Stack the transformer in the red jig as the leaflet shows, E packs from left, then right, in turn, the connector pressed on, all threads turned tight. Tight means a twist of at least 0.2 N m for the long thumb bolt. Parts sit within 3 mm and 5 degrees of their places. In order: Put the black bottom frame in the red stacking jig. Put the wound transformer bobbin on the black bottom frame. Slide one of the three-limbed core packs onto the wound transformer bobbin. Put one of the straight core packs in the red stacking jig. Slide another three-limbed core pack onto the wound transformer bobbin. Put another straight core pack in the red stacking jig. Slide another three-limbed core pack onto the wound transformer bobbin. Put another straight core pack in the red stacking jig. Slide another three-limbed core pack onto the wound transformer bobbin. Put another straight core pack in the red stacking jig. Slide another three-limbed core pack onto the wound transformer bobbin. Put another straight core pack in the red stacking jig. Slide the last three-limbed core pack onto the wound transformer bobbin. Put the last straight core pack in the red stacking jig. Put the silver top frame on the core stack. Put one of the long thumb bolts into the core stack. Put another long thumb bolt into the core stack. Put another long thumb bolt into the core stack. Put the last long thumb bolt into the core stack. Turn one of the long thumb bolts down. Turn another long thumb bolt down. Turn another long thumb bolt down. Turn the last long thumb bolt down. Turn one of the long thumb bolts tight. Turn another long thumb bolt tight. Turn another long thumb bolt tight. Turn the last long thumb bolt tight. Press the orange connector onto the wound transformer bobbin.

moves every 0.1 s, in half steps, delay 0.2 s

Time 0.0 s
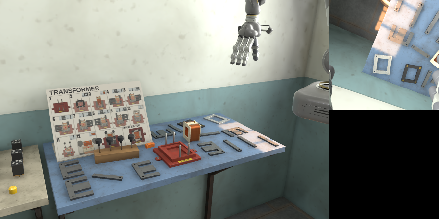C520 R601557600500600500433500426152t500408676i530590678m500590678r470590678e635447517

hold
B500500502
B500500508
B500500516
B500500524
R499500498 B500500532
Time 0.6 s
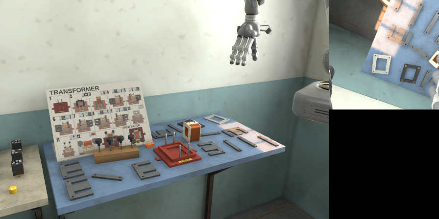C520 R598557599500600500434500425152t500408676i530590678m500590678r470590678e634447516

B500500539
B500500546
B500500552
R497500499 B500500558
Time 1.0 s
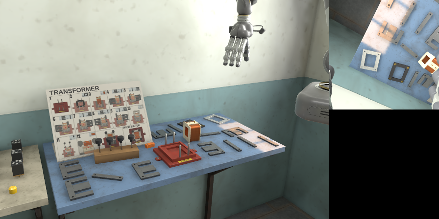C520 R585557590500600500444500417152t500408676i530590678m500590678r470590678e631447513

B500500563
B500500568
B500500572
B500500575
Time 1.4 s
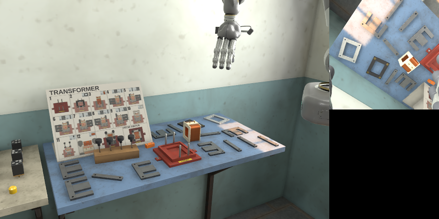C520 R566557572500600500461500408152t500408676i530590678m500590678r470590678e626447505

B500500577
B500500579
B500500581
B500500581
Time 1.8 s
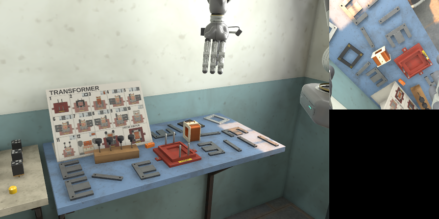C520 R548557546500600500484500401152t500408676i530590678m500590678r470590678e622447496

B500500580
B500500579
B500500578
B500500575
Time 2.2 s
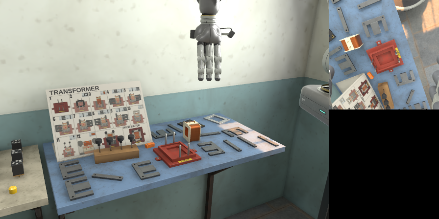C520 R536557515500600500509500400152t500408676i530590678m500590678r470590678e621447485

B500500571
B500500566
B500500561
B500500556
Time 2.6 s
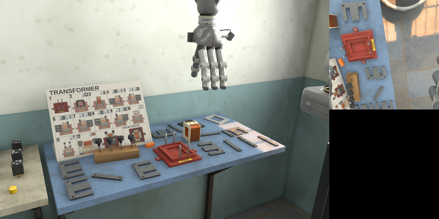C520 R533557489500600500528500404152t500408676i530590678m500590678r470590678e622447477

B500500550
B500500544
B500500537
R500500503 B500500530
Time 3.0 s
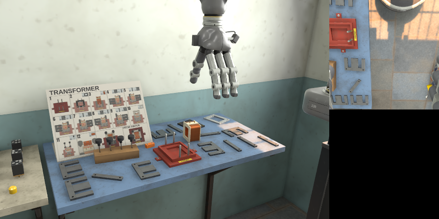C520 R534557465500600500545500411152t500408676i530590678m500590678r470590678e624447468

B500500522
B500500514
R499500502
B505500501
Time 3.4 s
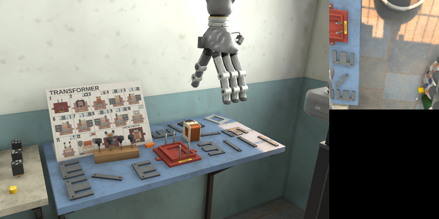C520 R536557456500600500552500414152t500408676i530590678m500590678r470590678e626447465

B515500500
B527500500
R495502496 B538500499
B547500500
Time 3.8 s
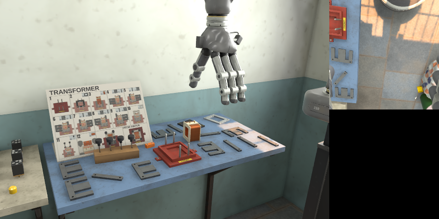C520 R533556454500600500552500415152t500408676i530590678m500590678r470590678e623447464

B554500500
B559500500
B562500500
B563500500
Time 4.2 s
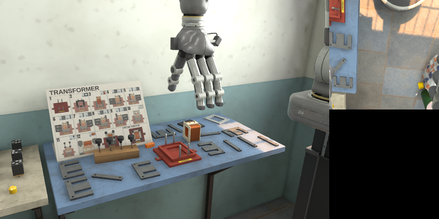C520 R511557440500600500552500415152t500408676i530590678m500590678r470590678e600447450

B561500500
B556500500
B549500501
B540500501
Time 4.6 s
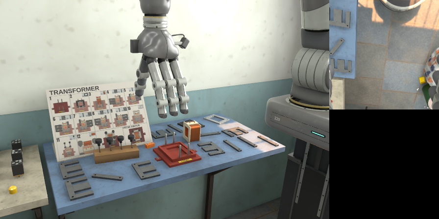C520 R487557426500600500552500415152t500408676i530590678m500590678r470590678e577447436

B530500500
B519500500
B507500499
B500500495
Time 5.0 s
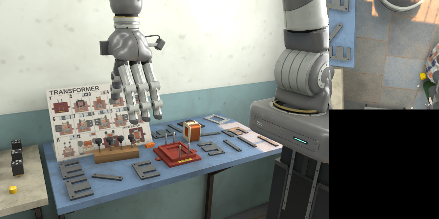C520 R475557419500600500552500415152t500408676i530590678m500590678r470590678e565447429

B499500488
B500500480
R497502500 B500500472
B500500465
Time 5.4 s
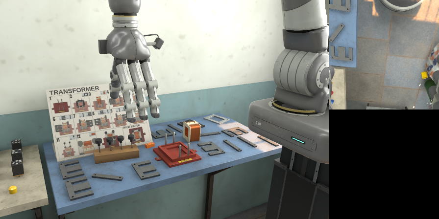C520 R475556422500600500550500413152t500408676i530590678m500590678r470590678e565447429

B500500458
R500500503 B500500451
B500500445
R499500502 B500500440
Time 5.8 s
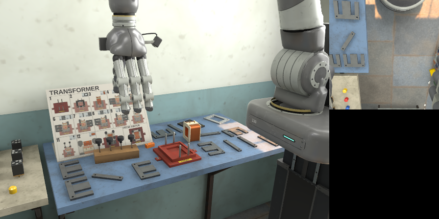C520 R473557437500600500539500408152t500408676i530590678m500590678r470590678e563447434

B500500435
B500500430
B500500426
B500500423
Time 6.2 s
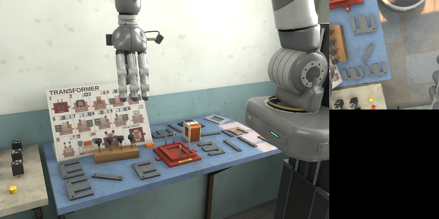C520 R474557467500600500518500402152t500408676i530590678m500590678r470590678e561447444

B500500422
B500500420
B500500419
B500500419
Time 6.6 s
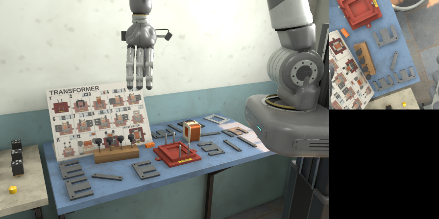C520 R482557498500600500494500400152t500408676i530590678m500590678r470590678e561447455

B500500420
B500500422
B500500425
B500500428
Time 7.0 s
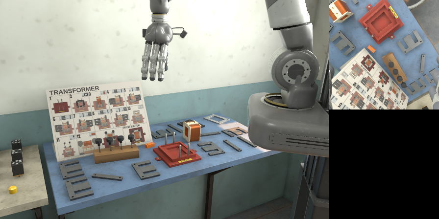C520 R498557527500600500469500405152t500408676i530590678m500590678r470590678e564447465

B500500431
B500500436
B500500441
B500500447
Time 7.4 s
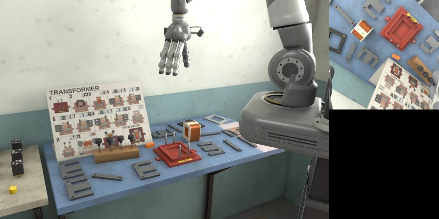C520 R515557545500600500452500412152t500408676i530590678m500590678r470590678e567447472

B500500453
B500500459
B500500467
B500500475
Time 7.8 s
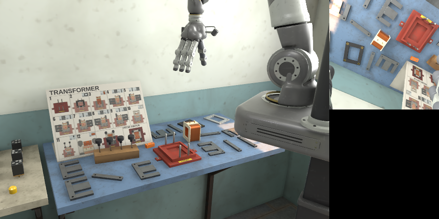C520 R532557558500600500438500421152t500408676i530590678m500590678r470590678e572447478

R499500498 B500500482
R496500498 B500500489
hold
hold
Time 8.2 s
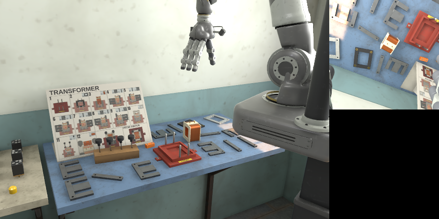C520 R540557563500600500433500426152t500408676i530590678m500590678r470590678e575447480

hold
hold
R499500513500502500500t500506500i500494500m500494500r500494500
R498500530t500512500i500488500m500488500r500488500
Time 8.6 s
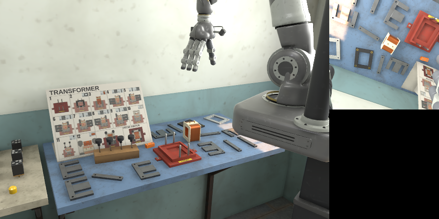C520 R540557563500600500433500426152t500408676i530590678m500590678r470590678e575447480

R497500550498504501500i500489500m500489500r500489500
R493502566498506501500t500509499i500490499m500490499r500490499
R491508582499508503500t500507499i500490499m500490499r500490499
R491518589499510503500t500507500i500489500m500489500r500489500
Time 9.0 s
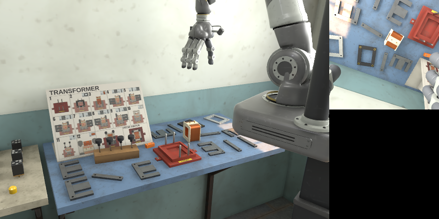C520 R539557571500600499431499428136t500419676i530578679m500578679r470578679e571449485

R494540583499510503500t500507500i500488500m500488500r500488500
R495566570499506503500t500507500i500488500m500487500r500487500
R496584548501504502500t500508500i500488500m500488500r500488500
R497596528t500508499i500488500m500488500r500488500
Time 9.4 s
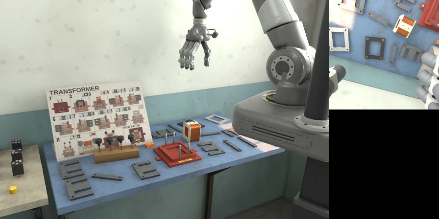C520 R537566592498600497426497433111t500428676i530562678m500562678r470562678e561460504

R498600516503502501500t500509499i500495500m500495500r500495500
R500600514t500510500i500495500m500495500r500495500e476540537
R498600516501502502500t500511500i500497500e476544537
R497602514t500506500i500499500m500499500r500499500
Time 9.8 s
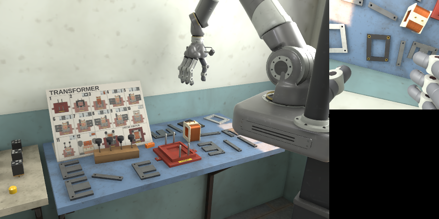C520 R537587597498600497425497434091t500437676i530553678m500552678r470552678e556470515

R499602513t500506500i500495500m500495500r500495500
R499600513503502501500t500501500i500499500m500499500r500499500
R497598514t500502500i500499500m500499500r500499500
R497594514501502502500t500513499i500494499m500495499r500495499
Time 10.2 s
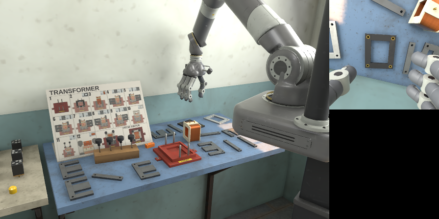C520 R537607600498600497424496435081t500444676i530549678m500549678r470549678e553479522

R499582513t500503500i500501500m500501500r500501500e490552533
R499568510t500501500e489544524
R499548506
R499530503
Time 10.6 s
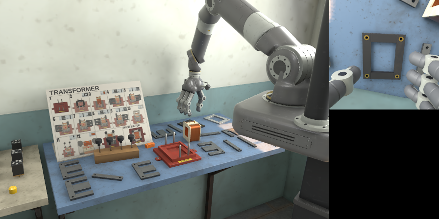C520 R536629603498600496423496436075t500450676i530548678m500548678r470548678e550494532

R501512502
R500502500
hold
hold
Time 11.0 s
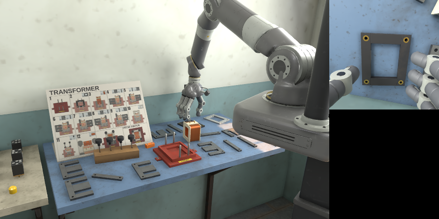C520 R536633604497600497423496436077t500448676i530549678m500549678r470549678e550497534

R499514498
R499526496
R500532493
R499530496
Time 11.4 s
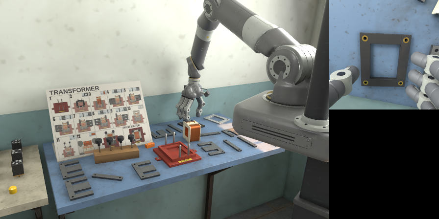C520 R536635603497600497423496436078t500448676i530549678m500549678r470549678e550497534

R499522496
R499514498501500502500
R500512500
R500510500
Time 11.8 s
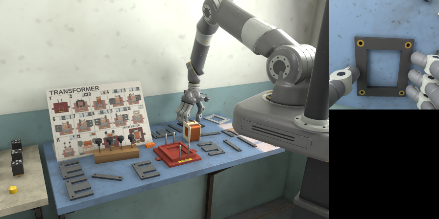C520 R536641603497600497423496436078t500448676i530549678m500549678r470549678e549501536

R499508498
hold
hold
Rt500504500i500496500m500496500r500496500
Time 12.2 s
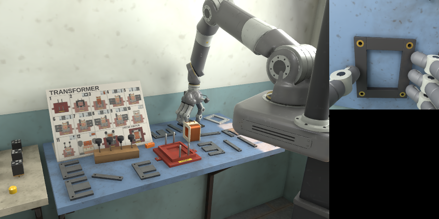C520 R536641603497600498423497436077t500449675i530549678m500549678r470549678e549501536

Rt500512500i500488500m500488500r500488500
Rm500488500r500488500
Rt500512500i500494500m500499500r500499500
Rt500509499i500496499m500496499r500496499
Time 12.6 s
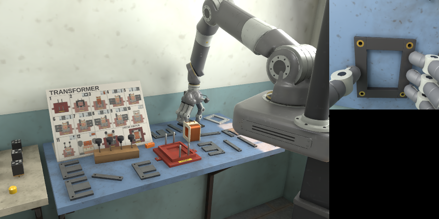C520 R536641603497600498423497436071t500451676i530546678m500546678r470546678e549501536

R503508501t500518496i500491498m500491498r500491498
Rt500527493i500484497m500484497r500484497
Ri500484497
hold
hold
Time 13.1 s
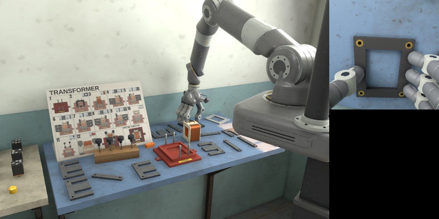C520 R536641603497600499423497436066t500456675i530545678m500545678r470545678e549501536

R502496499
R501484497
R501464497
R497446492
R494430480500502500500e494448466
R491418468
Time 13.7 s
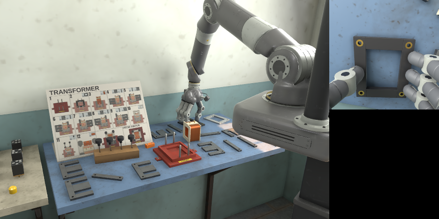C520 R536638602497600498423496436066t500456675i530545678m500545678r470545678e550498535

R487414454499504498500
R483420442499506498500
R478440426499506498500
R477460413499506498500
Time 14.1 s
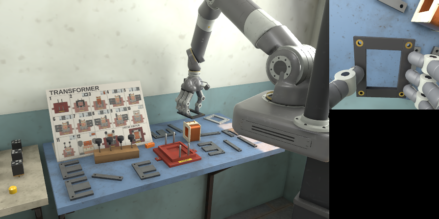C520 R533618594497600498422496438066t500456675i530545678m500545678r470545678e549480522

R473480403499506498500
R471494400499508498500e481464438
R471500400499508498500e480470439
R472500401499508498500e486472442
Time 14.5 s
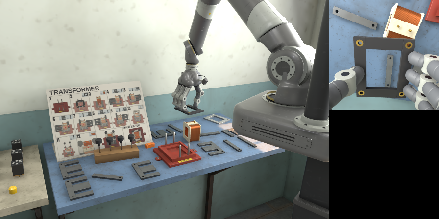C520 R528611574497600499418497442066t500456675i530545678m500545678r470545678e547469507

R473498400499508498500e491474442
R473498400499506498500e491476442
R472500401500506500500
R472502401500508500500
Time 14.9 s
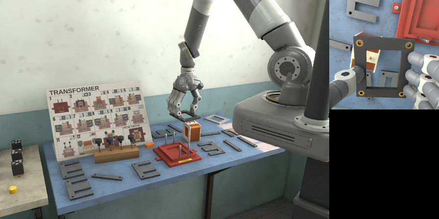C520 R522611552498600499415498448066t500456675i530545678m500545678r470545678e545463494

R473506403499508498500
R473514408499506498500
R477522424497504499500
R485530443497504499500
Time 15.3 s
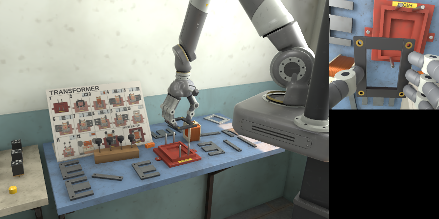C520 R515612530498600500412499453066t500456675i530545678m500545678r470545678e543460483

R494530468
R497524488
R499512498
R500502500
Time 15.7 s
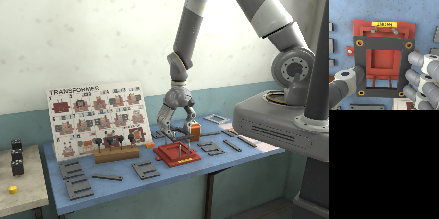C520 R512619519499600499411499455066t500456675i530545678m500545678r470545678e539463482

hold
hold
R501506502501500502500
R504512502
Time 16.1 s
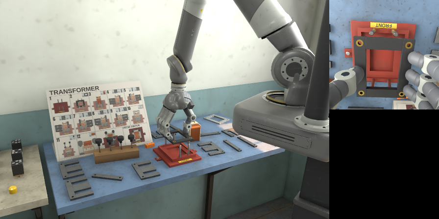C520 R512620519499600499411498455066t500456675i530545678m500545678r470545678e539463482

R503516501501500502500
R500518500
R500522500e484516508
R500528500
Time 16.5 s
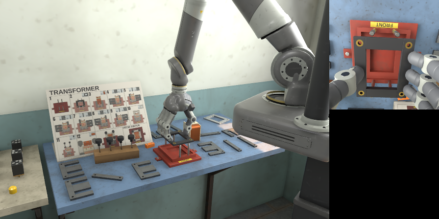C520 R513622519498600500411498455066t500456675i530545678m500545678r470545678e538464484

R500534500
R500536500
R501530502
R502520499
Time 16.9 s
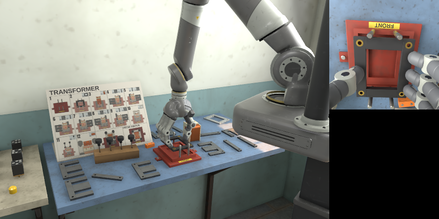C520 R512630520498600500411498455066t500456675i530545678m500545678r470545678e533470489

R502508499
hold
hold
R500504500
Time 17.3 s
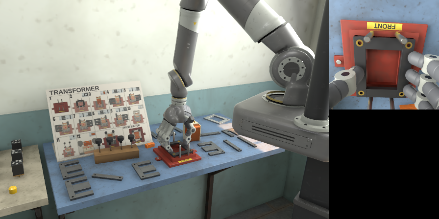C520 R513634519498600500411498455066t500456675i530545678m500545678r470545678e532471492

R500510500
R501512502
R501510502
hold
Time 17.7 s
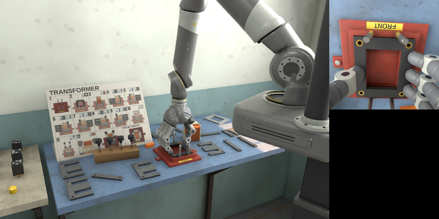C520 R513636520498600500411498455066t500456675i530545678m500545678r470545678e532473493

hold
R500502500t500526493m500485497r500485497
Rt500518496i500490498m500490498r500490498
Rt500503500i500499500m500499500r500499500
Rt500492501i500505500m500505500r500505500
Rt500490501i500506500m500506500r500506500
Rt500488501i500507500m500506500r500506500
Rt500488501i500503500m500503500
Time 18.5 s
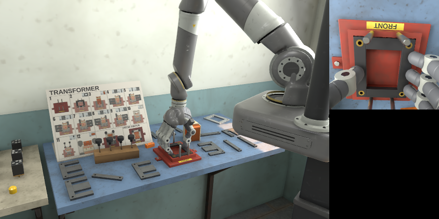C520 R513636520498600500411498455068t500455675i530547678m500547678r470547678e531473493

Rt500487500r500501500
Rt500486500
Rt500485500
Rt500485500
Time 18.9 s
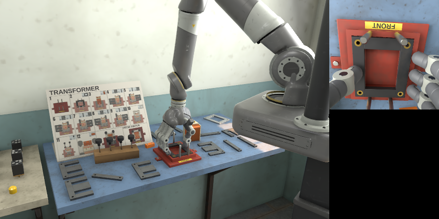C520 R512636519498600500411498454075t500453676i530551678m500551678r470551678e531473493

Rt500484500
Rt500483500
Rt500483500
Rt500482500
Rt500481500
Rt500480500
R508500505
R509490503t500479500
R507478503t500485499
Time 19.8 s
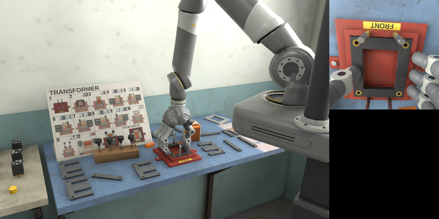C520 R512636519498600500411498455083t500445676i530551678m500551678r470551678e531473493

R500462500t500506500
R500450500t500513500
R506440513t500514500
R516440532500502500500t500505500i500496500m500496500r500496500
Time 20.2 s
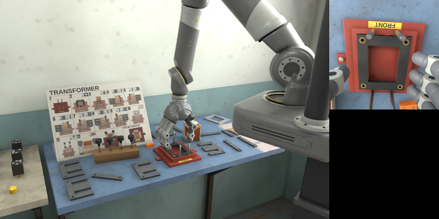C520 R513628520497600500411498455090t500438676i530551678m500551678r470551678e535467488

R527456556499506498500t500510500i500495500m500495500r500495500
R539474578501508497500t500505500i500495500m500495500r500495500e514496517
R541486588501506497500t500505500i500496500m500496500r500496500
R542492587501506497500t500505500
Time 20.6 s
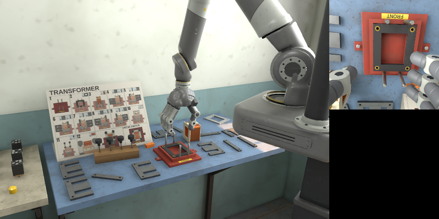C520 R518618531498600500409498458075t500448676i530547678m500547678r470547678e542463488

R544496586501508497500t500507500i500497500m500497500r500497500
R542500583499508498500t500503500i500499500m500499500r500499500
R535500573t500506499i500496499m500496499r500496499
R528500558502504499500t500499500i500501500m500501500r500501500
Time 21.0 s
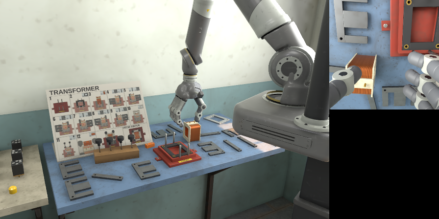C520 R528617550499600500407499463067t500453676i530544678m500544678r470544678e544465498

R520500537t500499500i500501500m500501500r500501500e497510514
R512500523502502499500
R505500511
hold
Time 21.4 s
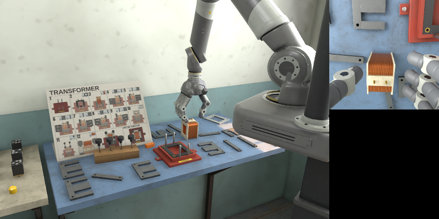C520 R533617560500600500406500465067t500454676i530544678m500544678r470544678e545468503

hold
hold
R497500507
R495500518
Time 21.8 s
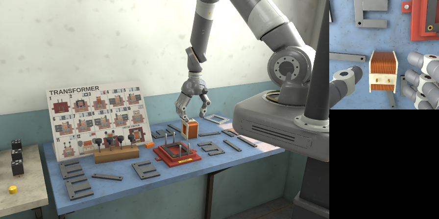C520 R533617560500600500406500465067t500453676i530544678m500544678r470544678e545468503

R493500526
R491500527500498500500
R494500523
R496500517
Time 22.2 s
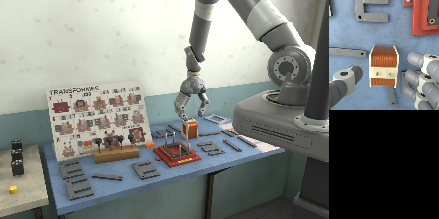C520 R531617565500600500407500464067t500453676i530544678m500544678r470544678e544470505

R497498509
hold
hold
hold
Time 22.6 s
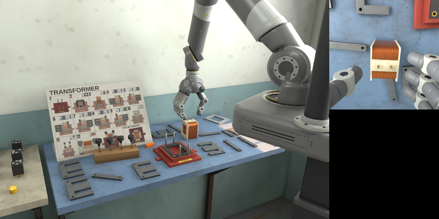C520 R531617568500600500407500464067t500453676i530544678m500544678r470544678e544471506

R500510500
R499522498
R499530498
R500532500
R500526500
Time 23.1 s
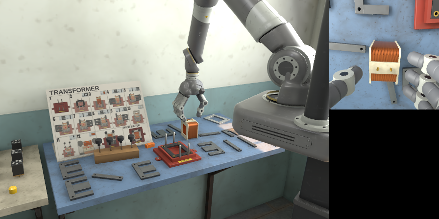C520 R530621567500600500407500464067t500453676i530544678m500544678r470544678e542473508

R500522500
R500518500
R500514500
R500508500
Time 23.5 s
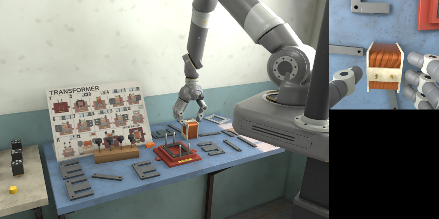C520 R530626568500600500407500464067t500453676i530544678m500544678r470544678e541476511

hold
R502500499
Rt500504500i500496500m500496500r500496500
Rt500512500i500488500m500488500r500488500
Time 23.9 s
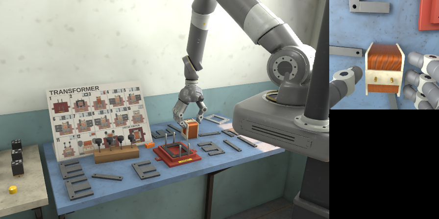C520 R530627568500600500407500464067t500453676i530544678m500544678r470544678e541477512

Ri500488500m500488500r500488500
Rt500503500i500499500m500499500r500499500
Rt500506499i500498499m500498499r500498499
Rt500517495i500493498m500492498r500492498
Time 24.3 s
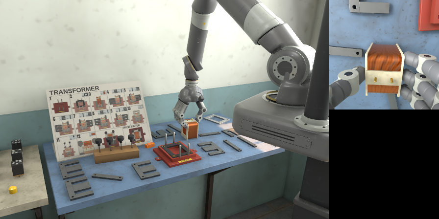C520 R530627567500600500407500464052t500460676i530536678m500536678r470536678e541477512

Rt500527491i500486496m500485496r500485496
Ri500486497
Rt500528491i500484496m500483496r500483496
Ri500484497
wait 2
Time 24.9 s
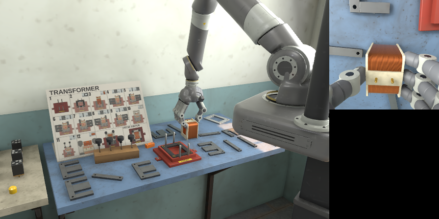C520 R531627567500600500407500464050t500463675i530536678m500536678r470536678e541477512

hold
hold
R500496500
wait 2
R500486500
R500474500
R498458497
R497444488e508466464
R490426470500498500500e511456447
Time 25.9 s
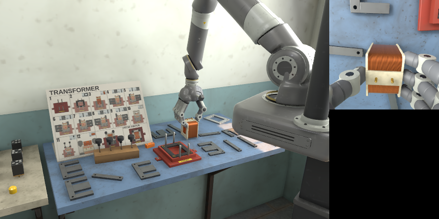C520 R530626568500600500407500464050t500463675i530536678m500536678r470536678e542476511

R483422452500496500500e513450436
R475428433500496500500e516452430
R473438422500496500500e518456429
R469454415500496500500
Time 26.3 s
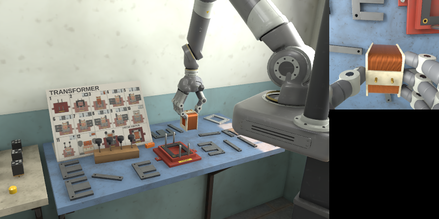C520 R528612561500600500407500462050t500463675i530536678m500536678r470536678e544466500

R467470409500494500500
R467484405499494498500
R465492406499494498500
R467496412500494500500
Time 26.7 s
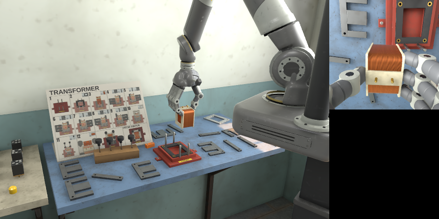C520 R521603540500600501409500459050t500463675i530536678m500536678r470536678e549456482

R472500420498496501500
R482518447e484508482
R491538472
R497550492500498500500
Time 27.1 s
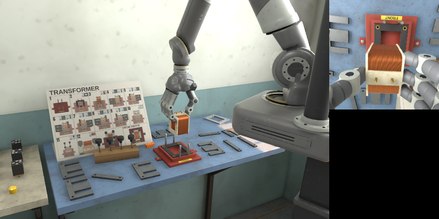C520 R514603523500600501410500456050t500463675i530536678m500536678r470536678e549455475

R500548500
R503536501
R502522499
R502506499
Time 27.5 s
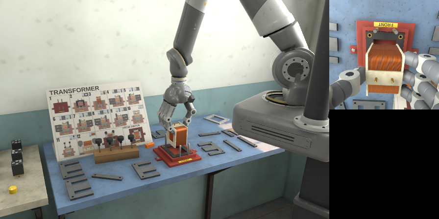C520 R513616520500600500411500455050t500463675i530536678m500536678r470536678e540461479

hold
hold
hold
R500498500
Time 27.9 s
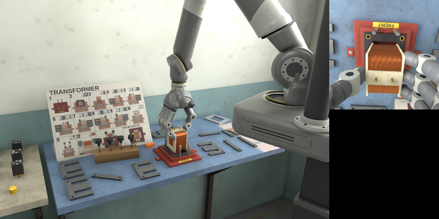C520 R513618520500600500411500455050t500463675i530536678m500536678r470536678e539462481

R500504500
R500506500
R500504500
R502506499
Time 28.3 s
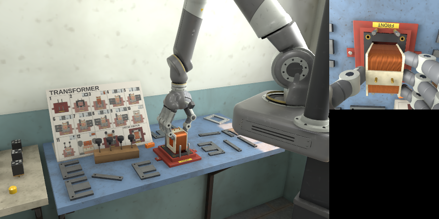C520 R513620520500600500411500455050t500463675i530536678m500536678r470536678e538463482

R502510499
R500508500
R500502500
hold
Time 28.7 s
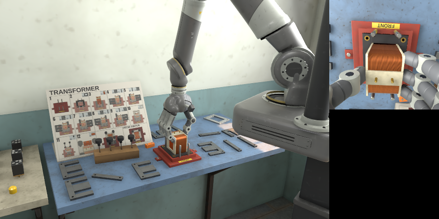C520 R513623520500600500411500455050t500463675i530536678m500536678r470536678e536465484

R502494499
hold
hold
hold
hold
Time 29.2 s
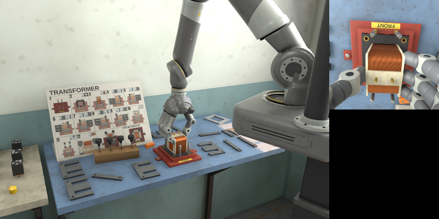C520 R513624520500600500411500455050t500463675i530536678m500536678r470536678e536465484

hold
R502496499
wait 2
R502502499t500514497i500492499m500492499r500492499
Rt500499500i500499500m500499500r500499500
Rt500498500i500501500m500501500r500501500
Rt500498500i500503500m500503500r500503500
Rt500497500i500504500m500504500r500504500
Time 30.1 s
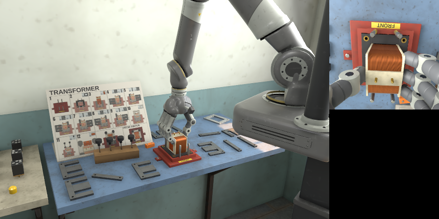C520 R513624520500600500411500455051t500462675i530536678m500537678r470537678e536465485

Rt500493500i500508500m500508500r500508500
Rt500492500
Rt500494500
hold
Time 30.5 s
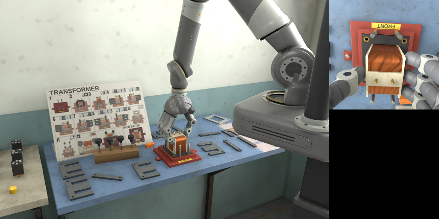C520 R513625519500600500411500455063t500457675i530543678m500543678r470543678e536466484

hold
Rt500499501
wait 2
R500490500
R500480500
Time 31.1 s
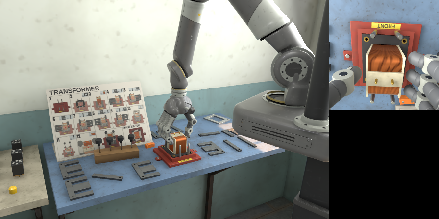C520 R513625519500600500411500455070t500452676i530545678m500545678r470546678e536466484

R500470500
R500466500
R500472500
R500482500
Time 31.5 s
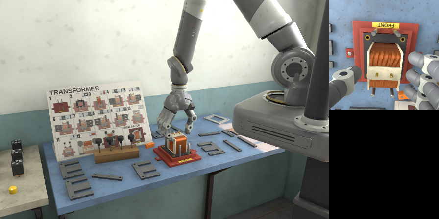C520 R513620519500600500411500455070t500452676i530545678m500546678r470546678e538463482

R500490500
hold
hold
hold
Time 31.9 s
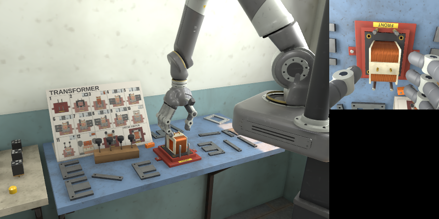C520 R513616519500600500411500455070t500452676i530545678m500546678r470546678e541460480

Rt500498501i500504501m500502501r500504501
Rt500487503i500518501m500513503r500518501
Rt500471503i500553495m500528503r500551496
Rt500462500i500562486m500538500r500563486
Rt500467497i500549484m500531497r500550482
Rt500479496i500526486r500529484
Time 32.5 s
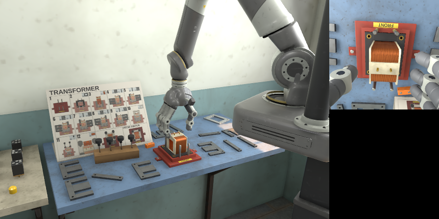C520 R513616519500600500411500455109t500434680i530581679m500566682r470580679e541460479

Rt500491497i500514490m500507498r500516489
hold
Ri500509492r500504497
R498498497500498500500t500508500i500507494m500492500
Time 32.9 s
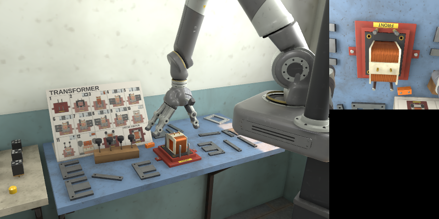C520 R513616519500600500411500455152t500408677i530617664m500590678r470621660e541460480

R493496493500492500500t500511500m500488500
R487494487500482500500t500511499i500503497m500489499
R481490481500472500500t500509499m500490499
R474488474498464501500t500507499m500489499
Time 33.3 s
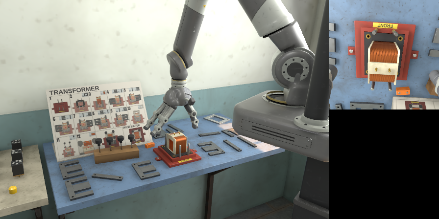C520 R512615518500600500413500451140t500417677i530624658m500580679r470625657e541460479

R465486465498454501500t500507500m500488500e502494482
R459486460500446500500t500507500m500487500
R452488452500436500500t500507500m500494501
R446494447500428500500t500507499m500494500
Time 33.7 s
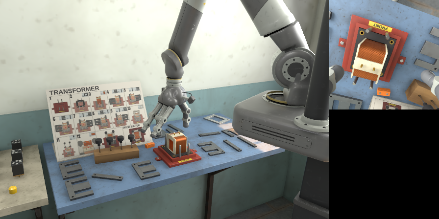C520 R507613513499600500429499430121t500424676i530625657m500569678r470625657e542459476

R441506443500422500500t500508500m500496500
R443526442498424501500t500509500
R447548448498432501500t500501500i500499501m500494500r500499501
R457562459500442500500t500510501i500495505m500479499r500495504
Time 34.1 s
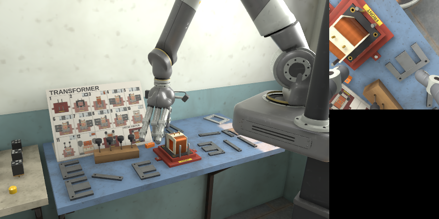C520 R493613499500600500484500401102t500434676i530625657m500559678r470625657e538461474

R465566465498454501500t500502500i500501500m500501500r500500499
R473560470498464501500i500501499m500502500r500501499e452544507
R480550480498472501500t500500499m500511500e461538502
R485538484499478503500i500501499m500505500e473530503
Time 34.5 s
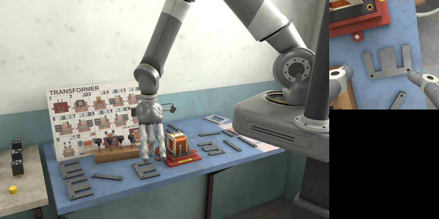C520 R485625491501600499523499403084t500440677i530623659m500547678r470621659e529469476

R489526490501486502500i500503497e484520505
R497514495500492500500e491512504
R499504498
hold
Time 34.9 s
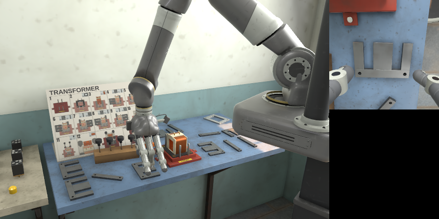C520 R481634487501600499541499409095t500440676i530622659m500558678r470624657e522476477

hold
hold
hold
R499512503
R498526504
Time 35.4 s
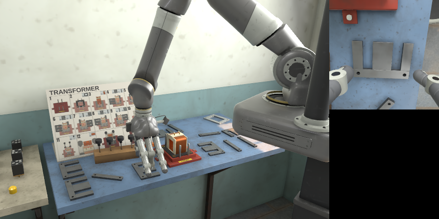C520 R481634487501600499541498409095t500440676i530622659m500558678r470624657e522476477

R498528504
R498522501
R502518499
R500514500
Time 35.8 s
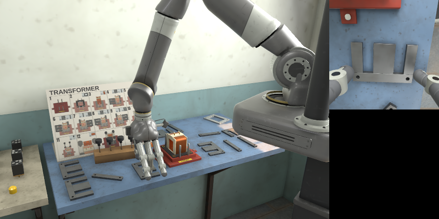C520 R480639488501600499541498409095t500440676i530622659m500558678r470624657e519480478

R500508500
hold
hold
Rt500504500i500503497m500496500
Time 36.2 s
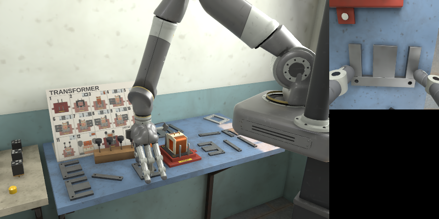C520 R480641488501600499541499409095t500440676i530622659m500558678r470624657e518481478

Rt500512500m500488500
hold
Ri500503497m500488500
Rt500503500i500503498m500491500r500499501
Rt500513499i500499500m500474497r500494505
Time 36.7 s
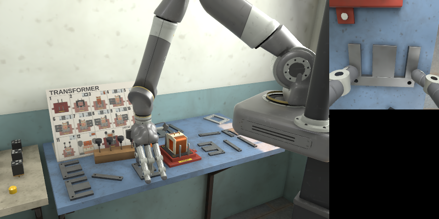C520 R481641487501600499541499409084t500447675i530622660m500554678r470624657e518481478

Rt500525497i500496504m500457491r500493506
Rt500528495i500492506m500453488r500492506
Ri500492506r500492506
Ri500492506r500492506
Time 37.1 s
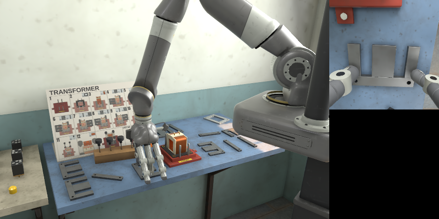C520 R481641487501600499541499409083t500448676i530619661m500553678r470619662e518481478

Ri500492505r500492505
Ri500492505r500492505
Ri500492505r500492505
R499502503i500492505r500492505
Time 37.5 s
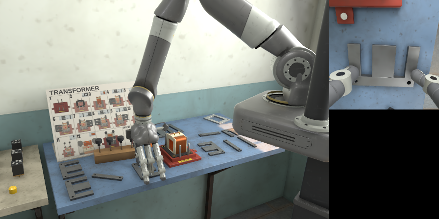C520 R481641487501600499541499409083t500448676i530608669m500553678r470608669e518481478

R499494503i500492505r500492505
R499482503
R503462505
R508446509
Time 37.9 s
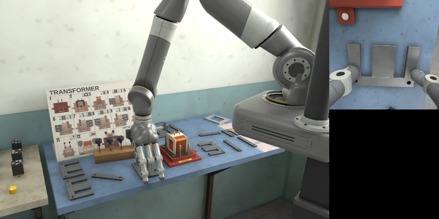C520 R480640488501600499541498409082t500447676i530599675m500553678r470599675e519480478

R519436529500498500500
R527440552500496500500
R537468569500496500500
R542500575500496500500e520498542
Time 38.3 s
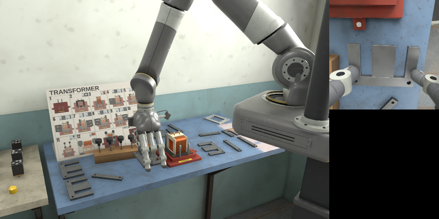C520 R483629492500600499542499409082t500447676i530598676m500553678r470598676e525473479

R539522563500496500500
R531528544
R526522526
R521512515
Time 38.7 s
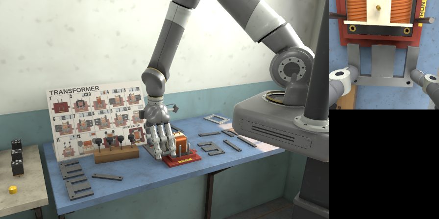C520 R492631508500600499545499411083t500446676i530598676m500553678r470598676e531472491

R512504507
hold
hold
hold
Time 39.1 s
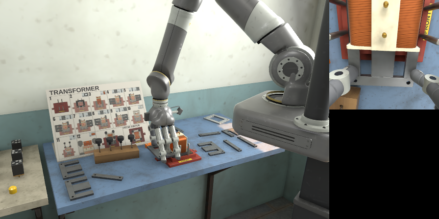C520 R495633510500600499545499411083t500446676i530598676m500553678r470598676e531473493

R504500502502500499500
R508502505
R509502503502500499500
R509500503
R508498505
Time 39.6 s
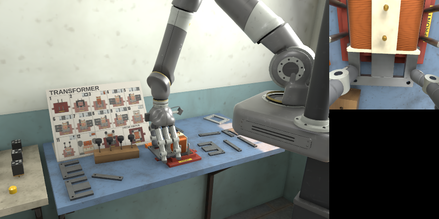C520 R496633510501600499545499411083t500446676i530598676m500553678r470598676e531474493

R508496505
hold
hold
R500498500
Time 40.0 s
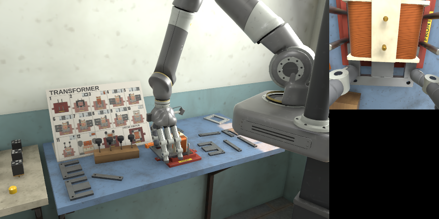C520 R498634511501600500545500411084t500446676i530598676m500553678r470598676e531473493

hold
R501498502
R510498505
R520498509
R524496511
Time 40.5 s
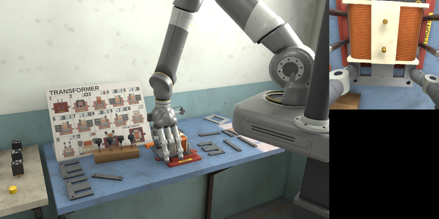C520 R498634512501600500545500411084t500446676i530598676m500553678r470598676e532473494

R525496512
R520500509
R512504507t500529495i500501499m500454488r500501499
R507504503t500521497i500507496m500466494r500507496
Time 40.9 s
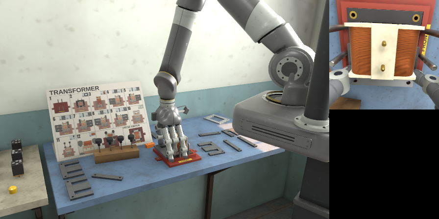C520 R503634514501600500545500411084t500446676i530598676m500553678r470598676e534472496

Rt500505499i500515491m500489499r500515491
Rt500493500i500525483m500506500r500524483
Rt500492500m500508500r500520486
Rt500491500m500510500r500513490
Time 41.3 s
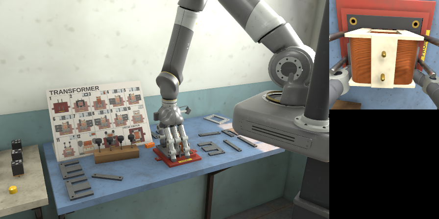C520 R504634515501600500545500411084t500445676i530604672m500553678r470605672e534473497

Rt500492499i500504496m500508500
Rm500502500
Rm500499500
R500500500i500501499
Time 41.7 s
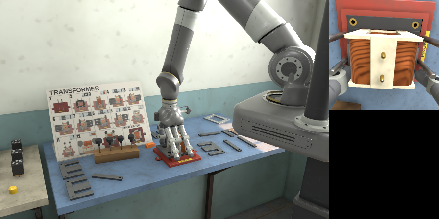C520 R504634515501600500545500411101t500437676i530624658m500561678r470625657e534473496

R497494499t500499500
R496490498t500501500
R496488498t500503500
R493490497t500505500m500496500
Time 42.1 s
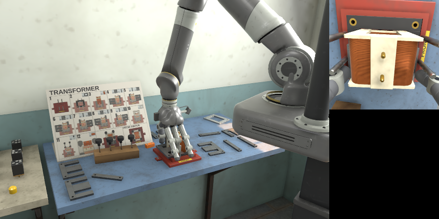C520 R504634515501600500545500411103t500434676i530624657m500561678r470625657e534472496

R484494494t500506500m500495500
R476498492m500495500
R471500488500498500500m500495500
R468502487t500502500
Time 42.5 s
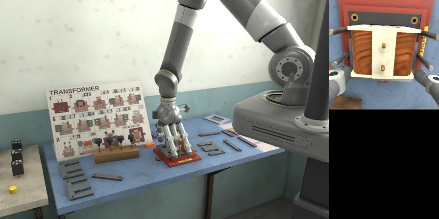C520 R502632513501600500545500411095t500439675i530624657m500557678r470625657e534472494

R471508488501498502500t500503500
R477512491t500503500
R496514498t500500501m500498500
R512514507t500505500i500497502m500490499r500498502
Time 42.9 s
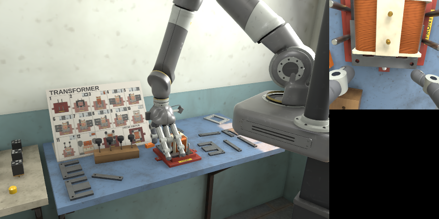C520 R495633511500600500546500411089t500442675i530624657m500553678r470625657e530474492

R522510512t500502500i500501500m500499500r500499500
R526502514t500502500m500502500
R524500511t500501500m500505500r500502498
R517502508m500504500r500503497
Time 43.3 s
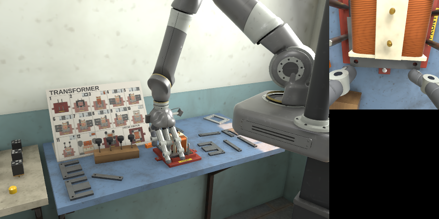C520 R497635512500600501546501411082t500444676i530624657m500549678r470622659e531474495

R509502503m500503500r500503497
Rt500501500r500505496
Rm500502500r500505496
hold
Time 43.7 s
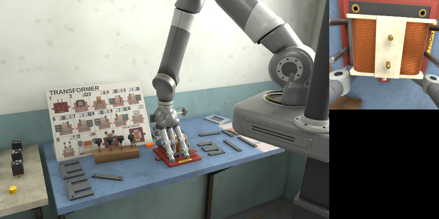C520 R500635514500600501546501411085t500444676i530625656m500553678r470620661e532474496

R500500500t500502501m500502501
R493490497
R486478493498502501500
R480468487498510501500m500499500e505480475
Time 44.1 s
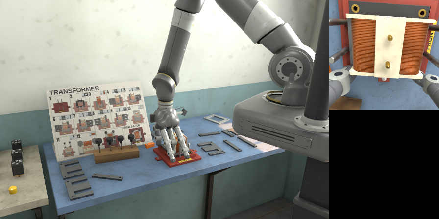C520 R500635514500600501546501411086t500444676i530625656m500554678r470624657e532474496

R475464483500520500500t500494500m500503500e501480461
R466476477500534500500
R460492471499550498500
R454500466499560498500t500497499m500501499
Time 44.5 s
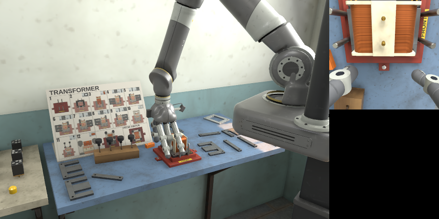C520 R496629511500600500539500408087t500445677i530625656m500555679r470625657e533470491

R445500459500568500500
R439500454500578500500
R435500452500584500500e461520425
R431502449500586500500e462524420
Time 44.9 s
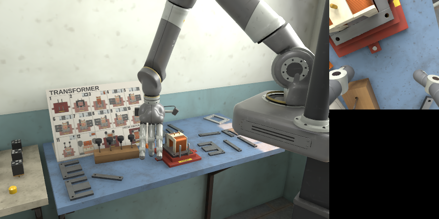C520 R486628503500600500494500400094t500440676i530625656m500558678r470625657e527472481

R430502448499586503500e466528422
R434506450499586503500
R435508452500584500500
R439512454500576500500
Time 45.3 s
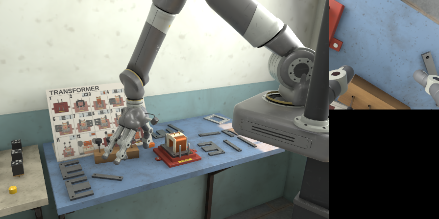C520 R469628491499600499427499432095t500440676i530625656m500558678r470625657e517479459

R446514457501568502500
R454516466499560503500
R463514472499550503500
R469512477501540502500e488532463
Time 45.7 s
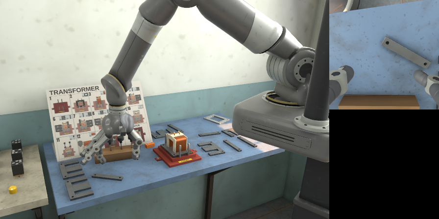C520 R455631480499600500401499483095t500440676i530625656m500558678r470625657e511489446

R474510481501532502500e491526468
R483508485498522501500e492520481
R490506492498512501500
R494502499501506502500
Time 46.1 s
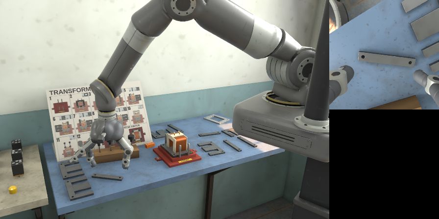C520 R449634475499600501401499513095t500440676i530625656m500558678r470625657e509495439

hold
hold
hold
R502512499
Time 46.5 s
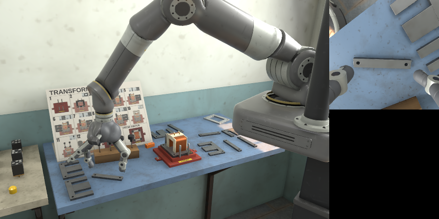C520 R448634475498600501402498518095t500440676i530625656m500558678r470625657e509496438

R502524499
R502528499
R500522500
R500516500498500501500
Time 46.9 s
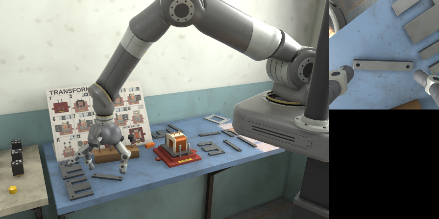C520 R448637475498600501402498517095t500439676i530625656m500558678r470625657e508497438

R500514500
hold
R500502500
R500502500500498500500
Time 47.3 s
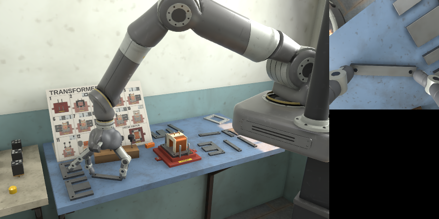C520 R448641475498600500402498518095t500439676i530625656m500558678r470625657e506500439

Rt500510500m500491500
Rt500513500m500487500
hold
Rt500500501m500499500
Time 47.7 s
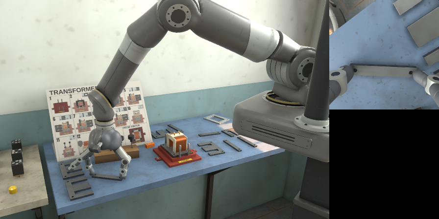C520 R448641475499600500401499517090t500442675i530625656m500555678r470625657e506500439

Rt500509500i500496503m500483499r500497502
Rt500520498i500493506m500465494r500494505
Rt500530495i500493506m500453488r500493506
Ri500492506r500492506
Ri500492506r500492506
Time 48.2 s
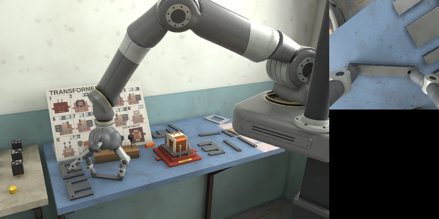C520 R448641475499600500401499517083t500446676i530620660m500552678r470621660e506500440

Ri500492506r500492506
Ri500492505r500492505
Ri500492505r500492505
Ri500492505r500492505
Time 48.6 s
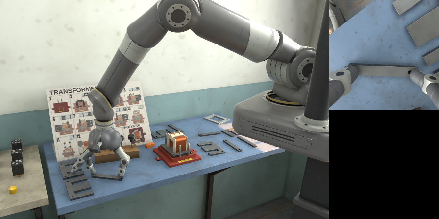C520 R448641475499600500401499517083t500446676i530611667m500552678r470612667e506500440

R502498499i500492505r500492505
R502488499i500492504r500492504
R503470501
R508452505500496500500
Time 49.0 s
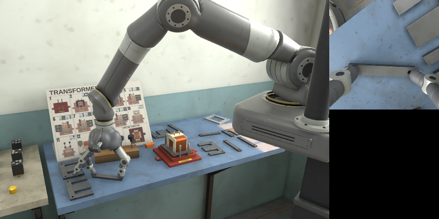C520 R448641475499600500401499517082t500446676i530601673m500552678r470602673e507499439

R517442511500488500500i500497501r500497501
R529436519500478500500
R539428527500468500500
R547420532500462500500e546428523
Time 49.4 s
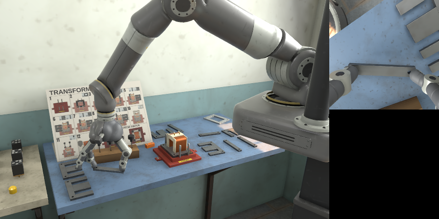C520 R450632476498600500401498512082t500446676i530596675m500552678r470597675e510492440

R557422537501456497500
R569432544501448497500
R577448552501440497500
R585468557501432497500
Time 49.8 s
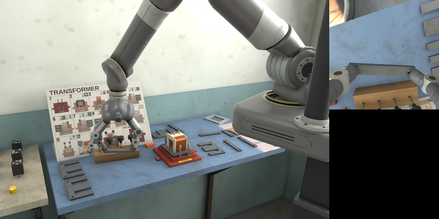C520 R462613484498600500402498478084t500445676i530595676m500552678r470595676e524472449

R588484558501430497500
R589494559501430497500
R591498560501428497500e542474557
R591500560499428498500e542478554
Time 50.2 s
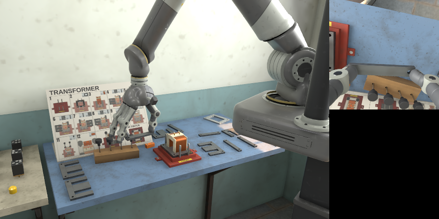C520 R478607494498600499422498437084t500445676i530595676m500552678r470595676e533463460

R589500557500430500500
R590500558502428499500
R590498558502428499500
R589500559500430500500
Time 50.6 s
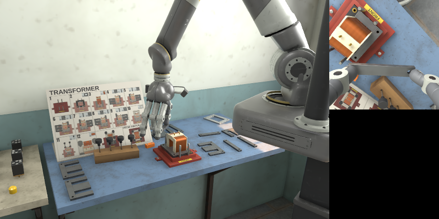C520 R501607509499600499475499403084t500445676i530595676m500552678r470595676e546456476

R584508555499434498500
R576522551501440497500
R557544537502454499500
R534572523502474499500e485536572
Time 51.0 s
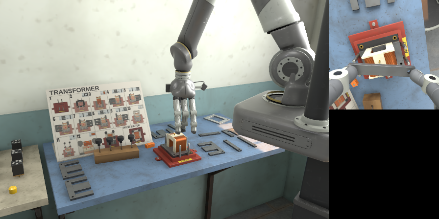C520 R520609522500600499528499404084t500445676i530595676m500552678r470595676e555455488

R514580510500488500500e474546574
R498572501e474546560
R490552495e476538540
R486534490e481526522
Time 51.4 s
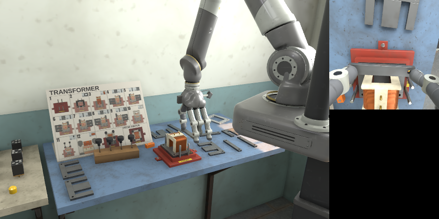C520 R527622526501600499545499411084t500445677i530595676m500552678r470595676e553462500

R488518493e489514512
Re496506505
hold
hold
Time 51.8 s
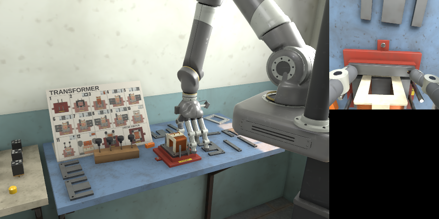C520 R524631525500600499545499411084t500445677i530595676m500552678r470595676e548468506

R495506496503500498500
R488512493504498495500
R487510492e480510494
R491506494501500497500e493506500
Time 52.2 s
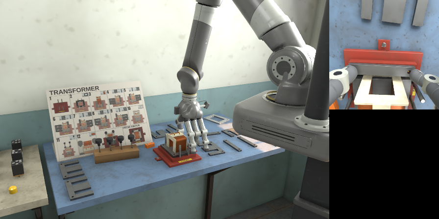C520 R524632524501600500545499411084t500445677i530595676m500552678r470595676e545469505

R495504496
R495504496
hold
hold
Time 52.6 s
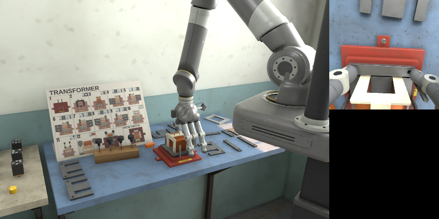C520 R522634523503600501546499411084t500445677i530595676m500552678r470595676e543470505

hold
R500502500t500528496i500503499m500458490r500502499
Rt500514498i500513493m500477497r500514493
Rt500499499i500521488m500500501r500522487
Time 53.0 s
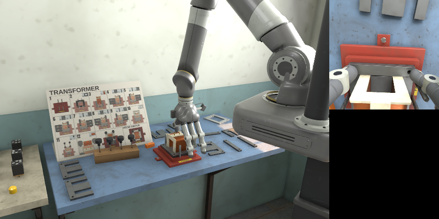C520 R522634523503600501545499411084t500445676i530595676m500552678r470595676e543470504

Rt500493499i500517490m500508500r500519488
Ri500516489m500510500r500516489
Rt500493500i500511491m500511500r500511491
Rt500494500m500505500
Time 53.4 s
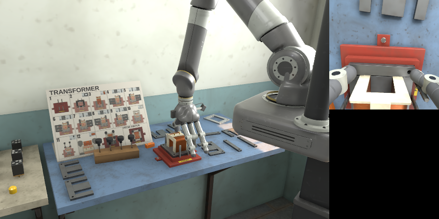C520 R522634523503600501545499411089t500442676i530615665m500555678r470616664e543470505

R498500501i500503497m500500499
Ri500504496m500498500
R500494500
R503482501t500498499
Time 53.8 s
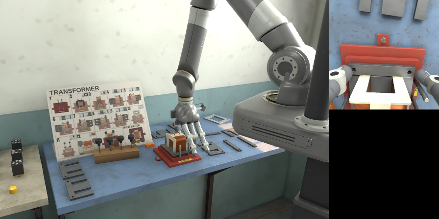C520 R522634523503600501545499411101t500436676i530621660m500561678r470624657e543471505

R506466506t500499499i500503497
R510450508t500501500
R501438509t500504501m500497500r500500501
R477426508t500513501i500501499m500483500r500496504
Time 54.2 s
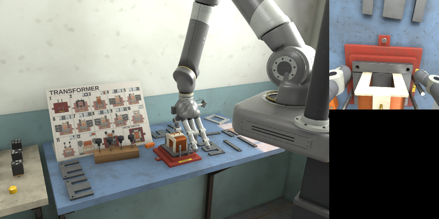C520 R522628524503600501546499411102t500435675i530621660m500560678r470625657e546467503

R450432492t500505501i500504496m500495500r500499501
R432454468t500514499i500502499m500482498r500495504
R420474450t500497500i500505496m500508500r500502498
R415490443i500505496m500509500
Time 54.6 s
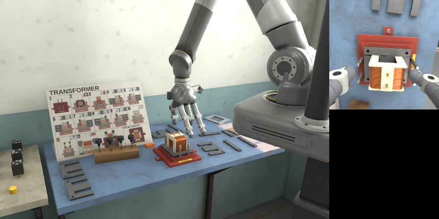C520 R513613522503600501546499411082t500444676i530620661m500549678r470622659e554459495

R414502444t500494500e454514473
R415508446e449520476
R415512446498500501500i500501499e451524479
R414514449i500502498e450526482
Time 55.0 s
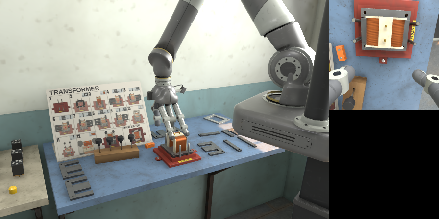C520 R494612509504600501546499411093t500440676i530623659m500557678r470624657e544462488

R414514449499500503500e450528482
R414514449e452530481
R414516449499498503500i500503497e453534478
R414516449e453538478
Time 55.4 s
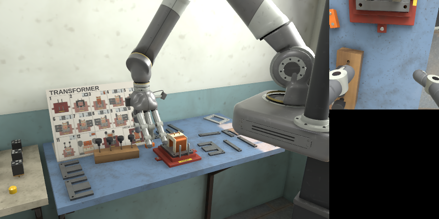C520 R477615499503600500545499411094t500440676i530622659m500557678r470624657e535466485

R413516451499500503500e453540478
R411516455e453544478
R409520463e451552484
R407524475499500503500e450562489
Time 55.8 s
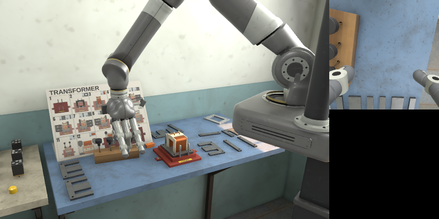C520 R455619487502600500546499411094t500440676i530622659m500557678r470624657e521478479

R404528488e450570492
R405532500e450580497
R406534509499498503500e454588499
R408534512
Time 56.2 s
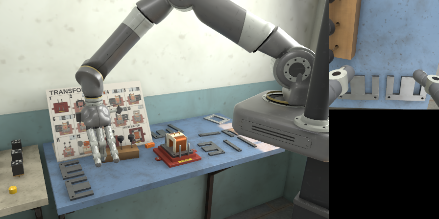C520 R436624483502600499546499411094t500440676i530622659m500557678r470624657e512489477

R417530511499500503500
R430526510
R445520507
R463514505
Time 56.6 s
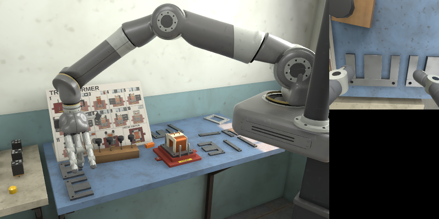C520 R415632485502600499546498411094t500440676i530622659m500557678r470624657e501516476

R479506504
R491502504
R498500501
hold
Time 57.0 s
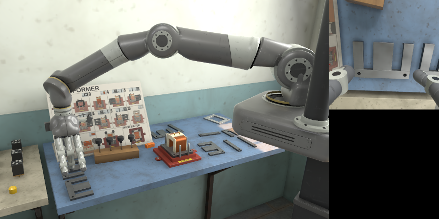C520 R410634486501600499546498411094t500440676i530622659m500557678r470624657e499525476

hold
hold
R500512500
R500524500
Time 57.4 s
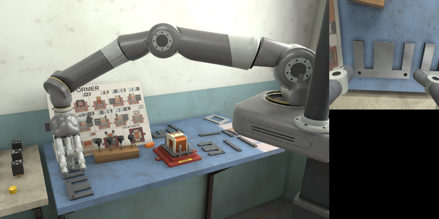C520 R410634486501600499546499411094t500440676i530622659m500557678r470624657e499525476

R497528499
R497524499
R500520500
R501514502
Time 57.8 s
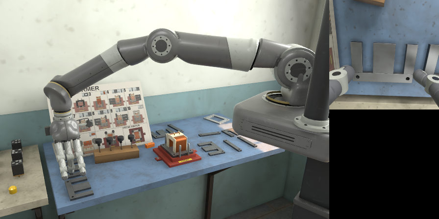C520 R409639486501600499546498411094t500440676i530622659m500557678r470624657e498528476

R501508502
Rt500499500
hold
Rt500503500i500502498m500496500
Rt500511500m500488500
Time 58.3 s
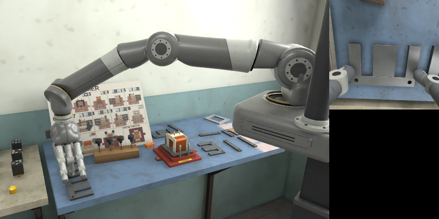C520 R409641486501600499546499411094t500441676i530622659m500558678r470624657e498531476

hold
R502504499t500510500m500496500
Rt500503500m500492500r500499501
Rt500513499i500500499m500474497r500494505
Rt500524496i500496503m500457491r500493506
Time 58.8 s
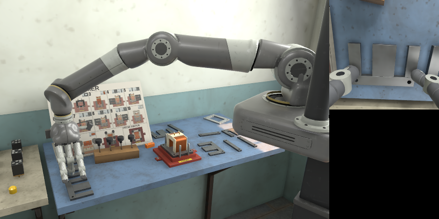C520 R409641486501600499546499411083t500448676i530621660m500554678r470624657e498531476

Rt500528495i500493505m500453488r500492506
Ri500494504m500453488r500492506
Ri500497502r500492506
Ri500499500r500492505
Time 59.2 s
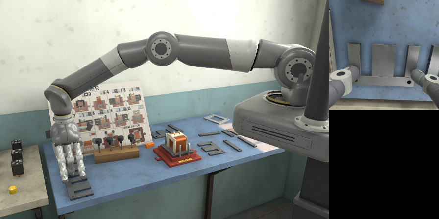C520 R409641486501600499546499411082t500448676i530609669m500553678r470615664e498531476

Rr500492505
Rr500492505
R501502502i500504497r500492505
R501492502r500492504
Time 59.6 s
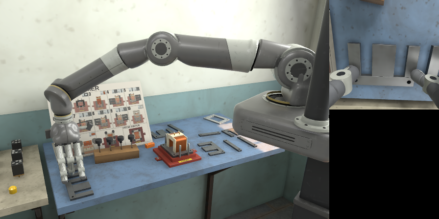C520 R409641486501600499546499411082t500448676i530603673m500553678r470606671e498531476

R501480502r500493503
R504460502498502501500r500494503
R509444503500508500500
R524432508500516500500
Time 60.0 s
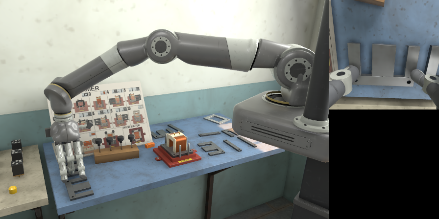C520 R410639486501600499546498411082t500448676i530602674m500553678r470597675e498529476

R538428511500524500500
R549418516500532500500
R557414518500538500500
R566418521499540498500
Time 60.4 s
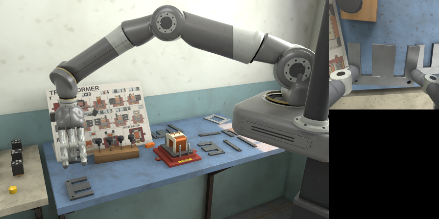C520 R417622489500600499529499404082t500448676i530602674m500553678r470595676e504506478

R577430524499540498500e549406494
R588448526501538497500
R596466526501536497500
R600480528499536498500
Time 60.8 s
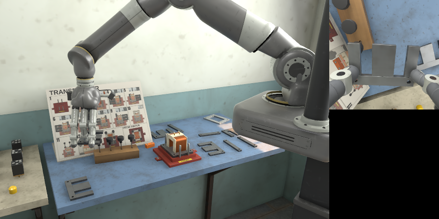C520 R431608493499600499502499400082t500448676i530602674m500553678r470595676e513489477

R602490529499534498500
R605494530499532498500
R604494528501530497500
R602494529501530497500
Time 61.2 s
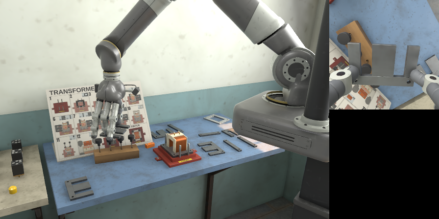C520 R454605499498600499475498403082t500448676i530602674m500553678r470595676e525473477

R601494527499532498500
R602496529499536498500e543466496
R603498526499540498500
R601500527501546497500
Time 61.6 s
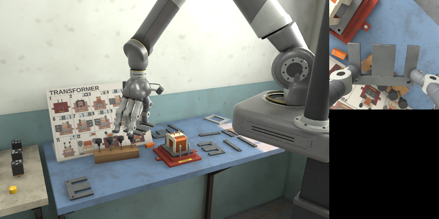C520 R477604505498600499451498413082t500448676i530602674m500553678r470595676e537463478

R601504530501556497500
R600508533499566498500
R602512532499574498500
R599512531499578498500
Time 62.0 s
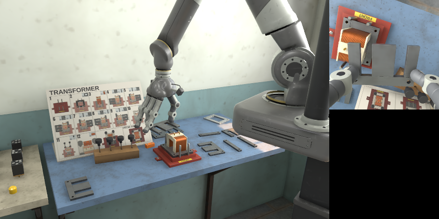C520 R499605512498600499421498439082t500448676i530602674m500553678r470595676e546456477

R599514531499580498500
R599514531501580497500
R599514531501580497500e509500511
R589520530500580500500e500506519
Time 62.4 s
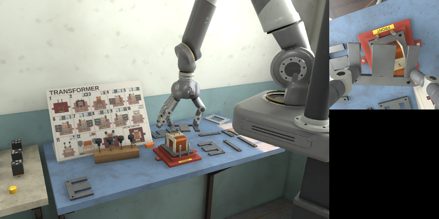C520 R525609520498600500400498504082t500448676i530602674m500553678r470595676e553454480

R575526530500580500500e492516529
R543536529499574498500
R513546527499568498500
R485550521502556499500
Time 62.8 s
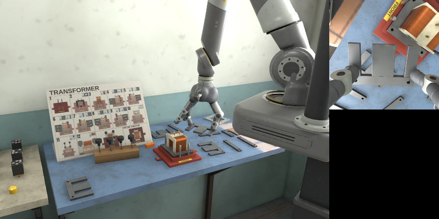C520 R541616527498600500421498562082t500448676i530602674m500553678r470595676e551457487

R471548514502544499500
R466540510500534500500
R466534503500524500500
R472524497501512502500
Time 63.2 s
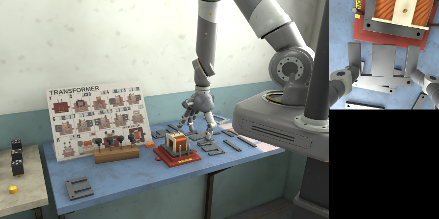C520 R537626530500600501447499585082t500448676i530602674m500553678r470595676e543464492

R478512493
R490502495
R496498498500500500500
R499498498500500500500
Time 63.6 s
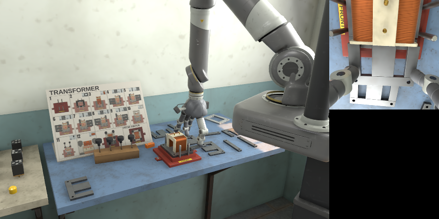C520 R531631530499600501455499589082t500448676i530602674m500553678r470595676e536469494

hold
hold
R496500498
R492502495
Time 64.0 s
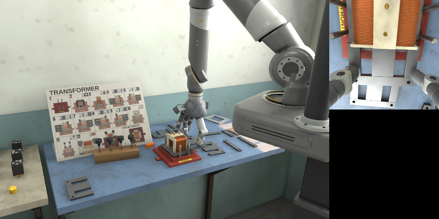C520 R531631530500600501455499589082t500448676i530602674m500553678r470595676e536469494

R491502494
R491500494501500502500
R492498495
R493496497
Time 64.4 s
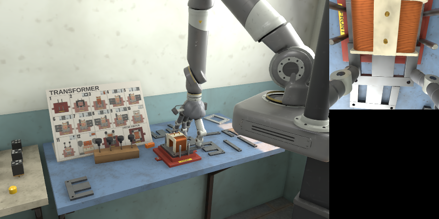C520 R529632528499600502455498589082t500448676i530602674m500553678r470595676e535470494

hold
R499498498
hold
hold
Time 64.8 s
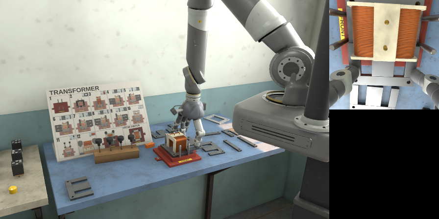C520 R528632528499600502455498589082t500448676i530602674m500553678r470595676e535470493

R491496494
R481496489
R475498488
R476500489
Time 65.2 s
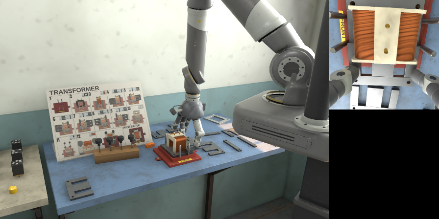C520 R526631527499600502455498589082t500448676i530602674m500553678r470595676e534470491

R483500492
R488502493i500506497
Rt500521497i500509494m500464493r500508496
R497502499t500507499i500514490m500485498r500517491
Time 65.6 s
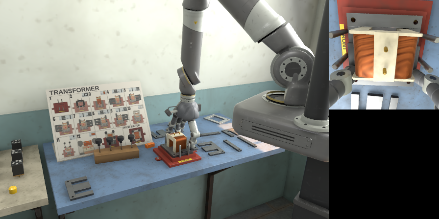C520 R522632525499600501455498589082t500448676i530603674m500553678r470595676e531471488

Rt500497500i500518486m500500499r500527482
Rt500495500i500515488m500502500
Rt500495500r500513490
Rt500495500r500506495
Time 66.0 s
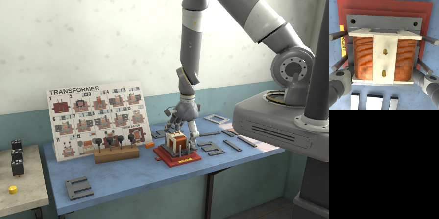C520 R521632525499600501455499589083t500446676i530621660m500553678r470619662e531471488

hold
Rt500496500
hold
hold
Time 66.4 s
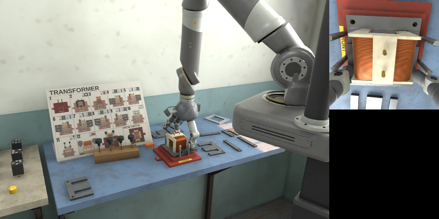C520 R521632525499600501455498589087t500444676i530625657m500555678r470623658e531471488

R508494502500500500500t500497500r500503497
R519488507
R534488516499498498500t500499500
R549496523t500501500
R542510520t500502500
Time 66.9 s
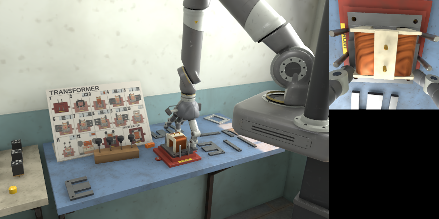C520 R523631525499600501455498589090t500441676i530625657m500555678r470623659e533470489

R525520512
R504520502e492516517
R488516493
R480508487500498500500
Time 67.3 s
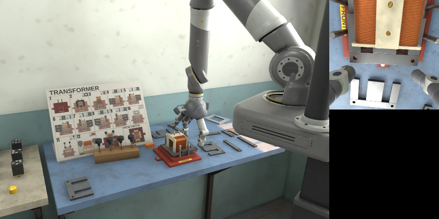C520 R532633530500600501454499589089t500442676i530625657m500555678r470623659e535471496

R477502486
R479500490
R486500493
R493500497
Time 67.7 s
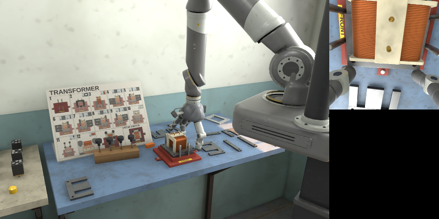C520 R528634528500600500453499588089t500443676i530625657m500555678r470623659e533472494

Rt500501500
hold
hold
R507490503
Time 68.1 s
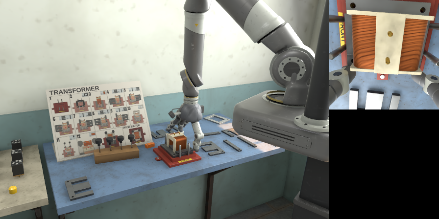C520 R526635527500600500453500588089t500443676i530625657m500555678r470623659e532472493

R517478508
R535466513500502500500
R551464517t500497500m500503500
R573478524500502500500
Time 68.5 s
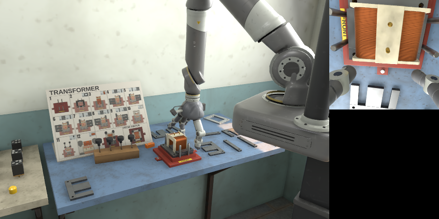C520 R529631528500600501453499588088t500443676i530625657m500555678r470623659e534471492

R593494530500504500500t500497500
R604502532
R606506531500504500500e563496557
R602512529e554506553
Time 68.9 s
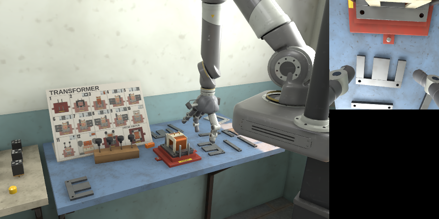C520 R549627534499600501455499589093t500441676i530625657m500557678r470623659e549465502

R595518529500504500500e549514557
R584524526e551516557
R569526522502502499500e555516552
R549520513e547512539
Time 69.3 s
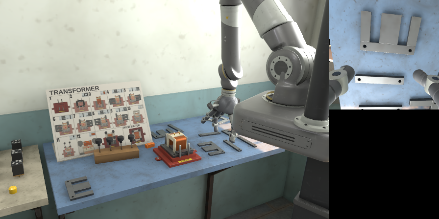C520 R570631541499600501458499591094t500440676i530625657m500557678r470623659e561467515

R530512509e532508524
R512506504
hold
hold
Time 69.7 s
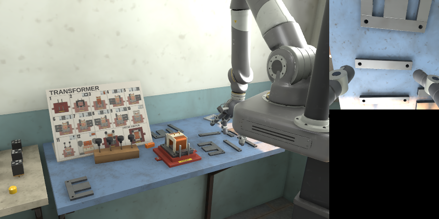C520 R578635543499600501458498591094t500440676i530625657m500557678r470623659e569469521

R500498500
R501502502
R498512501
R498522501
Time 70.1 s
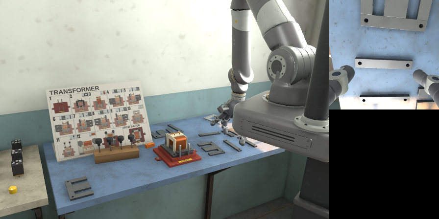C520 R578634543499600502458498591094t500440676i530625657m500557678r470623659e569469521

R498526501
R498524501
R500518500
R500512500
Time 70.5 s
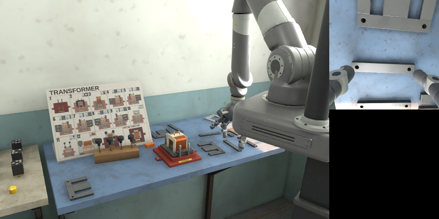C520 R578639543499600501458498591094t500440676i530625657m500557678r470623659e573472525

R498506501
hold
hold
Rt500505500m500496500r500502498
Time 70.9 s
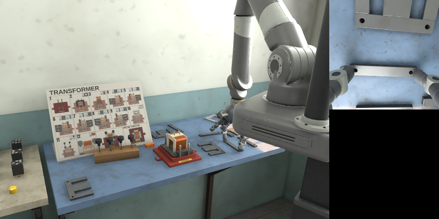C520 R578641543499600501458498591094t500440676i530625657m500558678r470623659e576474528

Rt500513500m500488500
hold
Rm500489500
Rt500503500i500499501r500502498
Rt500514499i500495504m500473497r500499500
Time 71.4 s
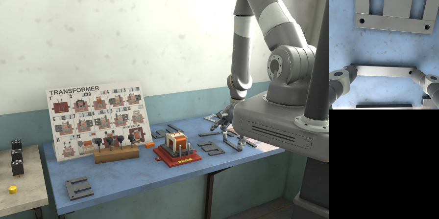C520 R578641543499600501458498591083t500447676i530625657m500554678r470622660e576474528

Rt500525496i500493506m500457490r500496503
Rt500529495i500493506m500453488r500494505
R502504499i500492506r500495504
Ri500492506r500496503
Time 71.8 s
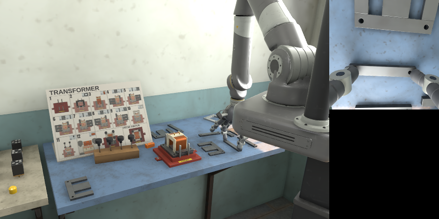C520 R577641543499600502458498591083t500447676i530619662m500553678r470614666e576474528

Ri500492506r500496503
Ri500492505
Ri500493504
R502502499
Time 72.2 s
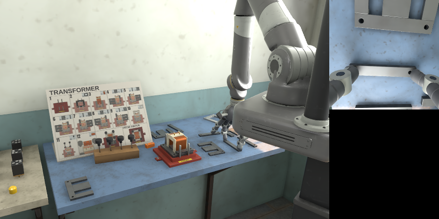C520 R577641543499600502458498591083t500447676i530609669m500553678r470610669e576474528

R502494499i500494503r500499501
R502482499i500494503
R497464499i500494503
R489450498i500495502
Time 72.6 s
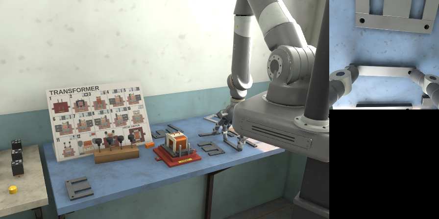C520 R578640543499600501458498591082t500447676i530602673m500553678r470608670e576474528

R474438489i500495502e438458426
R457428482e452452412
R446424480e466448403
R441428476e478454404
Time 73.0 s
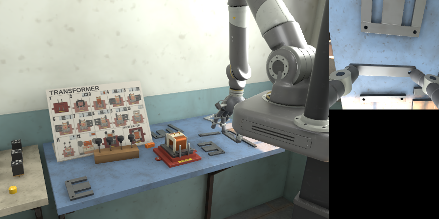C520 R574628542499600502458498591082t500447676i530596676m500553678r470608670e566466516

R429438472499498498500e490462416
R420452469e493472431
R412472467e481486445
R406486466e467498457
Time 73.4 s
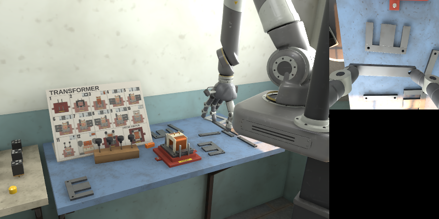C520 R559613536499600502458498591082t500447676i530595676m500553678r470608670e561455495

R405494464498498501500e461504461
R405498464e461508466
R405500464500498500500
R404498467500498500500
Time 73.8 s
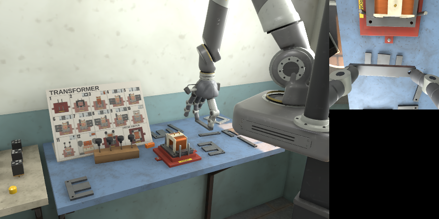C520 R536610527500600501457499590082t500447676i530595676m500553678r470608670e552454482

R405500464498498501500
R407500463
R408506465
R412516467500498500500
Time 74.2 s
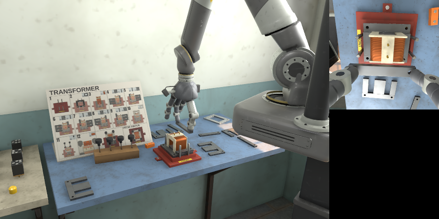C520 R514610519500600501456499590082t500447676i530595676m500552678r470608670e543458474

R433542474
R459564484499498503500
R488564496
R508554505
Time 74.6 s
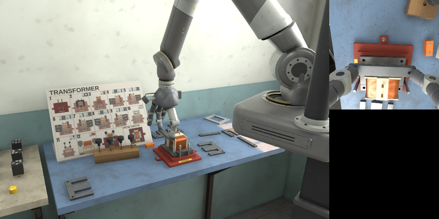C520 R500617514501600501455499589082t500447676i530595676m500552678r470608670e534463471

R514538507
R514524507
hold
R504500502
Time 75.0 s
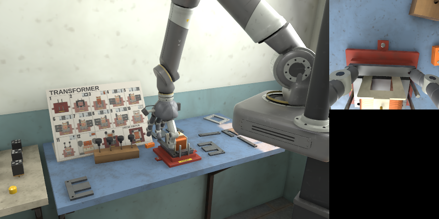C520 R501628514500600501455499589082t500447676i530595676m500552678r470608670e528470478

hold
hold
R505508504
R512514507499500503500
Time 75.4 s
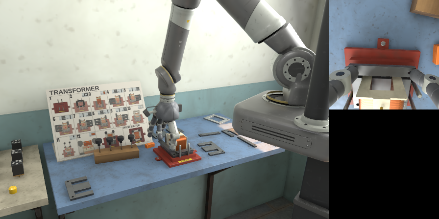C520 R502629515499600501455499589082t500447676i530595676m500552678r470608670e528471479

R512512507
R510506505498500501500
R508504502
R506504501
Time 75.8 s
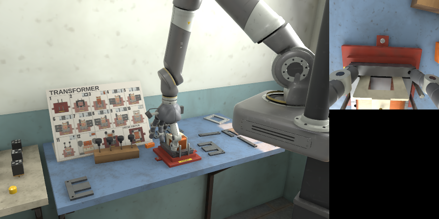C520 R504632516498600500455499589082t500447676i530595676m500552678r470608670e528472484

R504504502
R501502502
hold
hold
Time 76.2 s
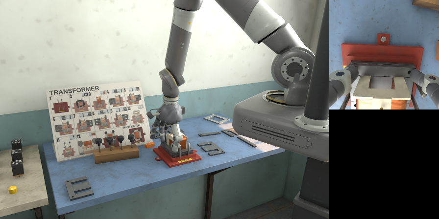C520 R504632516498600501455499589082t500447676i530595676m500552678r470608670e529472485

R501498502
R501496502
R501496502
hold
hold
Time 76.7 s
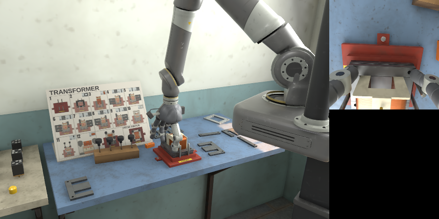C520 R504632516498600500454499589082t500446676i530595676m500552678r470608670e529472485

R500500500
R500502500
R500504500
hold
R500502500
hold
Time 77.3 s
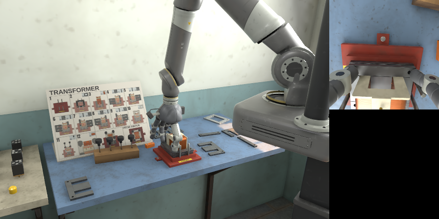C520 R504632516498600500455499589082t500446676i530595676m500552678r470608670e528472485

hold
Rt500526496i500503499m500458490r500501499
Rt500513499i500514493m500477497r500508494
Rt500497500i500517491m500499500r500509493
Rt500492500i500520487m500508500r500511492
Rt500490500i500515489m500509500r500511491
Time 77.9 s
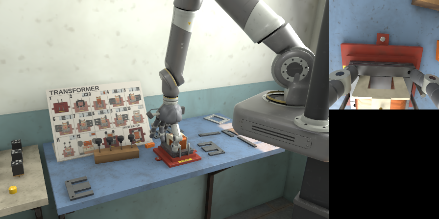C520 R504632516498600500455499589083t500446676i530607671m500552678r470614666e528472485

Rt500490500i500513490m500511500
Rt500492499m500505499
Rt500493499m500500499
hold
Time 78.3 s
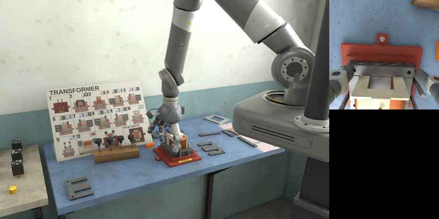C520 R504632516498600500455499589099t500439676i530622659m500561679r470624658e528472485

Rt500497500m500499500
Rt500499500
Rt500501500
hold
R500492500t500502500
R496480498t500503501
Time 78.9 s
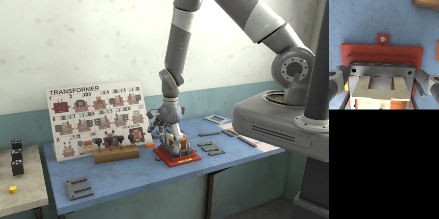C520 R504632516498600500455499589103t500434675i530624657m500561678r470624657e528472485

R487466492
R472456482
R453458468t500502500m500496500
R431470449t500510500i500498502m500483500r500498502
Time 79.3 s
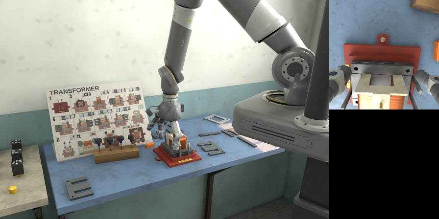C520 R502627515498600500455499589101t500436676i530624657m500561678r470624657e530468479

R419482438t500502500i500499500m500495500r500500499
R415486436t500512500i500497502m500484499r500497502
R413488435t500498500i500502498m500508500r500502498e474520434
R413490435i500503497r500503497e475524435
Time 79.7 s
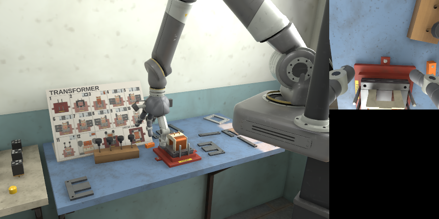C520 R489621505498600500455499589085t500442676i530624658m500550678r470624658e528468469

R413494432502500499500i500506495r500503497e474526445
R413498432r500505496e473530451
R414502434r500503497e473536455
R415506436e471540459
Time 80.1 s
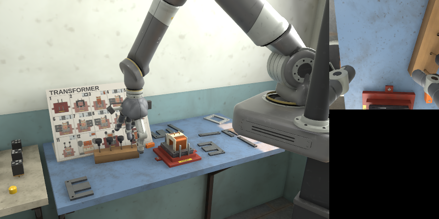C520 R467619489499600501455499589093t500441676i530621660m500557678r470619662e521475452

R415514436r500505496
R415524436r500505496
R419536438
R421544441r500504497
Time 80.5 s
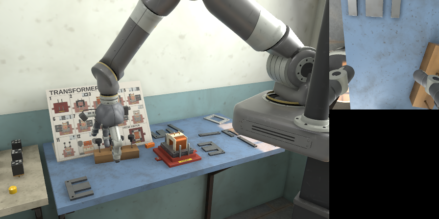C520 R448621474499600501455499589094t500440676i530624657m500558678r470620661e513486443

R430544448
R441540457
R455530467
R470520479501500502500
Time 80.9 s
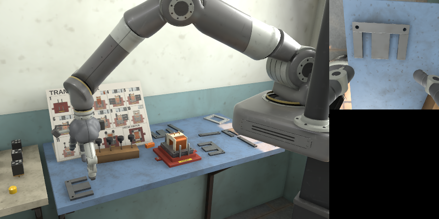C520 R433629463500600501455499589095t500440676i530625657m500558678r470624658e507498439

R482510488
R494504494
hold
hold
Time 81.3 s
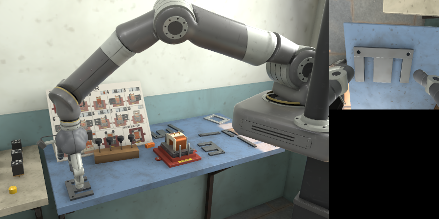C520 R425634457500600502455498589095t500440676i530625657m500558678r470624658e504507437

hold
hold
R499512503
R499524503
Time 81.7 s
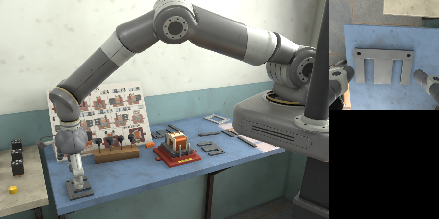C520 R425634457499600502455498589095t500440676i530625657m500558678r470624658e504507437

R498528501
R499524498
R502518499
R500514500
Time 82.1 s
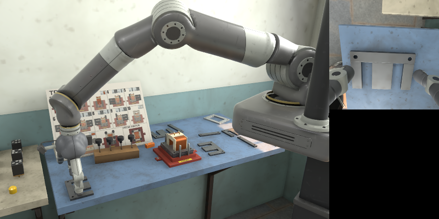C520 R425639457499600502455498589095t500440676i530625657m500558678r470624658e503510438

R500508500
hold
R500504500500500500500
Rt500504500m500496500
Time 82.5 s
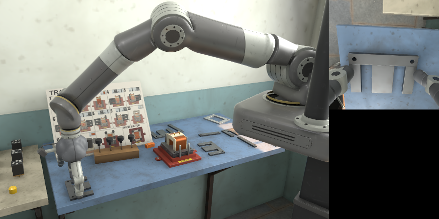C520 R425641457499600501455499589095t500440676i530625657m500558678r470624658e502512438

Rt500511500m500488500
Rt500511500m500488500
Rt500510500m500489500
Rt500499500m500498500
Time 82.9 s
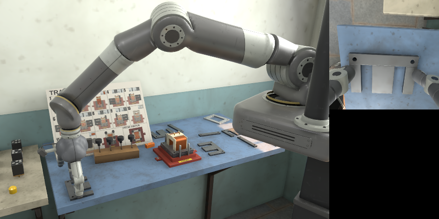C520 R425641457499600501455499589085t500445676i530625657m500553678r470624658e502512439

Rt500509499i500498502m500482498r500499501
Rt500521497i500495505m500465493r500495504
Rt500530495i500491508m500453488r500492507
Ri500492507r500492507
Ri500492506r500492506
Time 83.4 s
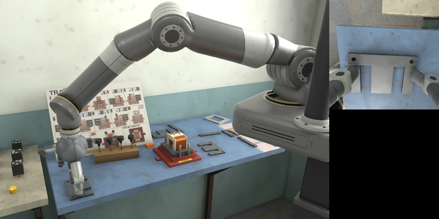C520 R425641457499600501455499589083t500447676i530620662m500553678r470619662e502512439

Ri500492506r500492506
hold
hold
R502494499
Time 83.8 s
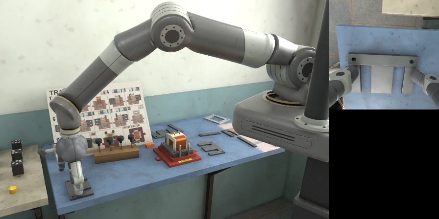C520 R425641457499600501455499589083t500447676i530609670m500553678r470609670e502512439

R502482499
R503462501i500499500m500453488r500499500
R508446505
R519430511
R533422521i500495503r500495503
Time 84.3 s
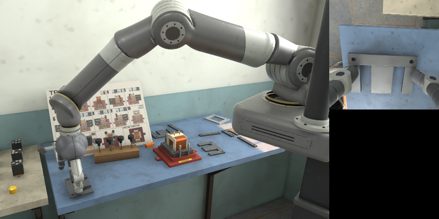C520 R425638457499600501455499589082t500447676i530608670m500553678r470608670e503509438

R551426534i500493504r500493504e535426503
R564438544
R573454550
R578466554i500497501r500497501
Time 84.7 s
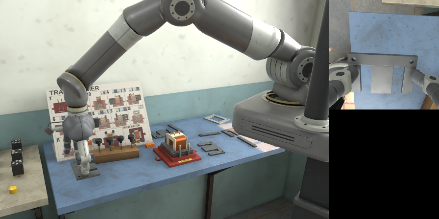C520 R434621463499600501455498589082t500447676i530602673m500553678r470602673e512490439

R582474556
R582476556i500497501r500497501
R582478556i500496502r500496502
R582478556
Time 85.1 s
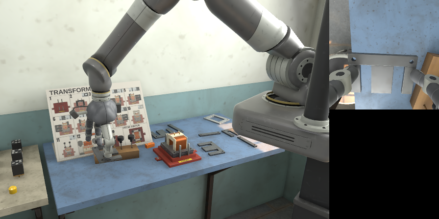C520 R449615473499600501455498589082t500447676i530599675m500553678r470599675e518479444

R583478558
R581480559
R580482560
R578488561e527474530
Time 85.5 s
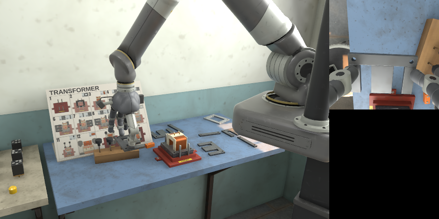C520 R470610488499600501455498589083t500446676i530595676m500552678r470595676e529467453

R571510561e510490534
R560536559e491508544
R538560551e471528547
R521572539e458542546
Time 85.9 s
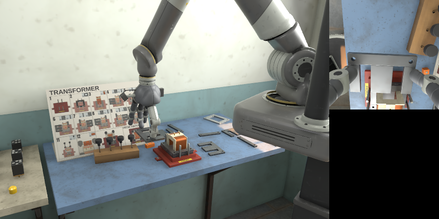C520 R486610501499600501455498589083t500445676i530595677m500552678r470595677e532464462

R515566526
R516550521500500500500
R520530516
R518514512
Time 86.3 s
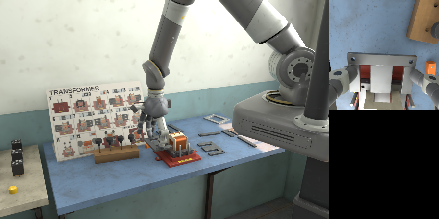C520 R491624509500600501455499589083t500445676i530595677m500552678r470595677e526470469

R509504503
hold
hold
hold
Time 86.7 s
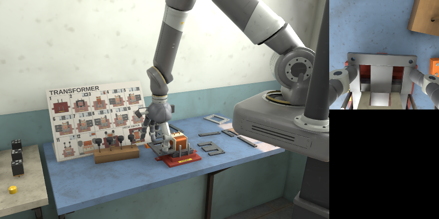C520 R494629511499600501455499589083t500445677i530595677m500551678r470595677e524473474

R505498504
R507500507499500498500
R510500508
R509500506
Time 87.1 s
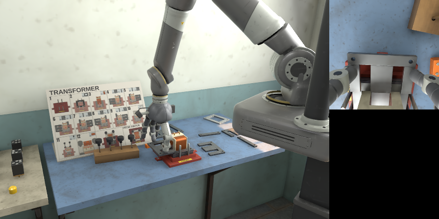C520 R495629512500600501455499589083t500445677i530595677m500552678r470595677e524473474

R509498503
R509496503
hold
hold
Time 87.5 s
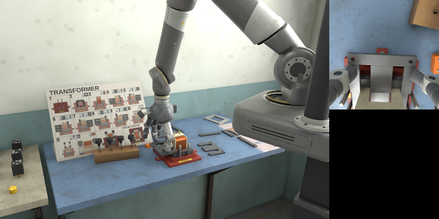C520 R497630513500600500455500589083t500445677i530595677m500551678r470595677e525473476

hold
R510498505
R521498510
R525498512
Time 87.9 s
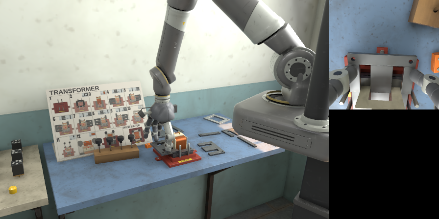C520 R498630513500600500455500589083t500445677i530595677m500551678r470595677e525472477

R525498512
R518500510
R510504505t500530495m500455488
Rt500523497i500508496m500466494r500508496
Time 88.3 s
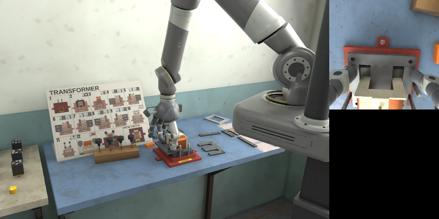C520 R503630516500600500455500589083t500445677i530595677m500551678r470595677e527472480

R503500501t500506499i500520488m500490499r500520488
Rt500494499i500520488m500507500r500521487
Rt500493499i500516489m500509500r500516489
Ri500514489m500511500r500513490
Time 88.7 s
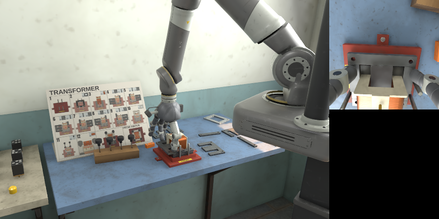C520 R503630516500600500455500589084t500444676i530607670m500552678r470607670e527472481

Rt500494500r500509493
Rt500496500m500502500r500506495
Rm500499500
Rt500499500
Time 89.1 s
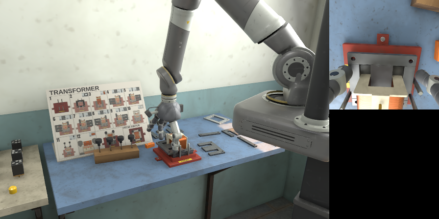C520 R503630516500600500455500589102t500436676i530624657m500562678r470624657e527472481

Rt500501500
Rt500502500
R499496498
R496490498
R496488498
R493490497t500504500m500496500
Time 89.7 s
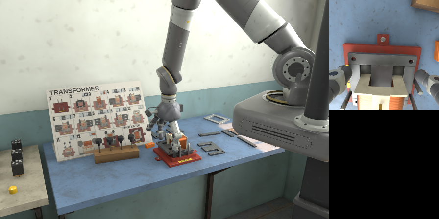C520 R503629516500600500455500589101t500437676i530624657m500561678r470625657e527471480

R488496493
R481500489t500504500m500495500
R476500485500502500500t500503500m500495500
R475500483
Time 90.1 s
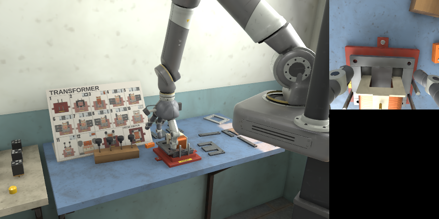C520 R501628514500600500455500589094t500440676i530625657m500557678r470625657e527471478

R475500483t500502500
R476504485t500503500
R485516491t500503500
R495526496t500504500i500498502m500491499r500498502
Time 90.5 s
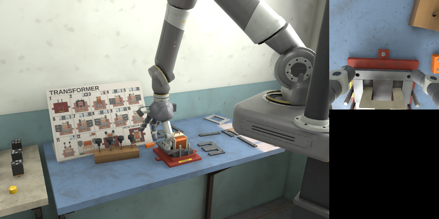C520 R495628511500600500455500590089t500442676i530625657m500554678r470625657e525472474

R505522504498502501500t500502500i500501500m500499500r500501500
R517510508
R522502512
R524500511m500503500
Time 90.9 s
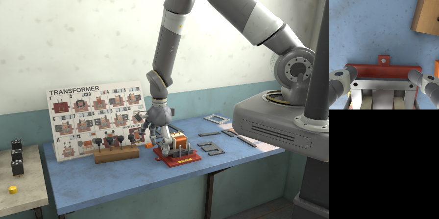C520 R496633511500600500456500590082t500445676i530625657m500551678r470625657e523475477

R518500510
R512500507m500502500
R508500505
Ri500501499
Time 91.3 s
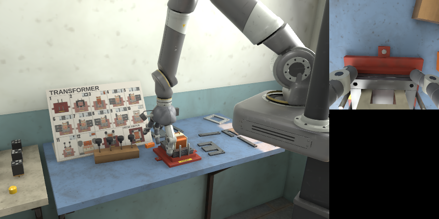C520 R499633513500600500456500590084t500445676i530624658m500553678r470624657e524474479

hold
hold
R492490495
R486478493
R488464500500506500500
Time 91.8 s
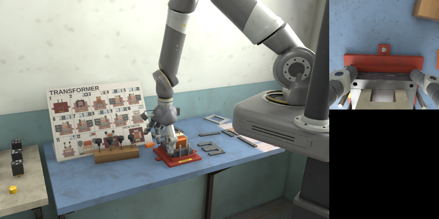C520 R500633513500600500456500590085t500445676i530623658m500553678r470624657e525474480

R495454510500516500500t500495500m500504500
R503458527500530500500m500505500
R509466539500544500500m500504500
R511468550500554500500
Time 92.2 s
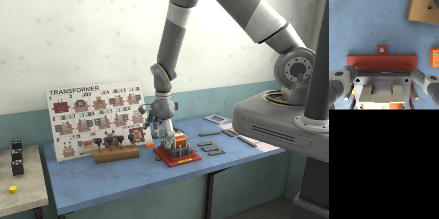C520 R498625514500600500462500592087t500444676i530623658m500554678r470624658e527470475

R511466557500562500500e496502486
R514464565502570499500e490508488
R515466571502576499500e488512496
R517474577500582500500
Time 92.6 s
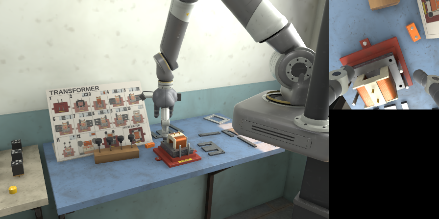C520 R500617524499600500502500600094t500440676i530623658m500558678r470624658e528469473

R517480577500584500500
R517488577502582499500
R517494577502582499500
R517500577500584500500
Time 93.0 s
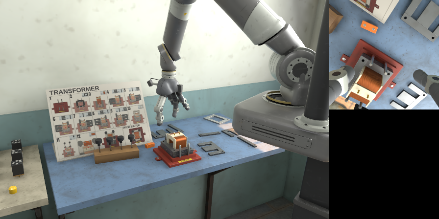C520 R504611543500600500567500574094t500440676i530623658m500558678r470624658e523474474

R518506579500584500500
R518516579502582499500
R517526577502582499500
R517538575500580500500
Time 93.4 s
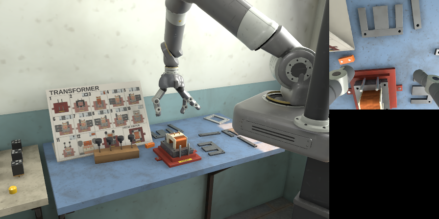C520 R508611561501600500598499517094t500440676i530623658m500558678r470624658e515487482

R515548571501576502500
R515554564503568501500
R513554556502560499500
R510548548501550502500
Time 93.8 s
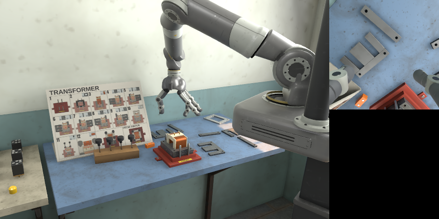C520 R511620577501600499591498458094t500440676i530623658m500558678r470624658e510504493

R509542539501542502500
R509534532503534501500
R506526524503528501500
R504518517503520501500e497530509
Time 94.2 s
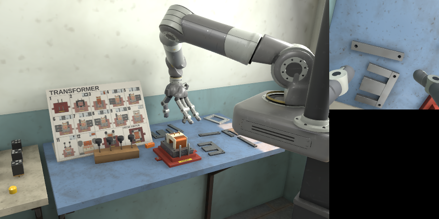C520 R514630586501600498571498429094t500440676i530623658m500558678r470624658e509515500

R502512511500512500500
R501506504500504500500
hold
hold
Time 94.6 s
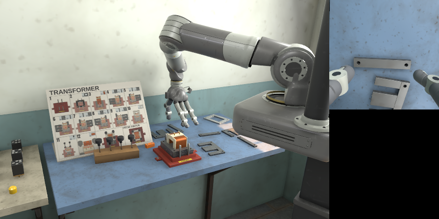C520 R514634591501600498558498418094t500440676i530623658m500558678r470624658e509522503

hold
R500512500
R500524500
R502526499
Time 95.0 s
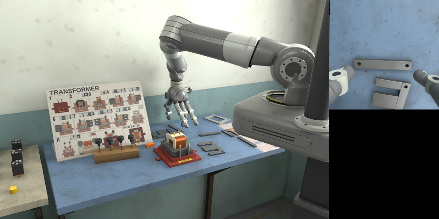C520 R514635591501600499558498418094t500440676i530623658m500558678r470624658e509522503

R500522500
R500518500
R500514500
R500508500
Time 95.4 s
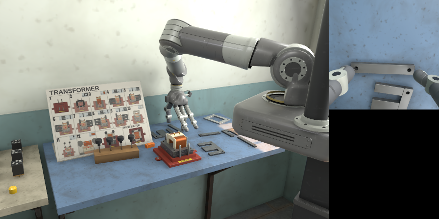C520 R514640590501600498558498418094t500440676i530623658m500558678r470624658e509525504

hold
Rt500499500
Rt500505500m500496500
Rt500512500m500488500
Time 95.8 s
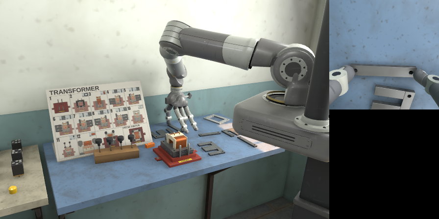C520 R514641591501600499558499418094t500440676i530623658m500558678r470624658e509526504

hold
Rm500489500
Rt500503500i500501499r500499500
Rt500514498i500498502m500473496r500497503
Rt500525496i500494505m500457490r500494505
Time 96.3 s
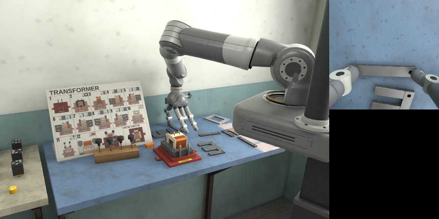C520 R514641590501600499558499418083t500447676i530623658m500554678r470624658e509525504

Rt500529495i500491507m500452488r500493506
Ri500491507r500492506
Ri500494504r500492506
Ri500497502r500493505
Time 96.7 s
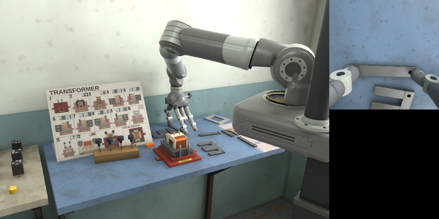C520 R515641590501600499558499418083t500448676i530613666m500553678r470616664e509526504

Rr500494504
hold
R500502500
R500494500i500502498r500497502
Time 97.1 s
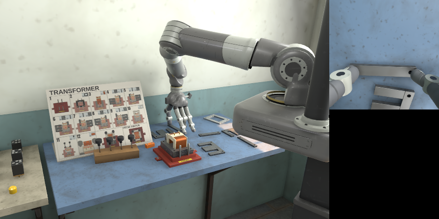C520 R514641590501600499558499418083t500448676i530606672m500553678r470608670e509526504

R500482500
R502464496
R504454488
R507446467500502500500
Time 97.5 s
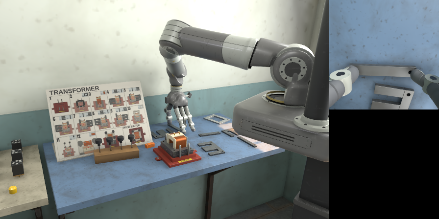C520 R514640590501600499558498418082t500447676i530603673m500553678r470605672e509524504

R509444444
R512444427500504500500
R516446418500506500500
R517458413499506498500e492452422
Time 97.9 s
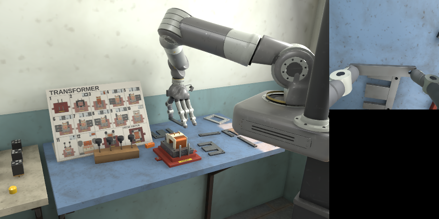C520 R516627581500600499557499418082t500447676i530602674m500553678r470604673e507510492

R518470407499506498500
R518486403497506499500
R519496401497508499500
R521506403499508498500
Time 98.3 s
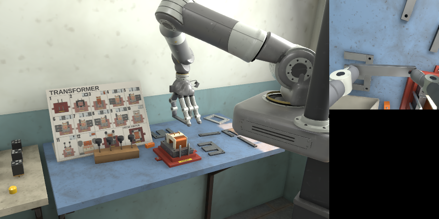C520 R520619561500600500553500415082t500447676i530602674m500553678r470604673e506499475

R519510404499506498500
R517514408499506498500
R517518415497506499500
R510522431497504499500
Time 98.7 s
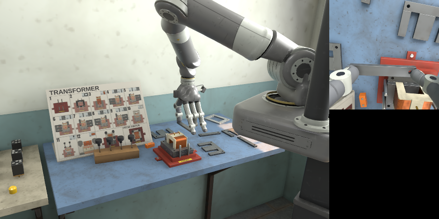C520 R524620542500600500549500413082t500447676i530602674m500553678r470604673e507496462

R501524450499502498500
R492522469
R490518485
R492510495
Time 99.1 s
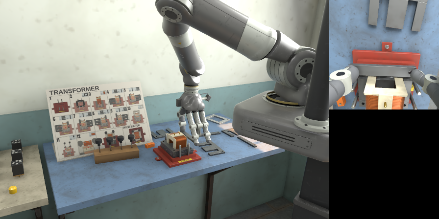C520 R526625526500600500546499411082t500447676i530602674m500553678r470604673e507496450

R497504499
hold
hold
R494504499500502500500
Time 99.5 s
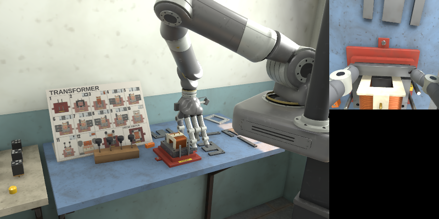C520 R524627525501600499546499411082t500447676i530602674m500553678r470604673e506498449

R490512495501502497500
R490512495502500496500
R491506497
R493504497
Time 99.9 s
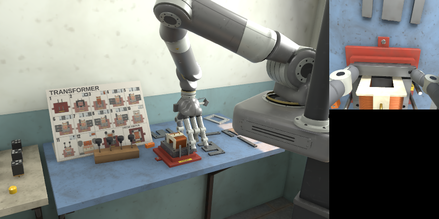C520 R523629524502600500545499411082t500447676i530602674m500553678r470604673e505500447

R496504498
hold
hold
R499498498
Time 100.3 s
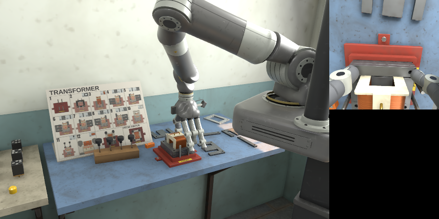C520 R522630524503600500545499411082t500447676i530602674m500553678r470604673e505501447

R497496499
R500496500
hold
hold
R498500501
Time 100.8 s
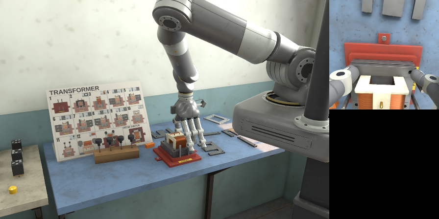C520 R521630523502600500545499411082t500447676i530602674m500553678r470604673e505500446

R498502501
R500504500
hold
hold
R500498500
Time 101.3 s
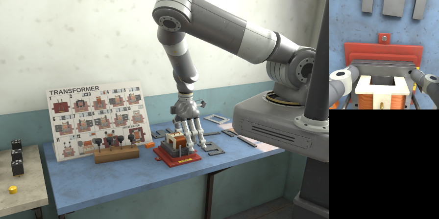C520 R521630524502600500545499411082t500447676i530602674m500553678r470604673e505501447

R500496500
R500496500
hold
R500498500500502500500
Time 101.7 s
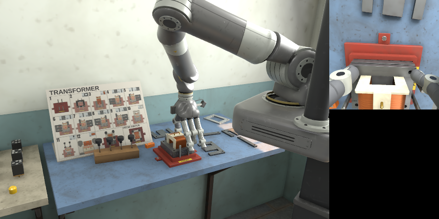C520 R521630524502600500545499411082t500447676i530602674m500553678r470604673e505500447

R500500500
R500502500e495510496
R500504500e496510498
hold
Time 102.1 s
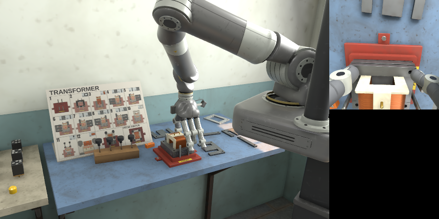C520 R521630524502600500544499410082t500447676i530602674m500553678r470604673e505501446

hold
hold
R500502500t500525496i500503498m500457490r500503498
Rt500512499i500513491m500476497r500509494
Rt500496500i500520485m500498500r500517487
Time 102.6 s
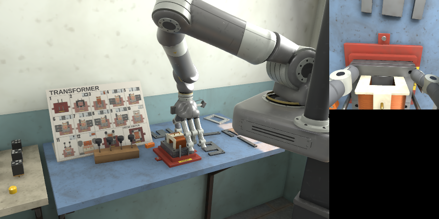C520 R521630524503600500544499410082t500447676i530602674m500553678r470604672e505501446

Rt500490500i500519487m500507500r500515488
Rt500489500m500508500r500512490
Rt500489500i500506495m500509500
Rt500492500i500507494
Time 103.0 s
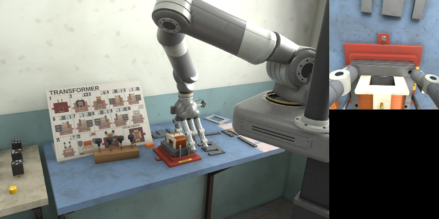C520 R521630524502600500544499410088t500443676i530617664m500555678r470620661e505501446

Rt500494500m500501500
Rm500499500
Ri500501499
Rt500502500
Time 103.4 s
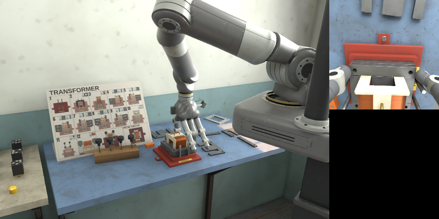C520 R521630524502600500544499410104t500434676i530624657m500561678r470624657e505502446

Rt500504500
hold
R503492501
R504480502m500498500
R507468507500496500500t500507500i500497503m500488500r500496503
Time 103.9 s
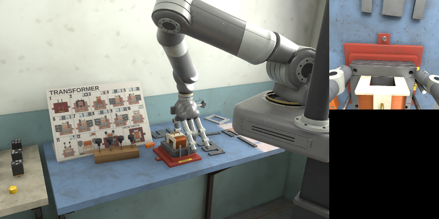C520 R522630524502600500544499410101t500436676i530625657m500561678r470624657e505501446

R509460518498490501500t500513500i500493506m500480499r500493506
R505466533496480505500t500501500i500500499m500499500r500501499
R491482549491468508500t500499500m500507500
R481496562487456509500
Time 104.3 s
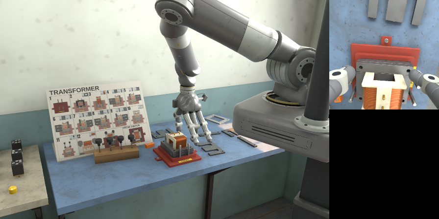C520 R523622528500600499552499415079t500444676i530620661m500547678r470620661e508494450

R471500573485446510500i500503498
R469502580482438509500i500501500
R468506587478434507500
R467512588478434507500i500499501
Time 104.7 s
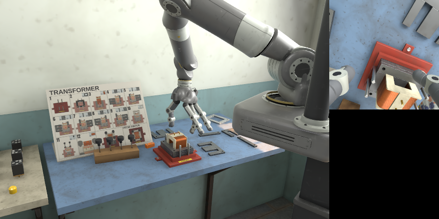C520 R517622543497599486582495443092t500441676i530626656m500557678r470624657e510492475

R468522583479438504500
R469530570482446502500
R469536558486456500500
R462534544490466499500
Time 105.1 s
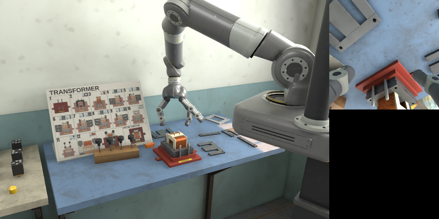C520 R510626561506595470599491489092t500441676i530625657m500557678r470624657e514504501

R453530526496480501500
R450522511498490501500
R460512500
R476506499
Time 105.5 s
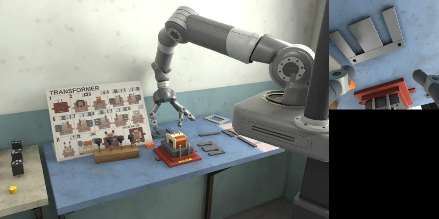C520 R502632567512593466599489508092t500441676i530625657m500557678r470624657e514514509

hold
hold
hold
R498512501
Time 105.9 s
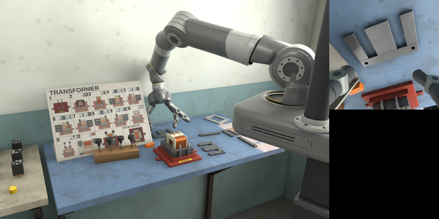C520 R498634567512593466599490508092t500441676i530625657m500557678r470624657e513518509

R498522501
R500526500
R498522501
R499520498
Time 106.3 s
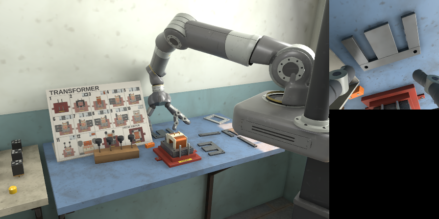C520 R497637567512593466599490508092t500441676i530625657m500557678r470624657e513520510

R500516500
R508508505
R514502507
R520500509
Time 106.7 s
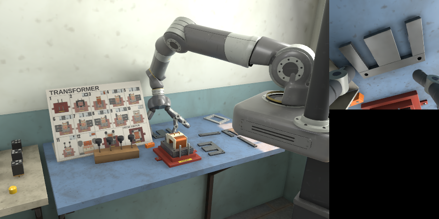C520 R497641567512593466599490508092t500441676i530625657m500557678r470624657e513523511

R521500510
R519500511
R517500508
R510500505
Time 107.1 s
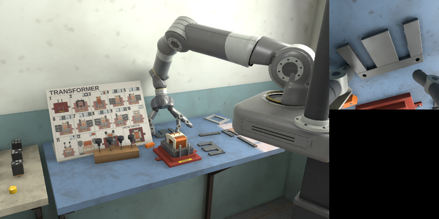C520 R501641569512593466599490508093t500440676i530625657m500557678r470624657e514522512

hold
Rt500502500
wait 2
R499490498e495498492
R497476499501500502500
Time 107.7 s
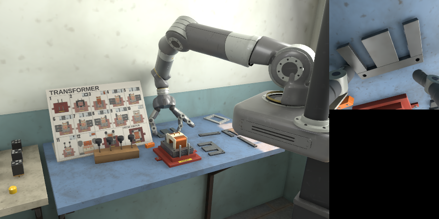C520 R503641570512593466599490508093t500440676i530625657m500557678r470624657e515522513

R498470501506494501500t500501500
R505472504511488502500t500499500m500501500
R503480505516480506500
R504488509521474510500
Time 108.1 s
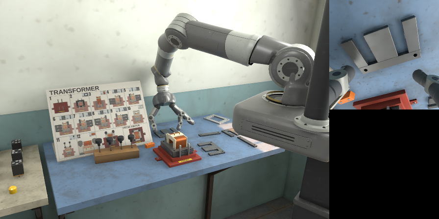C520 R503637571512594469599491510092t500441676i530625657m500557678r470624657e514519511

R504496509524470511500t500499500
R505498511525468512500
R504500509522472512500
R503500505517478511500
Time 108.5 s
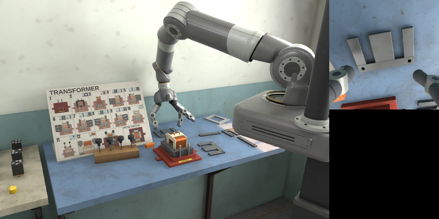C520 R504634573509599487595496530093t500441676i530625657m500557678r470624657e513507502

R502500503513484508500
R501500504508490505500
R499500503504496502500
hold
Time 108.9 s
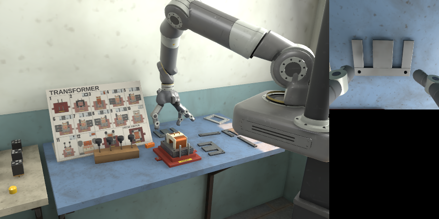C520 R504634575502600499590498544094t500440676i530625657m500557678r470624657e514502500

R502500499
hold
R500502500
R500512500
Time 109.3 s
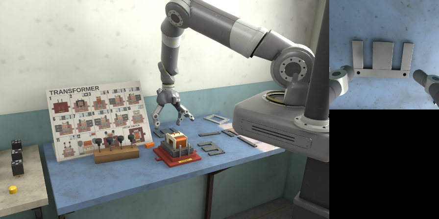C520 R504634575501600501589498546094t500440676i530625657m500557678r470624657e514501500

R499524498
R497528499
R497524499
R501518497
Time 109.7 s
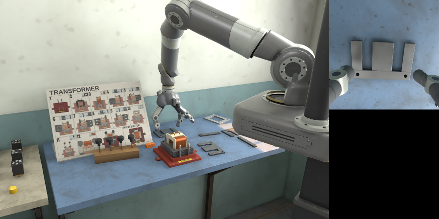C520 R504638575502600501589498546094t500440676i530625657m500557678r470624657e513504501

R500514500
R500508500
Rt500499500
hold
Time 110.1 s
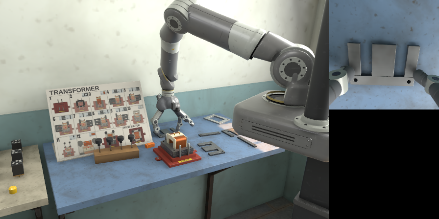C520 R504641575501600501589498546094t500440676i530625657m500557678r470624657e513506502

Rt500504500m500496500
Rt500511500m500488500
Rt500511500
Rt500510500m500489500
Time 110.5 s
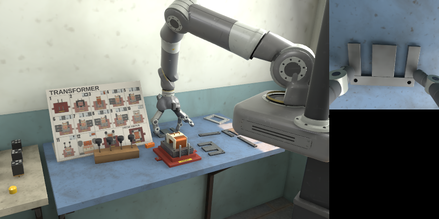C520 R504641575501600501589499546092t500441676i530625657m500557678r470624657e513505502

Rt500503500r500499501
Rt500514499i500496503m500474497r500494505
Rt500526496i500493506m500457490r500493506
Rt500529495i500493506m500453488r500492506
Ri500492506r500492506
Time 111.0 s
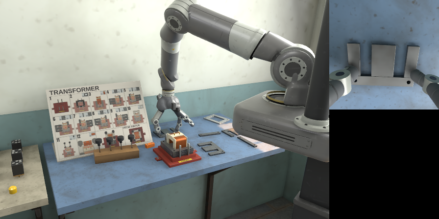C520 R504641575501600501589498546083t500447676i530624658m500553678r470623658e513505502

Ri500492506r500492506
Ri500492506r500492505
Ri500492505r500492505
Ri500492505r500492505
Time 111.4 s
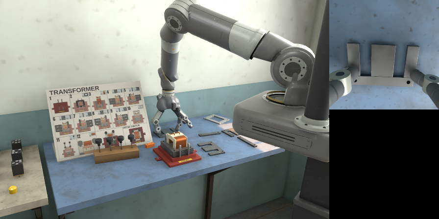C520 R504641575501600501589498546082t500447676i530613666m500552678r470612667e513505502

R497502499i500493504r500492505
R497494499i500493504r500492504
R499482498
R501464497500496500500i500495502r500495502
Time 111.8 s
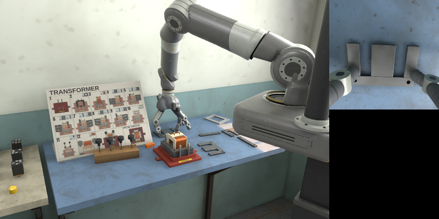C520 R504641575501600501589498546082t500447676i530604672m500552678r470602673e513505502

R506450494500490500500
R512446485500480500500i500497501r500497501
R515448479500468500500i500496501
R524450470500456500500
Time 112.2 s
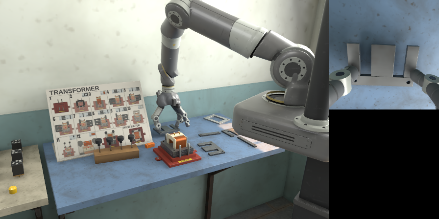C520 R505633574501600501586498551082t500447676i530598675m500552678r470596675e516497499

R534450461500448500500
R549458451499444498500
R564468441497438499500
R574482438497438499500
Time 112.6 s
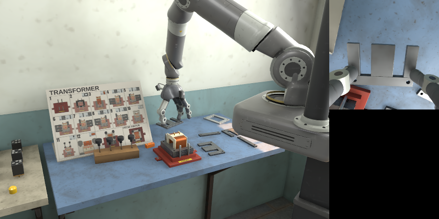C520 R510624567501600502567498574083t500445676i530594676m500552678r470594676e522486496

R578492437500440500500
R575496432500440500500
R564496430497438499500
R542498432497438499500
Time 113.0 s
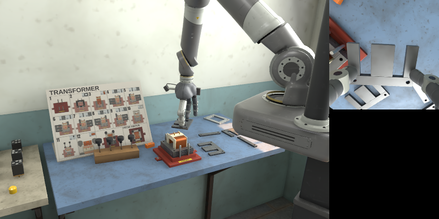C520 R528620552500600502519498598083t500445676i530594676m500552678r470594676e539468495

R521500436499442498500
R503502446499450498500
R492506455499458498500
R488520467497472499500
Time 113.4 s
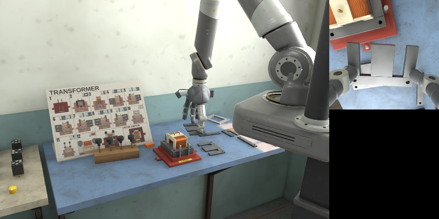C520 R535620539499600502477498597083t500445676i530594676m500552678r470594676e547462495

R486532478497486499500
R484528487
R483516489
R490506492
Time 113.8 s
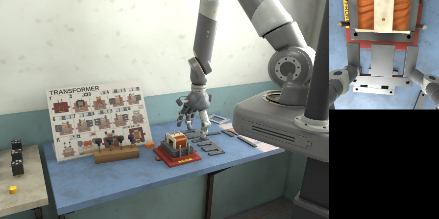C520 R533624531500600501455499589083t500445676i530594676m500552678r470594676e546463496

hold
hold
hold
R494500499501498502500
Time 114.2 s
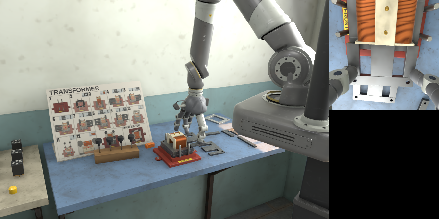C520 R531627530500600501455499589083t500445676i530594676m500552678r470594676e544465497

R492502498499498503500
R492500498
R491498497
R490498495
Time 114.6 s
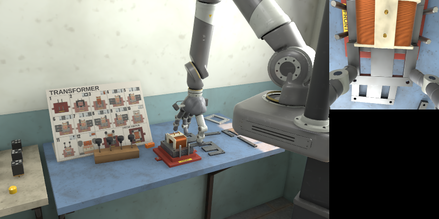C520 R530628529499600501454499589083t500445676i530594676m500552678r470594676e544466498

R492498495
hold
hold
R491496494
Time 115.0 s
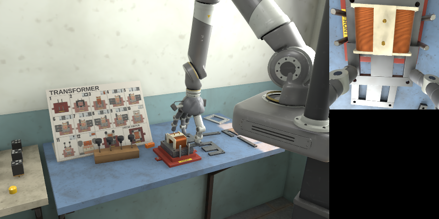C520 R528628529499600501454499589083t500445676i530594676m500552678r470594676e543466497

R481496489e482502480
R475498488e479504478
R475500488e485504484
R482500490
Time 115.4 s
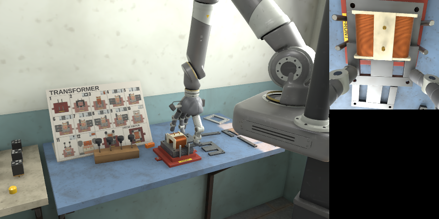C520 R525627527499600501454499589083t500445676i530594676m500551678r470594676e540466494

R490502495t500530495i500501500m500455488r500501500
Rt500522497i500508497m500466493r500508496
Rt500506499i500521488m500490499r500517491
Rt500494500i500521487m500507500r500522487
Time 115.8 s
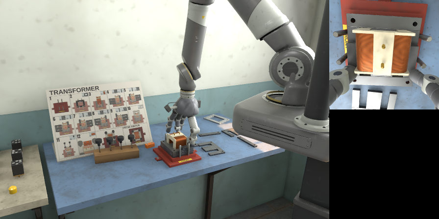C520 R521628525499600500454499589083t500445676i530595676m500551678r470595676e538467492

Rt500492500i500520486m500509500r500517489
Rt500492500i500514490m500511500r500514489
Rt500493499i500507495m500506499r500509493
Rt500496499i500503497m500501500
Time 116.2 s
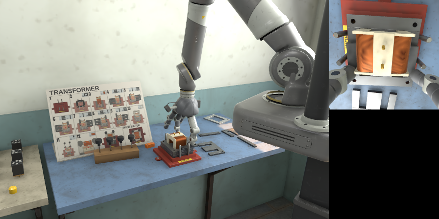C520 R521628525499600500454499589090t500442676i530617663m500555678r470616664e538467492

hold
Ri500501499
hold
hold
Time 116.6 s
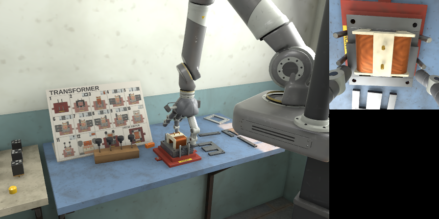C520 R521628525499600500454499589102t500435676i530624658m500561678r470625657e538467492

R501496502t500501500
R504490502
R506488501t500502500
R507490503t500505501m500497500
R513496506t500505501m500496500
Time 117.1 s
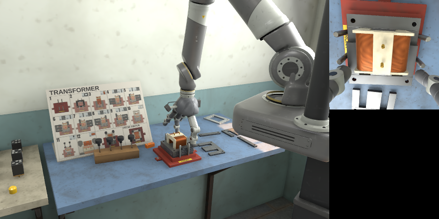C520 R522627526498600501454499589101t500436676i530625657m500560678r470625657e540466492

R520500509t500505500m500496500
R525500510m500496500
R529500512499498498500m500496500
R529500512t500502500
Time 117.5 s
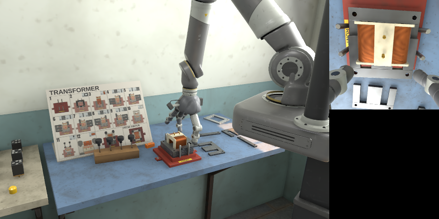C520 R524626527499600500454499589094t500440676i530625657m500557678r470625657e541465493

R528504513t500502500
R518516510t500499500
R507526503t500505500i500497503m500489499r500498501
R492522495t500502500i500499500m500499500r500500499
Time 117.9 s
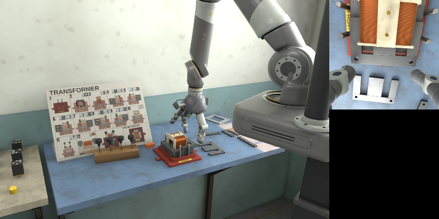C520 R531627530499600500454500589088t500442676i530625657m500554678r470625657e544465498

R483510489t500507500i500498502m500492499r500499500
R478502488t500501500i500501499m500505500r500502498
R478500488i500504496m500505500
R482500490t500498500i500503497m500507500
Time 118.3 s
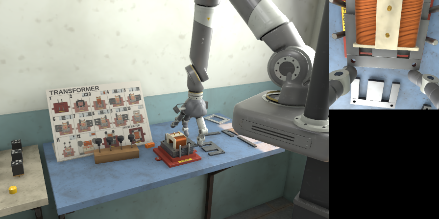C520 R529630528499600500454500589078t500446676i530621660m500548678r470623658e541468499

R487500494i500503497m500505500r500501500
R493500497
hold
Rm500501500
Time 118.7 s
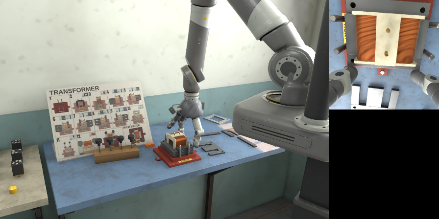C520 R526630527499600500454500589085t500445676i530622659m500553678r470625656e540468497

hold
R502498499t500499500m500500501
R509490503
R517480508m500499500
R530468514
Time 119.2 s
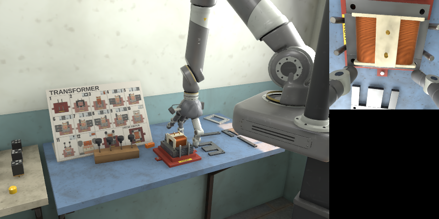C520 R526630527499600500454500589087t500445676i530622659m500555678r470625657e540467496

R546462520t500495500m500504499
R571476528
R592494535
R602500539
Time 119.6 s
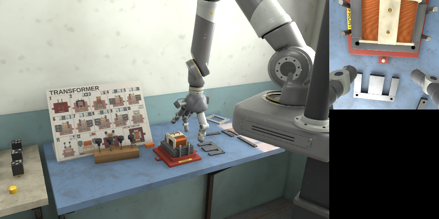C520 R534623530499600500453499589090t500443676i530622659m500556678r470625657e549462497

R601500537502500499500
R599500536
R601502537
R600510540
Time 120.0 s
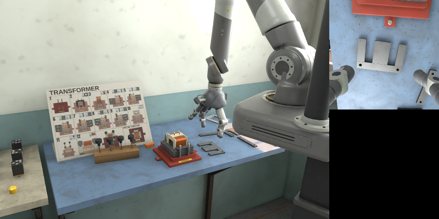C520 R557623539499600501453499588095t500440676i530622659m500558678r470625657e564461507

R599518538
R595526536
R591532534
R578534528
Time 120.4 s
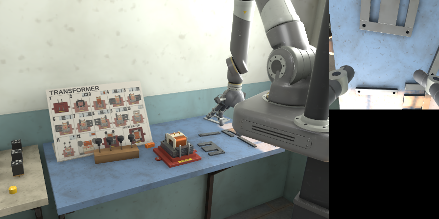C520 R579626547499600501453499588095t500440676i530622659m500558678r470625657e579464517

R563530523
R544522517
R525514510
R512506504
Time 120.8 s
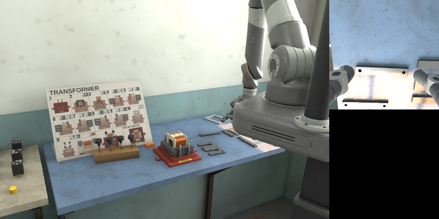C520 R595633553499600500453499588095t500440676i530622659m500558678r470625657e590470526

hold
R500500500
hold
R500502500
R498512501
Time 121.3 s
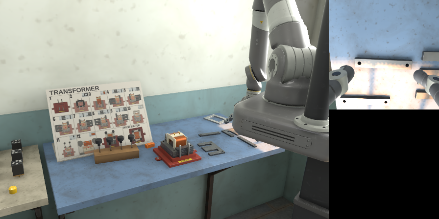C520 R598634554499600501453499588095t500440676i530622659m500558678r470625657e591470526

R498524501
R498526501
R500524500501500502500
R500518500
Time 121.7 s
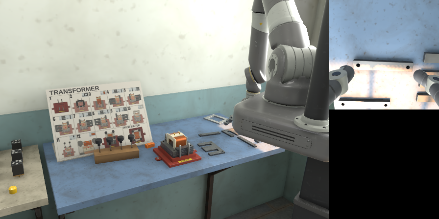C520 R597638554500600501453499588095t500440676i530622659m500558678r470625657e592474530

R502514499
R500508500
hold
Rt500509500i500502498m500491500
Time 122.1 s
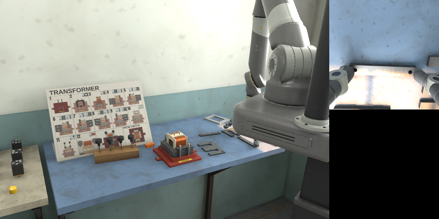C520 R598641554499600501454499589095t500440676i530622659m500558678r470625657e594476532

Rt500513500m500487500
hold
Rt500500501m500498500
R499504498t500508500i500501499m500482499r500498502
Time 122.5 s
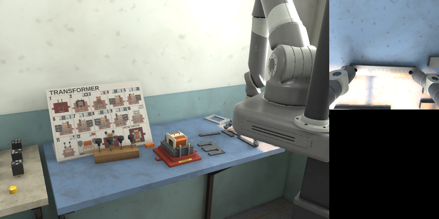C520 R597641554499600501453499588087t500444676i530622660m500554677r470625657e593476532

Rt500520498i500498502m500465494r500494505
Rt500529495i500494505m500453489r500491508
Ri500493506r500492507
Ri500492506r500492506
Ri500494505m500453488r500492506
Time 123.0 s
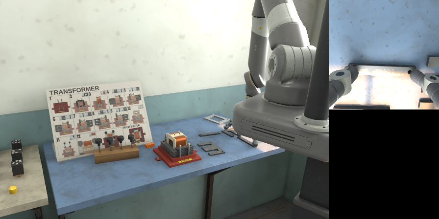C520 R597641555499600501453499588083t500447676i530619662m500553678r470620661e593476532

Ri500495504r500494504
hold
hold
R499494498
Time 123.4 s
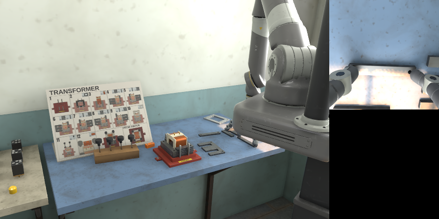C520 R597641555499600501453499588083t500447676i530610669m500553678r470608670e594476532

R499480498
R496462498
R487448492i500499501r500504497
R467438486
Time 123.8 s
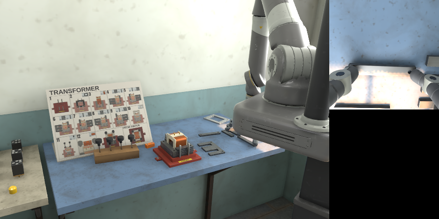C520 R597639554499600501453498588083t500447676i530608670m500553678r470604673e593474530

R448432479i500499500e436448434
R435428473e428448423
R429430468e440452415
R426442460e449460418
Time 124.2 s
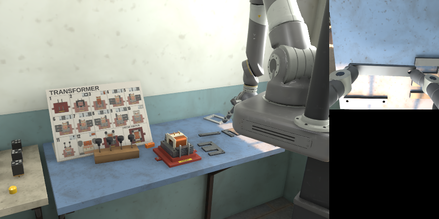C520 R589624551499600502453498588083t500447676i530604673m500553678r470602674e581461514

R422454453e456468426
R417472446499500498500e461478437
R417488442
R414498444
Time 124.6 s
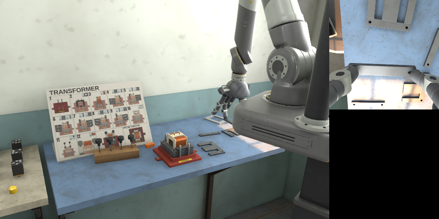C520 R572612541499600502454498589083t500447676i530601674m500553678r470602674e571453497

R408500450
R403500458498500501500
R402498463
R400498467
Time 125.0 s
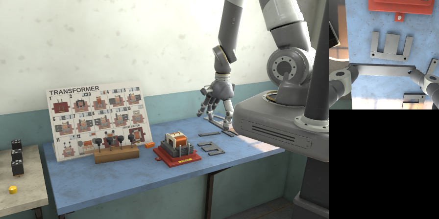C520 R554612530500600502454498589083t500447676i530601675m500553678r470602674e564452490

R398498471
R399500473
R400500472
R400500472498502501500
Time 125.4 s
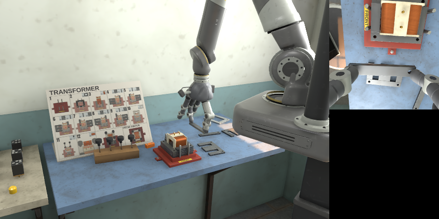C520 R532611523500600501454499589083t500447676i530601675m500553678r470602674e554454483

R400502472
R409518473
R424534478
R460546490
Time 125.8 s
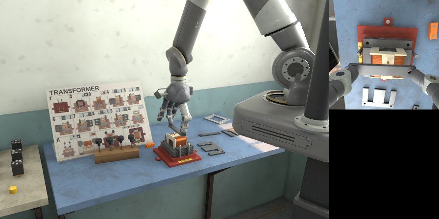C520 R507612516500600501455499589083t500447676i530601675m500553678r470602674e540460476

R497550502
R514540507
R515526509
R509512503
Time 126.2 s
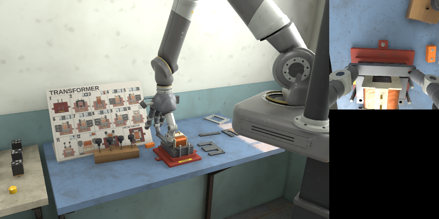C520 R499622514500600501455500589083t500447676i530601675m500553678r470602674e533466478

hold
hold
R501498502
hold
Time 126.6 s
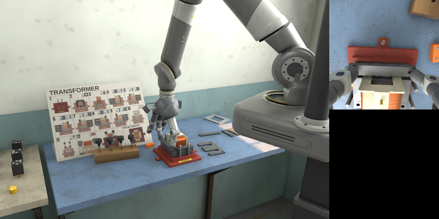C520 R501625515500600501455499589083t500447676i530601675m500553678r470602674e532468481

hold
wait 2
R499500503
hold
R500498500
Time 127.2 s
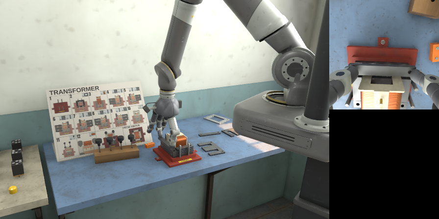C520 R501625515499600501455499589083t500447676i530601675m500553678r470602674e532468481

hold
R504504499
R509510503
R513512506501500502500
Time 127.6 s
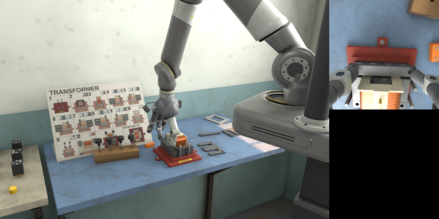C520 R501625515499600501455499589083t500447676i530601675m500553678r470602674e532468482

R512508504
R509506503
R505504504
R502504503
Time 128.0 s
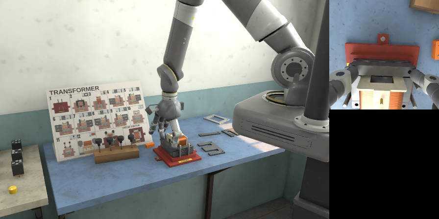C520 R504627516499600501455498589083t500447676i530601675m500553678r470602674e532469484

hold
hold
Rt500526496i500508495m500458490r500508495
Rt500512499i500515490m500477497
Rt500497500i500521485m500499500r500515489
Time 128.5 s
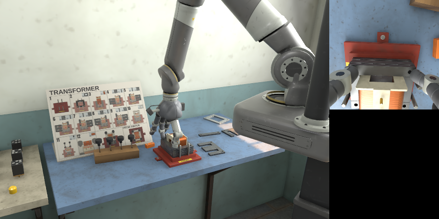C520 R504628516499600501455499589083t500447676i530601674m500552678r470602674e532469485

Rt500491500i500517487m500507500r500518486
Rt500490500i500509492m500509500r500516487
Rt500490500i500505496m500509500
Rt500492500i500505496m500503500r500505496
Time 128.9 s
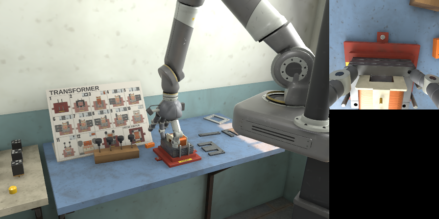C520 R504628517499600501455499589088t500443676i530620661m500555678r470616664e532469485

Rt500493500i500505496r500504496
Rr500503497
Ri500501499
Rt500499500i500501499
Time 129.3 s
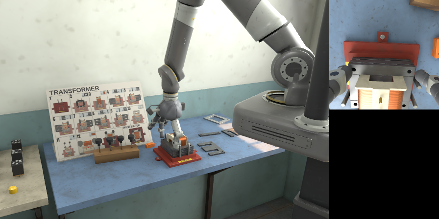C520 R504628517499600501455499589102t500435676i530624658m500561678r470623658e532469485

Rt500501500i500502498
Rt500502500
R499494498t500502500
R496482498t500503500
R496466498500502500500t500503500
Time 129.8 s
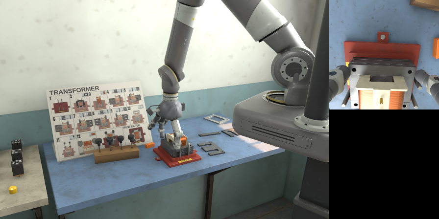C520 R504628516499600501455499589103t500434676i530623659m500561678r470625657e532469485

R497454499500504500500
R509452511500512500500t500502500i500502498m500496500
R536458529499522498500t500511500i500499500m500482499r500495504
R557464547499528498500t500503500i500502498m500495500r500500501e533478500
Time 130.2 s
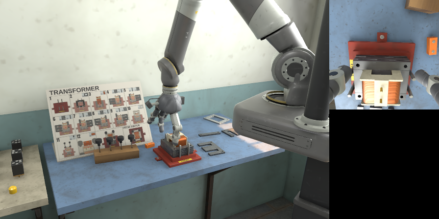C520 R504619517498600501459498591100t500437676i530623659m500560678r470625657e537463480

R566462555500532500500t500513500i500500499m500484499r500496504e537478505
R568462553500534500500t500498500i500505496m500508500r500502498e538478507
R569466555500534500500t500497500m500509500e534482509
R570472557499536498500i500505496
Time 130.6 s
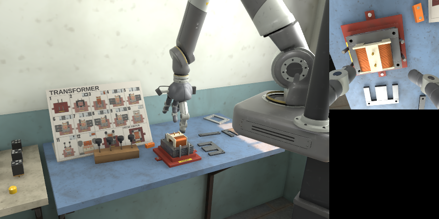C520 R518610528498600501482498598078t500445676i530619662m500547678r470623659e546458481

R570478557499536498500i500504496r500503497
R569486555501534497500r500503497
R571492554502534499500r500503497
R569496555502534499500
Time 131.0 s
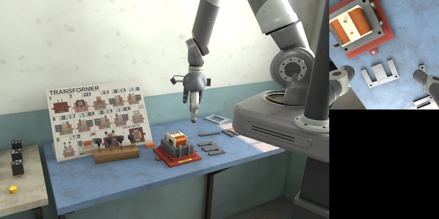C520 R532605539499600501506499600094t500441676i530623658m500558678r470619662e551456483

R569500555499534498500r500503497
R569502555499536498500r500503497
R569504555502536499500
R569510555502534499500r500505496
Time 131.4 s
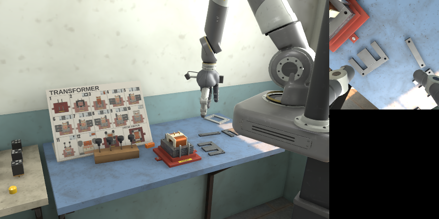C520 R548605551500600501533499594094t500440676i530625657m500558678r470617664e553457490

R569518555502534499500
R569532555500534500500
R568546553500532500500r500505496
R564556551502532499500r500505496
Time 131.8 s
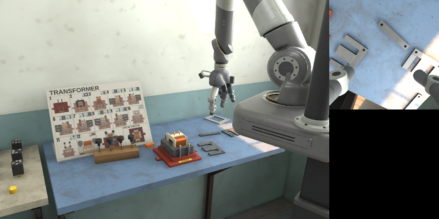C520 R565609565500600501560499580094t500440676i530625657m500558678r470620661e554463504

R560562549502532499500
R557564547503530501500
R554562543503526501500
R548554538502522499500r500502498
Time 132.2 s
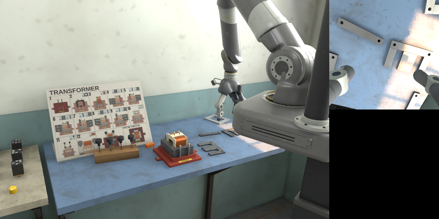C520 R579623576501600500578499563094t500440676i530625657m500558678r470623659e555475520

R538542530502520499500
R528530520503514501500
R519520514503510501500r500503497
R511512510
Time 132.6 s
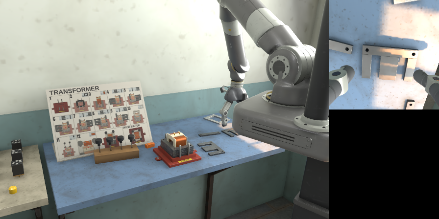C520 R588633583501600500586499550094t500440676i530625657m500558678r470623659e558485531

hold
R500500500
hold
hold
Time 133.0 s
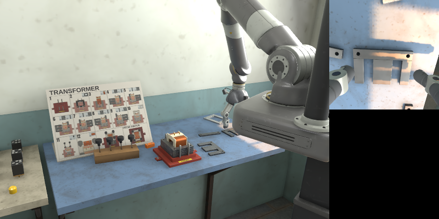C520 R590634584501600501587499548094t500440676i530625657m500558678r470623659e559487532

R500512500
R499524498
R500526500
R500524500
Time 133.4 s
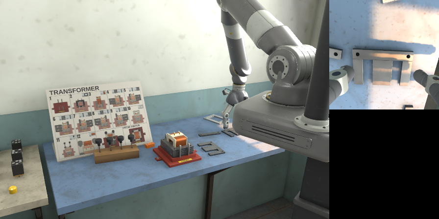C520 R590636584501600501587499548094t500440676i530625657m500558678r470623659e559487533

R500518500
R500514500
R500508500
hold
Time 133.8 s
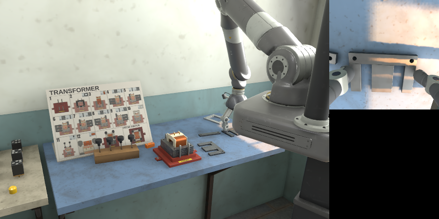C520 R590641584501600501587499548094t500440676i530625657m500558678r470623659e560491535

Rt500499500
Rt500503500m500495500r500502498
Rt500511500m500488500
Rm500488500
Rt500510500m500495500
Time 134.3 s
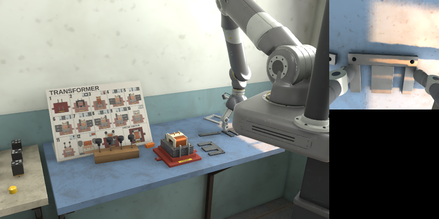C520 R590641584501600501587499548094t500440676i530625657m500557678r470622659e560491536

R499504498t500503500i500499501m500492500
Rt500514499i500495505m500474497r500499500
Rt500525496i500493506m500458491r500496503
Rt500530495i500493506m500452488r500493505
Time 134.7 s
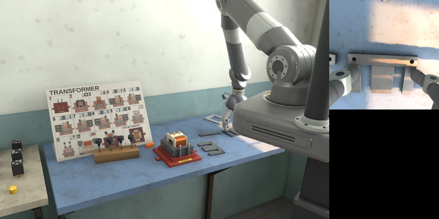C520 R590641585501600501587499548083t500447676i530624658m500553678r470620661e560491536

Ri500492506r500494504
Ri500492506r500497502
Ri500492506r500499500
Ri500492505
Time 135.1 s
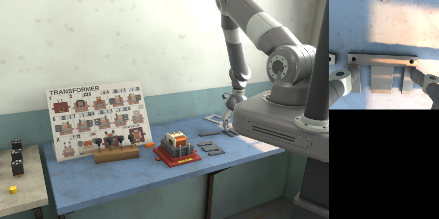C520 R590641585501600501587499548082t500447676i530615665m500552678r470608670e560491536

Ri500492505
R499502498
R499492498i500493504r500505497e487500494
R498480497e487490487
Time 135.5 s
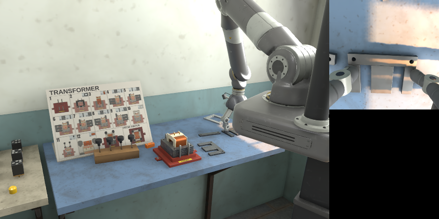C520 R590641585501600501587499548082t500447676i530606671m500552678r470603674e560491535

R496462493500498500500e493472478
R495446484500496500500e494460468
R484438465500490500500i500498501e492444455
R474436445499486498500e493434442
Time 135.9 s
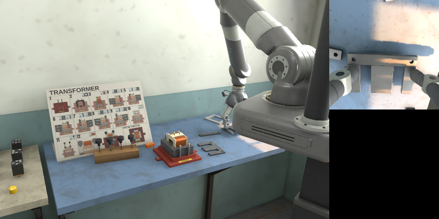C520 R589636583501600501587499549082t500446676i530600674m500552678r470607671e558488533

R468434433499482498500e493430431
R462432427498478501500e493432423
R453440428498474501500e494438421
R442450433499468498500e495448422
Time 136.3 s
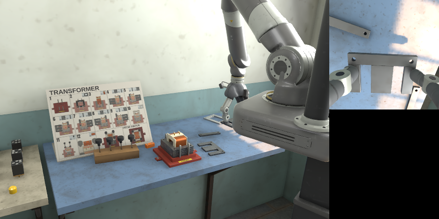C520 R582620569501600502579498561082t500446676i530599675m500552678r470608671e557470516

R434466443499466498500e492462433
R431480452497464499500e489476450
R429490460497464499500e488486463
R429496465498464501500e485492469
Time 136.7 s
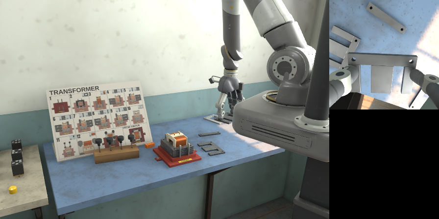C520 R570612557501600502564498577082t500446676i530599675m500552678r470608671e556462503

R428498466498464501500e485496474
R428500466498464501500e486498475
R426498467498464501500
R424496464500464500500
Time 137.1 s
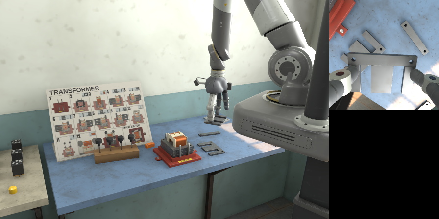C520 R552612548501600501536498593082t500446676i530599675m500552678r470608671e552459494

R418494458500464500500
R413492451498466501500
R411488448498468501500
R410486446500470500500
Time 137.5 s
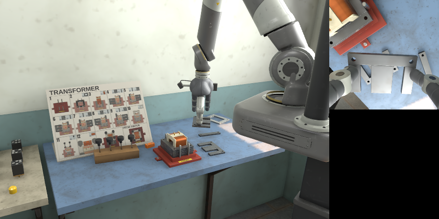C520 R536611540500600501512499599082t500446676i530599675m500552678r470608671e548459489

R411486443500474500500
R412484442498474501500
R412484442498474501500
R414484444498476501500
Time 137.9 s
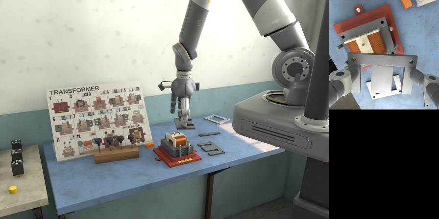C520 R513608526500600501487499599082t500446676i530599675m500552678r470608671e543458477

R412484442500474500500
R412486442500474500500
R418500444499474503500
R432522451499474503500
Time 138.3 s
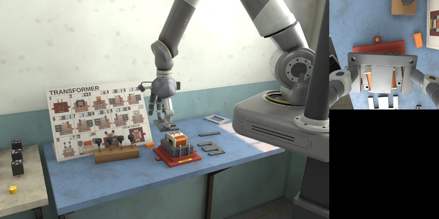C520 R494605513500600501467499595082t500446676i530599675m500552678r470608671e539460469

R476552478500482500500
R518572505500492500500
R541568519
R540550522
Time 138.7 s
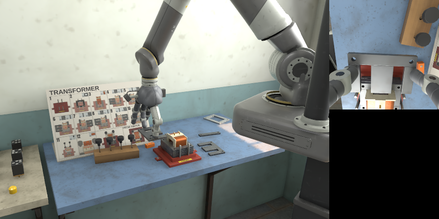C520 R487616507500600501454499589082t500446676i530599675m500552678r470608671e531466470

R534530516
R524518511
R514506507
hold
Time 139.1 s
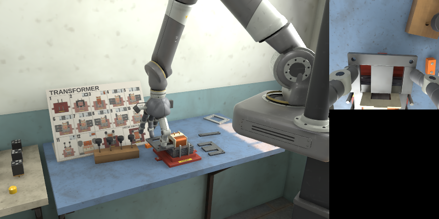C520 R493624511499600501454499589082t500446676i530598675m500552678r470608671e529469476

hold
hold
R504500502
R508502505
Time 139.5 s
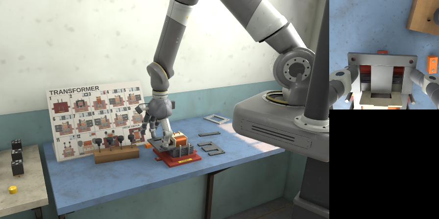C520 R494625511499600501455499589082t500446676i530598675m500552678r470608671e529469477

R510502505
R510500505
R508498505
R508496505
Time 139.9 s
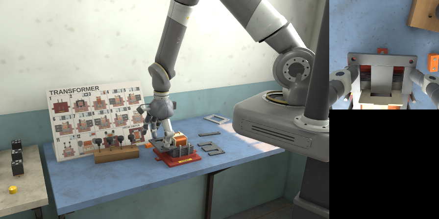C520 R496626512499600501455499589082t500446676i530598675m500552678r470608671e529469479

hold
R503498501
hold
hold
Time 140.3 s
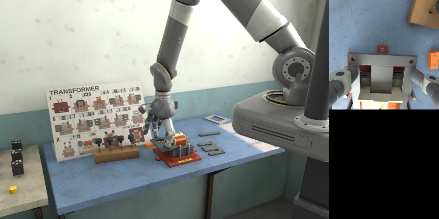C520 R497626513499600501455499589082t500446676i530598675m500552678r470608671e530469479

R510498505
R521498510
R525496512
R524496511
R518500510
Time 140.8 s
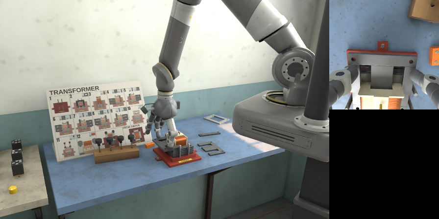C520 R500626514499600501455499589082t500446676i530598675m500552678r470608671e531468481

R512504507t500529495i500499500m500453488
R507504503t500522497i500506496m500464492r500504497
Rt500508500i500516491m500485499r500510493
Rt500498500i500516490m500501500
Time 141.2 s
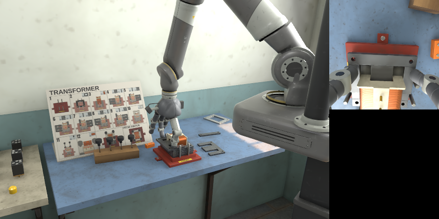C520 R504626516499600501454499589082t500446676i530598675m500552678r470608671e532468483

Rt500496500i500516489m500503500r500516487
Rr500512490
Rt500496500i500509493m500504500
Rt500496500r500503497
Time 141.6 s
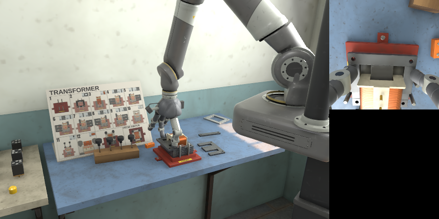C520 R504626516499600501455499589084t500445676i530615665m500553678r470619662e533468483

Ri500505496
hold
Rm500499500
hold
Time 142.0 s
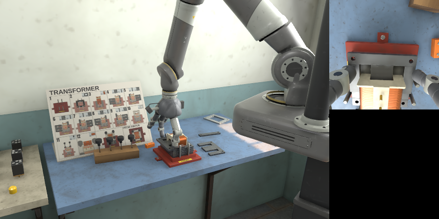C520 R504626516499600501455499589090t500443676i530623659m500556678r470624657e532468483

Ri500501499
R499500498
R492494495
R483488489
R468488480500502500500t500500501
R455494475t500501500
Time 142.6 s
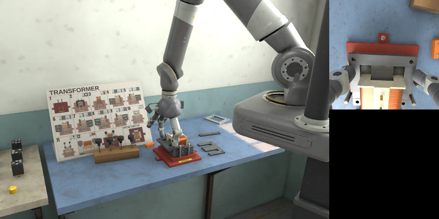C520 R503625515499600501455499589090t500442676i530625657m500555678r470625657e532467482

R463510479t500502500
R477520486499500498500
R496520498
R512516507
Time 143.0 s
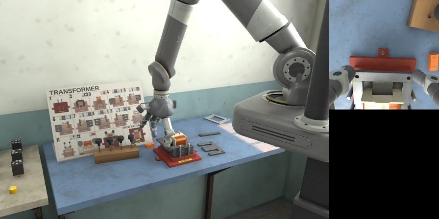C520 R495626510500600501455500590089t500442676i530625657m500555678r470625657e528470478

R522508512
R525502512
R521500510
R514500507
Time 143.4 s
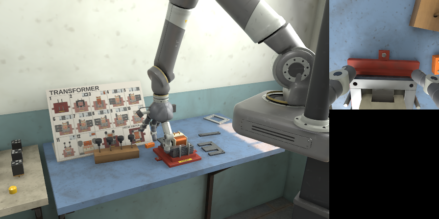C520 R497629512500600500455500590089t500443676i530625657m500555678r470625657e528471481

hold
hold
hold
R500500500500502500500
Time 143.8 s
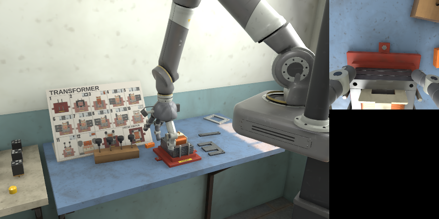C520 R500629513500600500456500590089t500443676i530625657m500555678r470625657e529470482

R497500499
hold
R503500501
R506500501
R504500502
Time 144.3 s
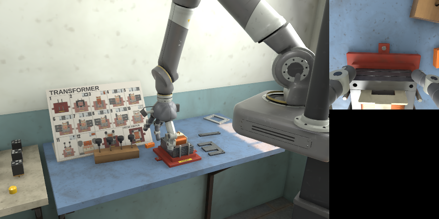C520 R499629513500600500456500590089t500443676i530625657m500555678r470625657e529470482

R504500502
hold
hold
R492492495
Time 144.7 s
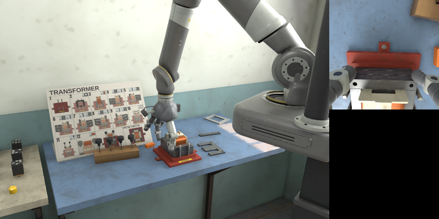C520 R500629513500600500456500590089t500443676i530625657m500555678r470625657e529470482

R486480493e501492476
R493464500500504500500e513480472
R507452510500510500500t500497500m500503500
R526456529500524500500
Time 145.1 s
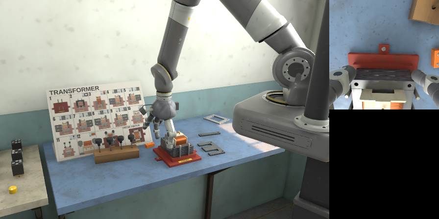C520 R498624513500600500458500591089t500443676i530625657m500555678r470625657e531468478

R541468545500536500500
R553472556500544500500
R561470565500550500500
R566474569500554500500
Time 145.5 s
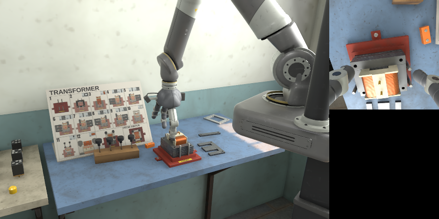C520 R505617520500600500477500597094t500440676i530625657m500557678r470625657e535464478

R569482572500556500500
R570490574502556499500
R570494574501558497500
R571500573501558497500
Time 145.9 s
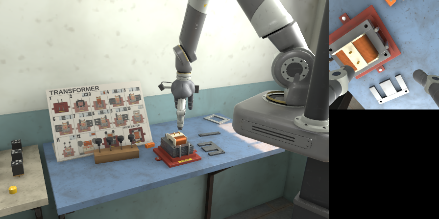C520 R522611538499600501525500597094t500440676i530625657m500558678r470625657e542461484

R570510574502556499500
R568522572502554499500
R565534567502552499500
R559548562502550499500
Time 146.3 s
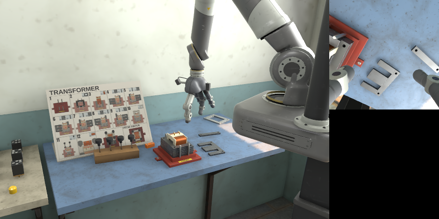C520 R536613552501600501560499580094t500440676i530625657m500558678r470625657e541464491

R554558558502546499500
R550558551503538501500
R543552544503532501500
R533542533503526501500
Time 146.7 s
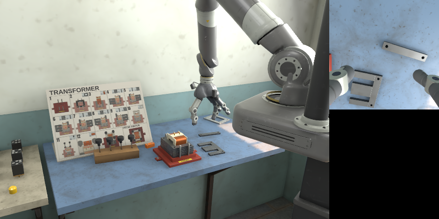C520 R550626567501600500587499549094t500440676i530625657m500558678r470625657e538477509

R524532525502522499500e494534530
R516522518500516500500e493526519
R513514513501508502500
R506508506503504501500
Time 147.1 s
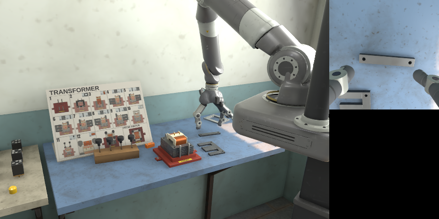C520 R556633573502600500594499533094t500440676i530625657m500558678r470625657e537486516

R501502502
hold
hold
R500512500
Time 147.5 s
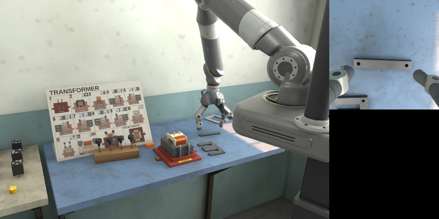C520 R557635574501600501595499531094t500440676i530625657m500558678r470625657e537486517

R499524498
R498526501
R501522502
R502518499
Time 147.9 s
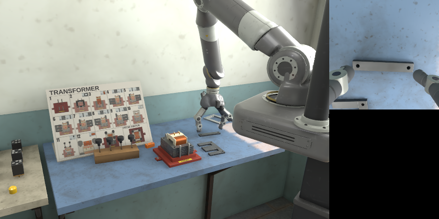C520 R557639574501600501595498531094t500440676i530625657m500558678r470625657e537489519

R499514498500500500500
hold
R500504500
hold
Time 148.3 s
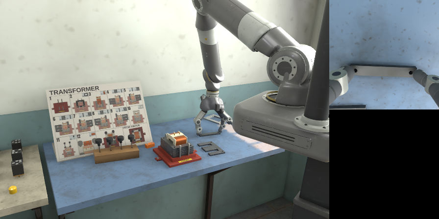C520 R557641574501600501595499532094t500440676i530625657m500558678r470625657e537491521

Rt500505500m500496500
Rt500513500m500488500
Rt500512500
Rt500510500m500489500
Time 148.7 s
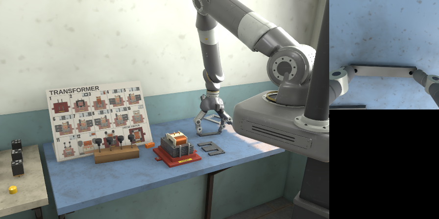C520 R557641574501600501595499532089t500443676i530625657m500556678r470625657e537491521

Rt500507500i500497503m500485499r500497503
Rt500518498i500493506m500467495r500493506
Rt500528495i500493506m500453488r500493506
Ri500492506r500492506
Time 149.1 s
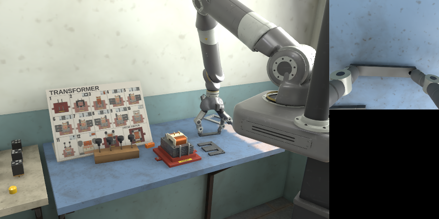C520 R557641574501600501595499531083t500447676i530622659m500553678r470622659e537491521

Ri500492506r500492506
Ri500492506r500492506
Ri500492505r500492505
R499502498i500492505r500492505
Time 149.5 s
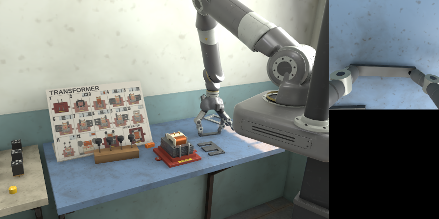C520 R557641574501600501595499531082t500447676i530614666m500553678r470614666e537491521

R499494498i500493504r500492505
R499482498i500492504r500492505
R498464494500504500500
R495452489500508500500i500494503
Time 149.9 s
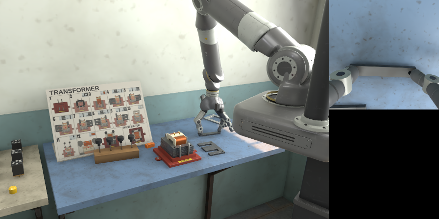C520 R557640574501600501595498532082t500447676i530603672m500553678r470603673e537490520

R486450478500518500500i500494503r500499500
R477454465500530500500
R469454453499540498500
R465452442497550499500r500497501
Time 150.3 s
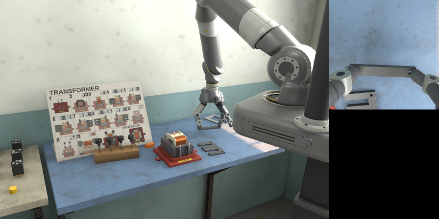C520 R554629569501600501598499518082t500447676i530596676m500553678r470599675e535482510

R457460430498560501500
R452472422500566500500
R448484417499570498500r500497501
R447492415499570498500
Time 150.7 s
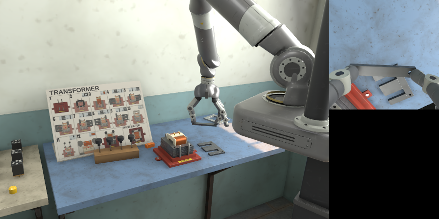C520 R546621556501600500598499479083t500446676i530595676m500553678r470597675e529477497

R450498420500566500500
R457500430500560500500
R462500439498552501500
R466502448498544501500
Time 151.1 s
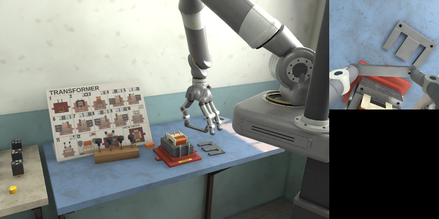C520 R533619536501600500570499428084t500446677i530595676m500553678r470594676e519478471

R471506459500534500500
R475512466500524500500
R479516478498512501500
R485516488498504501500
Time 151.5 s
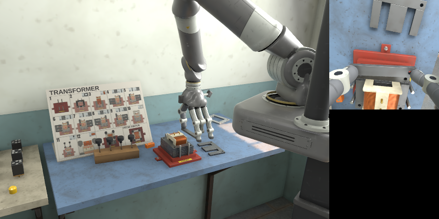C520 R527620527501600500549500413084t500446677i530595676m500553678r470594676e517480461

R492510495
hold
hold
hold
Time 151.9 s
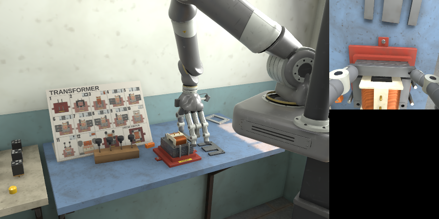C520 R525623525500600499545499411084t500446677i530595676m500553678r470594676e515482458

R494506499501500497500
R488512496502500496500
R488512493502500496500
R492506495
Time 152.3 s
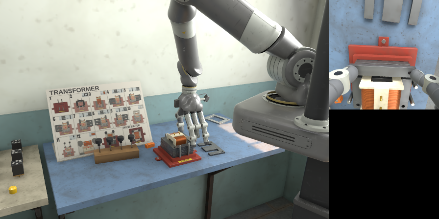C520 R524624525501600499545499411084t500446677i530595676m500553678r470594676e514483457

R493504497
R494504499
R497504499
R499502498
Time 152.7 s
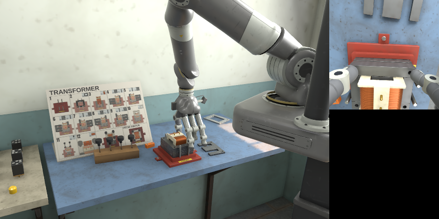C520 R522626524503600500545499411084t500446677i530595676m500553678r470594676e512486455

R499502498500500500500
hold
Rt500528495r500501500
Rt500521497i500508496m500466494r500508496
Rt500505499i500517491m500489499r500517491
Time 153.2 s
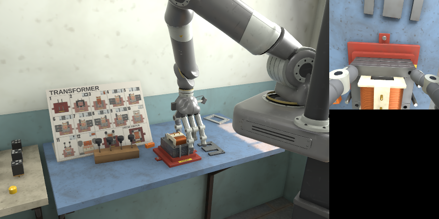C520 R522626524502600501545500411084t500446677i530595676m500553678r470594676e512486455

Rt500493500i500521487m500505500r500522487
Rt500491500i500518488m500508500r500521485
Rt500491500i500514489m500509500r500515489
Rt500492499i500509492m500508500
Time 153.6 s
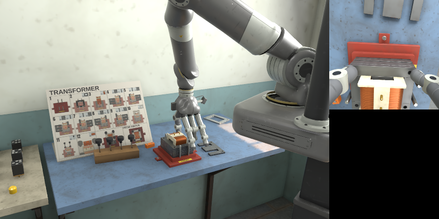C520 R522626524502600501545500411090t500442676i530615665m500555678r470617664e512486455

R501500502t500498499m500502500
R503490501t500504500i500501500m500490500r500499501
R506478501t500502500i500501499m500498500r500501500
R513466506
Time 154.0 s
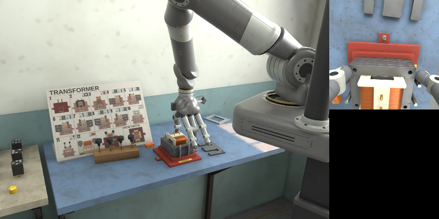C520 R522625524502600501545500411099t500437676i530624657m500559678r470624657e513485454

R528460513t500499500i500501499m500501500
R551472519500502500500t500501500m500500499
R570488526498506501500
R580506531498506501500
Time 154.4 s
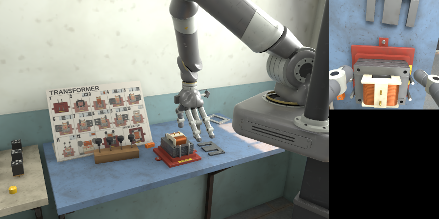C520 R526618525502600501545500411097t500438676i530624657m500558678r470624657e516481454

R583520532498506501500
R574538526498506501500
R562552522498506501500
R546554516
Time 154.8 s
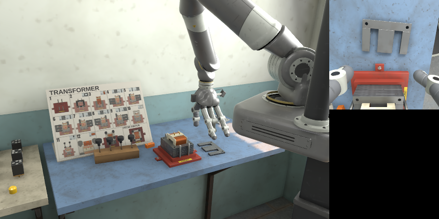C520 R544621532501600499541499409096t500439676i530625657m500558678r470624658e518478468

R531548511500502500500
R520534506500502500500
R514522503
R507510503
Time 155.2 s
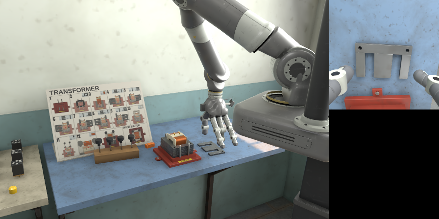C520 R553633535500600498538498408095t500439676i530625657m500558678r470624658e516487486

hold
hold
hold
hold
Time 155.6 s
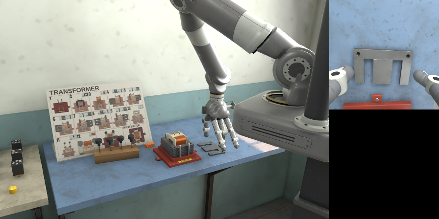C520 R554634536500600498538498408095t500439676i530625657m500558678r470624658e516489487

R500512500
R500526500
R498528501
R500522500
R502518499
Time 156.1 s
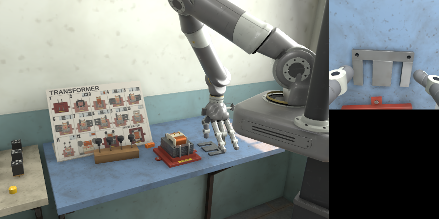C520 R554637536500600498538498408095t500439676i530625657m500558678r470624658e515491489

R500514500
R498508501
hold
Rm500500501
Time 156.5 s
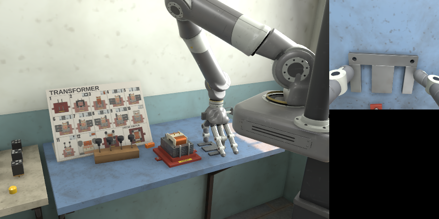C520 R554641536500600499538499408095t500440676i530625657m500558678r470624658e513495491

Rt500503500m500495501
Rt500511500m500487500
Rm500488500
Rt500511500m500489500
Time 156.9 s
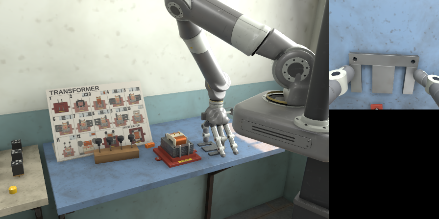C520 R554641536500600499538499408092t500441676i530625657m500556678r470624658e513494491

Rt500499500m500499500
Rt500509500i500497503m500482499r500499501
Rt500520498i500494505m500465494r500495504
Rt500529495i500493506m500452488r500491507
Ri500492506r500492507
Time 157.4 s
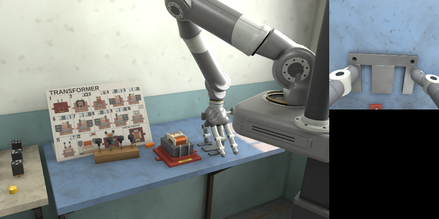C520 R554641536500600499538499408083t500447676i530624657m500553678r470624658e514494491

Ri500492506r500492506
Ri500492506r500492506
Ri500492505r500492505
Ri500492505r500492505
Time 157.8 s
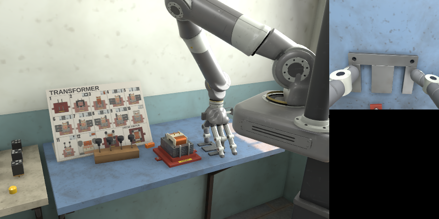C520 R554641535500600499538499408082t500447676i530615664m500553678r470615665e514494491

R498502501i500492505r500494504
R498494501i500492505r500494504
R498482501i500492504r500496502
R499462498i500493503r500499500
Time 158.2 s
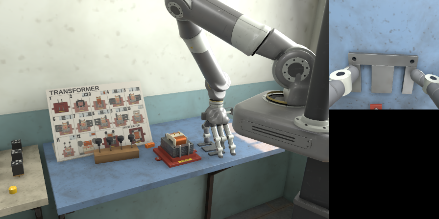C520 R554641536500600499538499408082t500447676i530605671m500553678r470605672e514494491

R493446497e512458464
R480428494500498500500i500497502r500498501
R463422491500496500500
R444440484500492500500i500498501r500496502
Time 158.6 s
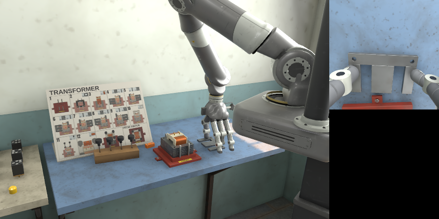C520 R553632535500600499538498408082t500447676i530596675m500553678r470602673e517485482

R429464479500490500500
R428486480500492500500
R440502482500496500500r500498501
R461510485500498500500
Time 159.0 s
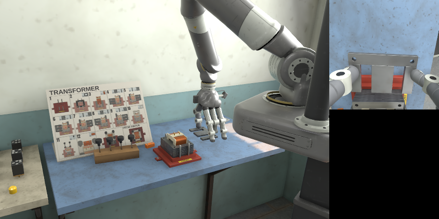C520 R542621532500600499543499410082t500447676i530594677m500553678r470599675e518479470

R476508489
R490504495
hold
R500498500
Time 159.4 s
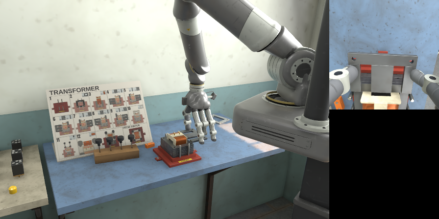C520 R531623528501600499545499411083t500445677i530594677m500552678r470597676e516481464

hold
hold
R496500498
R492504495501500502500
R491502494
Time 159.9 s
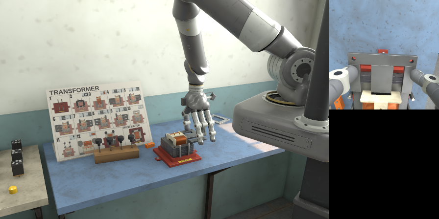C520 R531623528501600499545499411083t500445677i530594677m500552678r470597676e516481464

R492500495
R492498495
R492498495
hold
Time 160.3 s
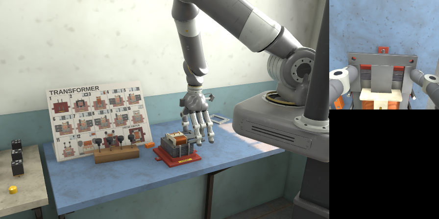C520 R529624527500600500545500411083t500445677i530594677m500552678r470597676e515482462

hold
hold
R490498495
R481496489
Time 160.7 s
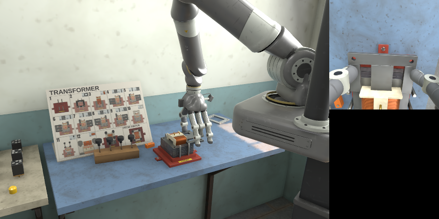C520 R528624527500600500545500411083t500445677i530594677m500552678r470597676e515482462

R475496488
R476498489
R483500492
R488502493t500529495i500501500m500454488
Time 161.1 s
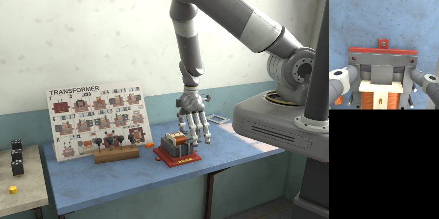C520 R524624525500600500545500411083t500445677i530594677m500552678r470597676e515482458

R493502497t500522497i500508496m500466494r500507496
Rt500505499i500519490m500489499r500519488
R500502500t500494499i500522486m500506500r500521487
Rt500492500i500520486m500508500r500518488
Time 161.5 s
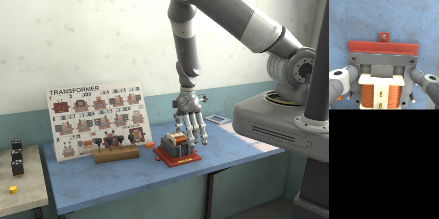C520 R522624524500600500545500411084t500445676i530599675m500552678r470600674e515483457

Rt500492500i500511491m500510500r500512490
Rt500494499i500509492m500509499
Rt500494500m500497500r500503497
Rt500500499i500503497m500499500
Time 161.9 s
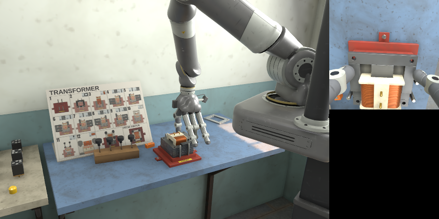C520 R522624524500600500545500411097t500439676i530620662m500559678r470621661e514483457

Rt500501500i500505496r500503497
R503494501
R504490502t500502500i500503497r500503497
R505490504t500501500r500503497
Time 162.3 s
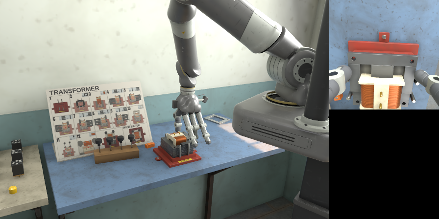C520 R522624524500600500545500411100t500436676i530623658m500560678r470619662e515482457

R507492503t500504500m500496500r500506495
R513494508t500505500m500495500
R520498513m500495500
R524500515t500503500m500496500
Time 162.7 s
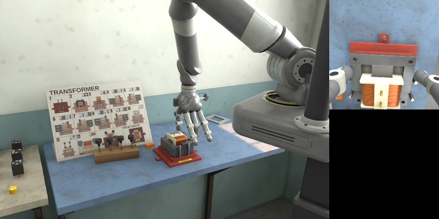C520 R523622524500600500545500411096t500439676i530625657m500558678r470620661e516481458

R525500517t500502500
R527500516500502500500t500502500
R526504514t500499500
R517516511t500505500i500497502m500490499r500499501
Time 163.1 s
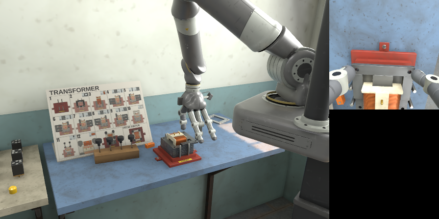C520 R528622527500600500545500411089t500442676i530625657m500554678r470624657e516481461

R508526505t500502500i500500501m500499500r500500499
R493522497502500499500t500507500i500498502m500492500r500499501
R482510490t500501500i500502499m500504500r500502498
R477502486m500504500
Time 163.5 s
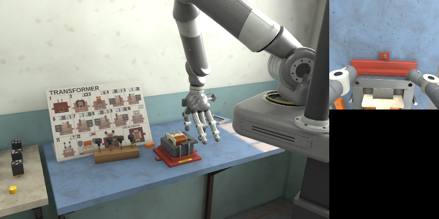C520 R532625530500600499545499410081t500444676i530623658m500549678r470624658e515483466

R477500486t500498500m500506500r500503497
R482500490
R487500494
R493500497r500503497
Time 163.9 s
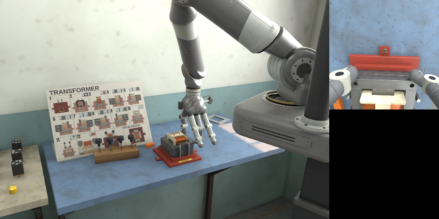C520 R527627527500600500544500410083t500446676i530625657m500552678r470623659e514484462

hold
Rt500498500
Rr500504496
R501498502
R508490505
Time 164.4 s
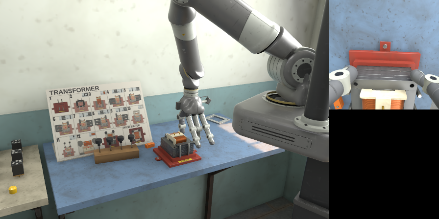C520 R526627526500600500544500410085t500445676i530625657m500553678r470622659e514484461

R517478508t500500501
R535466513t500501500
R551464517t500496500m500504500
R575478523m500505500
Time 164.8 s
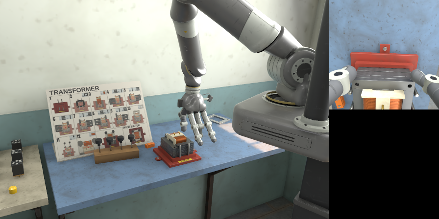C520 R529623528500600500544500410086t500444676i530625657m500553678r470622659e515482462

R593494530
R604500532499498498500
R606500531
R604498532
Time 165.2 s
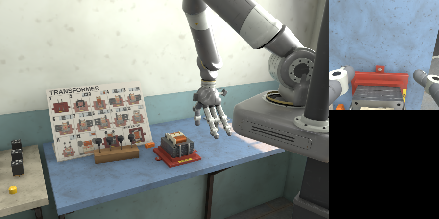C520 R549619534500600500545500411094t500440676i530625657m500558678r470622659e522476475

R604498532500500500500
R603500531
R604502532499500498500
R604504532
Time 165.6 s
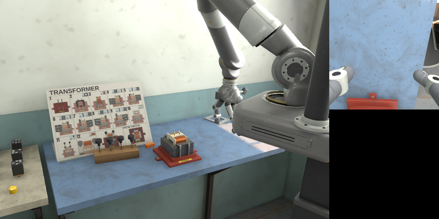C520 R570619540500600499546500411094t500440676i530625657m500558678r470622659e528475489

R603510531
R602520529502498499500
R600528528
R596536531499500498500
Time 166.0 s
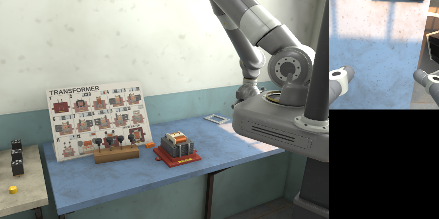C520 R596622548500600499547499412094t500440676i530625657m500558678r470622659e542478513

R590542528499500498500
R579540523
R565532520
R545524514502500499500
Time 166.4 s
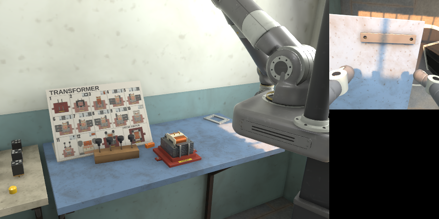C520 R616631554500600498547498412094t500440676i530625657m500558678r470622659e555488531

R529516508
R514506503
hold
hold
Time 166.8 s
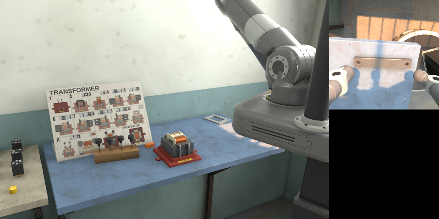C520 R623634556500600498547498412094t500440676i530625657m500558678r470622659e560492536

R498500501
R500502500
R500512500500498500500
R498524501
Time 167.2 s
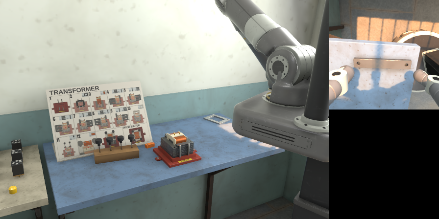C520 R623634556501600499547499412094t500440676i530625657m500558678r470622659e560492536

R499526503
R499522503
R500518500
R500514500
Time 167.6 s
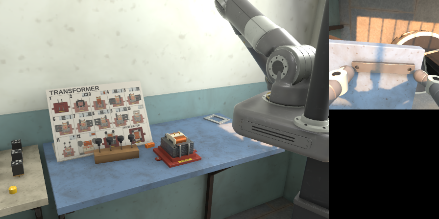C520 R623640557501600498548498412094t500440676i530625657m500558678r470622659e561496539

R500508500
hold
hold
Rt500505500m500495500r500503498
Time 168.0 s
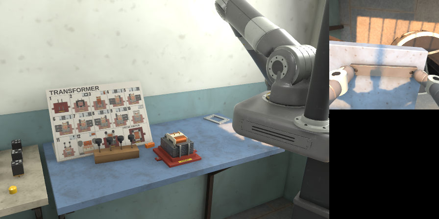C520 R623641557500600499548499412095t500440676i530625657m500558678r470622659e561497540

Rt500513500m500488500
Rm500487500
hold
Rt500502500i500499501r500499501
Rt500513499i500496503m500473497r500494505
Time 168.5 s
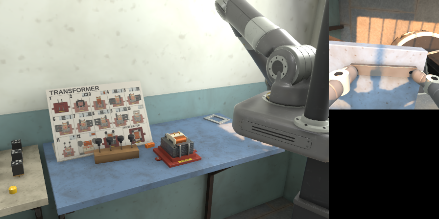C520 R623641557500600499548499412084t500447676i530625657m500554678r470624657e561497540

Rt500525496i500492506m500457491r500493506
Rt500528495i500493506m500452488r500492506
Ri500492506r500492506
Ri500492506r500492506
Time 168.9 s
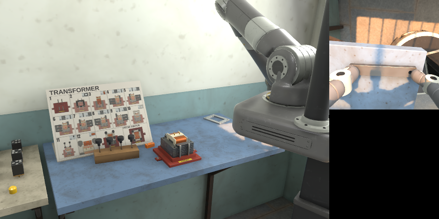C520 R624641557501600499548499412083t500447676i530619662m500553678r470619662e561497539

Ri500492506r500492505
Ri500492505r500492505
Ri500492505r500492505
R498502501r500492505
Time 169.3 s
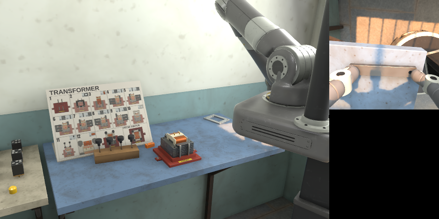C520 R624641557501600499548499412083t500448676i530609669m500553678r470608669e561497540

R498494501i500494503r500492504
R498482501
R496464498500496500500i500496502r500495502
R490450495500492500500i500495502r500496502
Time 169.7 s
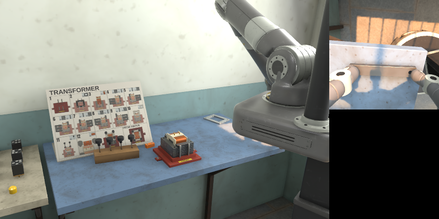C520 R623640557501600499548499412083t500447676i530601674m500553678r470598675e561496539

R475446490500482500500
R458446487500472500500
R445440481500462500500i500498501
R437434477499454498500
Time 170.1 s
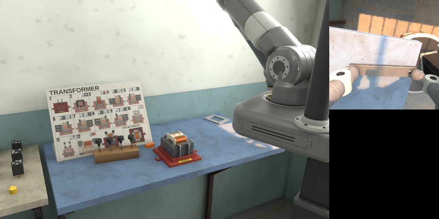C520 R618628555501600499560499420083t500447676i530596676m500553678r470595676e557485530

R430432474497450499500
R426436474498446501500
R418448472498442501500
R410460468498436501500
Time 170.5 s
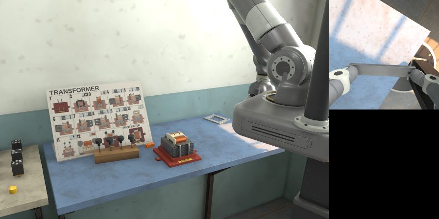C520 R605615550502600500582498443084t500446676i530595676m500553678r470594677e552472515

R404476467498432501500
R402490466500430500500
R402498466500430500500
R402500466498430501500
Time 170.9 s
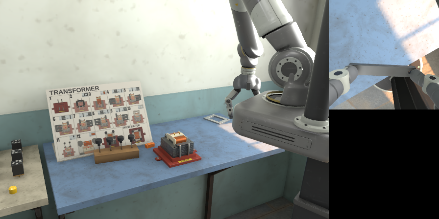C520 R581607542502600501600498498084t500446676i530595676m500552678r470594677e551458491

R401500464498428501500
R399498466498428501500
R399498466498430501500
R401500464498430501500
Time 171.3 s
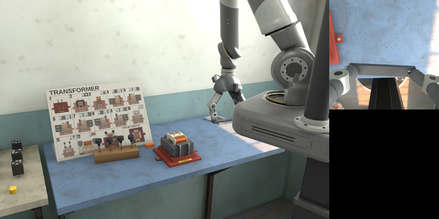C520 R559607534502600501585498552084t500445676i530595676m500552678r470594677e551455481

R401500464499430503500
R402498466499430503500
R402498466498430501500
R402500466498430501500
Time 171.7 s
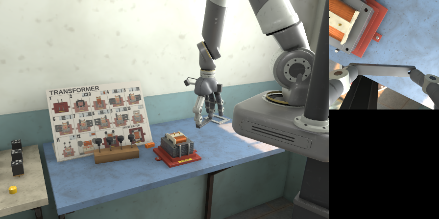C520 R539607528501600501552498586084t500445677i530595676m500552678r470594677e550455476

R402500466498430501500
R406498466499432503500e476510485
R413500468499438503500e475512488
R422506472500444500500e477514498
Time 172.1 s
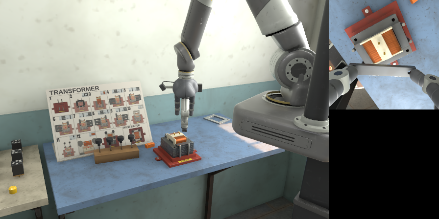C520 R517607520501600501499499600084t500445677i530595676m500552678r470594677e546456472

R436518479500454500500e474518507
R451532484499466503500e468524513
R477544494499482503500
R501550502
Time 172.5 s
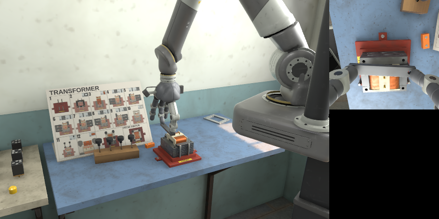C520 R500612514500600501457499590084t500445677i530595676m500552678r470594677e537461471

R514540507
R517526508500500500500
R509512503
hold
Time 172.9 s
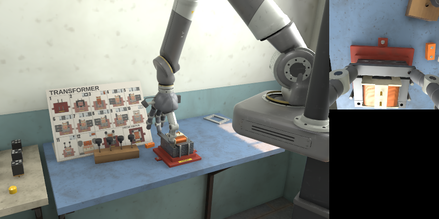C520 R501620514500600501454499589084t500445677i530595676m500552678r470594677e533465475

hold
R507504503
R512512507503500501500
R510512508
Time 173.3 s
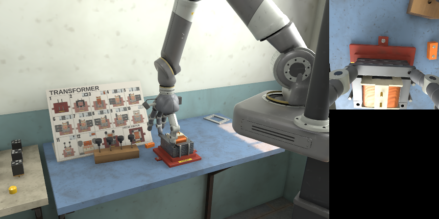C520 R502622515500600501454499589084t500445677i530595676m500552678r470594677e532466477

R506506506502498499500
R507504503
R506504501500500500500
hold
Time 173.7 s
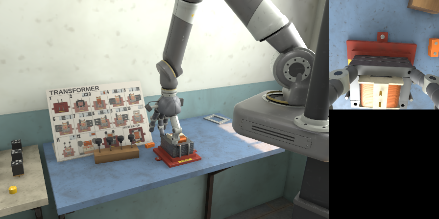C520 R504624516500600503453498588084t500445677i530595676m500552678r470594677e531467478

hold
hold
R500498500
R500496500
R502496499
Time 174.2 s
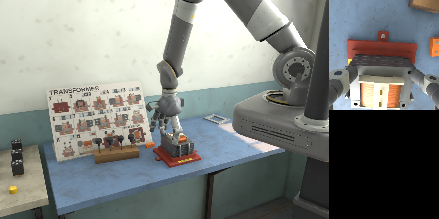C520 R504624516500600502454498589084t500446676i530595676m500552678r470594677e532467478

hold
hold
R500502500
hold
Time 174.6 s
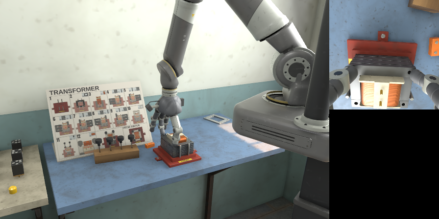C520 R504623516500600502454498589084t500445677i530595676m500552678r470594677e532467478

R501504502
hold
hold
Rt500527495i500503499m500458490r500503498
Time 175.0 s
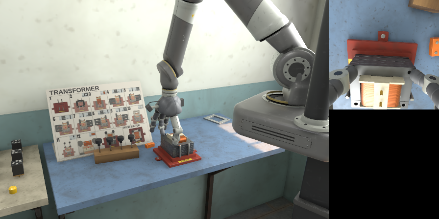C520 R504624516500600502454498589084t500445676i530595676m500552678r470594677e532467478

Rt500514498i500514492m500477497r500515492
Rt500498499i500517490m500499500r500522487
Rt500492500i500520487m500508500r500525484
Rt500492500i500519486m500509500r500517487
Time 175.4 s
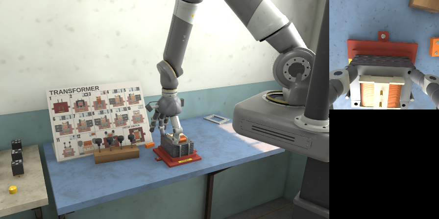C520 R504624516500600502454499589084t500445676i530603672m500552678r470603672e532467479

Rt500492500i500512491m500508500
R501502497t500494499i500507494m500503500
Rt500495499
Ri500501499
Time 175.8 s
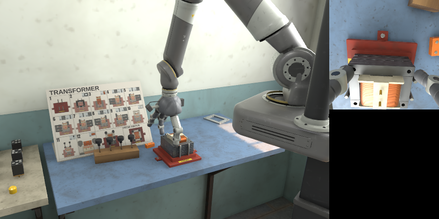C520 R504624516500600502454498589099t500438676i530623658m500560678r470623658e531467478

R500496500m500499500
R497486499t500499500
R493474497t500502501
R490466495t500503501
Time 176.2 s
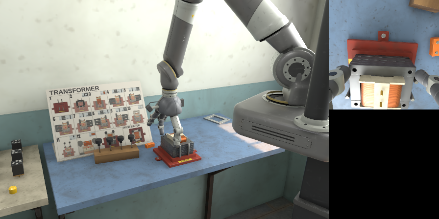C520 R504623516500600502453498588103t500434675i530625657m500560678r470624657e532466477

R490468495
R491476497t500502500
R496486498
R497494499
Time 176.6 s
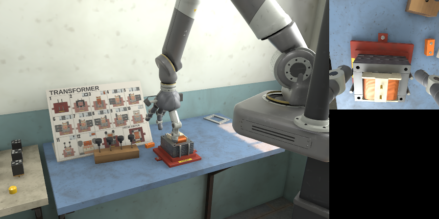C520 R502617515500600503453498588100t500437676i530625657m500560678r470624657e535463474

hold
hold
hold
Rt500498500i500498501m500502500r500499501
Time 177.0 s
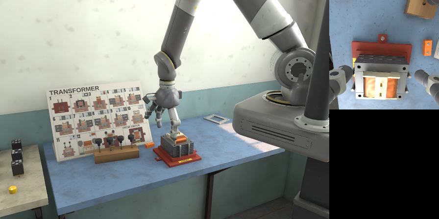C520 R501615515500600503454498589099t500438676i530625657m500560678r470624657e535463473

Rt500491502i500491508m500509502r500491508
Rt500480502i500479515m500518502r500479515
Rt500477501i500472518m500525500r500471518
Rt500481499i500475514m500516499r500475514
Rm500512498
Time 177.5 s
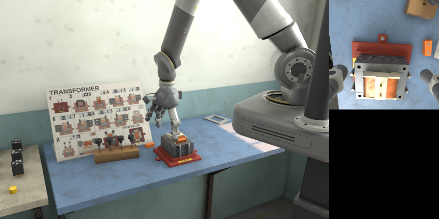C520 R501615515500600503453498588135t500421678i530606671m500579680r470605671e535463473

Rt500493499i500493503
Rt500495499
Rt500497499
R503500505500498500500t500508499i500491500m500491500r500491500
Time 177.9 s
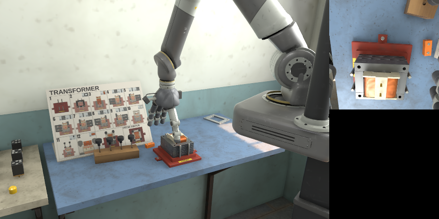C520 R501615515500600503453498588152t500409677i530591678m500590678r470591678e535463473

R510500515500494500500t500512499i500488500m500488500r500487500
R519500529500486500500i500489500m500489500r500489500
R528500544500480500500t500508499i500489499m500489499r500490499
R537500557500474500500t500507500i500489500m500489500r500489500
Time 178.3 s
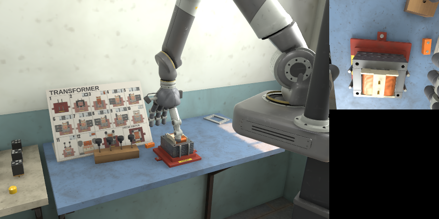C520 R503615517500600503450498587140t500417676i530581678m500580679r470580679e536463474

R544500567500468500500t500507500i500489500m500489500r500489500
R549500575500466500500t500507500i500488500m500488500r500488500
R553500578498464501500t500507500i500488500m500489500r500489500
R553500578498462501500t500508500i500488500m500489500r500489500
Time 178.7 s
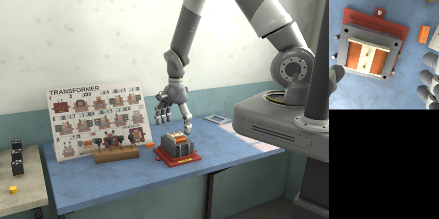C520 R513616533500600503430498571115t500426676i530565678m500565678r470565678e542462488

R551500579501464502500t500509500i500488500m500488500r500488500
R551500579501464502500t500510500i500495500m500495500r500495500
R553498578500464500500t500510500i500495500m500495500r500495500
R554498579500464500500t500511500r500497500
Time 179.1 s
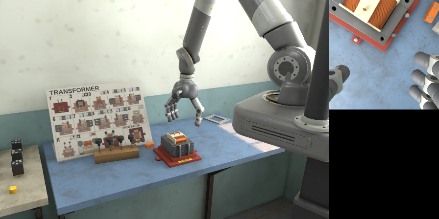C520 R523616548498600502414498551096t500434676i530553678m500553678r470553678e549463498

R551500579501462502500t500506500i500499500m500499500r500500499
R551500579501462502500t500505500i500495500m500495500r500496500e535516546
R551500579500464500500t500501500i500499500m500499500r500499500e534518545
R550502577500464500500t500504500
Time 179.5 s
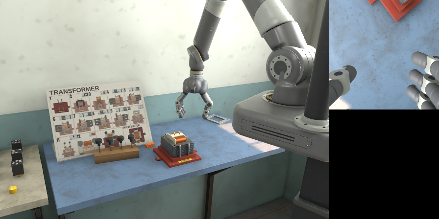C520 R535615565497600501403497524083t500444676i530550678m500550678r470551678e558465511

R551502579500464500500t500508499i500497500m500497500r500496500
R554504579501464502500t500518498i500492499m500491499r500491499
R551510579501464502500t500502500i500500499m500499500r500499500
R551518579502464499500t500496500i500504500m500504500r500504500
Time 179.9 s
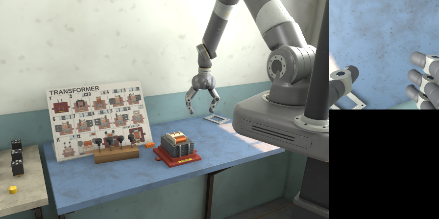C520 R548616585497600499400497491070t500452676i530545678m500546678r470546678e570472524

R551526579502462499500
R550534577501462502500
R553540578501464502500
R550542577500466500500
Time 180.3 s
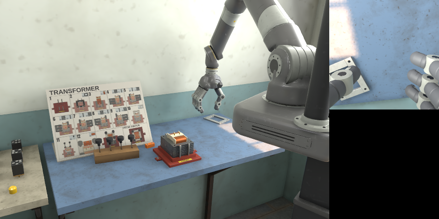C520 R558621601497600499406497466076t500449676i530549678m500549678r470549678e576480533

R547542572500466500500
R541538564503470501500
R535530554503476501500
R525522539503482501500
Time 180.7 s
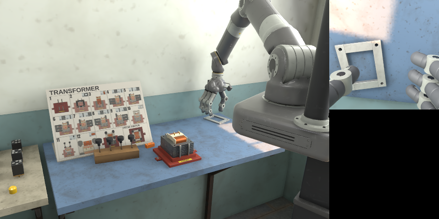C520 R569630617497600497419496442077t500449676i530549678m500549678r470549678e585495544

R516514525503488501500
R510508515502492499500
hold
hold
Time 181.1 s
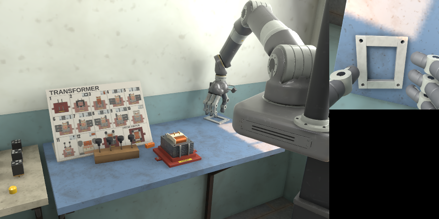C520 R574634625497600497427496432077t500448676i530549678m500549678r470549678e589505549

hold
hold
hold
R500512500
R497524499
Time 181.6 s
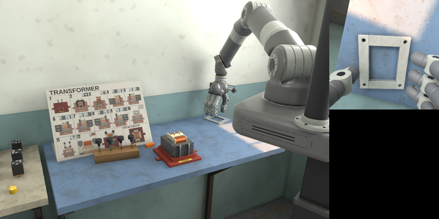C520 R574635626498600498427497432077t500448676i530549678m500549678r470549678e589506549

R497528499
R498524501
R500520500
R500514500
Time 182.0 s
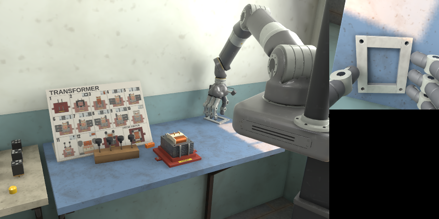C520 R574639626498600497427496432077t500448676i530549678m500549678r470549678e589509550

hold
hold
hold
Rt500504500i500496500m500496500r500496500
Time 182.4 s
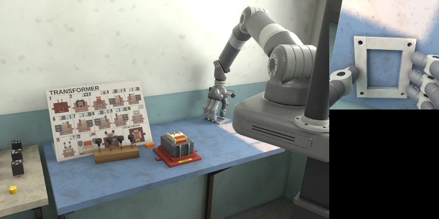C520 R574641626498600498427497432077t500449675i530549678m500549678r470549678e589511551

Rt500512500i500488500m500488500r500488500
Ri500488500m500488500r500488500
Rt500512500i500500501m500499500r500500501
Rt500508499i500497499m500497499r500497499
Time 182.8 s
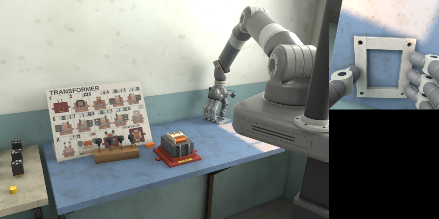C520 R574641626498600498427497432070t500452675i530545678m500545678r470545678e589511551

Rt500519496i500491498m500491498r500491498
Rt500527493i500484497m500484497r500485497
hold
hold
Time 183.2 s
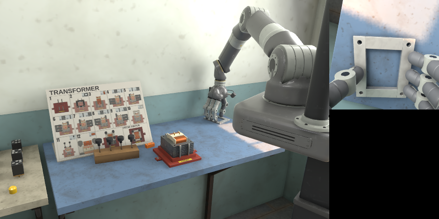C520 R574641626498600498427498432066t500456675i530545678m500545678r470545678e589511551

R501496497
R501484497
R497464495
R492448488
R481440467498502501500
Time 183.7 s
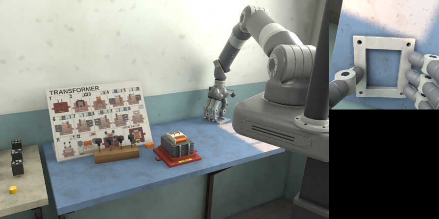C520 R574639625498600498427497432066t500456675i530545678m500545678r470545678e589508550

R469436449498504501500e480422463
R463432436500504500500e476416456
R461430432500506500500
R462430434499506498500
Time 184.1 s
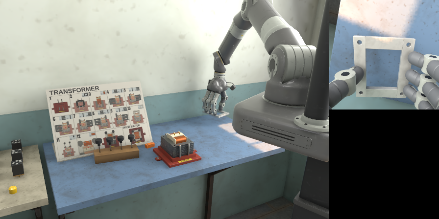C520 R570628619497600498426496433066t500456675i530545678m500545678r470545678e587496545

R461430432497504499500
R459436429497504499500
R455444424499506498500
R454456418499506498500
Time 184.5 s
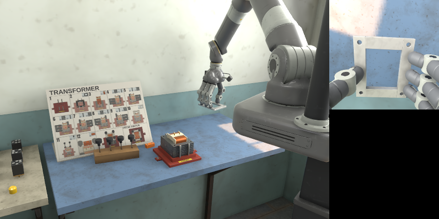C520 R560610602497600499423497436066t500456675i530545678m500545678r470545678e582474530

R452470415497506499500
R449484414498506501500
R447494411500508500500
R448498410499508498500
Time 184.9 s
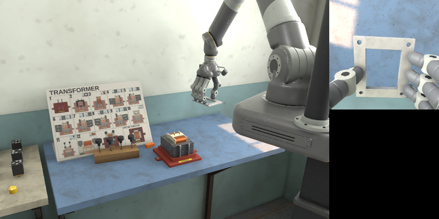C520 R550602584498600499420497440066t500456675i530545678m500545678r470545678e578464517

R448500410499506498500
R448502412497506499500
R448504412498506501500
R448508410500506500500
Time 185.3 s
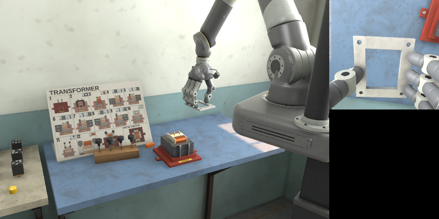C520 R538602563498600499417498445066t500456675i530545678m500545678r470545678e572458507

R448512410500506500500
R449520411499506498500
R451524413499506498500
R450524416498506501500
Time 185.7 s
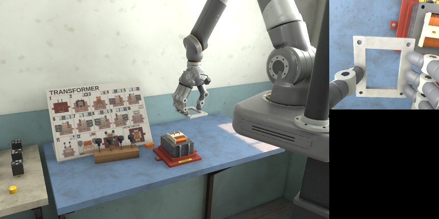C520 R526604543498600500414499449066t500456675i530545678m500545678r470545678e565456499

R452524419498506501500
R461526432500504500500
R471528448500504500500
R484526472
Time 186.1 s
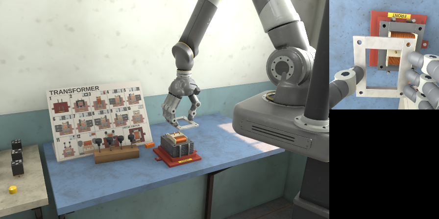C520 R515610525499600499412499453066t500456675i530545678m500545678r470545678e557457494

R495522489
R501514497
hold
hold
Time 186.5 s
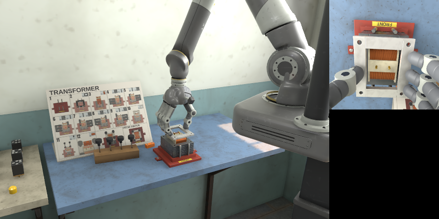C520 R512615519499600500411499455066t500456675i530545678m500545678r470545678e552459494

hold
R501504502
R499508503499500503500
R499510503
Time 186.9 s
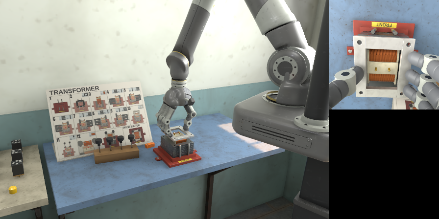C520 R512616519499600499411499454066t500456675i530545678m500545678r470545678e552460495

R501512502
R502516499
R502518499
R500514500
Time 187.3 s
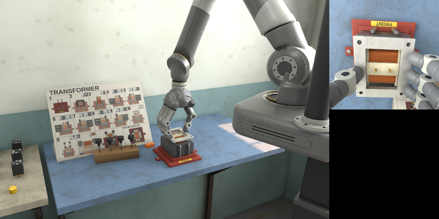C520 R512619520498600499411498454066t500456675i530545678m500545678r470545678e551461497

R500510500
R500506500
hold
hold
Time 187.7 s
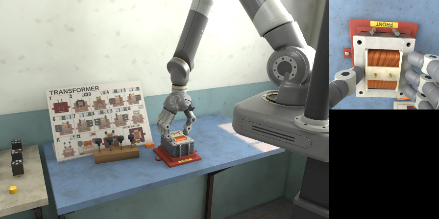C520 R513622520498600499411498454066t500456675i530545678m500545678r470545678e549463499

Rt500524495i500486498m500487498r500487498
Rt500511498i500494499m500494499r500494499
Rt500497500i500503500m500503500r500503500
Rt500491501i500506500m500506500r500506500
Rt500490501i500507500m500507500r500507500
Rt500489501i500505500m500505500r500505500
Rt500491500i500502500m500502500r500502500
Rt500493500
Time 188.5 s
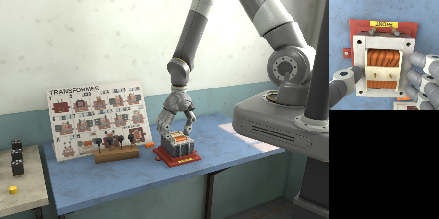C520 R512622520498600499411498454075t500451676i530549678m500549678r470549678e549463498

Rt500495499
hold
Rt500502500
Rt500504500
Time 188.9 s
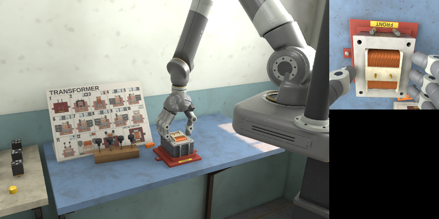C520 R512622520498600499411498454085t500442676i530551678m500551678r470551678e549463499

hold
R500494500t500503500
R500482500t500503500
R494470499500498500500t500502500
R483464496500494500500e511484476
R459472496500488500500t500508500i500492500m500492500r500492500
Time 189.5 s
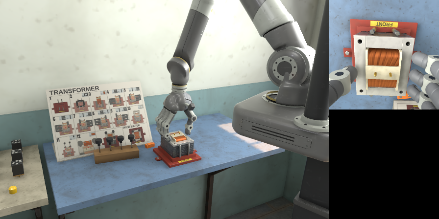C520 R512619520498600499411498454082t500446676i530551678m500551678r470551678e551461497

R432488491500480500500t500512500i500488500m500488500r500488500
R414498489499474498500t500512500i500488500m500488500r500488500
R403502487499470498500t500512500i500488500m500488500r500488500
R398500486500468500500t500503500i500498500m500498500r500498500
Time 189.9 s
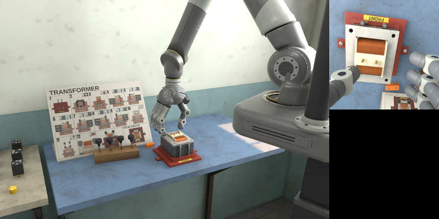C520 R504615519497600499416497446070t500452676i530545678m500545678r470545678e550461494

R396500487501468502500t500512498i500493499m500493499r500493499
R397500488501468502500t500501500i500499500m500499500r500499500
R397500488498468501500t500511498i500493499m500493499r500493499
R398500486498468501500t500500501i500499500m500499500r500499500
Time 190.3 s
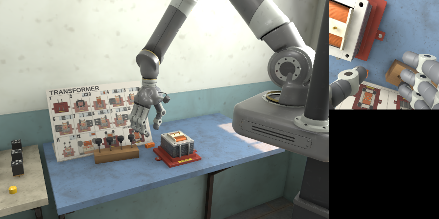C520 R481615516499600498431498427051t500462676i530536678m500536678r470536678e539468495

R398502486501468502500t500508499i500496499m500496499r500496499
R401504488501468502500t500497501i500501500m500501500r500501500
R406504487501470502500
R418504491501476502500
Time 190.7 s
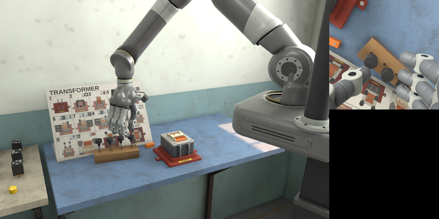C520 R458615513500600498452498412041t500468675i530532678m500532678r470532678e528478497

R432502491499480503500
R452502493499484503500
R469502496501490502500
R482500498501496502500
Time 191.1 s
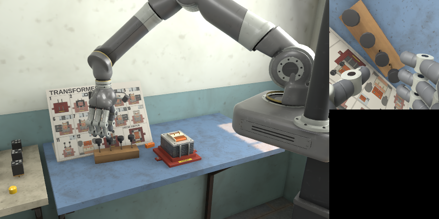C520 R439616510500600497470497405044t500465676i530533678m500533678r470533678e519490497

R493500500
hold
hold
hold
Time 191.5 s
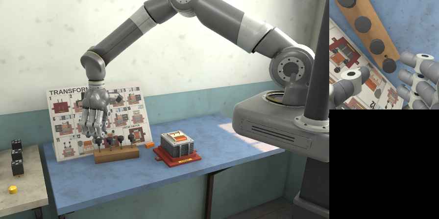C520 R435616510500600498475498403044t500465676i530533678m500533678r470533678e517493496

R499510496500498500500
R500520493
R500524493
R501522494
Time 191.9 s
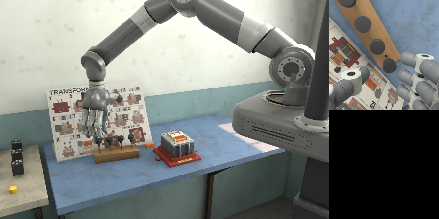C520 R435617509499600498475498403044t500465676i530533678m500533678r470533678e517493496

R501520497
R500516500
R500510500
hold
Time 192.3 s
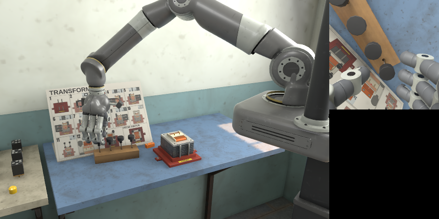C520 R435622508499600498476498403044t500465676i530533678m500533678r470533678e515496496

hold
Rt500504500i500497500m500497500r500497500
Rt500512500i500489500m500489500r500489500
Ri500489500
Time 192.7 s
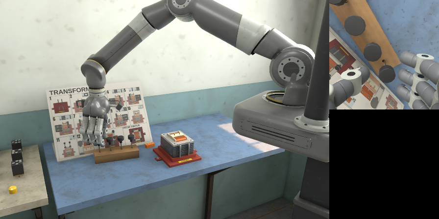C520 R435623508499600498476498403044t500465676i530533678m500533678r470533678e515497496

Rt500512500i500489500m500489500r500489500
hold
Rt500504499i500499500m500499500r500499500
Rt500509496i500498499m500495498r500498499
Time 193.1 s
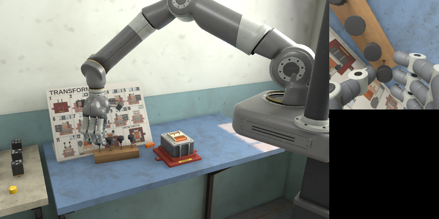C520 R435623508499600498476498403023t500477676i530520678m500523678r470520678e515497496

Rt500515493i500495497m500491496r500495497
Rt500513494m500490496r500495498
Rt500513495i500494499m500486496r500494499
Rm500484496
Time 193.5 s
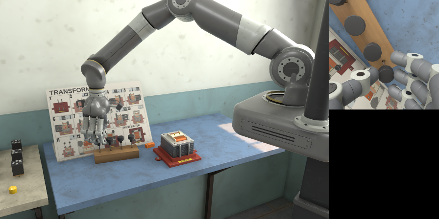C520 R435623508499600498476498403021t500481674i530516675m500525678r470516676e515497496

Ri500498500
Rt500511496i500498499m500483495
R501498502t500510497i500499500
R501488504t500509497
R501474504i500501500r500501500
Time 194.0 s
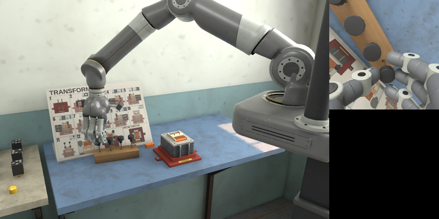C520 R435623508499600498476497403021t500482674i530512675m500526679r470512676e515497496

R501460502t500509497i500501500
R501450502t500508497
R501438502i500501501m500484496
R502428499m500485496
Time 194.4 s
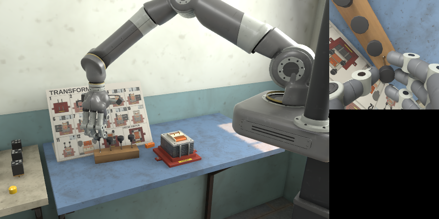C520 R435617509499600498476497403021t500481675i530512675m500525679r470513676e516494496

R512418497499496498500
R527416497499490498500t500508497
R552436499500480500500
R575462499500470500500t500507498
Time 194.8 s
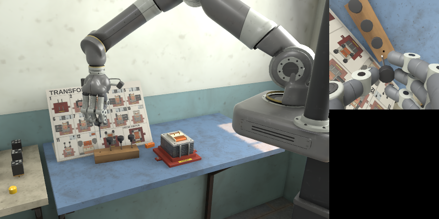C520 R437600508499600498478497403021t500481675i530513676m500525679r470513676e522485495

R586484497499466498500
R586496497499464498500
R585500495499464498500
R586500497499466498500
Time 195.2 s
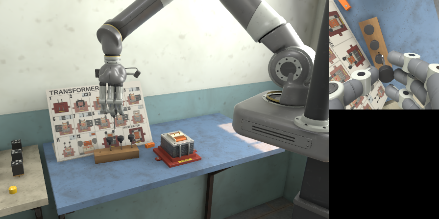C520 R453593508499600498501498400021t500480676i530513676m500524679r470513676e534472495

R586500497499466498500e549462492
R583500496499466498500e548464490
R583500496501466497500e552468492
R586500497501466497500
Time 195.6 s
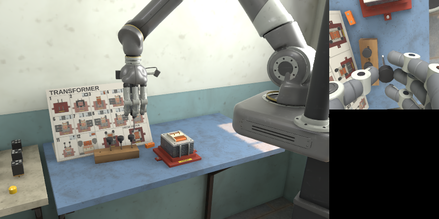C520 R475593507500600497531497405021t500480676i530513676m500524679r470513676e549460494

R586502497499466498500
R584506498500466500500
R582514497500466500500
R576518496499470498500
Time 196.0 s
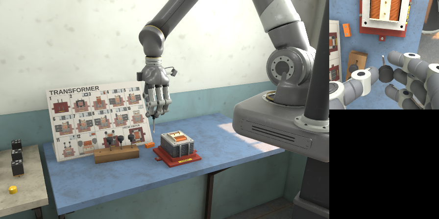C520 R494593506501600498555498417021t500480676i530513676m500524679r470513676e561454492

R563520497499476498500
R547522498499480498500
R526524500499488498500
R512522500
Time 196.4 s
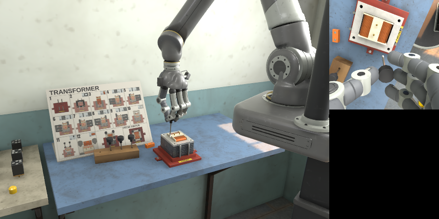C520 R508598505501600498571498430021t500480676i530513676m500524679r470513676e567452491

R504514499
R500504500
hold
hold
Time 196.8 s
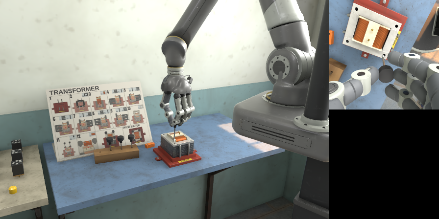C520 R509601505502600498572497431021t500480676i530513676m500524679r470513676e566453493

R498502501499498498500m500485495
R499506503495498496500
R499508503493500497500
R499508503493502497500
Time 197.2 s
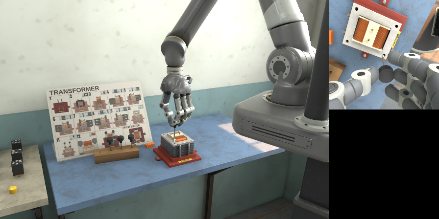C520 R509602506503600496573495431021t500480676i530513676m500524679r470513676e565454494

R500508500
R500510500
hold
hold
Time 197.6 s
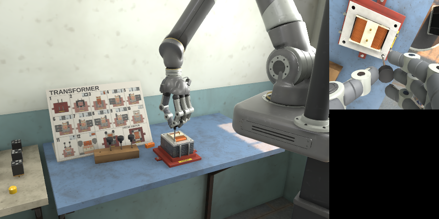C520 R509603506505600493572492431021t500480676i530513676m500524679r470513676e564455497

hold
R500506500
R500516500
R500518500
R500514500
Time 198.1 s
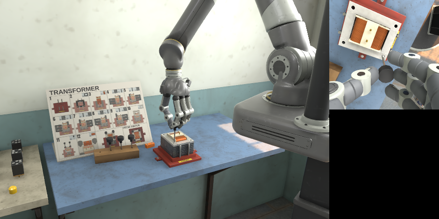C520 R509605506504600493572492431021t500480676i530513676m500524679r470513676e563457499

R502508499
hold
R500500500
hold
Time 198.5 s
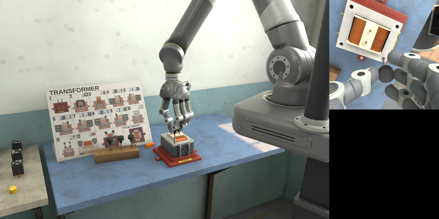C520 R509608506505600493572492431021t500480676i530513676m500524679r470513676e562458500

hold
R500508500
R500516500
R500518500m500484495
R500516500
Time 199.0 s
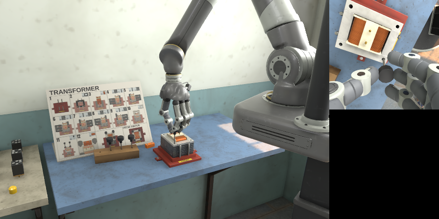C520 R509609506504600493572492431021t500480676i530513676m500524679r470513676e561458500

R500508500
hold
hold
R500508500
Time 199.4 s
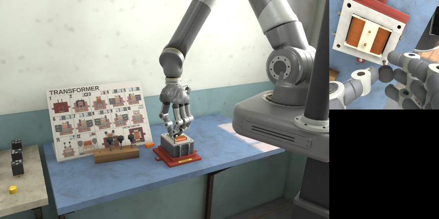C520 R509612506504600493572492431021t500480676i530513676m500524679r470513676e559460502

R500516500
R500518500
R500516500
hold
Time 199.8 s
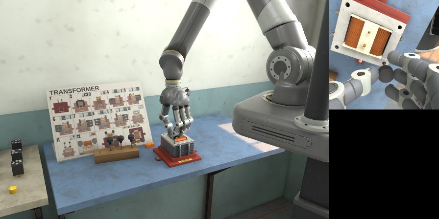C520 R509615506505600493572492431021t500480676i530513676m500524679r470513676e557461503

R500502500
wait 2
R500506500
R500510500
R500510500
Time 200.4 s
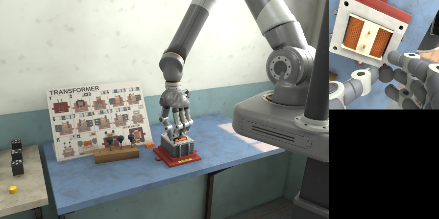C520 R509616506504600493572492431021t500480676i530513676m500524679r470513676e556462504

R500508500
R500506500
hold
hold
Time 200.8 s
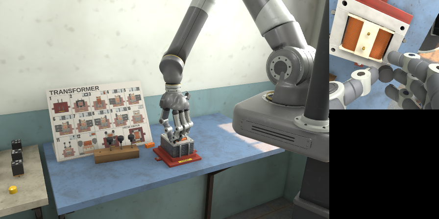C520 R509618506505600493572492431021t500480676i530513676m500524679r470513676e555463504

R500500500503526501500
R503500501504556502500
R503500501506582501500
R504502499504602499500
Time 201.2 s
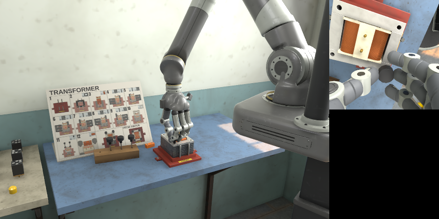C520 R509618506503600494561493421021t500480676i530513676m500524679r470513676e555463503

R504502499504610499500e478488455
R504500499504612499500
R503500498503612498500
R503500498502610499500
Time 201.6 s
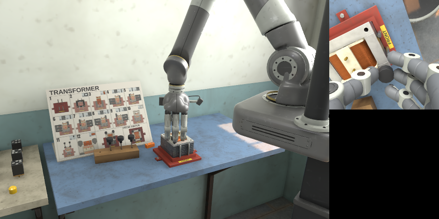C520 R510618506499600497477497403021t500480676i530513676m500524679r470513676e550459493

R503502498500610500500
R503502498500612500500
R501500497500612500500
R501502497500610500500
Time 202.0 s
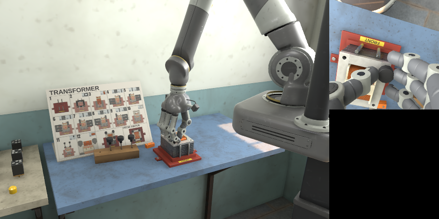C520 R511618505497600498416497445021t500480676i530513676m500524679r470513676e548459487

R501502497499610498500e474504453
R501500497499612498500
R499502496502610499500
R499502498502610499500
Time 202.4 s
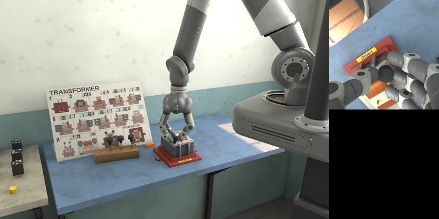C520 R511618504497600501408497539021t500480676i530513676m500524679r470513676e542459476

R499502498500610500500
R499502498500610500500
R497502499500612500500
R497502499500612500500
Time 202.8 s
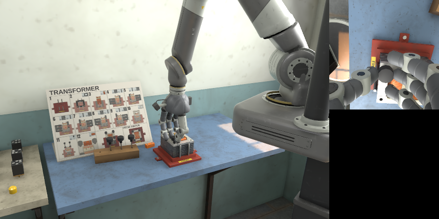C520 R510618504499600503459497591021t500480676i530513676m500524679r470513676e538460468

R498502501499610498500
R498502501499610498500e464530445
R498502501500610500500
R498502501500610500500
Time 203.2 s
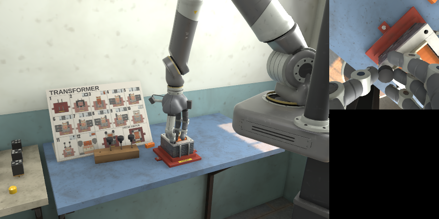C520 R509618504501600502544497590021t500479676i530513676m500523679r470513676e531465456

R499502503500610500500
R499502503500612500500
R499502503500610500500e470546450
R501502502500610500500
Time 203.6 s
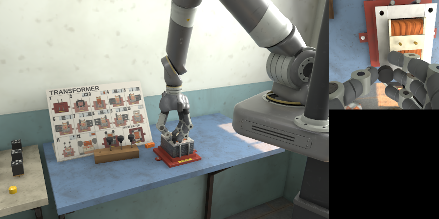C520 R509618505503600501597497525021t500479676i530513676m500524679r470513676e524472445

R501502502500612500500
R502502503500612500500
R504502502500610500500
R504502502500606500500t500506498m500489496
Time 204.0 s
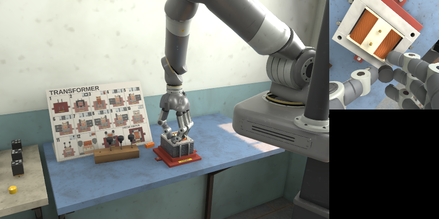C520 R509618506502600498575497434021t500480676i530513676m500524679r470513676e517485433

R503502501500590500500t500502499m500496499
R503502501500566500500t500499500i500501500m500501500r500501500
R501502502500536500500t500498500i500503500m500502500r500502500
Rt500497500i500504500m500503500r500504500
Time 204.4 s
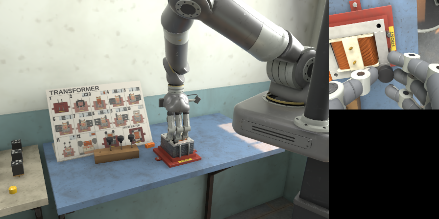C520 R510618506501600498521497402022t500479676i530513676m500524679r470513676e514492427

Rt500495500i500505500m500503500r500505500
Rt500494500i500509501m500505499r500509501
Rm500502500r500508502
Ri500506502m500499500r500507502
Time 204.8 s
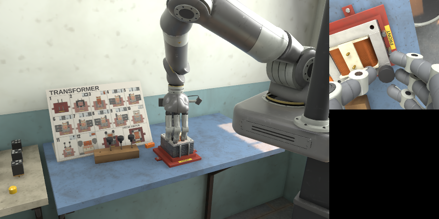C520 R510618506500600497511497401030t500475676i530518676m500528679r470517676e514494426

R502500499i500504501m500497500
hold
R502500499
Rr500501500
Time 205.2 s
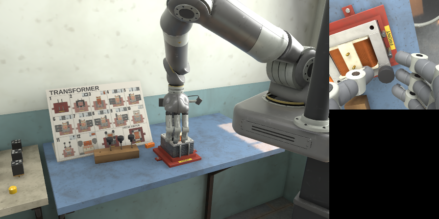C520 R510618506500600497511497401033t500472676i530525678m500528679r470525678e514494426

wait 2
R500488500t500498499i500502500m500501499r500503500
R500476500
R496470501500492500500t500498500m500501500
R489468502500482500500t500495500i500504500m500504500r500504500
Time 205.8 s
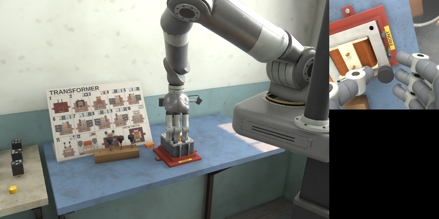C520 R510617506500600497511497401033t500471676i530527678m500527678r470527678e514493426

R481472500500470500500t500495500i500505500m500505500r500504500
R475476502500456500500m500504500r500504500
R469474504500444500500
R463472505500436500500
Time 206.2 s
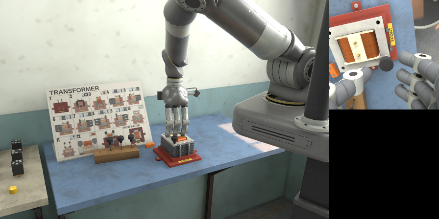C520 R507610506501600498529498404042t500467676i530532678m500532678r470532678e519486426

R457468504500426500500
R452468503500414500500
R446470504500406500500
R443474504500400500500
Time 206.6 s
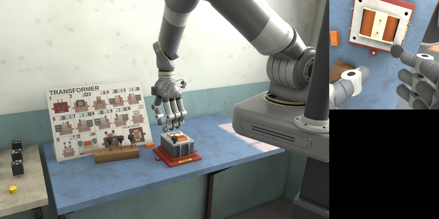C520 R498603507502600498575498433044t500465676i530533678m500533678r470533678e523477432

R441480505500396500500
R441484505500394500500
R441490505500394500500
R440498503498394501500
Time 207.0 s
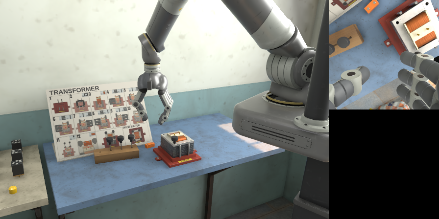C520 R486598508503600500600497507044t500465676i530533678m500533678r470533678e526471441

R440504503499394503500
R439508506499396503500
R441516505500396500500
R441524505500396500500
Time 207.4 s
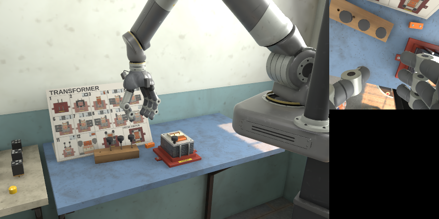C520 R472598509502600502562497578044t500465676i530533678m500533678r470533678e525471451

R444530505499400503500
R448534505499406503500
R454536503499416503500
R459536503498426501500e479528533
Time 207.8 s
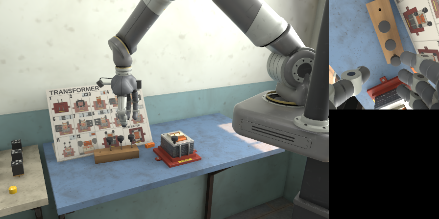C520 R460603510501600503497497600044t500465676i530533678m500533678r470533678e522474459

R466534503500436500500
R472530501501446502500
R478524503499458503500
R482518502498466501500
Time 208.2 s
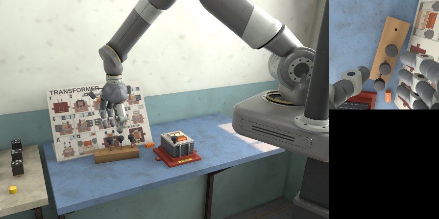C520 R451611510500600502441498581044t500465676i530533678m500533678r470533678e516480467

R487512502500476500500
R493508500501486502500
R497504499
hold
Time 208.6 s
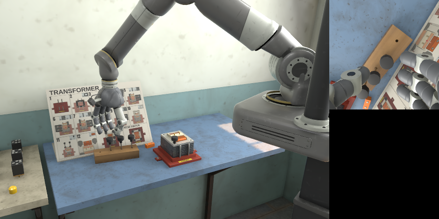C520 R446615511499600502421498562044t500465676i530533678m500533678r470533678e514484472

R500500500500500500500
hold
R500500500
R499510498
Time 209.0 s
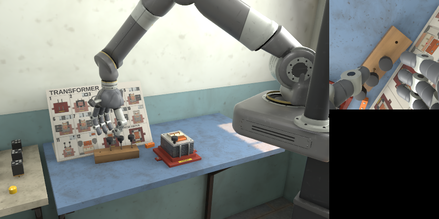C520 R446616511498600502420497559044t500465676i530533678m500533678r470533678e514484472

R496520498
R496526498
R498524497
R501522497
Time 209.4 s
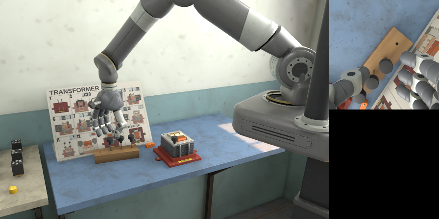C520 R445619510498600502420497559044t500465676i530533678m500533678r470533678e513487472

R500516500
R500510500
hold
hold
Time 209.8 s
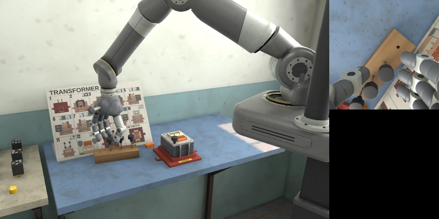C520 R445623510498600502420497560044t500465676i530533678m500533678r470533678e511489473

Rt500504500i500496500m500496500r500496500
Rt500511500i500488500m500488500r500488500
Rt500511500i500488500
Rt500511500i500488500m500488500r500488500
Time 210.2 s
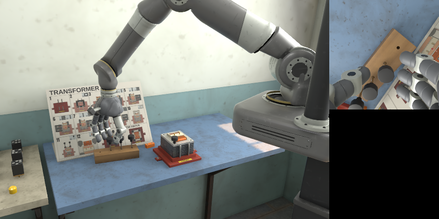C520 R445623510498600502420497560040t500467676i530531678m500531678r470531678e511489473

Rt500505500i500499500m500498500r500497500
Rt500503499i500499499m500498499r500500499
Rt500509496i500497498m500495497r500498498
Rt500514493i500493497m500490496r500494497
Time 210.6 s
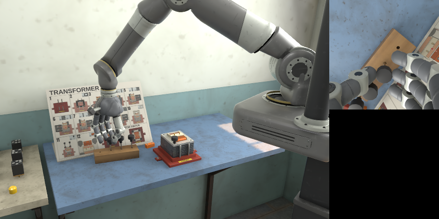C520 R445623510498600502420497560024t500476676i530521678m500523679r470520678e511489473

Rt500513495
Rt500512496i500495499m500487496r500495499
Rt500510497m500486496
Ri500498500m500484496r500498500
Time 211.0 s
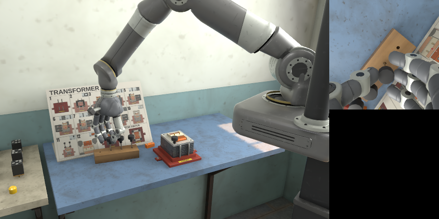C520 R445623510498600502420497560021t500481674i530514675m500525678r470515675e511489473

Rt500510497i500498500r500498500
R501496502
R501486502t500509497
R502474503
R502458503t500508498r500500501
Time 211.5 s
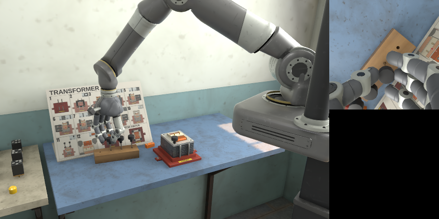C520 R445623510498600502420497559021t500481674i530512675m500525679r470512675e512489473

R501444502500496500500i500501501r500501501
R508436502499488498500t500508498
R513430506499478498500
R518418510500468500500i500499500
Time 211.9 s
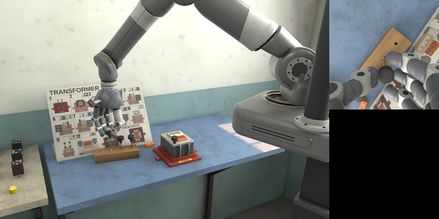C520 R445614510497600502419497559021t500480675i530512676m500524679r470513676e515484472

R524408508500460500500
R532404508499452498500
R538408511499444498500
R552424514501432497500
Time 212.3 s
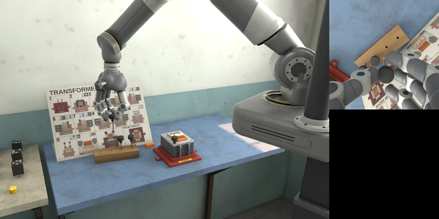C520 R449596512497600501408497538021t500480675i530512676m500524679r470513676e525472473

R567444511501420497500
R579468511499414498500e564460511
R584486512499412498500
R586496511499412498500
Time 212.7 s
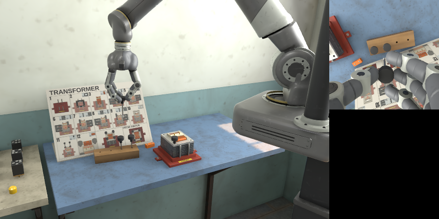C520 R463579514497600500402497478021t500480675i530511676m500524679r470513676e543458477

R586500511499412498500
R588502510499410498500
R584500512502410499500
R577500519502414499500
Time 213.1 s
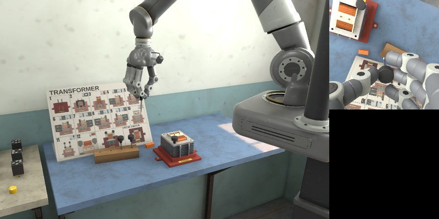C520 R482578517498600498438497421021t500480675i530511676m500524679r470513676e557452479

R569500525499416498500
R558500534499416498500
R547500543501418497500
R533504536501438497500
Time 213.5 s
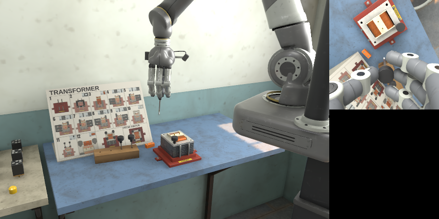C520 R499578521499600497501497400021t500480675i530511676m500524679r470513676e566449480

R516508521500466500500
R508510512500482500500
R509508511500484500500
R510508512500484500500
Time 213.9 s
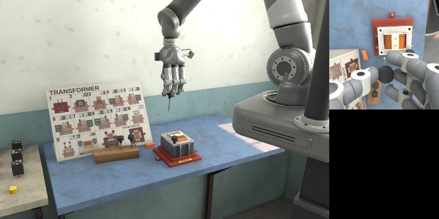C520 R505579528501600497540497408021t500480675i530511676m500524679r470513676e567449483

R510510512502484499500
R509510511502484499500e512504526
R509510511500484500500e526506543
R517524515500482500500e528512554
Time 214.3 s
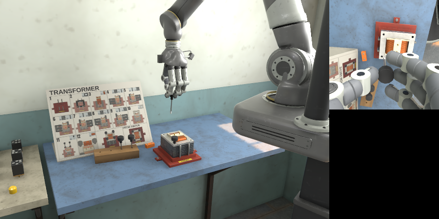C520 R507581531502600498552498414021t500480675i530511676m500524679r470513676e568450487

R525548517500476500500e524520563
R529564515498474501500e519526566
R525564510498478501500e510524556
R520556506501486502500e501522542
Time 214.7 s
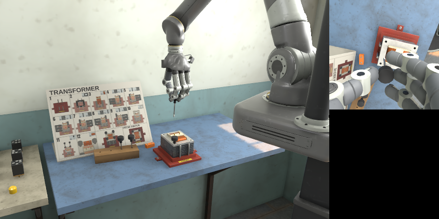C520 R511587533502600498563497422021t500480675i530511676m500524679r470513676e573452496

R511542502503492501500e501520535
R506528501e503516527
R503512501500500500500
hold
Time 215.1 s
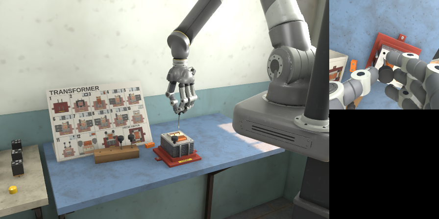C520 R515600535502600498572497431021t500480675i530511676m500524679r470513676e574458507

hold
R500500500
R500502500502500499500
R500506500504500495500
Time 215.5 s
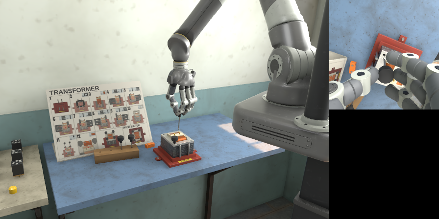C520 R516601535502600498572497431021t500480675i530511676m500524679r470513676e574459509

R500510500506500494500
R497512499
R500512500502500499500
hold
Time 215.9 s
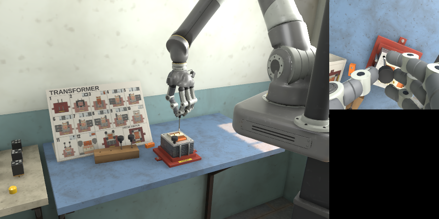C520 R515603535505600501572497431021t500480675i530511676m500524679r470513676e571459509

Rt500507497m500484495
hold
hold
R500508500
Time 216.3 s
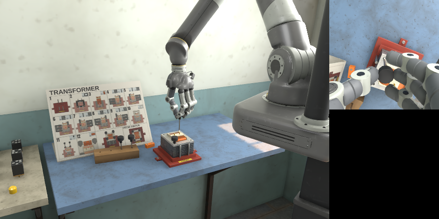C520 R516604535505600501572497431021t500479675i530511676m500523679r470513676e571460509

R500516500
R500518500
R500514500
R502508499
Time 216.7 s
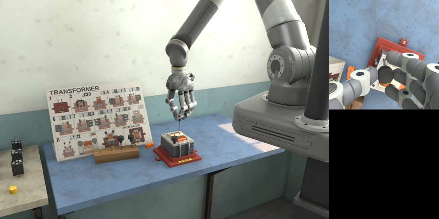C520 R516606535505600501572497431021t500479675i530511676m500523679r470513676e570461510

hold
R500500500
hold
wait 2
R500508500501500502500
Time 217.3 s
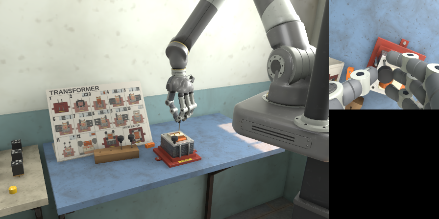C520 R516608535505600501572497431021t500479675i530511676m500523679r470513676e569462511

R502516499
R502518499504500502500
R500514500
hold
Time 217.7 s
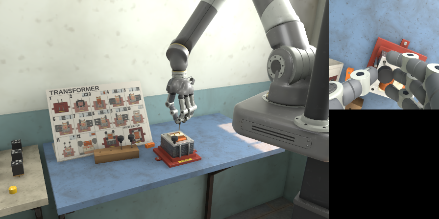C520 R516610535504600502572499431021t500479675i530511676m500523679r470513676e569462512

R500502500
hold
hold
R500508500
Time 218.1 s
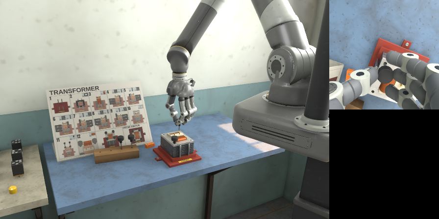C520 R516612535503600503572500431021t500479675i530511676m500523679r470513676e567463512

R500516500
R500518500
R500516500
hold
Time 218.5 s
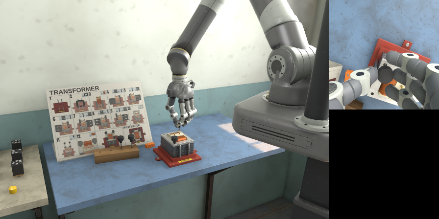C520 R516615535504600503572500431021t500479675i530511676m500523679r470513676e566464513

R500502500
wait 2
R500504500
R500510500
R500512500
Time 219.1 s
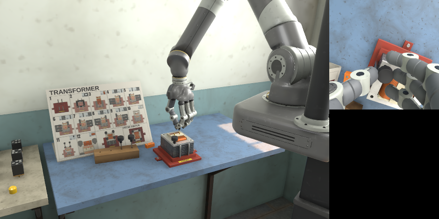C520 R516616535504600503572500431021t500479675i530511676m500523679r470513676e565465514

R500510500
hold
hold
hold
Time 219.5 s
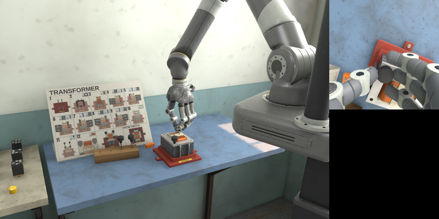C520 R516618535504600503572500431021t500479675i530511676m500523679r470513676e564466515

R500502500498526501500
R500502500497556502500
R503502501495582503500
R503502501496602505500
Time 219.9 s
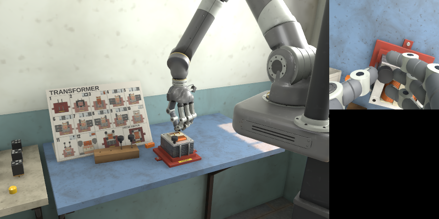C520 R516618535503600502562500421021t500479675i530511676m500523679r470513676e564466515

R502502499498612504500
R502502499498614504500
R502502499499612503500
R502502499498612501500
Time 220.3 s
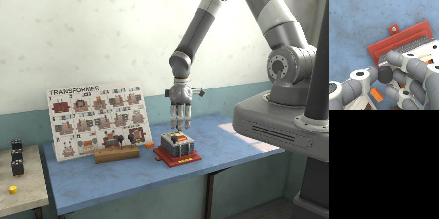C520 R516618535500600498488498401021t500479675i530511676m500523679r470513676e562465513

R501502497498614501500
R501502497500614500500
R499502498500612500500e463496462
R499502498500612500500
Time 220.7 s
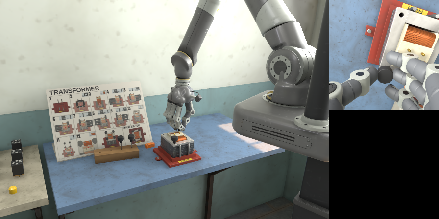C520 R517618535497600498417497445021t500479675i530511676m500523679r470513676e558463507

R499502498500612500500
R499502498500612500500
R499502498500614500500
R497502499500614500500
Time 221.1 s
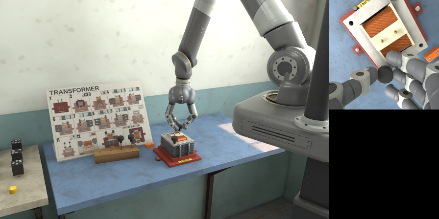C520 R516618534497600501404497527021t500479675i530511676m500523679r470513676e551462499

R498502501500612500500
R498502501500612500500
R498502501500612500500
R498502501500612500500
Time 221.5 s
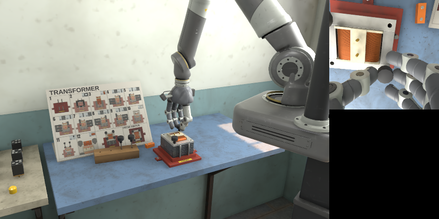C520 R516618534498600502459497591021t500479675i530511676m500523679r470513676e543463491

R498502501500612500500
R500502500499614498500
R500502500499614498500
R501502502500612500500
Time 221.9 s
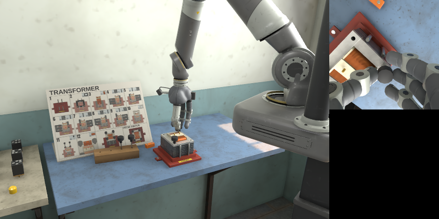C520 R516618534501600502552498585021t500479675i530511676m500523679r470513676e532467481

R501502502502612499500e453534454
R501502502500612500500
R500502500500612500500
R501502502500612500500
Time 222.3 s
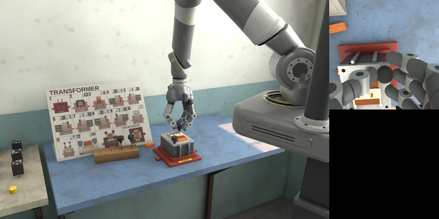C520 R516618535502600501597497526021t500478675i530511676m500523679r470513676e525472474

R500502500500612500500
R502502499500612500500
R502502499500612500500
R502502499500610500500t500506498m500489496
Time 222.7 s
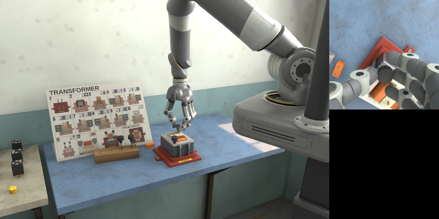C520 R516618535502600499575498434021t500478675i530511676m500523679r470513676e515482463

R502502499498592501500t500502500m500496499
R500502500498566501500t500499500i500501500m500501500r500501500
R500502500500536500500t500498500i500503500m500502500r500502500
Rt500497500i500504500m500503500r500504500
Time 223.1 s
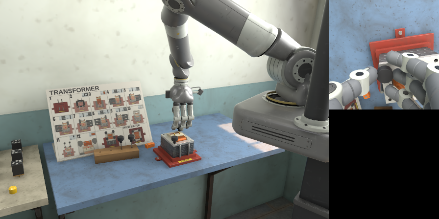C520 R516618535500600498516498401023t500478676i530511676m500524679r470513676e509490458

Rt500495500i500505500m500504500r500505500
Rt500493500i500511501r500509501
Rt500496500m500501499r500509501
Ri500508501m500499499r500507501
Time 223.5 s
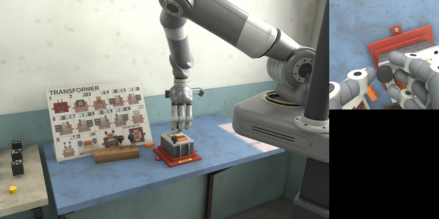C520 R516619535500600498511498401030t500474676i530516676m500527679r470517676e509491457

R500498500t500498500i500506501m500501499r500506501
R500490500
R500478500i500503501r500503501
R496470498500494500500
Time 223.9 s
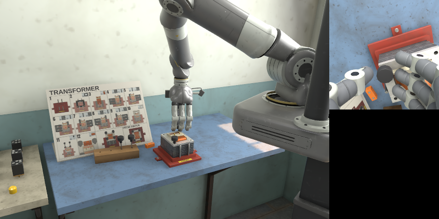C520 R516618535500600498511498401034t500470676i530526677m500528678r470526677e509491457

R491468497499484498500t500496500i500505500m500504500r500505500
R481470493499472498500t500495500i500505500m500504500r500505500
R473476491500460500500
R466484489500448500500
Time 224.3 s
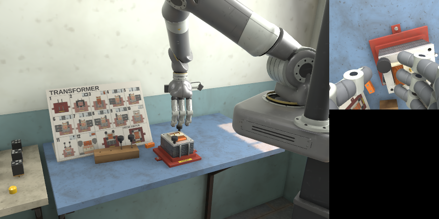C520 R514611534501600498523497403041t500467676i530531678m500531678r470531678e512486455

R461490487500438500500
R454492484500428500500
R449494481500422500500
R446496480500418500500
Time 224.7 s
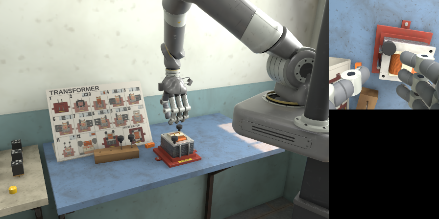C520 R505608531502600498566498425045t500465676i530533678m500533678r470533678e516480454

R445498481500414500500
R446500480500414500500
R446500480498416501500
R445500481498416501500
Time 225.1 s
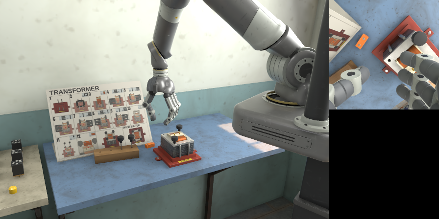C520 R494608527503600500596497473045t500465676i530533678m500533678r470533678e519477455

R445500481500414500500
R446502480501414502500
R448506479498418501500
R450510482500424500500
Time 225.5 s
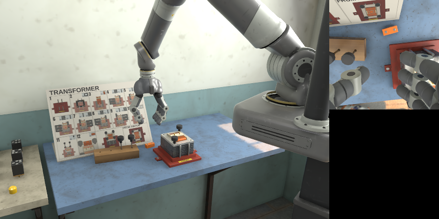C520 R482608523503600501592497539045t500465676i530533678m500533678r470533678e521475458

R454514484501430502500
R461518485498440501500
R469518489498450501500
R476520492501460502500
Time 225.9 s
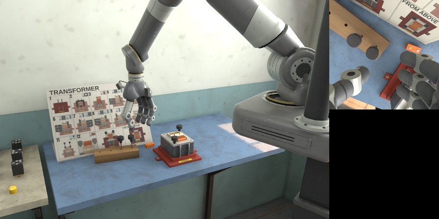C520 R470611519502600502551497586045t500465676i530533678m500533678r470533678e520476463

R480518491501468502500
R486514493500478500500
R491510497498488501500
R497506499498494501500
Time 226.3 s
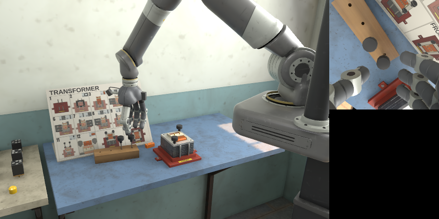C520 R466615517501600503527497596045t500465676i530533678m500533678r470533678e518479465

hold
hold
hold
R499510503
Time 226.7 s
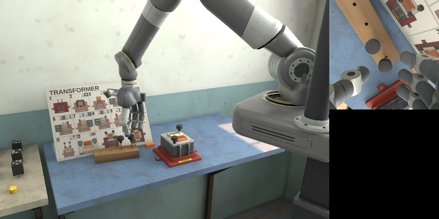C520 R465616517501600502525498597045t500465676i530533678m500533678r470533678e518479466

R499522503
R501526502
R501522502
R503520501
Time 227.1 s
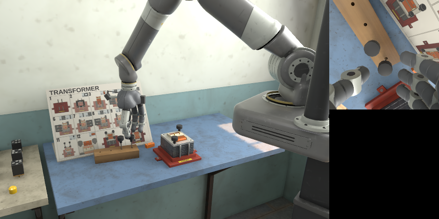C520 R465619517501600502525498597045t500465676i530533678m500533678r470533678e517480467

R501516502
R500510500
hold
hold
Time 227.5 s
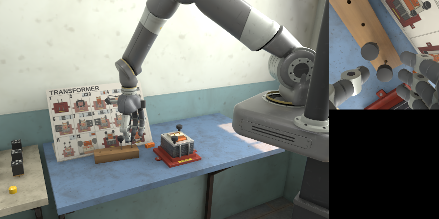C520 R465623517501600502525498597045t500465676i530533678m500533678r470533678e515483468

Rt500504500i500496500m500496500r500496500
Rt500512500i500488500m500488500r500488500
Rt500512500i500488500
Rt500512500i500488500m500488500r500488500
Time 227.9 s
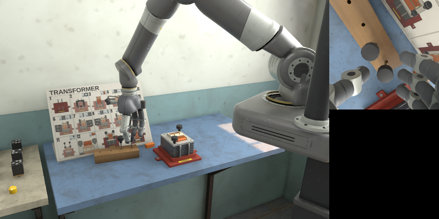C520 R465623517501600502525498597037t500468676i530529678m500529678r470529678e515483468

Rt500502500i500499500m500499500r500499500
Rt500504498i500499499m500498499r500499499
Rt500510495i500497498m500494497r500497498
Rt500516493i500493497m500490496r500493497
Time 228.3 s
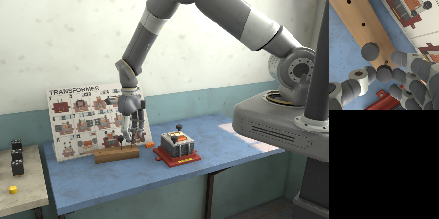C520 R465623517501600502525498597024t500476676i530520678m500523678r470521678e515483468

Rt500514495
Ri500495499m500487496r500495499
Rt500510497m500484496
Rm500483495
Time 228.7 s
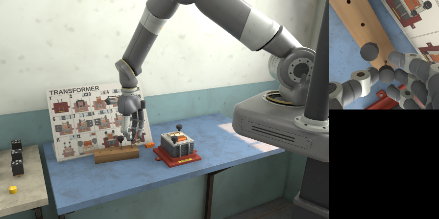C520 R465623517501600502525498597021t500481674i530514675m500525678r470515675e515483468

Rt500510497i500498500m500482495r500498500
R500498500
R501486502t500509497m500483495
R502472503t500508497i500501500r500500501
R502458503m500484495
R502448503500496500500t500507498r500501501
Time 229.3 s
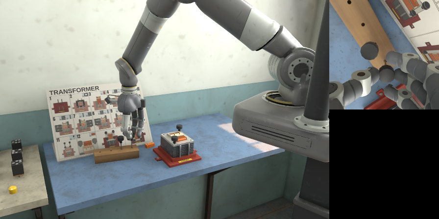C520 R465621517501600502525498597021t500481674i530511675m500525679r470511675e515482468

R510450501500482500500i500501501r500501500
R518456498500466500500t500506498
R525456498500454500500t500507498
R529452500500444500500i500499500
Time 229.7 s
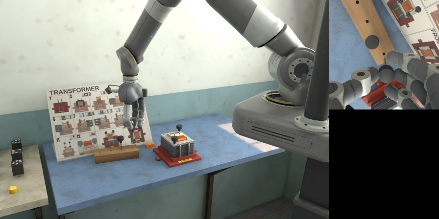C520 R468610517500600503511498599021t500480675i530513676m500524679r470512676e522474467

R535444499499432498500
R539436498501422497500
R544434498502412499500e569450510
R548438497499404498500e571452511
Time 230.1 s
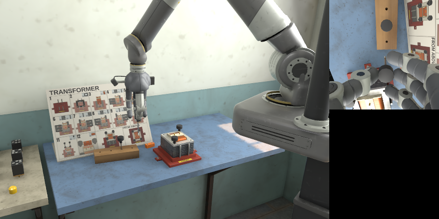C520 R475597517499600503460497592021t500480675i530512676m500524679r470513676e535463470

R550450496499402498500
R549462499499402498500
R548474497499404498500
R547482498499408498500
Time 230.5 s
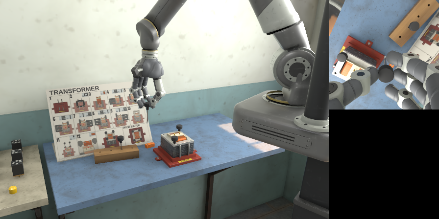C520 R485587516497600502412496548021t500480675i530512676m500524679r470513676e548455472

R547490498501408497500
R547496498501406497500
R546500497499408498500
R546506497500408500500
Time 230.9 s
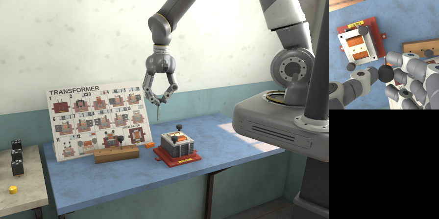C520 R495583516497600500403497477021t500480675i530512676m500524679r470513676e559450475

R547510498500406500500
R547512498499408498500
R547516498499408498500
R546522497500406500500
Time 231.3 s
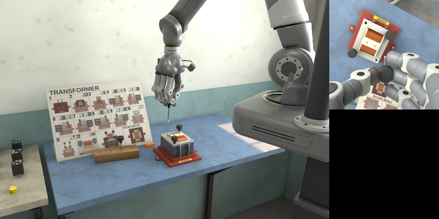C520 R507585515498600498450497414021t500480675i530512676m500524679r470513676e567448477

R547528496500406500500
R546530497502412499500
R539530498502420499500
R532526498499432498500
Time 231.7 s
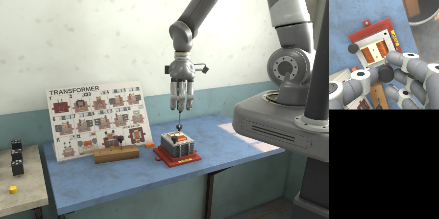C520 R516590514500600497511497401021t500480675i530512676m500524679r470513676e570447478

R528522499499446498500
R523520499500456500500
R518518498500466500500e511504524
R513518498500474500500e518506536
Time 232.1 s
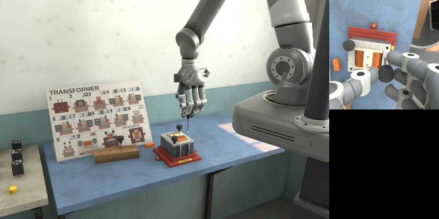C520 R523596514502600498557497418021t500480675i530512676m500524679r470513676e571448481

R510518501500482500500e515508533
R507520500500488500500e503508527
R502516499500494500500e498506518
hold
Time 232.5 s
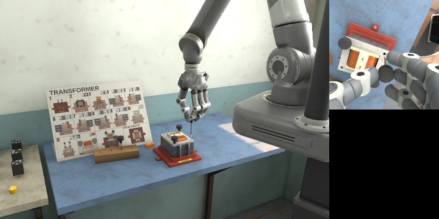C520 R526600514502600498571497430021t500480675i530512676m500524679r470513676e573449487

hold
R502500499
hold
R500504500503500501500
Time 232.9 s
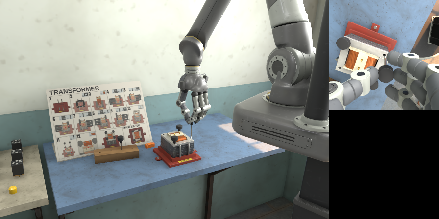C520 R526602514502600498572497431021t500480675i530512676m500524679r470513676e573450490

R500508500506500501500
R502510499e499502506
R500510500503500501500m500484495e500504514
R501508502
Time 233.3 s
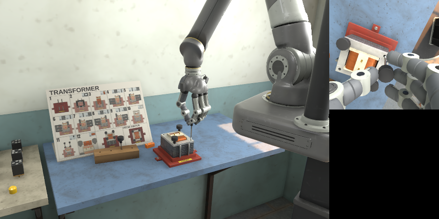C520 R526603514502600500572499431021t500480675i530512676m500524679r470513676e572450490

hold
hold
R500500500
hold
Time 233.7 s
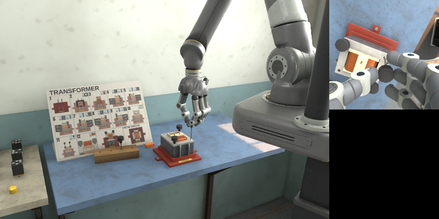C520 R526604514501600501572500431021t500479675i530512676m500524679r470513676e572451491

hold
R500508500
R500516500
R500516500
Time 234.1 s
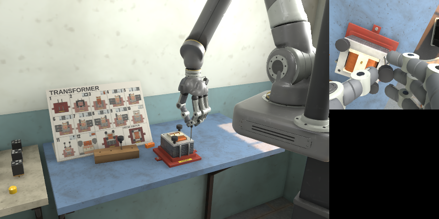C520 R526605514501600501572500431021t500479675i530512676m500524679r470513676e571451492

R500514500
hold
hold
R500500500
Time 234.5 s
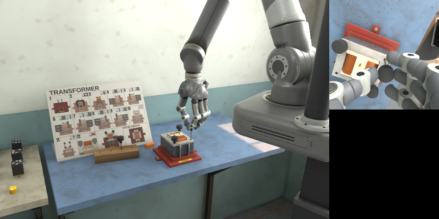C520 R526608514502600501572500431021t500479675i530512676m500524679r470513676e569452494

hold
R500502500
R500508500
R500514500
R500516500
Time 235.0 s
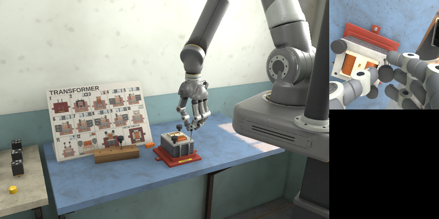C520 R526609514501600501572500431021t500479675i530512676m500524679r470513676e569452494

R500516500
R500510500
hold
hold
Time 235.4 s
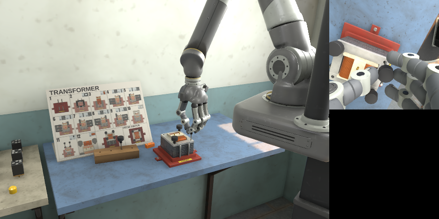C520 R526612514502600501572500431021t500479675i530512676m500524679r470513676e567454497

R500506500
R500516500
R500518500
R500516500
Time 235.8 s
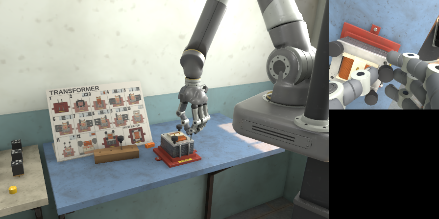C520 R526614514502600501572500431021t500479675i530512676m500524679r470513676e565455498

R500508500
hold
hold
R501506502
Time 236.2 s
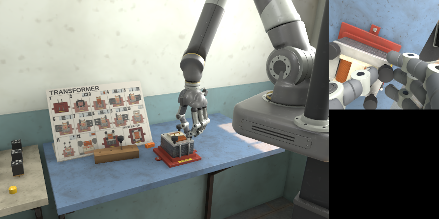C520 R526616514501600501572500431021t500479675i530512676m500524679r470513676e563457499

R500510500
R500512500
R500510500
hold
hold
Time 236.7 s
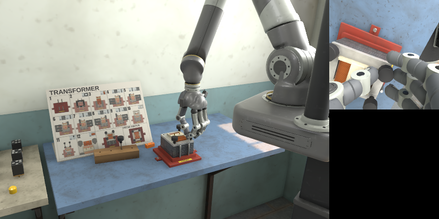C520 R526618514501600501572500431021t500480675i530512676m500524679r470513676e561458500

R500504500498526501500
R500504500498556501500
R501504502497582499500
R503504501496602501500
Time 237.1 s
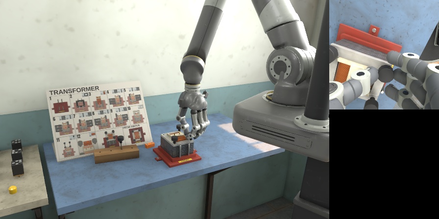C520 R526618514501600500562500421021t500480675i530512676m500524679r470513676e561458500

R503504501497612502500
R503504501498614501500
R502504499498614501500e479498475
R502504499500612500500
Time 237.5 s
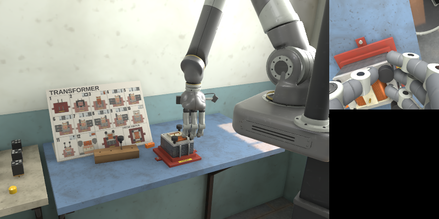C520 R527618514499600498488498401021t500480675i530512676m500524679r470513676e559457497

R502504499500612500500
R501504497500614500500
R501504497500614500500
R501504497498612501500
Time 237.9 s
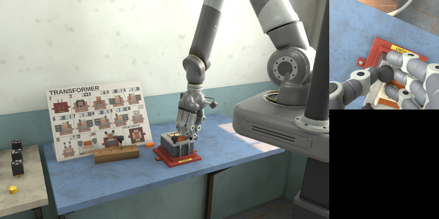C520 R527618514498600499423498436021t500480675i530512676m500524679r470513676e555457492

R501504497498612501500
R499504498500612500500
R499504498500612500500
R499504498500614500500e463508457
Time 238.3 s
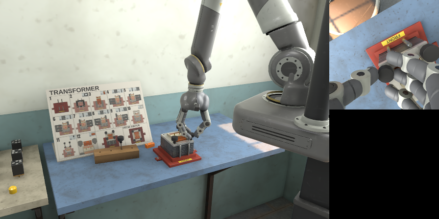C520 R528618513497600500402497517021t500480675i530512676m500524679r470513676e551457486

R499504498500614500500
R499504498500612500500
R498504501500612500500
R498504501500614500500
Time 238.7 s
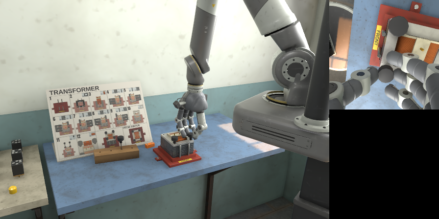C520 R527618513499600502459497591021t500480675i530512676m500524679r470513676e542459475

R498504501500614500500
R498504501499612498500
R498504501499612498500
R500504500502614499500e452538445
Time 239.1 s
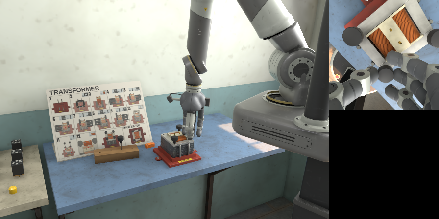C520 R527618513500600502533498594021t500480675i530512676m500524679r470513676e536461467

R500504500502614499500
R501504502500612500500
R501504502500612500500
R501504502500612500500
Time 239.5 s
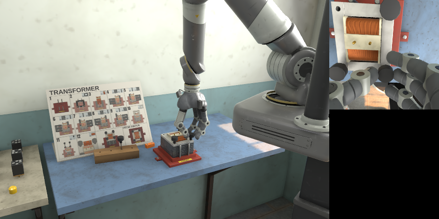C520 R526618513502600501597498525021t500480675i530512676m500524679r470513676e525471453

R501504502500612500500
R501504502500614500500
R503504501499614498500
R503504501499608498500t500505499m500488496
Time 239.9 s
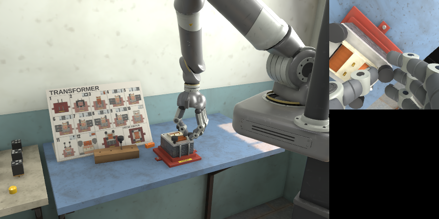C520 R526618514502600499588498452021t500479675i530512676m500523679r470513676e519477447

R503504501500590500500t500502500m500496499
R502504499498568501500t500499500i500501500m500501500r500501500
R500504500498538501500t500498500i500502500m500502500r500503500
R500504500t500497500i500504500m500503500r500504500
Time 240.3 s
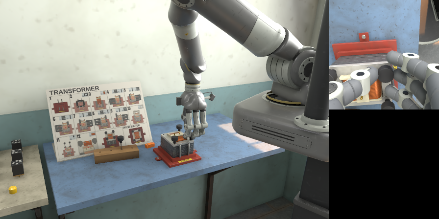C520 R527618514501600498522498402022t500479676i530512676m500524679r470513676e513488440

R499502498500502500500t500496500i500505500m500504500r500505500
Rt500493500i500510501m500504499r500509501
R500500500t500495500i500510502m500500499r500509502
Rt500497500
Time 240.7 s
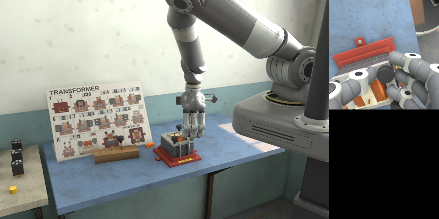C520 R527619514500600497511497401028t500476676i530515676m500527679r470516676e512489440

R501498502t500497500i500507501m500500499r500506501
R500490500m500501500
R500480500m500501500
R497470499500494500500
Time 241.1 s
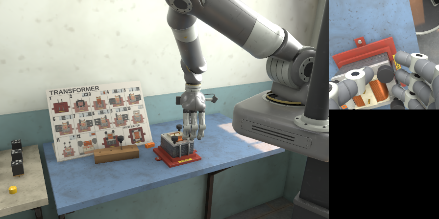C520 R527619514500600497511497401034t500471676i530526678m500528678r470526678e513488439

R490466499500486500500t500496500i500504500m500504500r500505500
R478470500500474500500t500495500i500505500
R467474500500464500500t500496500i500504500m500504500
R460472500500454500500r500502500
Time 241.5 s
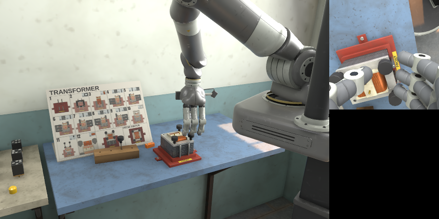C520 R526613514500600497516497401037t500469676i530529678m500529678r470529678e516484437

R452468500500444500500
R445464500500436500500
R438466500500428500500
R432470499500422500500
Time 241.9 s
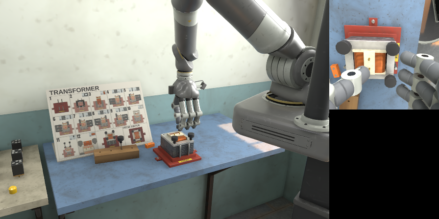C520 R515605514501600498555498416045t500465676i530533678m500533678r470533678e522476437

R430476498500418500500
R428484499500416500500
R428490499500416500500
R428496499500418500500
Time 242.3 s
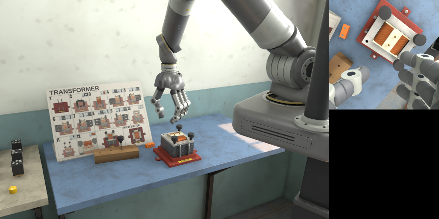C520 R502599514502600499590497456045t500465676i530533678m500533678r470533678e526472439

R428504499501418502500
R430512498499416503500
R430518498498418501500
R431526500501420502500
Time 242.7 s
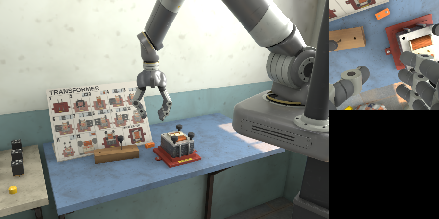C520 R484599513503600501596497529045t500465676i530533678m500533678r470533678e524471447

R432534499501422502500
R440536499499430503500
R448540501499438503500
R455538501499446503500
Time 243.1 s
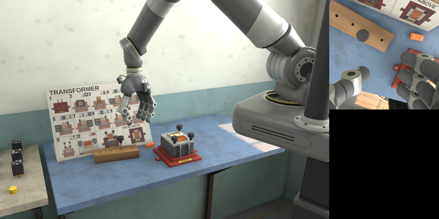C520 R468605513502600502561497579045t500465676i530533678m500533678r470533678e519477455

R461532499500454500500
R470526498500464500500
R478522500499472503500
R484514501499480503500
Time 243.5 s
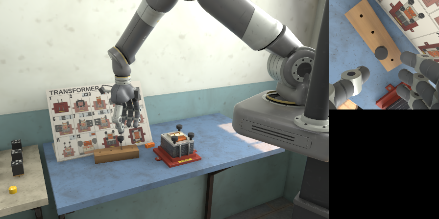C520 R458613513502600503525497597045t500465676i530533678m500533678r470533678e514483460

R490508499501488502500
R494504499
R497500499500498500500
hold
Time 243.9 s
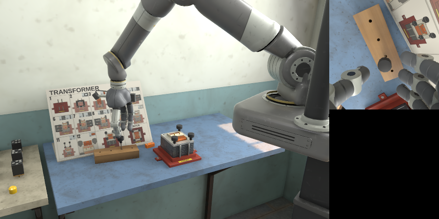C520 R455616513500600503512497599045t500465676i530533678m500533678r470533678e513484462

hold
R503510501
R502520503e492514498
R502526503
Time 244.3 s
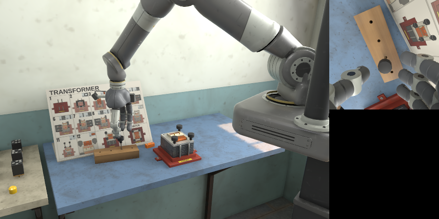C520 R455616513500600503511497599045t500465676i530533678m500533678r470533678e513485462

R500524500
R500518500
R500516500
hold
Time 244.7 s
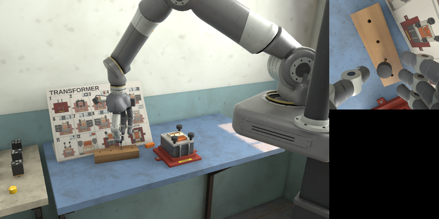C520 R455622513501600503511497599045t500465676i530533678m500533678r470533678e511488462

hold
hold
Rt500509500i500492500m500492500r500492500
Rt500512500i500488500m500488500r500488500
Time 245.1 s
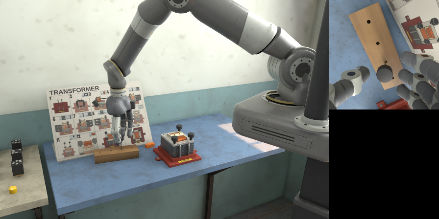C520 R455623513500600503511497599045t500465676i530533678m500533678r470533678e510489463

Rt500512500i500488500m500488500r500488500
Rt500512500i500488500m500488500r500488500
Rt500503499i500498500m500499500r500498500
Rt500508497i500498499m500496498r500498499
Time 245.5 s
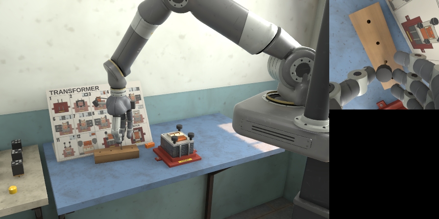C520 R455623513500600503511497599024t500475676i530522678m500523678r470522678e510489463

Rt500513494i500497497m500492496r500497497
Rt500515494i500495497m500489496r500495497
Rt500514495i500494498m500486496r500494498
R500500500m500484495
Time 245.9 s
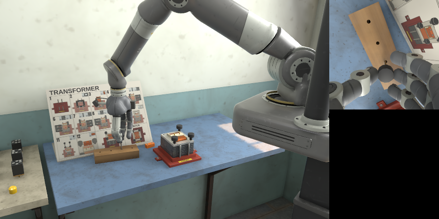C520 R455623514501600503511497599021t500480675i530517676m500525678r470517676e510489463

Rt500511496
Rt500511496i500498500m500482495r500498500
hold
R501492502t500510496m500484495
R502480503t500509497i500500501m500484496r500500501
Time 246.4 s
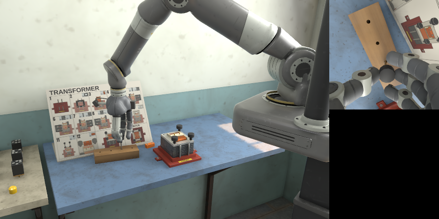C520 R455623514501600503511497599020t500482675i530512675m500525679r470512675e510489463

R502466503t500508497i500501500m500484495
R503452501i500501500r500501500
R504444502500490500500m500483495
R509448503500476500500t500508498
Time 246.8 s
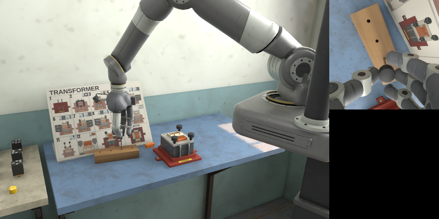C520 R455618514500600503511497599021t500481675i530512675m500525679r470512676e512486462

R516450506500462500500i500500501
R520444506499450498500m500484495r500500501
R525436505499438498500
R532434508500430500500
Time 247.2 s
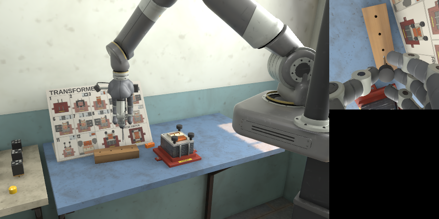C520 R458606515499600503489497599021t500480676i530512676m500524679r470512675e518478463

R543438508500420500500
R558448505499408498500
R572464504499402498500
R582480501499402498500
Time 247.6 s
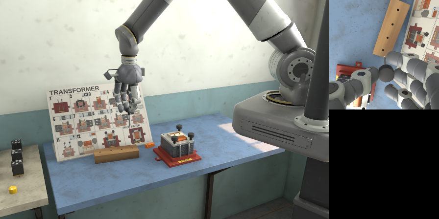C520 R468591516497600502428497570021t500480676i530512676m500524679r470512676e535462470

R582490501501404497500
R573496503501406497500
R563500505499408498500e542482513
R550500508499408498500
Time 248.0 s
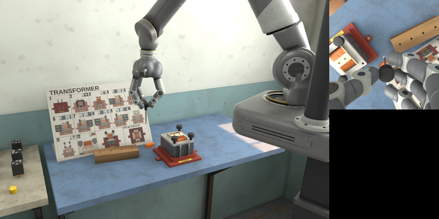C520 R484588517497600501401497511021t500480676i530512676m500524679r470512676e547455474

R540500510499408498500
R529500512499406498500
R521500515500404500500
R517500515500404500500
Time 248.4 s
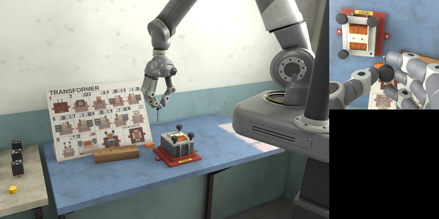C520 R495588518498600498418497443021t500480676i530512676m500524679r470512676e556452478

R510500515502404499500
R505502516502404499500
R504502517500404500500
R504502517500406500500
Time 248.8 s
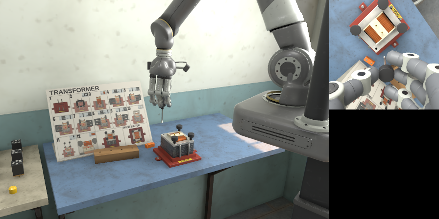C520 R498588522500600498489498401021t500480676i530512676m500524679r470512676e559452484

R503506515500414500500
R502510511500430500500
R501510509500450500500
R502508506500466500500e503506519
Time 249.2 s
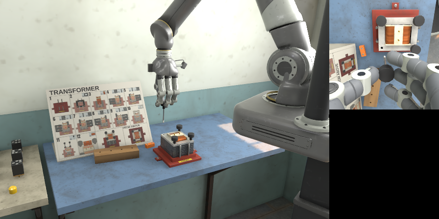C520 R498589525501600498551497414021t500480676i530512676m500524679r470512676e560454489

R502510503500472500500e514508536
R501526504500478500500t500508498e514516551
R501546504500486500500e503526556
R498550501e497526550
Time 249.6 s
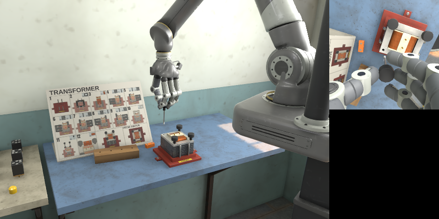C520 R499592526502600498569497427021t500480676i530512676m500524679r470512676e562455494

R499538498501498502500t500509497i500499500m500483495r500499500e498520537
R502520499e501512521
hold
hold
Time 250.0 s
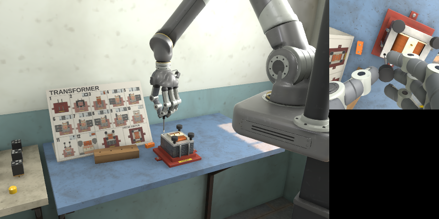C520 R499601527502600498572498431021t500480676i530512676m500524679r470511676e562461505

hold
R500504500502500499500
R498510501
R497512499503500501500
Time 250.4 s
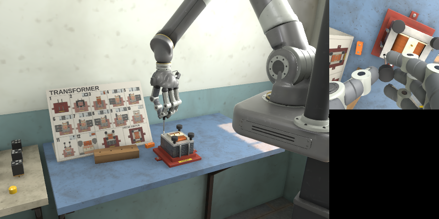C520 R499601527502600499572498431021t500480676i530511676m500524679r470511676e562460505

R499510498
hold
R500502500
hold
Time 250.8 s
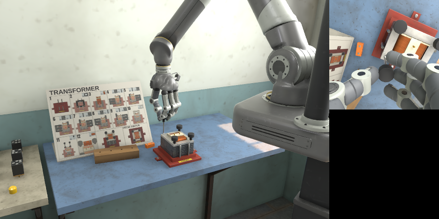C520 R498604526502600500572499431021t500480676i530511676m500524679r470511676e560461506

hold
R500506500
R502514499
R501518502
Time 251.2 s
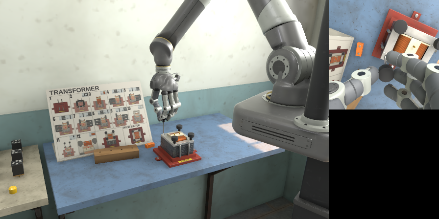C520 R498604527502600500572499431021t500480676i530511676m500524679r470511676e560461506

R501516502
R500508500
hold
hold
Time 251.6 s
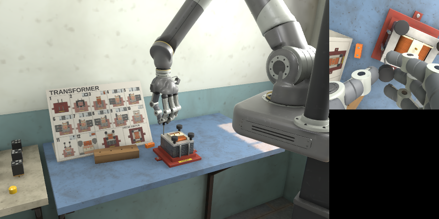C520 R498608527502600500572499431021t500480676i530511676m500524679r470511676e558463507

R500508500
R500516500
R500518500m500482494
R500516500
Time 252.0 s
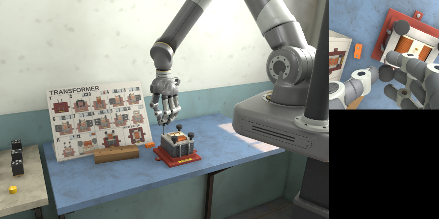C520 R498610527502600500572499431021t500480676i530511676m500524679r470511676e557464508

hold
hold
hold
hold
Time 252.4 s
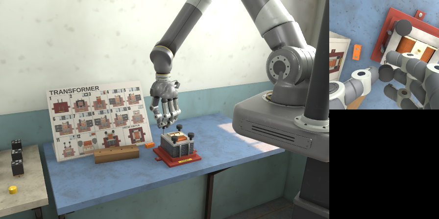C520 R498612527502600500572499431021t500480676i530511676m500524679r470511676e556465509

R500508500
R500516500
R500518500
R500516500
hold
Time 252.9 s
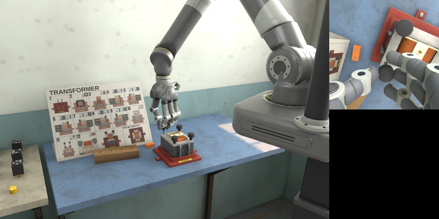C520 R498614527502600500572499431021t500480676i530511676m500524679r470511676e555467510

R500502500
hold
hold
R500506500
R502510499
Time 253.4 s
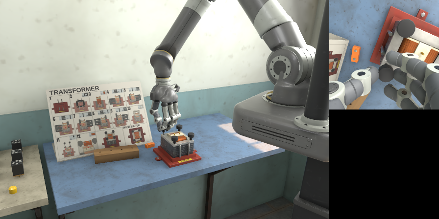C520 R498616527502600500572499431021t500480676i530511676m500524679r470511676e554467510

R500512500
R500510500
hold
hold
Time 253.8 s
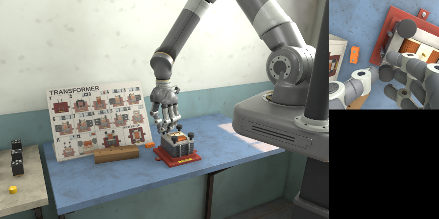C520 R498618527502600500572499431021t500480676i530511676m500524679r470511676e553468511

hold
R500502500500526500500m500484495
R501502502497556499500
R503502501498582501500
R504502502498604501500t500508497m500483494
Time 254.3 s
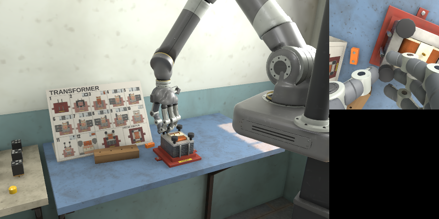C520 R498618527502600500562499421021t500480676i530511676m500524679r470511676e552469511

R503502501498612501500
R504502499498612501500
R504502499500612500500t500509497e477490465
R504502499500612500500
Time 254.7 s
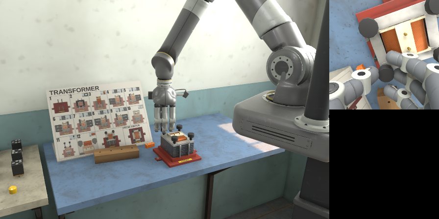C520 R499618527500600498488497401021t500480676i530511676m500524679r470511676e550467505

R503502498500612500500
R503502498500612500500
R503502498500612500500
R502502496500612500500
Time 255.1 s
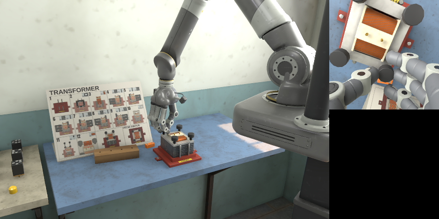C520 R500618527498600499423497436020t500480676i530511676m500524679r470511676e546465499

R502502496500612500500e468502454
R501502497500612500500
R501502497500610500500
R501502497500610500500
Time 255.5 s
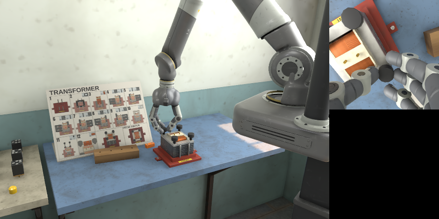C520 R500618526497600501402497518020t500480676i530511676m500524679r470511676e540465490

R501502497500612500500
R499502498500612500500
R499502498500612500500
R499502498500612500500e460524445
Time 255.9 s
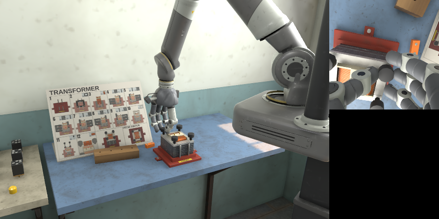C520 R500618525499600502459497591020t500480676i530511676m500524679r470511676e531467478

R497502499499612498500
R497502499499612498500
R498502501500612500500
R498502501500612500500
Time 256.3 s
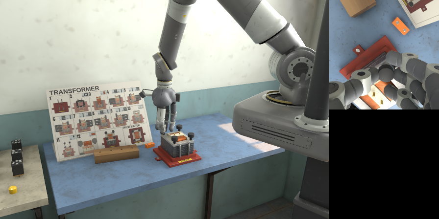C520 R499618525501600502534498594020t500480676i530511676m500524679r470511676e525471469

R498502501502610499500
R498502501502610499500
R501502502500612500500
R501502502498612501500
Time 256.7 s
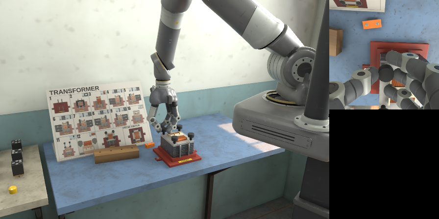C520 R498618526502600501597497525021t500480676i530511676m500524679r470511676e516481457

R501502502500610500500
R501502502499610498500
R502502503499612498500
R504502502500608500500t500507498m500487496
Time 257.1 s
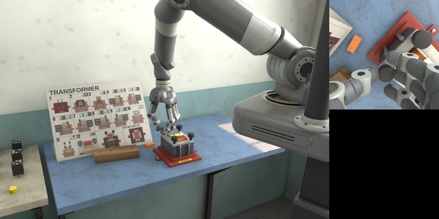C520 R498618526502600499582498442021t500480676i530511676m500524679r470511676e510491449

R503502501500588500500t500502499m500495499e481546471
R503502501500566500500t500499500i500501500m500501500r500501500
R501502502500536500500t500498500i500503500m500502500r500503500
Rt500497500i500504500m500503500r500504500
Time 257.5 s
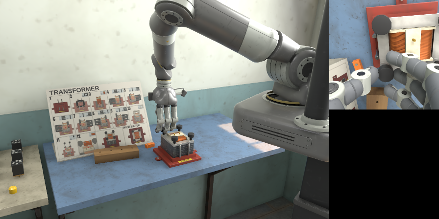C520 R499618527501600498521498402022t500479676i530511676m500524679r470511676e506500443

Rt500496500i500505500m500504500r500505500
Rt500493500i500511501m500506499r500511501
R502500499500500500500i500511502m500502499r500511502
Rm500498499
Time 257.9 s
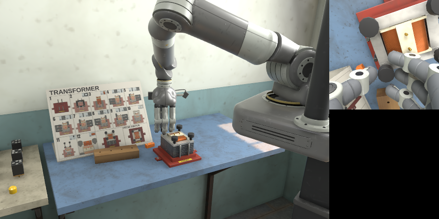C520 R499618527500600498511498401029t500476676i530516676m500528679r470516676e505501443

R500500500500496500500
R500498500500474500500t500500499i500502500r500502500
R500494500500446500500m500498500
R499494498500418500500
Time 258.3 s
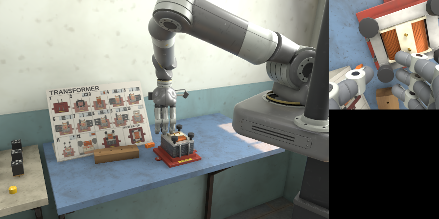C520 R499618527500600498515498401034t500471676i530525678m500528678r470525678e506500443

R499494498500398500500
R499496498500390500500
R498498497500388500500
R498500497500390500500
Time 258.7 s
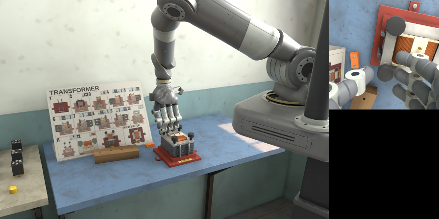C520 R499617527502600498573498432032t500471676i530526678m500527678r470526678e510489449

R498500497500390500500
R501498497500390500500
R502498496500388500500
R502500496500388500500
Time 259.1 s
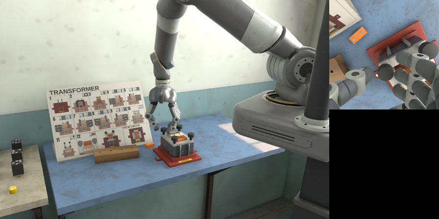C520 R498617526502600500599498512032t500471676i530526678m500527678r470526678e517479457

R502500499500390500500
R502498499500390500500
R503498498500390500500
R504500499500390500500
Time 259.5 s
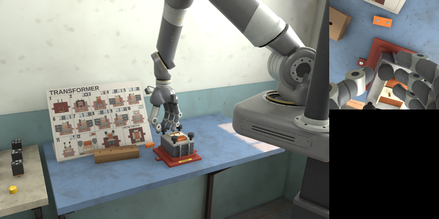C520 R499617525502600502555497584032t500471676i530526678m500527678r470526678e524471467

R504500499500390500500
R503500501498390501500
R504498502498390501500
R504498502500390500500e529490541
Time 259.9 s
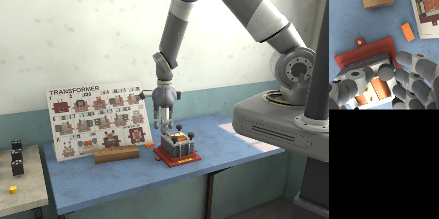C520 R499617525500600503482497598032t500471676i530526678m500527678r470526678e530467475

R504500502500390500500
R501500502500390500500
R501500504500390500500
R501500504500390500500
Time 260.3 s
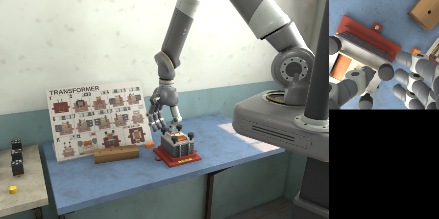C520 R500617526497600501409497541032t500471676i530526678m500527679r470526678e539464488

R499500503500390500500
R499500503500390500500
R499500503499390498500
R498500504499390498500e519506533
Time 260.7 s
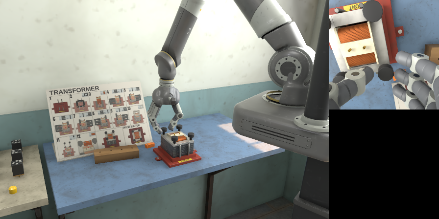C520 R500617526497600500406497467032t500471676i530526678m500527678r470526678e544464495

R497500502500390500500
R497500499500388500500
R498500501500390500500
R498502501498390501500
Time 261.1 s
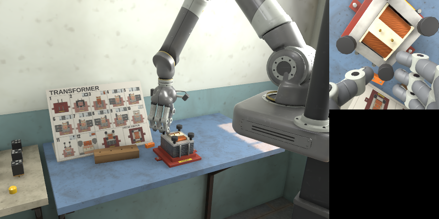C520 R499617527500600498475498403032t500471676i530526678m500527678r470526678e550466505

R497504499500394500500t500504500i500496500m500495499r500496500
R497506499500412500500t500511500i500489500m500489499r500489500
R496506498500434500500t500503499i500499499m500497499r500499499e504508514
R498504501500464500500t500505498i500499499m500497499r500499499
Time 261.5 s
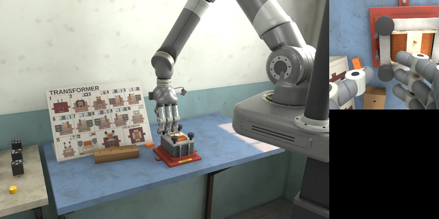C520 R499618527501600498547497412031t500472676i530526678m500526678r470526678e553468510

Rt500508496i500499498m500494497r500499498
Rt500509496r500497499
Rt500510497i500495499m500490498r500494499
R500500500500504500500
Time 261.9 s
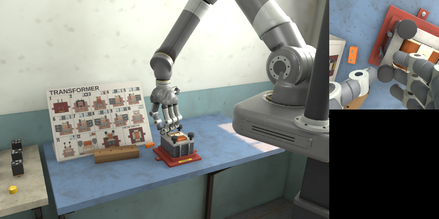C520 R499618527502600498572497431022t500479674i530520677m500524678r470520677e553470513

R503498501500526500500i500497500
R503500501500554500500t500509497i500497500m500488497r500498500
R503500501500582500500t500510497r500498500
R504500499500604500500i500498500m500487497
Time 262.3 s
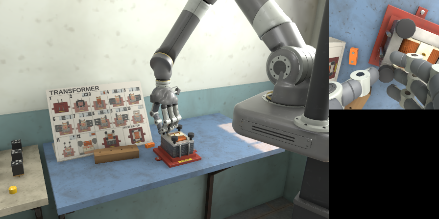C520 R499618527502600498562497421021t500480674i530516676m500524678r470515676e553469511

R504500499501610502500
R504500499500610500500i500498500r500499500
R503500498500612500500t500511496m500486496r500498500e475490461
R503502498502612499500
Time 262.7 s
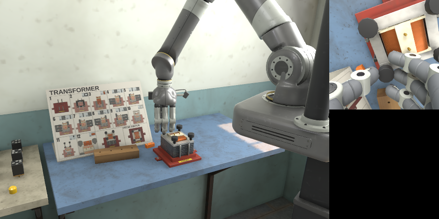C520 R499618527499600497488497401021t500480675i530514676m500524679r470514676e549467506

R502502496502610499500
R502500496500610500500
R502502496500612500500
R501502497500610500500
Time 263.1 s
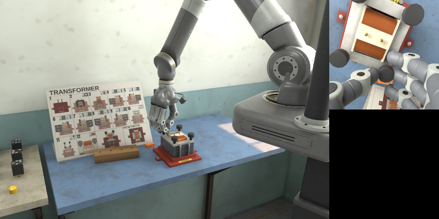C520 R500618527498600499416497445020t500480675i530513676m500524679r470512676e544465497

R499500496499610498500
R499502496499610498500e466504451
R498502497500610500500
R498502497502612499500
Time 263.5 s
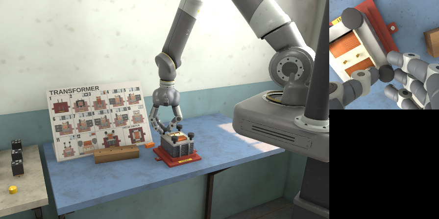C520 R500618526497600500404497529020t500480675i530513676m500524679r470512676e538465488

R499502498499612498500
R497502499500610500500
R497502499500610500500
R497502499499610498500
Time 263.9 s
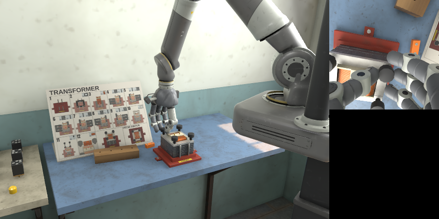C520 R500618525499600502460498592020t500480675i530513676m500524679r470512676e531468477

R498502501499610498500i500499500m500485496
R498502501500612500500e461532447
R499502503500612500500
R499502503499610498500
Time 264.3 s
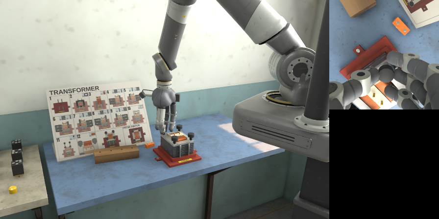C520 R499618525501600502534498594020t500480675i530513676m500524679r470512676e525471469

R499502503499610498500
R499502503500610500500
R502502503500610500500
R502502503500612500500
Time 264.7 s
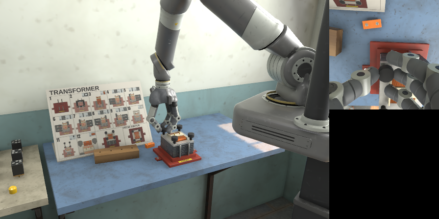C520 R498618526502600501594498535020t500480675i530512676m500524679r470512676e517479458

R502502503500612500500
R504502502500610500500
R504504502500610500500
R504502502500608500500t500509497m500488497
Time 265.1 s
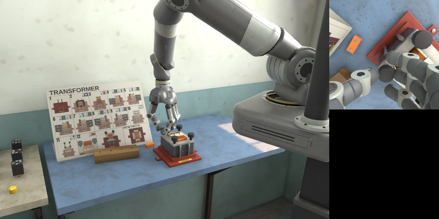C520 R498618527502600498581498442020t500480675i530512676m500524679r470512676e509492449

R504502499500590500500t500503499m500496499
R503502501500560500500t500499500i500501500m500501500r500501500
R502500499500508500500t500498500i500503500m500502500r500502500
R502498499500458500500t500497500i500504500m500503500r500504500
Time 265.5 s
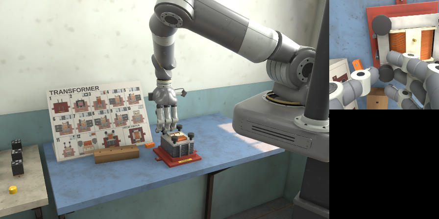C520 R499618527500600498521498402022t500480675i530512676m500525679r470512676e506500443

R499496498500420500500t500496500i500505500m500504500r500505500
R497494499500396500500t500493500i500510501m500503499r500510501
R499496498500390500500t500495500i500510502m500500499r500510502
R498498497500388500500m500498499
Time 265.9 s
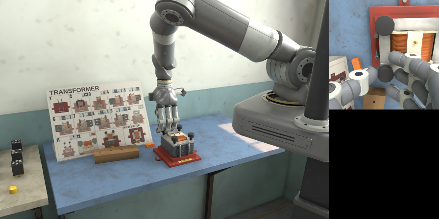C520 R499618527501600498548498412028t500477675i530515676m500528679r470515676e508495446

R499498498500388500500i500504501r500504501
R501498497500390500500
R501500497500390500500e527462530
R501500497500390500500
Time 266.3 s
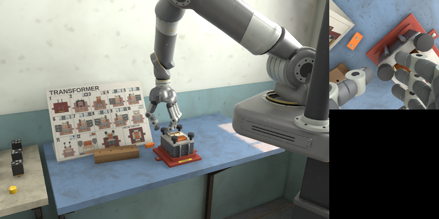C520 R498618526502600499598498480032t500472675i530525678m500527678r470525678e513484454

R502500496500390500500r500501501
R503498498500388500500t500500501
R503498498500388500500i500501500r500501500
R503500498500390500500
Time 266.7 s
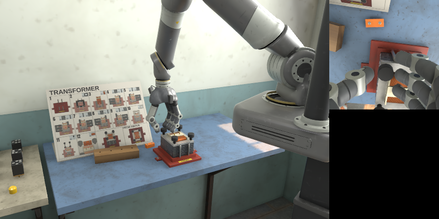C520 R499618525502600501572497570032t500472675i530526678m500527678r470526678e522474464

R504500499500390500500
R503500501498390501500
R503498501498390501500
R504498502500390500500
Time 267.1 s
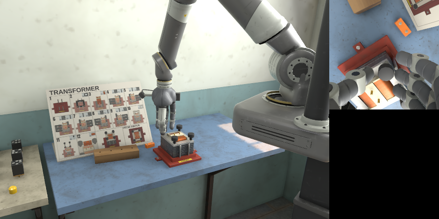C520 R499618525500600503493497600032t500472676i530526678m500527678r470527678e530468475

R504500502500390500500
R502500503500390500500
R502500503500390500500e527494542
R502500503498390501500
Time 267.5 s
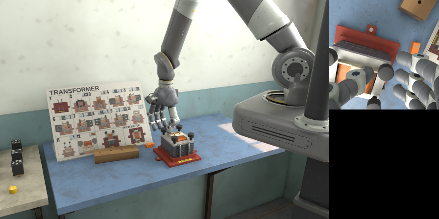C520 R500618526498600502420497559032t500472676i530526678m500527678r470527678e537465485

R501500502500390500500
R501500504500390500500
R498500504499390498500
R498500504500390500500e520506535
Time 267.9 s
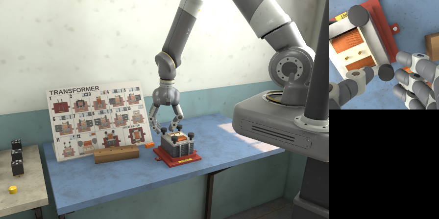C520 R500618526497600500403497477032t500472676i530527678m500527678r470527678e543464495

R497500502500390500500
R497500499500390500500
R498500501500388500500
R498500501500388500500
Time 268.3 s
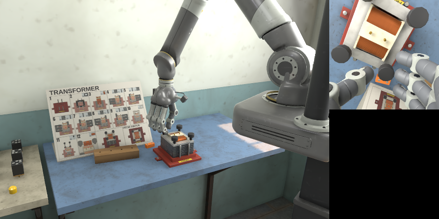C520 R500618527499600498445498417032t500472676i530527678m500527678r470527678e547465501

R496502501500390500500
R497504499500394500500t500505500i500497500m500496500r500496500
R497506499500412500500t500506500i500489500m500488500r500489500e509510521
R499506498500434500500t500506500m500489500
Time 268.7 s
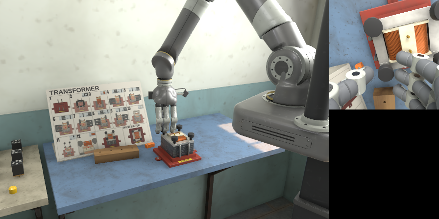C520 R499618527501600498538498408032t500472676i530526678m500527678r470527678e553468510

R499502498500464500500t500506500i500495500m500501499r500495500
R499502503t500501500m500498499
Rt500506498i500499499m500493498r500498499
Rt500510496i500496498m500488497r500495498
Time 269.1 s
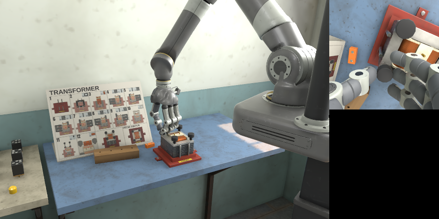C520 R499619526502600498573498431023t500477677i530517678m500524679r470517678e553469512

R500500500500506500500t500514494i500494498m500486496r500493497
R500500500500526500500r500495498
R501500502500554500500i500496499m500486496r500497499
R503500501500582500500
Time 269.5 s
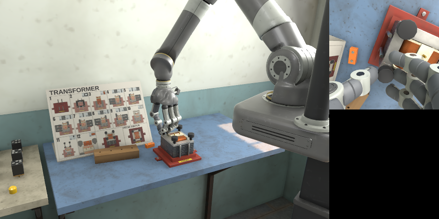C520 R499619527502600498571497430021t500479676i530514676m500524679r470513676e553469512

R503498501500602500500
R503498501500610500500
R504500499500612500500
R503498498500610500500e477490460
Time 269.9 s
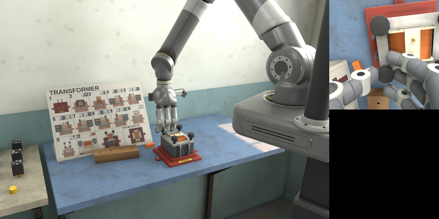C520 R499619527501600497520497402021t500480675i530511675m500524679r470510675e551468509

R503498498502610499500
R503500498502612499500
R503498498500612500500
R501498497500610500500
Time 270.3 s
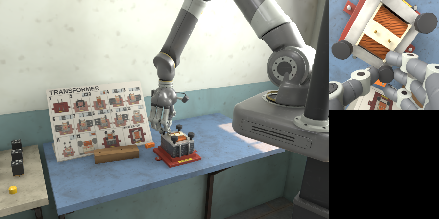C520 R500619527498600498430497429021t500480675i530511675m500524679r470510675e545466499

R501500497502610499500
R501498497502610499500
R501498497499610498500
R499500498499612498500
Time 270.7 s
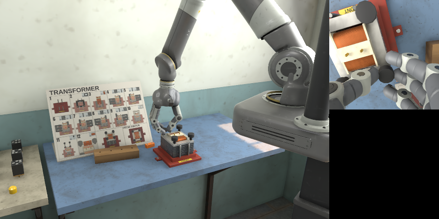C520 R500619526497600500400497507021t500480675i530511675m500524679r470510675e539465490

R499500498500612500500e463508447
R499498498502610499500
R499498498499610498500
R497500499500610500500
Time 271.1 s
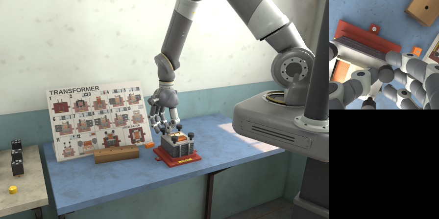C520 R500619525498600502433497574021t500480675i530511675m500524679r470510675e534466482

R498500501500610500500
R498498501499612498500
R498498501499612498500
R498500501500610500500
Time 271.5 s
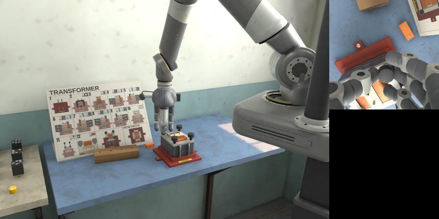C520 R499619525500600502524498597021t500480675i530511675m500524679r470510675e524472469

R499500503500610500500
R499498503500610500500
R501498502500610500500
R502500503500612500500e467546457
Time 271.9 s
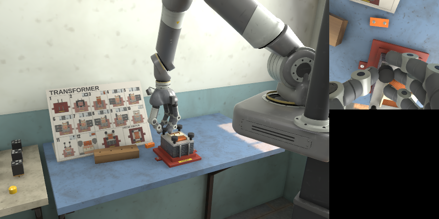C520 R498619526502600501584498554021t500480675i530511675m500524679r470510675e518477461

R502500503500612500500
R503498501500610500500
R504498502500610500500
R504498502500612500500t500512496m500484495
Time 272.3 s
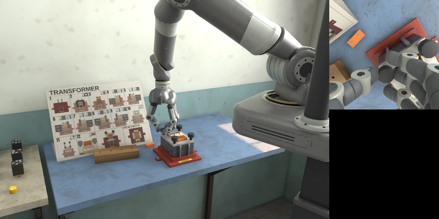C520 R498619526503600499592497461021t500480675i530511675m500524679r470510675e510490450

R503498501500608500500t500509497m500488497
R503498501500588500500t500503499m500496499
R503498501500560500500t500499500i500501500m500501500r500501500
R502496499500510500500t500498500i500502500m500502500r500502500
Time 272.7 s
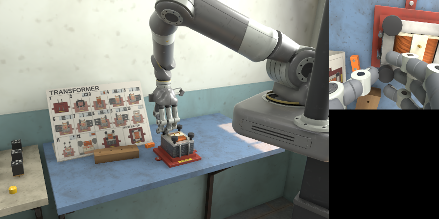C520 R499619527501600497541497409021t500480676i530511675m500524679r470510675e506498445

R499494498500458500500t500497499i500504500m500503499r500504500
R499494498500420500500t500496499i500505500m500504499r500505500
R499496498500396500500t500493500i500511502r500511502
R497498499501388502500t500495500i500511502m500500499r500511502
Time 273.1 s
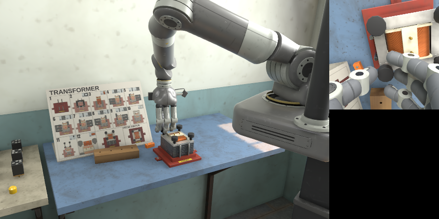C520 R499618527501600497539497408027t500477675i530513675m500527679r470513675e507496445

R499498498500388500500i500509502r500509502
R501498497500390500500t500499500i500505501r500505501
R498498497500390500500m500499500r500503501
R501500497500390500500m500499500
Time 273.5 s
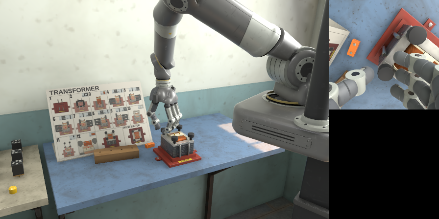C520 R499618526503600499591497459033t500472675i530524677m500528678r470523677e511487451

R502500496500388500500m500499500e529462534
R503498498500388500500
R502498496500390500500i500501500
R502500499500390500500
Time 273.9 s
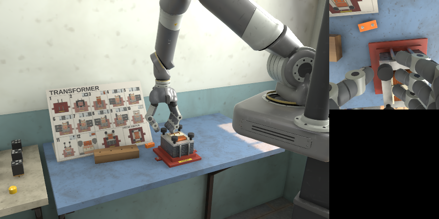C520 R499618526502600501590497543032t500472675i530526678m500527678r470526678e518478459

R504500499500390500500
R504498499500390500500
R504498499500390500500
R503500501498390501500
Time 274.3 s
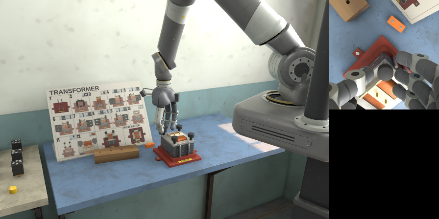C520 R499618525501600503525497597032t500472675i530526678m500527678r470526678e525471469

R503500501498390501500
R504500502500390500500
R502498503500390500500
R502500503499390498500e526496540
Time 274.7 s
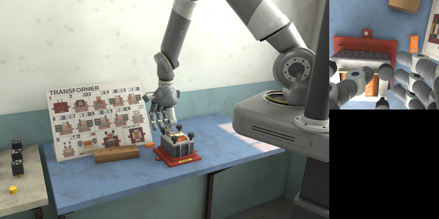C520 R500618525498600502443497582032t500472675i530527678m500527678r470526678e534466480

R501500504500388500500
R499500503500390500500
R501498504500390500500
R499500503500390500500
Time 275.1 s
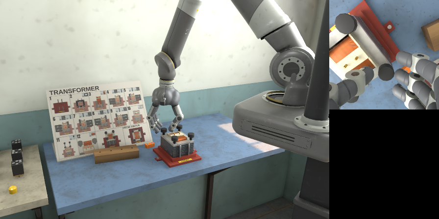C520 R500618526497600500400497498032t500472675i530527678m500527678r470526678e542465492

R499500503500390500500
R497500502500390500500e518506536
R497500502499390498500
R498500501499390498500
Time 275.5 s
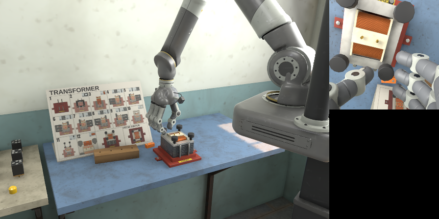C520 R500617527498600499429498430032t500472675i530527678m500527678r470526678e546465499

R498500501500390500500
R497502499498390501500
R496504498500392500500t500503500i500497500m500496500r500496500e513512527
R497506499500410500500t500511500i500489500m500489500r500489500
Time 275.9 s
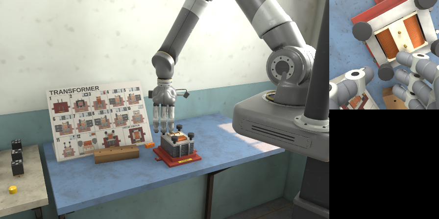C520 R499617527501600498518497402032t500472675i530527678m500527678r470526678e551467508

R499506498500436500500t500503500i500499500m500499500r500498500
R498504501500466500500t500505498i500499499m500498499r500499499
R498502501500490500500t500508496i500499498m500495497r500499498
Rt500509496i500497498r500497498
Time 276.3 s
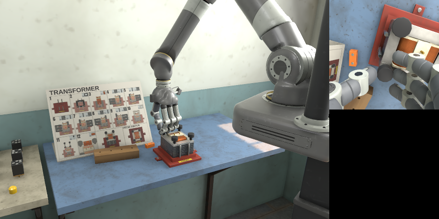C520 R499618527502600498571497430024t500477676i530521678m500524679r470520678e553469512

Rt500510497i500494499m500491498r500494499
Rr500495499
Rm500490498
Rt500509497i500497500m500489497r500498500
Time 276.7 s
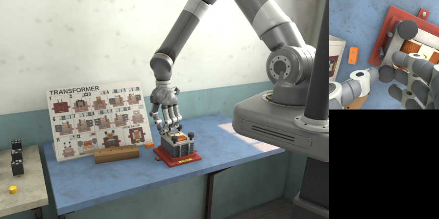C520 R499619527502600498572497431021t500480674i530519676m500525678r470518676e553470512

Rm500488497r500498500
Rt500510497
Ri500499500r500498500
Ri500499500m500488497
Rm500487497
R502500499500514500500t500511497i500499500r500499500
R502500499500540500500
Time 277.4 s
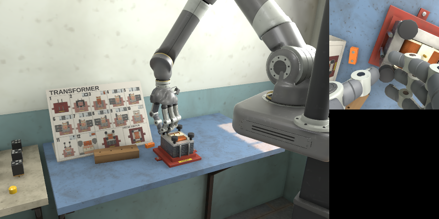C520 R498619527502600498572497431021t500481675i530514676m500525678r470513676e553469512

R502500499500568500500
R503500498500594500500
R503500498500608500500t500511496i500499500m500486496r500499500e480488465
R503500498500612500500
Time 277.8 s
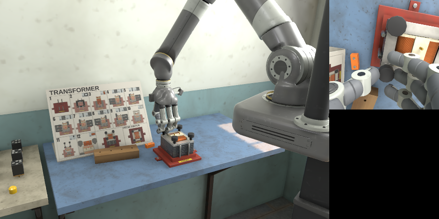C520 R499618527502600498549497413021t500481675i530513676m500525679r470512676e552469510

R503500498500612500500
R502500496500612500500
R502500496500612500500
R502500496500612500500
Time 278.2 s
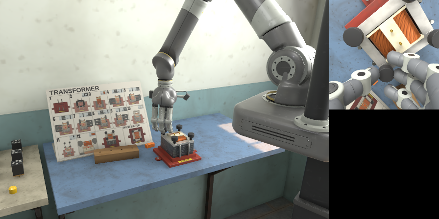C520 R500618527499600497457497410020t500481675i530512676m500524679r470511676e547466502

R499500496502612499500
R499500496502612499500t500513495i500499500m500485496r500499500
R499500496500612500500e469500453
R498500497500612500500
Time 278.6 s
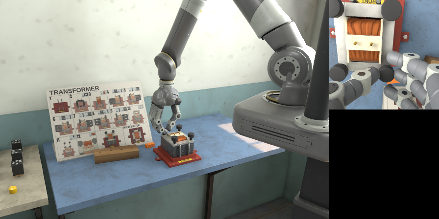C520 R500619526498600499407497464020t500481675i530512676m500525679r470511676e543465496

R498500497500612500500
R496500498500612500500
R496500498502612499500
R497500499502612499500
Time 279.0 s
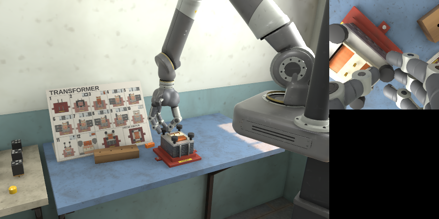C520 R500618525498600501418497557020t500481675i530511676m500525679r470510676e535466483

R496500501500612500500
R497500502500610500500i500499500m500483495r500499500
R497500502500610500500e461526447
R498500501500610500500
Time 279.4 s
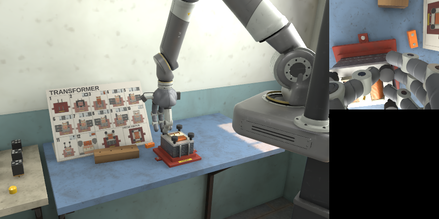C520 R499618525500600502492498600020t500481675i530511676m500525679r470510676e527469472

R499500503500612500500
R499500503500612500500
R499500503499610498500
R502500503499610498500
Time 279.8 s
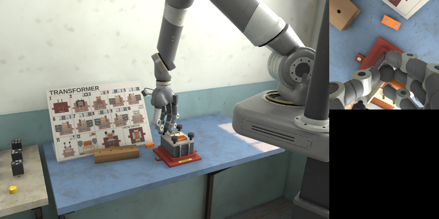C520 R498618525501600502570498571020t500481675i530511676m500525679r470509676e519476461

R502500503500612500500
R502500503500612500500
R504500502500612500500
R503500501500612500500
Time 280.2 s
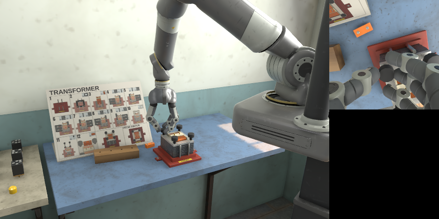C520 R498618526503600500600497503020t500481675i530511676m500525679r470509676e514483455

R504500499500610500500
R504500499500610500500e477554465
R503500498500600500500t500506498m500492498
R503500498500580500500t500501500m500499500
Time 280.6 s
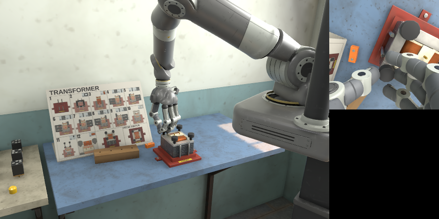C520 R498618527502600498567498426020t500481675i530511676m500525679r470509676e508493447

R506500498500552500500t500499500i500502500m500502500r500502500
R508502502499522498500t500498499i500503500m500504500r500503500
Rt500497499i500505500m500504499r500505500
R502502499500500500500t500493499i500511501m500506499r500512501
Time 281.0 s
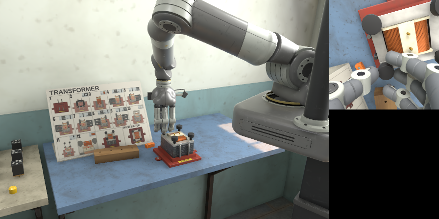C520 R498618527500600498513498401023t500479676i530511676m500525680r470509676e505502442

R502500499t500492500i500511502m500501499r500513502
Rt500495501i500509502m500498500
Ri500506501m500497499r500506501
hold
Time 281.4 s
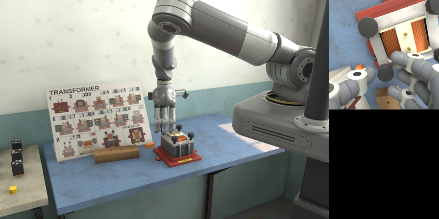C520 R499618527500600498510498401034t500472675i530522677m500530679r470522677e505502442

R501500502m500498499
Rm500499500
hold
hold
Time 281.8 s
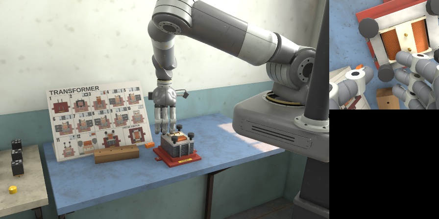C520 R499619527500600498510498401032t500471676i530526678m500527678r470526678e505502442

R500490500t500498499i500502500m500502500r500503500
R500478500500498500500
R503470498500490500500t500498500
R506466498500480500500
R508464497500468500500
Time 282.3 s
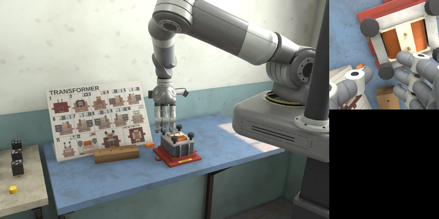C520 R499615527500600498512498401035t500470675i530528678m500528678r470528678e506499441

R509464496500458500500
R513466494499444498500
R516472492499432498500
R520480490500422500500
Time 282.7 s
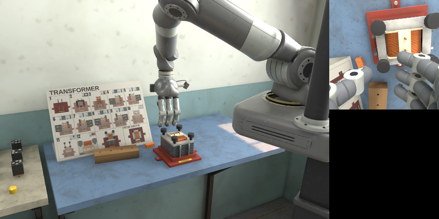C520 R501607526501600498540498408036t500469676i530528678m500529678r470529678e512489442

R522486490500414500500
R524490489500404500500
R524494489500396500500
R524498489500394500500
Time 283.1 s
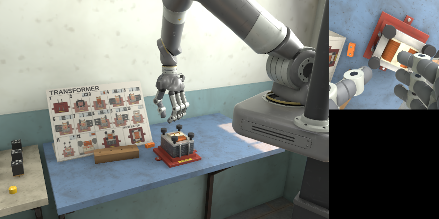C520 R505604524502600498581498442036t500469676i530528678m500529678r470529678e518479445

R521500491500394500500
R518500491502394499500
R516500492502394499500
R516498492500394500500
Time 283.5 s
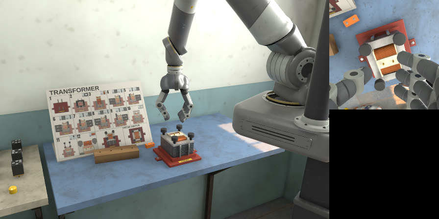C520 R510603522502600501595498530036t500469676i530528678m500529678r470529678e532464454

R515498493499394498500
R513500494499394498500
R513500494500394500500
R513500494500394500500
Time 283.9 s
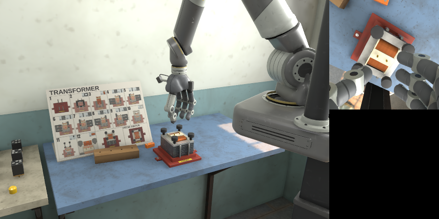C520 R514603520501600502541497591036t500469676i530528678m500529678r470529678e542457463

R513498494500394500500
R513500494500394500500
R511500495500396500500
R511500495499396498500
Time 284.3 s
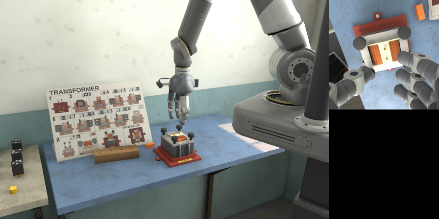C520 R517603519499600503460497592036t500469676i530528678m500529678r470529678e551453471

R512500497499394498500e522494524
R511502498498394501500e520496523
R509502496498394501500e521496525
R509504496500394500500
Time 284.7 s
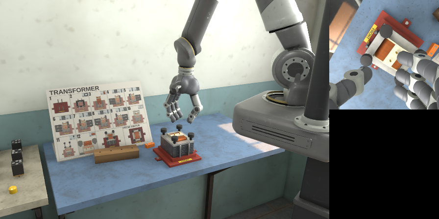C520 R519603518498600501406497533036t500469676i530528678m500529678r470529678e557451476

R511506495500394500500
R511506495500394500500
R509508496500392500500
R509510496500394500500
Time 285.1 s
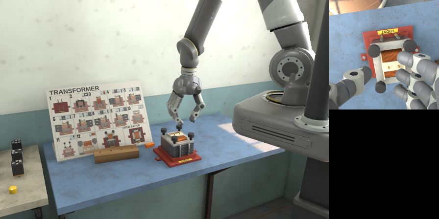C520 R521604517497600499407497462036t500469676i530528678m500529678r470529678e560451481

R509512496500396500500
R509514496500398500500
R508514495500402500500
R507514496500410500500
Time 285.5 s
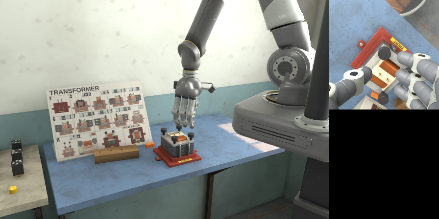C520 R523607516499600497475497403036t500469676i530528678m500529678r470529678e563452488

R507516496500420500500
R508516497500434500500e497506514
R506514498500444500500e500506514
R505512497500454500500e508506523
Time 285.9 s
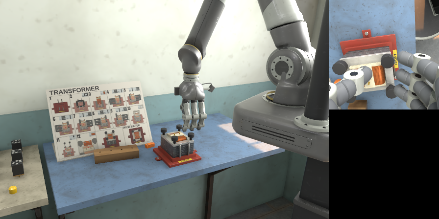C520 R525610515501600497535497406036t500469676i530528678m500529678r470529678e564453492

R503510498500464500500e511506524
R502506499500474500500e509504518
R502504499500484500500
hold
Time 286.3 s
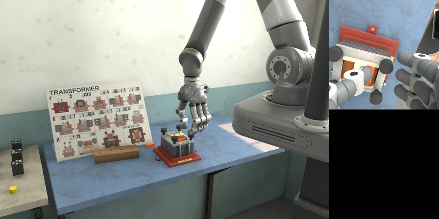C520 R526612514502600498567497426036t500469676i530528678m500529678r470529678e565455497

hold
R500500500500500500500
hold
R500502500
R500512500e498508516
R500522500e495514525
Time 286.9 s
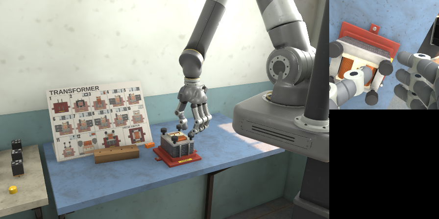C520 R526613514502600498572497431036t500469676i530528678m500529678r470529678e565455498

R501524502e489514519
R502520499e486510511
Re492504505
R500502500
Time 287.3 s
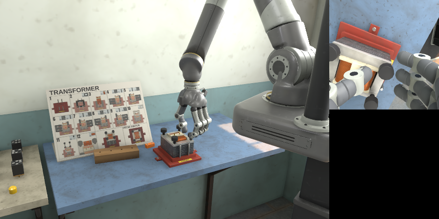C520 R526617514502600498572497431036t500469676i530528678m500529678r470529678e564458502

hold
Rt500504500i500496500m500496500r500497500
Rt500512500i500489500m500488500r500489500
Rt500512500i500489500r500489500
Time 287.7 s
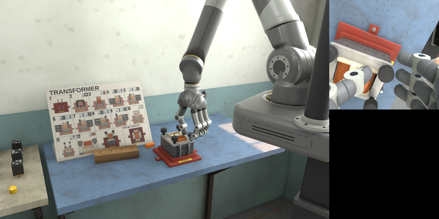C520 R526618514502600498572497431036t500469676i530528678m500529678r470529678e563459503

Rt500501500i500501500m500500499r500501500
R498500501t500500499i500503500m500500499r500504500
Rt500504497i500501499m500496498r500502499
Rt500511495i500496498m500493498r500496498
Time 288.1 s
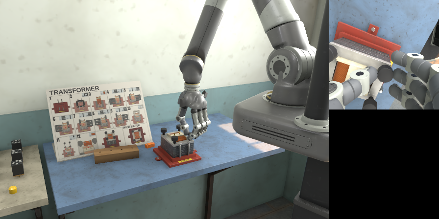C520 R526618514502600498572497431023t500477676i530519678m500524679r470520678e563459503

hold
Rt500510497i500494499m500490498r500494499
Rt500509497m500490497
Rt500509497m500489497
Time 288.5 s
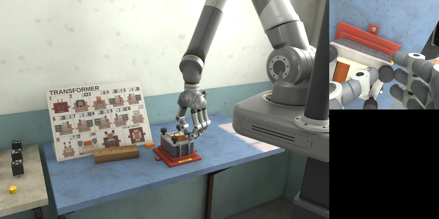C520 R526618514502600498572497431022t500480674i530519676m500525678r470521676e563459503

Rt500510497i500498500m500488497r500498500
Rr500498500
Ri500498500
Rm500487497r500498500
R502500499500514500500t500511496
R502500499500540500500i500499500m500486496
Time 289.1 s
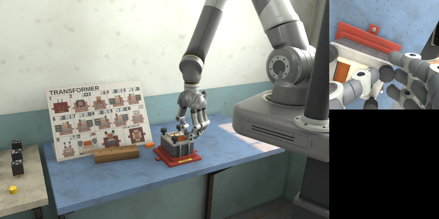C520 R526618514502600498572497431021t500481675i530514676m500525679r470515676e563459503

R503500501500568500500
R503500501500594500500
R503500501500608500500
R504500499500610500500
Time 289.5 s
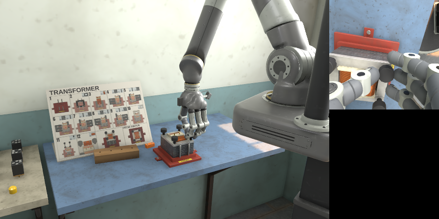C520 R526618514501600497540497408021t500481675i530513676m500525679r470514676e561458500

R503500498500610500500
R503500498502610499500
R501500497502612499500
R501500497500612500500e475498466
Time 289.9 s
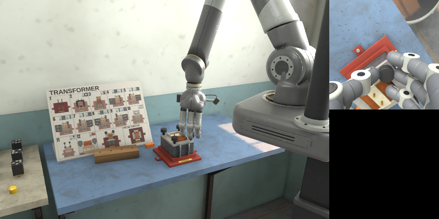C520 R527618514499600497456497410021t500481675i530513676m500525679r470514676e558457495

R501500497500610500500
R499500496500610500500
R498502497500610500500
R498502497500610500500
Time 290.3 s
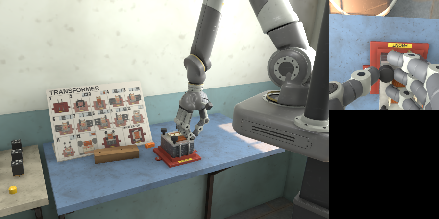C520 R528618514497600499403497476021t500481675i530513676m500524679r470514676e553456488

R498500497502610499500
R496502498501610497500
R497502499500610500500
R497500499500610500500
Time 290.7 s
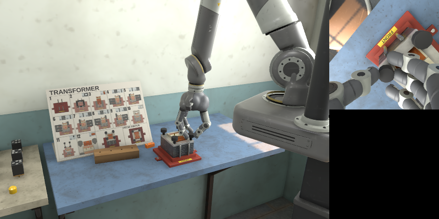C520 R528618513498600502419497558021t500481675i530513676m500525679r470514676e547457480

R497502499500610500500e460514452
R496502501500612500500
R497502502500612500500
R497502502500610500500
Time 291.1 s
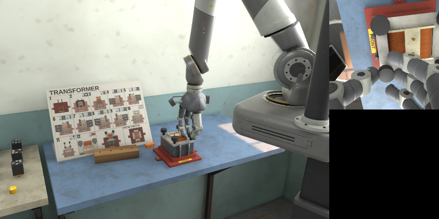C520 R527618513499600503491497600021t500481675i530513676m500525679r470514676e539460470

R498502504499610498500
R499502503499610498500
R499502503500610500500
R499502503500610500500e460538452
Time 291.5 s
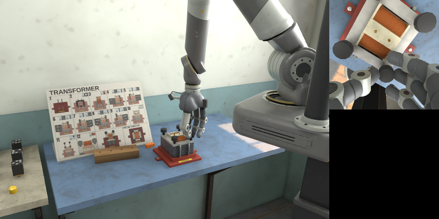C520 R526618513502600501571498571021t500481675i530513676m500524679r470514676e530466460

R501502504500610500500
R502502503500610500500
R502502503500612500500
R504502502499612498500
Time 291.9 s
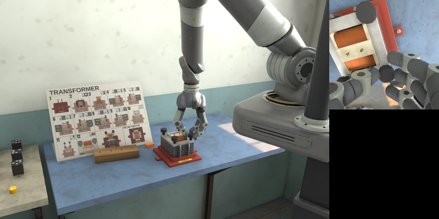C520 R526618514502600500600498503021t500481675i530513676m500525679r470514676e523472452

R504502502499610498500
R503502501500610500500
R504502499500600500500t500505498m500492498
R503502498500580500500t500499500m500499500
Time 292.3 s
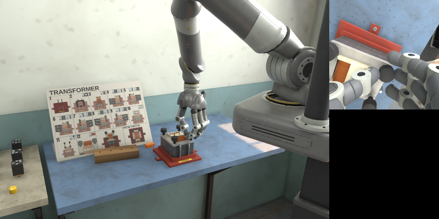C520 R526618514502600498559497419021t500481675i530513676m500525679r470514676e515484442

R502500499500536500500t500498500i500502500m500501500r500502500
R499498498500482500500t500498500i500503500m500503500r500503500
R499496498500436500500t500497500i500505500m500504500r500505500
R499494498500406500500t500495500i500509501m500505500r500508501
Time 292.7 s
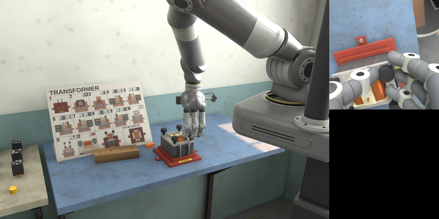C520 R527618514501600498519497402024t500479675i530514676m500526679r470515676e513487440

R499496498500392500500t500494500i500509501m500500499r500508501
R499498498500388500500i500508501m500498499r500507501
R499498498500388500500i500505501r500504501
R501498497500390500500t500499501m500498500r500503501
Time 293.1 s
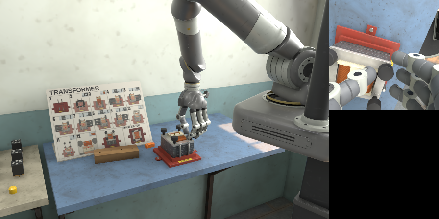C520 R526618514502600498580497440032t500474675i530523677m500529679r470523677e519477446

R501500497500390500500t500499501
R501500497500388500500
R501500497500388500500
R501498497500390500500
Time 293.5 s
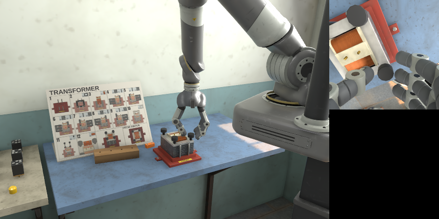C520 R526617513503600500599497512032t500472676i530526678m500527678r470526678e525470453

R503498498500390500500
R503500498500390500500
R503500498500390500500e536478544
R504500499500390500500
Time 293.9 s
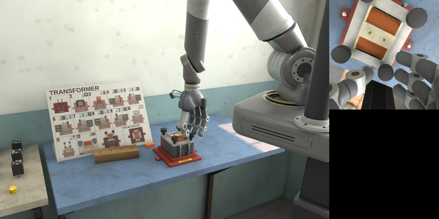C520 R526617513502600502555497583032t500471676i530526678m500527678r470526678e534462463

R503500501498390501500
R504498502498390501500
R504498502500390500500
R503500501500388500500
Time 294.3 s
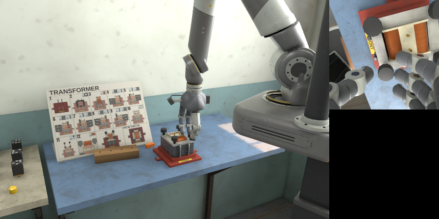C520 R527618513499600503472497596032t500471676i530526678m500527678r470526678e542458474

R501500502500390500500
R502500503500390500500
R501500504500390500500e521500529
R501500504499390498500
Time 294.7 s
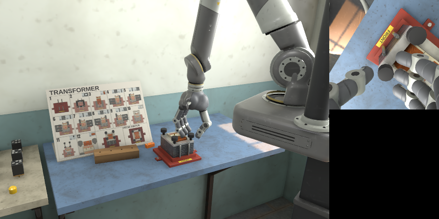C520 R527617513497600501409497541032t500471676i530526678m500527678r470526678e550456483

R499500503499390498500
R498500504500390500500
R498500504500390500500
R498500501500390500500
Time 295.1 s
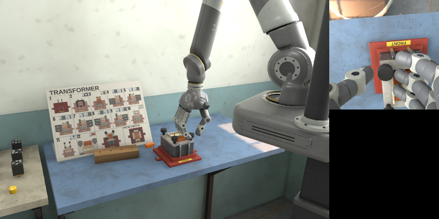C520 R527617514498600499415498447032t500471676i530526678m500527678r470526678e556456491

R498500501500390500500
R498500501500390500500
R497500499500390500500e514506522
R496502501500390500500
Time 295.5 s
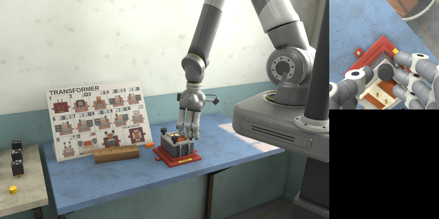C520 R527617514500600498475498403032t500471676i530526678m500527678r470526678e559457496

R496504498500402500500t500509500i500493501m500491500r500492501
R497506499500422500500t500502499i500500501m500499499r500500501
R500506500500450500500t500506498i500498499m500497499r500498499
R498504501500480500500t500508497i500498498m500495498r500498498
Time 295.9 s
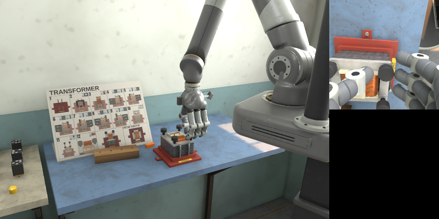C520 R526618514501600498554498416030t500473676i530525678m500526679r470525678e562458501

Rt500512496i500495498m500492498r500495498
hold
Rt500509497i500495499m500489498r500495499
R502498499500514500500t500509497i500496499m500489497r500496499
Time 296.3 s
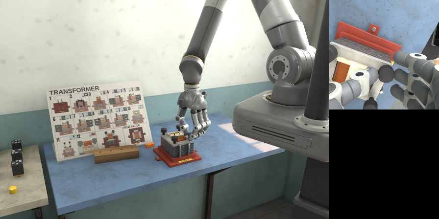C520 R526619514502600498572497431022t500480674i530521677m500525678r470521677e563459503

R503498501500540500500m500488497
R503500501500568500500t500510497i500497500r500498500e487496484
R503500501500594500500m500488497r500498500
R504500499500608500500m500487497
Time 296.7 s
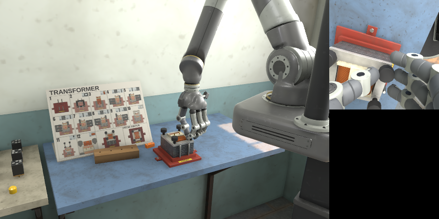C520 R526619514502600498556497417021t500481674i530516676m500525678r470517676e561459501

R504500499500610500500t500510496i500499500r500498500
R503500498500610500500t500511496i500499500
R503500498500610500500m500486496
R502500496500610500500e477496468
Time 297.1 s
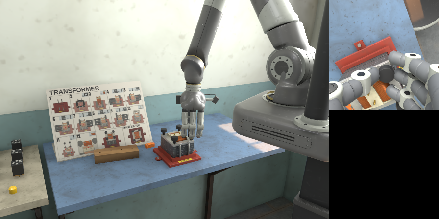C520 R527619514499600497477497403021t500481675i530515676m500525679r470515676e558457497

R502500496500612500500
R501500497500612500500
R499500496500610500500
R498500497502610499500
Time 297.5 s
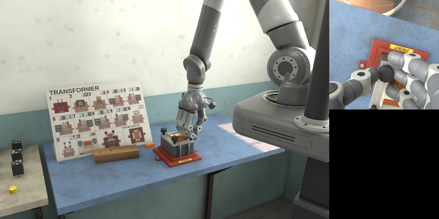C520 R528619514498600498416497446021t500481675i530514676m500525679r470514676e555457492

R498500497500610500500
R498500497500610500500
R496500498499610498500
R496500498499610498500
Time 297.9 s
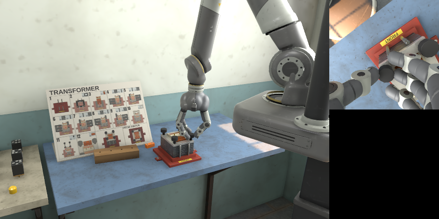C520 R528619513497600501404497529021t500480675i530514676m500524679r470514676e550457485

R497500499500610500500e464510452
R497500499500610500500
R496500501502610499500
R497500502502610499500
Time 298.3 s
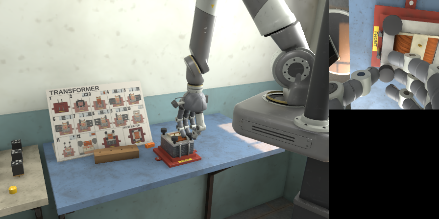C520 R527619513499600502460498592021t500481675i530514676m500524679r470514676e543458476

R497500502500610500500
R498500504500612500500
R498500504500612500500
R499500503500610500500
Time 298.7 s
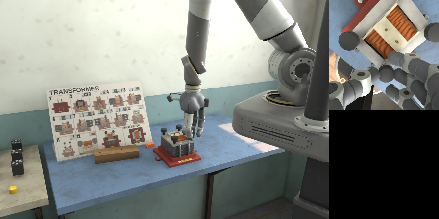C520 R526619513501600502544498590021t500481675i530514676m500525679r470514676e534463465

R501500504500610500500
R501500504500610500500
R502500503500610500500e461546454
R502500503500612500500
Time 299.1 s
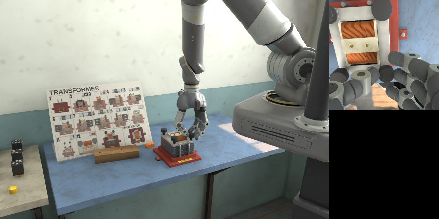C520 R526619513502600500599498514021t500481675i530514676m500525679r470514676e524472452

R502500503500612500500
R504500502500610500500
R504500502500610500500
R503500501500600500500t500506498i500499500m500492498
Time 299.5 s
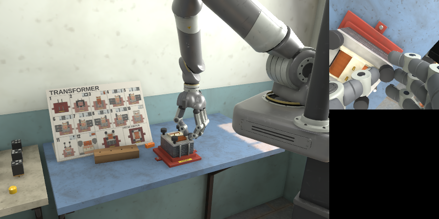C520 R526619514502600499581498442021t500481675i530514676m500525679r470514676e517480445

R503500501500578500500t500500499i500499500m500499500
R502498499t500498500i500502500m500501500r500502500
R499496498500482500500t500497500i500504500m500503500r500503500
R499494498500436500500t500497500i500505500m500504500r500505500
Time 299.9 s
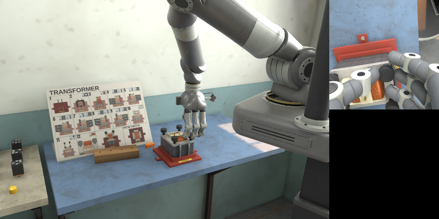C520 R527619515500600498520498402022t500480675i530513676m500525679r470514676e512489439

R499494498500406500500t500495500i500508501m500504499r500508501
R499496498500392500500t500494500i500508501m500500499r500508501
R499498498500388500500i500507501m500498499r500507501
R499498498500390500500i500504501r500504501
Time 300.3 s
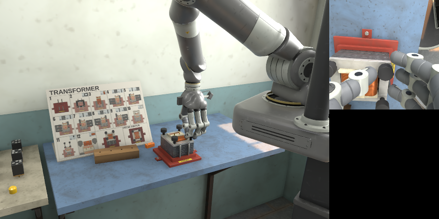C520 R526618514501600498557498418030t500476675i530519676m500529679r470519676e516483442

R499498498500390500500t500499501i500503501
R499500496500388500500m500499500r500501501
R501500497500388500500r500501501
R501500497500390500500
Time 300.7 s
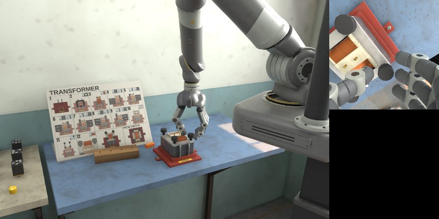C520 R526617514502600500600498501033t500471676i530526678m500527678r470525677e525471452

R502498496500390500500
R503498498500390500500
R504500499500390500500
R504500499500390500500
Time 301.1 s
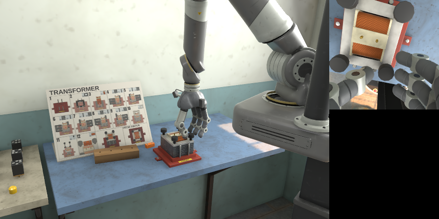C520 R526617513502600502564497577032t500471676i530526678m500527678r470526678e534463462

R503498501500390500500
R503498501500388500500
R503500501498388501500
R503500501498390501500
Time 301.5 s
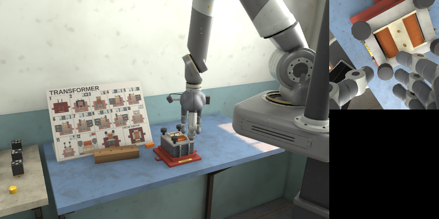C520 R527617513500600503483497598032t500472676i530526678m500527678r470526678e543458473

R504500502500392500500
R504500502500390500500e523496532
R501500502500390500500
R499500503500390500500
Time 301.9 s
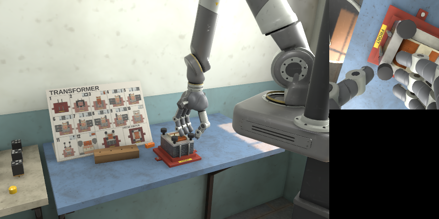C520 R528617513497600502414497550032t500472676i530526678m500527678r470526678e549456482

R501500504500390500500
R501500504500390500500
R498498504500390500500
R497498502500390500500
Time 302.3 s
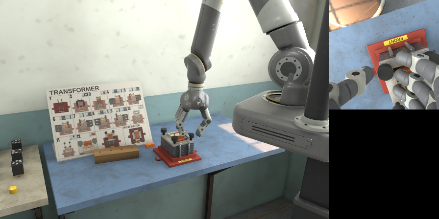C520 R528617514497600499406497467032t500472676i530526678m500527678r470526678e555456490

R498500501500390500500
R498502501500390500500
R497500502500390500500e511504521
R496500501500390500500
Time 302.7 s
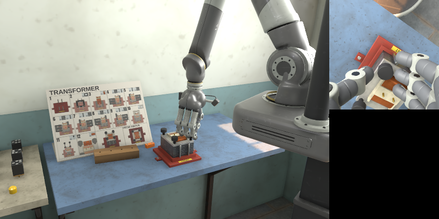C520 R527617514498600498455497411032t500472676i530526678m500527678r470526678e559456495

R496504498500390500500
R499506498500402500500t500509500i500492501m500491500r500491500
R498506501500422500500t500502499i500500501m500499499r500499499
R499504498500450500500t500506498i500498499m500497499r500497499
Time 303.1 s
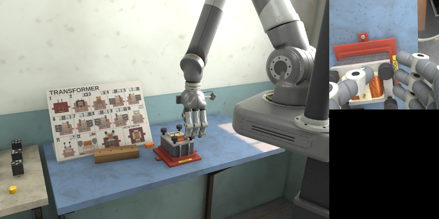C520 R526618514501600497538497408032t500472676i530526678m500527678r470526678e561458500

R500502500500480500500t500509496i500497498m500495498r500497498
Rt500512496i500494498m500492498r500494499
hold
Rt500510497i500496499m500490498r500495499
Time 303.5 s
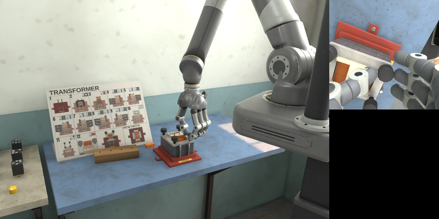C520 R526619514502600498572497431024t500478675i530523677m500525678r470522677e563459503

R500500500500514500500i500497499
R503500501500540500500i500497499m500489497r500497499
R503500501500568500500t500510497m500488497
R504500499500594500500
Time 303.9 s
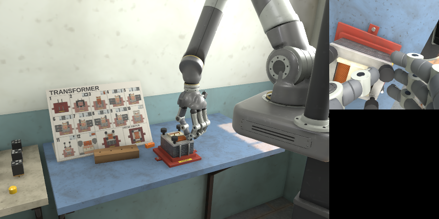C520 R526619514502600497566497425021t500481674i530517676m500525678r470516676e562459502

R504500499502608499500i500499500r500499500
R504500499502610499500i500499500r500499500e478494469
R503500498500610500500t500511496m500487497
R503500498500612500500i500499500r500499500
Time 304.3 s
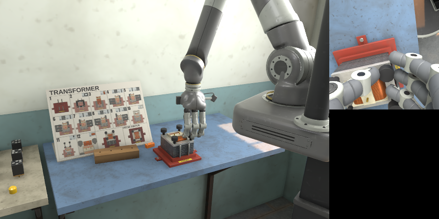C520 R527619515500600497509497400021t500481675i530516676m500525678r470514676e560458499

R502500496500610500500
R502500496500610500500
R501500497500612500500
R499500496500610500500e470500462
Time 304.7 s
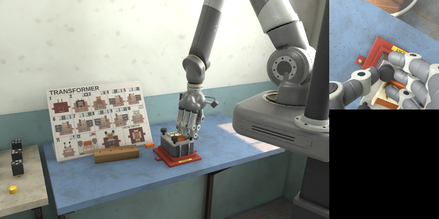C520 R527618514498600498430497429021t500481675i530515676m500525679r470513676e556457494

R498500497500610500500
R498500497502610499500
R498500497500610500500
R496500498500610500500
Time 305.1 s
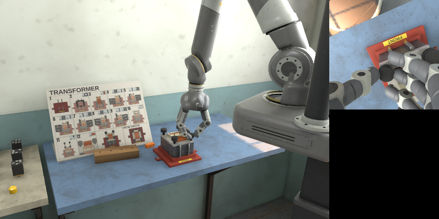C520 R528618513497600500400497508021t500481675i530514676m500525679r470513676e551457486

R496500498499610498500
R494500499499610498500
R496500501500610500500
R496500501500612500500
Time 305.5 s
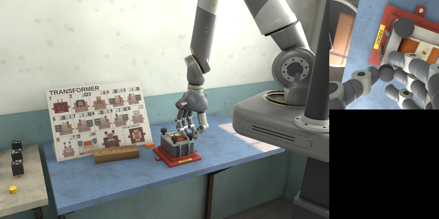C520 R527618513498600502441498581021t500481675i530514676m500525679r470513676e544458478

R497500502500612500500
R497500502502610499500e457526445
R498500504500610500500
R498500504500610500500
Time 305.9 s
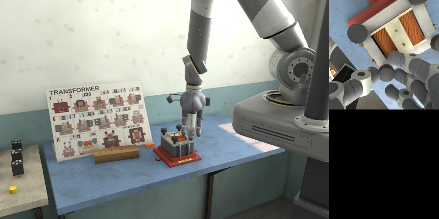C520 R527618513501600502534498594021t500481675i530514676m500525679r470513676e534463464

R499500506500610500500i500499500m500486496r500499500
R501500504500612500500e457542449
R501500504500612500500
R501500504499612498500
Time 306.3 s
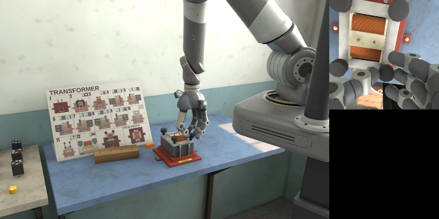C520 R526618513502600501589498545021t500481675i530514676m500525679r470513676e528468457

R504502502499612498500
R504502502500612500500
R504500502500610500500
R506502501500612500500
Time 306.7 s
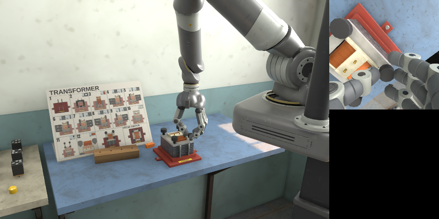C520 R526618514502600499587497451020t500481675i530513675m500525679r470512676e517480445

R506502501500600500500t500506498m500492498
R504502499500580500500t500499500m500500501
R507502500500552500500t500498500i500502500m500502500r500502500
R507500500500522500500t500497500i500503500m500503500r500503500
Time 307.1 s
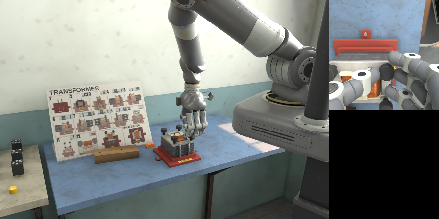C520 R526618514500600498527498404021t500481675i530513675m500525679r470512676e512489439

Rt500497500i500505500m500504499r500505500
Rt500494500i500508501m500504499r500509501
Rt500494500i500508502m500500499r500509502
Ri500507502m500498500r500508502
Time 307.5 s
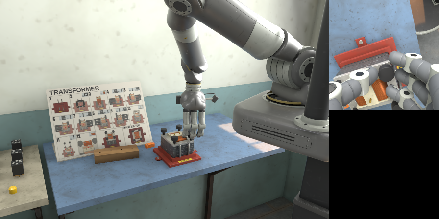C520 R527618515500600498510498401027t500478675i530516675m500528679r470515676e512490438

R500494500t500495501i500507502m500499500r500507502
R500484500i500505501r500505501
R500474500500496500500
R499466498500486500500m500500499r500502500
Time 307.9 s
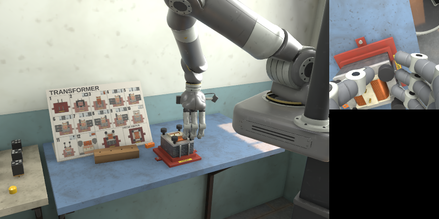C520 R527617514500600498511498401034t500471676i530526678m500528679r470526678e513489438

R497464499499474498500t500499500
R497462499499462498500
R496458498500450500500
R496452498500440500500
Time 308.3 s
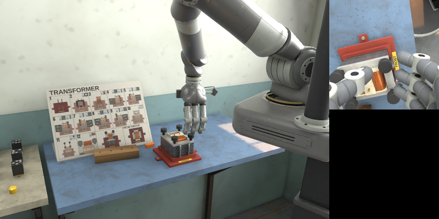C520 R526610514501600498525497403035t500470676i530528678m500528678r470528678e518481436

R493454497500428500500
R491462497500418500500
R492472495499408498500
R492478495499398498500
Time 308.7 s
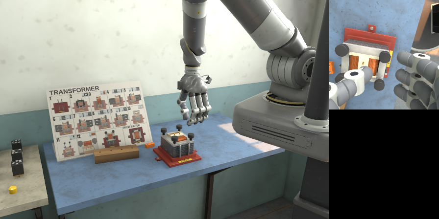C520 R525601514501600498563498423036t500469676i530528678m500528678r470528678e527471437

R491484497500394500500
R490486495500394500500
R490488495500394500500
R490492495500394500500
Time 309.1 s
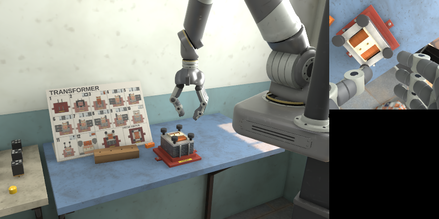C520 R523595513503600500600497499036t500469676i530528678m500528678r470528678e543457445

R492494495500394500500
R492494495500394500500
R492494495500394500500
R491496494500394500500
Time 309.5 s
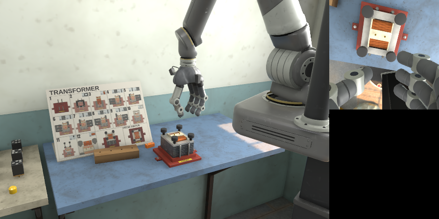C520 R521594512502600502575497566036t500469676i530528678m500528678r470528678e551452451

R490498495498394501500
R491498497498394501500
R492498495500396500500
R492500495500398500500
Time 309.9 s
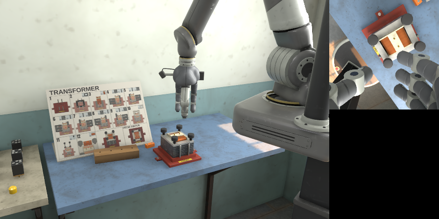C520 R519593510500600502490498600036t500469676i530528678m500528678r470528678e560448460

R492500495500398500500
R491502497500398500500
R491502497500400500500
R492504495500400500500e500502512
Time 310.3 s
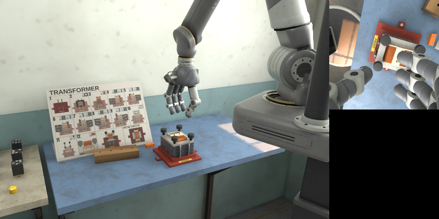C520 R517593509498600502421497562036t500469676i530528678m500528678r470528678e563447465

R492504495500402500500e498502511
R492506495500404500500e497504514
R493506497500402500500e495504515
R493508497500400500500
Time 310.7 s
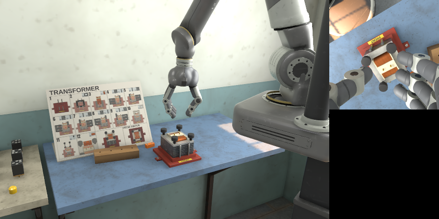C520 R515594508497600500401497490036t500469676i530528678m500528678r470528678e563448467

R491510497500400500500
R491514497500398500500
R491516497500398500500
R491520497500400500500
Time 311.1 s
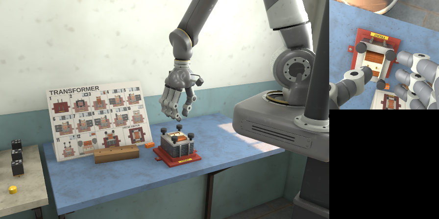C520 R513595508498600499429498429036t500469676i530528678m500528678r470528678e562448470

R490524495500402500500
R492526495500408500500
R493528497500418500500e480514520
R493532497500430500500
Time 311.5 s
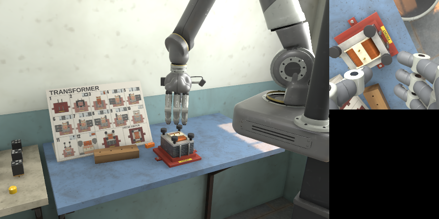C520 R511600507500600498500498400036t500469676i530528678m500528678r470528678e559450476

R495536496500440500500
R496534498500452500500e487516539
R499528498500464500500e494514542
R500520500499474503500e496512531
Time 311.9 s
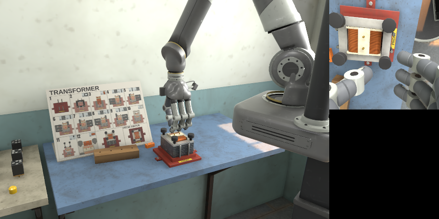C520 R510608506502600498558497418036t500469676i530528678m500528678r470528678e553455484

R499514498499482503500e499508520
R499508498500492500500e499506510
R500502500500498500500
hold
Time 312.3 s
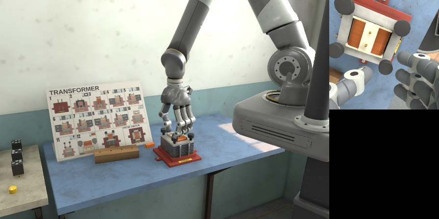C520 R509613506502600498572497431036t500469676i530528678m500528678r470528678e552457489

hold
R502508499
R500518500
R500520500e489512517
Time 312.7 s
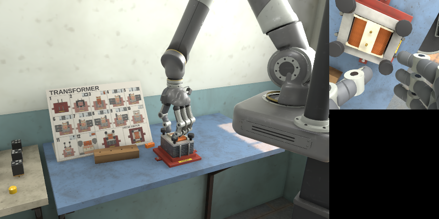C520 R509613506501600498572498431036t500469676i530528678m500528678r470528678e552457489

R500518500e493510519
R502514499e494510516
R500512500e496508512
Re497504507
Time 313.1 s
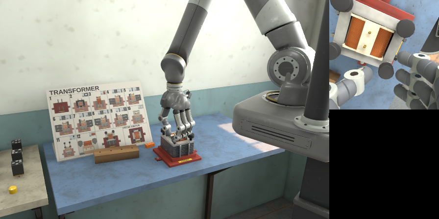C520 R509617505502600498572497431036t500469676i530528678m500528678r470528678e550460493

hold
hold
Rt500505500i500496500m500497500r500496500
Rt500512500i500488500m500489500r500488500
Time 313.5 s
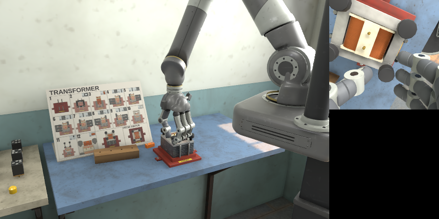C520 R509618506502600498572498431036t500469676i530528678m500528678r470528678e549460494

Rt500512500i500488500m500489500r500488500
Rt500501500i500500499m500501500r500500499
Rt500501498i500503499m500500499r500503499
Rt500506496i500501499m500496498r500501499
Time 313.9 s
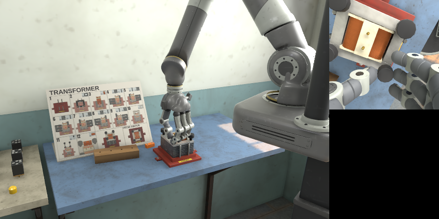C520 R509618505502600498572497431023t500478677i530518678m500524679r470519678e550460494

Rt500511494i500496498m500493497r500496498
Rt500509496
Rt500510497i500495499m500491498r500495499
hold
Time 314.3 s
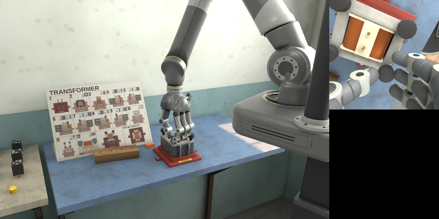C520 R509618506502600498572498431022t500480674i530519676m500525678r470519676e549460494

hold
R502500499500526500500t500510497i500498500m500489497r500498500
R503500501500556500500i500498500r500498500
R504500499500582500500m500488497
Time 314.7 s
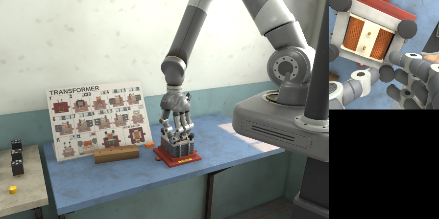C520 R509618506502600498570497429021t500481674i530515676m500525678r470516676e549460494

R504500499500602500500
R503500498500610500500t500511496i500499500r500499500
R503500498500612500500r500499500
R503500498500612500500e483498463
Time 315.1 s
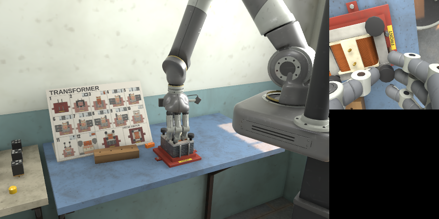C520 R510618506500600497509497400021t500481675i530514676m500525678r470514676e548460490

R502500496500612500500
R501500494500612500500
R499500496500610500500
R499500496500610500500
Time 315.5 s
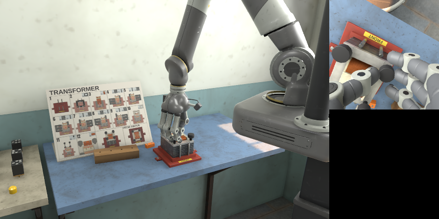C520 R511618506498600498430497429021t500481675i530513676m500525678r470513676e545459483

R499500496500610500500
R498500497500612500500e472508449
R496502498500612500500i500499500m500487496r500499500
R496502498500610500500
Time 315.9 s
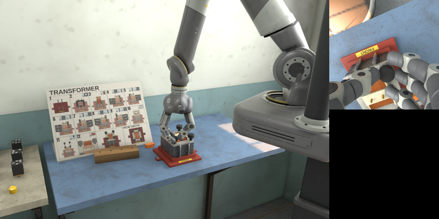C520 R511618505497600500402497519021t500481675i530513676m500525679r470513676e539460472

R496500498500610500500
R496502501499610498500
R496502501499610498500
R496500501502610499500e469528434
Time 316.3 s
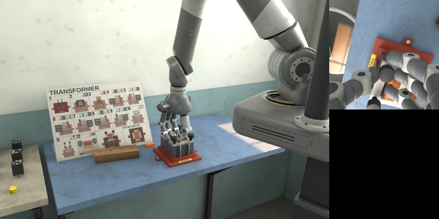C520 R511618504498600502441497581021t500481675i530512676m500525678r470512676e535461464

R497502502502612499500
R497502502500612500500
R498502504500610500500e469540441
R499502506500610500500
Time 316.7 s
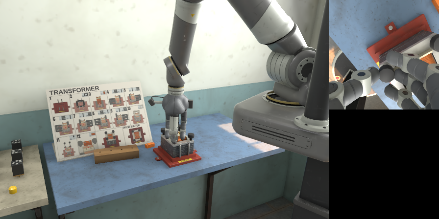C520 R509618504501600502534498594021t500481675i530512676m500525678r470512676e527469447

R499502503500610500500
R501502504500610500500
R501502504499612498500
R502502503499612498500
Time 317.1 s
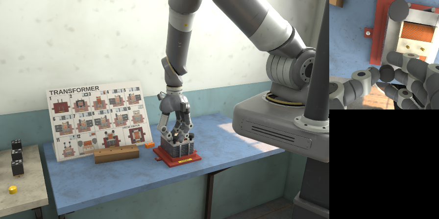C520 R509618505502600501594498535021t500481675i530512676m500525678r470512676e521479436

R502502503500610500500e474554460
R504502502500610500500
R504502502500612500500
R506502501500612500500
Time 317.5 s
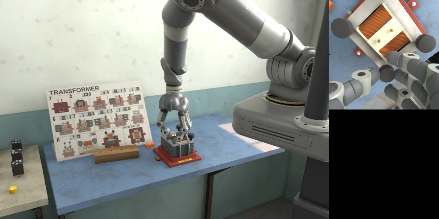C520 R509618505502600499592498461021t500481675i530512676m500525678r470512676e516488429

R504502499500608500500t500508497m500489497
R503502498499588498500t500503499m500496499
R503502498499560498500t500499500i500501500m500501500r500501500
R501498497500510500500t500498500i500502500m500502500r500502500
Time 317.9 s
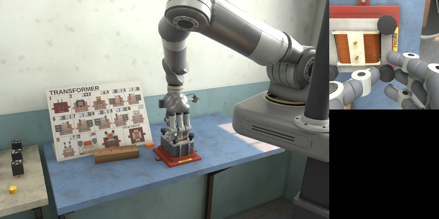C520 R509618506501600498533498406021t500481675i530512676m500525678r470512676e512499422

R499496498500458500500t500497500i500504500m500504500r500504500
R499496498500418500500t500497500i500505500m500505500r500505500
R500496500500396500500t500494500i500510501m500503500r500510501
R499496498500390500500i500510502m500499500r500510502
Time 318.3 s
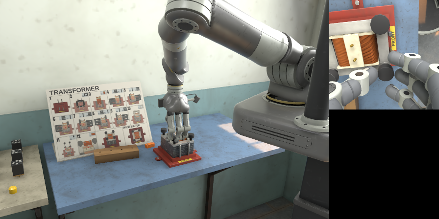C520 R509618505501600498548498412029t500477675i530515676m500529679r470515676e513497423

R498498497500390500500m500496500
R499500498500388500500i500504501r500504501e520454530
R501498497500388500500t500499501i500502501
R501498497500390500500
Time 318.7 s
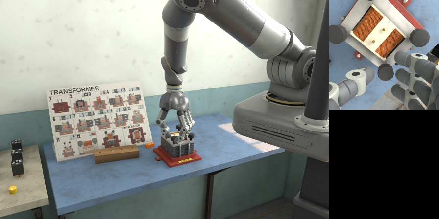C520 R509617505502600499595498469032t500472675i530524677m500528679r470525677e516488428

R501500497500390500500i500501500r500501500
R503500498500390500500
R502498496500390500500
R503498498500388500500
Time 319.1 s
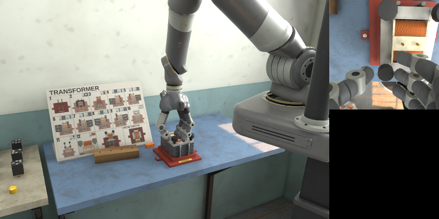C520 R509618505502600501585498552032t500472676i530526678m500527679r470526678e522477437

R503500498500388500500e528464551
R503500501500390500500
R504500499500390500500
R504498499500390500500
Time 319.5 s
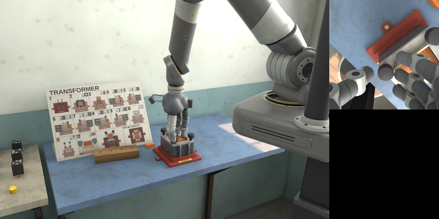C520 R510617504500600503515497599032t500472676i530526678m500526679r470526678e528468448

R504498502500390500500
R502500503500390500500
R502500503500390500500e523488550
R502500503499390498500
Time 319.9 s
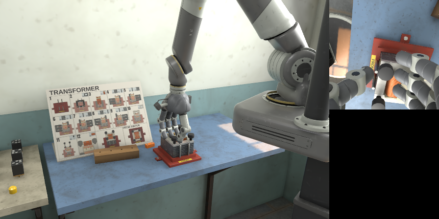C520 R510617504498600502427497568032t500472676i530526678m500527679r470526678e537461465

R502500503499388498500
R499500503498388501500
R499498503498390501500
R501498504500390500500
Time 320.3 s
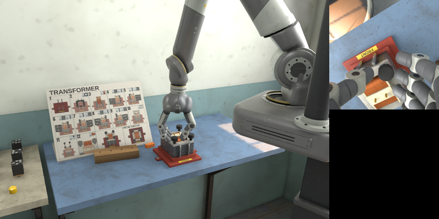C520 R511617505497600500401497487032t500472676i530526678m500527679r470526678e542459475

R498500504500390500500e514500532
R497500502500390500500
R498500501500390500500
R498500501500390500500
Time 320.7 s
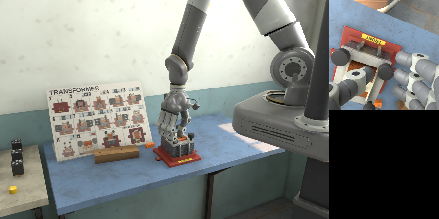C520 R510617506499600498446497416032t500472676i530526678m500527679r470526678e546459483

R498500501500390500500
R496502501500390500500
R497504499500394500500t500505499i500496500m500495499r500497500e505506523
R497506499500412500500i500489500m500494499r500489500
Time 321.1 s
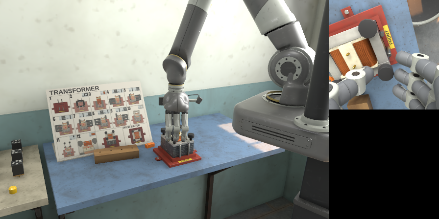C520 R510617506501600498529498404032t500472676i530526678m500527679r470526678e549459490

R499506498500436500500t500505500m500499500
R500504500500466500500t500504500i500495500r500496500
R498502501500490500500t500504500i500497500r500497500
Rt500505500
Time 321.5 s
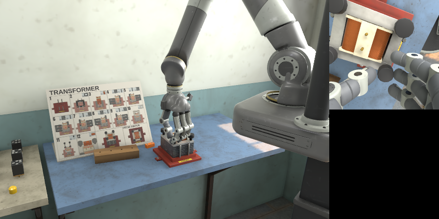C520 R509618505502600498571497430026t500476676i530517678m500525679r470517678e549460493

R500500500
R500500500500504500500t500504498i500498499m500495498r500499499
R503500501500526500500t500508496i500496498m500492497r500497498
R503500501500554500500t500512495i500494498m500490497r500495498
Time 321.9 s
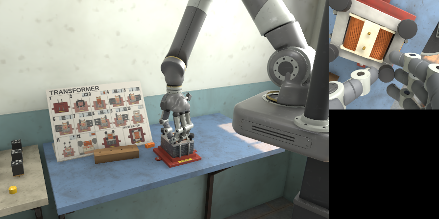C520 R509618506502600498571497430023t500480676i530515678m500526679r470516678e549460494

R503500501500582500500t500512495
R504498499500602500500r500496499
R503498498500610500500i500498499m500489497
R503500498500612500500t500512496
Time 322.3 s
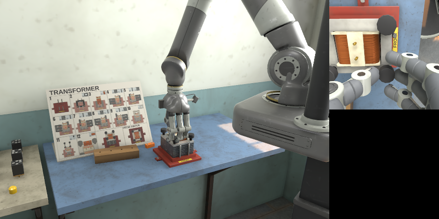C520 R510619506501600497520497402021t500481675i530510676m500526678r470511676e547460490

R503498498500612500500
R502498496500612500500
R501498494500610500500i500499500r500499500
R499498496500610500500t500512495m500488497e481500455
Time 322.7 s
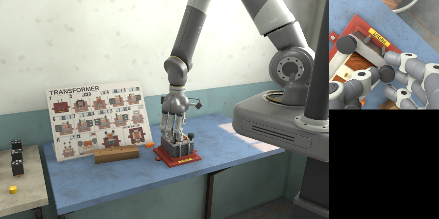C520 R511619506499600497446497416021t500481675i530509675m500526678r470510675e546459486

R498500494500610500500
R498498494500610500500
R498498497500612500500
R496500498502612499500i500499500
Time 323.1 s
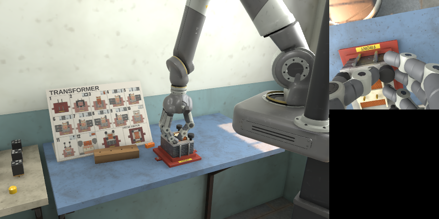C520 R511619505497600499400497497021t500481675i530508675m500526679r470509675e541459475

R496500498502610499500
R494498499500610500500e473514444
R496498501500612500500
R496500501500610500500
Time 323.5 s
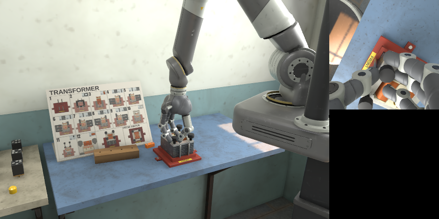C520 R511619504498600502425498566021t500481675i530507675m500526679r470509675e537461467

R496500501500610500500
R497498502500612500500
R498500504502612499500e466536434
R498500504502610499500
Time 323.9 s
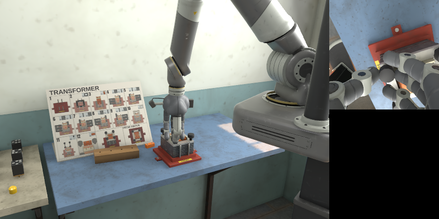C520 R510619504500600502513498599021t500481675i530507675m500526679r470509675e529467452

R499498506500610500500
R501500504500612500500
R501500504500612500500e469548449
R502498503500610500500
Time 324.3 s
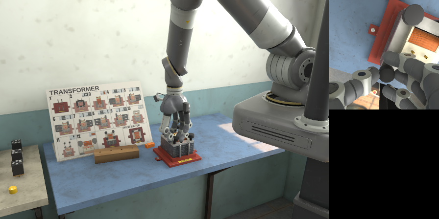C520 R509619504502600502578498563021t500481675i530507675m500526679r470509675e524473442

R503500505500610500500
R503500505500610500500
R504498502500610500500
R506498501500612500500e482552469
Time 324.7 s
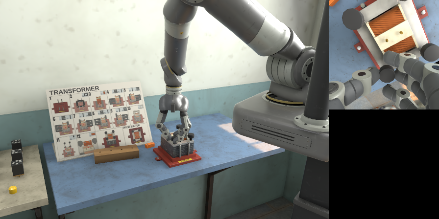C520 R509619505502600500598498482021t500481675i530507675m500526679r470509675e518484432

R506500501498612501500
R504498499498608501500t500509496m500490497
R503498498499588498500t500503499m500497499
R503498498499562498500t500499500i500501500m500501500r500501500
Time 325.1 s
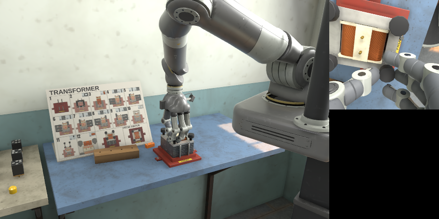C520 R509619506501600498550498413021t500481675i530507675m500526679r470509675e513495425

R501496497500510500500t500498500i500503500m500502500r500502500
R501494497500458500500t500498499i500504500m500504500r500504500
R501494497500420500500t500497499i500505500m500505500r500505500
R500496500500396500500t500493500i500514502m500505500r500513502e515454523
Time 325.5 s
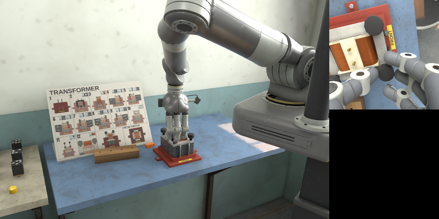C520 R509618505501600497531497405027t500478676i530509675m500528679r470511675e513498422

R497498499500388500500t500492500i500514502m500501499r500513502
R499498498500388500500t500495500i500512502m500497499
R501498497500390500500t500498500m500495499r500506501
R501498497500390500500i500503501m500496500
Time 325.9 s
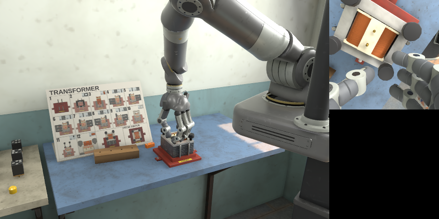C520 R509617505502600499586497449036t500472675i530522677m500531678r470522677e515491427

R501500497500390500500
R501500497500388500500
R501498497500388500500
R502498496500390500500e528458544
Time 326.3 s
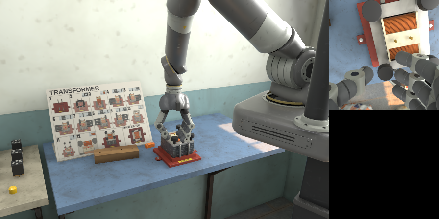C520 R509617505502600501590497543033t500471675i530526678m500527678r470526678e522476438

R503500498500390500500
R504500499500390500500
R503498501500390500500
R504498499500390500500e530472554
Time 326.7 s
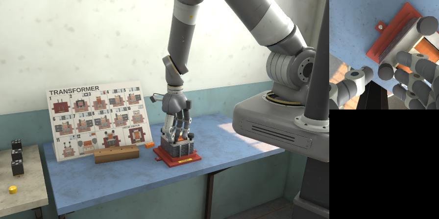C520 R510617504501600503536497593033t500471675i530526678m500527678r470526678e527469446

R504500499500390500500
R503500501498388501500
R502498503498388501500
R503498505500390500500e522488545
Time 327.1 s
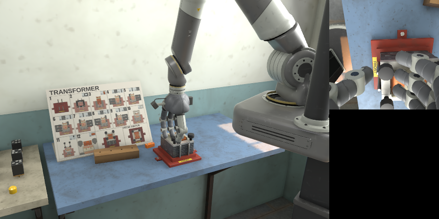C520 R510617504499600503452497588033t500471675i530526678m500527678r470526678e534463459

R502500503500390500500
R500500500500390500500
R501500504500390500500
R501500504500390500500
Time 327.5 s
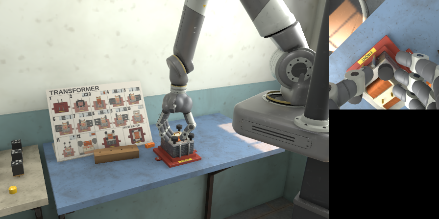C520 R511617505497600500400497509033t500471675i530526678m500527678r470526678e541459473

R499500503499390498500
R498500504500390500500
R498500504500390500500e514502532
R498500501500390500500
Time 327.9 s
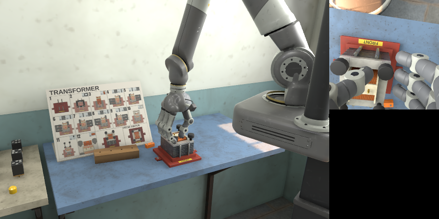C520 R510617505498600498429497430033t500471675i530526678m500527678r470526678e545458482

R497500499500390500500
R496500501500390500500
R498502501500390500500
R497504499500394500500t500503500i500496500m500496500r500497500e506506524
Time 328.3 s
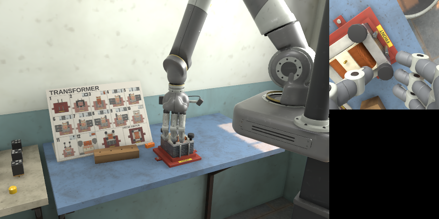C520 R510617506500600498496498400033t500471675i530526678m500527678r470526678e548459487

R497504499500412500500t500511500i500489500m500489500r500489500
R499506498500434500500i500490500m500499500
R500504500500466500500t500500499i500501500m500499499r500502500
R499502503500490500500t500501498i500503499m500497498r500504499
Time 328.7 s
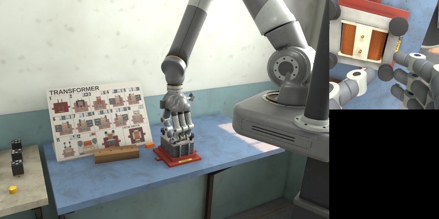C520 R509618505502600498565497424025t500476676i530520678m500524679r470520678e549460493

Rt500505496i500500498m500492497r500501498
Rt500508497i500497498
R500500500500506500500t500510497i500495499m500490498r500495499
R500498500500528500500
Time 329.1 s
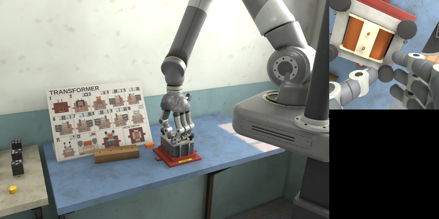C520 R509619505502600498572497431022t500479674i530519677m500525678r470521676e550461495

R501498502500554500500i500497500r500496500
R503500501500582500500i500497500m500488497r500497500
R503500501500602500500
R504500499500610500500t500509497m500487496
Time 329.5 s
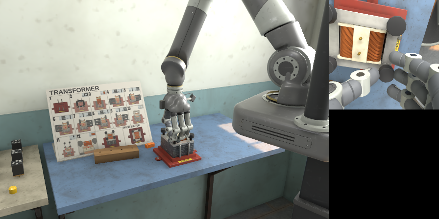C520 R510619506501600497540497408021t500480674i530515676m500525679r470516676e549460492

R503500498500610500500i500498499r500498499
R503500498500610500500r500499500
R502500499500612500500t500510497m500487497r500499500
R501500497502612499500e482498457
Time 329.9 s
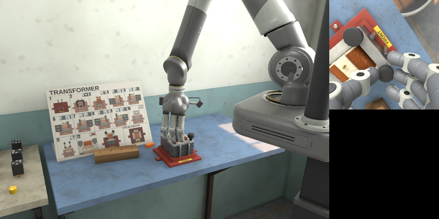C520 R510619506499600497466497406021t500480674i530513676m500524678r470514676e547460488

R501500497502610499500
R501500497500610500500
R501500497500610500500e477502458
R501500497500610500500
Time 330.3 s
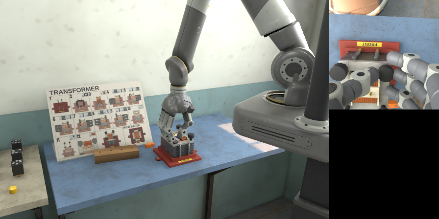C520 R511618505497600499403497476021t500480675i530512675m500524679r470514676e543459479

R498500497500610500500t500511496i500499500m500486496r500499500
R498500497500612500500
R499500498500612500500e471514440
R497500499500610500500
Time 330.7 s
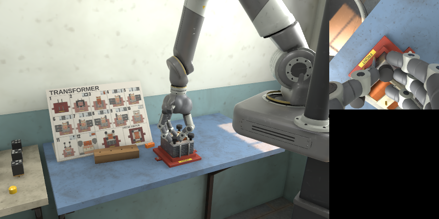C520 R511618504497600501413497549021t500480675i530512675m500524679r470513676e539460471

R497500499501610497500
R497500499499610498500
R498502501500610500500
R498500501500610500500
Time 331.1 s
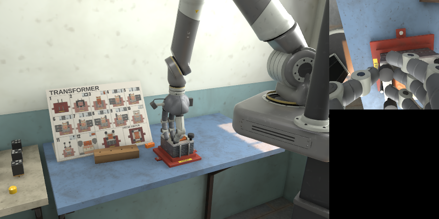C520 R510618504500600502492498600021t500481675i530511675m500524679r470513676e531465455

R497500502500612500500
R498502504500612500500e468544440
R499500503500610500500
R499500503500610500500
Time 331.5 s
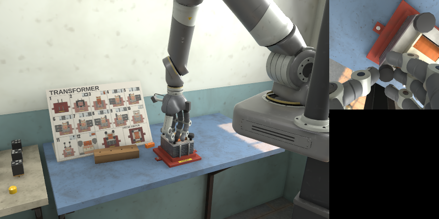C520 R509618504501600502571498571021t500481675i530511675m500524679r470513676e524473443

R501502504499610498500i500499500m500485495r500499500
R502500503499610498500
R502500503500612500500
R502500503500612500500
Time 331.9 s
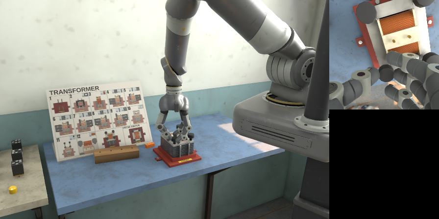C520 R509618505503600499600497492020t500481675i530511675m500524679r470512676e518483433

R504500502500610500500
R503500501500610500500
R503500501500608500500t500508497m500488496
R503500501500590500500t500503499m500496499
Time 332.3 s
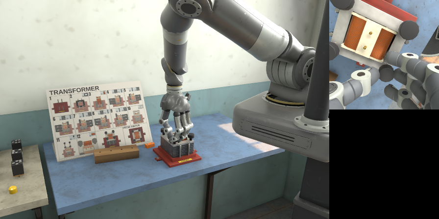C520 R509618506502600498567497426020t500481675i530510675m500524679r470512676e515491427

R503500501500566500500t500499500i500501500m500501500r500501500
R504500499500536500500t500498500i500503500m500502500r500503500
Rt500497500i500504500m500503500r500504500
Rt500496500i500505500m500504500r500505500
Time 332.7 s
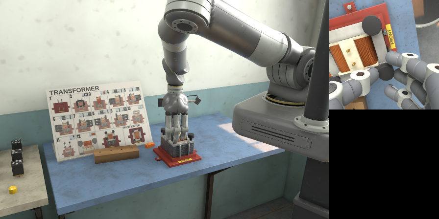C520 R509618506500600498512498401023t500479675i530511675m500526679r470512676e512500422

Rt500493500i500510501m500502499r500510501
R498500501500500500500i500511502m500500499r500510502
Rt500496501i500509502m500498499
R500498500t500497501i500507502m500500499r500506502
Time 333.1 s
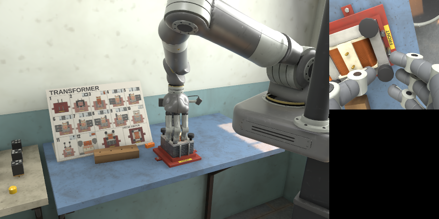C520 R510618506500600498511498401031t500474675i530519676m500529679r470520676e512501421

R502490499i500505501m500501500r500504501
R503478501500498500500t500498500m500501500
R502466503500492500500r500502500
R499460506500482500500
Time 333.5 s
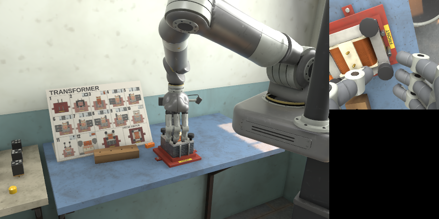C520 R510617506500600498511498401034t500471676i530527678m500528678r470527678e513500421

R500456507500470500500
R502452511499458498500
R504452514499446498500
R503456519500436500500
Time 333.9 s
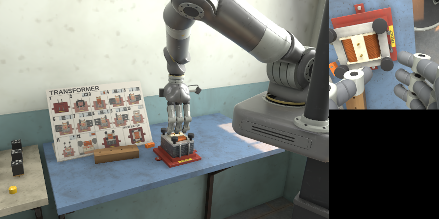C520 R510606507501600497533497406036t500469676i530528678m500528678r470529678e518489423

R504468521500422500500
R504478524500412500500
R506486527500404500500
R506494527502396499500
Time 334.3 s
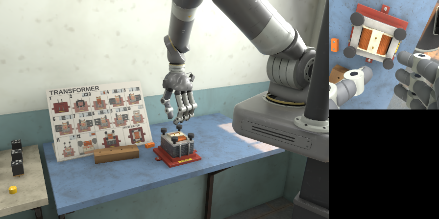C520 R511599511502600498575497433036t500469676i530528678m500528678r470529678e523479429

R505498526502394499500
R504498521500394500500
R503498519500394500500
R505498518501392502500
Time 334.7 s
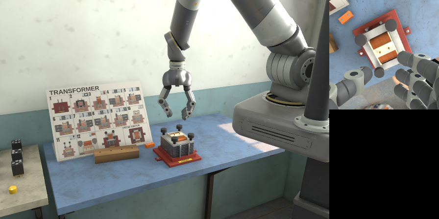C520 R512598517503600500598497518036t500469676i530528678m500528678r470529678e532465445

R504500517500392500500
R505500516500394500500
R503500515500394500500
R503498512500394500500e529482541
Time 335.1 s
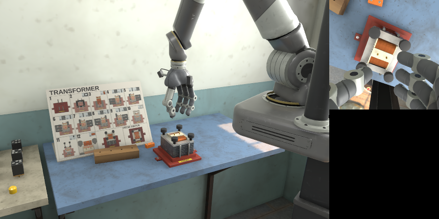C520 R513598522501600502552497585036t500469676i530528678m500528678r470529678e541458458

R503498512500394500500e528484539
R503500512500394500500e529486541
R503500512500394500500e528490539
R503500512500394500500e526492536
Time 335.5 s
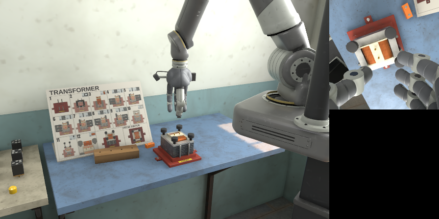C520 R513598524500600503482497598036t500469676i530528678m500528678r470529678e546455465

R503500512498396501500e523494535
R503500512500398500500
R502502511500400500500
R502504511500398500500
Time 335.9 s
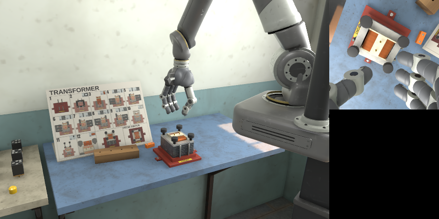C520 R514598527498600501416497554036t500469676i530528678m500528678r470529678e552453473

R502504511500398500500
R502506511500398500500
R502508511500398500500
R502512511500400500500
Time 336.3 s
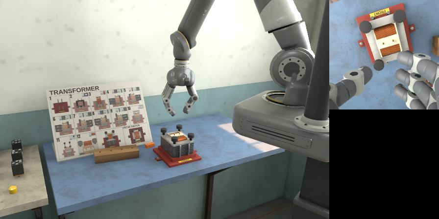C520 R514599529497600500403497477036t500469676i530528678m500528678r470529678e555453480

R503514512500398500500e504508531
R503516512500394500500e502510532
R502520511500396500500e503512534
R502522511500400500500
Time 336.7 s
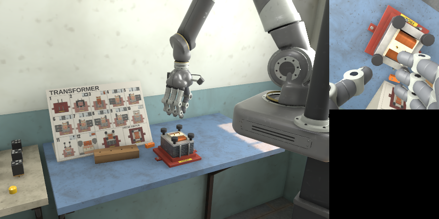C520 R515601532499600498449497414036t500469676i530528678m500528678r470529678e557454487

R501522509500406500500
R501522509500416500500
R502524506500428500500e513514542
R502522506500440500500e523516550
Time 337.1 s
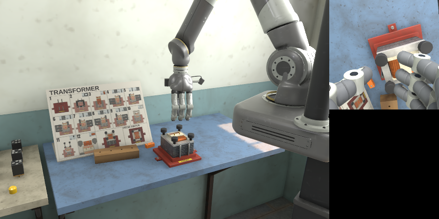C520 R515607534501600497529497404036t500469676i530528678m500528678r470529678e558458497

R502518506501450502500e525514546
R501516504501460502500e521514536
R501512502500470500500e513512527
R501508502500480500500e509508518
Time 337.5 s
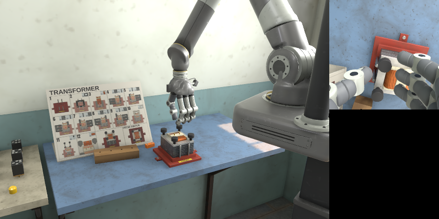C520 R516611535502600498562498422036t500469676i530528678m500528678r470529678e562460505

R500504500500490500500
R502502499
hold
hold
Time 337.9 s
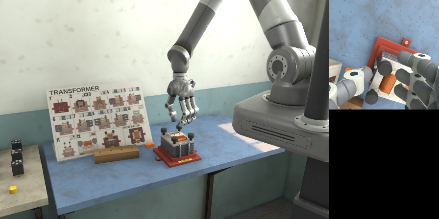C520 R516613535502600498572497431036t500469676i530528678m500528678r470529678e564462510

R500502500
R500508500
R500514500e501510516
R500518500e503514519
R500518500e499514517
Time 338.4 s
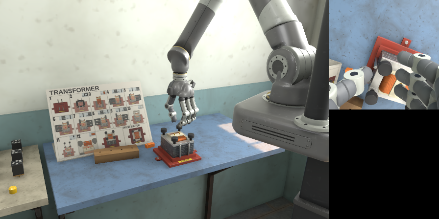C520 R516614535502600498572497431036t500469676i530528678m500528678r470529678e564463511

R500516500e500512514
R498512501e500508512
hold
hold
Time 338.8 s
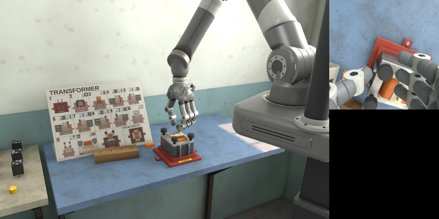C520 R516618535502600498572497431036t500469676i530528678m500528678r470529678e564466515

hold
Rt500508500i500492500m500491500r500491500
Rt500512500i500488500m500488500r500488500
Rt500512500i500488500m500489500r500488500
Rt500500499i500502500m500500499r500502499
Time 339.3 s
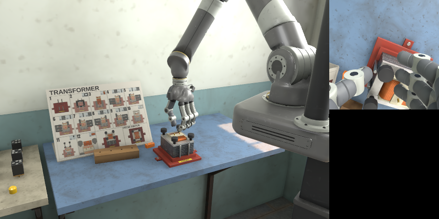C520 R516618535502600498572497431033t500470676i530527678m500527678r470527678e564466515

Rt500502498i500503499m500498498r500503499
Rt500507495i500501498m500494496r500501498
Rt500509495r500497498
R500500500t500511496i500494498m500490497r500494498
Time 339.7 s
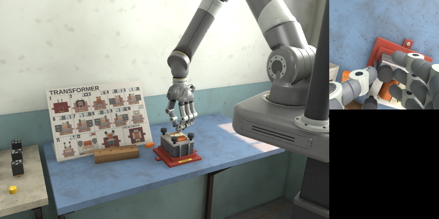C520 R516618535502600498572497431024t500478675i530521677m500525679r470521677e564466515

Ri500495499r500495499
Rt500509498m500489498
hold
R502498499500514500500t500509497m500488497r500499500e508500505
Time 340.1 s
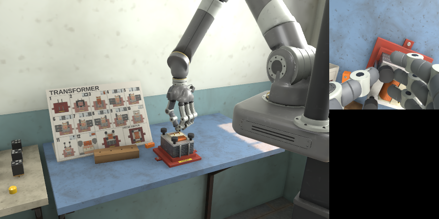C520 R515618535502600498572497431021t500480674i530516676m500525678r470516675e564466515

R502500499500540500500i500499500m500487496r500498500
R503500501498568501500t500510496
R503500501500592500500
R503500501500606500500i500499500
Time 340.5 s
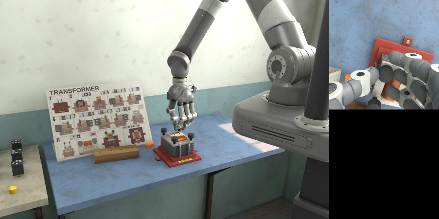C520 R516618535502600498555497417021t500480674i530515675m500524679r470514675e564466515

R503500498500612500500
R503500498500612500500
R503500498500610500500
R503500498500610500500
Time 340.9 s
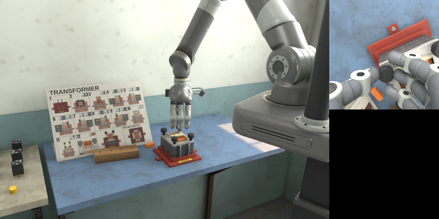C520 R516618535499600497476497403021t500480674i530514675m500524679r470513675e559464509

R501500497500612500500
R501500497502612499500
R501500497502610499500
R501500497500610500500
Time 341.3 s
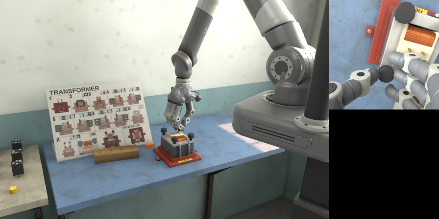C520 R517618535497600498416497446021t500480674i530514675m500524679r470513675e555463505

R501500497500610500500
R499500498499610498500
R499500498499610498500
R499500498500612500500e460506457
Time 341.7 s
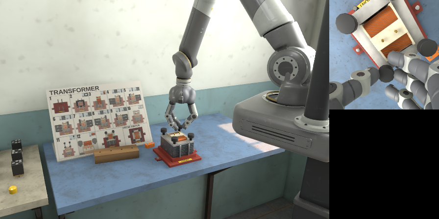C520 R517618534497600501408497539021t500480674i530514675m500524679r470513675e547463495

R499500498500612500500
R497500499500610500500
R498500501500610500500
R498500501499610498500
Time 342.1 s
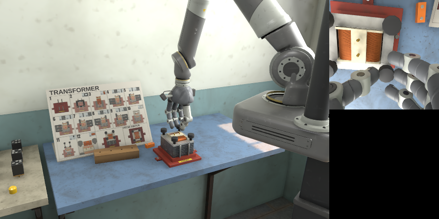C520 R516618534498600502461498592021t500480674i530514675m500524679r470513675e540464488

R498502501499610498500
R498500501502610499500
R501500502502612499500
R501502502500612500500
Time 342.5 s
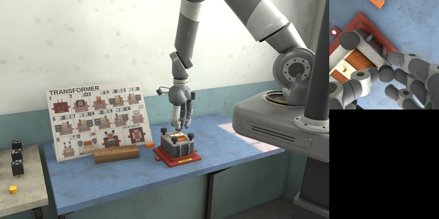C520 R515618534501600502554498584021t500480674i530514675m500524678r470513675e529469476

R501502502500610500500
R501500502500610500500e457542459
R501500502499610498500
R504502502500612500500
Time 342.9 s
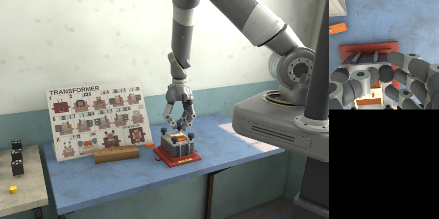C520 R515618535502600501599498514021t500480674i530514675m500524678r470513675e519477467

R504502502500612500500
R503500501500610500500
R503502501500610500500
R504502499500598500500t500505498m500493498
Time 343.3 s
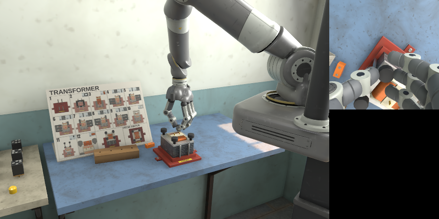C520 R515618535502600498574497433021t500480674i530514675m500524678r470513675e511487460

R503500501500578500500t500499500m500499500
R502500499t500498500i500502500m500501500r500502500
R499498498500482500500t500497500i500503500m500503500r500503500
R499494498500436500500t500497500i500505500m500504500r500505500
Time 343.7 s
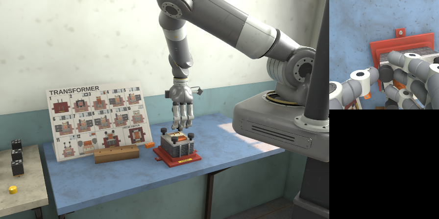C520 R516618536501600498520498402022t500480674i530514675m500525679r470513675e508493456

R499494498500406500500t500497500m500504500
R499496498500392500500i500504501m500501500r500504501
R497498499500388500500t500497501i500506502m500498500r500506502
R499498498500388500500t500497501i500506502m500498499r500507502
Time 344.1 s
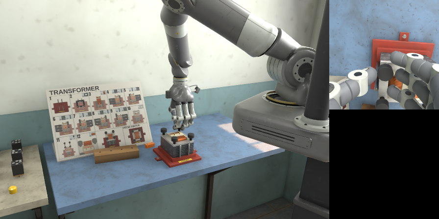C520 R516617535502600498565498424030t500476675i530518675m500529679r470518675e513485460

R499498498500390500500t500497501i500505502r500506502
R501498497500390500500i500504501r500504501
R501500497500390500500
R502500496500390500500t500499500
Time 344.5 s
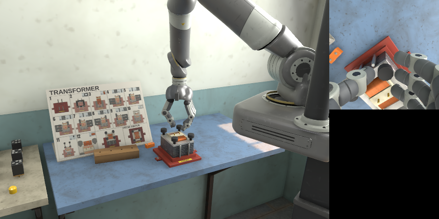C520 R515617535503600500599497490031t500473675i530524678m500527678r470524677e519478466

R502498496500390500500r500501500
R501498497500388500500
R503500498500388500500
R504500499500390500500
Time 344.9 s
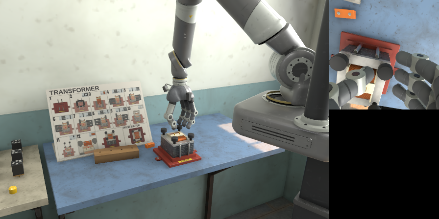C520 R516617534502600502564497577032t500472676i530526678m500527678r470526678e530468477

R504500499500390500500
R503498501498390501500
R503498501497390499500
R504500502500390500500
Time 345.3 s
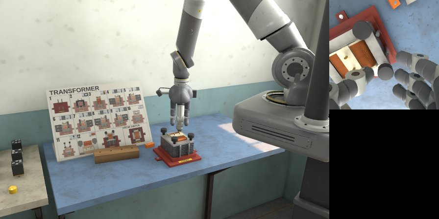C520 R516617534500600503493497600032t500472676i530526678m500527678r470526678e537464484

R502500503500390500500
R502500503500390500500
R502500503500390500500e529498534
R502500503500390500500
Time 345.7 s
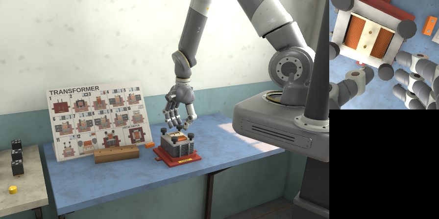C520 R517617534498600502420497559032t500472676i530526678m500527678r470526678e546462493

R499500503500390500500
R499500503500390500500
R498500504500390500500
R498500504499390498500
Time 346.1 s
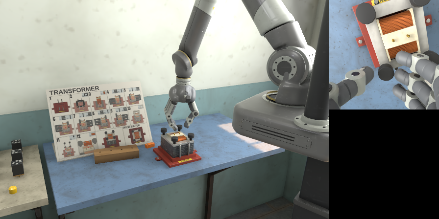C520 R517617535497600500403497477032t500472676i530526678m500527678r470526678e553462501

R498500501499390498500
R498500501500390500500e524508525
R497500502498390501500
R497500499498390501500
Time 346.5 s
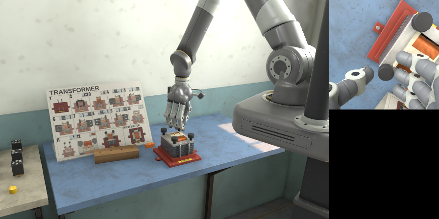C520 R517617535499600498454498411032t500472676i530526678m500527678r470526678e559463508

R497504499500390500500
R496506498500400500500t500508500i500492500m500492500r500492500
R496506498500422500500t500501500i500499500m500499500r500499500
R500504500501450502500t500505498i500497499m500498499r500497499
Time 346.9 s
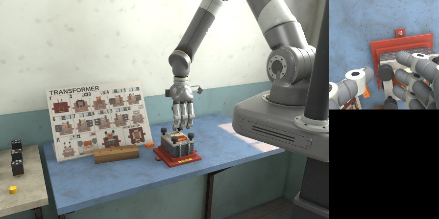C520 R516617536501600497538497408032t500472676i530526678m500527678r470526678e564466514

R501502502501480502500t500508497i500497499m500496499r500497499
R500500500500496500500t500512496i500494498m500493498r500494498
hold
Rt500510497i500495499m500491498r500495499
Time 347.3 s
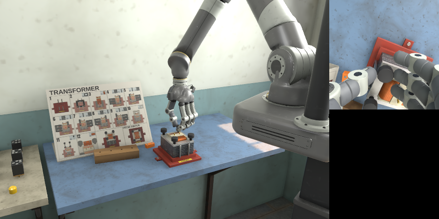C520 R516618535502600498572498431023t500478674i530521677m500525678r470521677e566467517

hold
Ri500497500m500490498
R501500497t500510497m500489497r500498500
Ri500498500
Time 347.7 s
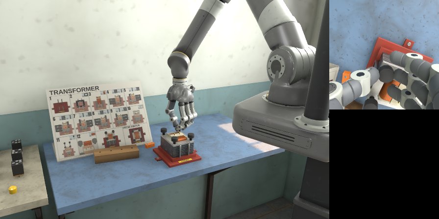C520 R515618535502600498572497431021t500480674i530515676m500525678r470516676e566467517

Rr500498500
Ri500498500m500488497
Rt500511496
R502500496500504500500r500499500e493496493
R502500496500526500500m500487497
R502500496500554500500
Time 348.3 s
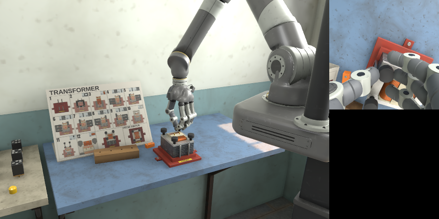C520 R516618535502600498571498430021t500480675i530513676m500524678r470513676e565467516

R503500498500582500500
R503500498500604500500
R503500498500612500500
R503500498500612500500
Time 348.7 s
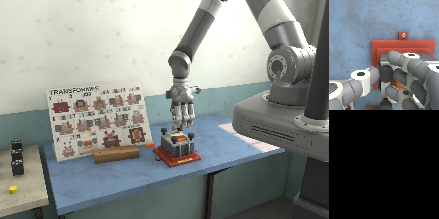C520 R516618536501600498531498405021t500480675i530513676m500524679r470513676e563466514

R502500496500612500500
R502500496500612500500
R502500496500612500500
R502500496500612500500e469494463
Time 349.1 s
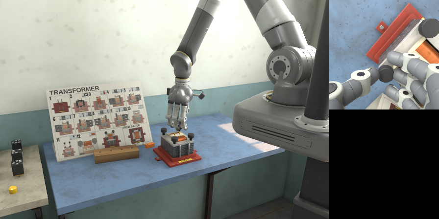C520 R517618535499600498447497415021t500480675i530513676m500524679r470513676e559464509

R501500494500612500500
R499500496500612500500
R499500496500612500500
R499500496500612500500
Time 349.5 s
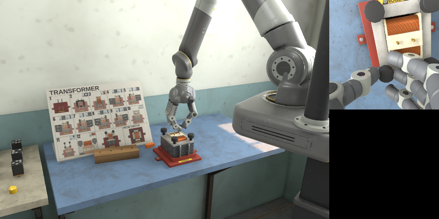C520 R517618535497600499401497486020t500481675i530513676m500524679r470513676e553463501

R498500497499610498500
R498500497499610498500
R499500498500612500500i500499500m500486496r500499500
R499500498500612500500
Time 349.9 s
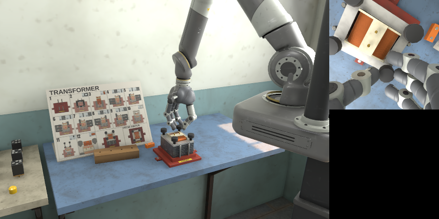C520 R517618534498600501433497574020t500481675i530513676m500525679r470513676e544463491

R499500498499610498500e452516452
R498500501499610498500
R498500501501610497500
R500500500500610500500
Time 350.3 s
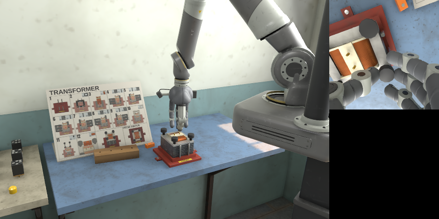C520 R516618534500600502502498600020t500481675i530512676m500525679r470512676e537465484

R501500502500612500500
R501500502499612498500
R501500502499610498500
R503500501500610500500
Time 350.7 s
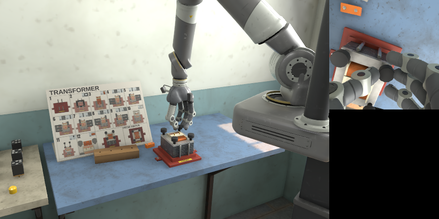C520 R515618534502600502578498562021t500481675i530512676m500525679r470512676e527470475

R503500501500610500500
R503500501500610500500
R504500499500612500500
R503500498500612500500t500512496m500485495
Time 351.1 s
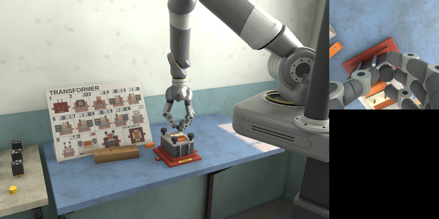C520 R515618535502600500596498471021t500481675i530512676m500525679r470512676e516481464

R503500498497610499500
R503500498498606501500t500509497m500489497
R503502498500590500500t500503499m500496499
R502500496500562500500t500499500i500501500m500501500r500501500
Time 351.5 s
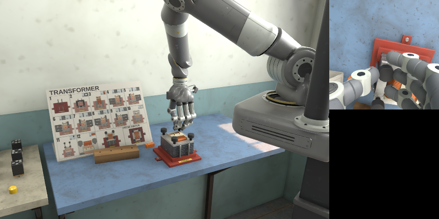C520 R516618536501600498550498413020t500481675i530512676m500524679r470512676e511488459

R501498497497508499500t500498500i500503500m500502500r500502500
R501496497497456499500t500497499i500504500m500504500r500504500
R501496497500420500500t500497499i500505500m500505500r500505500
R501496497500398500500t500494499i500510501m500503499r500510501
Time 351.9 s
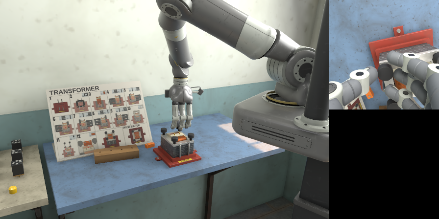C520 R516618535501600497531497405026t500477676i530514676m500526679r470514676e509491457

R499496498500390500500t500494501i500510502m500499499r500510502
R499498498500388500500t500496501
R501500497500388500500i500504501r500504501
R501500497500390500500i500502500
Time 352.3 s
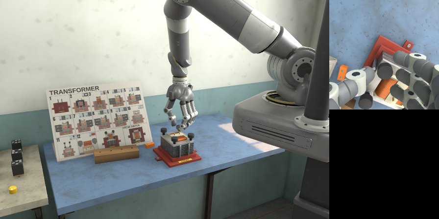C520 R515617535502600498586497449033t500472675i530523677m500528678r470523677e514484461

R501498497500390500500i500502500r500502500
R501498497500390500500
R502500496500390500500
R502500496501390502500
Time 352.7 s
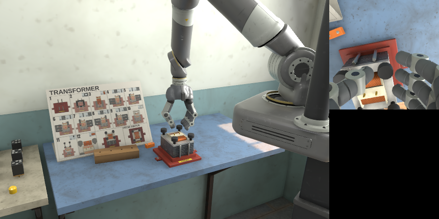C520 R516617534503600501590497543033t500471676i530526678m500528678r470526678e524472471

R502498499501388502500
R504498499500388500500e537478535
R504500499499390498500
R502500499500390500500
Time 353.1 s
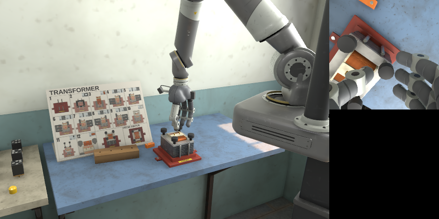C520 R516617534501600503536497593033t500471676i530527678m500528678r470527678e532467478

R503500501500390500500
R504498502500390500500
R504500502498390501500
R502500503498390501500
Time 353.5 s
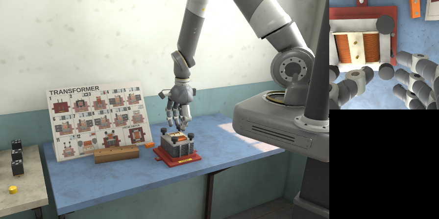C520 R517617534499600503443497582033t500471676i530527678m500528678r470527678e542463488

R502500503500390500500
R502500503500390500500
R499500503500390500500
R499498503500390500500
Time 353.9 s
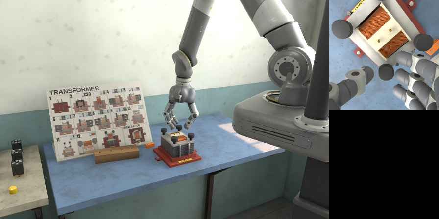C520 R517617534497600501402497520033t500471676i530527678m500528678r470527678e548462495

R499498503500390500500
R498500504500390500500e521506529
R498502504500390500500
R498502501500390500500
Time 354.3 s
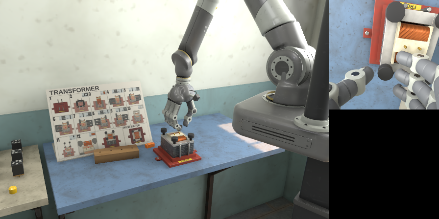C520 R517617535498600499421497439033t500471676i530527678m500528678r470527678e556462503

R498500501500390500500
R496498501500390500500
R497502499500390500500
R497504499500392500500t500504500i500496500m500495499r500497500
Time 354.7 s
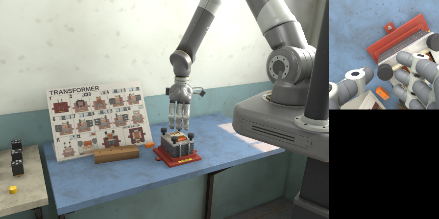C520 R516617535500600497496497400033t500471676i530527678m500528678r470527678e561464510

R497506499500410500500t500511500i500489500m500488499r500489500
R499506498500436500500t500503499i500499500m500498499r500499500
R499504498500466500500t500506497i500499499m500497499r500499499
R500502500500490500500t500509495i500499498m500495497r500499498
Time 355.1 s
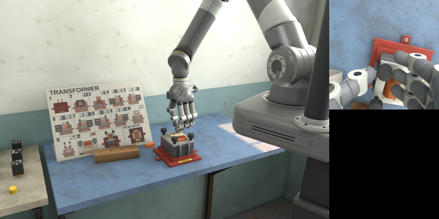C520 R516618535502600498565497424023t500477676i530521678m500523678r470521678e565466515

Rt500510496i500496498m500494498r500496498
Rt500511497i500495499m500492498r500495499
R500498500500504500500t500510497
R502498499500526500500m500491498e490494488
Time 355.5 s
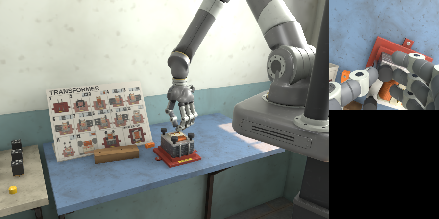C520 R516618535502600498572497431021t500479674i530519676m500523677r470520676e566467517

R503500501500554500500i500498500m500489498r500498500
R504500499500582500500t500510497
R504500499500604500500
R504500499500612500500i500499500m500489497r500499500
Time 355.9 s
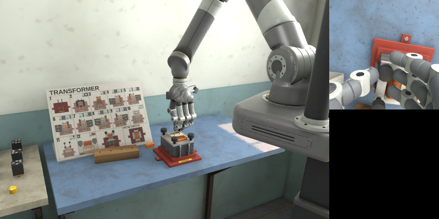C520 R516618535501600497540497409021t500479674i530516676m500523678r470516676e563466514

R506500498500612500500t500511497i500498500m500488497r500498500
R505500497500612500500t500511496
R505500497500612500500
R504500495499612498500t500511496i500499500m500487496r500499500
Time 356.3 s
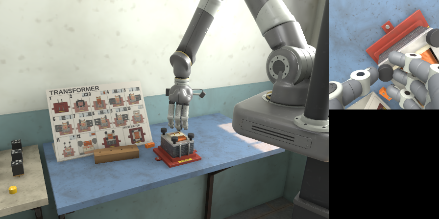C520 R516618535498600497457497410021t500480675i530514676m500524678r470515676e559464508

R504500495499612498500
R501500494500612500500e464496459
R501500494502612499500
R501500494501612497500
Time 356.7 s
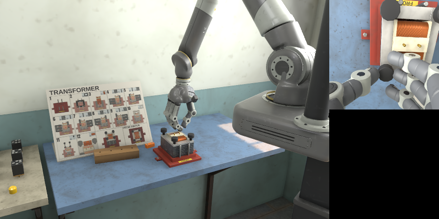C520 R517618535497600499406497465020t500480675i530513676m500524679r470514676e555463504

R499500496499612498500
R499500496500610500500i500499500m500485496r500499500
R499500496500610500500
R498500497500612500500
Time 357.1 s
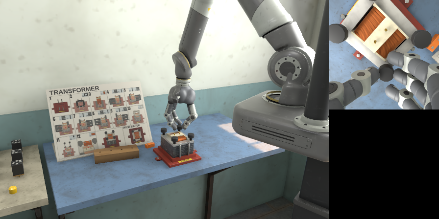C520 R517618534498600501413497549020t500481675i530513676m500524679r470514676e547463495

R498500497500612500500
R496500498499610498500
R497500499499610498500
R497500499500612500500
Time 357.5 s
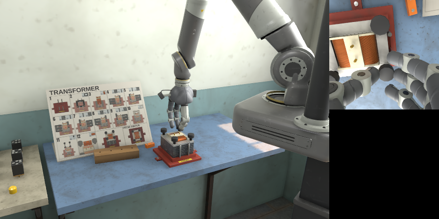C520 R516618534499600502492498600020t500481675i530513676m500525679r470513676e536465484

R498500501500612500500
R498500501500610500500e452532452
R498500501499610498500
R501500502499610498500
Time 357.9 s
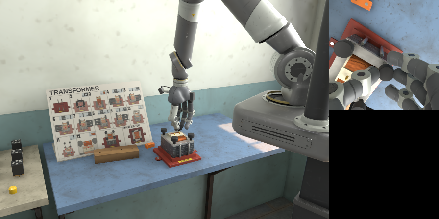C520 R516618534501600502563498578020t500480675i530513676m500524679r470513676e530468477

R501502502500610500500t500511496m500484495
R501500502500610500500
R503500501500610500500
R503502501500612500500
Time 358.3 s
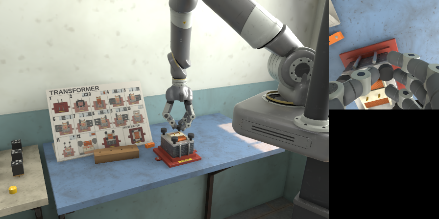C520 R515618535502600500600498492020t500480675i530512676m500524679r470513676e518479465

R504500502500612500500
R504500499499612498500
R504502499499608498500t500509497m500488496
R506502501500590500500t500503499m500496499
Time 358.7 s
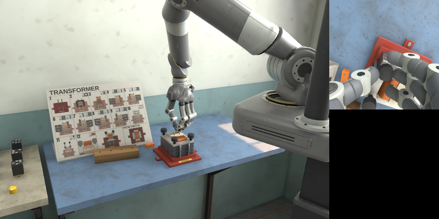C520 R515618535501600498558497419020t500480675i530512676m500523679r470513676e510489458

R508502502500566500500t500499500i500501500m500501500r500501500
R510502501500536500500t500498500i500503500m500503500r500502500
Rt500497500i500504500m500503500r500504500
Rt500496500i500505500m500504500r500505500
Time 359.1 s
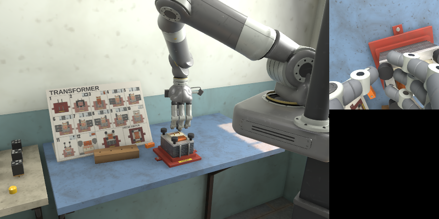C520 R516618535500600498512498401023t500479676i530513676m500525679r470513676e507495455

Rt500494499i500509501r500509501
R500500500t500495500i500509502m500500499r500509502
Ri500507502r500507502
Ri500504501m500498499r500504501
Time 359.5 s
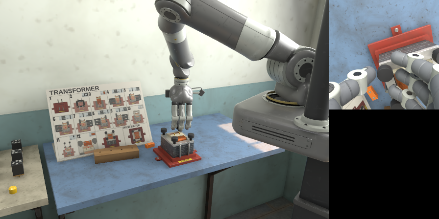C520 R516618535500600498510498401032t500474675i530520676m500529679r470520676e507495454

R498500501
hold
Ri500501500r500501500
hold
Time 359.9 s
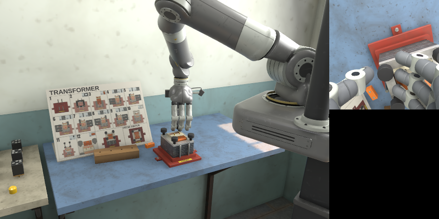C520 R516618535500600498511498401032t500472676i530526678m500527678r470526678e507495455

hold
R500490500t500498500i500502500m500502500r500502500
R500480500
R502478499t500498500i500502500
R503480501
R500486500
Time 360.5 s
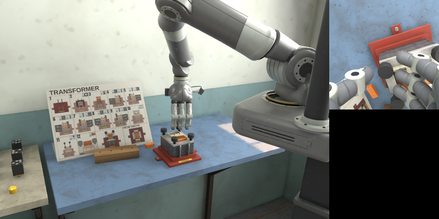C520 R516616535500600498511498401034t500471676i530527678m500528678r470527678e507494454

R500496500
hold
hold
Rt500499500i500501500r500501501
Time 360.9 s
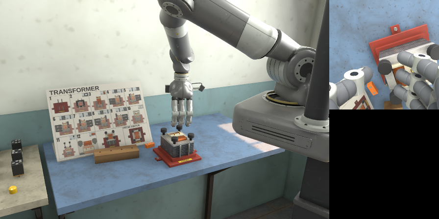C520 R516613535500600498511498401036t500470676i530528678m500529678r470528678e508492453

Rt500491504i500513503m500509503r500515504
Rt500471507i500545504m500529506r500544504
Rt500452504i500568495m500548503r500576490
Rt500448497i500570482m500548497r500571482
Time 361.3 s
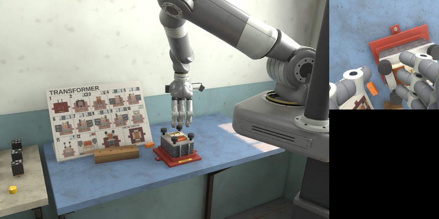C520 R516613535500600498511498401056t500460680i530545682m500540682r470545682e508492453

Rt500465494i500546481m500534494r500545481
Rt500480494i500523487r500518489
Rt500489496i500513491r500507494
Rt500494498i500510493r500507494
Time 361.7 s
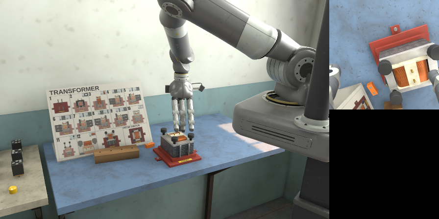C520 R516613535500600498511498401152t500413678i530614665m500588679r470613666e508492453

Rt500502499i500508494m500497500r500511491
R497498499500494500500t500512500m500489500
R497496499500484500500m500489500
R497494499500474500500t500510499m500490499
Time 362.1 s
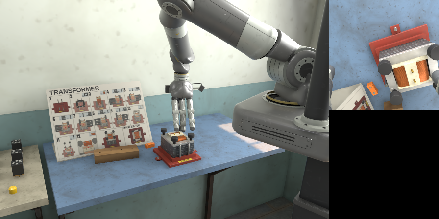C520 R516613535500600498511498401152t500410677i530624657m500587679r470619662e508492453

R497492499500464500500t500508499m500490499
R496490498500454500500t500507499m500489499
R495492496500444500500t500506500m500488500
R493492497500432500500t500507500m500488500
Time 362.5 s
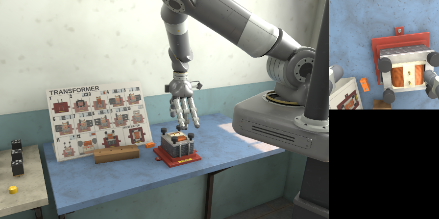C520 R515612535501600498539498408122t500424676i530624658m500570678r470624657e511487454

R493492497500422500500t500507500m500487500
R491492494500412500500t500508500m500488500
R491492494500404500500t500509500m500488500
R490494495500398500500t500509500m500488500
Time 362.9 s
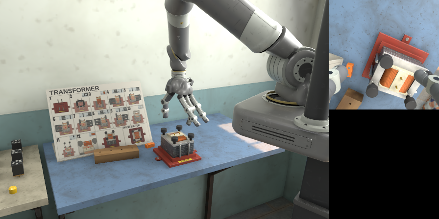C520 R513610534502600498585498447100t500432676i530624658m500555678r470624657e517479458

R490494495500396500500t500509500m500488500
R490494495500396500500t500510500m500488500
R490496495500394500500t500510500m500488500
R490498495500394500500t500510500m500488500
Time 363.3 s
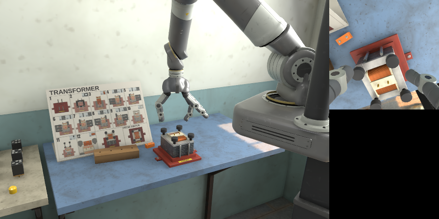C520 R511609533502600500597498525076t500442676i530624658m500541678r470625657e525470464

R491498494500396500500t500511500m500495500
R490498492498396501500t500511500m500496500
R490498492498394501500t500512500
R490500495500394500500t500512499
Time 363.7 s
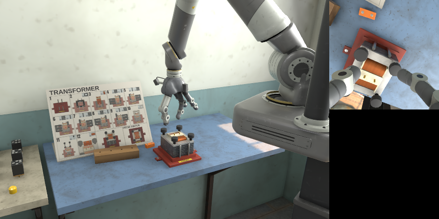C520 R509608532502600502555497583056t500452676i530624658m500532678r470625657e531465469

R491500497500394500500t500504500
R491500494498396501500t500503499i500499500m500493499r500499501
R491500494498396501500t500503500i500501499m500499500r500500499
R491500494500394500500t500505500m500501500e520494527
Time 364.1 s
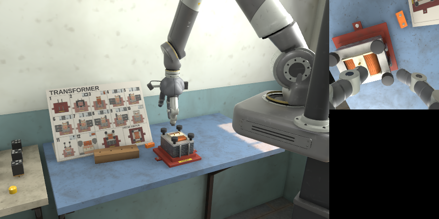C520 R507608530500600502475498597044t500462676i530624658m500530678r470625657e538461477

R490502495500394500500i500503497r500501499e517496527
R490502495500394500500t500501500m500498500e518498531
R491502497500396500500t500506498i500499500m500489497r500501499e519500533
R491504497500396500500t500503500i500503497m500497500r500503497e519502533
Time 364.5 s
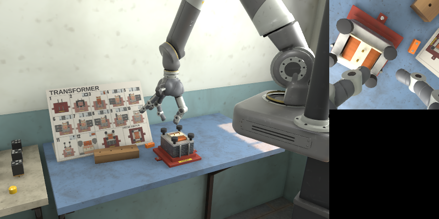C520 R504609529498600501412498547039t500466676i530622659m500529678r470621660e544460484

R490506495500394500500t500501500i500503497m500504501r500504496e516506532
R491508494499398498500i500506495r500505496e514506532
R492508495499404498500i500503497e511508531
R491508497498412501500i500505496e509508528
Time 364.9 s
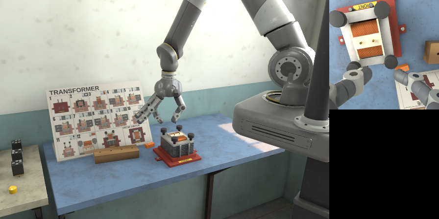C520 R502610528499600500409499458036t500469675i530620662m500528678r470621660e548461492

R491508497498422501500i500503497
R493510497500432500500
R495512496500442500500
R496510498500454500500
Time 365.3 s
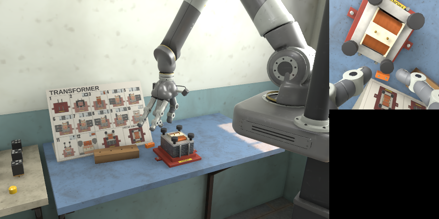C520 R500612527499600498451498413037t500468675i530624657m500529678r470625657e550462498

R496508498501464502500
R497506499501476502500
R499504498500486500500
R500502500500494500500
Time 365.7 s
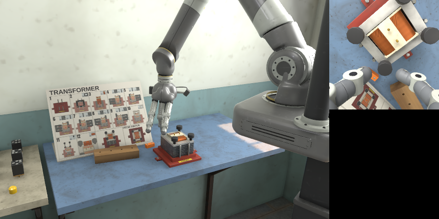C520 R499614526499600499479498402037t500468675i530625657m500529678r470625657e550464501

R500502500500498500500
hold
hold
R500508500
R500518500
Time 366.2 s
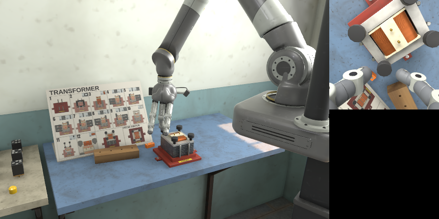C520 R499615526500600498482498402037t500468675i530625657m500529678r470625657e550464502

R500522500
R500518500
hold
hold
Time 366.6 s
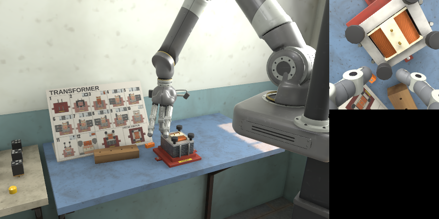C520 R499618526500600498482498402037t500468675i530625657m500529678r470625657e548467503

R500500500
hold
R500500500t500503500m500496500
Rt500511500m500488500
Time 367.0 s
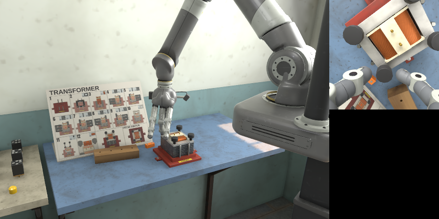C520 R499619526500600498482498402037t500468675i530625657m500529678r470625657e547467503

Rm500488500
Rt500511501m500489500
Rt500502499i500499501m500492497r500499501
Rt500512494i500494505m500476489r500496504
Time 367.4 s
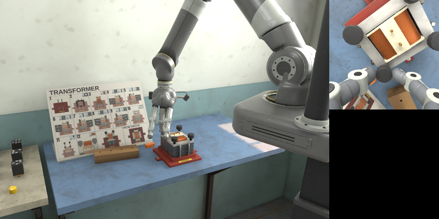C520 R499619526500600498482498402023t500476676i530625657m500522679r470625657e547467503

Rt500522489i500493506m500462479r500493506
Rt500525488i500492506m500460477r500491507
Rt500527488i500492506m500458477r500491507
Rt500526488i500492506r500494505
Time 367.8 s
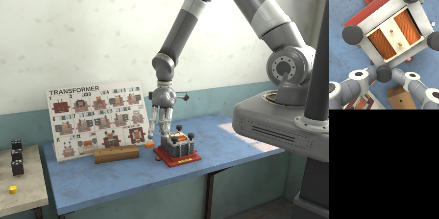C520 R499619526500600498482498402019t500477675i530618662m500520678r470616664e547467503

R501498502500504500500i500492505r500497502
R501498502500528500500i500492505
R501498502500558500500i500492505r500498501
R501498502500584500500i500492505r500497502
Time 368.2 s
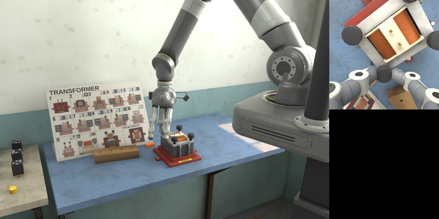C520 R499619526500600498478498403019t500478675i530609669m500520678r470609670e547467503

R503498501500600500500i500492505r500496502
R503498501500600500500
R503498501500586500500
R503498501502550499500r500496502
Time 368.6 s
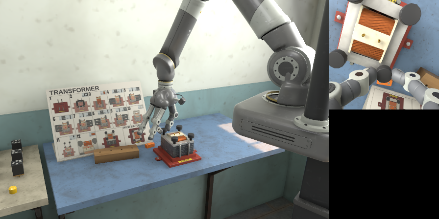C520 R499619526498600498423498436019t500478675i530600674m500520678r470605672e544466499

Rr500495503
hold
hold
R503498501500526500500
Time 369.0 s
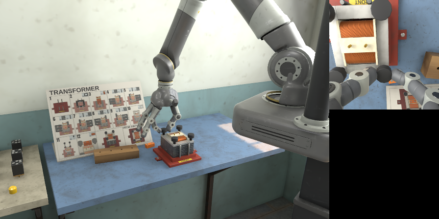C520 R499619526498600500407498463019t500478675i530598675m500520678r470601674e542466495

R503498501500548500500
R503498501500536500500
Re492500488
hold
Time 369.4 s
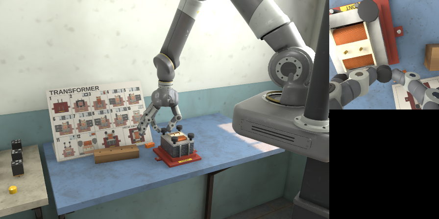C520 R499619526498600500401498483019t500478675i530598676m500520678r470599675e541466493

hold
R502498499500528500500
R502498499500548500500
R502498499499534498500
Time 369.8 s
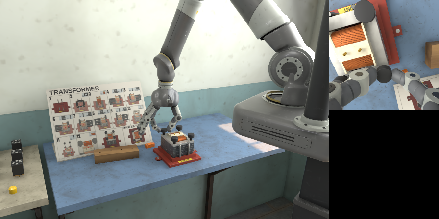C520 R499619526498600500401498487019t500478675i530598676m500520678r470599675e540466492

R502498499499514498500
hold
hold
Rt500513495m500477491
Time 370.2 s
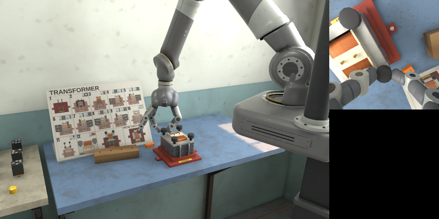C520 R499619526498600500400498507019t500478675i530598676m500520678r470599675e538466490

Rt500501500m500499500
Rt500498500m500501500
Rt500497500m500502500
Rt500496499m500502499
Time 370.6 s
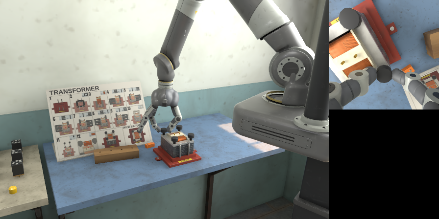C520 R499619526498600500400498507023t500476675i530598676m500522679r470599675e538466490

Rt500494500i500508496m500505499r500507496
Rt500496500i500515491m500506499r500514491
Rt500497501i500514491m500504500r500515491
Ri500512492m500501500r500514490
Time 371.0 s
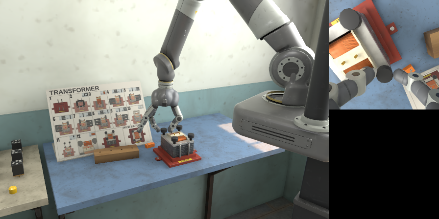C520 R499619526498600500400498508032t500471675i530605672m500527678r470605672e538466490

Ri500512491r500512490
Ri500511491r500509492
Rr500506495
Rr500504497
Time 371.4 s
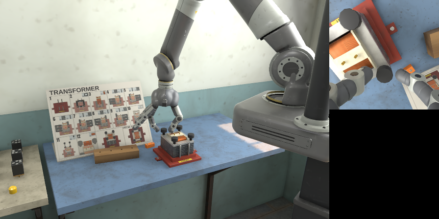C520 R499619526498600500400498508035t500470676i530619662m500528678r470619661e538466490

R500494500t500498500i500504497m500501500
R501482502
R503472498500496500500i500502498
R505466492500488500500
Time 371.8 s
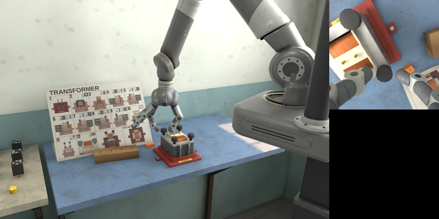C520 R499617526498600500400498508037t500469676i530624658m500529678r470625657e539465489

R507468486500476500500
R511474476500466500500
R515480469502454499500
R519484464502442499500
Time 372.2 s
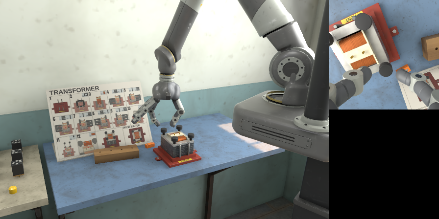C520 R501610523498600500400498490038t500468676i530625657m500529678r470625657e545460486

R520492458500436500500
R522502457499434498500
R522510460499438498500
R518516465500446500500
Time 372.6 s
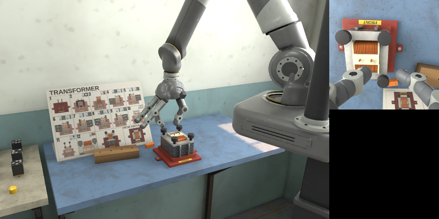C520 R505608515498600500413498451038t500468676i530625657m500529678r470625657e550457485

R515520471500454500500
R512520475499464498500
R508516483498474501500
R507510488498482501500
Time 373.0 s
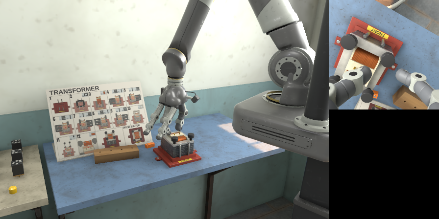C520 R509612508499600499440499420038t500468676i530625657m500529678r470625657e552456486

R505506492500490500500
hold
hold
hold
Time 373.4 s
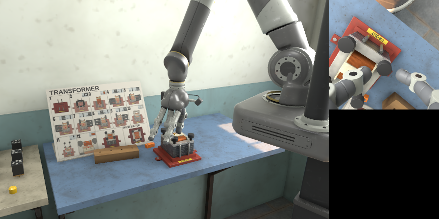C520 R510614505499600499450498413038t500468676i530625657m500529678r470625657e551457487

hold
hold
R500510500
R500520500
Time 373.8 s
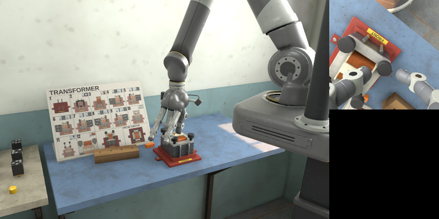C520 R510614505499600499450498414038t500468676i530625657m500529678r470625657e551457487

R501522502
R500516500
R500510500
R500502500
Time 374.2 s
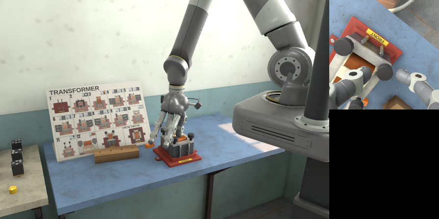C520 R510618505499600499449498414038t500468676i530625657m500529678r470625657e549459489

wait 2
Rt500504500m500497500
Rt500511500m500489500
Rt500511500m500489500
Rt500512500m500489500
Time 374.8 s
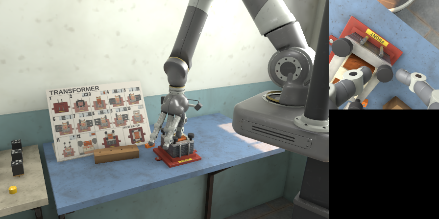C520 R510619505499600499450498414037t500469676i530625657m500529678r470625657e548460490

R500500500t500501499i500499501m500496498r500499501
Rt500510495i500495505m500481491r500497503
Rt500519490i500493506m500466482r500493506
Rt500524488i500493506m500461479r500491507
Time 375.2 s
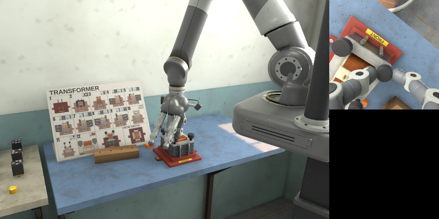C520 R510619505499600499450498414022t500477676i530625657m500522679r470625657e548459490

Ri500492506r500492506
Rt500525488i500492506m500460479r500492506
R500498500500506500500t500525489i500492506r500492505
R500498500500530500500i500492505r500492505
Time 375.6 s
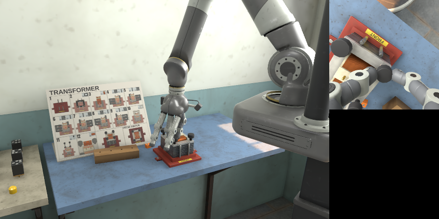C520 R510619505499600499450498414019t500478675i530617664m500521677r470616664e548460490

R500498500500558500500i500493504r500492505
R502498499500582500500r500492505e484498468
R502498499500598500500i500494503r500492505
R502498499500598500500i500494503r500494503
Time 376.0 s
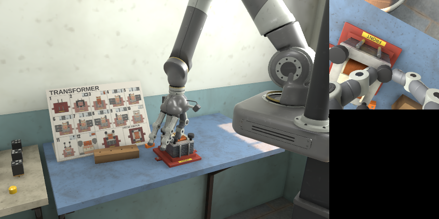C520 R510619505499600499431498428019t500478675i530606671m500520677r470606670e547460488

R502498499500584500500i500494503
R502498499500548500500i500494503
R502498499500516500500i500495502r500497501
hold
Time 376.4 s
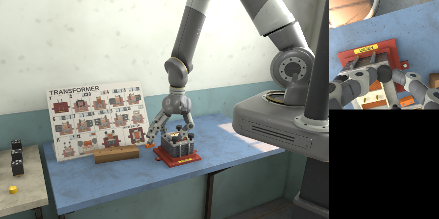C520 R510619505498600500401498490019t500478675i530600674m500520677r470598675e543459481

hold
R502498499499526498500
R502498499499548498500
R501498497500534500500
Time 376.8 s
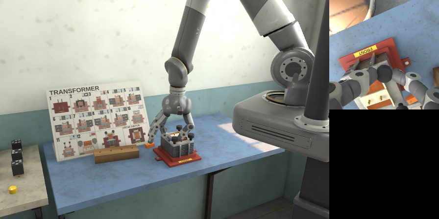C520 R510619505498600500400498499019t500478675i530595676m500521677r470595676e542460480

hold
R502498499500504500500
hold
R500498500502506499500
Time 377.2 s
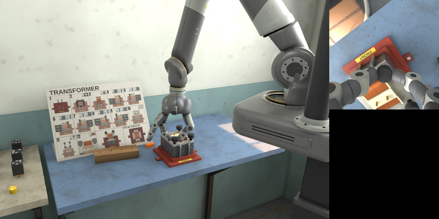C520 R510619505498600500402498518019t500478675i530595676m500520677r470595676e542460479

R501498497500528500500
R501498497500546500500
R502498499500534500500
hold
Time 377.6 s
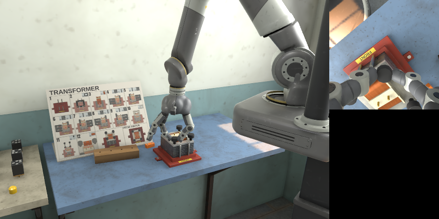C520 R510619505498600500404498527019t500478675i530595676m500520677r470595676e541460478

hold
Rt500519492m500469486r500499500
Rt500507498m500489497r500499500
Rt500499500m500501500r500501500
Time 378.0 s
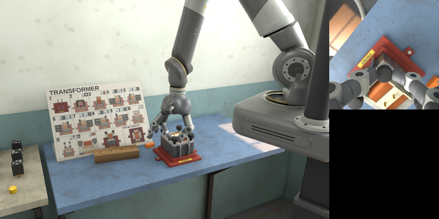C520 R510619505498600501408498540019t500478675i530595676m500521677r470595676e541460476

Rt500498500m500502500r500501500
R500500500t500497500m500502500
Rt500496500m500502500
hold
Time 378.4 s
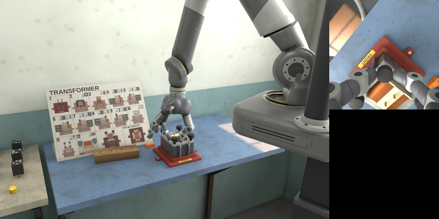C520 R510619505498600501409498541026t500475675i530595676m500524678r470596676e541460476

Rm500502499
Rt500498500i500514493r500513493
Rt500498500i500517491m500502500r500519489
Rt500498501i500517490r500519489
Rt500498501i500516489r500516489
Ri500513490r500511491
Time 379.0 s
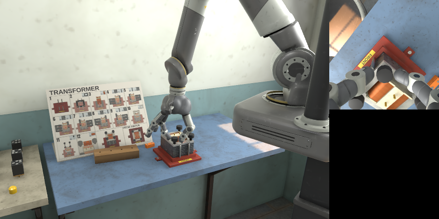C520 R510619505498600501409498541032t500472675i530608669m500527677r470610668e541460476

Ri500509492m500501500
Rr500504496
R500498500t500498500i500505496m500502500r500503497
R500488500i500505496
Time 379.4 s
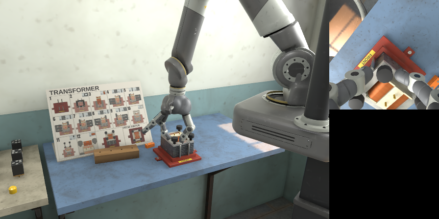C520 R510619505498600501409498541034t500470676i530620661m500527678r470620661e541460476

R500476500500502500500
R503468501500508500500i500503497r500503497
R507464503499514498500
R512464507499524498500r500503497
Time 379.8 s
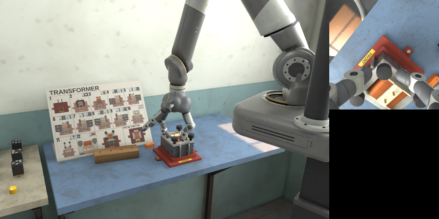C520 R510616505498600501409498542037t500469676i530623658m500529678r470619662e543458474

R515464509500536500500r500507494
R521466510500548500500r500507494
R526470511500558500500r500507493
R530480514499566498500r500503497
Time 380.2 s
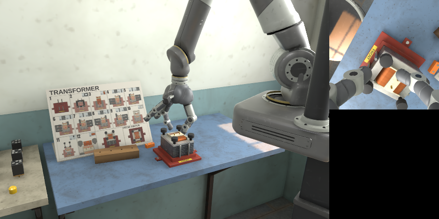C520 R513607506498600501421498562037t500468676i530624657m500529678r470620661e550453468

R531492518499572498500e499498479
R530508516501570497500
R528524513502564499500
R525532512500556500500
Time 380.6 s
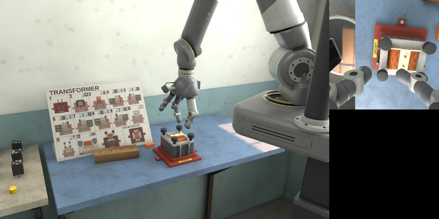C520 R520604510499600501464499593037t500468676i530624657m500529678r470625656e551452465

R522532512500548500500
R518530510500536500500
R513526506500528500500
R508518505502520499500
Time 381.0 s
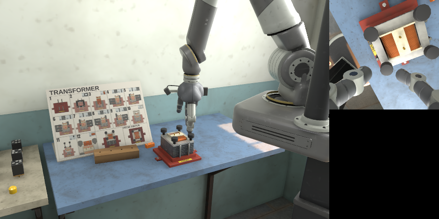C520 R524610512500600501501499600037t500468676i530624657m500529678r470625656e546455466

R507512503502512499500
R503506501
hold
hold
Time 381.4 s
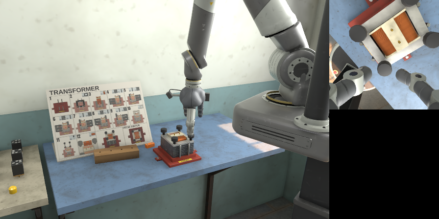C520 R527614513501600502518498598037t500468676i530624657m500529678r470625656e542458468

R500510500
R500520500
R500520500
R500516500
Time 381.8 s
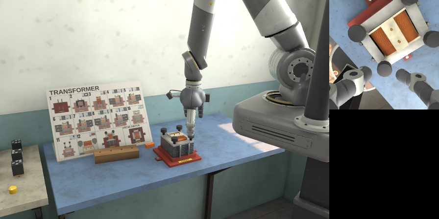C520 R527616513501600502518498598037t500468676i530624657m500529678r470625656e540459470

hold
R500502500
hold
hold
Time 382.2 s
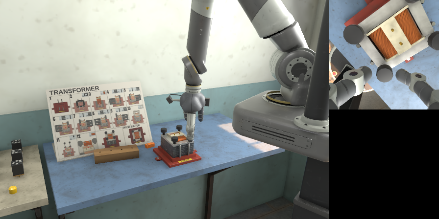C520 R527619513501600502518498598037t500468676i530624657m500529678r470625656e539460472

Rt500509500m500492500
Rt500512500m500489500
R500500500t500512500m500489500
Rt500502499m500497499r500499501
Rt500510495i500495504m500482492r500495504
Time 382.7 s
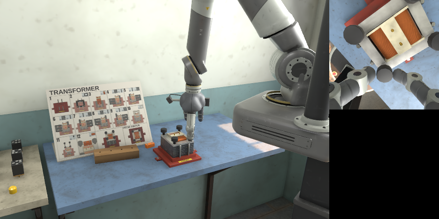C520 R527619513501600502518498598024t500476676i530624657m500523678r470625656e539460472

Rt500520490i500493506m500467483r500493506
R499500498t500525488i500492506m500461479r500493506
Ri500492506r500492506
Rt500526488i500492506m500460479r500492506
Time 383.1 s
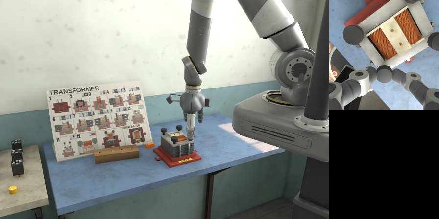C520 R527619513501600502518498598020t500478675i530620661m500521677r470620661e539460472

Ri500492505r500492506
R500498500498516501500i500492505r500492505
R500498500498544501500i500492505r500492505
R499498498500572500500i500492505r500492505
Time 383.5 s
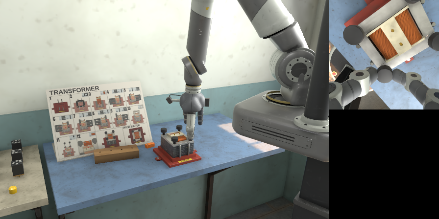C520 R527619513501600502522498597019t500478675i530608669m500521677r470609669e538461472

R499498498500594500500i500492505r500492505
R499498498500600500500i500492504
R498498501500594500500
R498498501500568500500
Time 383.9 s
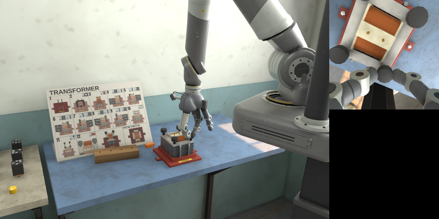C520 R527619513502600501577498564019t500479675i530599675m500521677r470600674e533464465

R500498500500530500500i500498501
hold
hold
hold
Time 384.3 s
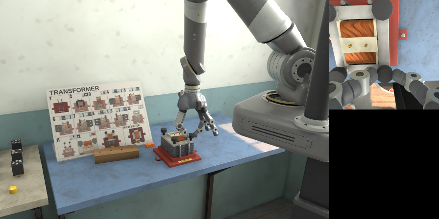C520 R527619513502600500593498537019t500479675i530595676m500521677r470599675e530466461

R500498500501502502500
R500498500501516502500
R500498500500540500500
R500498500500542500500e483514478
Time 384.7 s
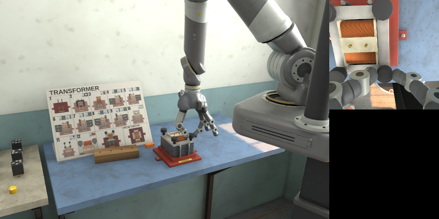C520 R527619513501600501594498533019t500479675i530595676m500521677r470599675e530466461

R500498500500522500500
hold
hold
hold
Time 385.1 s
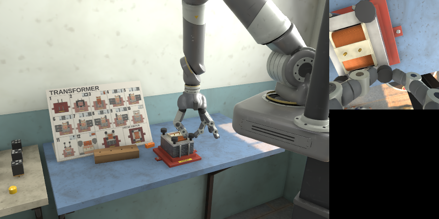C520 R527619513502600501599498516019t500479675i530595676m500521677r470599675e527468458

hold
hold
R500496500
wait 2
R500496500498528501500
R500496500498548501500
R500496500500534500500
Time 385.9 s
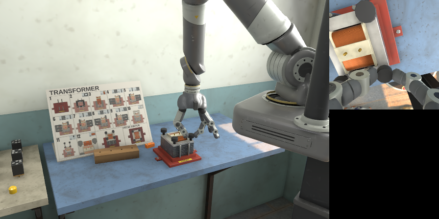C520 R527619513502600500600498508019t500479675i530595676m500521677r470599675e526469457

hold
hold
Rt500519492m500469486
Rt500507498m500489497
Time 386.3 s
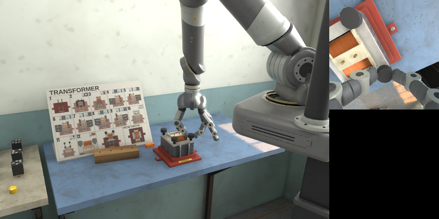C520 R527619514502600500600498494019t500479675i530595676m500521677r470599675e525470456

Rt500499500m500501500
Rt500498500m500502500
Rt500497499m500502499
R502500499500502500500t500496499m500503499
Rt500494500i500514492m500504500r500513492
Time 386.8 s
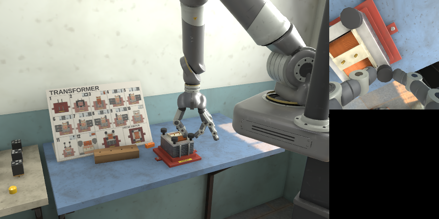C520 R526619514502600500600498493024t500476675i530595676m500524678r470599675e525470455

R500500500t500495501i500517491r500519488
R500498500t500495501i500519488m500503501r500519487
R500488500i500516489r500511491
R500476500i500512490r500506495
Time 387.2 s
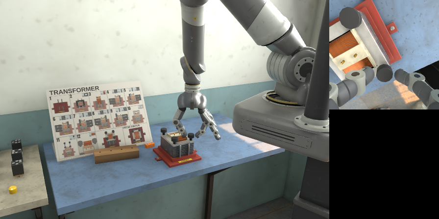C520 R526619513502600500600498492033t500471675i530609669m500528677r470613667e525470455

R499468506500492500500i500508493m500501500
R495468510500482500500i500504496
R491472520500470500500i500503498r500505496
R487478528500460500500
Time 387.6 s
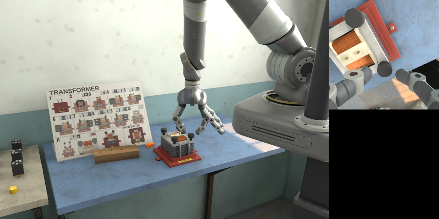C520 R526614514502600500600498495037t500469676i530622659m500529678r470620662e529467453

R482482535500448500500
R480486542500440500500r500503497
R480496542500436500500
R480506542500434500500
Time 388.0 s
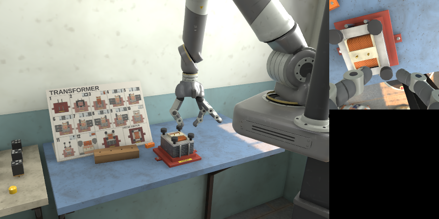C520 R523609520501600501597498526037t500469676i530625657m500529678r470622659e533463457

R480514539500440500500
R484520534500450500500
R487520528501460502500
R490516521501468502500
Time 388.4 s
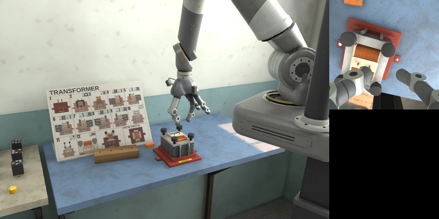C520 R519610529502600501573498569037t500469676i530625657m500529678r470622659e533464468

R494512513500478500500
R497508509500488500500
R499504506501496502500
hold
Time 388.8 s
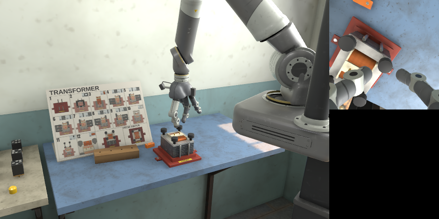C520 R516614534501600501552498585037t500469676i530625657m500529678r470622659e531466475

R501500497500500500500
hold
R500502500
R500510500
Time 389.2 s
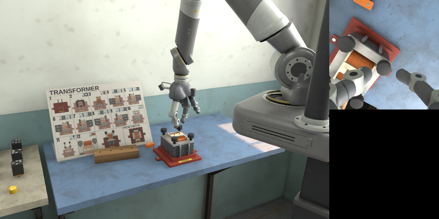C520 R516614534501600502550498586037t500469676i530625657m500529678r470622659e531466475

R500520500
R500522500
R500516500
R502508499
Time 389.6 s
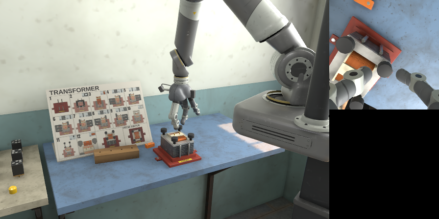C520 R516617534501600501550498586037t500469676i530625657m500529678r470622659e530468477

hold
R500500500
hold
hold
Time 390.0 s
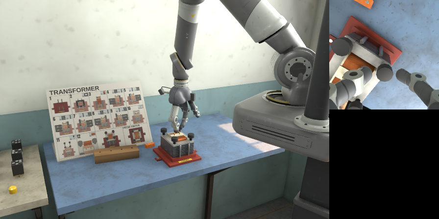C520 R516619534501600501551498586037t500469676i530625657m500529678r470622659e529469478

R500500500
hold
R500502500
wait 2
Rt500503500m500496500r500503497
R498500501t500511500m500488500
Rm500488500
Rt500511500m500489500r500503497
Rt500500499m500495497r500503498
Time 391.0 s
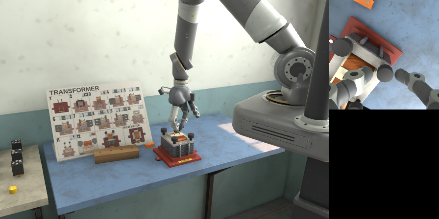C520 R516619534501600501551498586026t500474676i530625657m500524678r470622660e529469478

Rt500509495i500497503m500480490r500500499
R500502500t500520490i500493506m500465481r500496503
Rt500524488i500491508m500460478r500492506
Ri500492506m500461479r500492506
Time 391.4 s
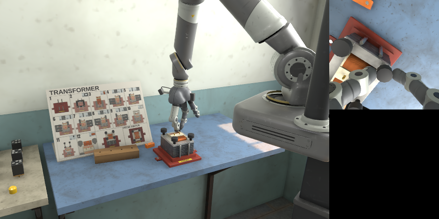C520 R516619534501600502551498586022t500477675i530624657m500522678r470622659e529469478

Rt500525489i500492506m500460479r500492506
R500498500500504500500i500493505r500492505
R500498500500530500500r500492505
R498498501500558500500r500492505
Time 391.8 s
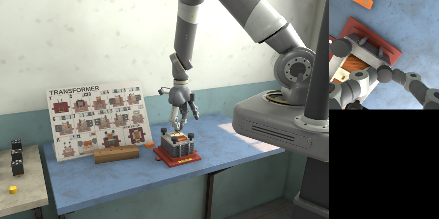C520 R516620535501600502551498586019t500478674i530610669m500521677r470612667e529469478

R498498501500582500500i500501499r500492505e468524466
R498498501500598500500r500492505
R498498501500598500500r500492504
R498498501501584502500
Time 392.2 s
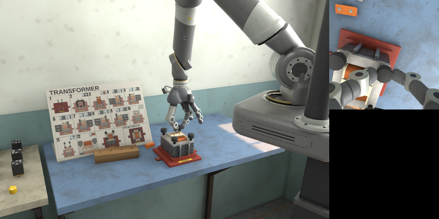C520 R516619535502600501586498551019t500478674i530605672m500521677r470602673e522474471

R498498501501550502500
hold
R498498501500502500500
hold
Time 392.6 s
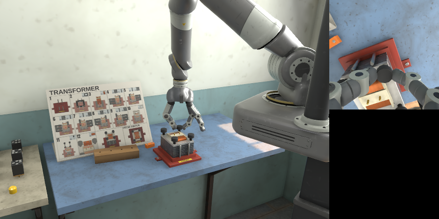C520 R516619535502600500600498504019t500478674i530603674m500521677r470596676e518478467

R498498501500504500500t500524489r500499500
R500498500500526500500
R499498503500544500500
R499498503500532500500
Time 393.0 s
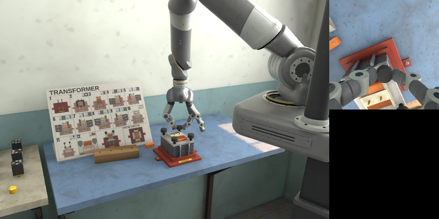C520 R516619535502600500600498499019t500478674i530603674m500521677r470595676e517479466

hold
hold
R500498500500526500500
R500498500500548500500
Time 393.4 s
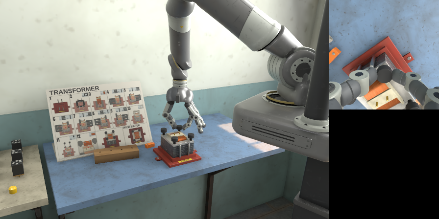C520 R516619535502600500598498481019t500478674i530603674m500521677r470595676e516481465

R500498500500534500500
R500498500501512502500
hold
hold
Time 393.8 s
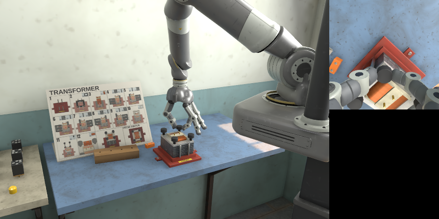C520 R516619535502600499592498460019t500478674i530603674m500521677r470595676e514483463

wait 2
Rt500513496i500503498m500479492
Rt500501500i500501500m500499500
Rt500498500m500501500
Rt500497500m500502500
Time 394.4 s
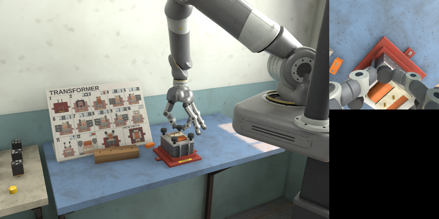C520 R516619535502600500591499460021t500477675i530602674m500521678r470595676e514483463

Rt500496499i500501500m500502499
Rt500496500m500503500r500502499
Rt500498500i500502499m500503500r500504498
Rt500498500i500506496r500510495
R500494500t500497501i500508495m500503500r500515492
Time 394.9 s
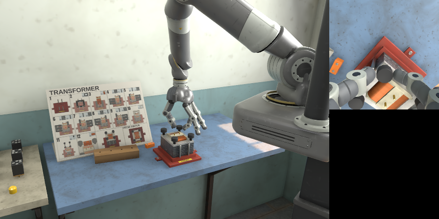C520 R516619535501600500591499459029t500473675i530603673m500525678r470596675e514483463

R500482500t500496501i500513490m500503500r500516490
R497470499500498500500i500510493r500515490
R494462502500494500500i500509493r500512491
R482464505500484500500t500491500i500509492m500508500r500509494
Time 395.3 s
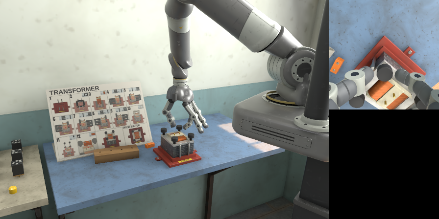C520 R516617535501600500591499459034t500471675i530611669m500528678r470609668e515482462

R467472505498470501500t500491500i500507494m500508500r500506495
R456482505500458500500i500505495m500507500r500504497
R446488509500450500500
R436496508500442500500
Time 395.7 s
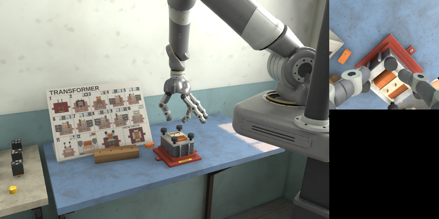C520 R510609535501600500597499476049t500463675i530623659m500536678r470623658e519477460

R430504510498436501500i500501499
R430518510499436503500
R434538509499440503500
R448558508501452502500
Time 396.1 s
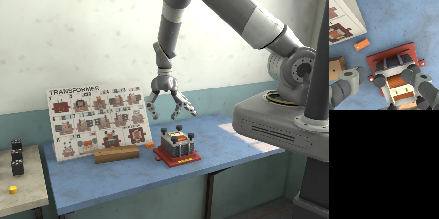C520 R498609537501600500599499516053t500461675i530624657m500537678r470625657e519477464

R466576506501468502500e468550528
R478580503499480503500
R488572500499490503500
R494554502501494502500
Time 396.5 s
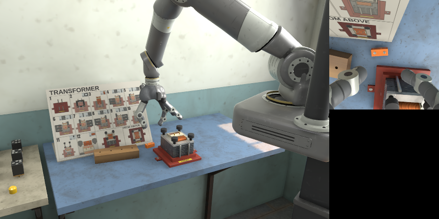C520 R485624539501600500585499553054t500461675i530624657m500537678r470625657e511489472

R498536501501496502500
R497520499
R500508500
hold
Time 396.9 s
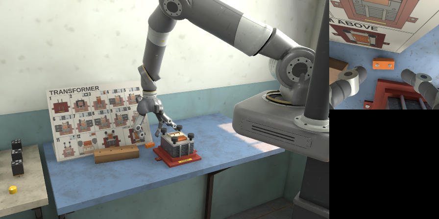C520 R484634539501600500582500557054t500461675i530624657m500537678r470625657e509494475

hold
hold
R500512500500498500500
R502524499
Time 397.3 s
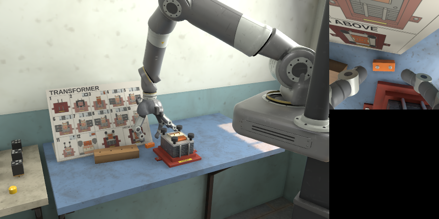C520 R484635539500600500582500557054t500461675i530624657m500537678r470625657e509494476

R502526499500498500500
R500522500
R500518500
R500516500
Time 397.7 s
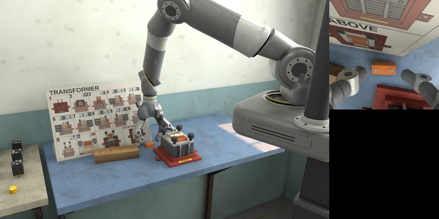C520 R484639539500600500581500558054t500461675i530624657m500537678r470625657e508497477

R500510500
hold
hold
Rt500503500m500496500
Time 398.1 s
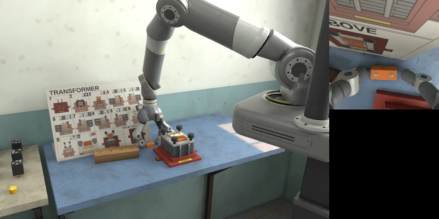C520 R484642539500600500581500558054t500461675i530624657m500537678r470625657e507499478

Rt500504500m500495500
Rt500504500
Rt500504500m500495500
Rt500504500m500496500
Rt500504500m500496500
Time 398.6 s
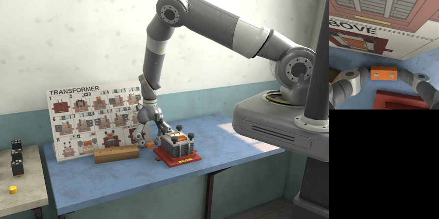C520 R484642539500600500581500558047t500463676i530624657m500533678r470625657e507499478

Rt500504500m500496500
Rt500500501m500499500
Rt500510497i500498502m500484495r500498502
Rt500520493i500495504m500468487r500494505
Rt500528489i500493506m500459481r500491508
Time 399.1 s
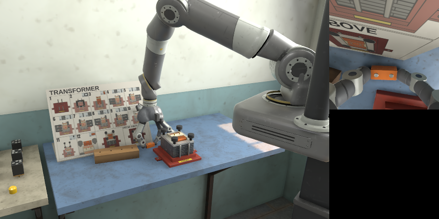C520 R484642539500600500581500558040t500467676i530624657m500530678r470625657e507499478

Ri500492506r500492507
Rt500528489i500492506m500459481r500492506
Rt500527490i500492506r500492506
Ri500492505
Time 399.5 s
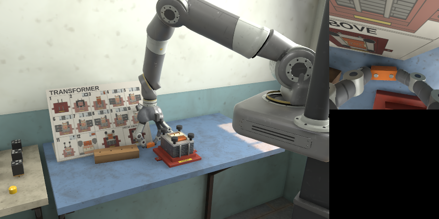C520 R484642539500600500581500558035t500469675i530616663m500527677r470616664e507499478

R500498500i500492505r500498501
R500490500i500492505
R502478499i500492504
R502462499i500492504r500497502
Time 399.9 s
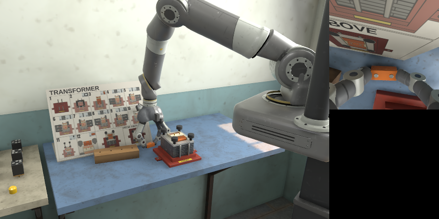C520 R484642539500600500581500558035t500469675i530608669m500527677r470608670e507499478

R503448498i500493504r500495503
R507430496
R512416492500502500500i500496502r500498501
R525412486500504500500r500498501
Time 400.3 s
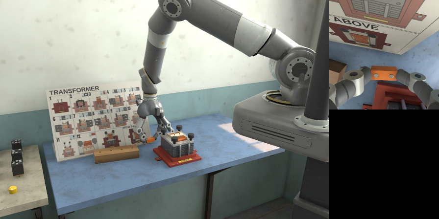C520 R484632539500600500581500558035t500469675i530598675m500527677r470604672e511490474

R537416476499506498500
R555436464499508498500
R572460453499510498500r500498501
R582482449499512498500e539456465
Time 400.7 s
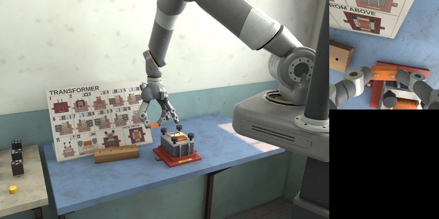C520 R489615535499600500583500556035t500469675i530595676m500527677r470602673e518479468

R580496450499512498500
R565508457499510498500
R550514467499508498500
R529520481
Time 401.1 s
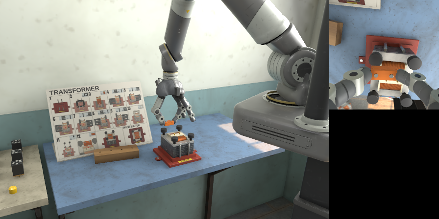C520 R506610525499600500588501548035t500469675i530595676m500527677r470601674e528468461

R510522493499502498500
R502516499
hold
hold
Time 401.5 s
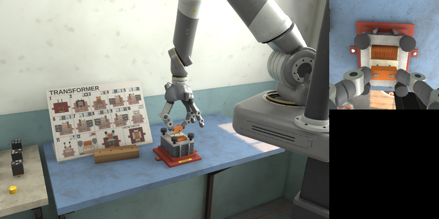C520 R513614520499600500589501545035t500469675i530595676m500527677r470601674e529467462

hold
R497504502499502498500
R496508505
R498510504
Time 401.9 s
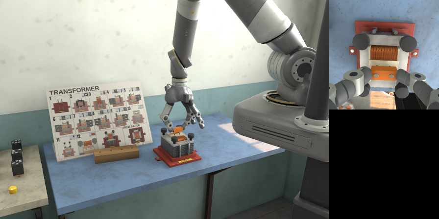C520 R513615520500600500589500545035t500469675i530595676m500527677r470601674e528467462

R501508502
R502504499
hold
hold
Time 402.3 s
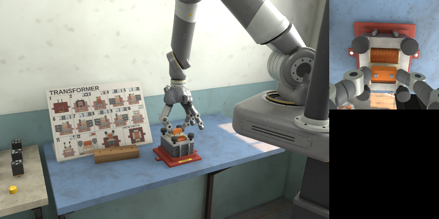C520 R513616521501600499590500544035t500469675i530595676m500527677r470601674e527469463

hold
R500508500
R500514500
R502518499
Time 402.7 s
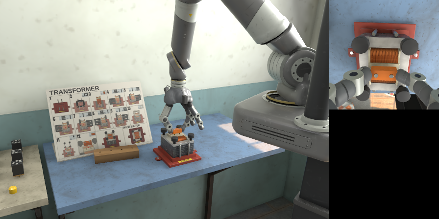C520 R513616520501600499590500544035t500469675i530595676m500527677r470601674e527469462

R502522496
R500520500
R499514503
R498516504
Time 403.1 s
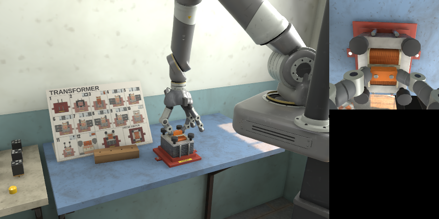C520 R513619520501600499590500544034t500469675i530595676m500527677r470601674e525470464

R498514504
R498508504
R499500503
R499492503
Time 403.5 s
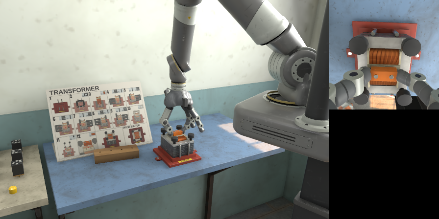C520 R513619520501600500590500544035t500469675i530595676m500527676r470601674e525470464

R498488504
hold
hold
R499492503
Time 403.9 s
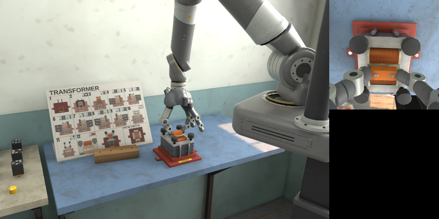C520 R513618520501600499590499544035t500469675i530595676m500527677r470601674e526470463

R499496503t500521493m500468487r500499500
Rt500507498m500489497
Rt500499500m500501500r500501500
Rt500498500m500502500
Rt500497500m500503500
Rt500496500m500503500r500499500
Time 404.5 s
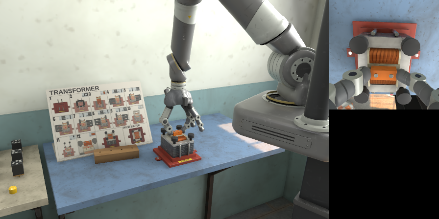C520 R513618520501600499590500544040t500467675i530595676m500530678r470601674e526470463

Rt500493500i500514493m500507500r500510494
Rt500495500i500517491r500516489
R500500500i500520488r500517488
Ri500516489r500510492
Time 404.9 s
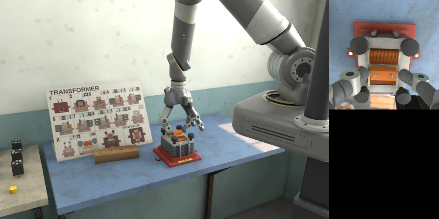C520 R513618521501600499590500544051t500461675i530605671m500536678r470611669e526469463

Ri500513490
hold
Ri500504496r500505496
Ri500502498r500505496
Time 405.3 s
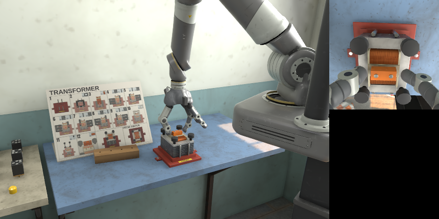C520 R513618521501600499590500544053t500460675i530622659m500537678r470617664e526469463

Rr500505496
R500498500r500505495
R500488500
R500478500r500504496
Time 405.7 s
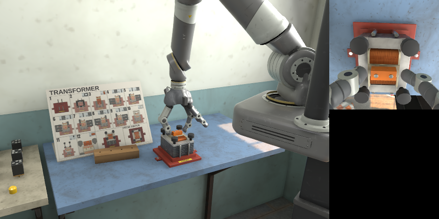C520 R513618521501600499590500544053t500460675i530624657m500537678r470622660e526469463

R500466500r500503497
R500454500t500497500m500503500r500503497
R502438499
R502426499r500503497
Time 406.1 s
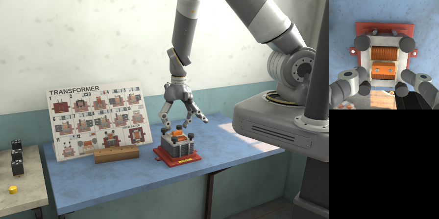C520 R513610521500600499590500544054t500460675i530624657m500538678r470620661e531465460

R502420499r500503497
R500418500r500503497
R502428499r500506495
R503442498r500507494
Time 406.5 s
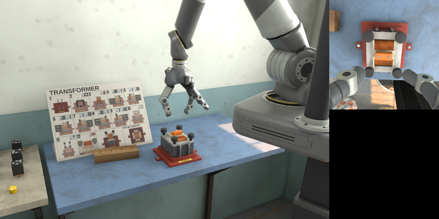C520 R513593520500600500590500544059t500458675i530624657m500540678r470618663e543456454

R505462497500500500500r500507493
R505478497r500503497
R503490498r500502498
Rr500503498
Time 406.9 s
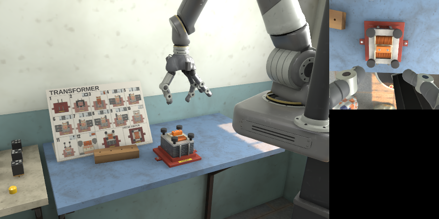C520 R514583520499600500590501544059t500458675i530624657m500540678r470622659e551452452

Rr500504496
Rr500502498
hold
hold
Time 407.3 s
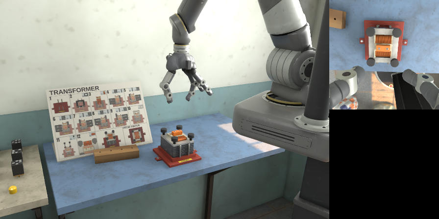C520 R514583519500600500590500544059t500458675i530624657m500540678r470624657e551452452

hold
hold
hold
hold
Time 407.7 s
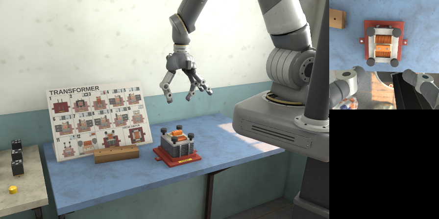C520 R514583519500600500590500544059t500458675i530624657m500540678r470625657e551452452

hold
hold
hold
hold
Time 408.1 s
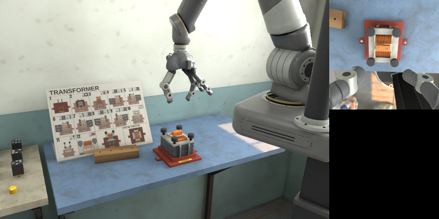C520 R514583519500600500590500544059t500458675i530624657m500540678r470625657e551452452

done
